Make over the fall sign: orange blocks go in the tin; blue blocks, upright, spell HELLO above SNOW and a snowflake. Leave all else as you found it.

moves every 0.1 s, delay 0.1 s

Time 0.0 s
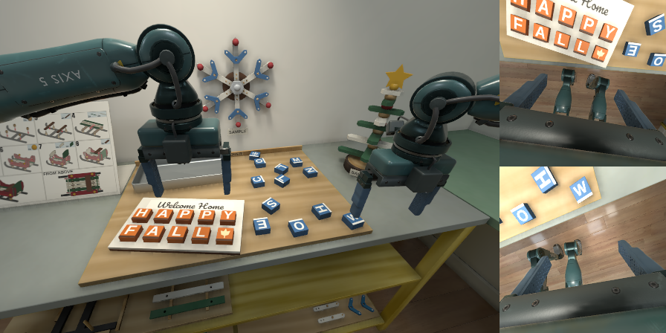C533 R566572323499600500600501505110e617504269 L476561325500600499600500505110e407518297 E497533

hold
B500500496
B502501486
B503503472
B505504457
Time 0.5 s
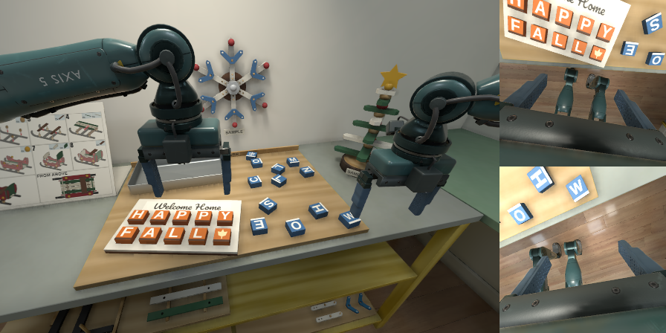C533 R566572323500600499600501505110e617504269 L476561325500600499600500505110e407518297 E497533

B506505446
B507506437
B507506430
B508506426
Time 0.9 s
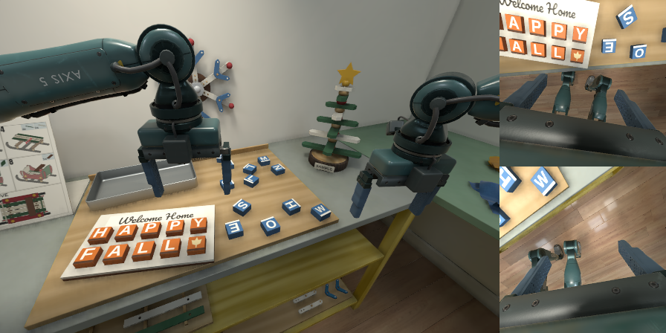C533 R566572323499600500600501505110e617504269 L476561325500600499600500505110e408518297 E497533

B508507426
B508507429
B507506434
B507505442
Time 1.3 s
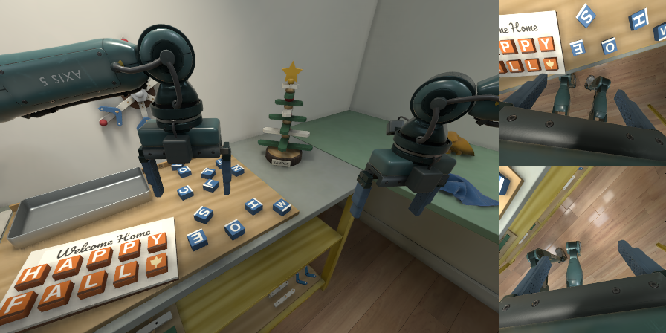C533 R566572323499600500600501505110e617504269 L476561325500600499600500505110e408518297 E497533

B505504453
B504503465
B502502479
hold
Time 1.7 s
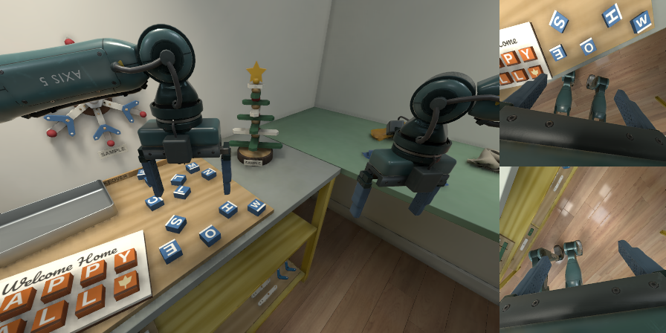C533 R566572323499600500600501505110e617504269 L476561325499600499600501505110e407518297 E497533

hold
B500500500
E512504
E537511
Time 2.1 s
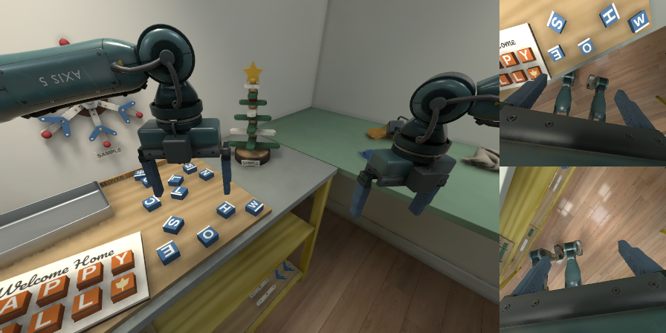C533 R567572323499600500600501504110e617504268 L477561325500600499600500505110e408518298 E497533

E571522
E602531
E620536
E621536
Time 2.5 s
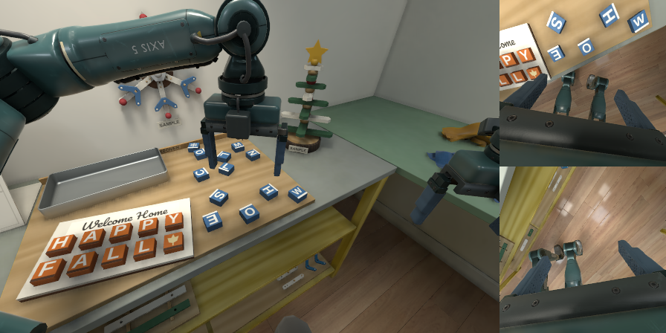C540 R600570287499600500592501461110e622501217 L519558328499600500593500462110e445516332 E522540

E605531
E572522
hold
hold
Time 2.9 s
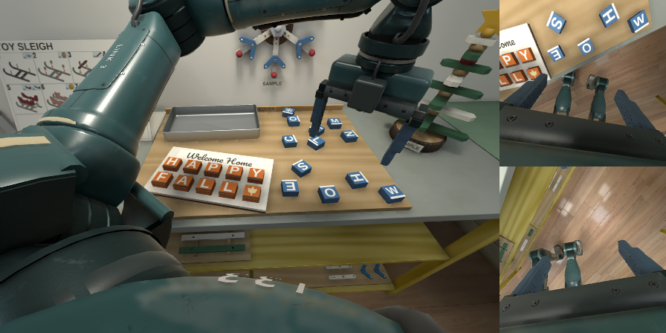C546 R612568257499600500577501436110e612500182 L546557319499600500577500436110e477514345 E539545

hold
hold
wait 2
L499501500500500500460
L494505501500498500460
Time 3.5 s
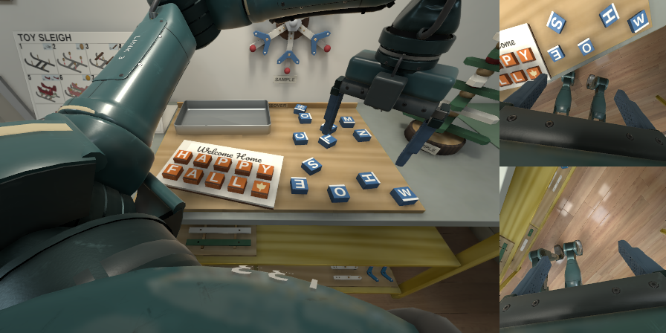C546 R612568255499600500576501434110e611499181 L548557318499600500576500435109e479514346 E540546

L487510503500495499460
L476519507500491499460
L466526509500489500460
L461530510500488500465
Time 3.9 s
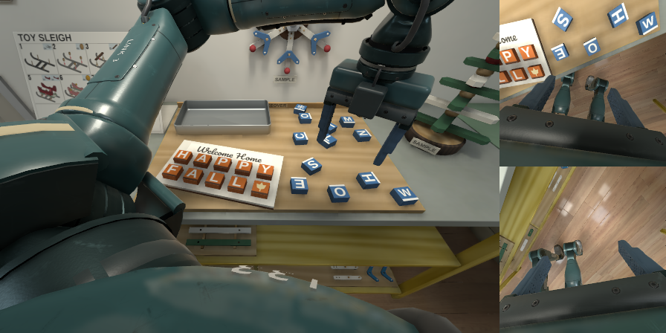C546 R612568255499600500576501434110e611500181 L538564321500600500583500444073e468518349 E540546

L460530510500488500500
L460530510500488500500
L461530510500488500500e457514498
L461531510500489501500
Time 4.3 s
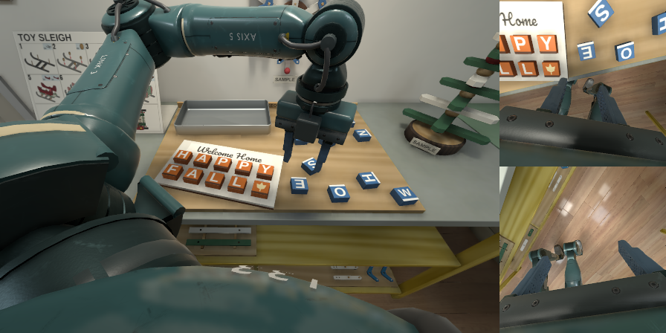C546 R612568255499600500576501434110e611500181 L521577325500600500592500460047e449526350 E540546

L462529509500489500500
L471522507500491500500
L482513504500493500500
L492506502
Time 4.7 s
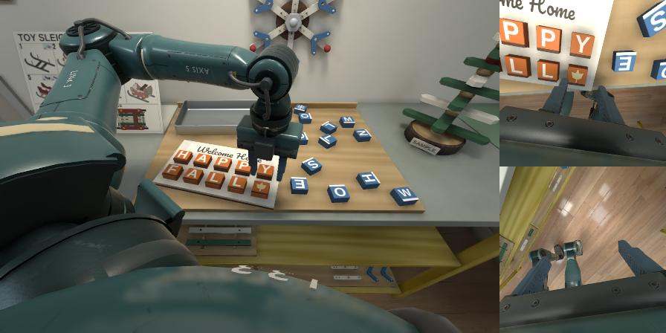C546 R612568255499600500576501434110e612500181 L508587328501600500596500473047e435531347 E540546

L498502501500499501500
L500500500
hold
L500501500
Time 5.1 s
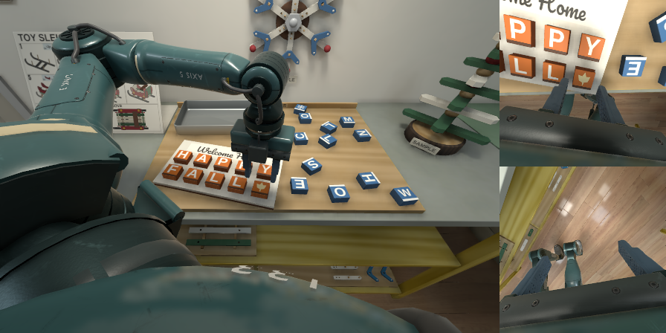C546 R612568255499600500576501434110e611500181 L507588328500600500597500474047e435532347 E540546

L501511499500499500500
L501521498
L501522498500499500500
L501517499
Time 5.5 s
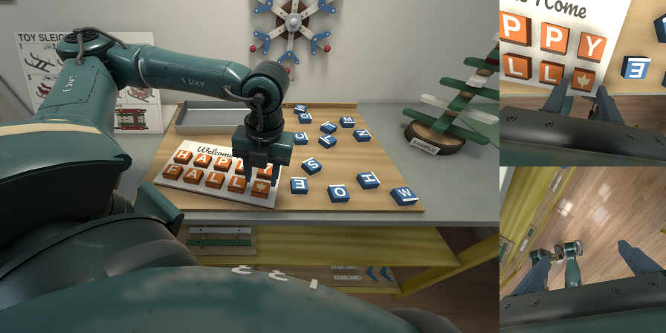C546 R612568255499600500576501434110e611499181 L508594328499600500597501475047e435534348 E540546

L500512500
L500509500
L500505500
hold
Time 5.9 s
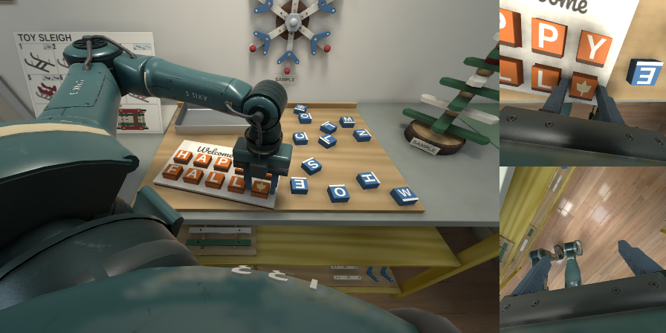C546 R612568255499600500576501434110e611500181 L508598328500600500597500475047e436536348 E540546

hold
L500500500500500500482
hold
hold
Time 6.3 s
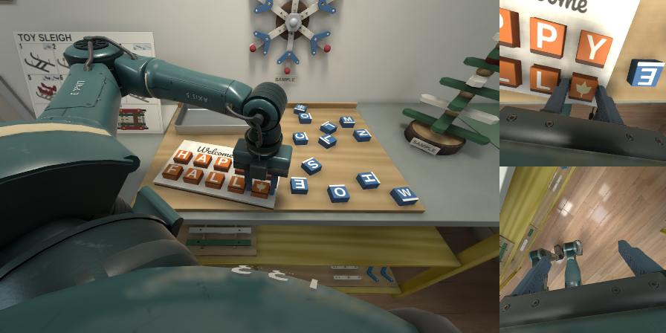C546 R612568255499600500576501434110e611500181 L508598328500600500597500475038e436536348 E540546

hold
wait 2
L500492500
L500485501
L499480505500499500500
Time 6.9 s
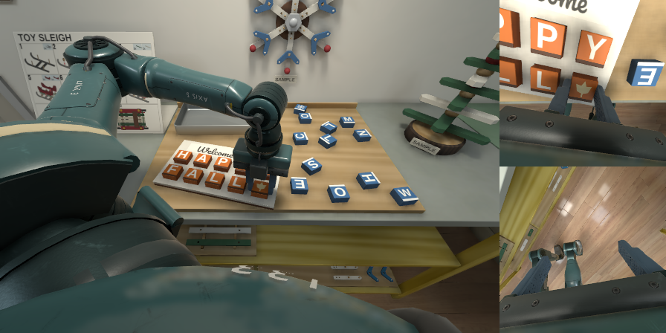C546 R612568255499600500576501434110e611500181 L508596328500600500597500475038e435535348 E540546

L499479512500498500500
L498482525500497500500
L498487536500496500500e490494496
L498493545500496500500
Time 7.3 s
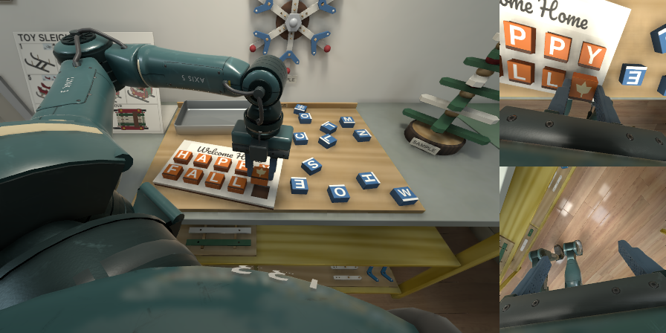C546 R612568255499600500576501434110e612499181 L507588338500600500598500480038e432532346 E540546

L497497549500496500500
L496500551500496500500
L497500551501496500500
L498500551501496500500
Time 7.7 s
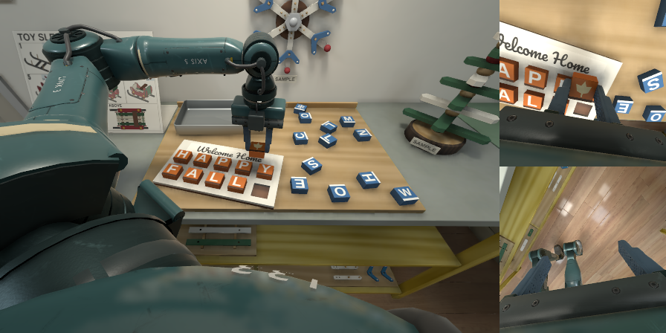C546 R612568255499600500576501434110e611499181 L506587359500600500599500485038e432533346 E540546

L498500551501496500500
L497500552500496500500
L497500552500496500500
L497500551501496500500
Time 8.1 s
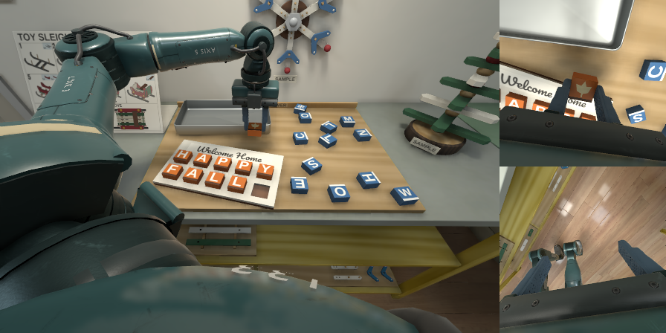C546 R612568255499600500576501434110e611499181 L505587379500600499600500491038e438533348 E540546

L498500550501496500500e523496506
L498500547501497500500
L498501542501497500500
L499505533501496500500
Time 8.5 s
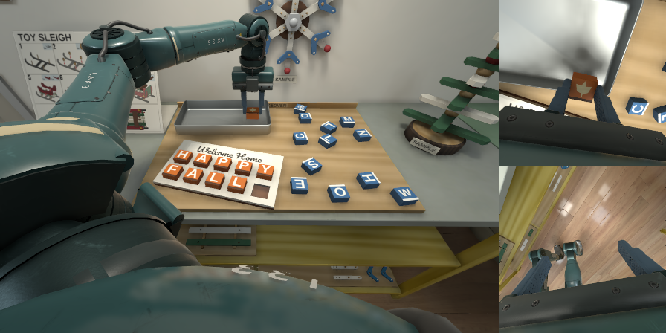C546 R612568255499600500576501434110e611499181 L503587402500600499600500497038e448533351 E540546

L500509524501496500500
L501519514
L501527506501499500500
L500525502
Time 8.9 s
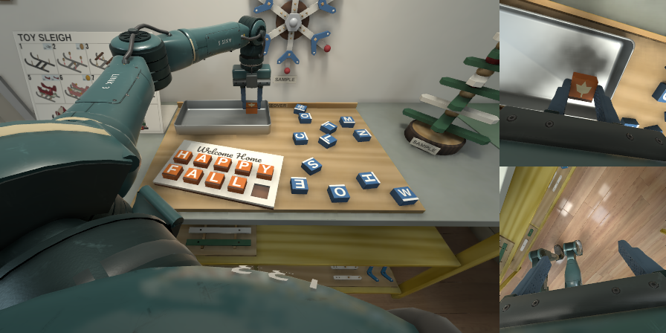C546 R612568255499600500576501434110e611499181 L503595408499600500600501500038e454536352 E540546

L500517500
L500508499
hold
L500500500
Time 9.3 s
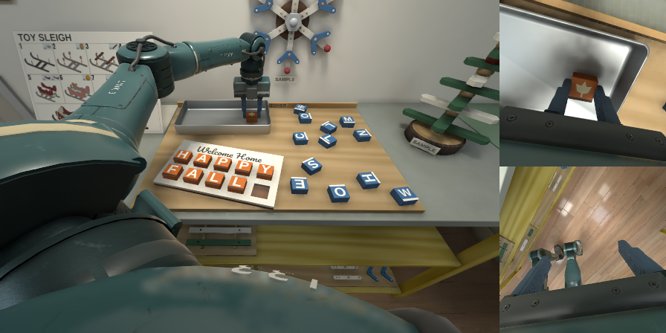C546 R612568255499600500576501434110e611499181 L503599408500600501600500501038e454538352 E540546

hold
L500500500499500500510
L500500500499500500509
hold
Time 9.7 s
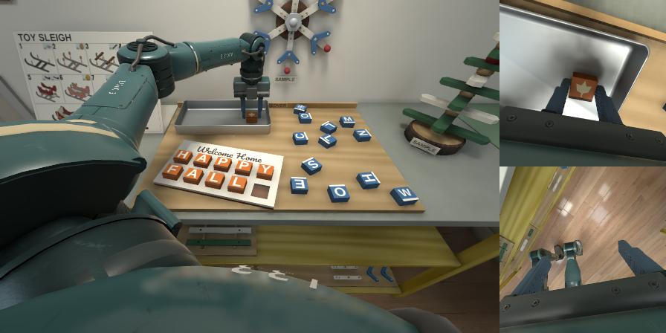C546 R612568255499600500576501434110e611499181 L503599408500600500600500501047e454538352 E540546

hold
L500498500
L500489500
L500480499
L501478493501501500500
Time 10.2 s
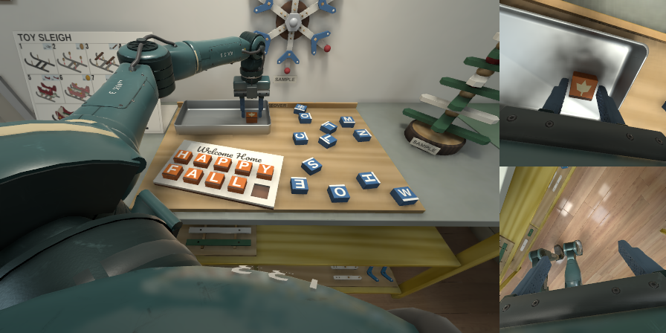C546 R612568255499600500576501434110e611499181 L503596408500600500600500501047e454536352 E540546

L502483486501503500500
L503489474500504500500
L504495463499505500500
L506498455500505500500
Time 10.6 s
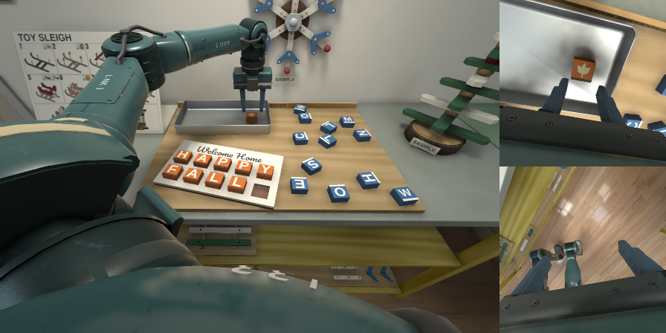C546 R612568255499600500576501434110e611499181 L505590398500600500600500495047e446534350 E540546

L506499451500504500500
L506500449499504500500
L507501449499505500500e485496495
L507501449499505500500e488498496
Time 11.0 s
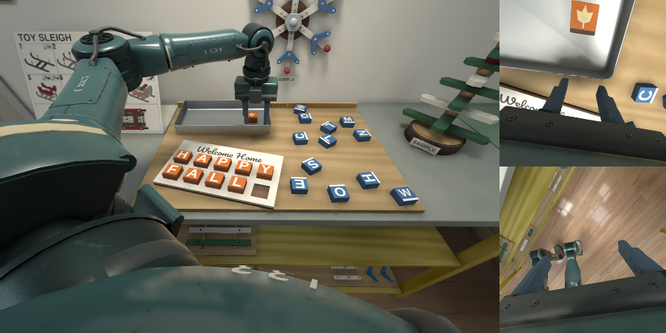C546 R612568255499600500576501434110e612500181 L507590379500600501599500489047e437533348 E540546

L507501449499505500500e491499497
L506501449500504500500
L507501450500504500500
L506501455499505500500
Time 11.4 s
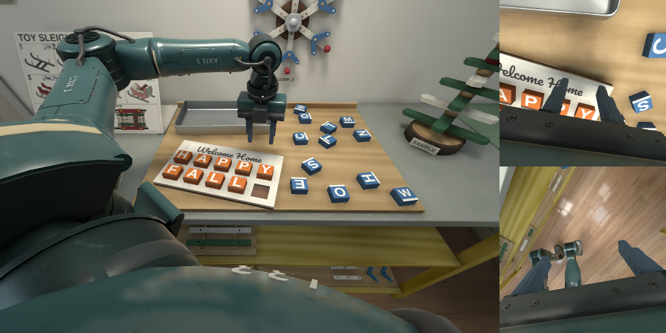C546 R612568255499600500576501434110e612500181 L510590357500600501598500483047e435533347 E540546

L505502461499505500500
L504505472499504500500
L502508483499503500500
L501507493
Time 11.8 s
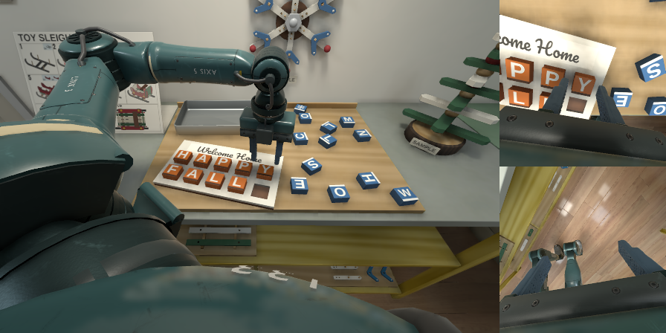C546 R612568255499600500576501434110e611500181 L511591343500600500597500476047e436534348 E540546

hold
L500500500
hold
L500501500
L500508500
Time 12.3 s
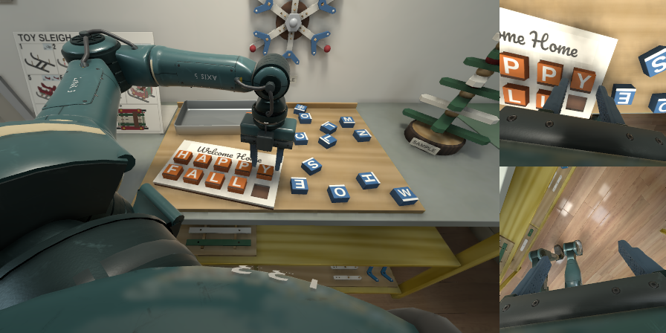C546 R612568255499600500576501434110e612500181 L512593342500600500597500476047e436534348 E540546

L500515500
L499515500
L500510500
L500505500
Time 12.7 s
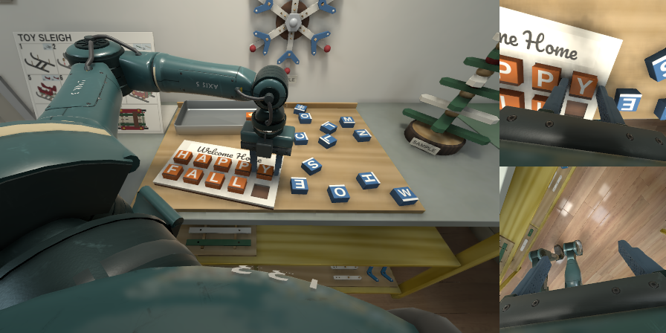C546 R612568255499600500576501434110e612500181 L511598342500600500597500476047e436536348 E540546

hold
hold
L500500500500500500482
hold
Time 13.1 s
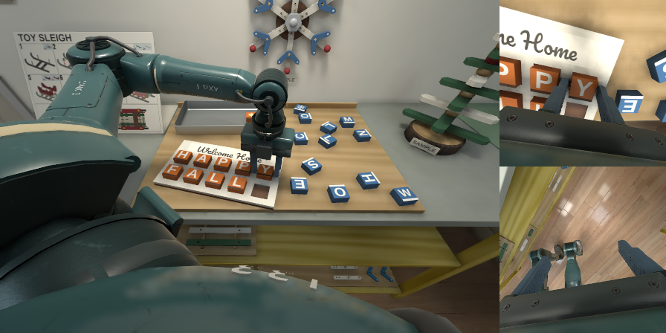C546 R612568255499600500576501434110e612500181 L511599342500600500597500476042e436536348 E540546

hold
hold
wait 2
L500493500
L499485501
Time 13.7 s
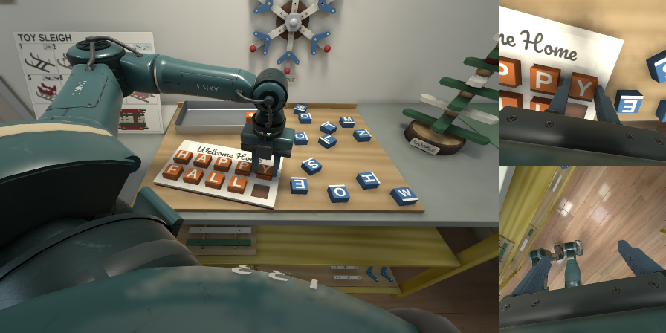C546 R612568255499600500576501434110e612500181 L511598342500600500597500476038e436536348 E540546

L499479505500499500500
L499478511500497500500
L497482523500496501500
L495488535500496501500e495493498
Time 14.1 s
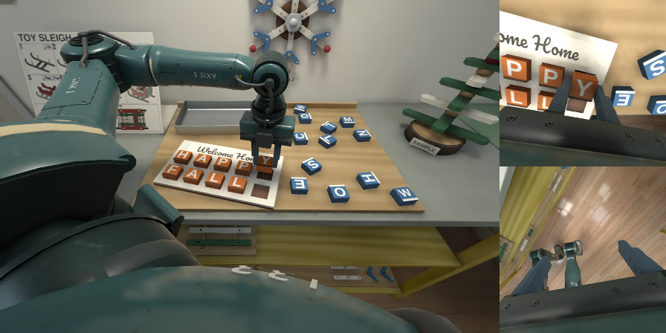C546 R612568255499600500576501434110e611500181 L511590345500600500598500478038e435534347 E540546

L493494543500495500500
L493497547500495500500
L493499548501495500500
L493500549501495500500
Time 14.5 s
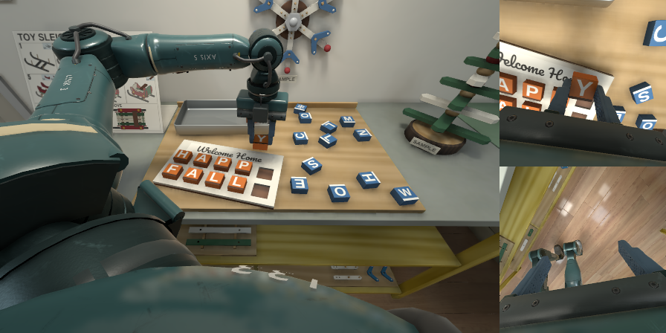C546 R612568255499600500576501434110e611499181 L508587364500600499599500485038e435532347 E540546

L493500549501495500500
L494500548500495500500
L494500545501495500500
L495501540501495500500
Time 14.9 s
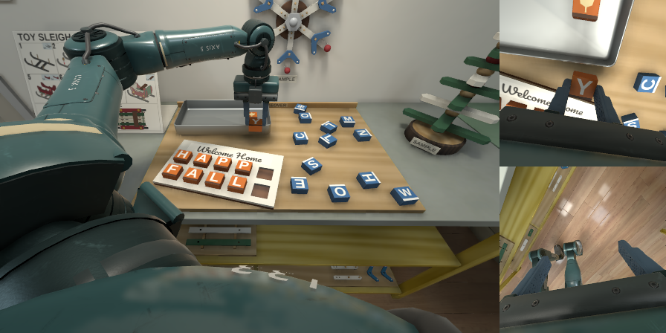C546 R612568255499600500576501434110e611499181 L505587385500600499600500493038e440533349 E540546

L496504531501495500500
L497509522501495500500
L499519513
L499527506500498500500
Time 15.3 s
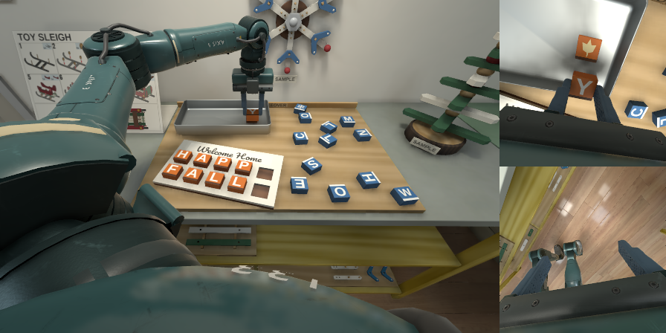C546 R612568255499600500576501434110e611499181 L504591397500600500600500500038e445534350 E540546

L500525502
L500517500
L501508499
hold
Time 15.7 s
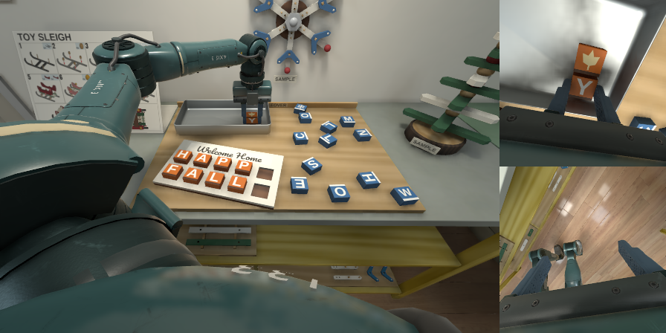C546 R612568255499600500576501434110e611499181 L503599398500600500600500501038e445537350 E540546

hold
L500500500
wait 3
L500501500500500500510
L500501500500500500509
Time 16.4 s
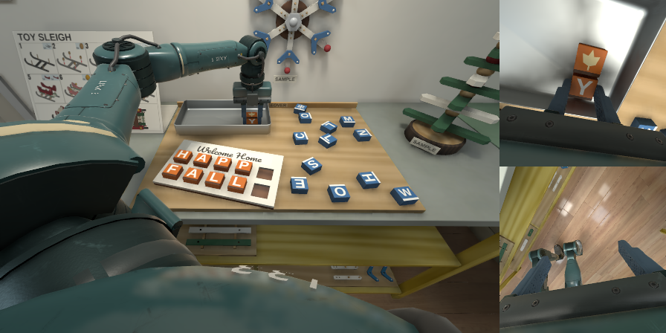C546 R612568255499600500576501434110e611499181 L503599398500600500600500501038e445537350 E540546

L500500500
hold
hold
L500492500
L500483499
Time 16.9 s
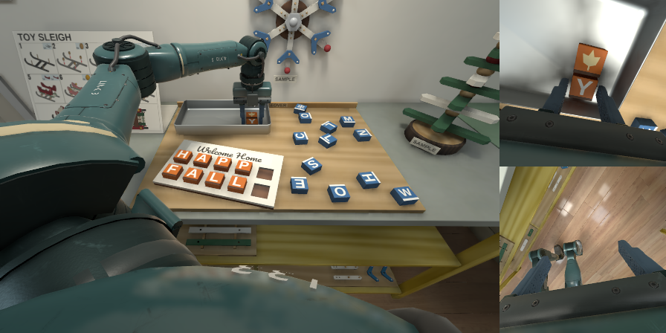C546 R612568255499600500576501434110e611499180 L503598398500600500600500501047e445537350 E540546

L500480494500502500500
L498482488500503500500
L496488477500504500500
L495494465500504500500
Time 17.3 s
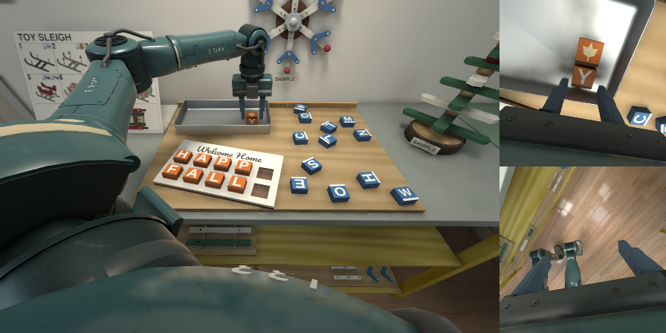C546 R612568255499600500576501434110e611499181 L503590392500600500600500497047e441534349 E540546

L494497456500504500500
L493499452500505500500
L492501450499505500500
L492501450499504500500
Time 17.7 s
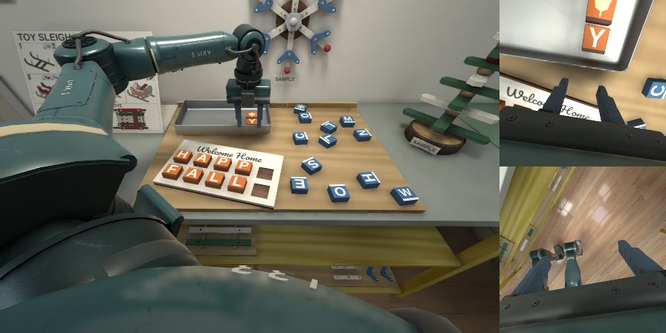C546 R612568255499600500576501434110e611499181 L500589375500600501600500491047e429535345 E540546

L493501450499504500500
L493501450500505500500
L493501450500505501500
L493501450499505501500e488497493
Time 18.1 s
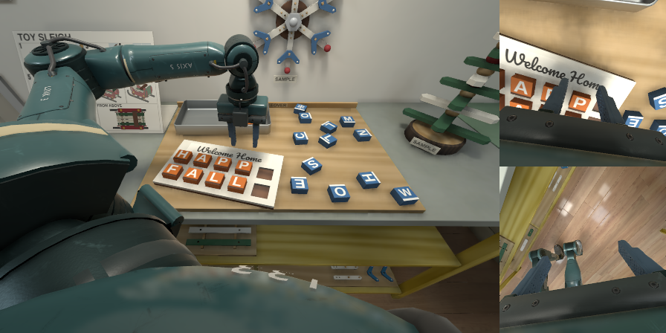C546 R612568255499600500576501434110e611499181 L497589354500600501599500484047e422536341 E540546

L493502454499504500500
L494502460499504500500
L496505470499504500500
L498508481499504500500
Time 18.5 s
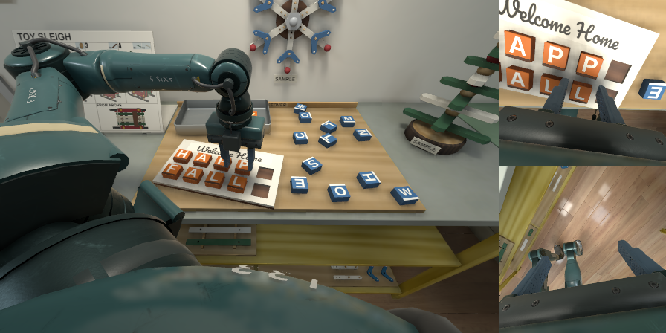C546 R612568255499600500576501434110e611499181 L494590335500600501598500478047e419536340 E540546

L499507491
hold
hold
L500500500
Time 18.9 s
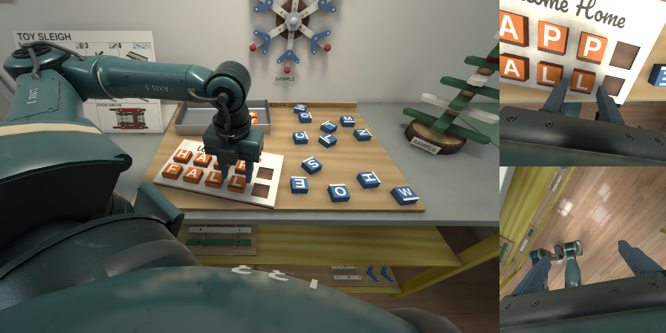C546 R612568255499600500576501434110e611499181 L494592331500600500597500475047e419536340 E540546

hold
L500506500
L500514500
L500515499
L500511500
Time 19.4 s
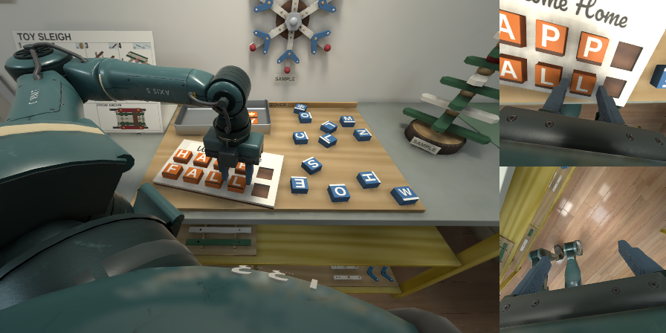C546 R612568255499600500576501434110e611499181 L494596331500600500597500475047e419537340 E540546

L500506500
L500502500
hold
L500499500500500500482
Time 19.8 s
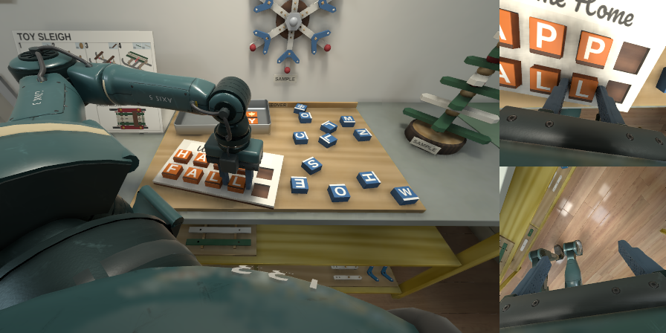C546 R612568255499600500576501434110e611499181 L494598331500600500597500475047e419538340 E540546

hold
L500500500
hold
hold
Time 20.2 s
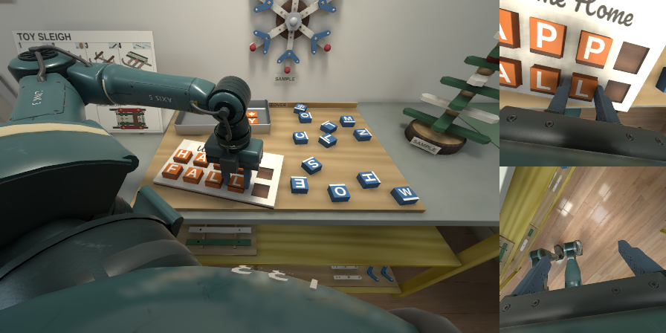C546 R612568255499600500576501434110e611499181 L494598331500600500597500475038e419537340 E540546

hold
L500493500
L500485501
L500480506500499500500
L499479513500498500500
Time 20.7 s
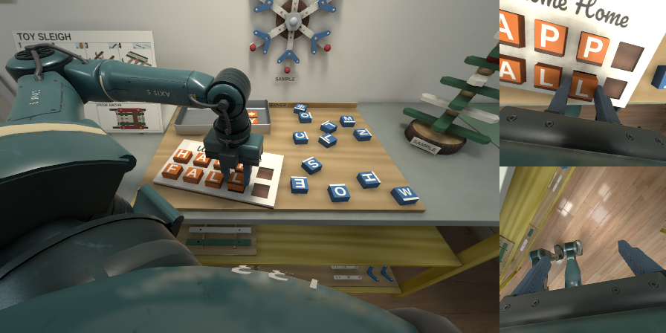C546 R612568255499600500576501434110e611499181 L494592332500600500597500476038e419536339 E540546

L498482526500497500500
L497487539500496500500
L497494549500496500500
L497498554501496500500
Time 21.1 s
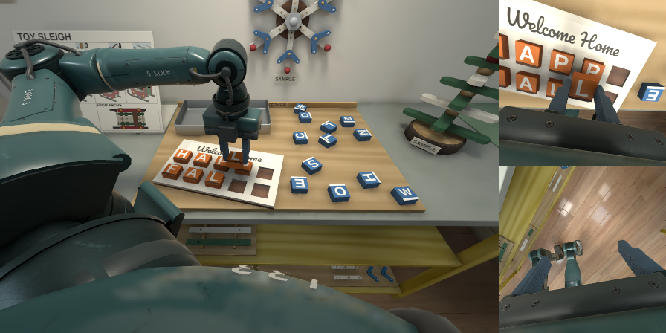C546 R612568255499600500576501434110e611499181 L493587351500600499598500482038e418536339 E540546

L496499556501496500500
L496500556501496500500
L496500556500496500500e514495508
L497500556500496500500
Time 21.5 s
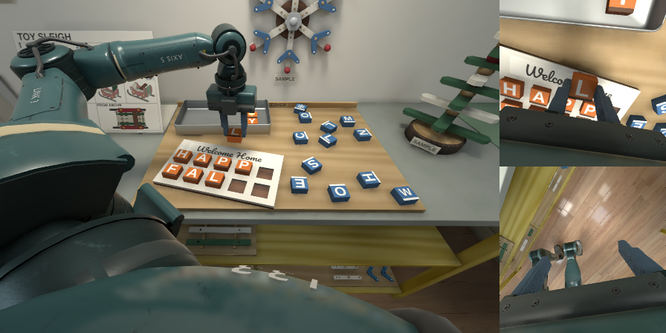C546 R612568255499600500576501434110e611499180 L491587372500600499599500487038e422535342 E540546

L497500556501496500500
L497501556501496500500
L497500557501497500500
L497500556501497500500
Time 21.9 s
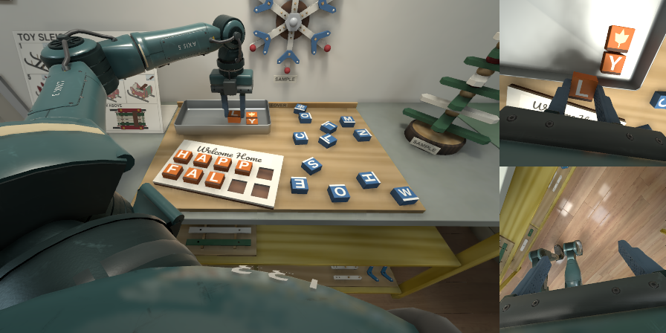C546 R612568255499600500576501434110e611499181 L490587396500600499600499493038e433534347 E540546

L497501551501496501500
L497502546501496501500
L498505537501496500500
L499509526501496500500
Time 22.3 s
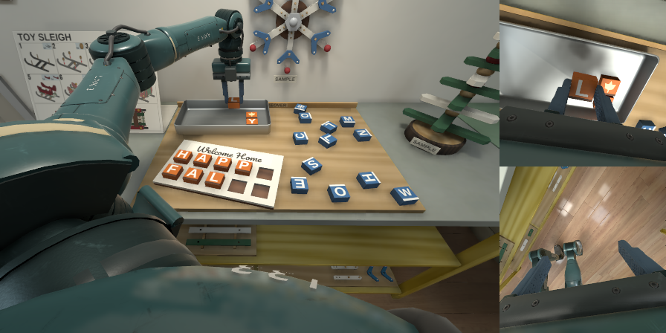C546 R612568255499600500576501434110e611499181 L488587415500600499600500498038e449534351 E540546

L500519515
L501528507
L501526503
L501517501
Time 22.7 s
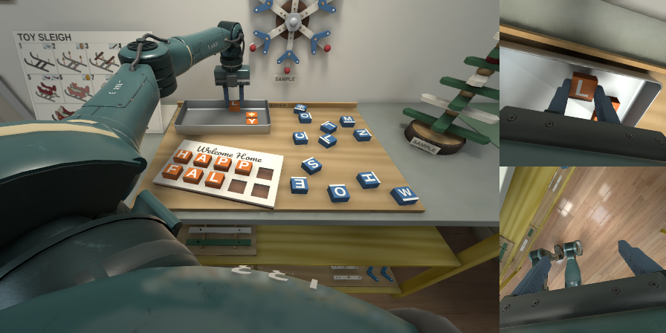C546 R612568255499600500576501434110e611499180 L488597419500600500600500500038e455539352 E540546

L500508500
hold
L500500500500499500500
hold
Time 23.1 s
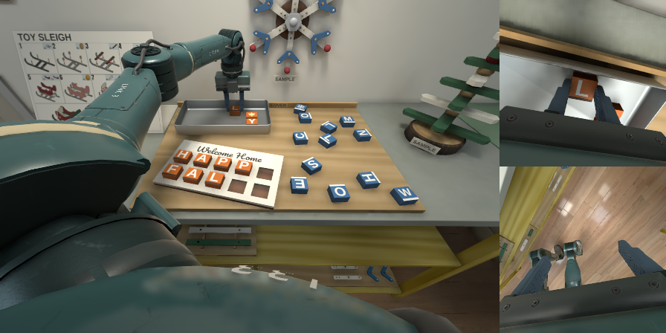C546 R612568255499600500576501434110e611499181 L488599419500600500600500501038e455540352 E540546

hold
L500500500500500500510
L500500500500500500509
hold
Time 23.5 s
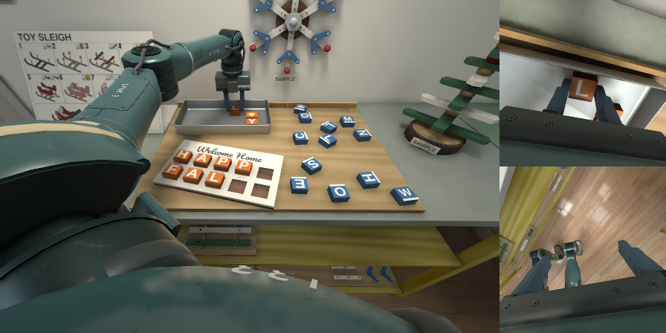C546 R612568255499600500576501434110e611499181 L488599419500600500600500501047e455540352 E540546

hold
L500498500
L500489500
L500480498
L501479492500502500500
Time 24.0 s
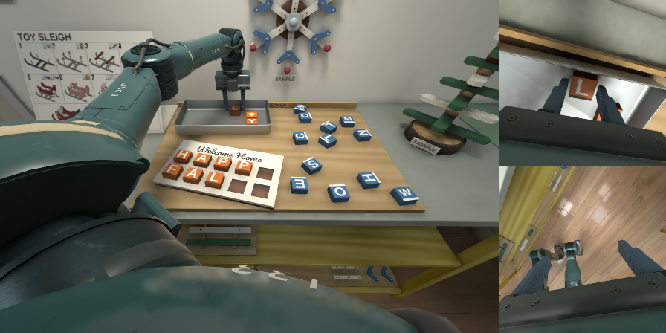C546 R612568255499600500576501434110e611499181 L488596419500600500600500501047e455538352 E540546

L502483484500504500500
L503489471500504500500
L505494459500504500500
L506497450500505500500e459496488
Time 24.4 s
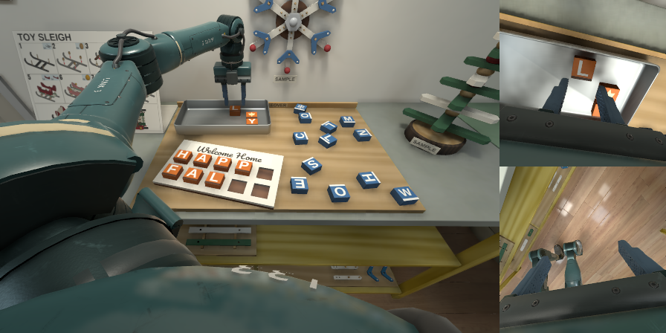C546 R612568255499600500576501434110e611499181 L489590410500600500600500496047e441535349 E540546

L507499445500505500500
L507501443499504500500
L507501444499504500500
L508501444499505500500
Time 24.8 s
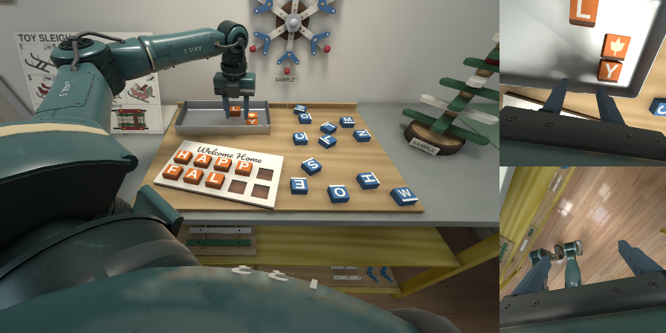C546 R612569255499600500576501434110e612500181 L492590387500600501599500489047e428536345 E540546

L508501443499505500500
L507501443499504500500
L507501445499504500500
L507502450499505500500
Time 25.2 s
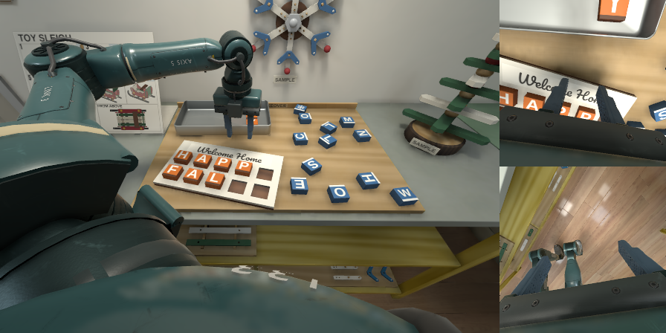C546 R612568255499600500576501434110e612500181 L495590363500600501599500483047e422536342 E540546

L506503457499505500500
L504506469499504500500
L503508481499503500500
L502506491499502500500
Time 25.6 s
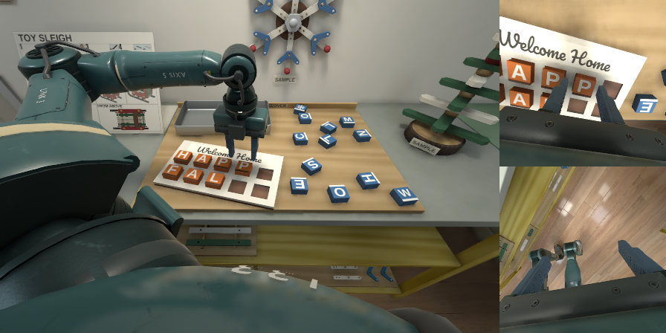C546 R612568255499600500576501434110e612500181 L497591347500600501597500476047e422537342 E540546

hold
hold
L500500500
L500502500
L500509500
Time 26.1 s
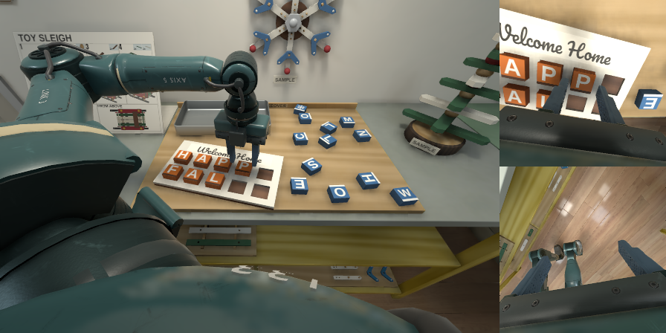C546 R612568255499600500576501434110e612500181 L498593345500600500597500475047e422537342 E540546

L500515500
L500515500
L500510500
L500505500
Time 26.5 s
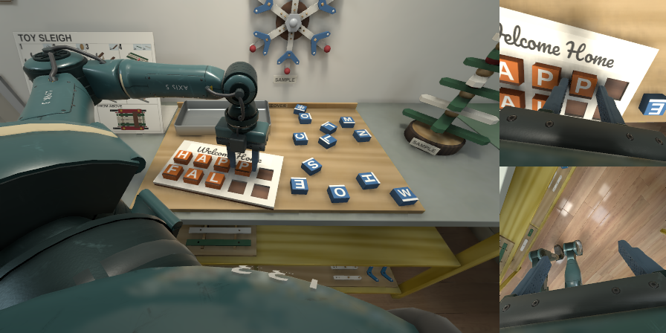C546 R612568255499600500576501434110e612500181 L497598345500600500597500475047e422539342 E540546

hold
hold
L500499500500500500482
hold
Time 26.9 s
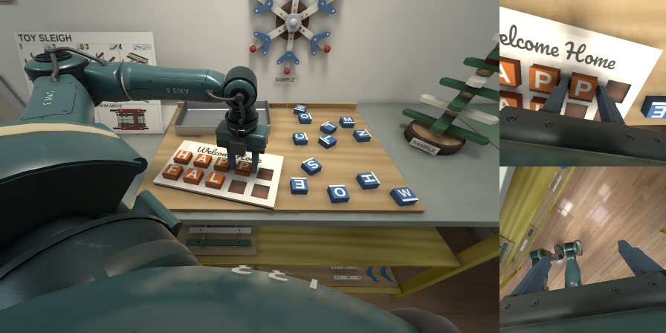C546 R612568255499600500576501434110e612500181 L497599345500600500597500475044e422539342 E540546

hold
hold
hold
hold
L500493500e500495499
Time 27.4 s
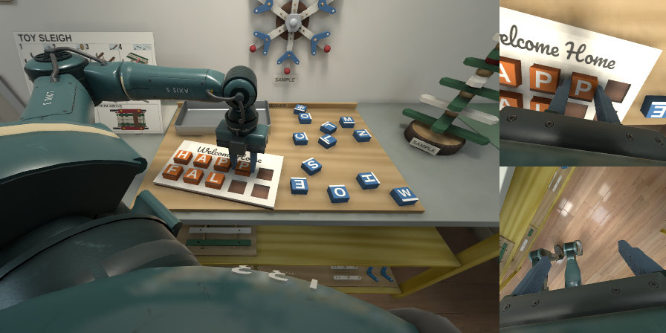C546 R612568255499600500576501434110e612500181 L497598345500600500597500475038e422539342 E540546

L500485501
L499480506500499500500
L498479513500497500500
L496482526500496500500
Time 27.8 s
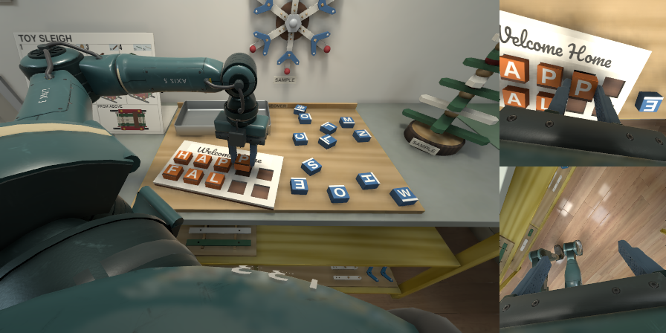C546 R612569255499600500576501434110e612500181 L497591348500600500597500477038e422537342 E540546

L494487539500495500500
L492494548500495500500
L492498553500495500500
L492500555501495500500
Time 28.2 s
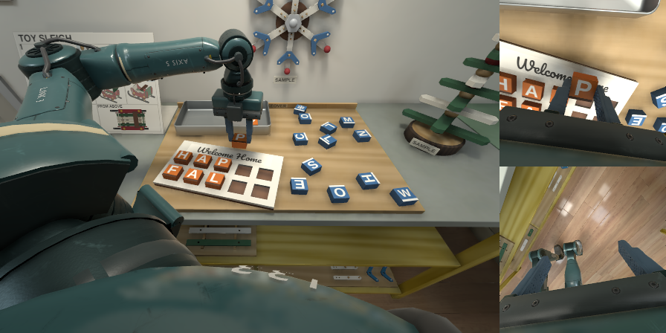C546 R612569255499600500576501434110e612500181 L494588370500600499599500485038e423536342 E540546

L492500555501495500500
L492500555501495500500e517496508
L492500555501495500500e522495510
L493500552501495500500e524497510
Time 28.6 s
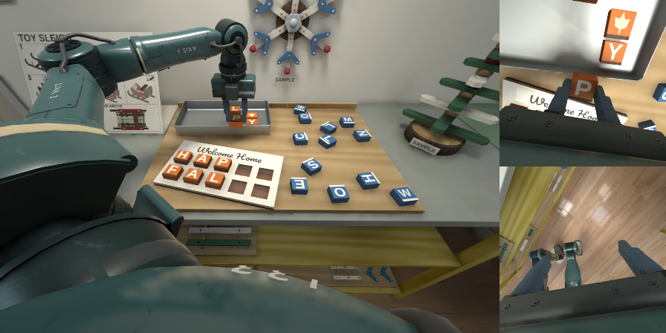C546 R612568255499600500576501434110e611499181 L490587394500600499600500493038e430534346 E540546

L494501546501495500500e524499509
L495504535501495500500e522498508
L497509525501495500500e516503505
L499519515e511506504
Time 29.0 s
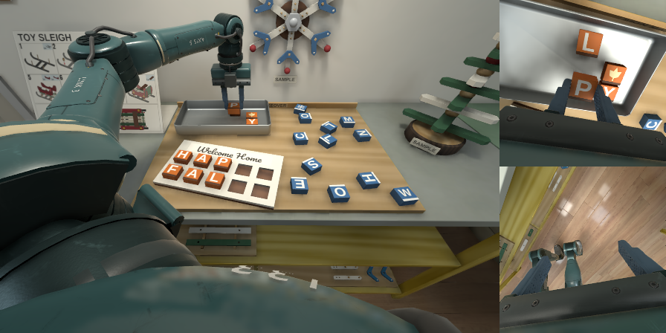C546 R612568255499600500576501434110e611500181 L488590407500600500600500500038e440535349 E540546

L499528507e506508503
L500525502500499500500e502508501
L500517501e501508501
L500508500e500504500
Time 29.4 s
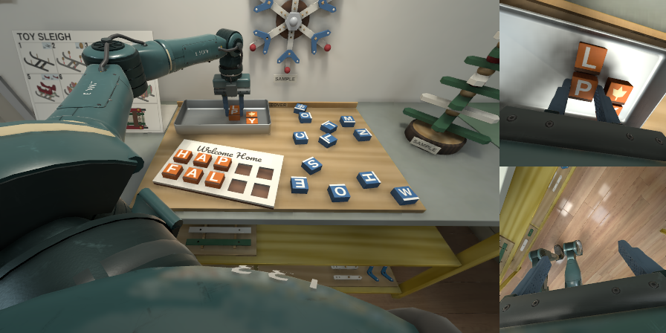C546 R612568255499600500576501434110e611500181 L488599408500600500600500501038e441538350 E540546

hold
hold
hold
L500500500500500500510
L500500500500500500509
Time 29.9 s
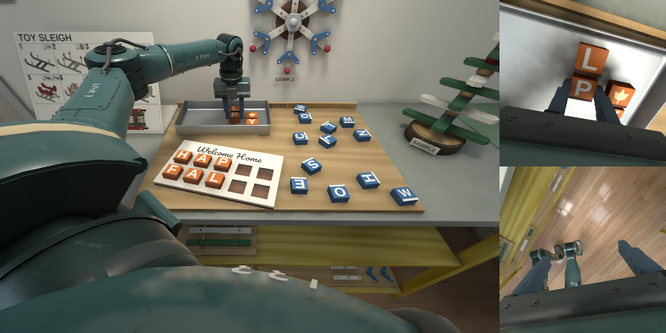C546 R612568255499600500576501434110e611500181 L488600408500600500600500501045e441538349 E540546

hold
hold
L500495500
L500484500
L500478496500501500500
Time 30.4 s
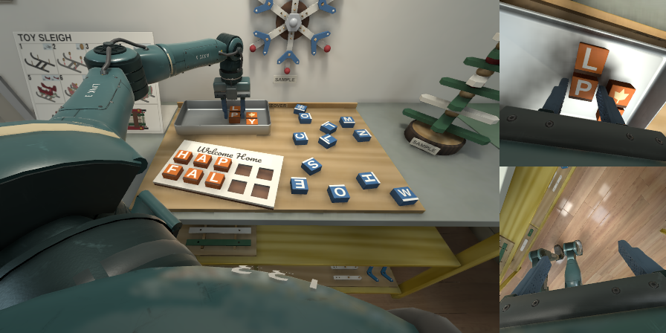C546 R612568255499600500576501434110e611500181 L488597408500600500600500501047e441537349 E540546

L499480489500503500500
L497486478500504500500
L495491465500504500500
L494496454500504501500
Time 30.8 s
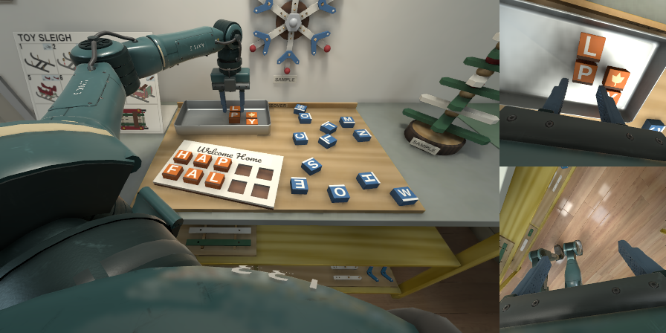C546 R612568255499600500576501434110e611500181 L488590401500600500600500497047e433536347 E540546

L494499447500505501500
L494500445500505500500
L494500444499504500500
L494501444499504500500
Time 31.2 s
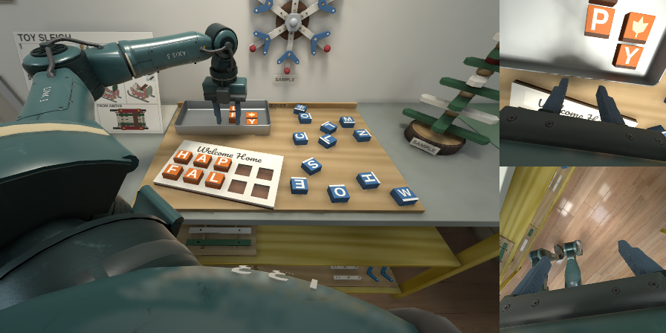C546 R612568255499600500576501434110e612500181 L485590376500600501599500489047e419537339 E540546

L494501444499505500500
L494501444499505500500
L494501444499505500500
L494502447499504500500
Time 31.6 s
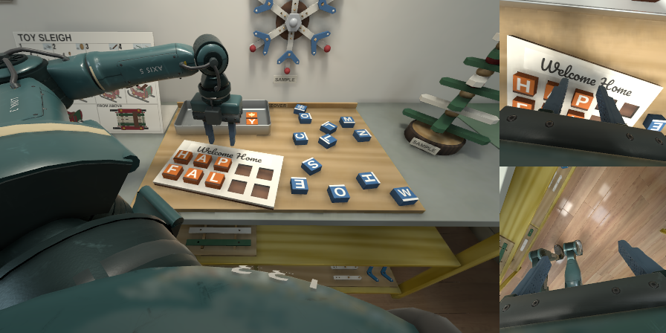C546 R612568255499600500576501434110e612500181 L482590355500600501599500483047e409538332 E540546

L495502453499504500500
L496504463499504500500
L498507476499504500500
L499507487499503500500
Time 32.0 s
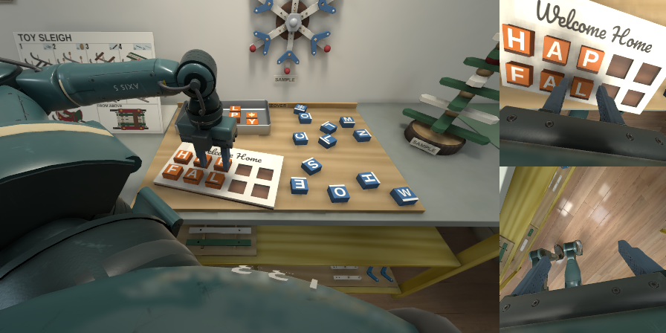C546 R612568255499600500576501434110e611500181 L480591336500600501597500476047e405539328 E540546

L500504495
hold
L500500500
hold
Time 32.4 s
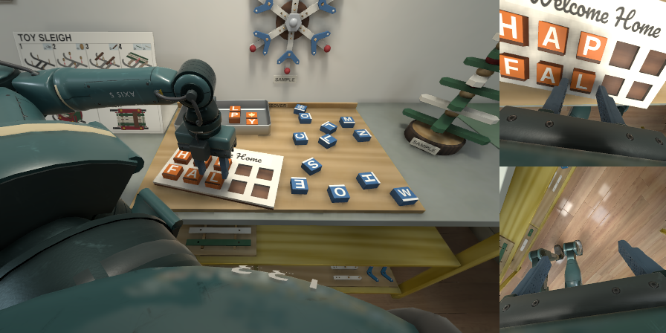C546 R612568255499600500576501434110e611499181 L480592335500600500597500475047e405539328 E540546

L500505500
L500513500
L500516500
L500512500
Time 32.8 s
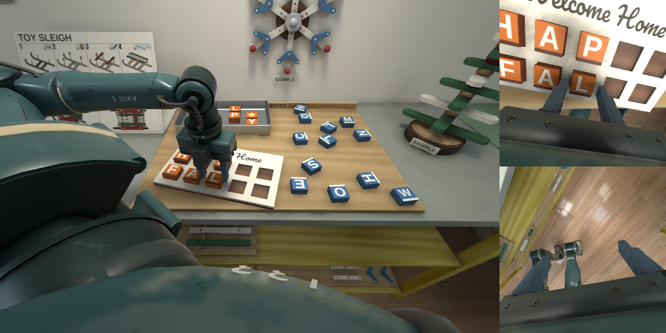C546 R612568255499600500576501434110e611500181 L480597335500600500597500475047e405539328 E540546

L500507500
hold
hold
L500500500500500500482
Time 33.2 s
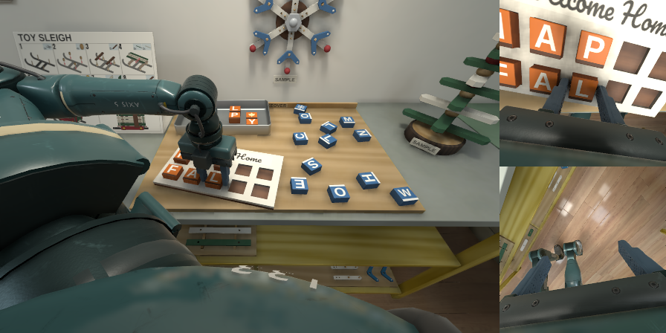C546 R612568255499600500576501434110e611500181 L480598335500600500597500475047e405540328 E540546

hold
hold
hold
hold
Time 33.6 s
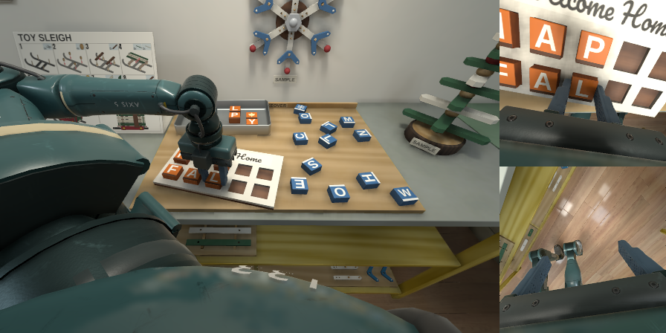C546 R612568255499600500576501434110e611500181 L480598335500600500597500475038e405540328 E540546

hold
L500493500
L500485501
L501479505500498500500
L502479513500497500500
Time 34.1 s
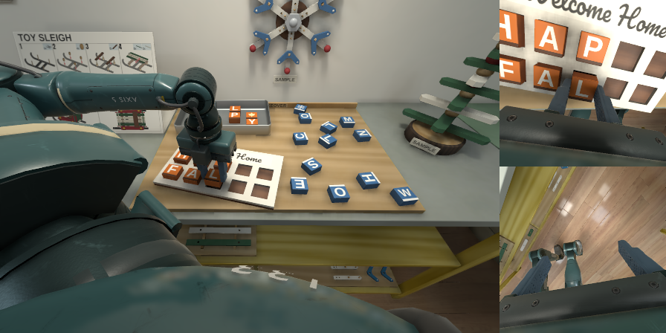C546 R612568255499600500576501434110e612500181 L480592336500600500597500477038e405539328 E540546

L504483526500496500500
L505489538500495500500
L506495548500495500500
L507498553500495500500
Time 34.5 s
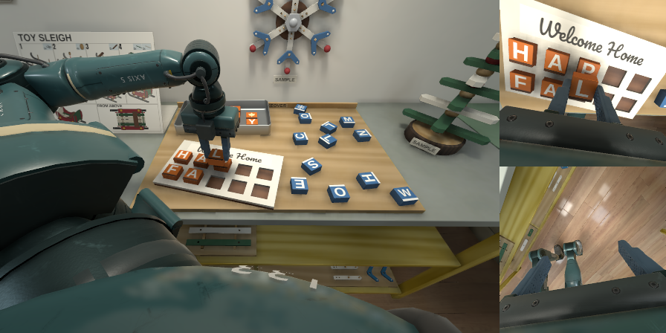C546 R612568255499600500576501434110e611500181 L482588354500600499599500484038e409538332 E540546

Re500501500 L508499554501495500500e520494516
L508500555501495500500
L507499556501495500500
L507501554501495500500
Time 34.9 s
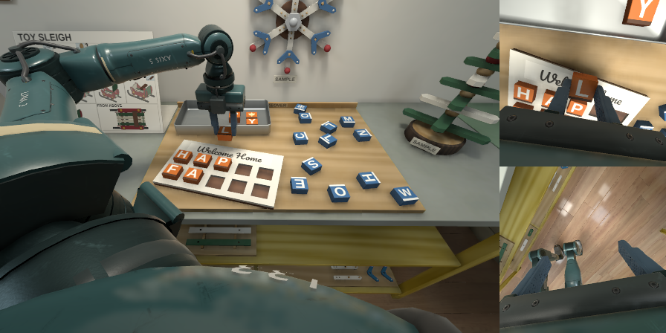C546 R612568255499600500576501434110e611500181 L485587374500600499600500490038e419536340 E540546

L507501550501495500500
L506501545501495500500
L505504536501495500500
L503509526501495500500
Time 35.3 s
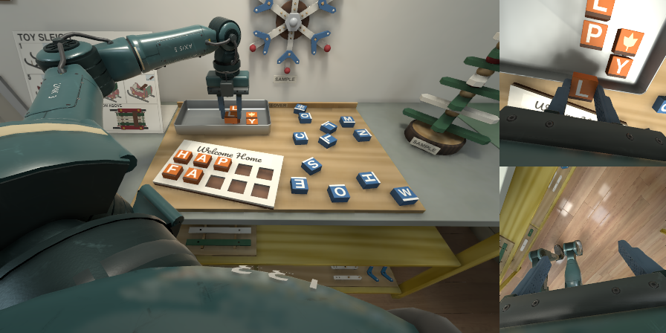C546 R612568255499600500576501434110e611499181 L488589394500600500600500499038e430535345 E540546

L502519515
L501527507
L500525502
L500517500
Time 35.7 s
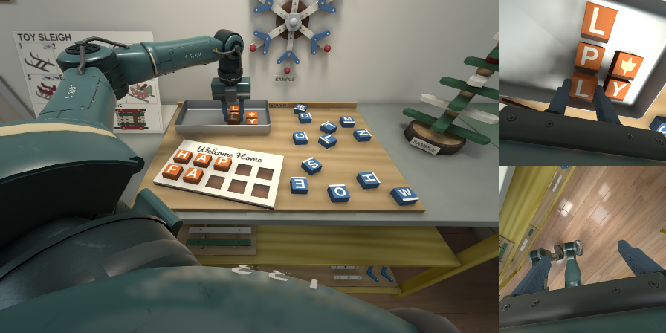C546 R612568255499600500576501434110e611500180 L488598397500600500600500500038e433538347 E540546

L500508500
L500503500500499500500
L500501500
hold
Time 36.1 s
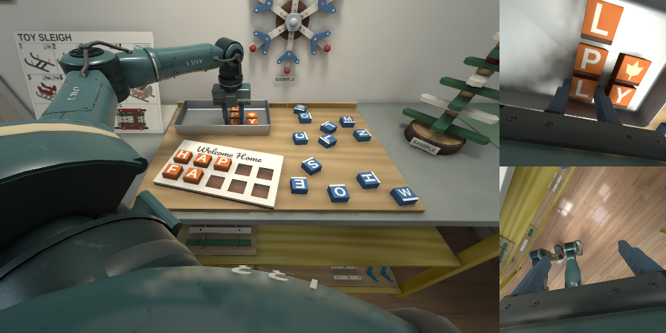C546 R612568255499600500576501434110e611500181 L488600397500600500600500501038e433539347 E540546

L500501500500500500510
L500501500500500500509
hold
hold
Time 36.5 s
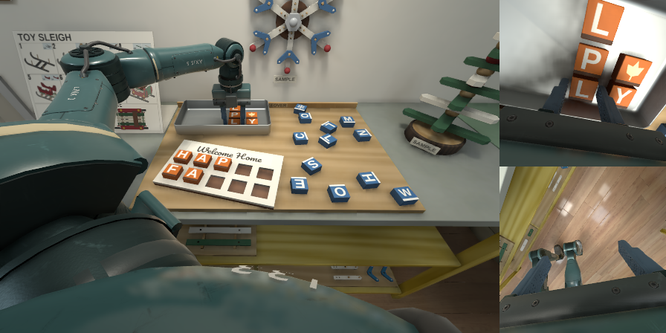C546 R612568255499600500576501434110e611500181 L488600397500600500600500501047e433539347 E540546

L500498500
L500489500
L500480499500501500500e499491499
L499478493500503500500
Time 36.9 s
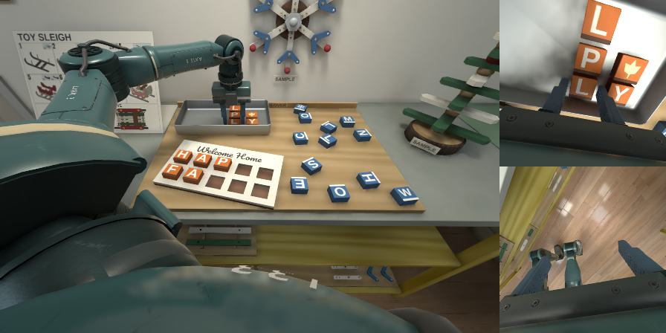C546 R612568255499600500576501434110e611500181 L488594397500600500600500500047e433537347 E540546

L498482485500504500500
L497489471500505500500
L496494459500506500500
L495497451500506500500
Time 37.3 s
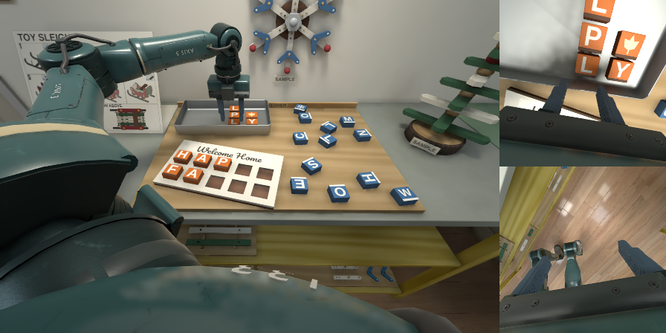C546 R612568255499600500576501434110e612500181 L487590383500600501600500492047e425536343 E540546

L495498447499506500500
L495500446499506500500
L495501446499507500500
L495502451499507500500
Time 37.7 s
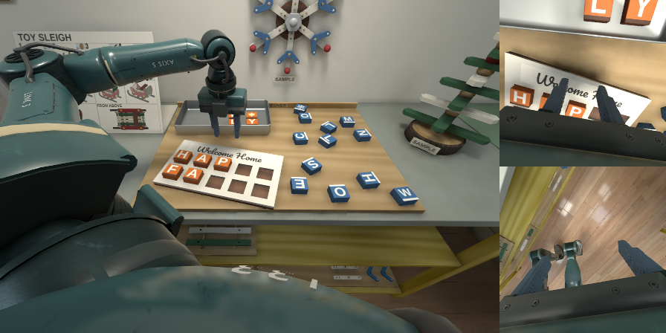C546 R612568255499600500576501434110e612500181 L485590360500600501598500482047e414537336 E540546

L495503458499506500500
L497506470500505500500
L499508481500504500500
L500506491499503501500
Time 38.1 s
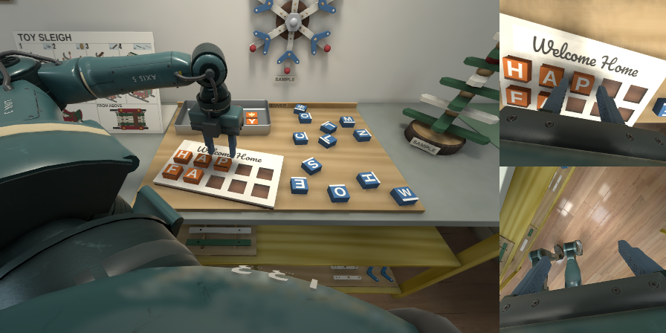C546 R612568255499600500576501434110e612500181 L484592349500600501597500476047e410538333 E540546

hold
hold
hold
L499509500
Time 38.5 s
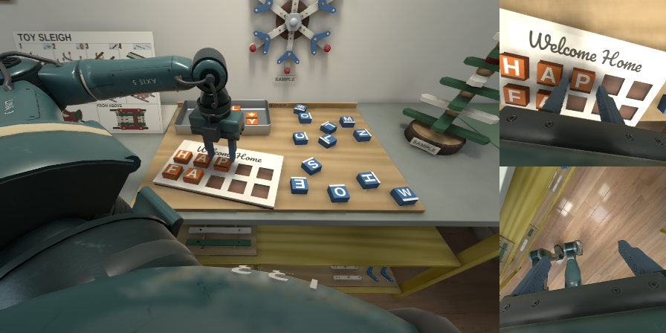C546 R612568255499600500576501434110e612500181 L484592349500600500597500475047e410538333 E540546

L499516500
L500515500
L501510500
L500505500
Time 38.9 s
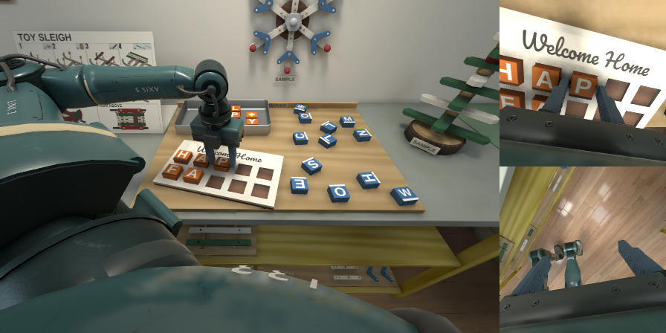C546 R612568255499600500576501434110e611500181 L483598349499600500597501475047e410539333 E540546

hold
L500500500
L500500500500500500482
hold
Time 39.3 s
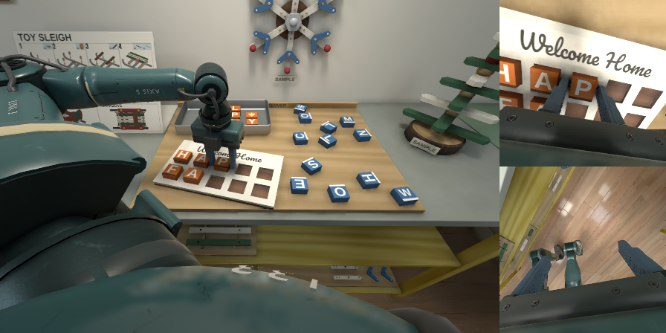C546 R612568255499600500576501434110e611500181 L483598349500600500597500475045e410539333 E540546

L500500500
hold
hold
hold
L500493500
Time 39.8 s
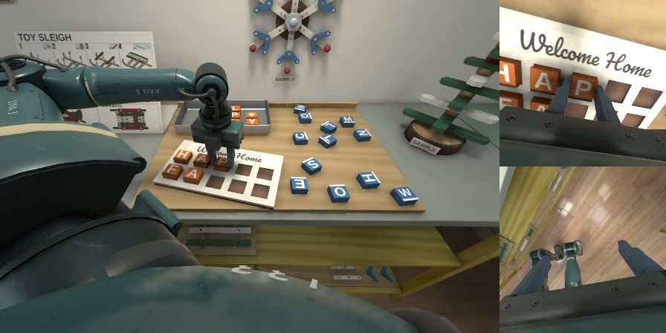C546 R612568255499600500576501434110e612500181 L483598349499600500597501475038e410539333 E540546

L500485501
L499479505500498500500
L498479512500497500500
L496483525500497500500
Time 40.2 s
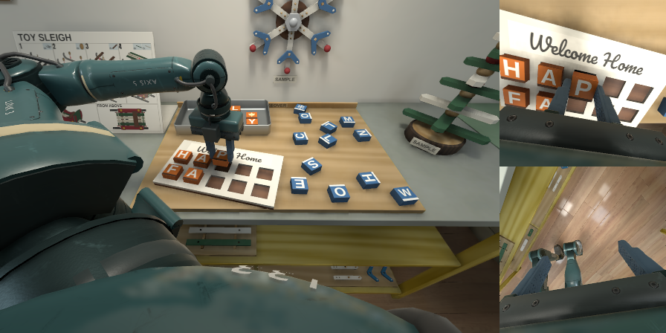C546 R612568255499600500576501434110e612500181 L483590353500600500597500478038e410538333 E540546

L495488537500496500500
L493494545500495500500
L492498549500496500500
Re500501500 L492500551501496500500e513495510
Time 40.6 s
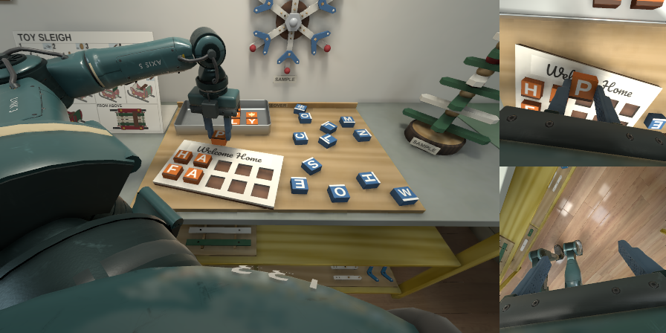C546 R612568255499600500576501434110e612500181 L480587372500600499599500484038e413538336 E540546

L493500552501496500500
L493499553501495500500
L492500552501495500500
L492500552501496500500
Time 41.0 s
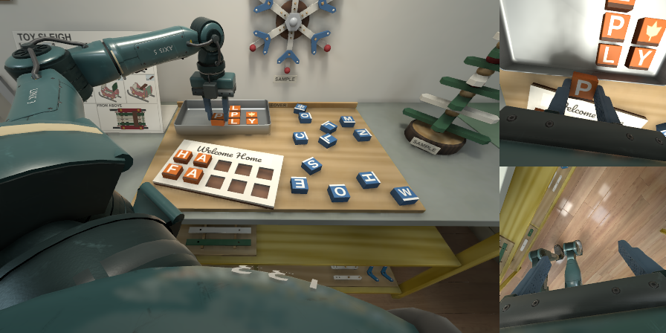C546 R612568255499600500576501434110e611500180 L477587392500600499600500490038e421536341 E540546

L492501551501496500500
L493501548501496500500
L494502543501496500500
L496505534501495500500
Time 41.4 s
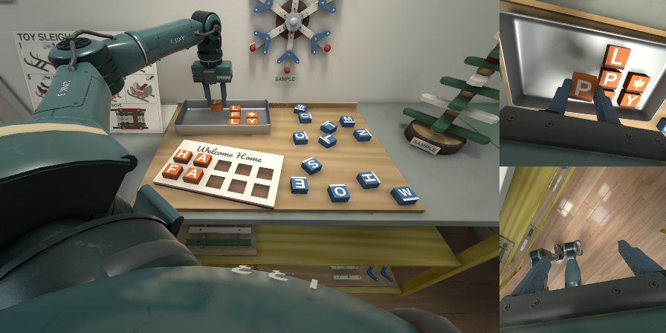C546 R612568255499600500576501434110e611500180 L474588414500600499600500497038e435535348 E540546

L497509525501495500500
L498519514
L499527506
L500525503
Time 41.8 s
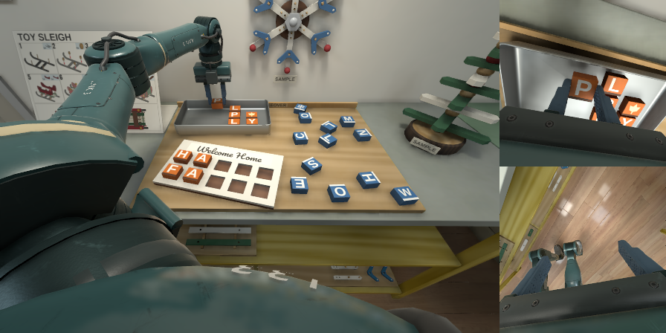C546 R612568255499600500576501434110e612500180 L473596419500600500600500501038e443538350 E540546

L501517501
L501508500
hold
hold
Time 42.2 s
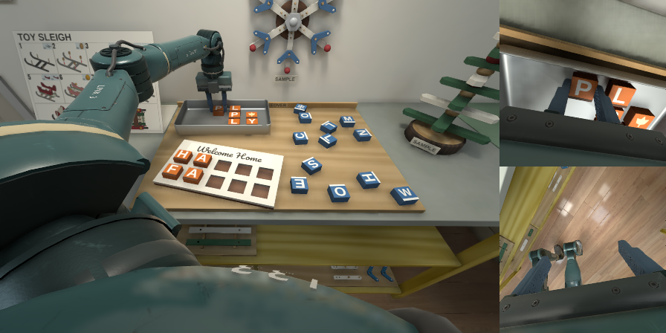C546 R612568255499600500576501434110e611500181 L473599419500600500600500500038e443540350 E540546

L500501500500499500510
L500501500500499500509
hold
hold
L500498500
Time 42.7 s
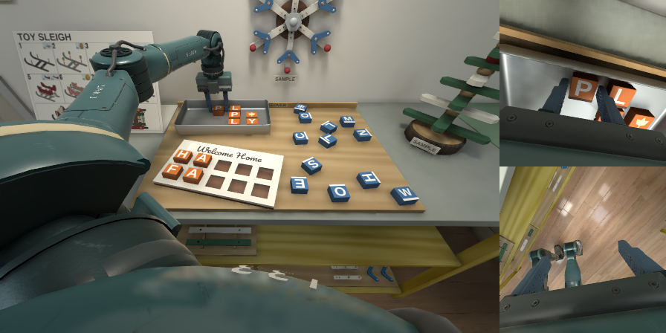C546 R612568255499600500576501434110e612500181 L473599419500600500600500501047e443540350 E540546

L500489500
L500480499500501500500
L499478493500502500500
L498482485500503500500
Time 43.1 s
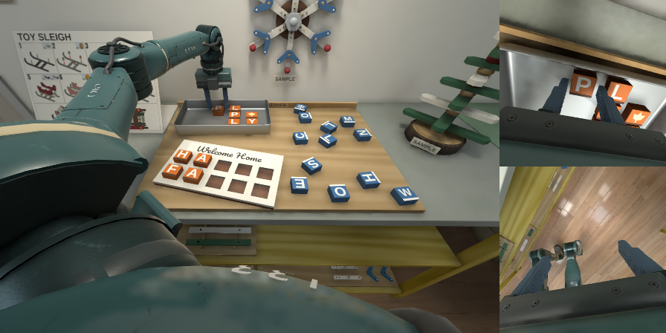C546 R612568255499600500576501434110e611500181 L473594419500600500600500500047e441537349 E540546

L497489473500503500500
L496494461500504501500
L496497453500504500500
L496499448499504500500
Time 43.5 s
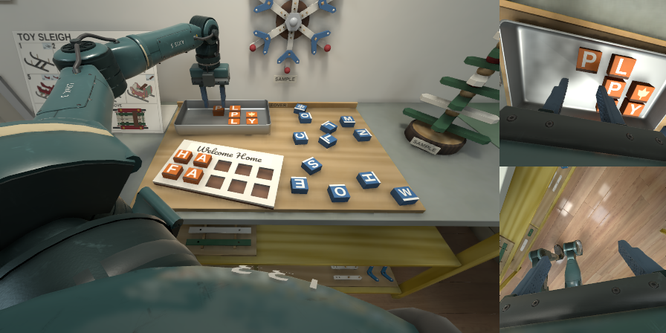C546 R612568255499600500576501434110e612500181 L472589406500600501600500495047e425537343 E540546

L495500447499504500500
L495501447499504500500
L495501447499504500500
L496501447499504500500
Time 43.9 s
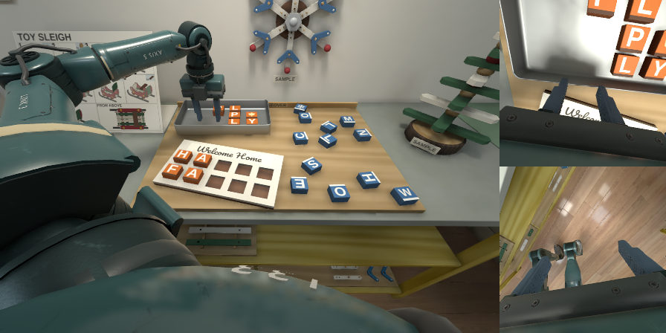C546 R612568255499600500576501434110e612500181 L470589380500600501599500488047e410538333 E540546

L496501447499504500500
L496501447499504500500
L495501447500504500500
Re500500501 L495501448499504500500e482506477
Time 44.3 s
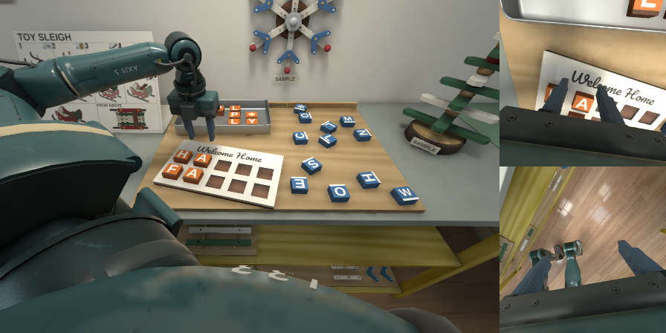C546 R612568255499600500576501434110e611500181 L468589358500600501598500482047e400539323 E540546

L496501453499504500500e486507480
L497502460499504500500e489506483
L498506471499504500500
L499508482499503500500
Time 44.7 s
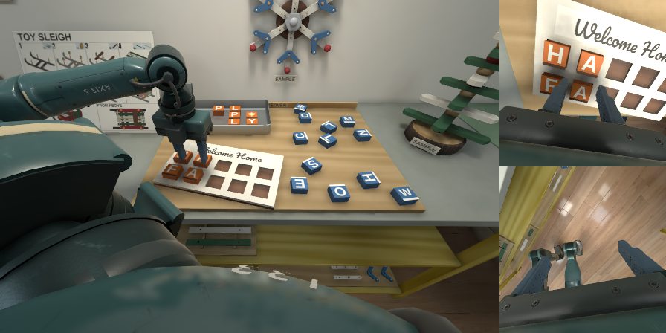C546 R612568255499600500576501434110e612500181 L466590341500600501597500477047e395542316 E540546

L499506492
L500502498
hold
hold
L500509500
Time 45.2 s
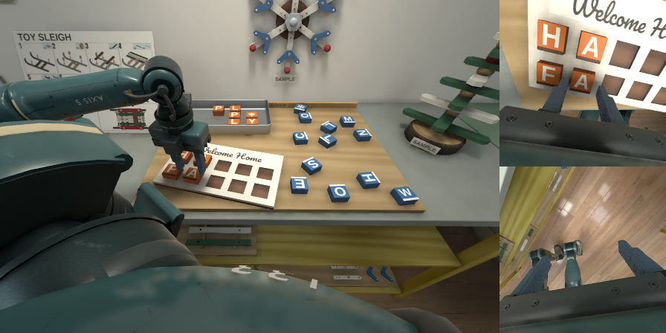C546 R612568255499600500576501434110e611500181 L466592338500600500597500475047e394542315 E540546

L500516500
L500515500
L500509501
L500505500
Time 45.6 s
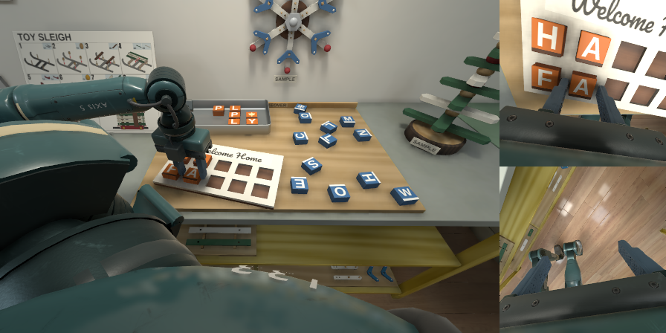C546 R612568255499600500576501434110e612500181 L466598338500600500597500475047e394542315 E540546

hold
L500500500
L500499500500500500482
hold
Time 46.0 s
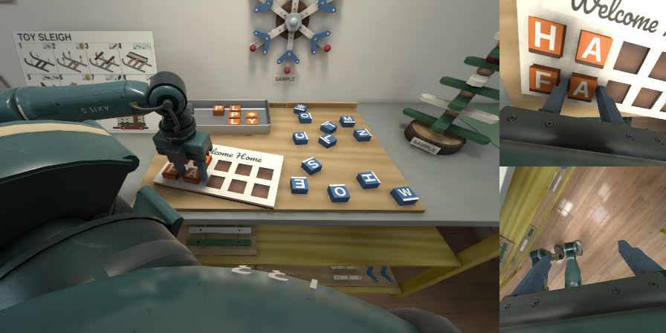C546 R612568255499600500576501434110e612500181 L466598338500600500597500475046e394542314 E540546

L500500500
hold
hold
hold
L500493500
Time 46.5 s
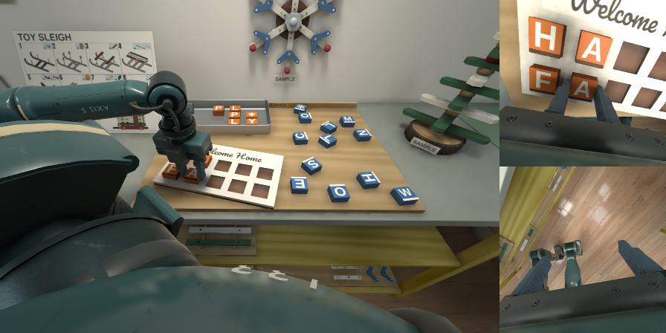C546 R612568255499600500576501434110e611500181 L466598338500600500597500475038e394542314 E540546

L500485501
L500480505500499500500
L501479512500498500500
L503483524500496500500
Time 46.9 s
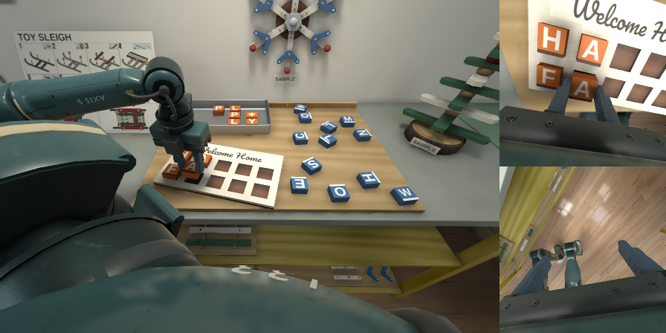C546 R612568255499600500576501434110e612500181 L466590341500600500597500477038e395541316 E540546

L504489536500496500500
L504495545500496500500
L505498550500496500500
L505499551501495500500
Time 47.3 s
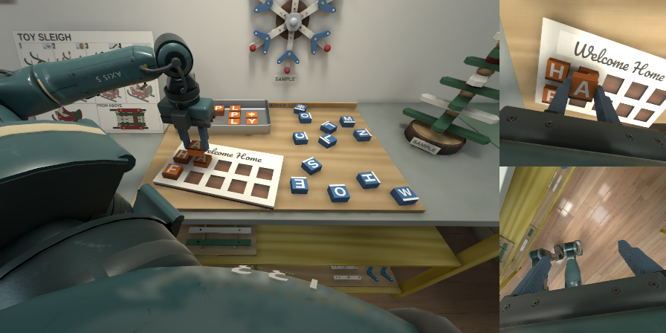C546 R612568255499600500576501434110e612500181 L468587359500600499599500483038e402539324 E540546

L505500551501495500500
L505500552501496500500
L506500552501496500500
L506500552501496500500e528494522
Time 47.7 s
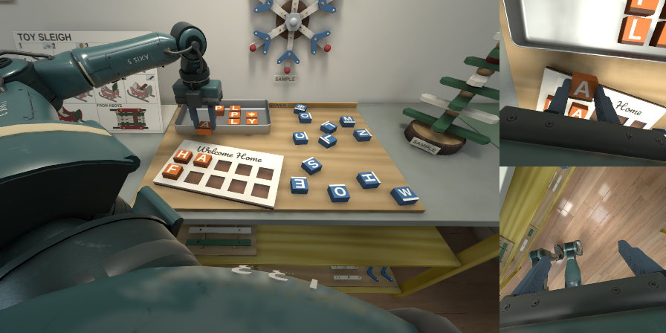C546 R612568255499600500576501434110e612500181 L470587381500600499599500490038e412538334 E540546

L505500551501496500500e530492521
L505500547501495500500
L504501542501495500500
L503504533501496500500
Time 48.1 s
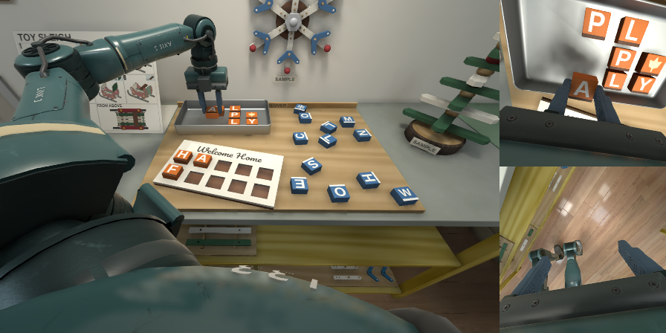C546 R612568255499600500576501434110e611500181 L472588401500600500600500497038e425536343 E540546

L502509524501496500500
L502519514
L501527507500499500500
L500525502
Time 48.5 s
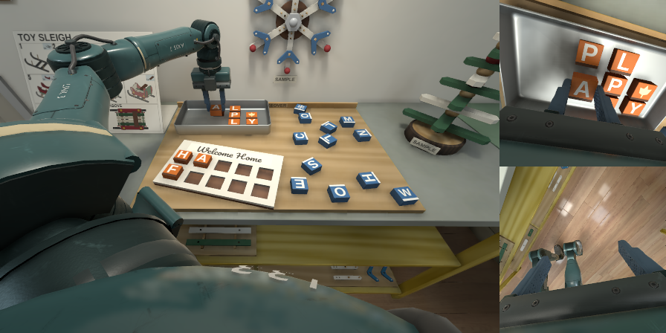C546 R612568255499600500576501434110e612500181 L473595408500600500600500501038e431537346 E540546

L500517500
L500508500
hold
hold
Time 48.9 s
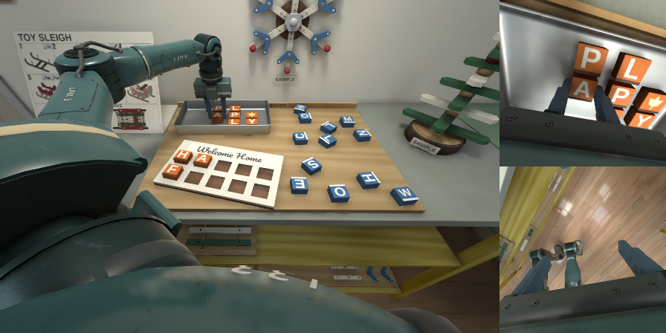C546 R612568255499600500576501434110e612500181 L473599408500600500600500501038e431539346 E540546

L500501500500500500510
L500501500500500500509
hold
hold
L500498500
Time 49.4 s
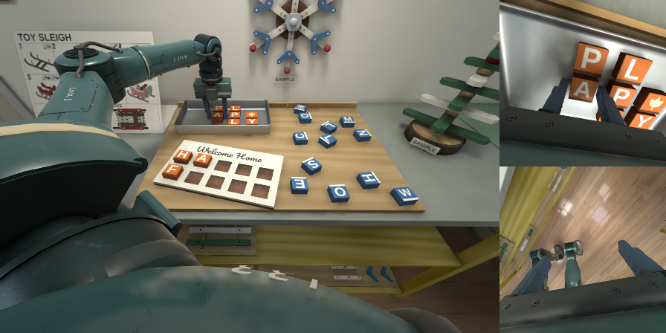C546 R612568255499600500576501434110e612500181 L473600408500600500600500501047e431539346 E540546

L500489500
L500480499
L499479494500502500500
L499483486500503500500
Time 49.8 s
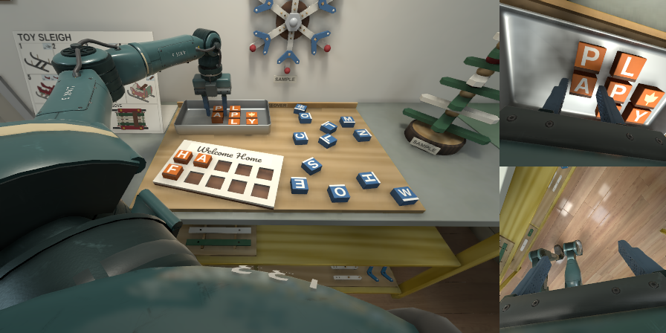C546 R612568255499600500576501434110e612500181 L473594408500600500600500500047e430537345 E540546

L498489473500504500500
L497493462500505500500
L497497455500506500500
L497499451500505500500
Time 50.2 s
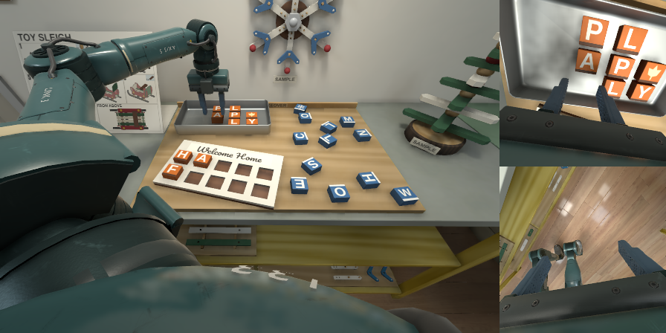C546 R612568255499600500576501434110e612500181 L472590395500600501600500493047e418537339 E540546

L497500450499505501500
L496500449499505501500
L497501449499505500500
L497502450499506500500
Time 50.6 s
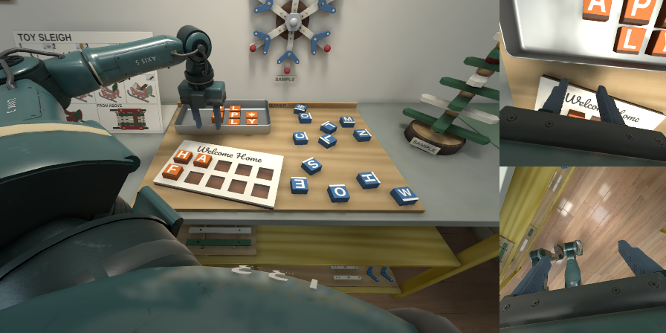C546 R612568255499600500576501434110e612500181 L471589374500600501599501486047e407539330 E540546

L497502455499506500500
L497502461499505500500
L498506472499504500500
L499509483500504500500
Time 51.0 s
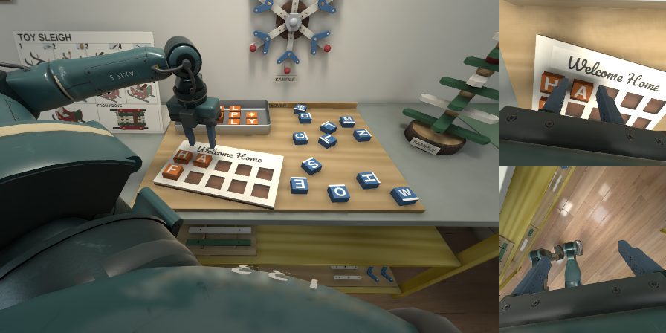C546 R612568255499600500576501434110e612500181 L470591355500600500597500477047e401539324 E540546

L500506492
hold
L500500500499500500500
hold
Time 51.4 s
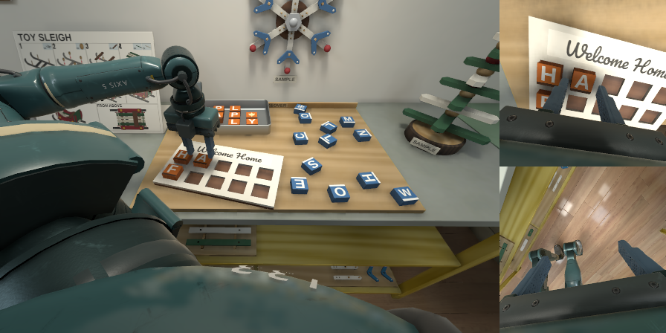C546 R612568255499600500576501434110e612500181 L469592352500600501597500475047e400540323 E540546

L500502500
L500509500
L500515500
L500514500
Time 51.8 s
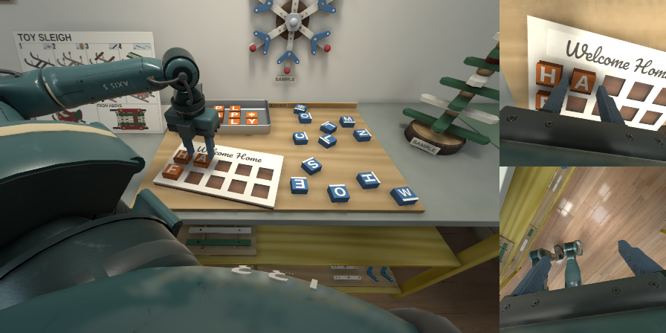C546 R612568255499600500576501434110e612500181 L469596352500600500597500475047e400540323 E540546

L500510500
L500505500
hold
L500500500
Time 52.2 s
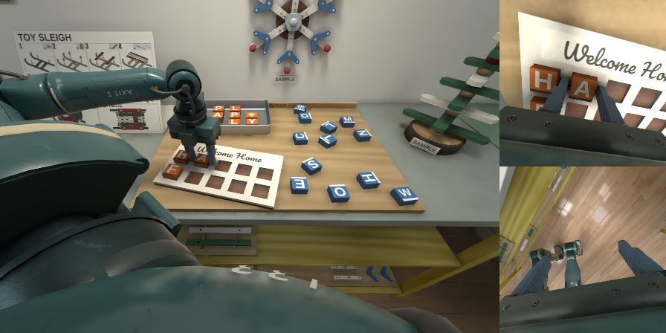C546 R612568255499600500576501434110e612500181 L469598352500600500597500475047e400540323 E540546

L500500500500500500482
hold
hold
hold
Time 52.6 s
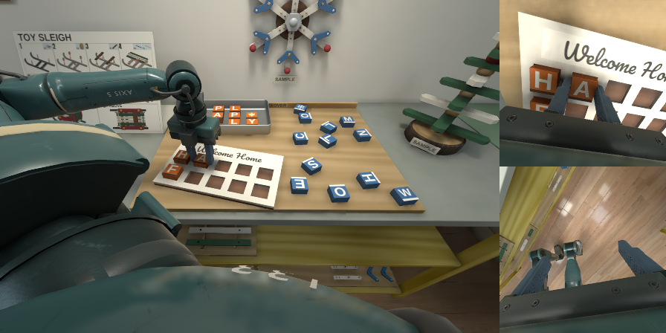C546 R612568255499600500576501434110e612500181 L469598352500600500597500475038e400540323 E540546

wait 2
L500493500
L500485501
L500479505500498500500
L501479511500497500500
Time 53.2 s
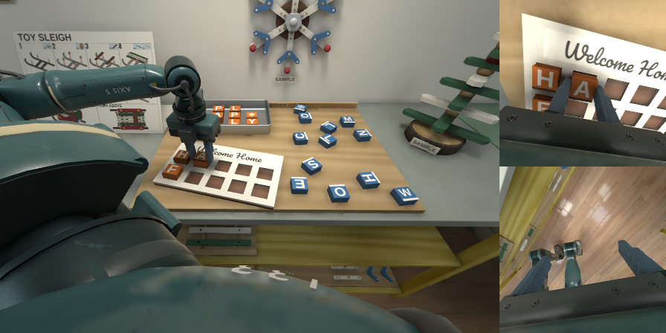C546 R612568255499600500576501434110e612500181 L469594353500600500597500476038e400539323 E540546

L502483523500495500500
L503489534500494500500
L504494542500494500500
L504498546500494500500
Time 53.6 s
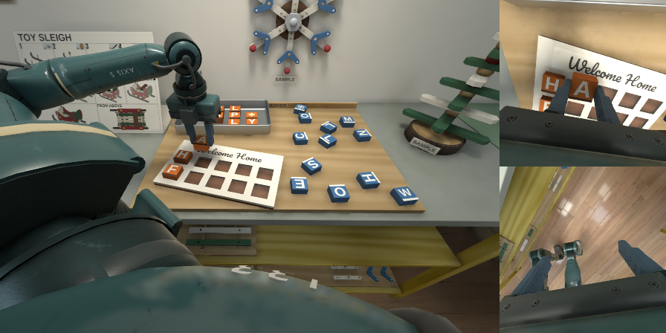C546 R612568255499600500576501434110e612500181 L471588367500600499599500484038e406539329 E540546

L504500548501494500500
Re500500499 L504500548501494500500e523494519
L504500545501494500500
L504500540501494500500
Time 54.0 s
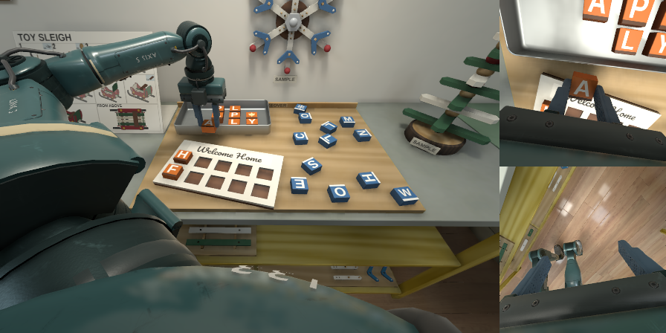C546 R612568255499600500576501434110e612500180 L472587384500600499600500492038e416537337 E540546

L502505531500495500500
L502509523501495500500
L501519513501496500500
L500527505
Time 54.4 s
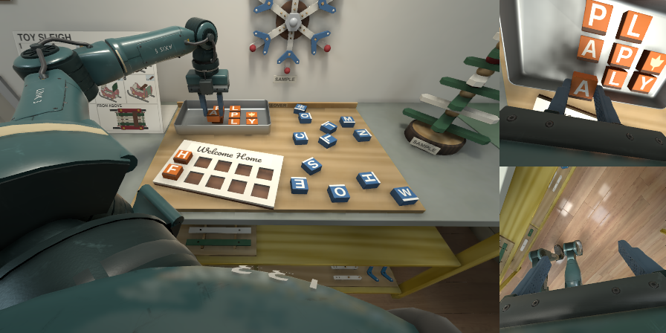C546 R612568255499600500576501434110e611500181 L473592397500600500600500500038e422537342 E540546

L500525502
L500517501
L500509500
hold
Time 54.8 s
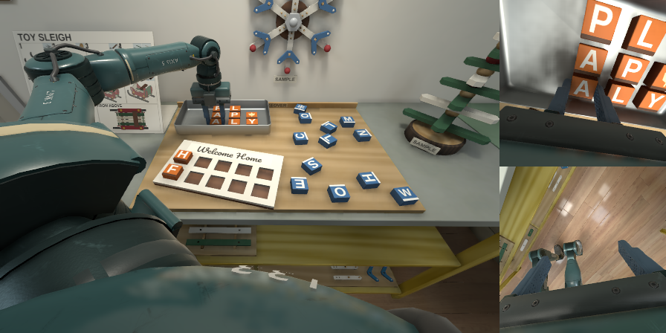C546 R612568255499600500576501434110e611500181 L473599398500600500600500501038e422539342 E540546

hold
L500501501
hold
hold
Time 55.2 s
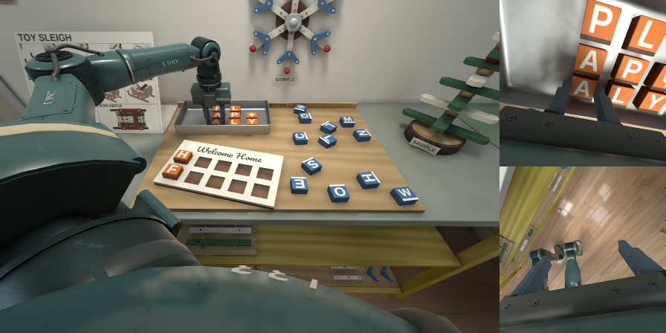C546 R612568255499600500576501434110e612500181 L473599398500600500600500501038e423539342 E540546

hold
L500500500
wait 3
L500500500500500500510
L500500500500500500509
hold
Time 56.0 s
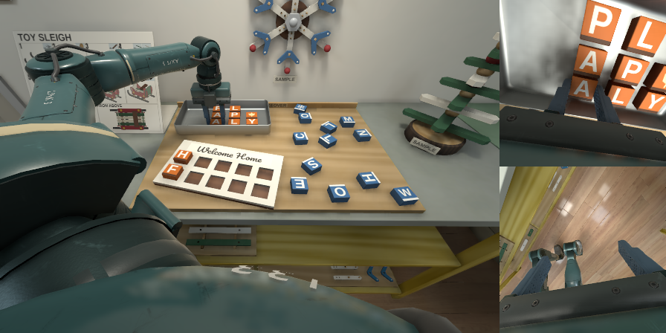C546 R612568255499600500576501434110e612500181 L473599398500600500600500501047e423539342 E540546

hold
hold
L500495500
L500486499
L498481494500501500500
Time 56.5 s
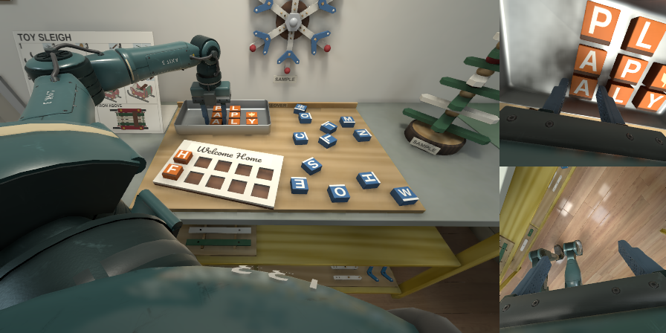C546 R612568255499600500576501434110e612500181 L473596397500600500600500501047e422538342 E540546

L496482489500503500500
L491486479500504500500
L487491467500505500500
L483496457500505500500
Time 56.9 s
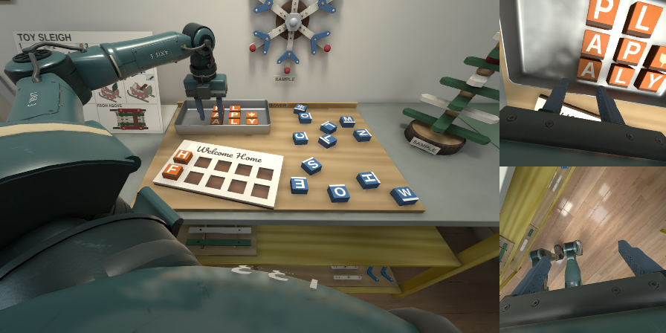C546 R612568255499600500576501434110e611500181 L470590388500600501600500495047e415538337 E540546

L482499453500505500500
L481500451499505500500
L481501450499505500500
L481501449499505500500
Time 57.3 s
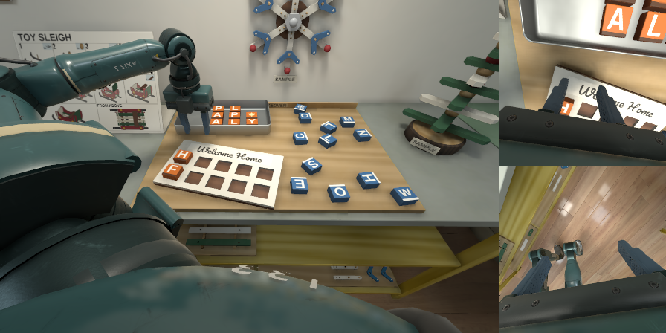C546 R612568255499600500576501434110e612500181 L462590368500600501599500488047e401539323 E540546

L481501449499506501500e475508462
L482501453499506501500
L484502459500505500500
L487504468499505500500
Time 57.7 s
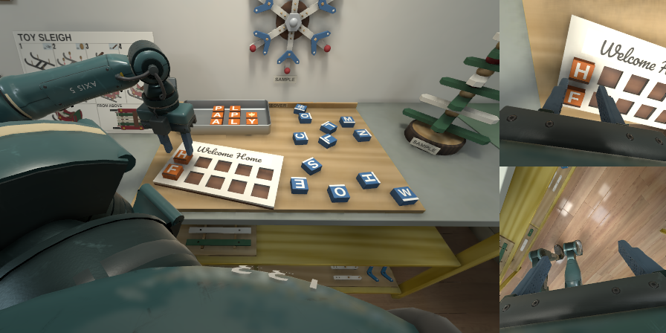C546 R612568255499600500576501434110e612500181 L453590346500600501598500479047e391542308 E540546

L492507479499504500500
L496507489499503500500
hold
hold
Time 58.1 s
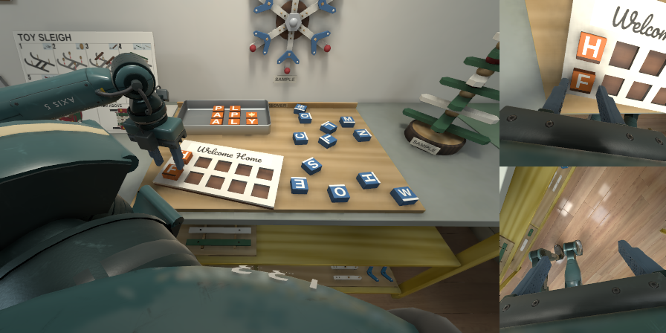C546 R612568255499600500576501434110e612500181 L452592342500600500597500475047e388543302 E540546

L500502500
L500509500
L500516500
L500515500
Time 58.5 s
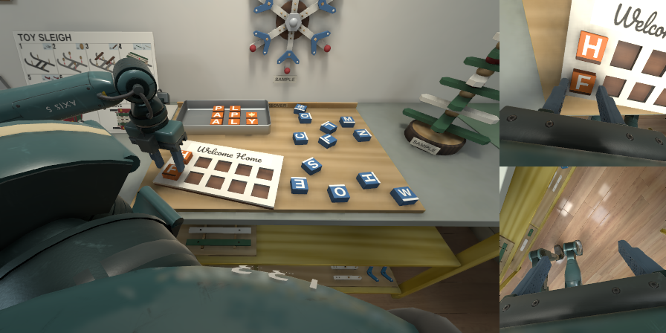C546 R612568255499600500576501434110e612500181 L452597342500600500597500475047e388542302 E540546

L500510500
hold
hold
L500500501
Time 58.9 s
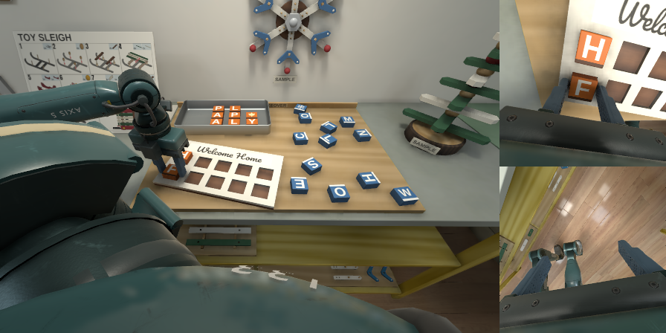C546 R612568255499600500576501434110e612500181 L452598342500600500597500475047e388542302 E540546

L500500500500500500482e500503500
Le500503500
L500500500
hold
hold
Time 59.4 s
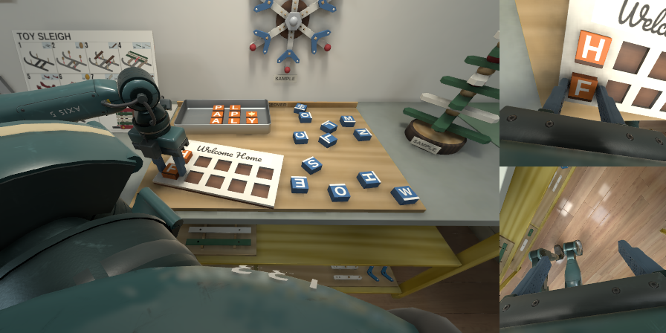C546 R612567255499600500576501434110e611499180 L452598342500600500597500475047e388542302 E540546

hold
hold
hold
hold
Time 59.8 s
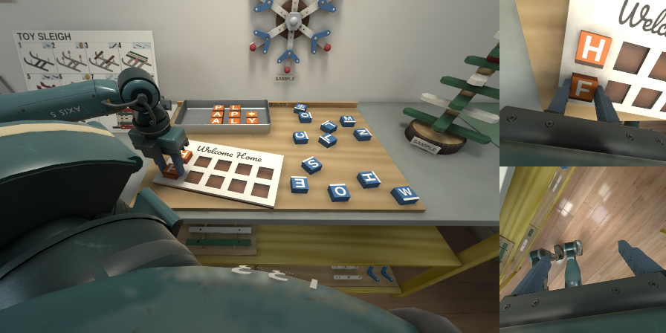C546 R612568255499600500576501434110e611499180 L452598342500600500597500475038e388542302 E540546

hold
L500493500
L500485501
L501480505500499500500
L501479511500497500500
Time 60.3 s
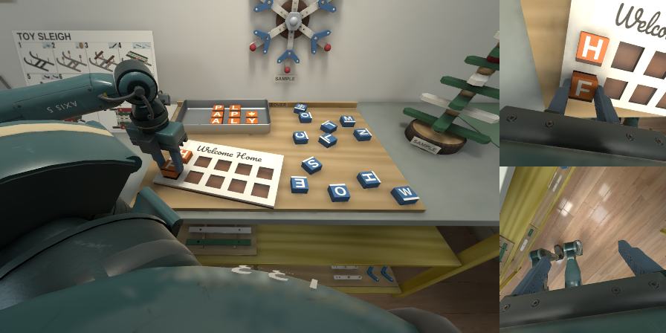C546 R612568255499600500576501434110e611499181 L452591344500600500597500476038e388542303 E540546

L502483523500496500500
L503488534500496500500
L504494542500496500500
L504498547500496500500
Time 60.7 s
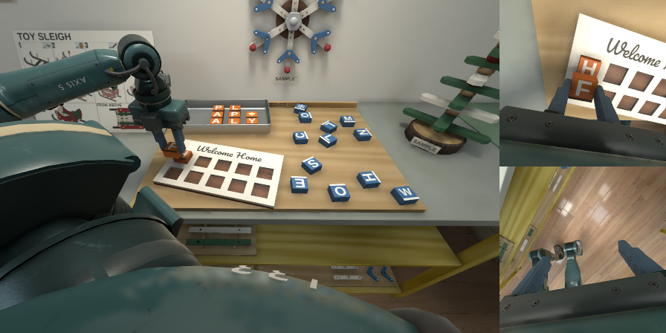C546 R612568255499600500576501434110e611499180 L453587359500600499598500482038e393541312 E540546

L504499549501496500500
L505499549501495500500
L505500549501495500500
L504500549501496500500
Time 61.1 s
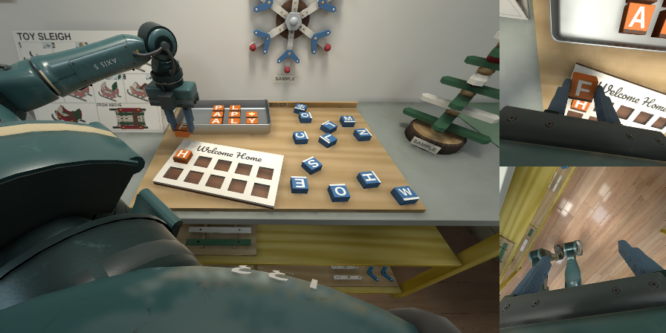C546 R612568255499600500576501434110e611499180 L455587377500600499599500488038e402539325 E540546

L504500549501496500500
L504500548501495500500e529495526
L504501545501495500500e529493524
L504501540501496500500e528494521
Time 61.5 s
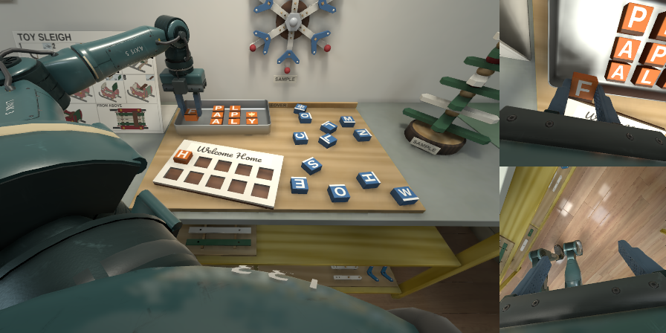C546 R612569255499600500576501434110e612500181 L457588397500600499600500495038e414538336 E540546

L503504531501496500500e524498516
L502509523501496500500e518501512
L500518513500497500500e510503506
L500527506
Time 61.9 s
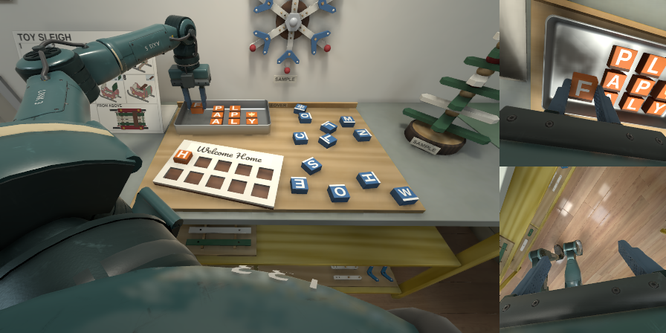C546 R612568255499600500576501434110e611500181 L458593408500600499600500501038e422538342 E540546

L500525502
L500517500
L500508500
L500503500
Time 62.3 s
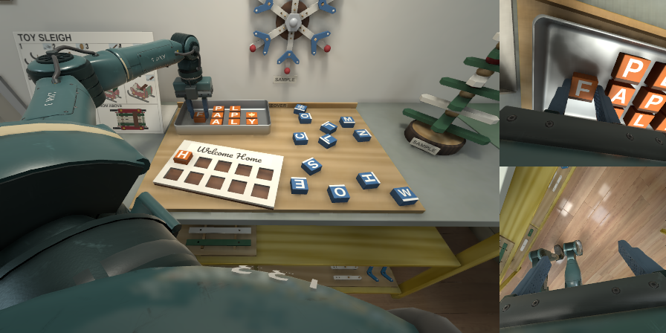C546 R612568255499600500576501434110e612500181 L458600408500600500600500501038e422540342 E540546

hold
hold
L500500500500500500510
L500500500500500500509
hold
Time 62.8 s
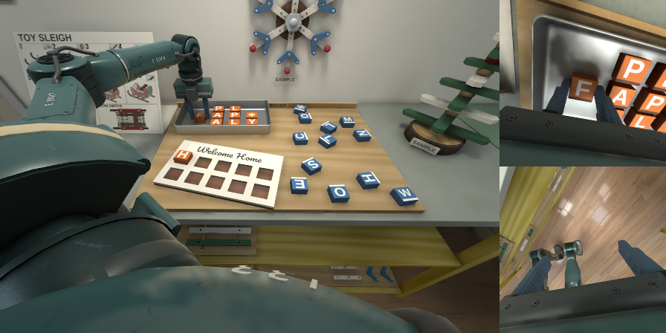C546 R612568255499600500576501434110e612500181 L458600408500600500600500501047e423540342 E540546

hold
L500494500
L500484500
L500479496500501500500
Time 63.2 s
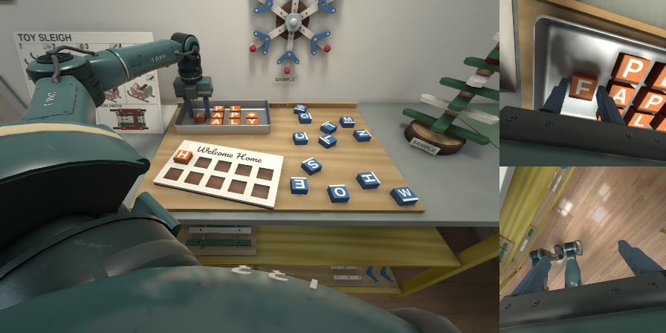C546 R612568255499600500576501434110e612500181 L458595408500600500600500501047e422539342 E540546

L499480491500503500500
L498486481500504500500
L498492470500505500500
L498496461500505500500
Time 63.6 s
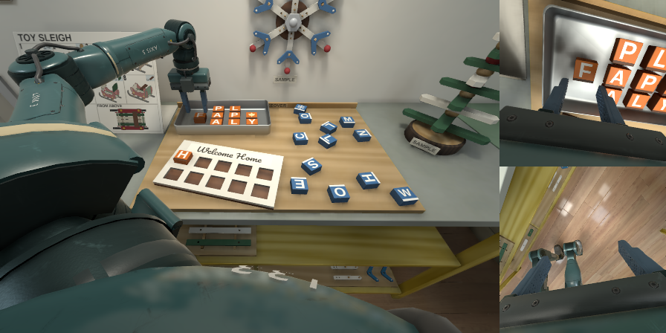C546 R612568255499600500576501434110e612500181 L458590398500600500600500494047e416538338 E540546

L498498456500505500500
L498500453500505500500
L498501452499505500500
L498501453499505500500
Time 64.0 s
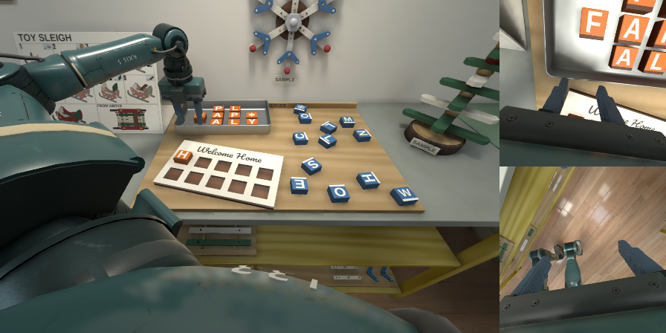C546 R612568255499600500576501434110e612500181 L457590378500600501599500487047e404539327 E540546

L498501453499505500500e479504475
L498501455499506500500e482505475
L498501460500506500500e485505477
L499504469500505500500e490504482
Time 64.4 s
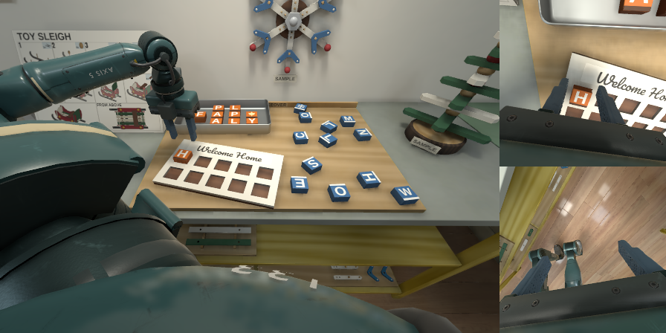C546 R612567255499600500576501434110e611499181 L456589362500600501598500479047e396540316 E540546

L499508479499504500500
L500508489499503500500
hold
hold
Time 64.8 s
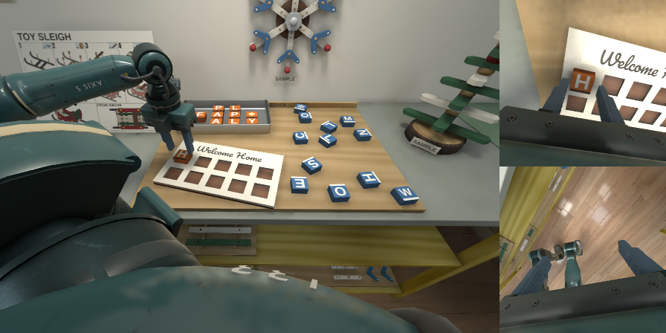C546 R612568255499600500576501434110e611499181 L455592356500600500597500475047e394541313 E540546

hold
L500508500
L499515500
L499515500
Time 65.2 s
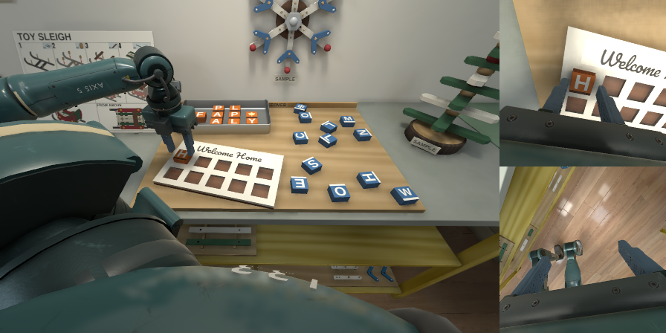C546 R612568255499600500576501434110e611499181 L455595356500600500597500475047e393541313 E540546

L500510501
L500505500
hold
L500500500
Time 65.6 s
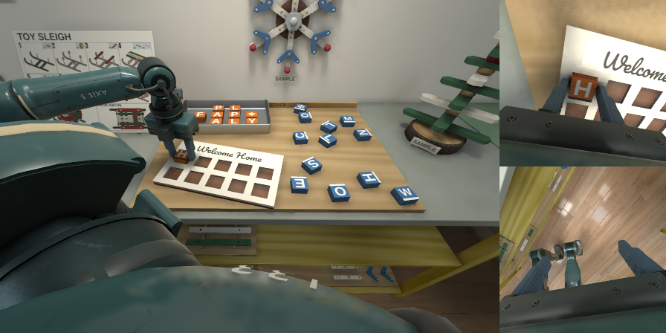C546 R612568255499600500576501434110e611499181 L455598356500600500597500475047e393540313 E540546

L500500500500500500482
hold
hold
hold
hold
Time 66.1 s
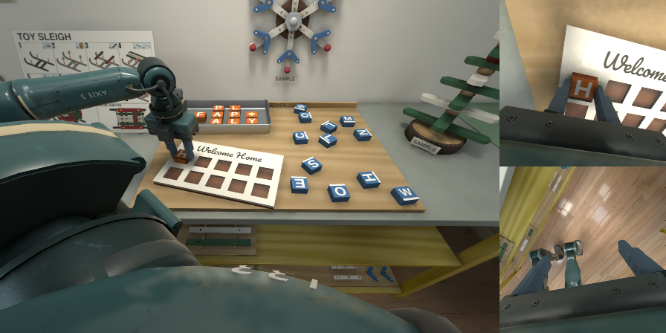C546 R612568255499600500576501434110e611499181 L455598356500600500597500475038e393540313 E540546

hold
L500492500
L500485501
L501480504500498500500
L501479510500496500500
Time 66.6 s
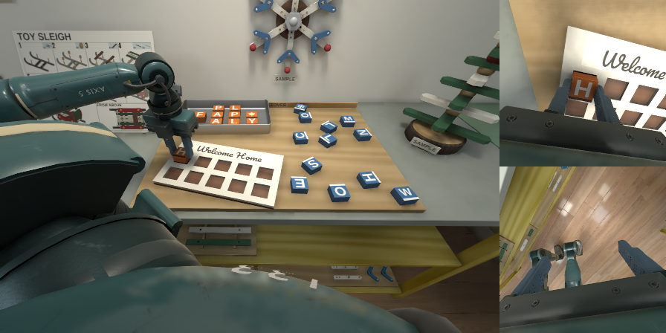C546 R612568255499600500576501434110e611499181 L455594356500600500597500475038e394540313 E540546

L501483521500495500500
L502488532500495500500
L503494539500495500500
L503498542500494500500
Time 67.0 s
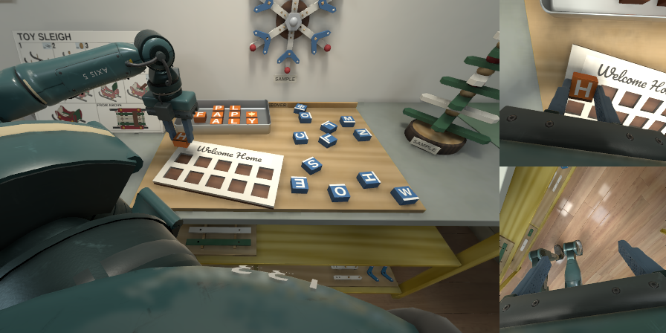C546 R612568255499600500576501434110e611499180 L456587369500600500599500484038e399539321 E540546

L503500544500494500500
L503500544501494500500
L502500541501494500500
L502501536501494500500
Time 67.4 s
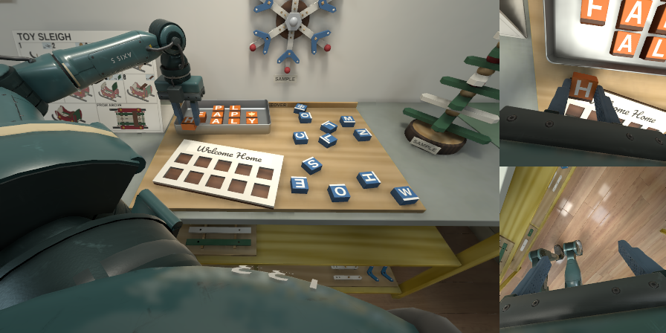C546 R612568255499600500576501434110e611499180 L458587387500600499600500493038e408539331 E540546

L502504528501494500500e518496514
L501509521501495500500e513497510
L500519512500496500500e508500505
L500527505500498500500e503504502
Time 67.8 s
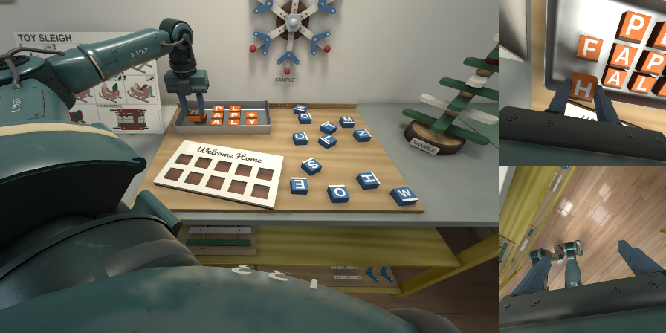C546 R612568255499600500576501434110e612500181 L458591396500600500600500500038e414539336 E540546

L500524502e501504500
L500517500e499502500
L500509499
hold
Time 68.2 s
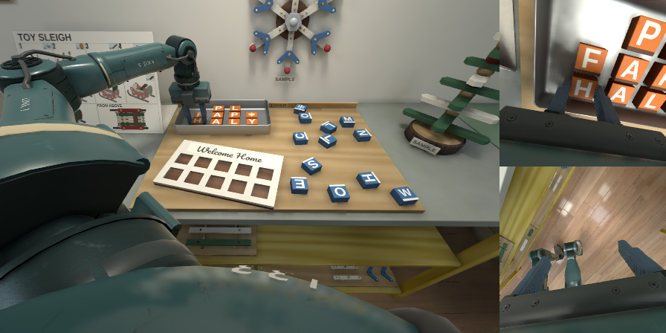C546 R612568255499600500576501434110e612500181 L458600397500600500600500501038e414539336 E540546

hold
L500500500500500500510
L500500500500500500509
hold
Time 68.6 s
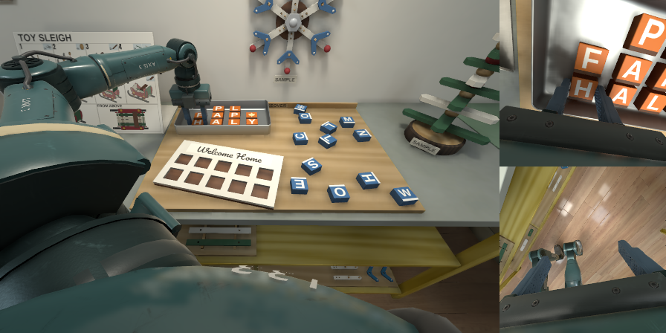C546 R612568255499600500576501434110e612500181 L458600397500600500600500501047e414540336 E540546

L500500500
L500494500
L500484500
L504479499500499500500
L510480498500496500500
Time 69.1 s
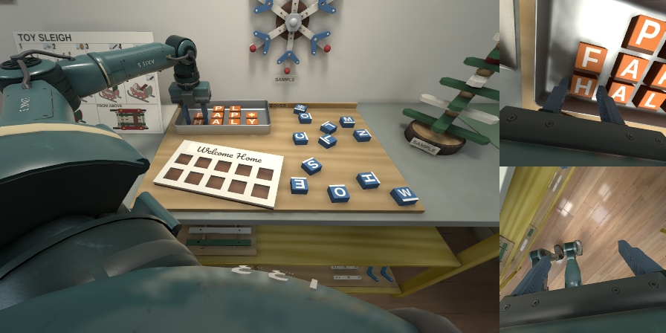C546 R612568255499600500576501434110e612500181 L459594397500600500600500501047e414539336 E540546

L521485496500494500500
L534491493500494500500
L544496491500494500500
L550499491500494500500
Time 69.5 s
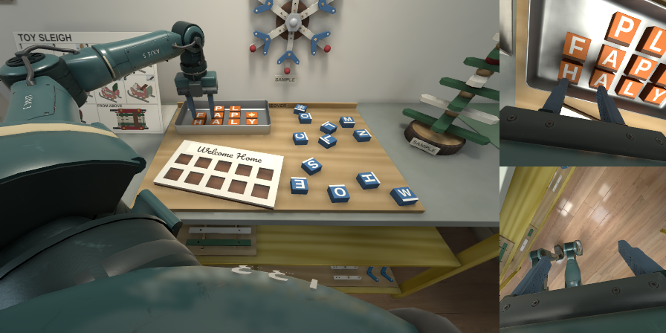C546 R612568255499600500576501434110e612500181 L472590394500600501599500510047e419538340 E540546

Re500501500 L552500490499493500500e529495516
L553500489499493500500
L553499490500493500500
L553500490500493499500
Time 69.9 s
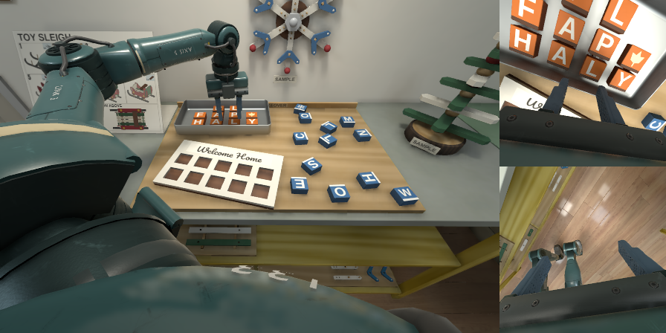C546 R612568255499600500576500434110e612500181 L492590390499600500598501519047e433536347 E540546

L552500490500494499500
L552500490500494500500
L552500490500493500500
L553500490500493500500
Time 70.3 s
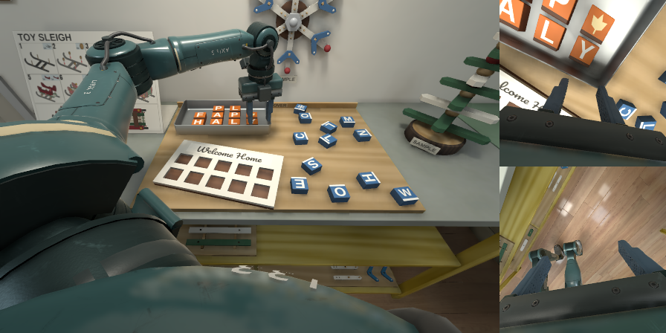C546 R612568255499600500576500434110e612500181 L515590386499600500596501529047e450536351 E540546

L553500490500493499500e545496503
L553500489500494499500
L552499490500494500500
L552500490500493500500
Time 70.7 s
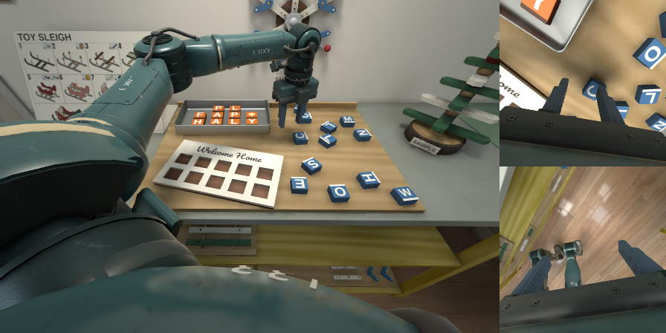C546 R612568255499600500576500434110e612500181 L540589381499600500592501539047e471535351 E540546

L549502490500493499500
L544505491500494499500
L535508494500494500500
L523510496501495500500
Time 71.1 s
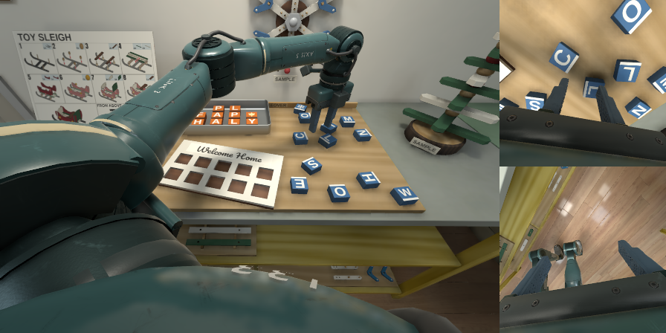C546 R612568255499600500576500434110e612500181 L558591377500600499588500547047e490536346 E540546

L512508498501496500500
L504504500
hold
hold
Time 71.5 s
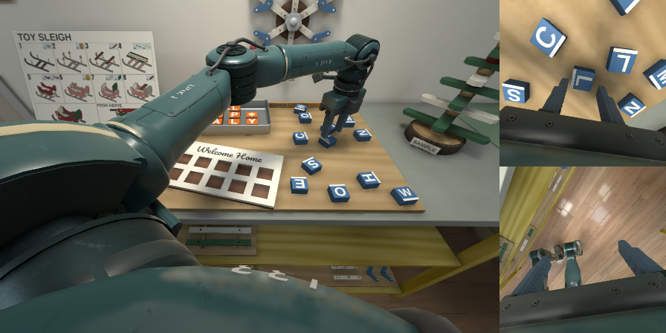C546 R612568255499600500576501434110e612500181 L562594376499600500586500552047e494537345 E540546

hold
L499510501
L499519501
L499519501
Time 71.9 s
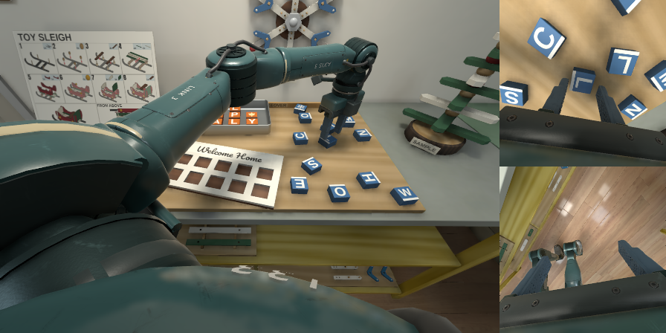C546 R612568255499600500576501434110e612500181 L562598376500600500586500551047e494539345 E540546

L499511500
L500504500
L500501500
hold
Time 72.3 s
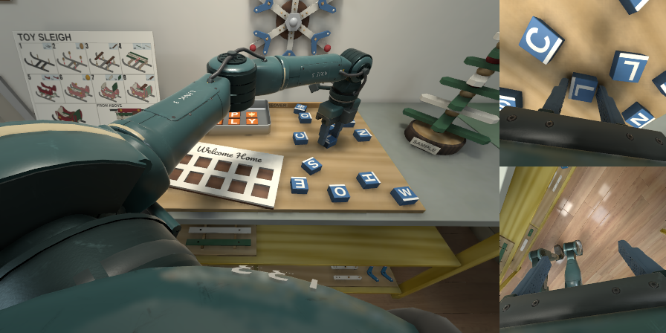C546 R612568255499600500576501434110e612500181 L562601376500600500586500551047e494541345 E540546

L500500500500499500482
L500500500
hold
hold
hold
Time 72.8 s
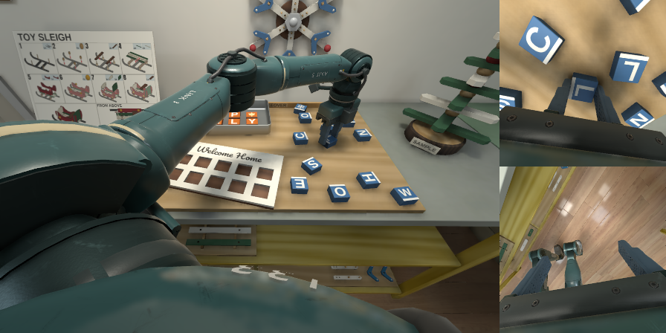C546 R612568255499600500576501434110e612500181 L562601376500600500585500552038e494541345 E540546

hold
L500491500
L499482500
L495477498500497499500
L489478495499494500500
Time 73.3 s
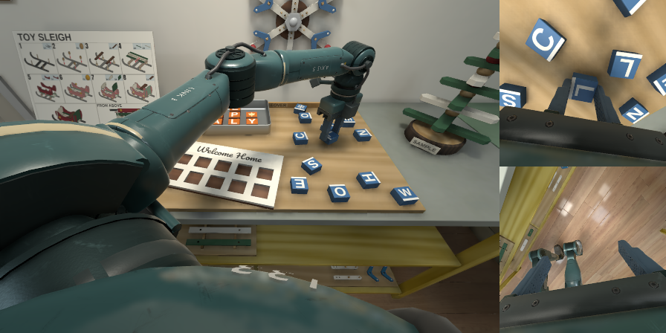C546 R612568255499600500576501434110e611500181 L560593376500600500584500555038e492538346 E540546

L476483491499491500500
L463490487500488500500
L453495484500487500500
L449498482500487500500
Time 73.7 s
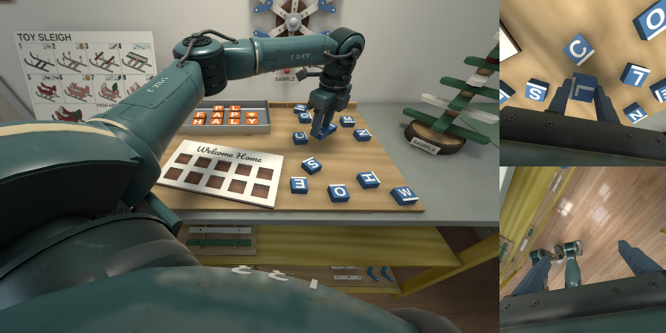C546 R612568255499600500576501434110e612500180 L544589370501600501573499568038e474535351 E540546

L448500481499487501500
L447500481499488501500
L447501481499488500500e445497495
L447501481499487500500e445500491
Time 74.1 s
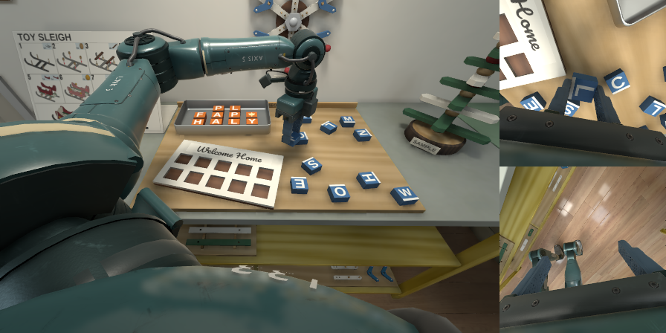C546 R612568255499600500576501434110e612500180 L522589362501600500559499580038e450535351 E540546

L447501481499487501500e447501487
L447501481500487501500
L448500481500487500500
L449501481499487500500
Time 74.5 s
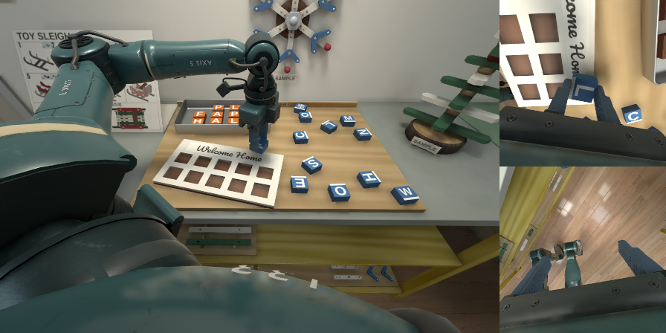C546 R612567255499600500576501434110e611500180 L499588354501600501543499590038e427535344 E540546

L453502483499488501500
L460502486499488501500
L473504491500489501500
L484507495500492500500
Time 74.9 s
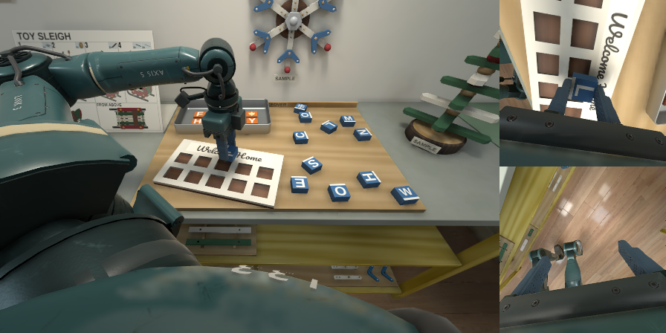C546 R612567255499600500576501434110e612500180 L485589349500600500527500596038e411538334 E540546

L493505498500496500500
L498502499
hold
hold
L500507500
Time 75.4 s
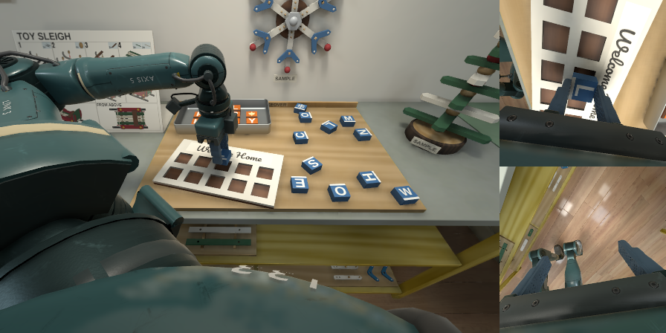C546 R612567255499600500576501434110e611499180 L483590349500600500525500597038e410538333 E540546

L500513501
L499514501
L499511500
L500508500
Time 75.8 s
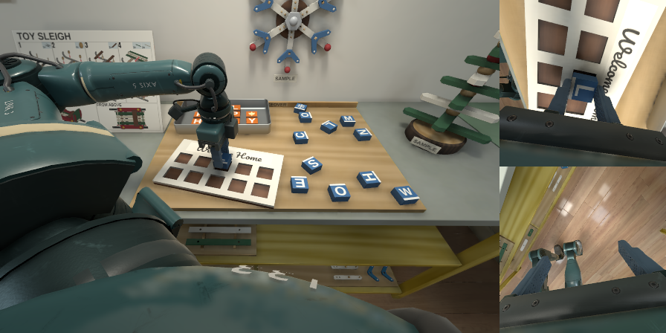C546 R612567255499600500576501434110e611499180 L483595349500600500525500597038e409539332 E540546

L501507500
hold
L500501500
hold
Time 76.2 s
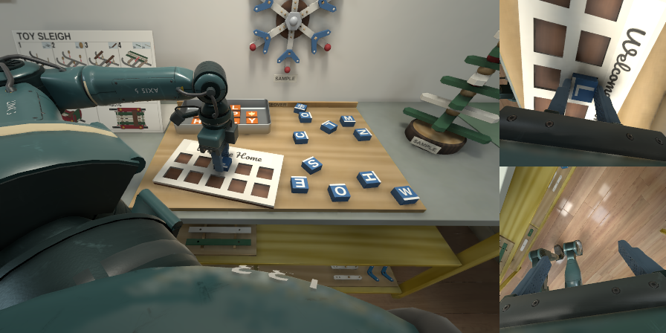C546 R612567255499600500576501434110e611499180 L483598349500600500525500597038e410539333 E540546

hold
L500500500500500500510
L500500500500500500509
hold
hold
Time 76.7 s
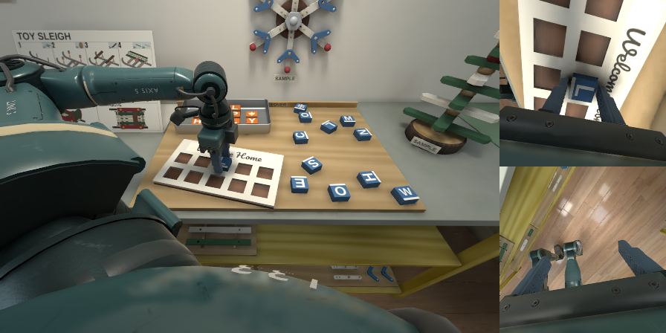C546 R612567255499600500576501434110e611499180 L483598349500600500525500597047e410539333 E540546

L500495500
L500484500
L503479499500503500500
L510481497500508500500
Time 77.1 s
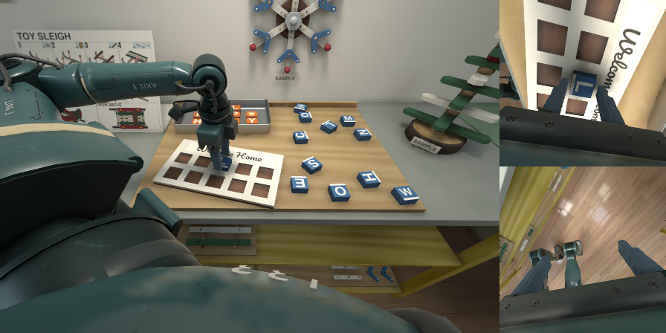C546 R612567255499600500576501434110e611499180 L484592349500600500527500596047e410539333 E540546

L522487495500512500500
L536494492500514500500e532492523
L547499490500515500500e544491528
L553501489500515500500e551493528
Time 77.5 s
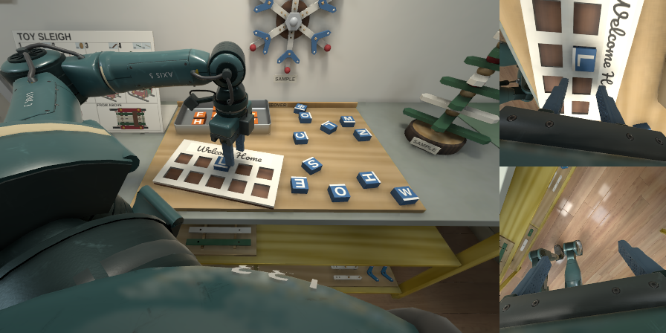C546 R612568255499600500576500434110e612500181 L498590345500600500545500589047e422536342 E540546

L555501488500515500500e556496525
L556500488500515500500e558494520
L556499488500515500500e558495515
L555499488500515500500
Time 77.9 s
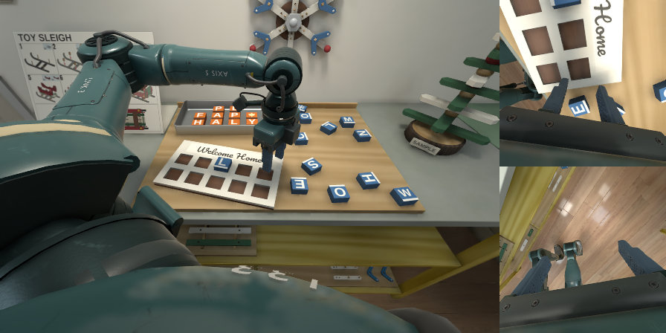C546 R612568255499600500576500434110e612500181 L522589340499600500564500577047e447534351 E540546

L555499487500515499500
L555500487500515499500
L556500488500515499500
L556500488500515500500
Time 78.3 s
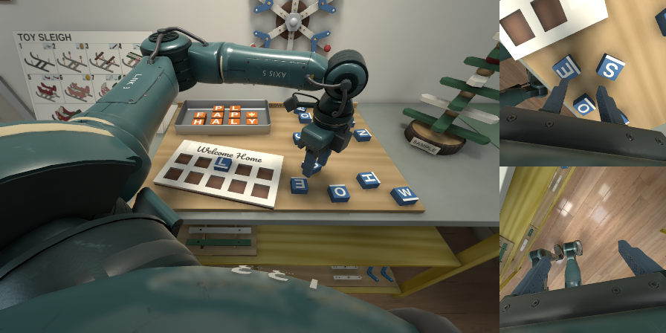C546 R612568255499600500576500434110e612500181 L549590334500600500581500558047e472534351 E540546

L555500488500515500500
L555500488500516499500
L555500488500516499500
L556500488500515499500
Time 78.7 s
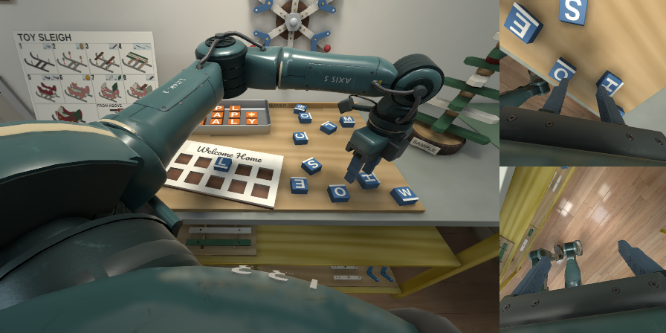C546 R612568255499600500576500434110e612500181 L570590329499600500592501540047e496535343 E540546

L553502489500515499500
L547505491501515499500
L536508493501514499500
L524509496500512499500
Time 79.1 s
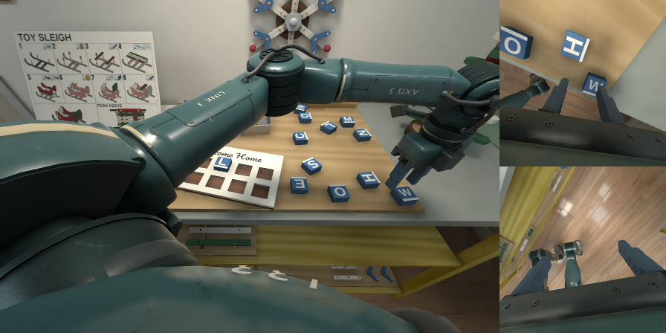C546 R612568255499600500576500434110e611500181 L591592324500600500599500517047e514536330 E540546

L513508499500509500500
L505504501
hold
hold
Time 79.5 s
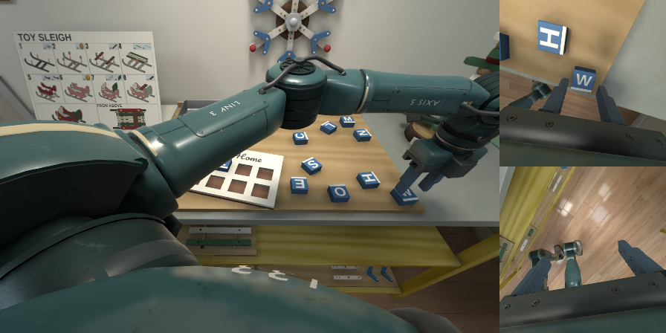C546 R612568255499600500576501434110e612500181 L593594324499600500599501511047e518537327 E540546

hold
hold
L500510501
L501519501500499500500
L501519501
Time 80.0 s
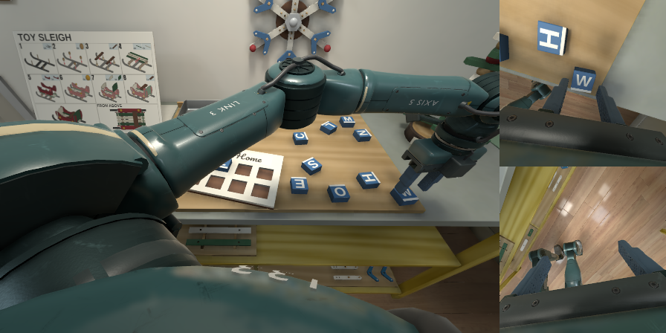C546 R612568255499600500576501434110e612500181 L593598324500600500599500512047e518539327 E540546

L500512500
hold
hold
hold
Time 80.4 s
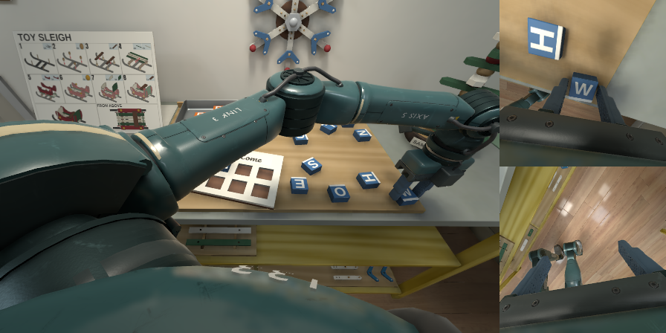C546 R612568255499600500576501434110e612500181 L593601324500600500599500512047e518541327 E540546

L500500500500500500482
hold
hold
hold
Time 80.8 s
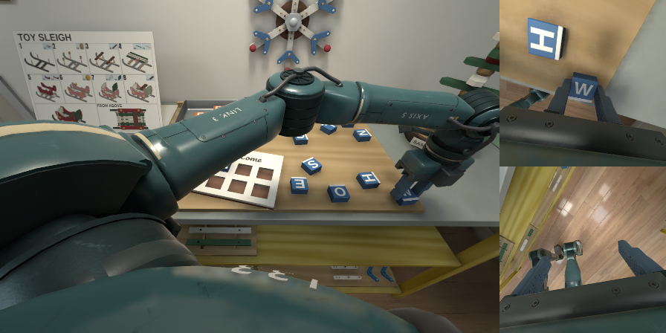C546 R612568255499600500576501434110e612500181 L593601324500600500599500512038e518541327 E540546

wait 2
L500491500
L499482500
L495477500500501499500
L489479501500502500500
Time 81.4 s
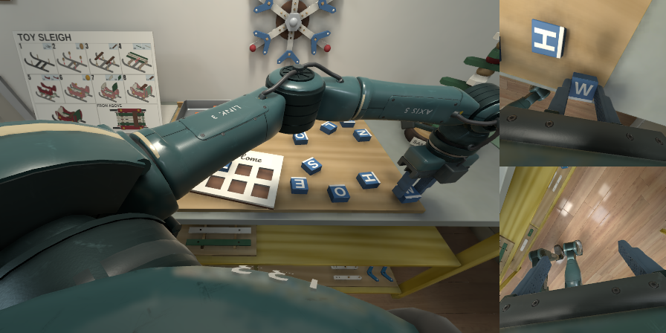C546 R612568255499600500576501434110e611500181 L592595324500600500599500512038e517538328 E540546

L477483502500504500500
L464489502500505500500
L454495503500505500500
L450498504500504501500
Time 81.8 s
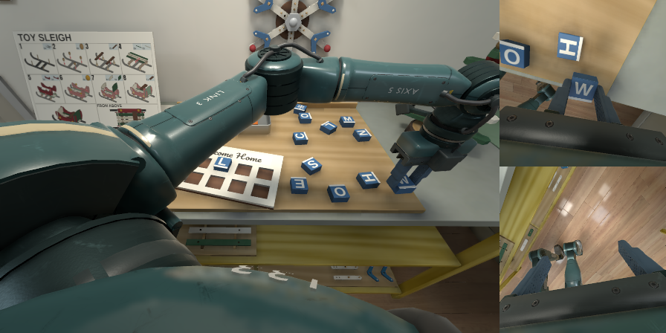C546 R612568255499600500576501434110e612500181 L578589325501600500600499505038e504535339 E540546

L448499504500505501500e453496525
L448500503500505501500e453496521
L448501503500505501500
L448501503500505501500
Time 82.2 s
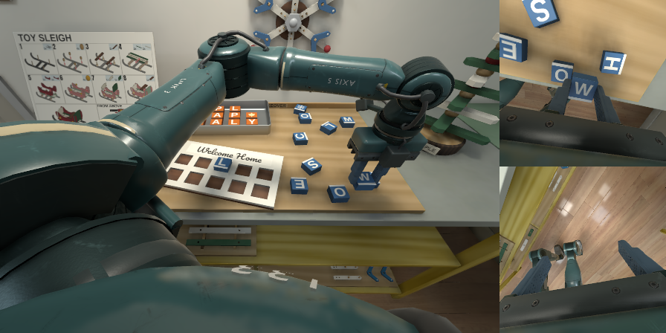C546 R612568255499600500576501434110e612500181 L556589327500600501600500498038e484534348 E540546

L448500504499505501500
L448501504499505501500
L448501503500505500500
L448501503500505500500
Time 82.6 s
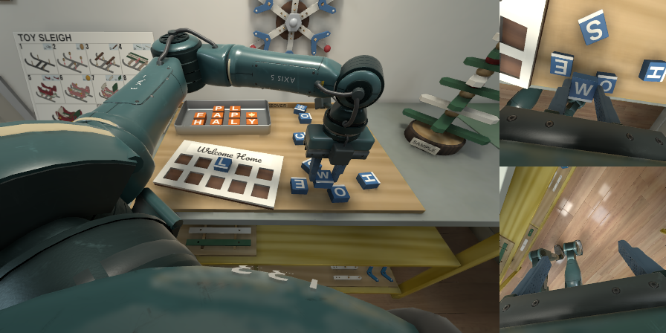C546 R612568255499600500576501434110e612500180 L534589328501600500600499491038e462535352 E540546

L448501503500505501500
L448501503500505501500
L449501504500505501500
L450501504500505501500
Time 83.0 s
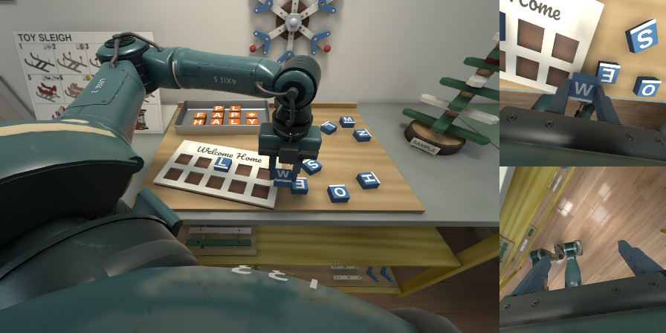C546 R612568255499600500576501434110e612500181 L512589330501600500599500483038e439536349 E540546

L455501503500505501500
L462501502500504501500
L473504501500504501500
L484506501500503500500
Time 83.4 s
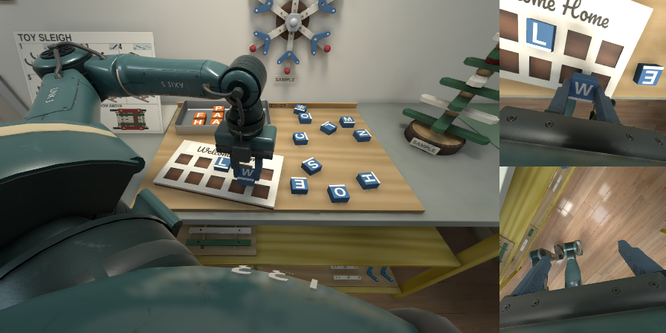C546 R612568255499600500576501434110e612500181 L497590331500600500597500477038e421538341 E540546

L494505501500502500500
hold
L500500500
hold
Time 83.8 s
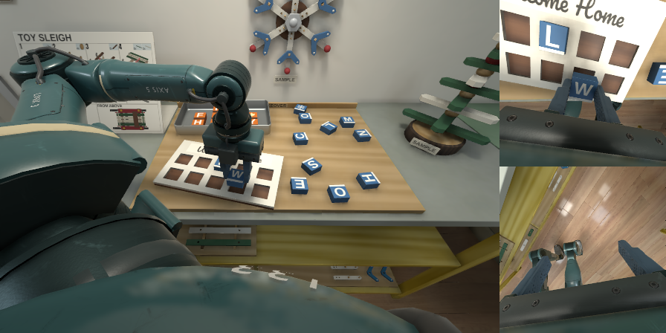C546 R612568255499600500576501434110e612500181 L494591331500600500597500475038e419538340 E540546

L500501500
L500507500
L500513500
L500513500
L500510500
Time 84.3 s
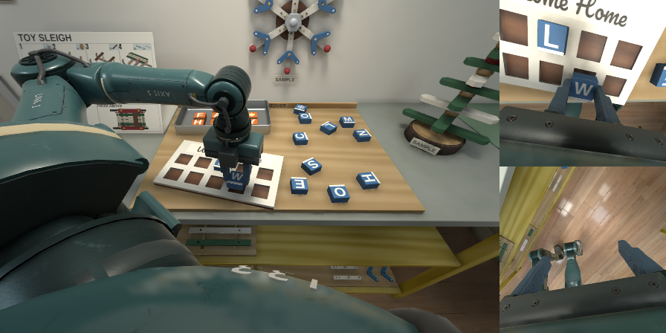C546 R612568255499600500576501434110e612500181 L494595331500600500597500475038e419539340 E540546

L500508500
L500507500
hold
L500501500
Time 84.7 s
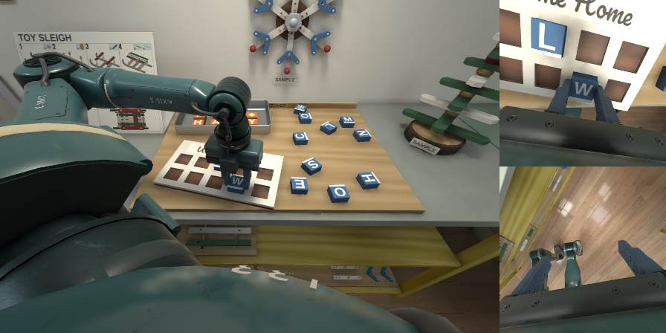C546 R612568255499600500576501434110e612500181 L494598331500600500597500475038e419540340 E540546

hold
hold
L500500500500499500510
L500500500500499500509
L500500500500500500500
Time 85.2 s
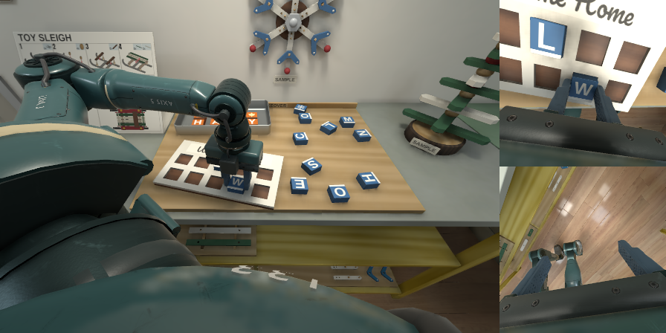C546 R612568255499600500576501434110e612500181 L494598331500600500597500476047e419540340 E540546

hold
L500494500
L500484500
L503479501500503500500
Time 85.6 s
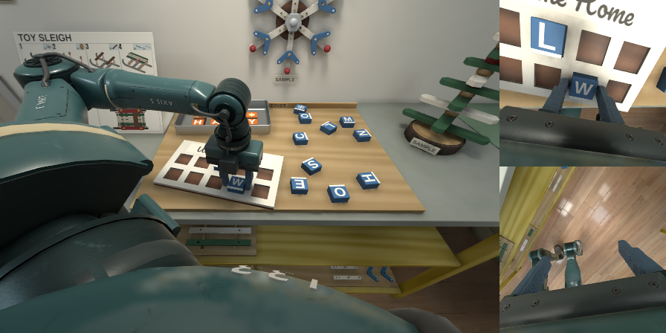C546 R612568255499600500576501434110e612500181 L494595331500600500597500475047e419539340 E540546

Re500501500 L508482503500509500500e509492506
L518488507500513500500
L529494511500515500500
L538499514500516500500
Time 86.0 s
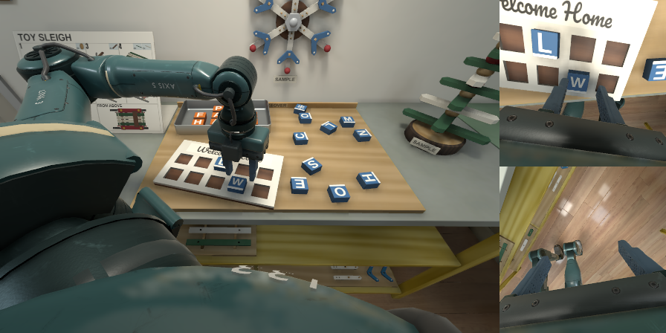C546 R612568255499600500576500434110e612500181 L499589333500600500593500462047e427537344 E540546

L542500515500517500500
L544500516500517500500
L544500516500516500500e543497512
Re500500500 L544500517501516500500e543496509
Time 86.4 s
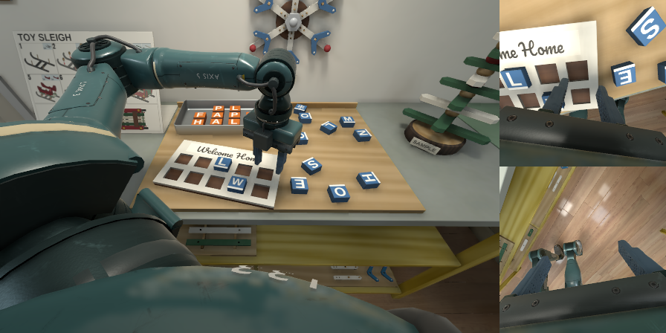C546 R612569255499600500576501434110e612500181 L520590341499600499578500438047e445537350 E540546

L545500517501516499500e541498506
L542502516500516499500e540500503
L538505514500516499500
L529509511501515500500
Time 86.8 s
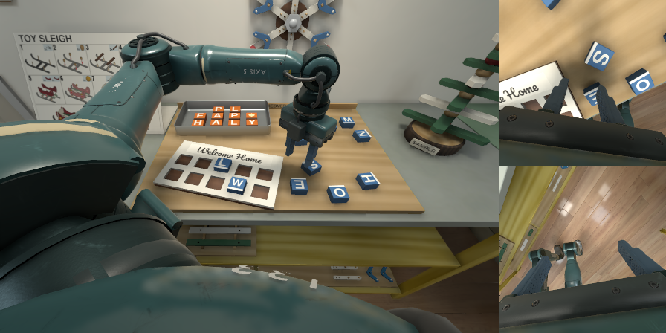C546 R612568255499600500576500434110e612500181 L538591347500600499561500421047e463536352 E540546

L519510508501513500500
L510508504500509500500
L504504501500504499500
hold
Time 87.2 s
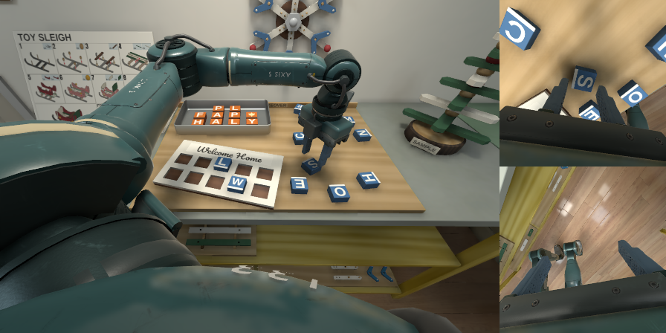C546 R612568255499600500576501434110e612500180 L543594349500600500550500413047e468537352 E540546

hold
L500509500
L500518500500499500500
L500518500
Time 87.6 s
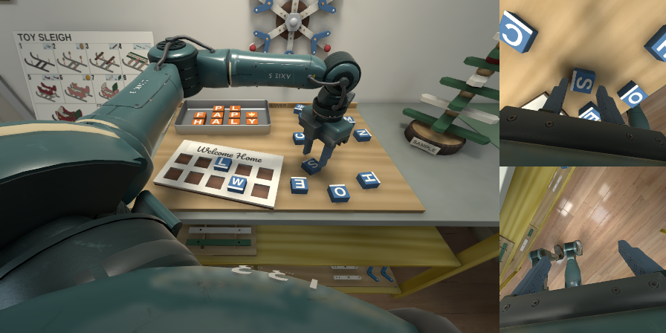C546 R612568255499600500576501434110e612500181 L543597349500600500550500413047e468539352 E540546

L500510500
L500504500
hold
hold
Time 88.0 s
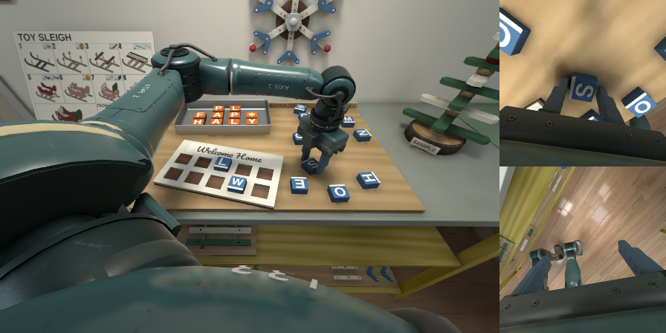C546 R612568255499600500576501434110e612500181 L543601349500600500550500414047e468540352 E540546

L500500500500500500482
hold
hold
hold
hold
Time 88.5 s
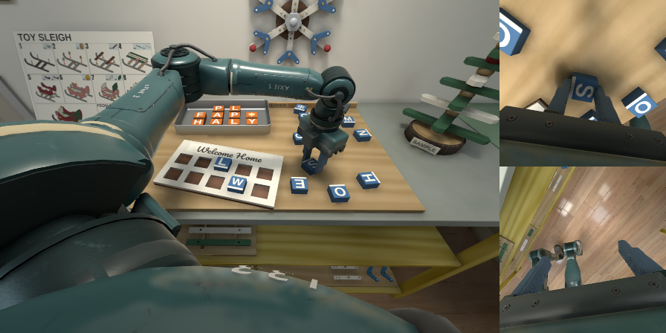C546 R612568255499600500576501434110e612500181 L543601349500600500550500414038e468540352 E540546

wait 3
L500491500
L499482500500499500500
L497477500500495500500
L493479499500490500500
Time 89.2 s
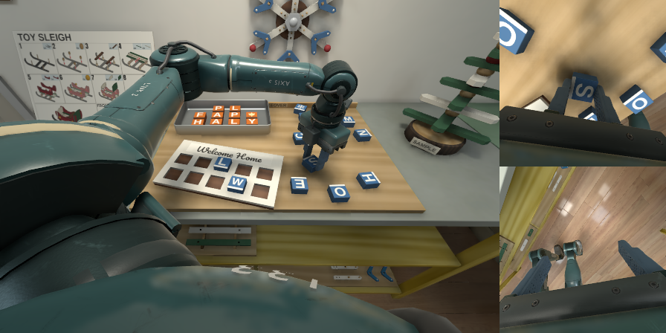C546 R612568255499600500576501434110e612500181 L543594349500600500553500415038e467538352 E540546

L487484499500485500500
L480490498500482500500
L475494498500481500500
L473497498499481500500
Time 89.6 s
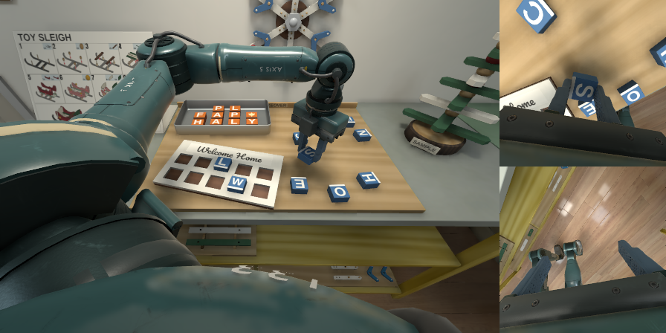C546 R612568255499600500576501434110e612500181 L535589349501600501572500431038e459536352 E540546

L472499497499481501500
L472500497500481501500
L471501498500481500500
L471501498500480500500
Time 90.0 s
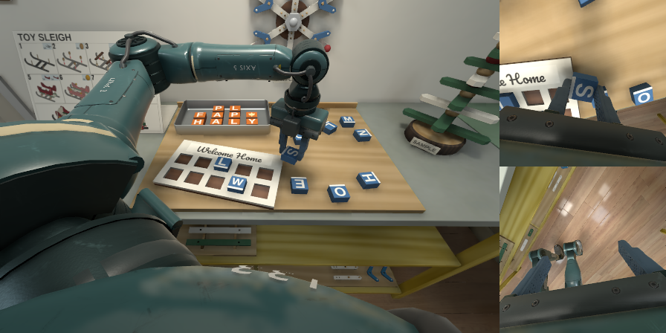C546 R612568255499600500576501434110e612500181 L523589348500600500589500455038e447536351 E540546

L472500498499480500500
L472500497499481500500
L471500497500481500500e473499491
L472500498500481500500e474499490
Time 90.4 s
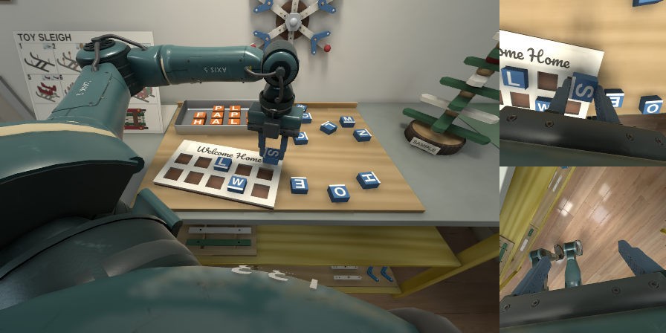C546 R612568255499600500576501434110e612500181 L511589346500600500598500482038e435537348 E540546

L472501498500481500500e472499488
L472501497500481500500
L472499497500481500500
L472499498499481501500
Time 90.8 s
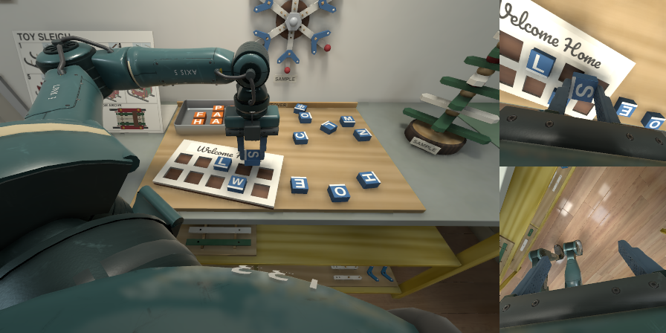C546 R612568255499600500576501434110e612500180 L500589346501600501600499508038e423536342 E540546

L471500498499481501500
L472501498500481500500
L472501497500481500500
L472500498500481500500
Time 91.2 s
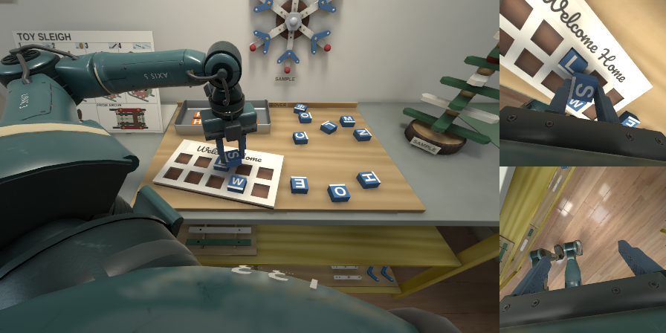C546 R612568255499600500576501434110e612500180 L488589345500600500593500536038e411538334 E540546

L472500498500481500500
L472500498500480500500
L471500498500480500500
L471500497500481500500
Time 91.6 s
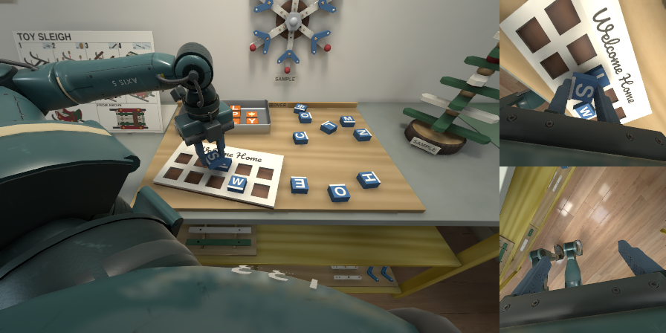C546 R612568255499600500576501434110e612500180 L474589344500600500577499564038e401539324 E540546

L472500497499481500500
L472500498499481500500
L472500498500481500500
L472500497500481501500
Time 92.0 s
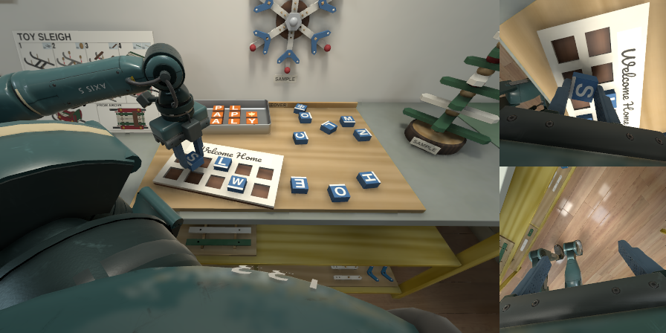C546 R612568255499600500576501434110e612500180 L462589343500600500555500583038e393541312 E540546

L475501498500481501500
L479502499500481500500e492505479
L486504499500484500500
L492506499500488500500
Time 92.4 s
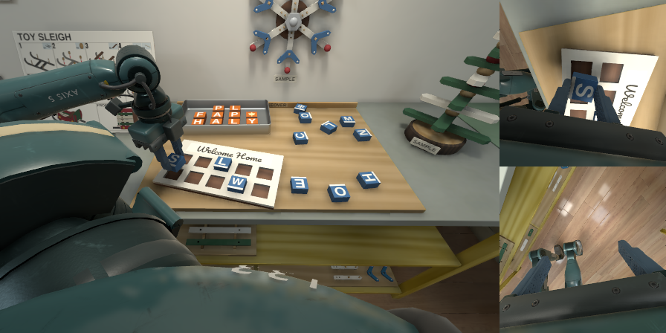C546 R612568255499600500576501434110e612500181 L453590342500600500533500594038e389543303 E540546

L496505499500493500500
L499502500
hold
hold
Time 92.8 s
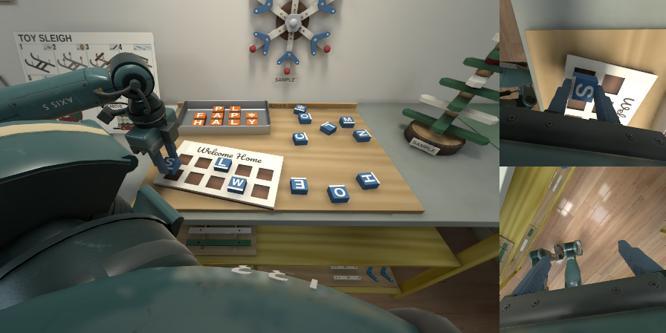C546 R612569255499600500576501434110e612500181 L452592342500600500525500597038e388543301 E540546

L500506500
L500513501
L500513501
L501510500
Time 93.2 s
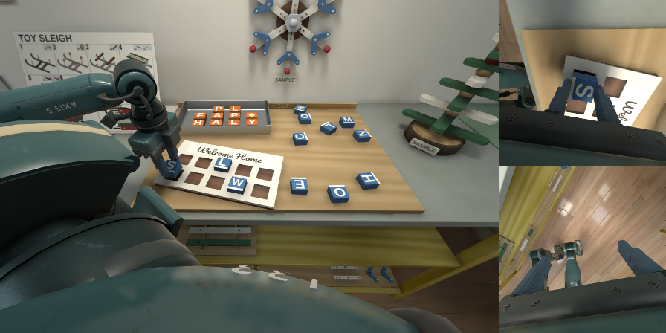C546 R612569255499600500576501434110e612500181 L452596342500600500525500597038e388542301 E540546

L501508500
L500507500
L500505500
hold
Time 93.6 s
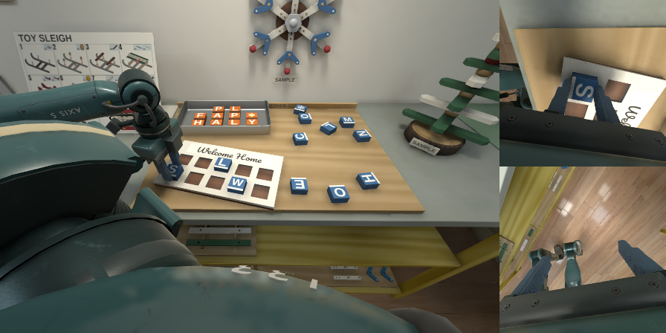C546 R612569255499600500576501434110e612500181 L452599342500600500525500597038e388542301 E540546

hold
L500500500
L500500500500500500510
L500500500500500500509
hold
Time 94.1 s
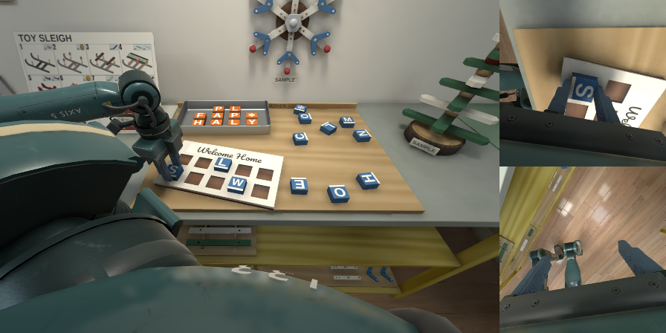C546 R612569255499600500576501434110e612500181 L452599342500600500525500597046e388542302 E540546

hold
L500498500
L500489500
L501480500500501500500
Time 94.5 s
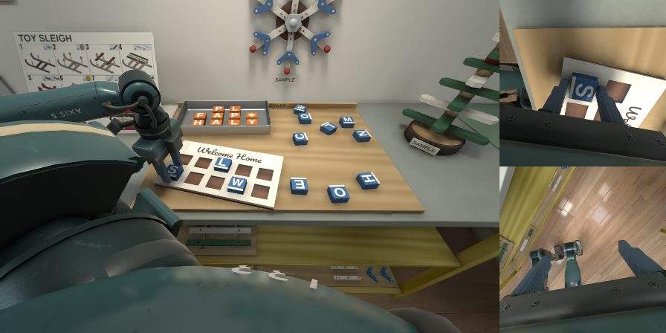C546 R612569255499600500576501434110e612500181 L452598342500600500525500597047e388542302 E540546

L506480499500506500500e503505507
L514485498500511500500
L527492496500514500500
L539497494500516500500
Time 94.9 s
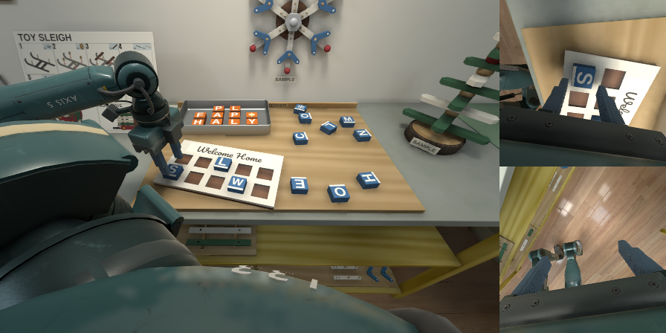C546 R612568255499600500576500434110e612500181 L458589341500600500538500592047e391542308 E540546

L547500493500517500500
L551500493500516500500
L552500492500516500500
L552500492500516500500
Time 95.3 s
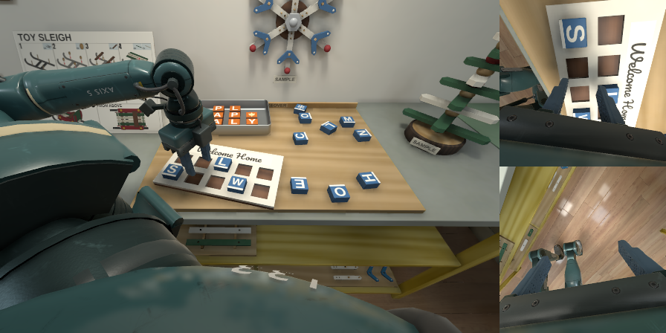C546 R612568255499600500576500434110e612500181 L477589338500600500557500582047e405539328 E540546

L552500493500516500500
L552500493500517500500
L552500492500517499500e553492530
L552500492500516499500e555491525
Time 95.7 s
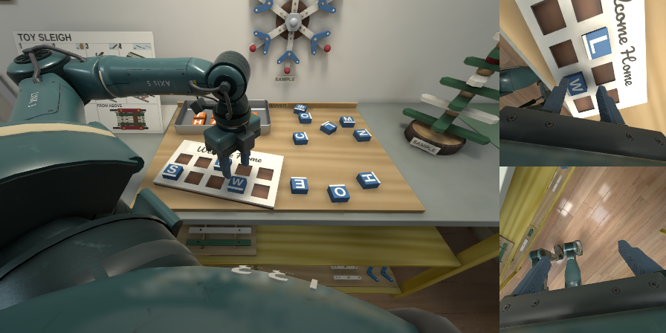C546 R612568255499600500576500434110e612500180 L499590335499600500576500565047e427536344 E540546

L552499493500516500500
L552500492500516500500
L552500492500516499500
L552499492500516499500
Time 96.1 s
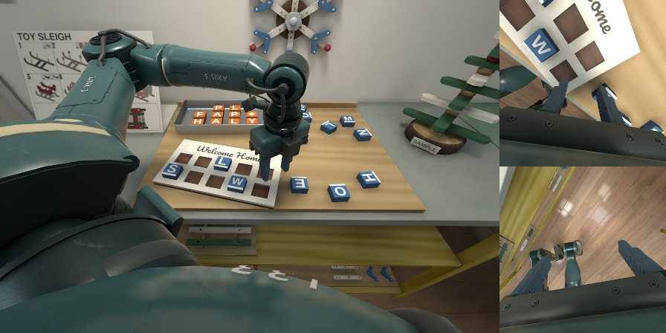C546 R612568255499600500576500434110e611500180 L524589331499600500590500543047e452534351 E540546

L552499493500517499500
L551500493500517500500
L546504493500516500500
L540508494500516499500
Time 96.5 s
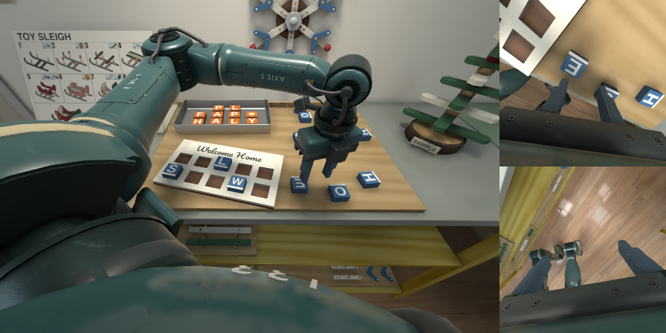C546 R612568255499600500576500434110e611500180 L544589328499600500598501522047e474534351 E540546

L528510497500514499500
L517510498500511500500
L508506499500507500500
hold
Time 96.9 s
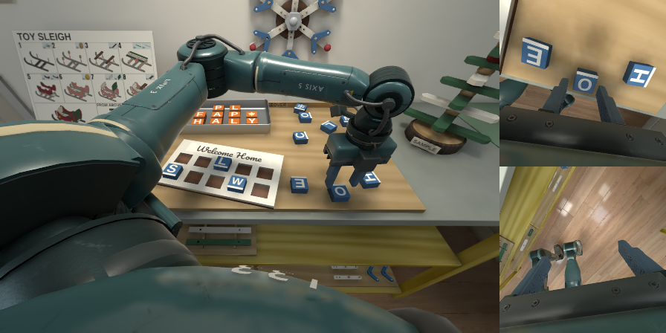C546 R612568255499600500576500434110e611500180 L554593326499600500600501503047e483536349 E540546

L500500501500500499500
hold
L499501500
L500509500500499500500
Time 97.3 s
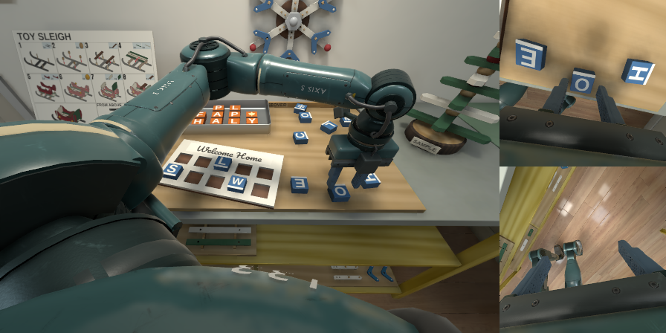C546 R612568255499600500576501434110e612500180 L555594326500600500600500502047e482537349 E540546

L500517500
L500517500500499500500
L500510500
L500504500
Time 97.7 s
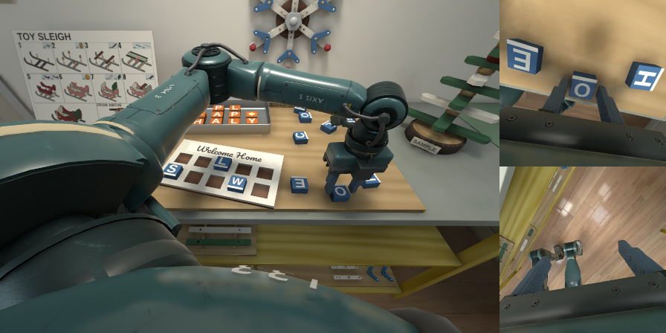C546 R612568255499600500576501434110e611500180 L554599326500600500600500503047e483540349 E540546

hold
hold
L500500500500500500482
hold
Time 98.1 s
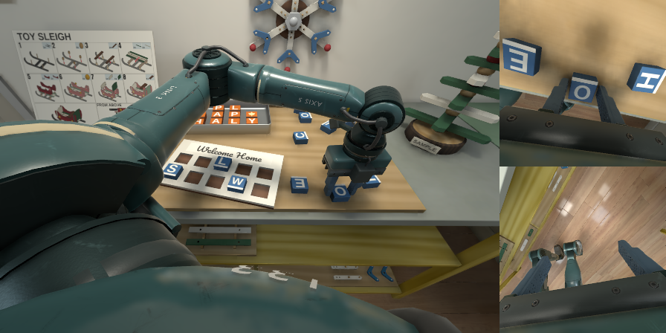C546 R612568255499600500576501434110e612500180 L555600326500600500600500504041e483540349 E540546

hold
hold
hold
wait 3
L500491500
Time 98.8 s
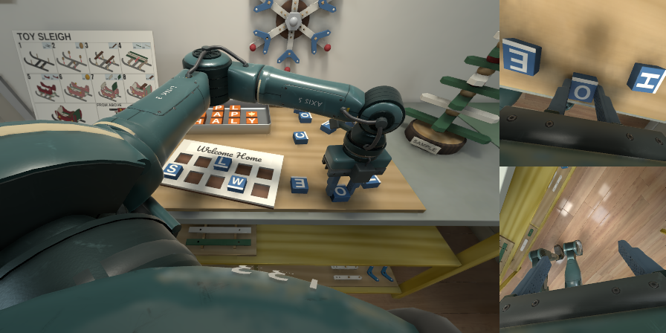C546 R612568255499600500576501434110e612500180 L555600326500600500600500504038e483540349 E540546

L500482500500499500500
L499477501500495500500
L497479501500491500500e498485500
L495484502500486500500e495489501
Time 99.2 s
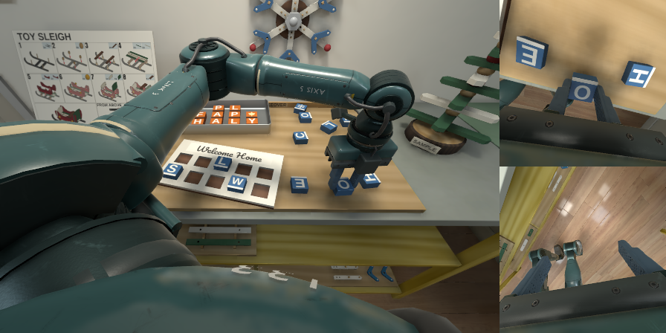C546 R612568255499600500576501434110e612500180 L554591327500600500599500513038e482535349 E540546

L493490502500483500500e494493501
L491496502500481500500
L490498503500481500500
L489499504500481500500
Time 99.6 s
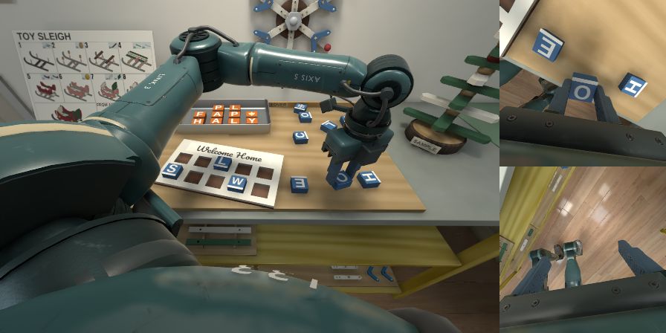C546 R612567255499600500576501434110e612500180 L550589328500600500592500540038e478533350 E540546

L489500504500482500500
L489500504499482500500
L489500503499481500500
L490500504500481501500
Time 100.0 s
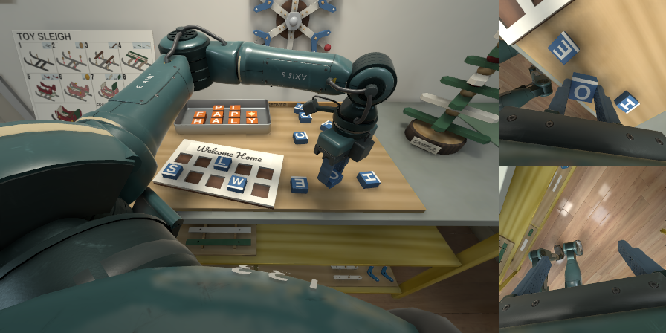C546 R612567255499600500576501434110e612500180 L545589330500600500577500564038e473533351 E540546

L490500504500481501500
L490500504500481500500
L489500503500482500500
L489500503500482500500
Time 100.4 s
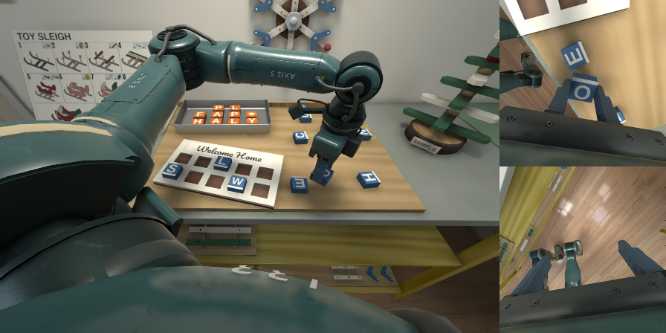C546 R612567255499600500576501434110e612500180 L541589331500600500556500583038e469533351 E540546

L489501504500481500500
L490500504500481500500
L490500503500482500500
L489500504500482500500
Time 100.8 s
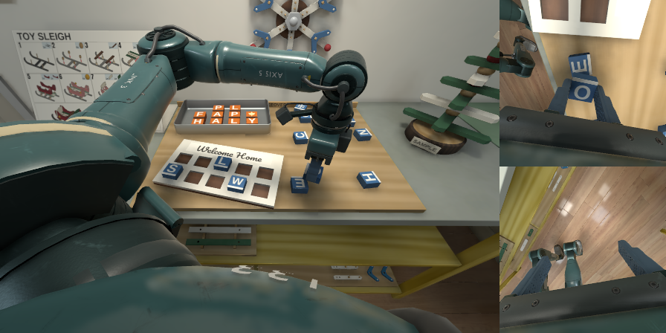C546 R612568255499600500576501434110e611500180 L537589333500600500534500594038e464533352 E540546

L489500504500481500500
L489500504500481500500
L490500503500482500500
L490500503500482500500
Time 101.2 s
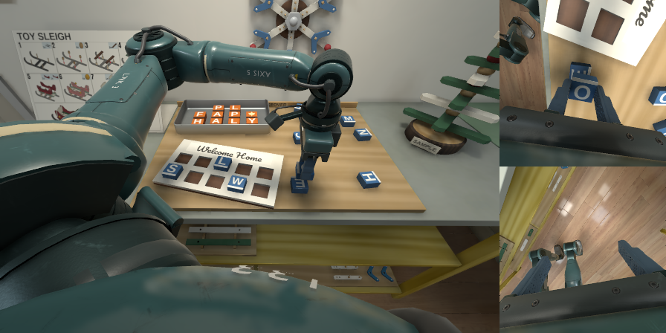C546 R612568255499600500576501434110e612500180 L532589334500600500507500600038e459534352 E540546

L490500504500481500500e490496499
L489500504499481500500
L489500503499482500500
L490500503500482500500
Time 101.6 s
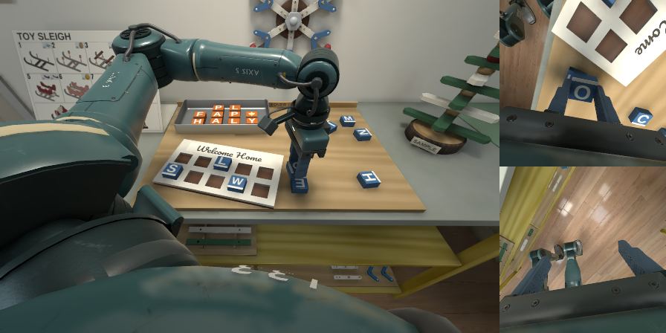C546 R612567255499600500576501434110e611500180 L528589336500600500479500598038e454533351 E540546

L490500504500481500500
L489500504500481500500
L489500504500482500500
L490500504500482500500
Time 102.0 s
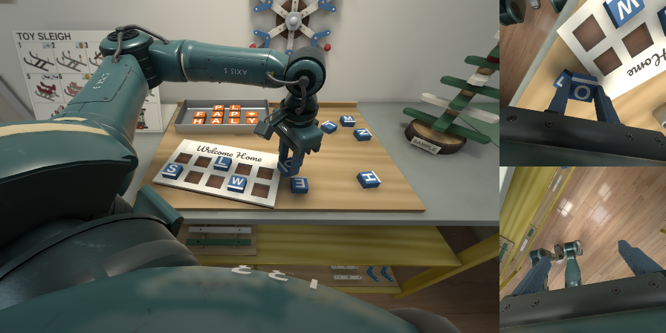C546 R612567255499600500576501434110e612500180 L523589338500600500449500586038e449533351 E540546

L490500504500481500500
L489500503500481500500
L489500503500482500500
L490500504500482500500
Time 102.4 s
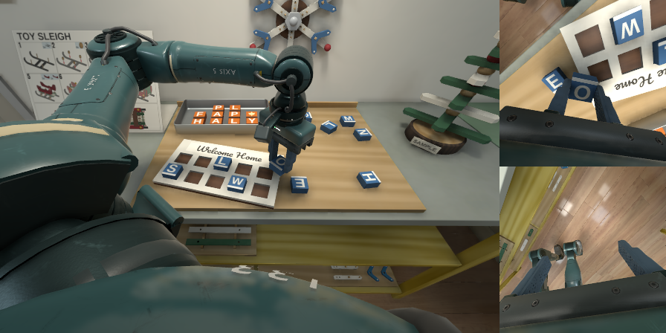C546 R612567255499600500576501434110e612500180 L518589339500600500430500571038e444534350 E540546

L490500504500481500500
L489500503500481500500
L489500503500482500500e489498497
L491500503499482500500e491497497
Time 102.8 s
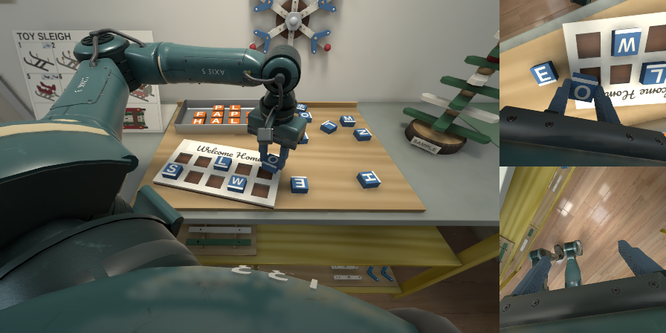C546 R612568255499600500576501434110e612500181 L514589340500600500413500549038e439535349 E540546

L493501503499482500500
L495504502500484500500
L497506501500488500500
L498505500500493500500
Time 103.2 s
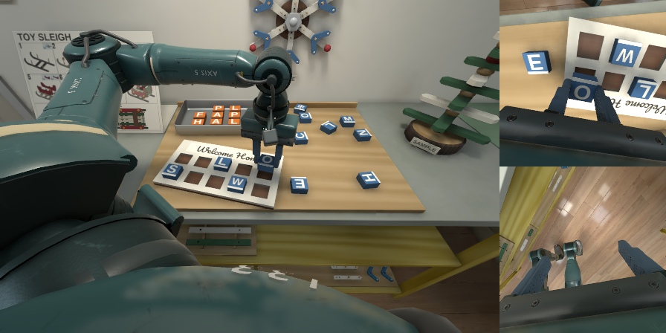C546 R612568255499600500576501434110e612500181 L512591341500600500404500527038e436535348 E540546

hold
hold
L500507501500500500500
L500514501
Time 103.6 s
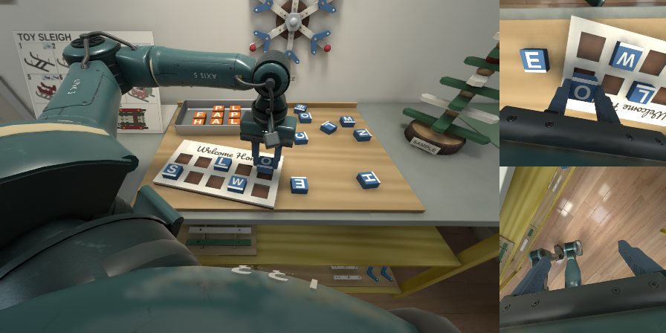C546 R612568255499600500576501434110e612500181 L511593342500600500403500525038e436535348 E540546

L500514500
L500510500
L501508500
L500507500
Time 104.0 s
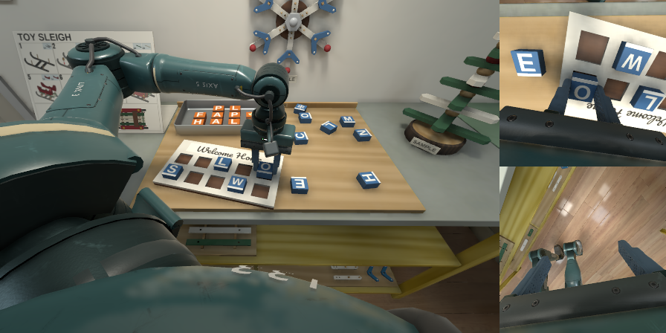C546 R612568255499600500576501434110e612500181 L511597342500600500403500525038e436537348 E540546

L500505500500499500500
hold
hold
L500500500500500500510
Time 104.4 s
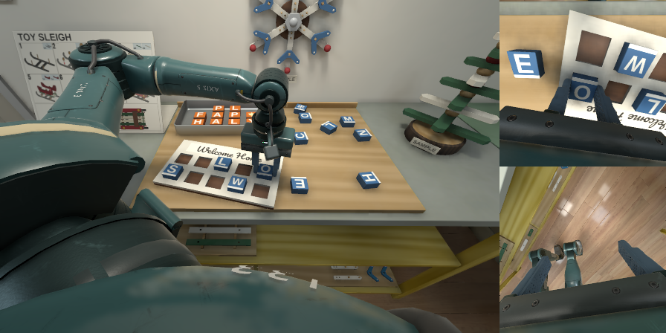C546 R612568255499600500576501434110e612500181 L511598342500600500403500524039e436537348 E540546

L500500500500500500509
hold
hold
L500498500
L500490500
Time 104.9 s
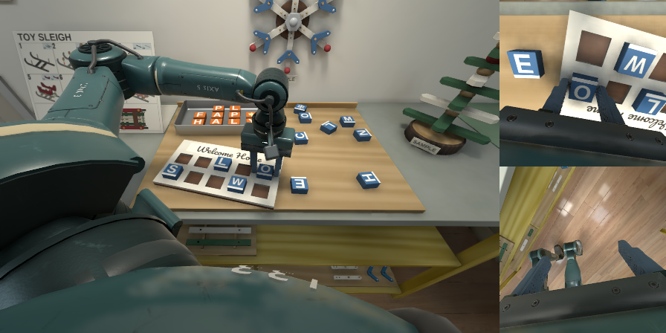C546 R612568255499600500576501434110e612500181 L511598341500600500403500524047e436537348 E540546

L501480500
L506479499500498500500
L514484499500496500500
L526491498500495500500
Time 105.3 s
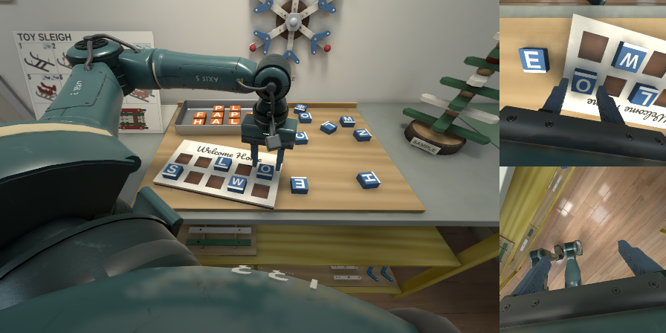C546 R612568255499600500576501434110e612500181 L514590341500600500402500521047e439535349 E540546

L537497497500494500500e539492508
L544500497500494500500e547493507
L548500497500494500500
L549500496500494500500
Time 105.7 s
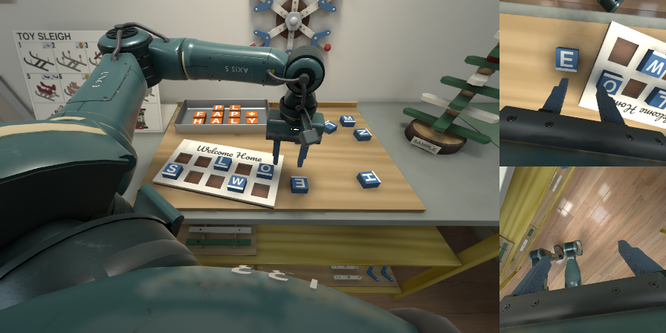C546 R612568255499600500576500434110e611500181 L529589340499600500401499514047e458532352 E540546

L549500496500493499500
L549499497500493499500
L549499497500494499500
L550500496500494500500
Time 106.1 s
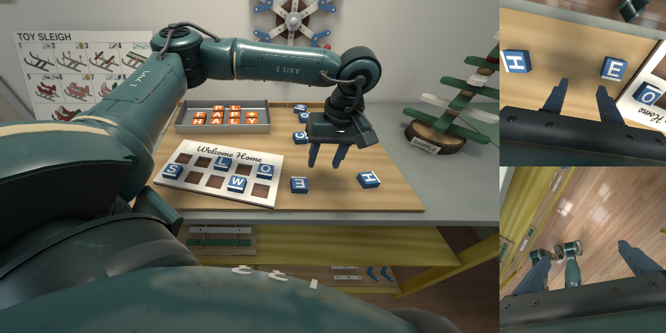C546 R612568255499600500576500434110e612500180 L553589338500600500400500503047e479532350 E540546

L549501496500494500500
L544505497500494499500
L537509498500494499500
L526511499500495499500
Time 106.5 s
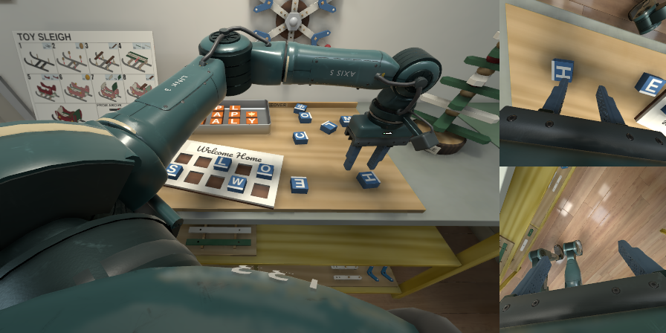C546 R612568255499600500576500434110e611500181 L571590337500600500400500495047e497534343 E540546

L516510499500496500500
L507506500
hold
L500500501501500499500
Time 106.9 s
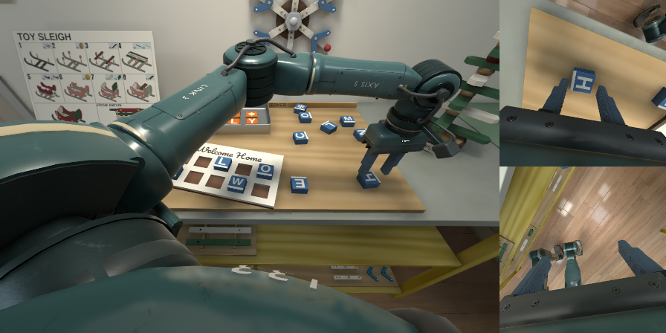C546 R612568255499600500576501434110e612500181 L577594336499600500401499490047e502535340 E540546

hold
L500500500
L500501500
L500509500500499500500
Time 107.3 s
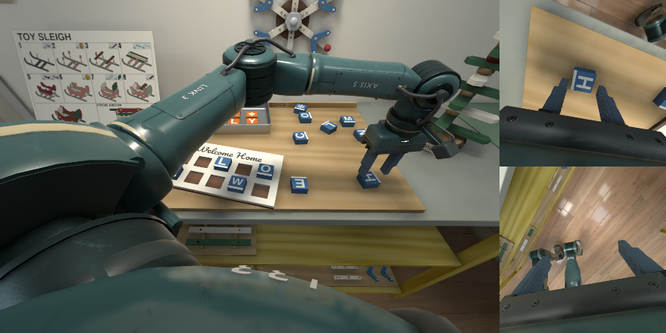C546 R612568255499600500576501434110e612500180 L577594337500600500401500490047e501535340 E540546

L500517500500498500500
L500516500
L499511500
L500505500
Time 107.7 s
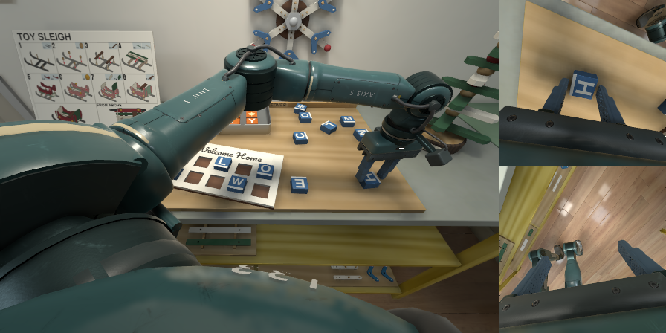C546 R612568255499600500576501434110e612500180 L577600336500600500401500488047e501538341 E540546

hold
hold
L500500500500500500482
hold
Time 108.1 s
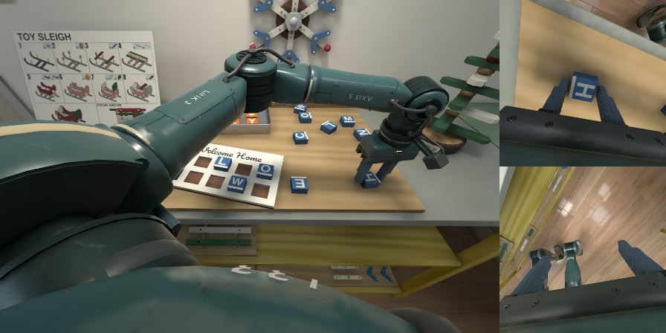C546 R612568255499600500576501434110e612500180 L577600337500600500401500488043e502538340 E540546

hold
hold
hold
hold
L499491499
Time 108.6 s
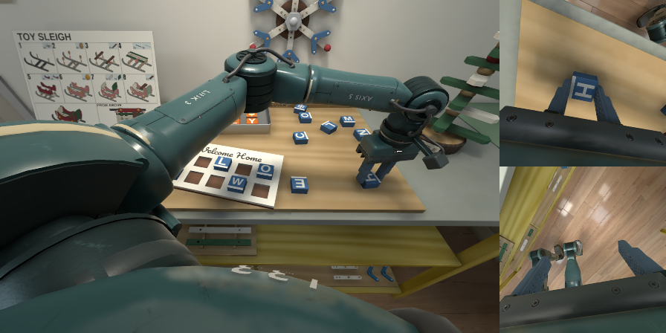C546 R612568255499600500576501434110e612500180 L577600337500600501401500488038e502538340 E540546

L499482500500501500500
L496477501500505500500
L490478501500510500500
L478483503500515500500
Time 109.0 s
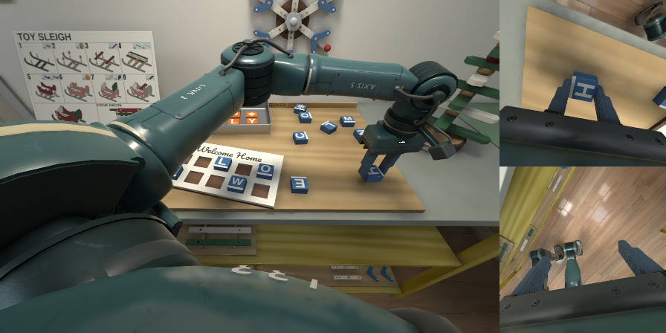C546 R612568255499600500576501434110e611500180 L575592337500600501400500496038e499534342 E540546

L467490505500518501500
L459495507500519501500
L455498507500519500500
L453499507500519500500
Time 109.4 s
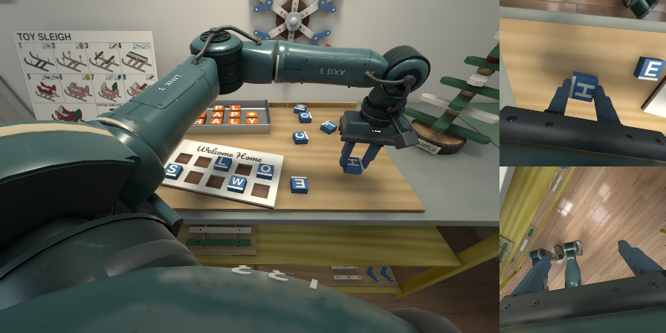C546 R612568255499600500576501434110e612500180 L556589340501600501404500527038e483533348 E540546

L453500508500520501500
L453500508500520501500e455497506
L453500507500519501500
L453500507500519500500
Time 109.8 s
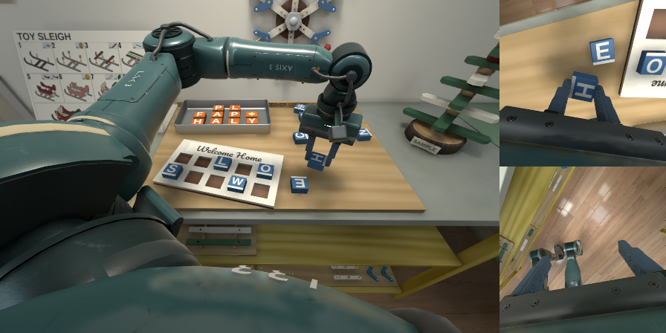C546 R612567255499600500576501434110e611500180 L535588343500600501415500553038e463532352 E540546

L453501507500520500500
L453501507500520501500
L453500507500519501500
L454500508500519501500
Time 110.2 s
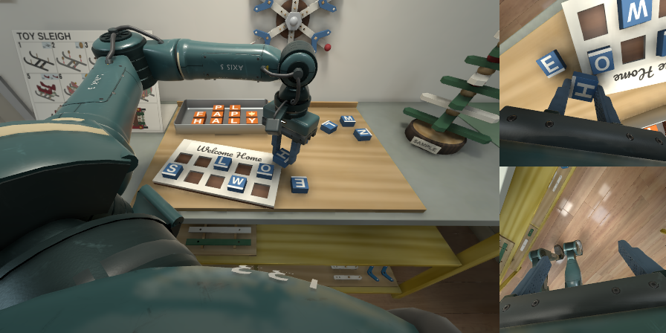C546 R612567255499600500576501434110e611500180 L517588346500600500432500573038e442534349 E540546

L454500508500520501500
L453500507500520501500
L453500507500519500500
L453500507500519500500
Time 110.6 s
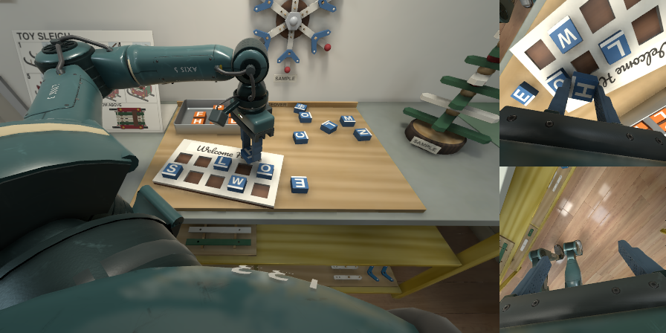C546 R612567255499600500576501434110e611500180 L497588349500600500456500590038e422536342 E540546

L453501507500520501500
L454501508500520501500
L454500508500520501500
L453500507500520501500
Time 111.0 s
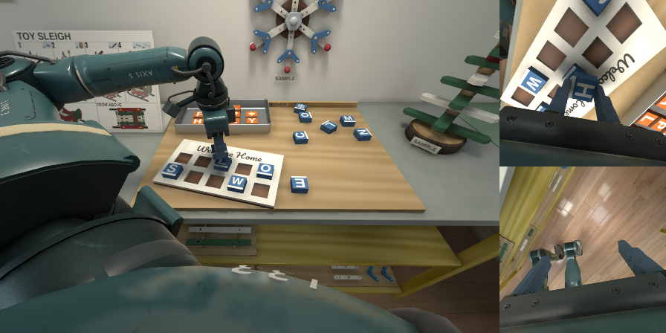C546 R612567255499600500576501434110e611500180 L475588353500600500488500599038e406539329 E540546

L454500507501520500500
L459501507501520500500
L466501506500519501500
L476504504500517501500
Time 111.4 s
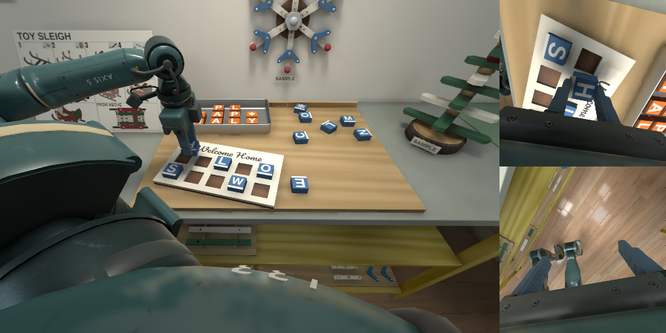C546 R612567255499600500576501434110e612500180 L459589355500600500513500599038e395540316 E540546

L486506502500513500500
L494505501500507500500
hold
hold
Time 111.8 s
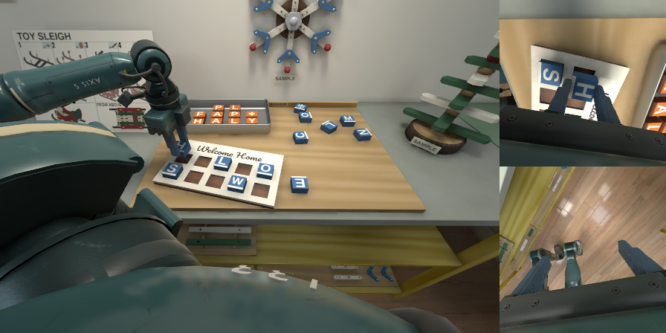C546 R612567255499600500576501434110e611500180 L455590356500600500525500597038e393540313 E540546

hold
L500507500
L501513500
L501514500
L500510500500501500500
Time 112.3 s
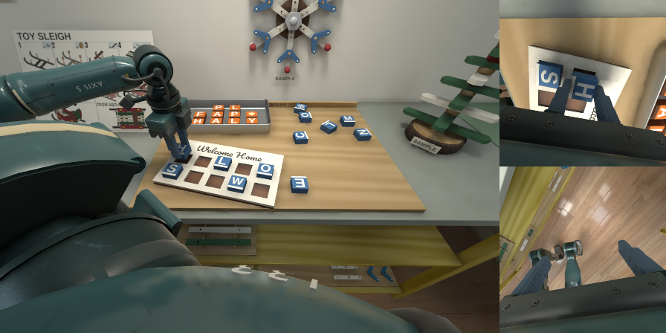C546 R612567255499600500576501434110e611500180 L456595356500600500525500597038e394540313 E540546

L500508500
L500507500
L500504500
hold
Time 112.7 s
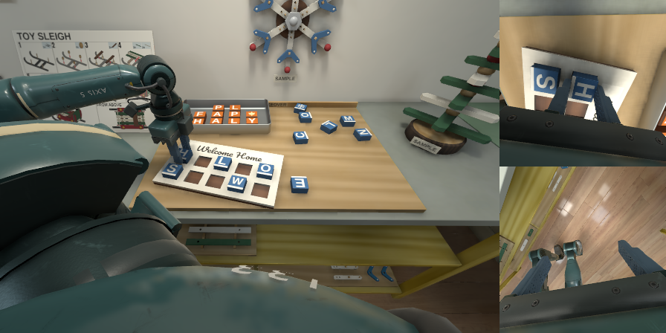C546 R612567255499600500576501434110e611500180 L456598356500600500526500597038e394540313 E540546

L500500500
hold
L500500500500500500510
L500500500500500500509
hold
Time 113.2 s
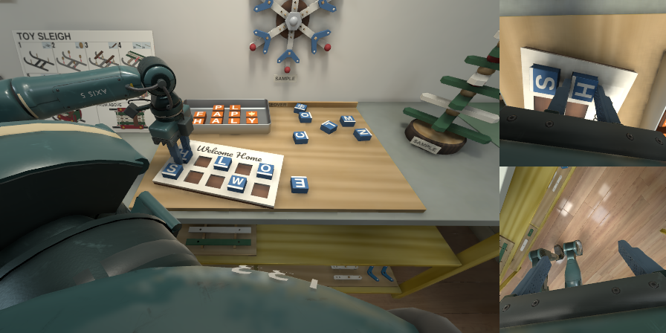C546 R612567255499600500576501434110e611500180 L456598356500600500526500597047e394540313 E540546

hold
L500498500
Re501500500 L500490500e500504500
L501481499
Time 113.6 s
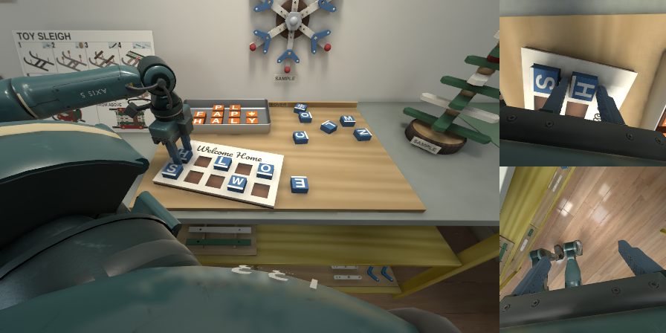C546 R612568255499600500576501434110e612500180 L456595356500600500526500597047e394541313 E540546

L506479498500499500500
L513484496500498500500
L526491492500497500500
L537497489500497500500
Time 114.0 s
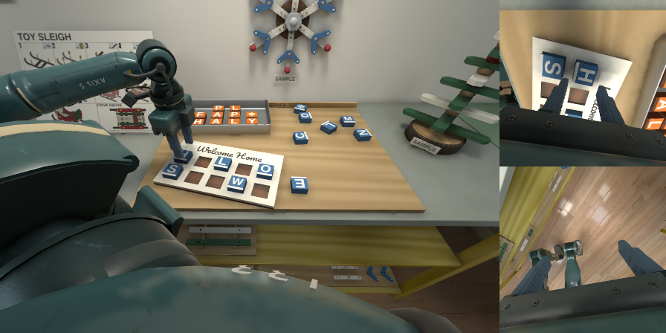C546 R612568255499600500576501434110e612500180 L462589354500600500523500597047e396540317 E540546

L545500487500497500500
L549500486500497500500
L550500485500497500500
L549500485500497500500e538493533
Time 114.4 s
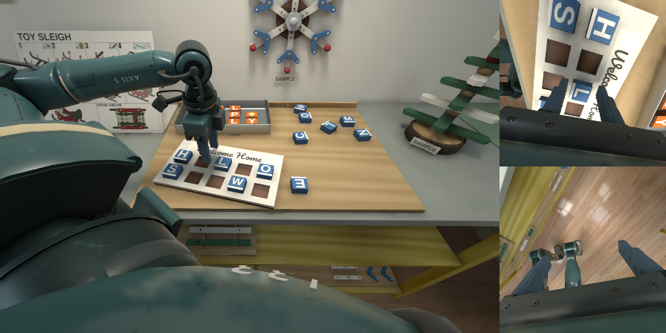C546 R612568255499600500576500434110e612500180 L485589347499600501518500598047e409539332 E540546

L549500485499497499500e541491531
L550500485499497499500
L550500485500497500500
L549500485500497500500
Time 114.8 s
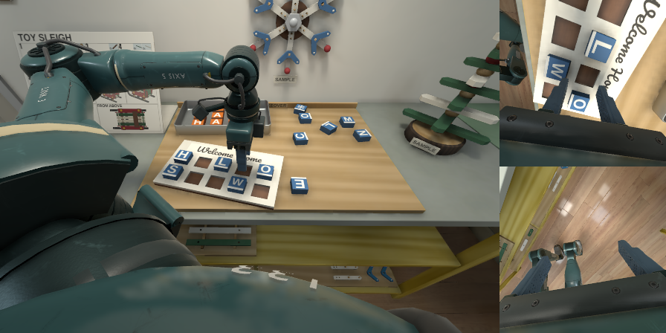C546 R612568255499600500576500434110e612500180 L503590341499600500514500599047e428536345 E540546

L549500485500497499500
L548500485500497499500e550495514
L544504487500497499500e548496509
L538507489500497499500
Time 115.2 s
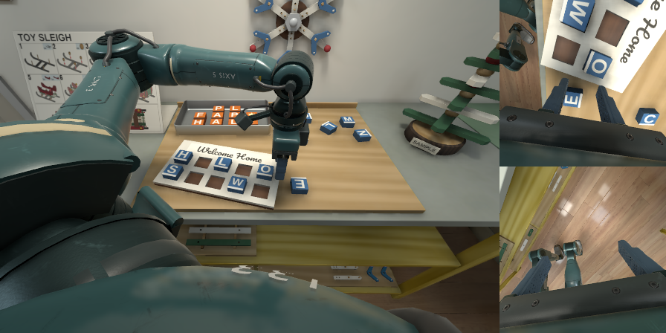C546 R612568255499600500576501434110e612500181 L526590334500600500509500600047e450533351 E540546

L527509492
L516509495500498500500
L507507498
hold
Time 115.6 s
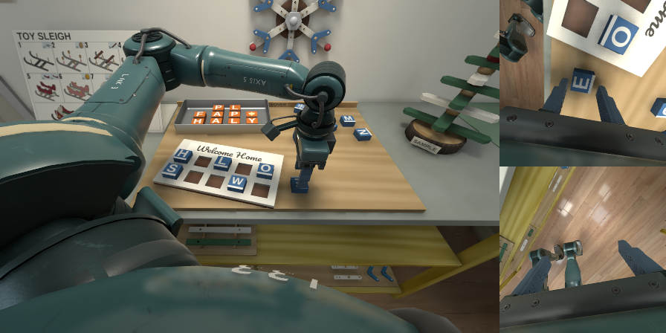C546 R612567255499600500576501434110e612500180 L532593332499600500506500600047e459534352 E540546

hold
hold
L500509501500499499500
L500517501500498499500
L499517500
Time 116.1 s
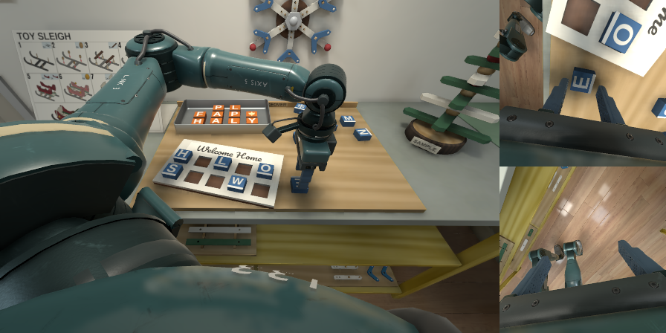C546 R612567255499600500576501434110e612500180 L532596333500600500506500600047e459536352 E540546

L499511500
hold
L500501500
L500500500500500500482
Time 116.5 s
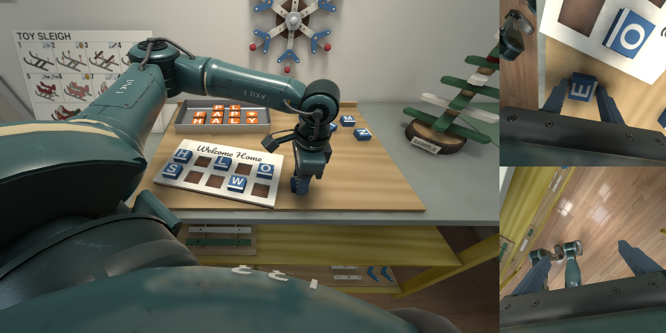C546 R612567255499600500576501434110e612500180 L532600333500600500505500600047e459537352 E540546

hold
hold
hold
hold
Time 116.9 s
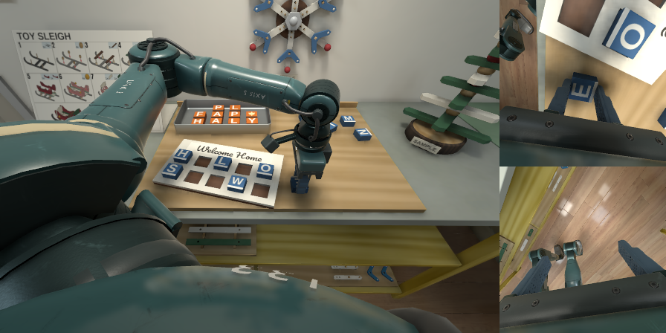C546 R612567255499600500576501434110e612500180 L532600333500600500505500600038e459537352 E540546

hold
L500491500
L500482500500499500500
L499477500500495500500
L496478501500490501500
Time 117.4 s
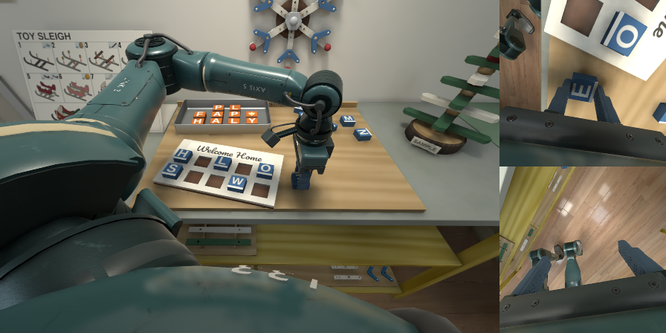C546 R612567255499600500576501434110e612500180 L532593333500600500502500600038e459535352 E540546

L493484502500485500500
L489490504500482500500
L487495504499481500500
L485498504499481500500e485496498
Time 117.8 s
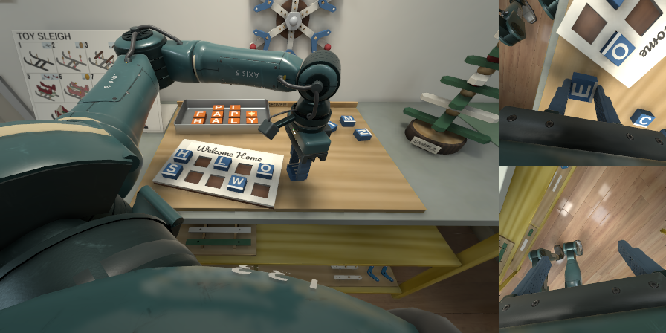C546 R612567255499600500576501434110e612500180 L527588334500600500473500596038e454533351 E540546

L485500505500481500500
L485500505500481500500
L485501505500481500500
L485500505500481500500
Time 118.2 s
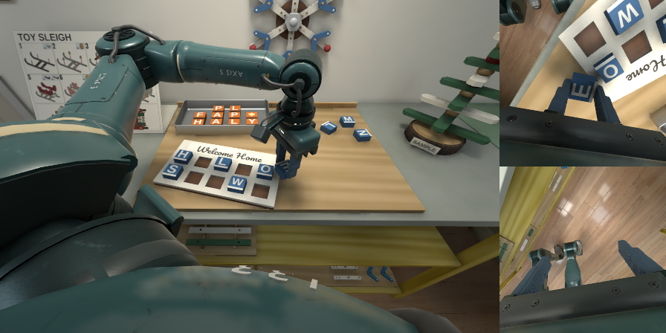C546 R612568255499600500576501434110e612500180 L521589336500600500450500587038e447533350 E540546

L484500505500481500500
L484500504500481500500
L485500504500481501500
L485500505500481501500
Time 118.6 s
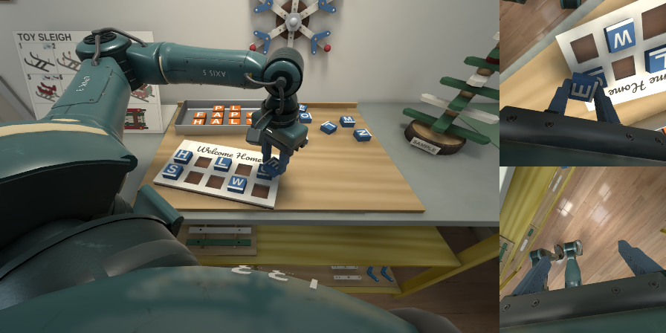C546 R612568255499600500576501434110e612500180 L513589338500600500425499566038e440534349 E540546

L485500505500481500500
L485500505500480500500
L485500505500480500500
L485500505500481500500
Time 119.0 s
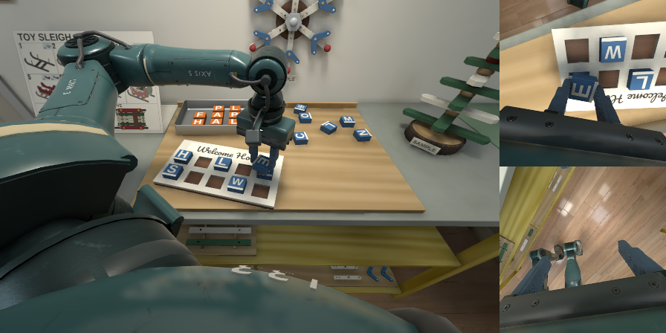C546 R612568255499600500576501434110e612500180 L508589340500600501411499545038e433535347 E540546

L485500504499481500500
L485500504499481500500
L485500505500481500500
L485500505500481500500
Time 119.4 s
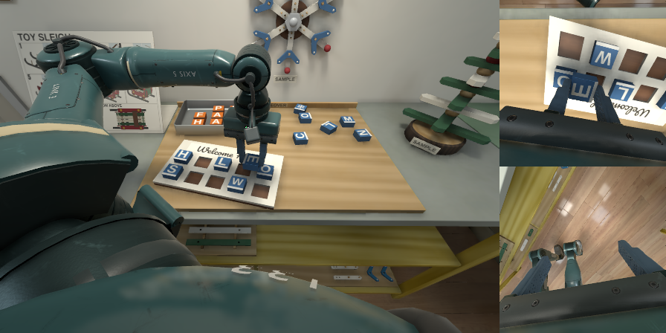C546 R612568255499600500576501434110e612500180 L501589342500600500402500517038e426536344 E540546

L485500505500481500500
L484500505500481500500
L484500505500481500500
L485500504500481500500
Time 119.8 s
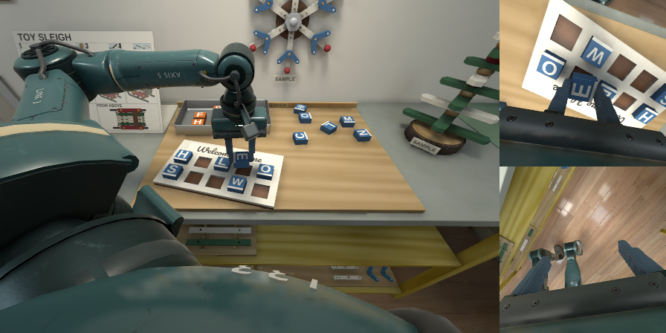C546 R612568255499600500576501434110e612500180 L494589345500600500401500489038e419537340 E540546

L485500504500481500500
L485500505500481500500
L485500505500481500500
L485500505500481500500
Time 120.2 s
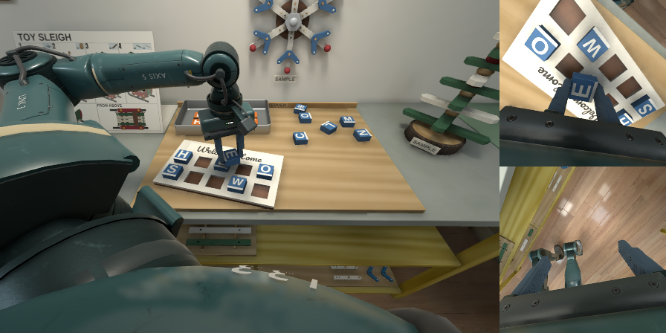C546 R612568255499600500576501434110e612500180 L488589347500600500408500461038e413538336 E540546

L485500505500481500500
L485500505500481500500
L485500505500481500500
L485500505500481500500
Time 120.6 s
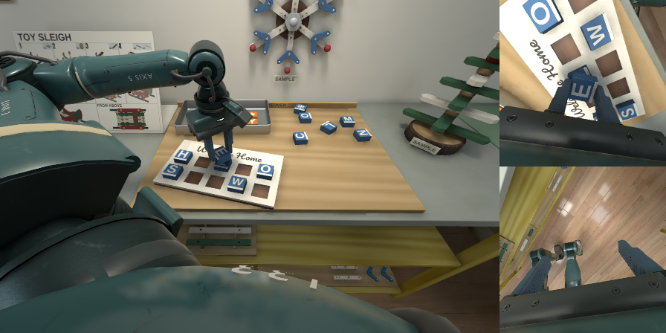C546 R612568255499600500576501434110e612500180 L481589349500600500423500436038e408538331 E540546

L485500505500481500500
L484500504500480500500
L484500504500480500500
L485500505500481500500
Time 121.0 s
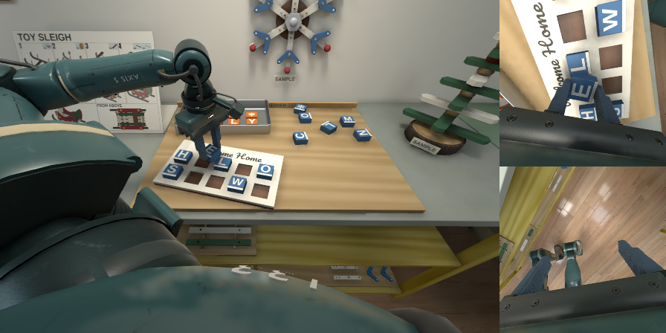C546 R612568255499600500576501434110e612500180 L475589351500600500445500416038e403539326 E540546

L487500505500481500500
L489501503500482500500
L493504502500484500500
L496507501500487500500
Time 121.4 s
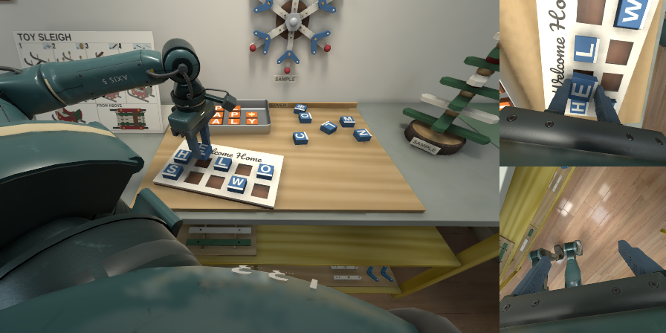C546 R612568255499600500576501434110e612500180 L470590352500600501469501405038e400539323 E540546

L498505501499493500500
hold
hold
hold
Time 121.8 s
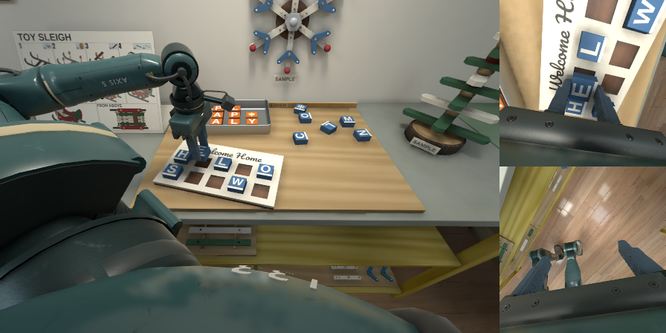C546 R612568255499600500576501434110e612500180 L469591352500600500475500403038e400539323 E540546

L500507500
L500514500
L500514500
L500510500
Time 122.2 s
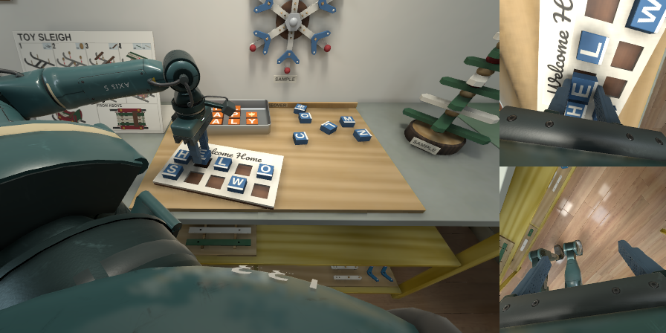C546 R612568255499600500576501434110e612500180 L469596352500600500475500403038e400539323 E540546

L500508499
L500507500
L500504500
hold
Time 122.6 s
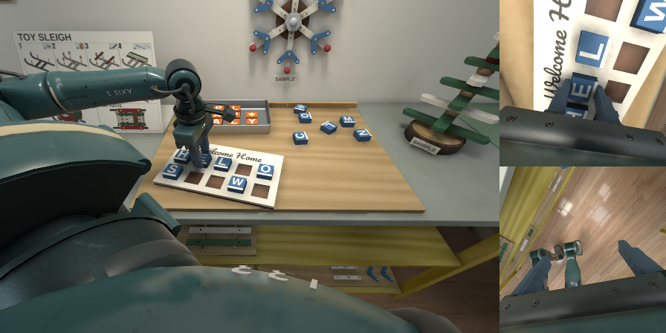C546 R612568255499600500576501434110e612500180 L469598352500600500475500403038e400539323 E540546

hold
R500500500500500500460 L500501500500500500510
R500500500500500500460 L500501500500500500509
R500500500500500500460
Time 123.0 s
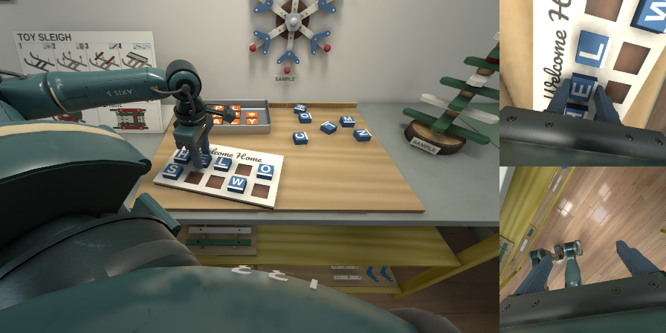C546 R612568255499600500576501434091e612500180 L469598352500600500475500403047e400539323 E540546

R500500500500500500460
R500500500500500500461
hold
hold
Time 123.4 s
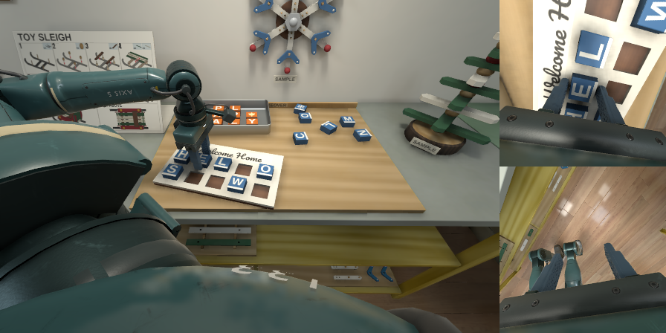C546 R612568255499600500576501434059e612500180 L469598352500600500475500403047e400539323 E540546

hold
hold
hold
L500494500
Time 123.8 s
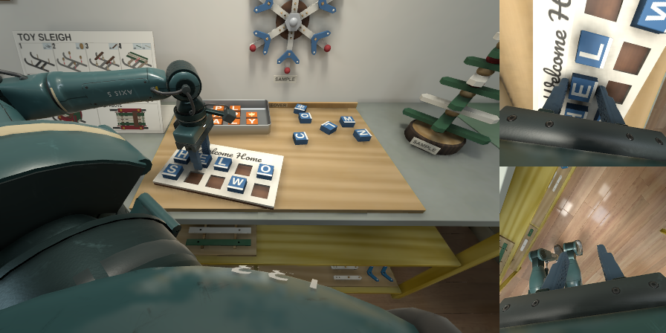C546 R612568255499600500576501434047e612500180 L469598352500600500475500403047e400539323 E540546

L500484500
L500470500
L500457500
L499450499
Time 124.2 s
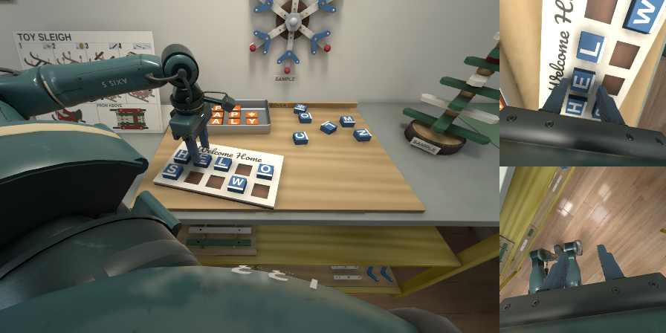C546 R612568255499600500576501434047e612500180 L469583352500600500475500403047e400539323 E540546

L499450499
L500463500
L500483500
L500496500
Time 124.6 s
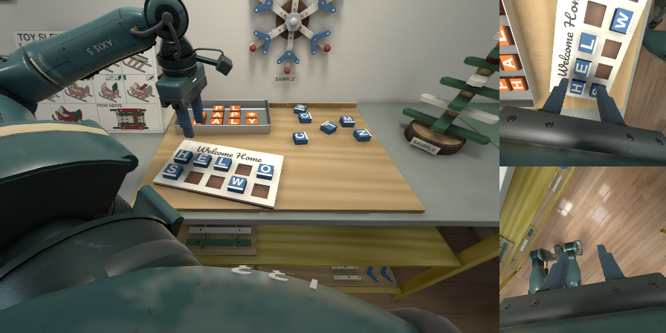C546 R612568255499600500576501434047e612500181 L469571352500600500475500403047e402538326 E540546

hold
hold
B500500502
B500499508
B501498516
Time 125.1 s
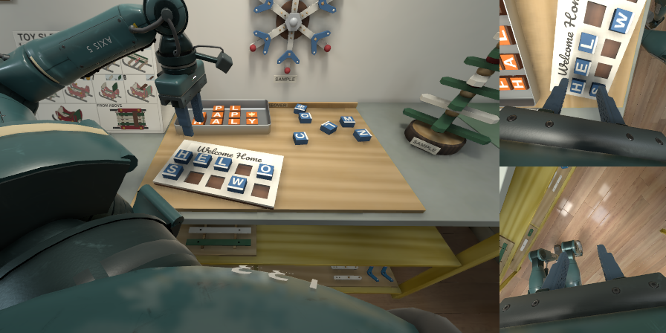C546 R612568255499600500576501434047e612500180 L469571352500600500475500403047e403538326 E540546

B502497525
B503497533
B503496541
B503495548
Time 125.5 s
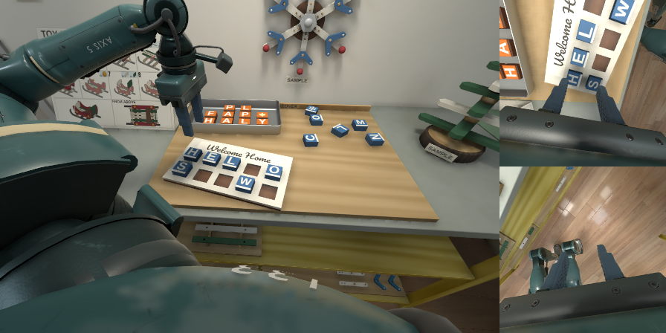C546 R612568255499600500576501434047e613500182 L469571352500600500475500403047e401538324 E540546

B503495555
B504494562
B505493568
B505493572
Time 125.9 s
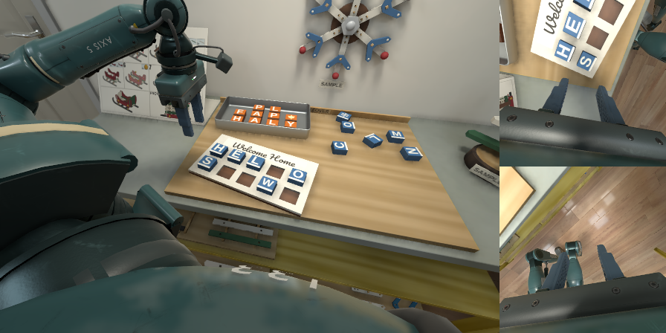C546 R612568255499600500576500434047e612500181 L469571352500600500475500403047e403538326 E540546

B505493576
B505493579
B506492581
B506492582
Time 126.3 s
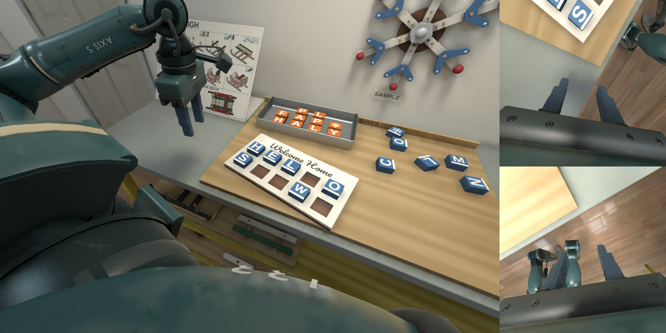C546 R612568255499600500576500434047e614500184 L469571352500600500475500403047e400538323 E540546

B506492583
B506492583
B506492582
B505492579
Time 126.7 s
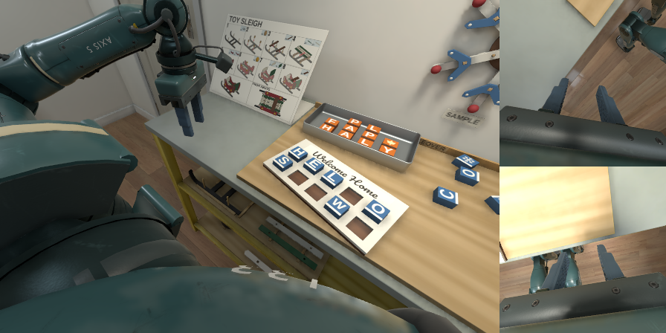C546 R612568255499600500576500434047e612500181 L469571352500600500475500403047e402538326 E540546

B505493576
B505493572
B505493567
B504494561
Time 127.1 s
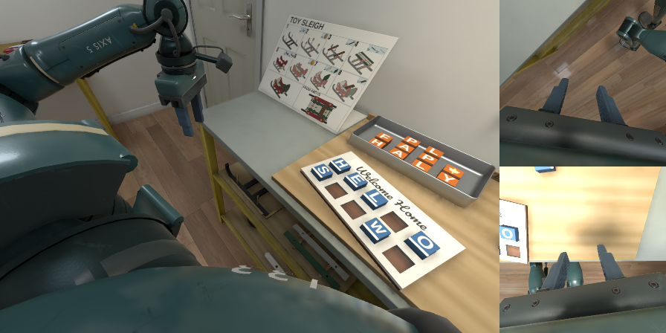C546 R612568255499600500576500434047e613500183 L469571352500600500475500403047e401538323 E540546

B503495555
B503495549
B503496541
B502497533
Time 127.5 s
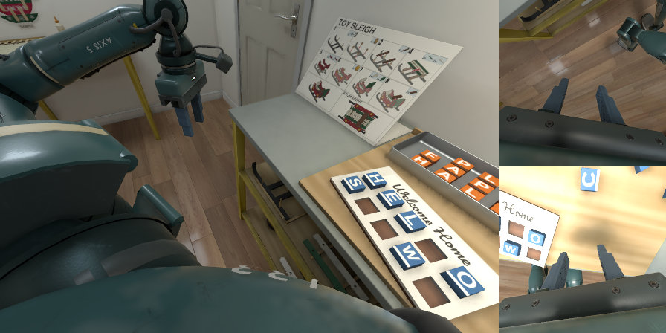C546 R612568255499600500576500434047e613500182 L469571352500600500475500403047e402538324 E540546

B502497525
B501498517
B500499508
hold
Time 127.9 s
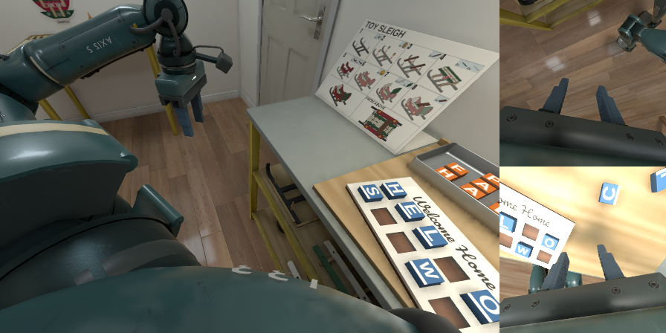C546 R612568255499600500576500434047e612500180 L469571352500600500475500403047e402538326 E540546

hold
hold
hold
hold
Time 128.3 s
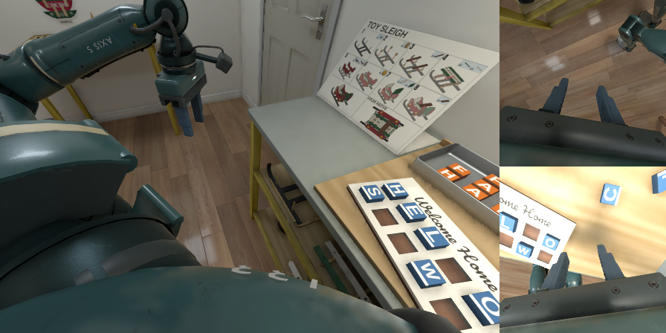C546 R612568255499600500576501434047e612500180 L469571352500600500475500403047e403538326 E540546

E497500
E482500
E455500
E422500
E391500
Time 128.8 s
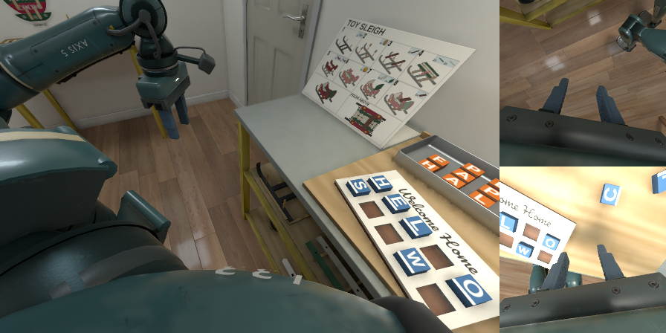C546 R605568278499600500588501452047e620500205 L445571343500600500496500400047e385538303 E528546

E366500
E351500
E346500
E352500
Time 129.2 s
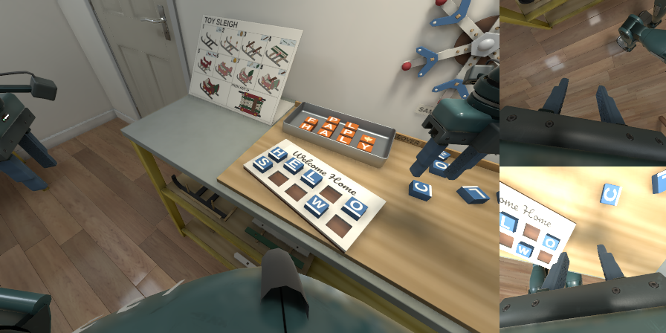C546 R559568330500600499599501512047e614500280 L391571289500600500555500417047e366538222 E492546

E367500
E392500
E425500
hold
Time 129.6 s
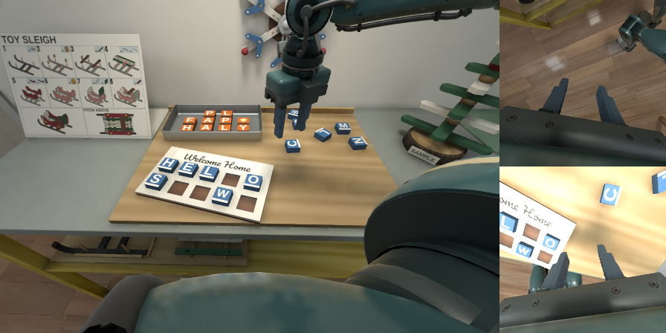C546 R511568346500600499584501554047e582500325 L378571236500600500586500449047e384538164 E467546

hold
hold
hold
hold
hold
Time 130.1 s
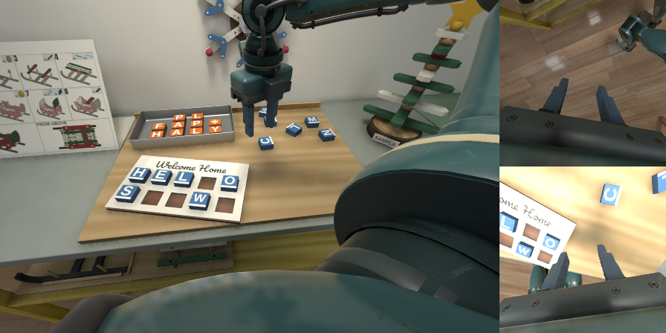C546 R507568346500600499582501557047e579500328 L378571232500600500588500452047e387538160 E464546

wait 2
R502499502500501500500
R504498505501503500500
R508497509502505501500
R512495513502507501500e510500494
R516494516502510501500e512500492
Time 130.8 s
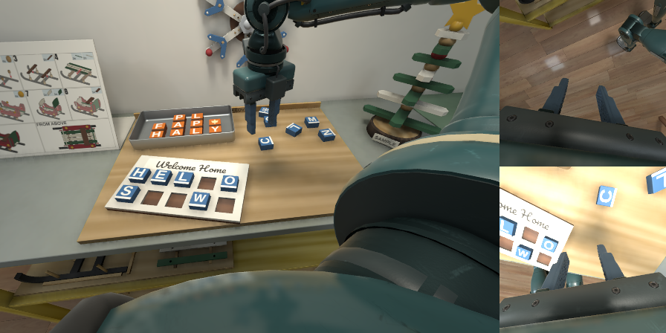C546 R509567349499600501585500553047e582501326 L378571232500600500588500452047e387538160 E464546

R520493518503512501500e515502491
R524493521503514501500e517504490
R527493522503516502500e519506489
R530494523503518503500e522509488
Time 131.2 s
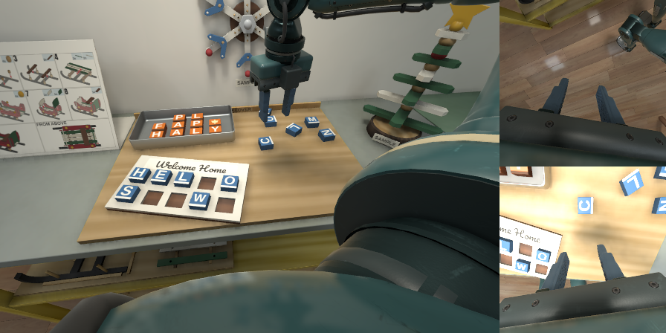C546 R520563359497600506594501533047e589502322 L378571232500600500588500452047e387538160 E464546

R534495522503519503500e522511488
R536497522502520503500e522514488
R536500520501520503500e521517489
R536504518500520504500e520520490
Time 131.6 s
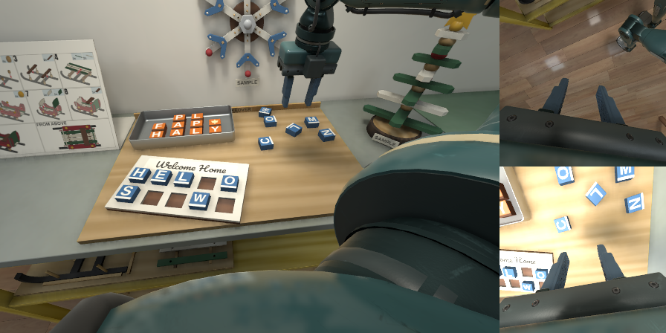C546 R533562367494599510600505508047e598509317 L378571232500600500588500452047e387538160 E464546

R536507516500521504500e519522491
R533511515498520504500
R529516513497519505500
R524519511496518505500e510528498
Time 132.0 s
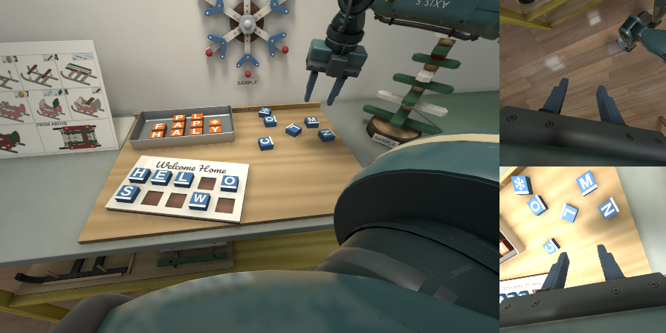C546 R549567375490599510596513474047e606519314 L378571232500600500588500452047e387538160 E464546

R519521510496517504500e507531501
R513523509495516503500e503531505
R507524508495514502500e500529507
R501524508495512501500e496526510
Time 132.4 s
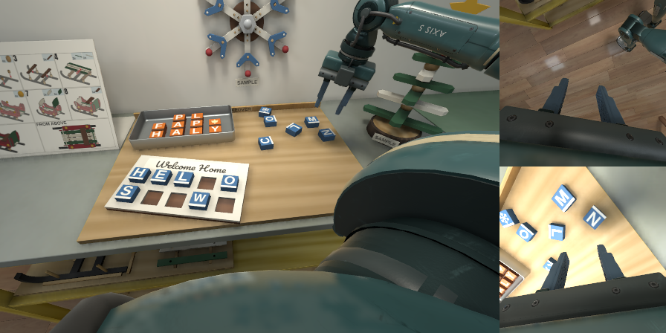C546 R555576379486599506586515451047e607532316 L377571232500600500588500452047e387538160 E464546

R496523508495510501500
R492520508495509500500e491523513
R489517508496508499500e487519515 Le500499499
R486514508496507498500e486514516
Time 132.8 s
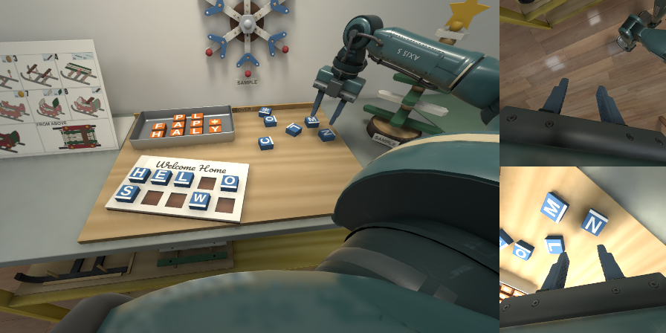C546 R553586382486599500578511438047e603542321 L378571232500600500588500452047e387538160 E464546

R484511509497505497500e484511517
R484508509498505497500e484506516
R485504509499504496500e485502514
R486502508500503496500e485501513
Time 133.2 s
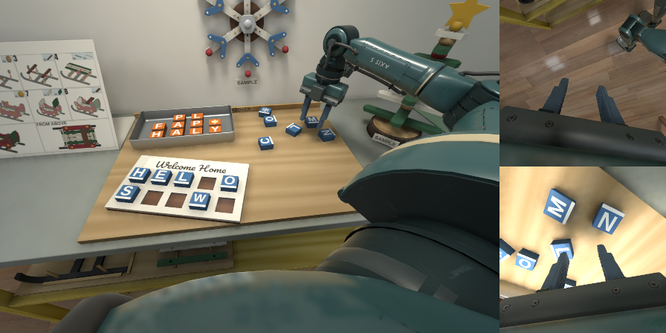C546 R546589386490599497573505432047e596545328 L378571232500600500588500452047e387538160 E464546

R487500508501503496500e486500512
R489499508501503496500e487500510
R490497507501502496500e488498509
R492497506501502496500e490498507
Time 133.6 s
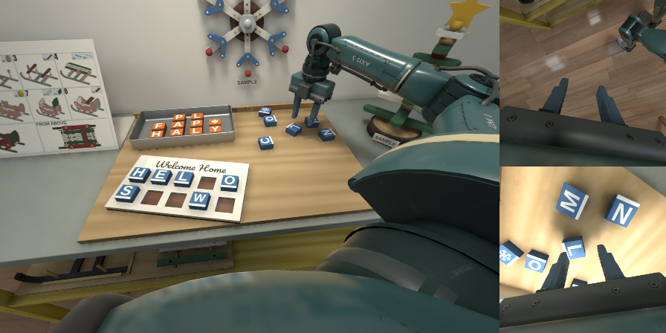C546 R542589389496600498571502430047e590545333 L377571232500600500588500452047e387538160 E464546

R494497505501502497500e492496506
R495497503501501498500
R497498502
R498499501501500499500
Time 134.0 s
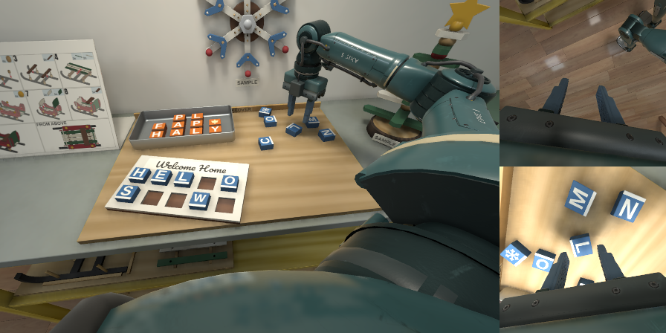C546 R539588391500600500569500428047e587544335 L378571232500600500588500452047e387538160 E464546

R499500501
hold
hold
R499513499
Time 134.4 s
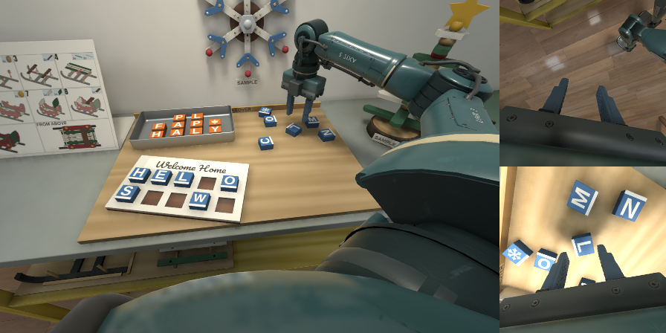C546 R539588391500600500569500428047e587544335 L378571232500600500588500452047e387538160 E464546

R498524498
R498524498
R499518499
R500513500
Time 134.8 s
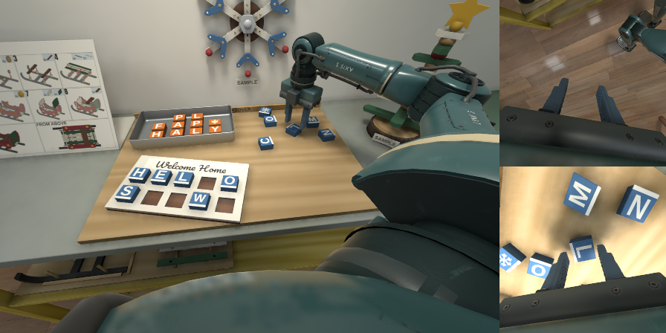C546 R538597390500600500569500428047e588546335 L378571232500600500588500452047e387538160 E464546

R500509500
R500504500
hold
R500500500
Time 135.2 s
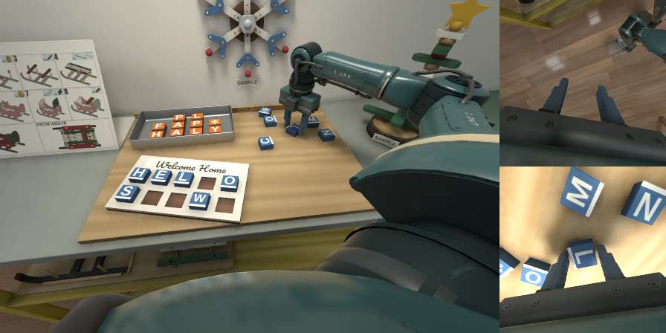C546 R538599390500600500569500428047e588546335 L378571232500600500588500452047e387538160 E464546

R500500500500500500481
hold
hold
hold
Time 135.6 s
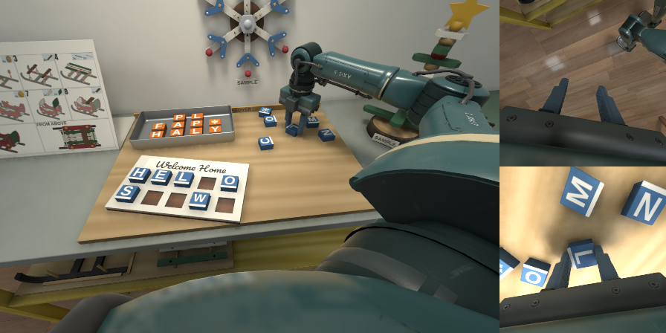C546 R538599390500600500569500428038e588546334 L378571232500600500588500452047e387538160 E464546

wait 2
R500491500
R500481500
R498477498500495500500
R495479496500490500500
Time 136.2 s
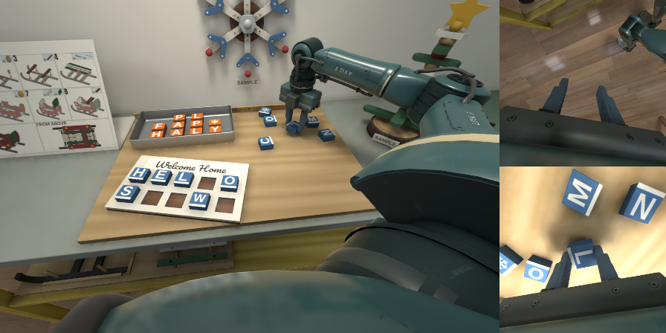C546 R538594390500600500570500429038e588545335 L378571232500600500588500452047e387538160 E464546

R490484492499485500500
R485491487499482500500
R481496483500481500500
R479499481500480500500
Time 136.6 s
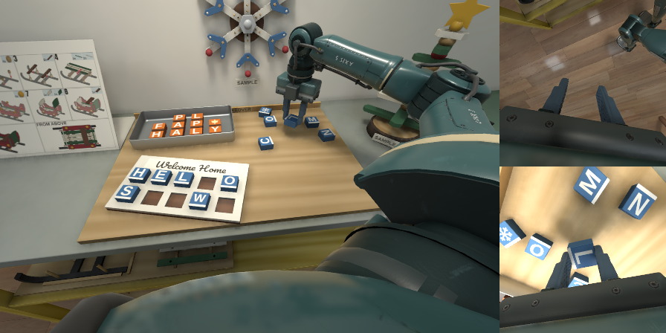C546 R533588386500600500585500447038e587544335 L378571232500600500588500452047e387538160 E464546

R479500481499480500500
R479500481499481500500
R479500481500481500500
R478500481500480500500
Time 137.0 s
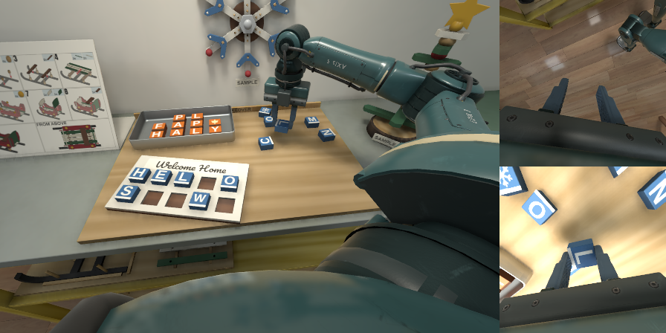C546 R524588378500600500596500474038e585545337 L378571232500600500588500452047e387538160 E464546

R479500482500480500500
R479500482499481500500e491499505
R479500481499481500500e491498505
R478500481500481500500
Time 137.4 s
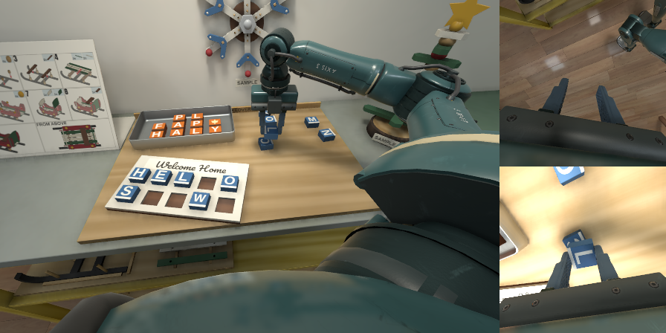C546 R515588370500600500600500503038e581545339 L378571232500600500588500452047e387538160 E464546

R478500481500480500500
R479500482500480500500
R479500481499481500500
R479500481499481500500
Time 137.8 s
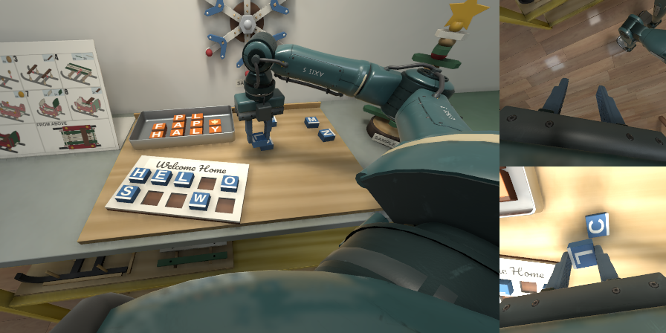C546 R505588362500600500595500532038e575546341 L378571232500600500588500452047e387538160 E464546

R479500481500481500500
R479500481500481500500
R479500481500480500500
R478500481500480500500
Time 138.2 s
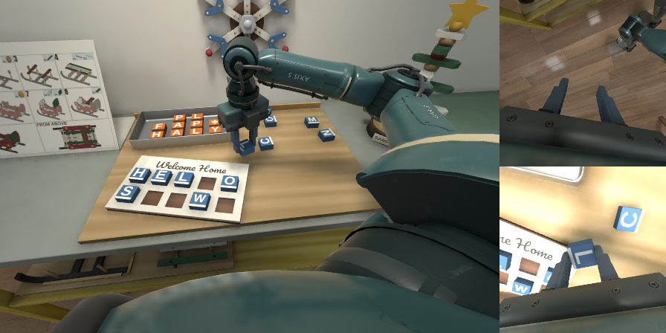C546 R495588353500600500579500561038e568547344 L378571232500600500588500452047e387538160 E464546

R478500482500481501500
R479500482500481500500
R479500481500481500500
R479500481500480500500
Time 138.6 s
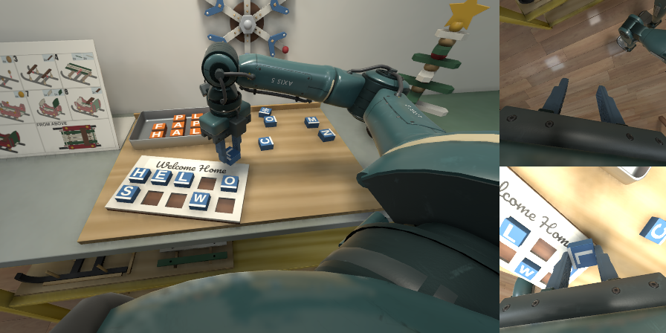C546 R487588346500600500561500579038e559548346 L378571232500600500588500452047e387538160 E464546

R479500481499480500500
R479500482500481500500
R481500484500481500500
R485500486500481500500
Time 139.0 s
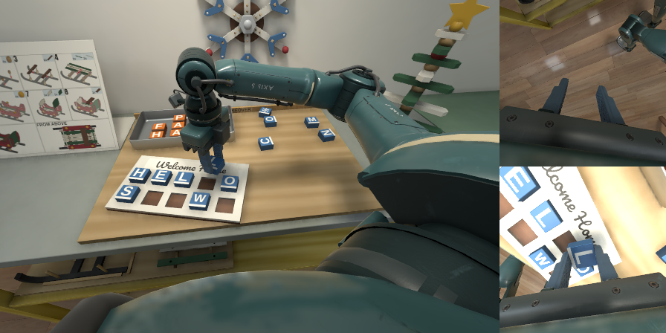C546 R477588337500600500532500595038e549549347 L378571232500600500588500452047e387538160 E464546

R490502490500484500500
R494503494500488500500
R497502498500493500500
R499501499
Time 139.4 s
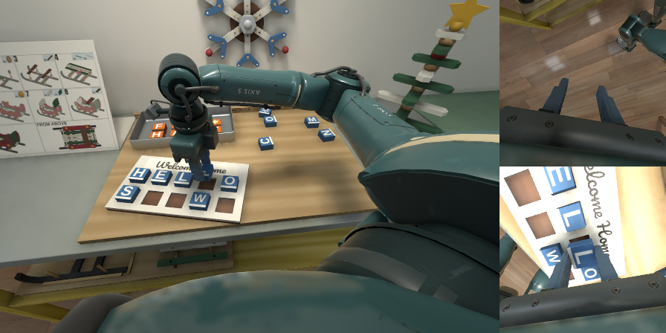C546 R474589334500600500515500599038e546549347 L378571232500600500588500452047e387538160 E464546

hold
hold
R503504499
R505509498500499500500
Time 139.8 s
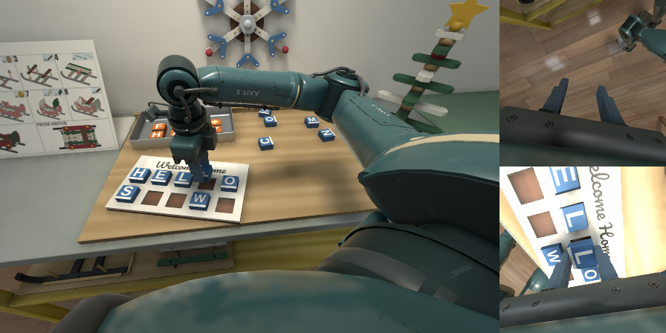C546 R474589334500600500514500599038e546549347 L378571232500600500588500452047e387538160 E464546

R504511499
R502511500
R500510500
R500509500
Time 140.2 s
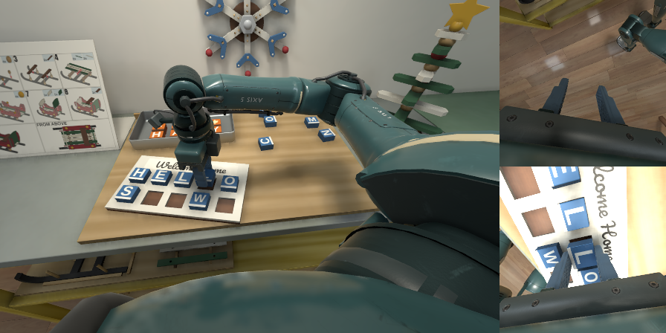C546 R475594333500600500513500599038e548551347 L378571232500600500588500452047e387538160 E464546

R500508500
R500507500
R500504500
hold
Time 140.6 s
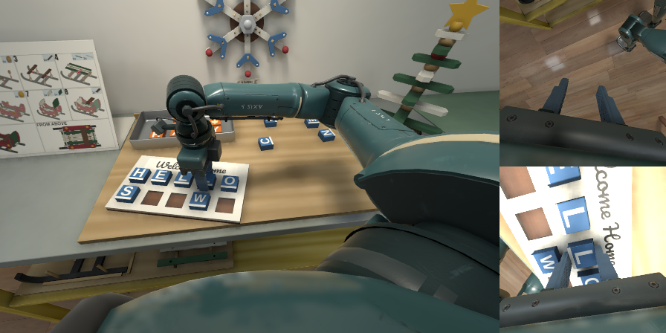C546 R475597333500600500513500599038e548553347 L378571232500600500588500452047e387538160 E464546

hold
R500501500500500500510
R500501500500500500509
R500500500
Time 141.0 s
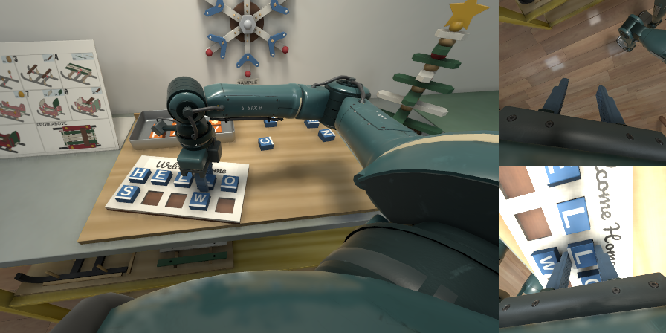C546 R475597333500600500513500599047e548553347 L378571232500600500588500452047e387538160 E464546

hold
R500494500
R500484500
R503479502500503500500
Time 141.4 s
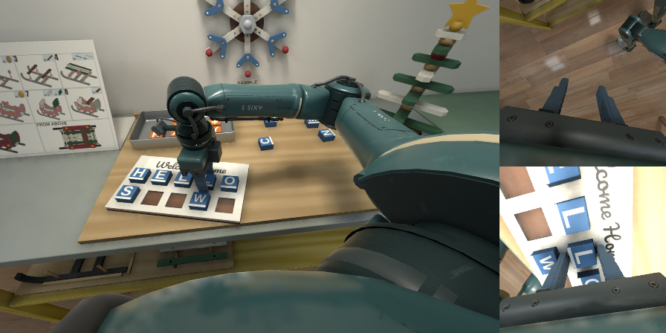C546 R475596333500600500513500599047e548551347 L378571232500600500588500452047e387538160 E464546

R509481505500509500500
R520487512500514500500
R532494519499516500500
R542499524499517500500
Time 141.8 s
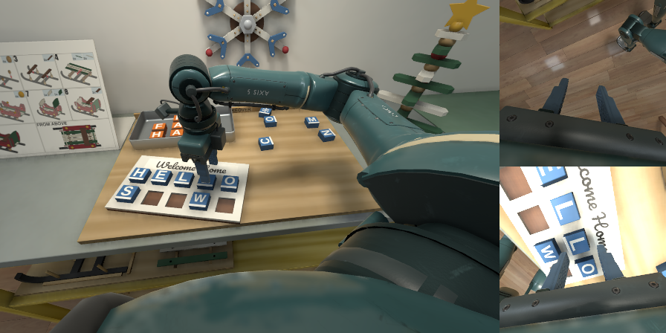C546 R481589337500600500527500596047e556549346 L378571232500600500588500452047e387538160 E464546

R547501527500517500500
R549500528500517500500
R550500528500517500500
R550500529500517499500
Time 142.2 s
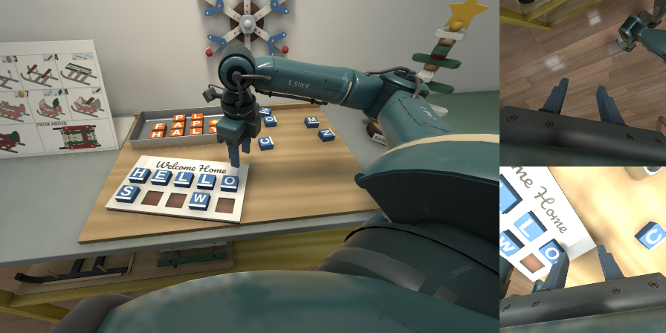C546 R504589350499600500554500584047e578547340 L378571232500600500588500452047e387538160 E464546

R550500529500517499500
R550501528500517500500
R550501528500517500500
R550500529500517500500
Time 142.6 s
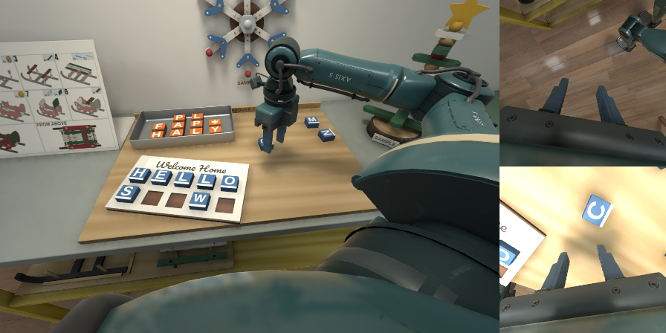C546 R526589362500600500573501568047e593544331 L377571232500600500588500452047e387538160 E464546

R549500529500516499500
R550500528500516499500
R550500528501517500500
R547502527501517500500
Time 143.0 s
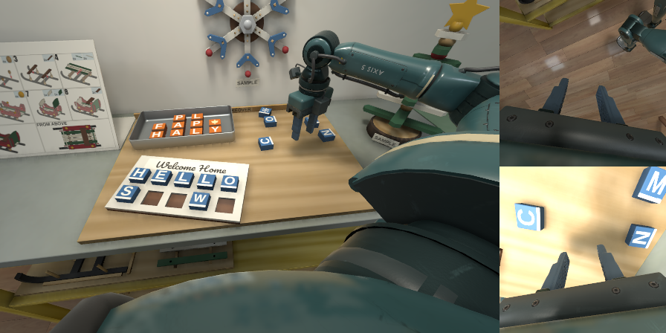C546 R545589373500600499586500550047e602541323 L378571232500600500588500452047e387538160 E464546

R542505524500517499500
R532508519500516499500
R521510513501514500500
R512508507501510500500
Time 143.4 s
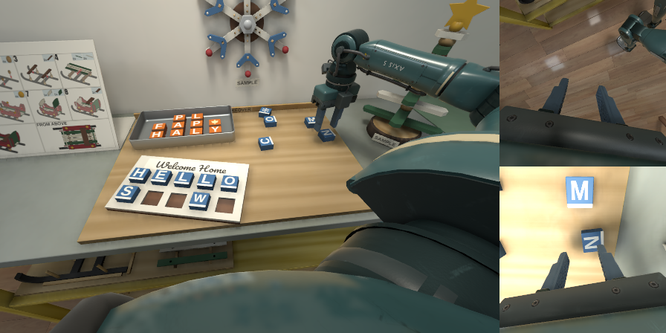C546 R561591382500600500596500528047e604540321 L378571232500600500588500452047e387538160 E464546

hold
hold
hold
hold
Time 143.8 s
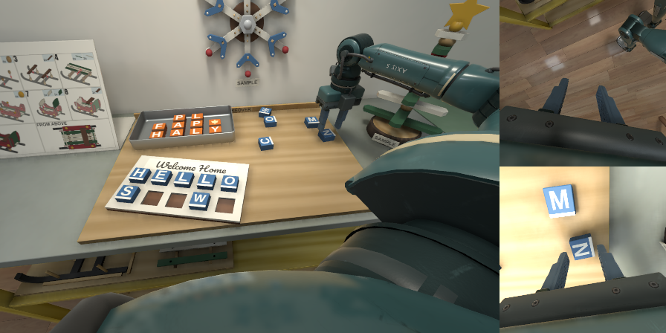C546 R563593383500600500598500522047e604540320 L378571232500600500588500452047e387538160 E464546

R500509500
R499517501
R499516501
R500510500
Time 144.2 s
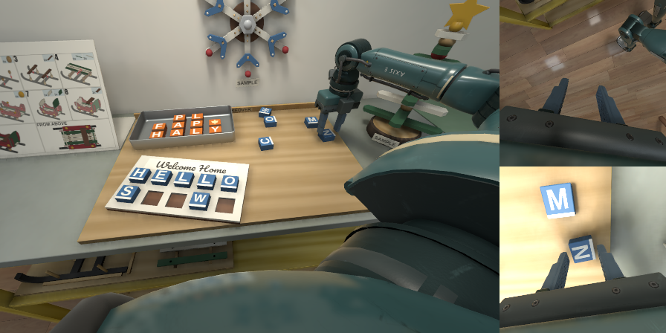C546 R563598383500600500598500522047e604540321 L378571232500600500588500452047e387538160 E464546

R500505500
hold
hold
R500500500500500500482
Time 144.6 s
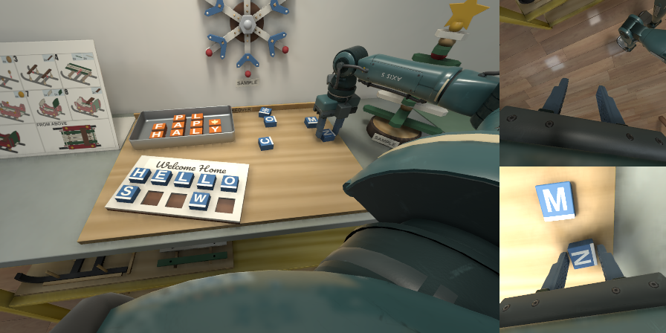C546 R563599383500600500598500522047e604541321 L378571232500600500588500452047e387538160 E464546

hold
hold
hold
hold
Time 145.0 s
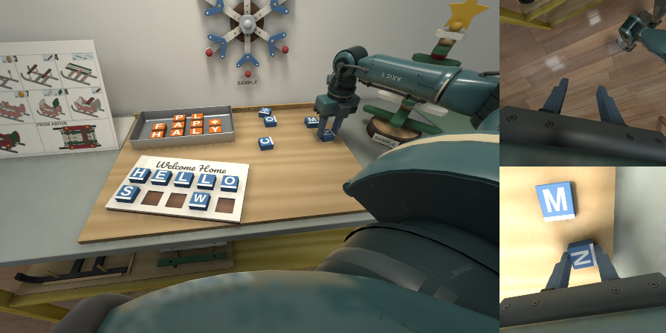C546 R563599383500600500598500522038e604541321 L378571232500600500588500452047e387538160 E464546

hold
R500491500
R499481499500501500500
R496477498500505500500
R490479495500510500500
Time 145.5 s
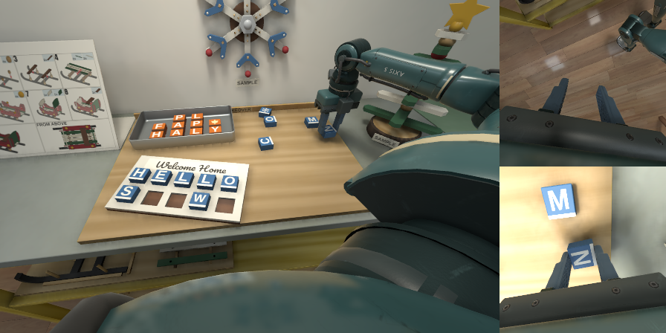C546 R562593383500600500598500519038e604540321 L378571232500600500588500452047e387538160 E464546

R479485489500515500500
R468491484500518500500
R460497480500519500500
R456499477500519500500
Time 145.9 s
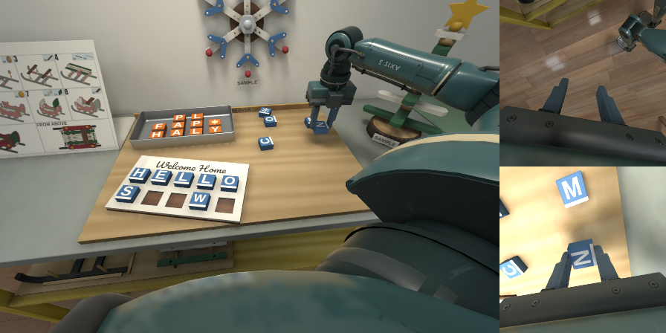C546 R550588377500600501600500494038e601541323 L378571232500600500588500452047e387538160 E464546

R454500476500520501500e487503514
R454500476500520501500e484502516
R454500476500520501500
R454500476500520500500
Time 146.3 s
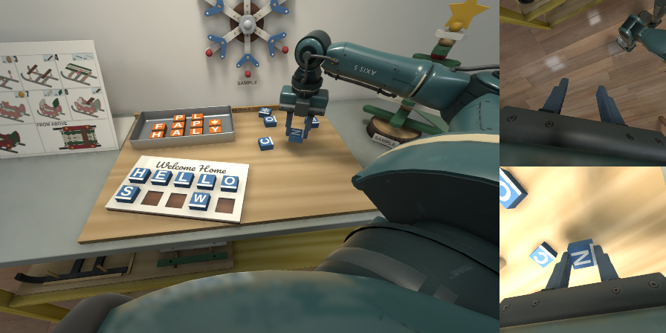C546 R528588365500600500593500462038e594542330 L378571232500600500588500452047e387538160 E464546

R454500476500520500500
R454500476500520501500
R455500476500519501500
R455499477500519501500
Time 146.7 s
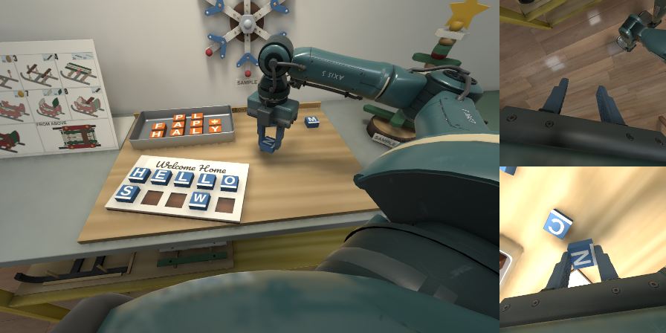C546 R510588356500600500580500440038e582546338 L377571232500600500588500452047e387538160 E464546

R454499477500520501500e462503517
R454500476500520500500e458502516
R455500476500520500500 Le500499500
R455500476500520501500
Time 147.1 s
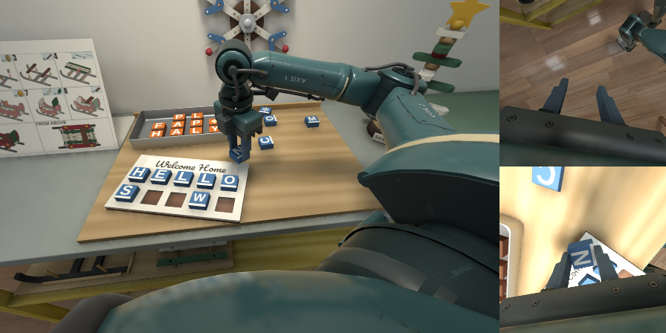C546 R491588346501600500560499420038e564547345 L378570232500600500588500452047e387538160 E464546

R454500476501520501500
R454501476501520501500
R454500476500519501500e454498502
R455500477500519501500e453492499
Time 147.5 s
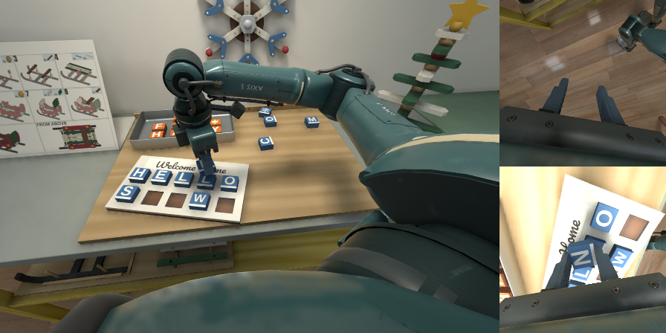C546 R468588334500600500531500405038e543547347 L378571232500600500588500452047e387538160 E464546

R455500477500520501500e454493496
R456500477500520501500e453497492
R460500479500519501500e457498490
R466501482501519501500
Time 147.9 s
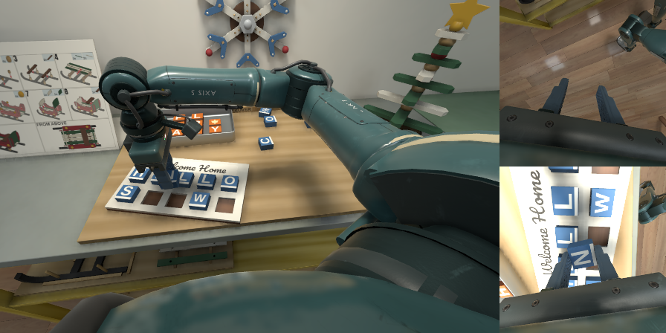C546 R452588326500600500506500400038e523545345 L378571232500600500588500452047e387538160 E464546

R477504488501516501500
R487506493500512500500
R494505497499507500500
R498502499
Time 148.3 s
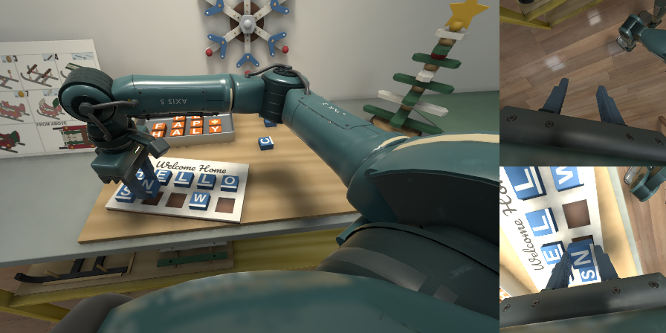C546 R445590322500600500487500401038e516546342 L378571232500600500588500452047e387538160 E464546

hold
hold
hold
R500507500
R500513500500499500500
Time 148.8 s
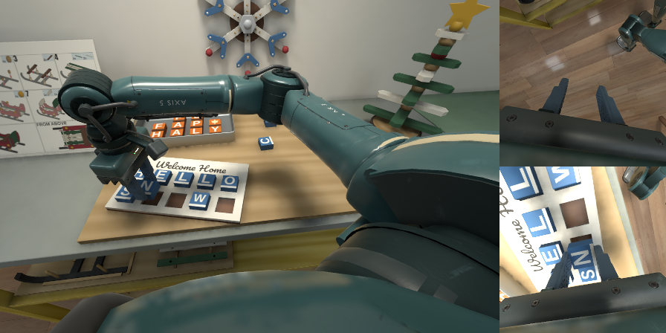C546 R445591322500600500487500401038e516547342 L378571232500600500588500452047e387538160 E464546

R500514500
R500510500
R500509500
R500507500
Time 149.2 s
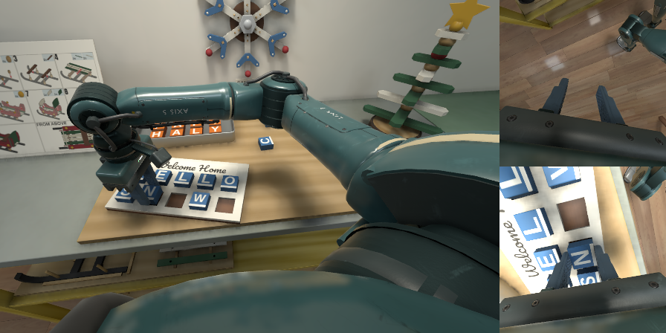C546 R445596322500600499487500401038e516549342 L378571232500600500588500452047e387538160 E464546

R500504500
hold
hold
R500501500500500500510
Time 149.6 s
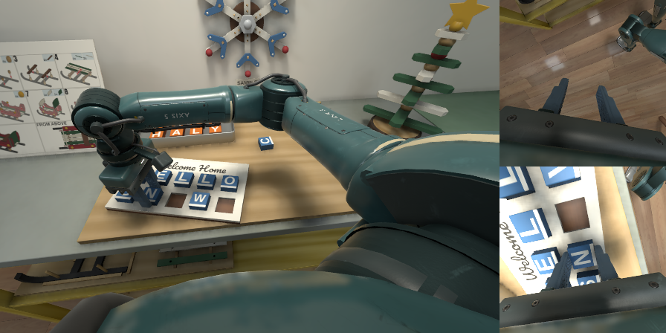C546 R445597322500600500487500401039e517549342 L378571232500600500588500452047e387538160 E464546

R500501500500500500509
hold
hold
R500494500
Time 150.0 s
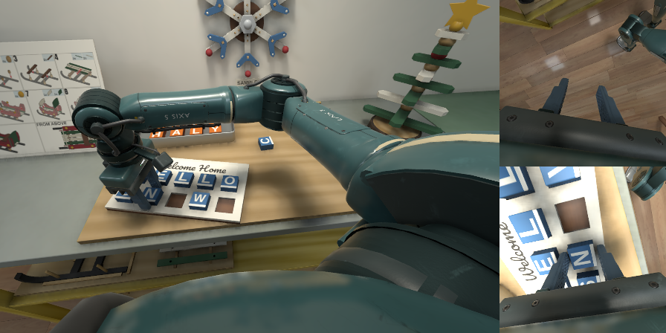C546 R445597322500600499487500401047e517550342 L378571232500600500588500452047e387538160 E464546

R500484500
R502478502501496500500
R506481506500490500500
R512487514500485500500
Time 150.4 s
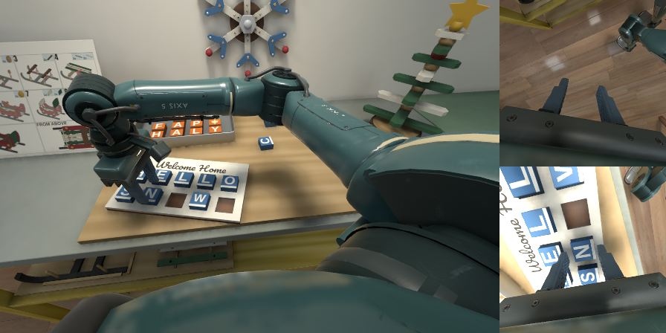C546 R446590324500600500494500400047e518546343 L378571232500600500588500452047e387538160 E464546

R520494522500482500500
R526499528500481499500
R530501532500481499500
R531501533500481499500
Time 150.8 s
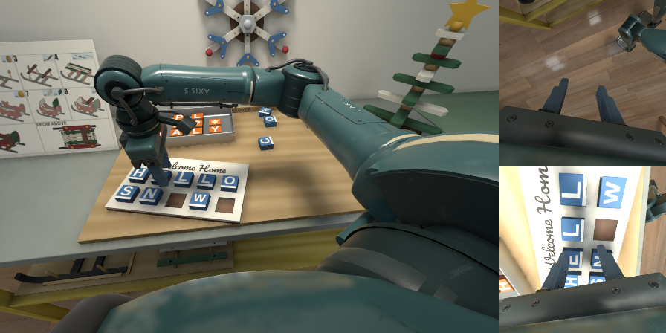C546 R456589335500600500522500402047e529545346 L378571232500600500588500452047e387538160 E464546

R531500534499480499500
R531500534499480499500
R531500534500481500500
R531500533500481500500
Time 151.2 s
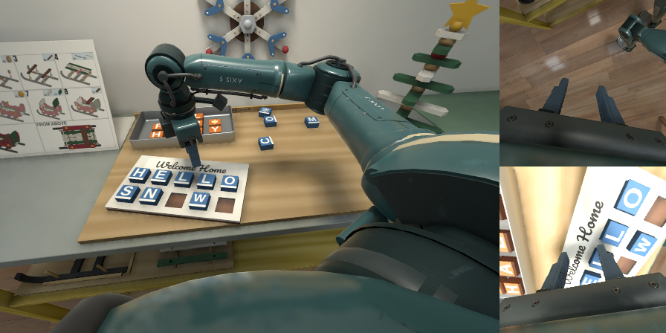C546 R470589349500600500549500413047e544544348 L378571232500600500588500452047e387538160 E464546

R531500534500481499500
R530500534500481499500
R530500534500480500500
R531500533500480500500
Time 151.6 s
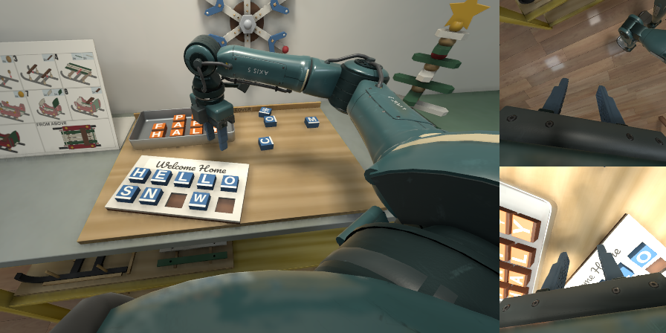C546 R485589366500600500574500433047e555544347 L378571232500600500588500452047e387538160 E464546

R531500533500481499500
R531500534500481499500
R531500534500480500500
R531500534500480500500
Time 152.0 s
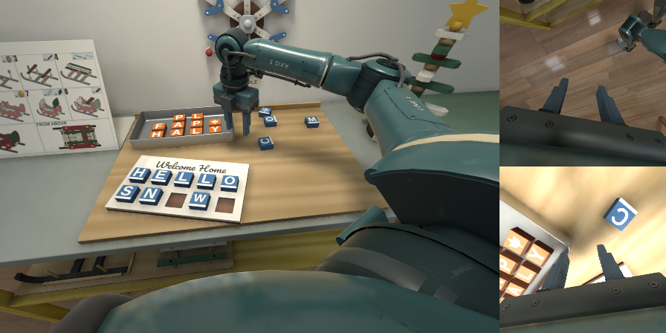C546 R497589378500600500589500453047e563543345 L378571232500600500588500452047e387538160 E464546

R531500534500480499500
R531499534500481499500
R531500533500481500500
R529502531500480500500
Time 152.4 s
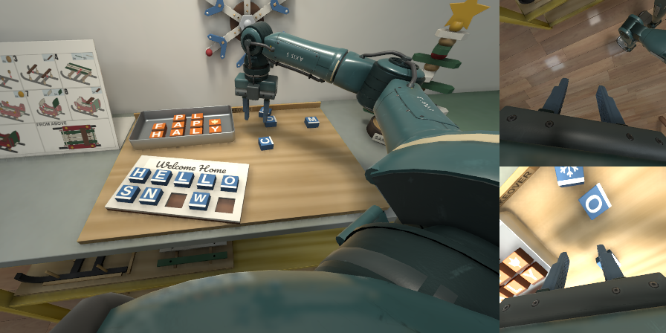C546 R512589395499600499599500484047e567542345 L378571232500600500588500452047e387538160 E464546

R526505528500480499500
R520508522500482499500
R513509515501484500500
R507508508501488500500
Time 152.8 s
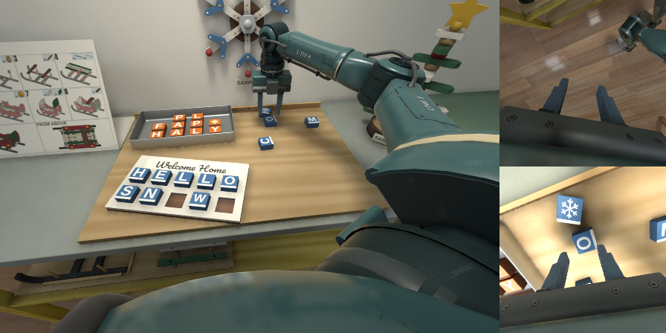C546 R519592403500600500600500509047e566543345 L378571232500600500588500452047e387538160 E464546

hold
hold
hold
R500500500
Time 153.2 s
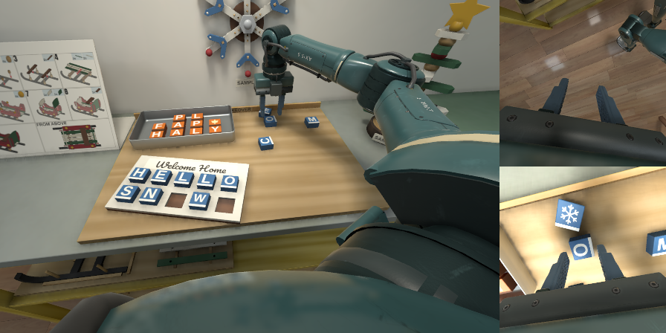C546 R520593403500600500599500512047e566543345 L378571232500600500588500452047e387538160 E464546

R500501500
R499509500
R499517500500499500500
R499517500
R500511499
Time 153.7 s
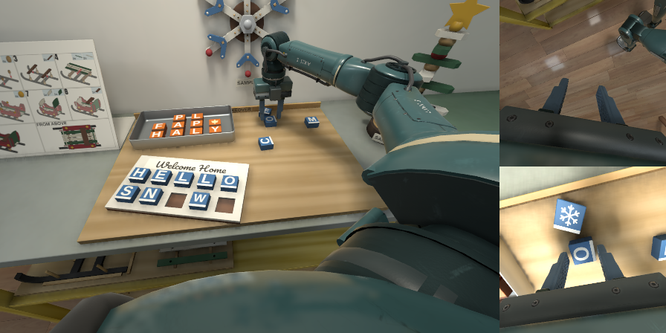C546 R519598403500600500599500513047e566545345 L378571232500600500588500452047e387538160 E464546

hold
R500501500
hold
R500500500500500500482
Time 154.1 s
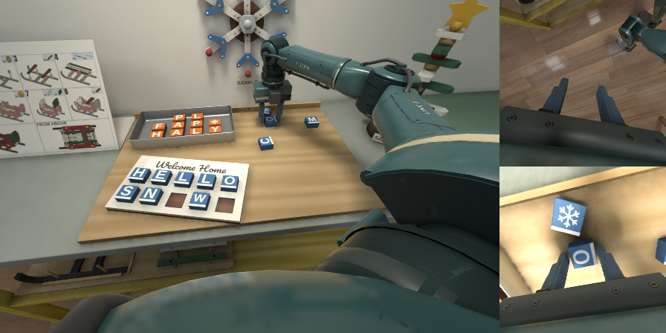C546 R519599403500600500599500513045e566545345 L378571232500600500588500452047e387538160 E464546

R500500500
hold
hold
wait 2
R500490500
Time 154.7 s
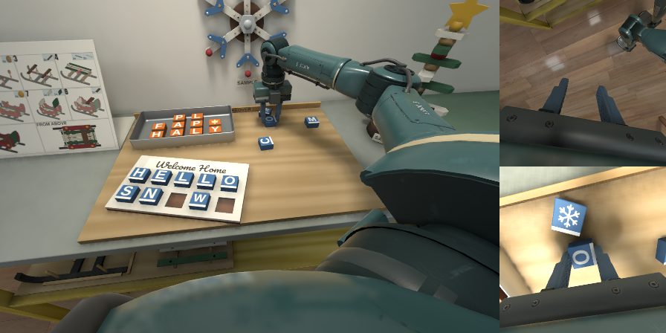C546 R519599403500600500599500513038e566545345 L378571232500600500588500452047e387538160 E464546

R500479500500501500500
R499472498500503500500
R497473496500505500500
R492480490500510500500
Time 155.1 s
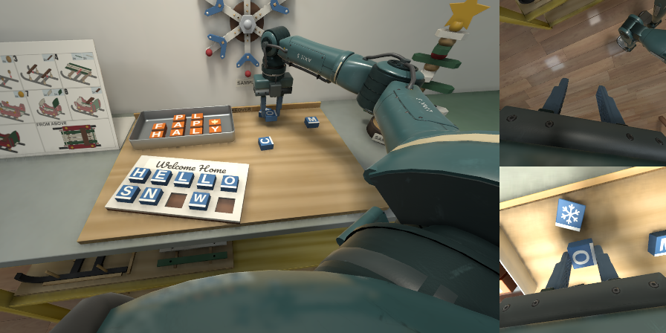C546 R519589402500600500600500509038e566542345 L378571232500600500588500452047e387538160 E464546

R487488482500516500500
R481495474500519500500
R478498469500519500500
R476500467500519501500
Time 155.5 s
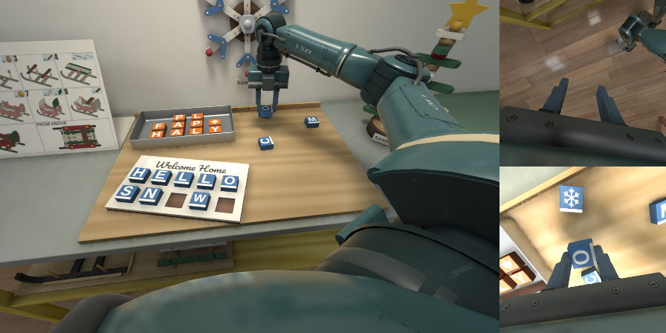C546 R511586392501600500599500483038e568542344 L378571232500600500588500452047e387538160 E464546

R476500467500519501500
R476501468499519501500e497500501
R476501468499519500500e496498501
R476500467500519500500
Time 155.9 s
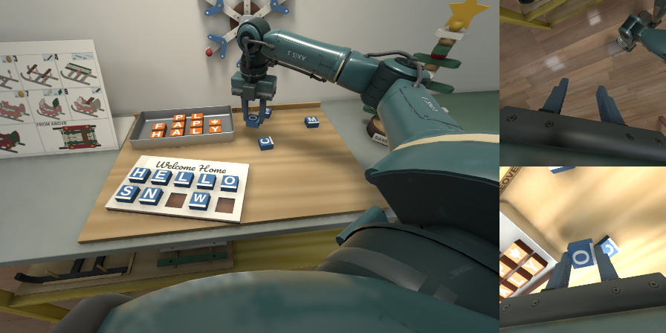C546 R502586380500600500591500460038e567542345 L378571232500600500588500452047e387538160 E464546

R476500467500519500500
R476500467500519501500
R476500467500519501500
R476500468500519501500
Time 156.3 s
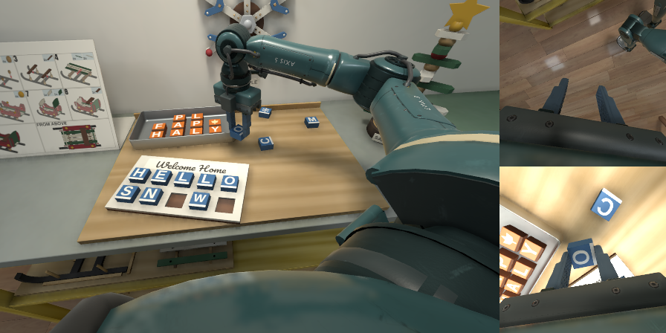C546 R492586365500600500577500436038e562543346 L378571232500600500588500452047e387538160 E464546

R476500468500519500500
R476500468500519500500
R476500467500520501500
R477500467500520501500
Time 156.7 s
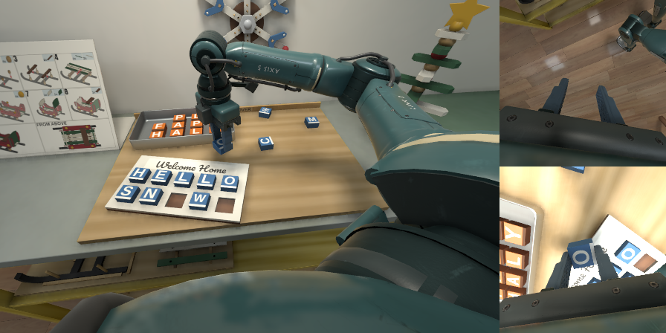C546 R480586350500600500552500415038e554544347 L378571232500600500588500452047e387538160 E464546

R477500467500519500500
R476500468500519500500
R476500468500519501500e473498500
R476500467500519501500
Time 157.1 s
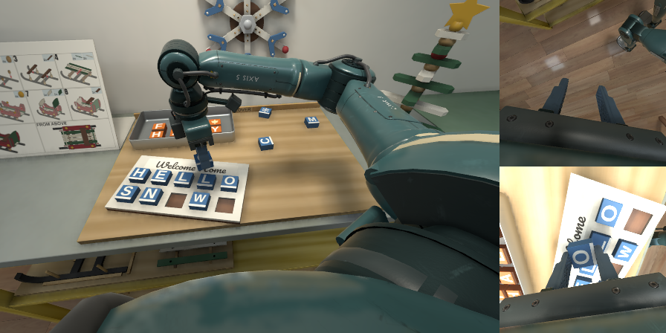C546 R470586336500600500526500404038e543544348 L378571232500600500588500452047e387538160 E464546

R477501468500519501500
R479505471500519500500
R483509476500518500500
R488510483500516501500
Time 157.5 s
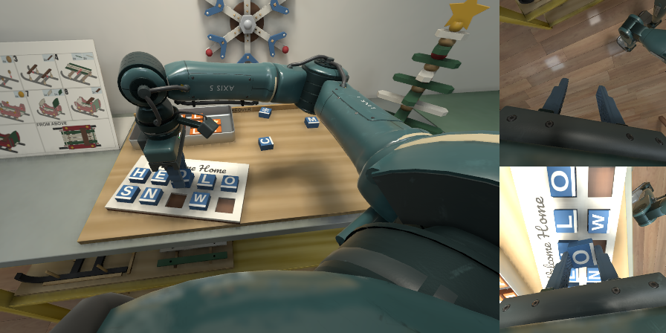C546 R462587324501600500502500400038e531545346 L378571232500600500588500452047e387538160 E464546

R493509490500513501500
R497505496
R499501499500502500500
hold
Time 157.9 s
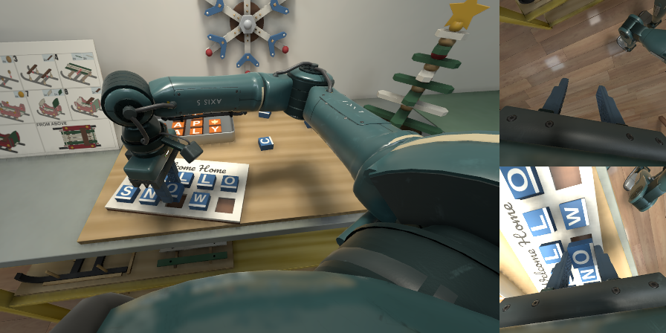C546 R459590321500600500487500401038e528546346 L378571232500600500588500452047e387538160 E464546

hold
R500507500
R500513500
R501514500
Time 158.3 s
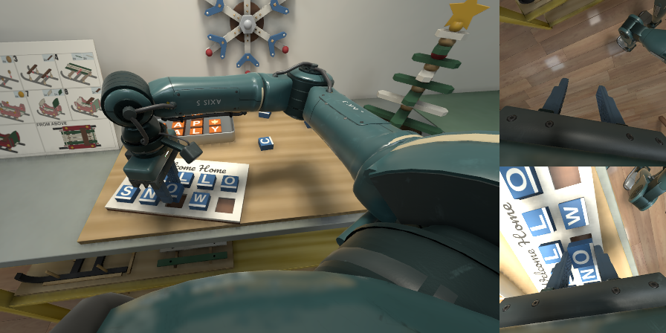C546 R459592321500600500487500401038e529547346 L378571232500600500588500452047e387538160 E464546

R501511500
R500509500
R500507500
R500504500
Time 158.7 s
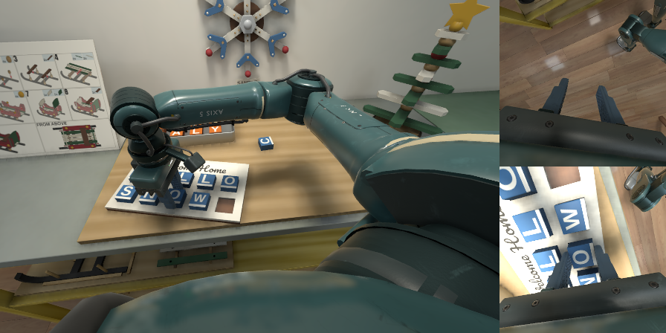C546 R459597321500600500487500401038e529549346 L378571232500600500588500452047e387538160 E464546

hold
hold
R500501500500500500510
R500501500500500500509
hold
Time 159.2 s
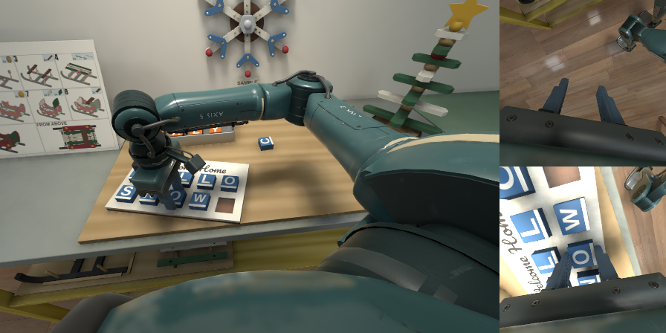C546 R459597321500600500487500401044e529550346 L378571232500600500588500452047e387538160 E464546

hold
R500494500
R500484500
R502479503500497500500
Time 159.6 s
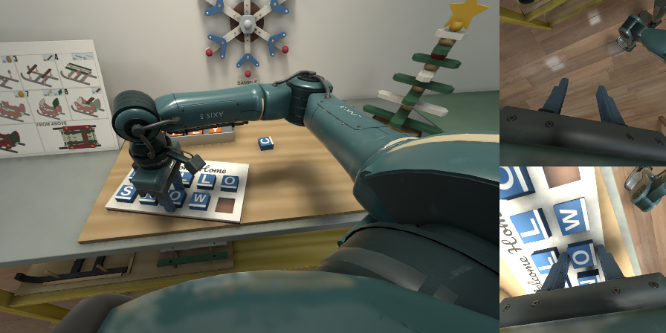C546 R459594321500600500487500401047e529548346 L378571232500600500588500452047e387538160 E464546

R505481509500492500500
R511488519500487499500
R519495531500484497500
R524499540500483496500
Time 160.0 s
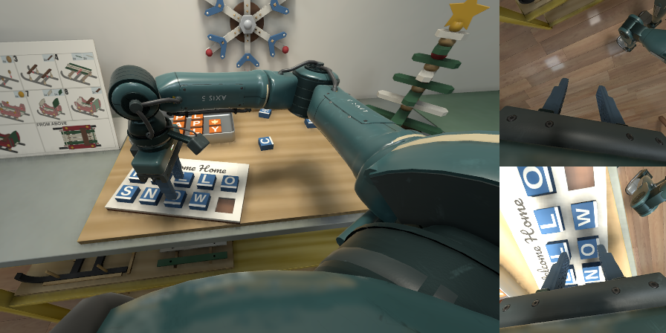C546 R463589326501600500501500400047e535545347 L378571232500600500588500452047e387538160 E464546

R527500546500483496500
R529500548500483496500
R529500548501483496500
R529500548501483497500
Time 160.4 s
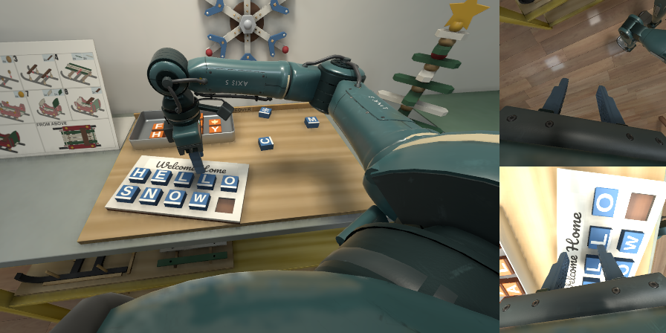C546 R476589349506600502529500404047e547544348 L378571232500600500588500452047e387538160 E464546

R529500548501483497500
R529499548502483497500
R528499548502482496500
R528499549502482496500
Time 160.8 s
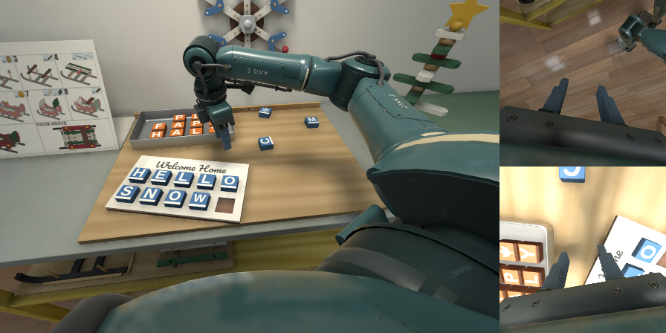C546 R489588369510599506553500415047e555542347 L378571232500600500588500452047e387538160 E464546

R528500548502483497500
R528500548502483497500
R528500548503482497500
R528499548503482498500
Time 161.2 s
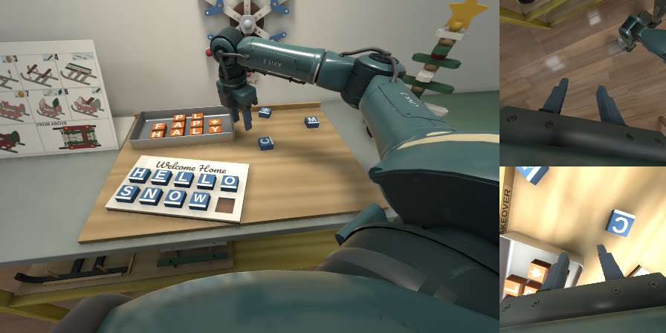C546 R501589390511599511572500431047e559541347 L378571232500600500588500452047e387538160 E464546

R528499549503483498500
R526501546502483498500
R522505540501482498500
R517507531501483499500
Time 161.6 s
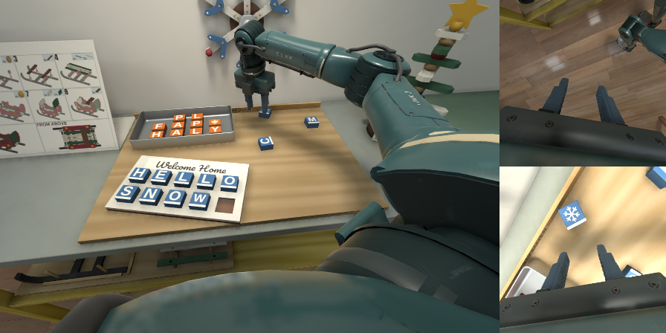C546 R511589408510598516586500449047e559540347 L378571232500600500588500452047e387538160 E464546

R511509521501486500500
R505508511500490500500
R501504504
hold
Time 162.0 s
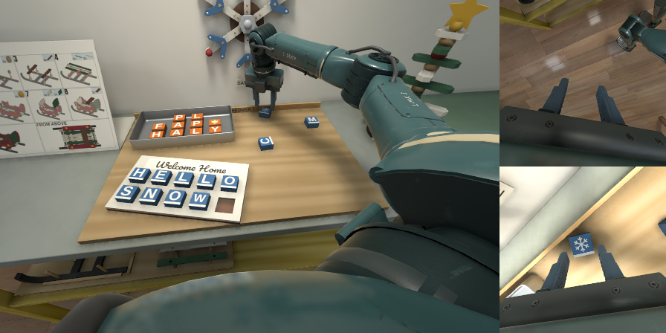C546 R516592416507598518594500465047e558541347 L378571232500600500588500452047e387538160 E464546

hold
hold
hold
R500510502
R501519504500501500500
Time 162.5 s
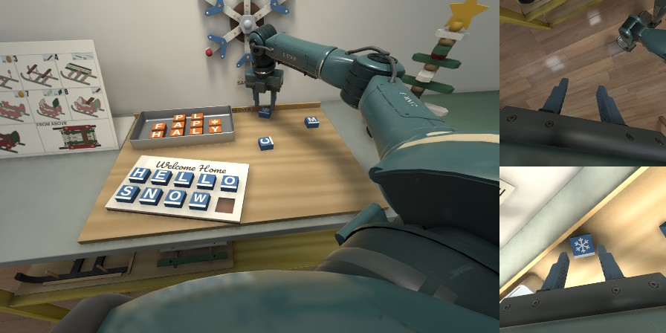C546 R515594416507598518594500465047e557542347 L378571232500600500588500452047e387538160 E464546

R501519503
R501511502
hold
hold
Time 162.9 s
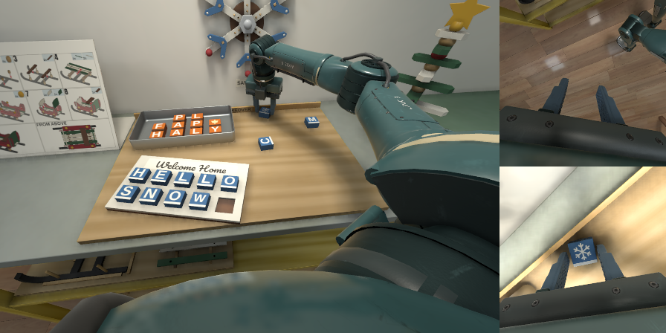C546 R516599417507598518593500464047e556544347 L378571232500600500588500452047e387538160 E464546

R500500500500500500482
hold
hold
hold
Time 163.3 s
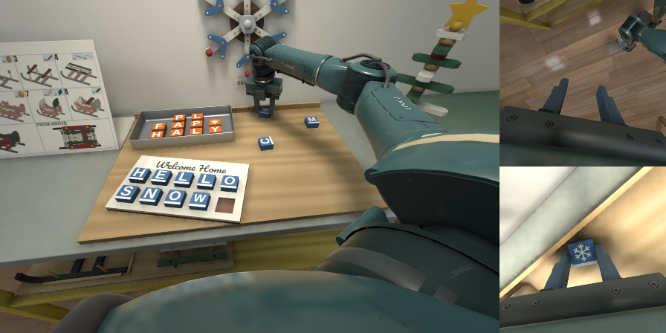C546 R516599417507598518593500464038e556544347 L378571232500600500588500452047e387538160 E464546

hold
hold
R500491498
R499482496500499500500
R497477490500498500500
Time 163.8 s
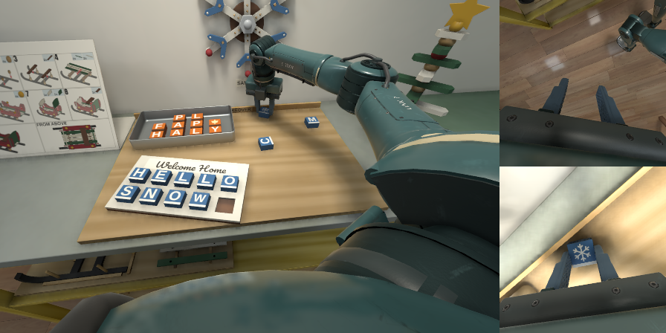C546 R516597416507598518593500464038e558543347 L378571232500600500588500452047e387538160 E464546

R495479483500498500500
R492484472500498500500
R489490462500497500500
R488495455500497500500
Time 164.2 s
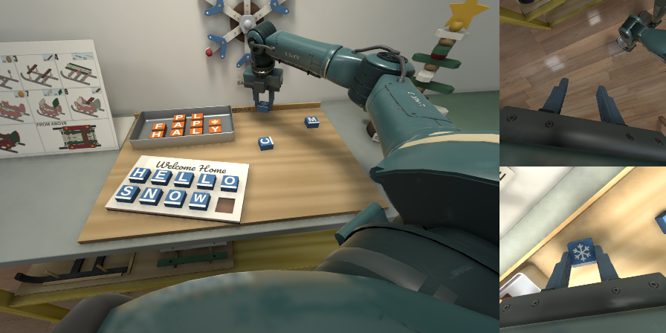C546 R513589407507598519595500467038e565540345 L378571232500600500588500452047e387538160 E464546

R487498451499497501500
R486500449499497501500
R485501449499497500500e510497497
R485501449499497500500
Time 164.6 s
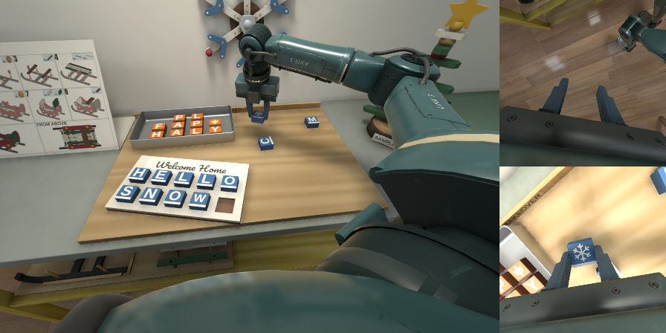C546 R507588386505598520596500472038e572540343 L377571232500600500588500452047e387538160 E464546

R486500449499497500500
R486501449499497500500
R486501449499498500500
R485501449499498500500
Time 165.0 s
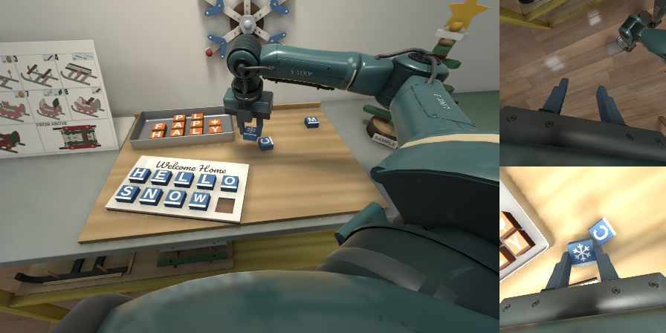C546 R501588364505598520597500476038e572540343 L378571232500600500588500452047e387538160 E464546

R485500449499497500500
R486500450499497500500
R486500450500497500500
R486500450500497501500e474498506
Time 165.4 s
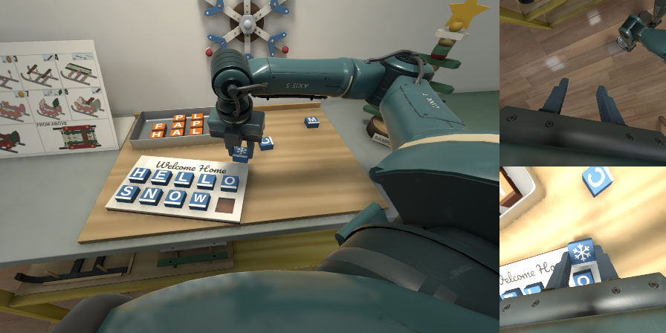C546 R494588340504598520598500481038e564541345 L378571232500600500588500452047e387538160 E464546

R486500450499497501500e470496506
R487501455499497500500
R489502463500497500500e470497504
R493504475500497500500e478493501
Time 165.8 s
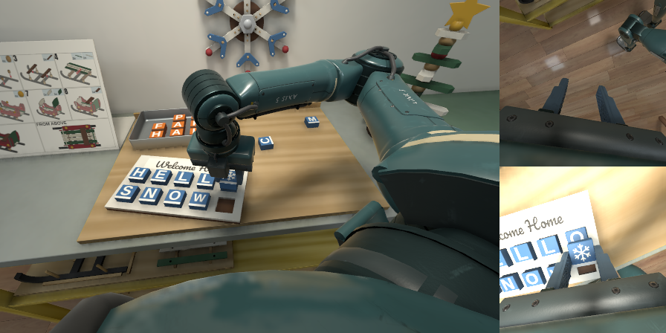C546 R489588321503598520599500485038e551539348 L378571232500600500588500452047e387538160 E464546

R496506485e488494501
R498505493499499500500e495496500
Re499498500
R500500500
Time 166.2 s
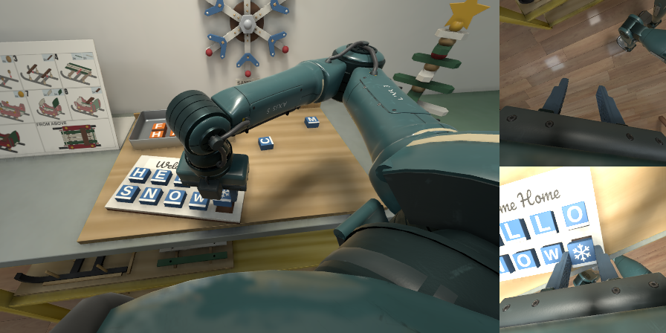C546 R488589317503598520599500487038e548537348 L378570232500600500588500452047e387538160 E464546

hold
R500501500
R500507500
R501514500
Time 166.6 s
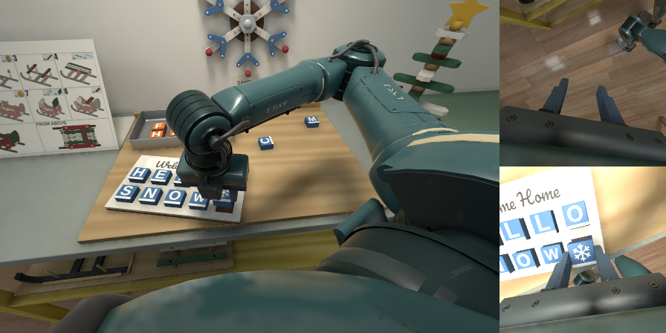C546 R488590317503598520599500487038e548538348 L378570232500600500588500452047e387538160 E464546

R501514500
R500510500
R500508499
R500507500
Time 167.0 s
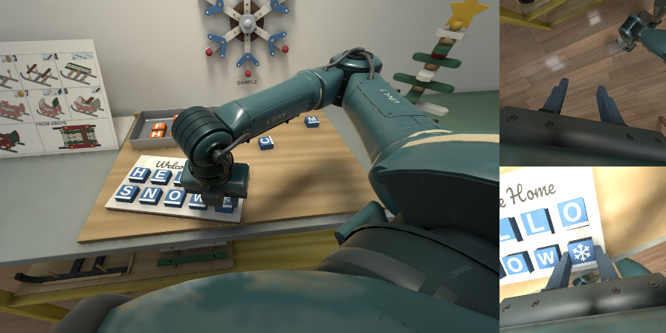C546 R488596317503598520599500487038e548541348 L378570232500600500588500452047e387538160 E464546

R500504500
hold
hold
R500500500500500500510
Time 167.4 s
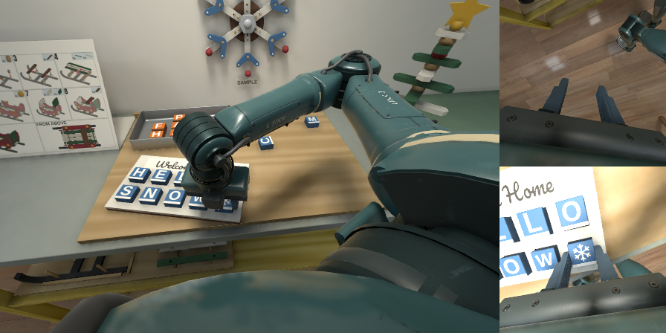C546 R488597317503598520599500487038e548541348 L378570232500600500588500452047e387538160 E464546

R500500500500500500509
hold
hold
R500498500
R500490500
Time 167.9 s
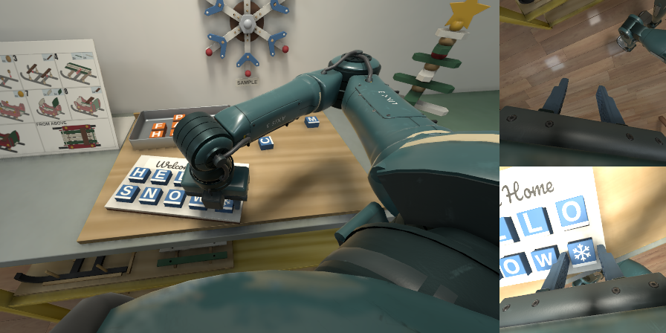C546 R488596317503598520599500487047e548541348 L378570232500600500588500452047e387538160 E464546

R500480500
R500476500
R499476502500500500538
R497471505e501479499
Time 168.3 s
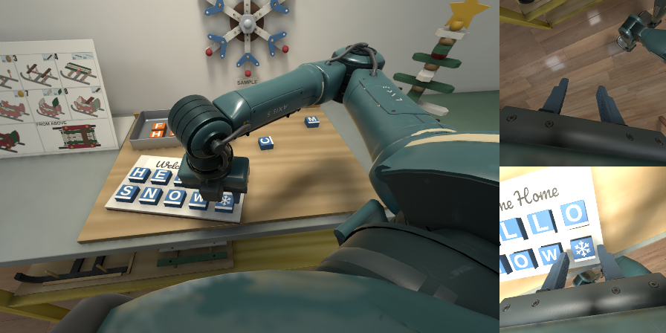C546 R488588317503598520599500487047e548536348 L378570232500600500588500452047e387538160 E464546

R496464510e503469497
R493464517e503472496
R489469524e502482497
R486477531e502484497
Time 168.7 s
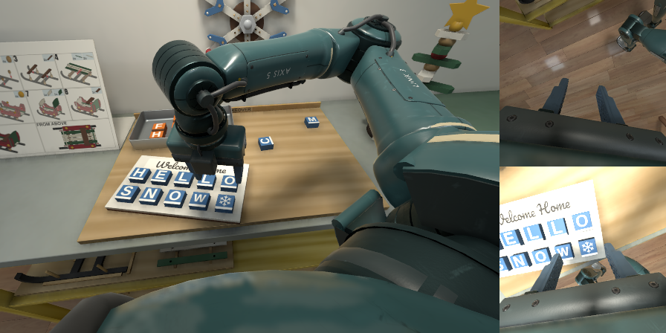C546 R485574322502598520599500487078e550526347 L378571232500600500588500452047e387538160 E464546

R484484534e499485497
R487491529
R490496522501500500500
R495500512
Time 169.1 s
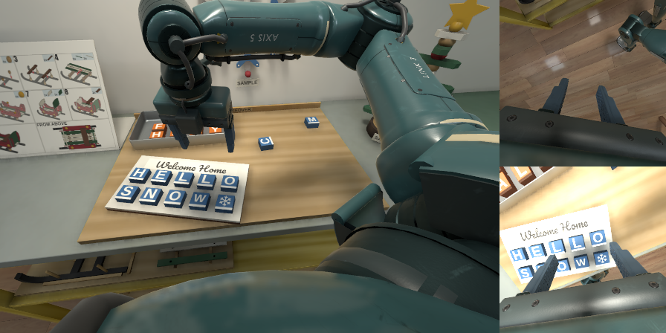C546 R480568335502598519599500487085e549523346 L378571232500600500588500452047e387538160 E464546

hold
hold
R500500500
hold
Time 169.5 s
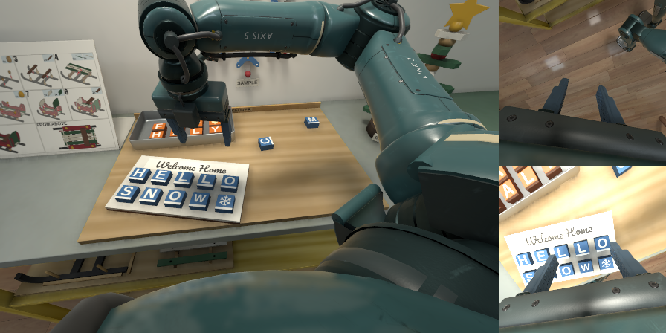C546 R479568337502598520599500487085e549523346 L378571232500600500588500452047e387538160 E464546

hold
hold
hold
hold
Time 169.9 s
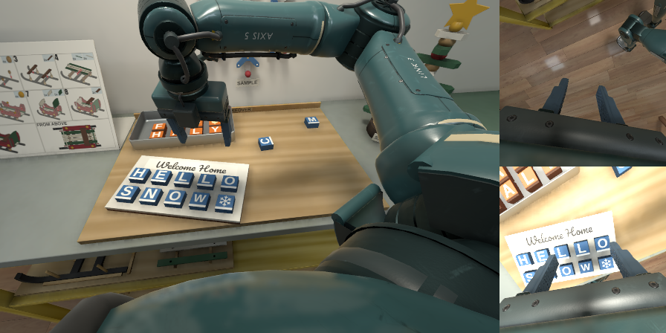C546 R479568337502598520599500487085e549523346 L378571232500600500588500452047e387538160 E464546

hold
hold
hold
hold
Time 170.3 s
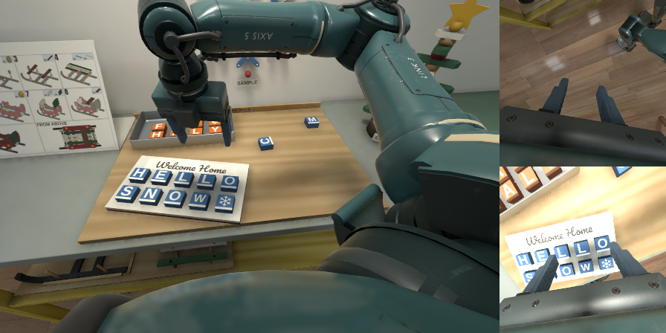C546 R479568337502598520599500487085e549523346 L378571232500600500588500452047e387538160 E464546

done
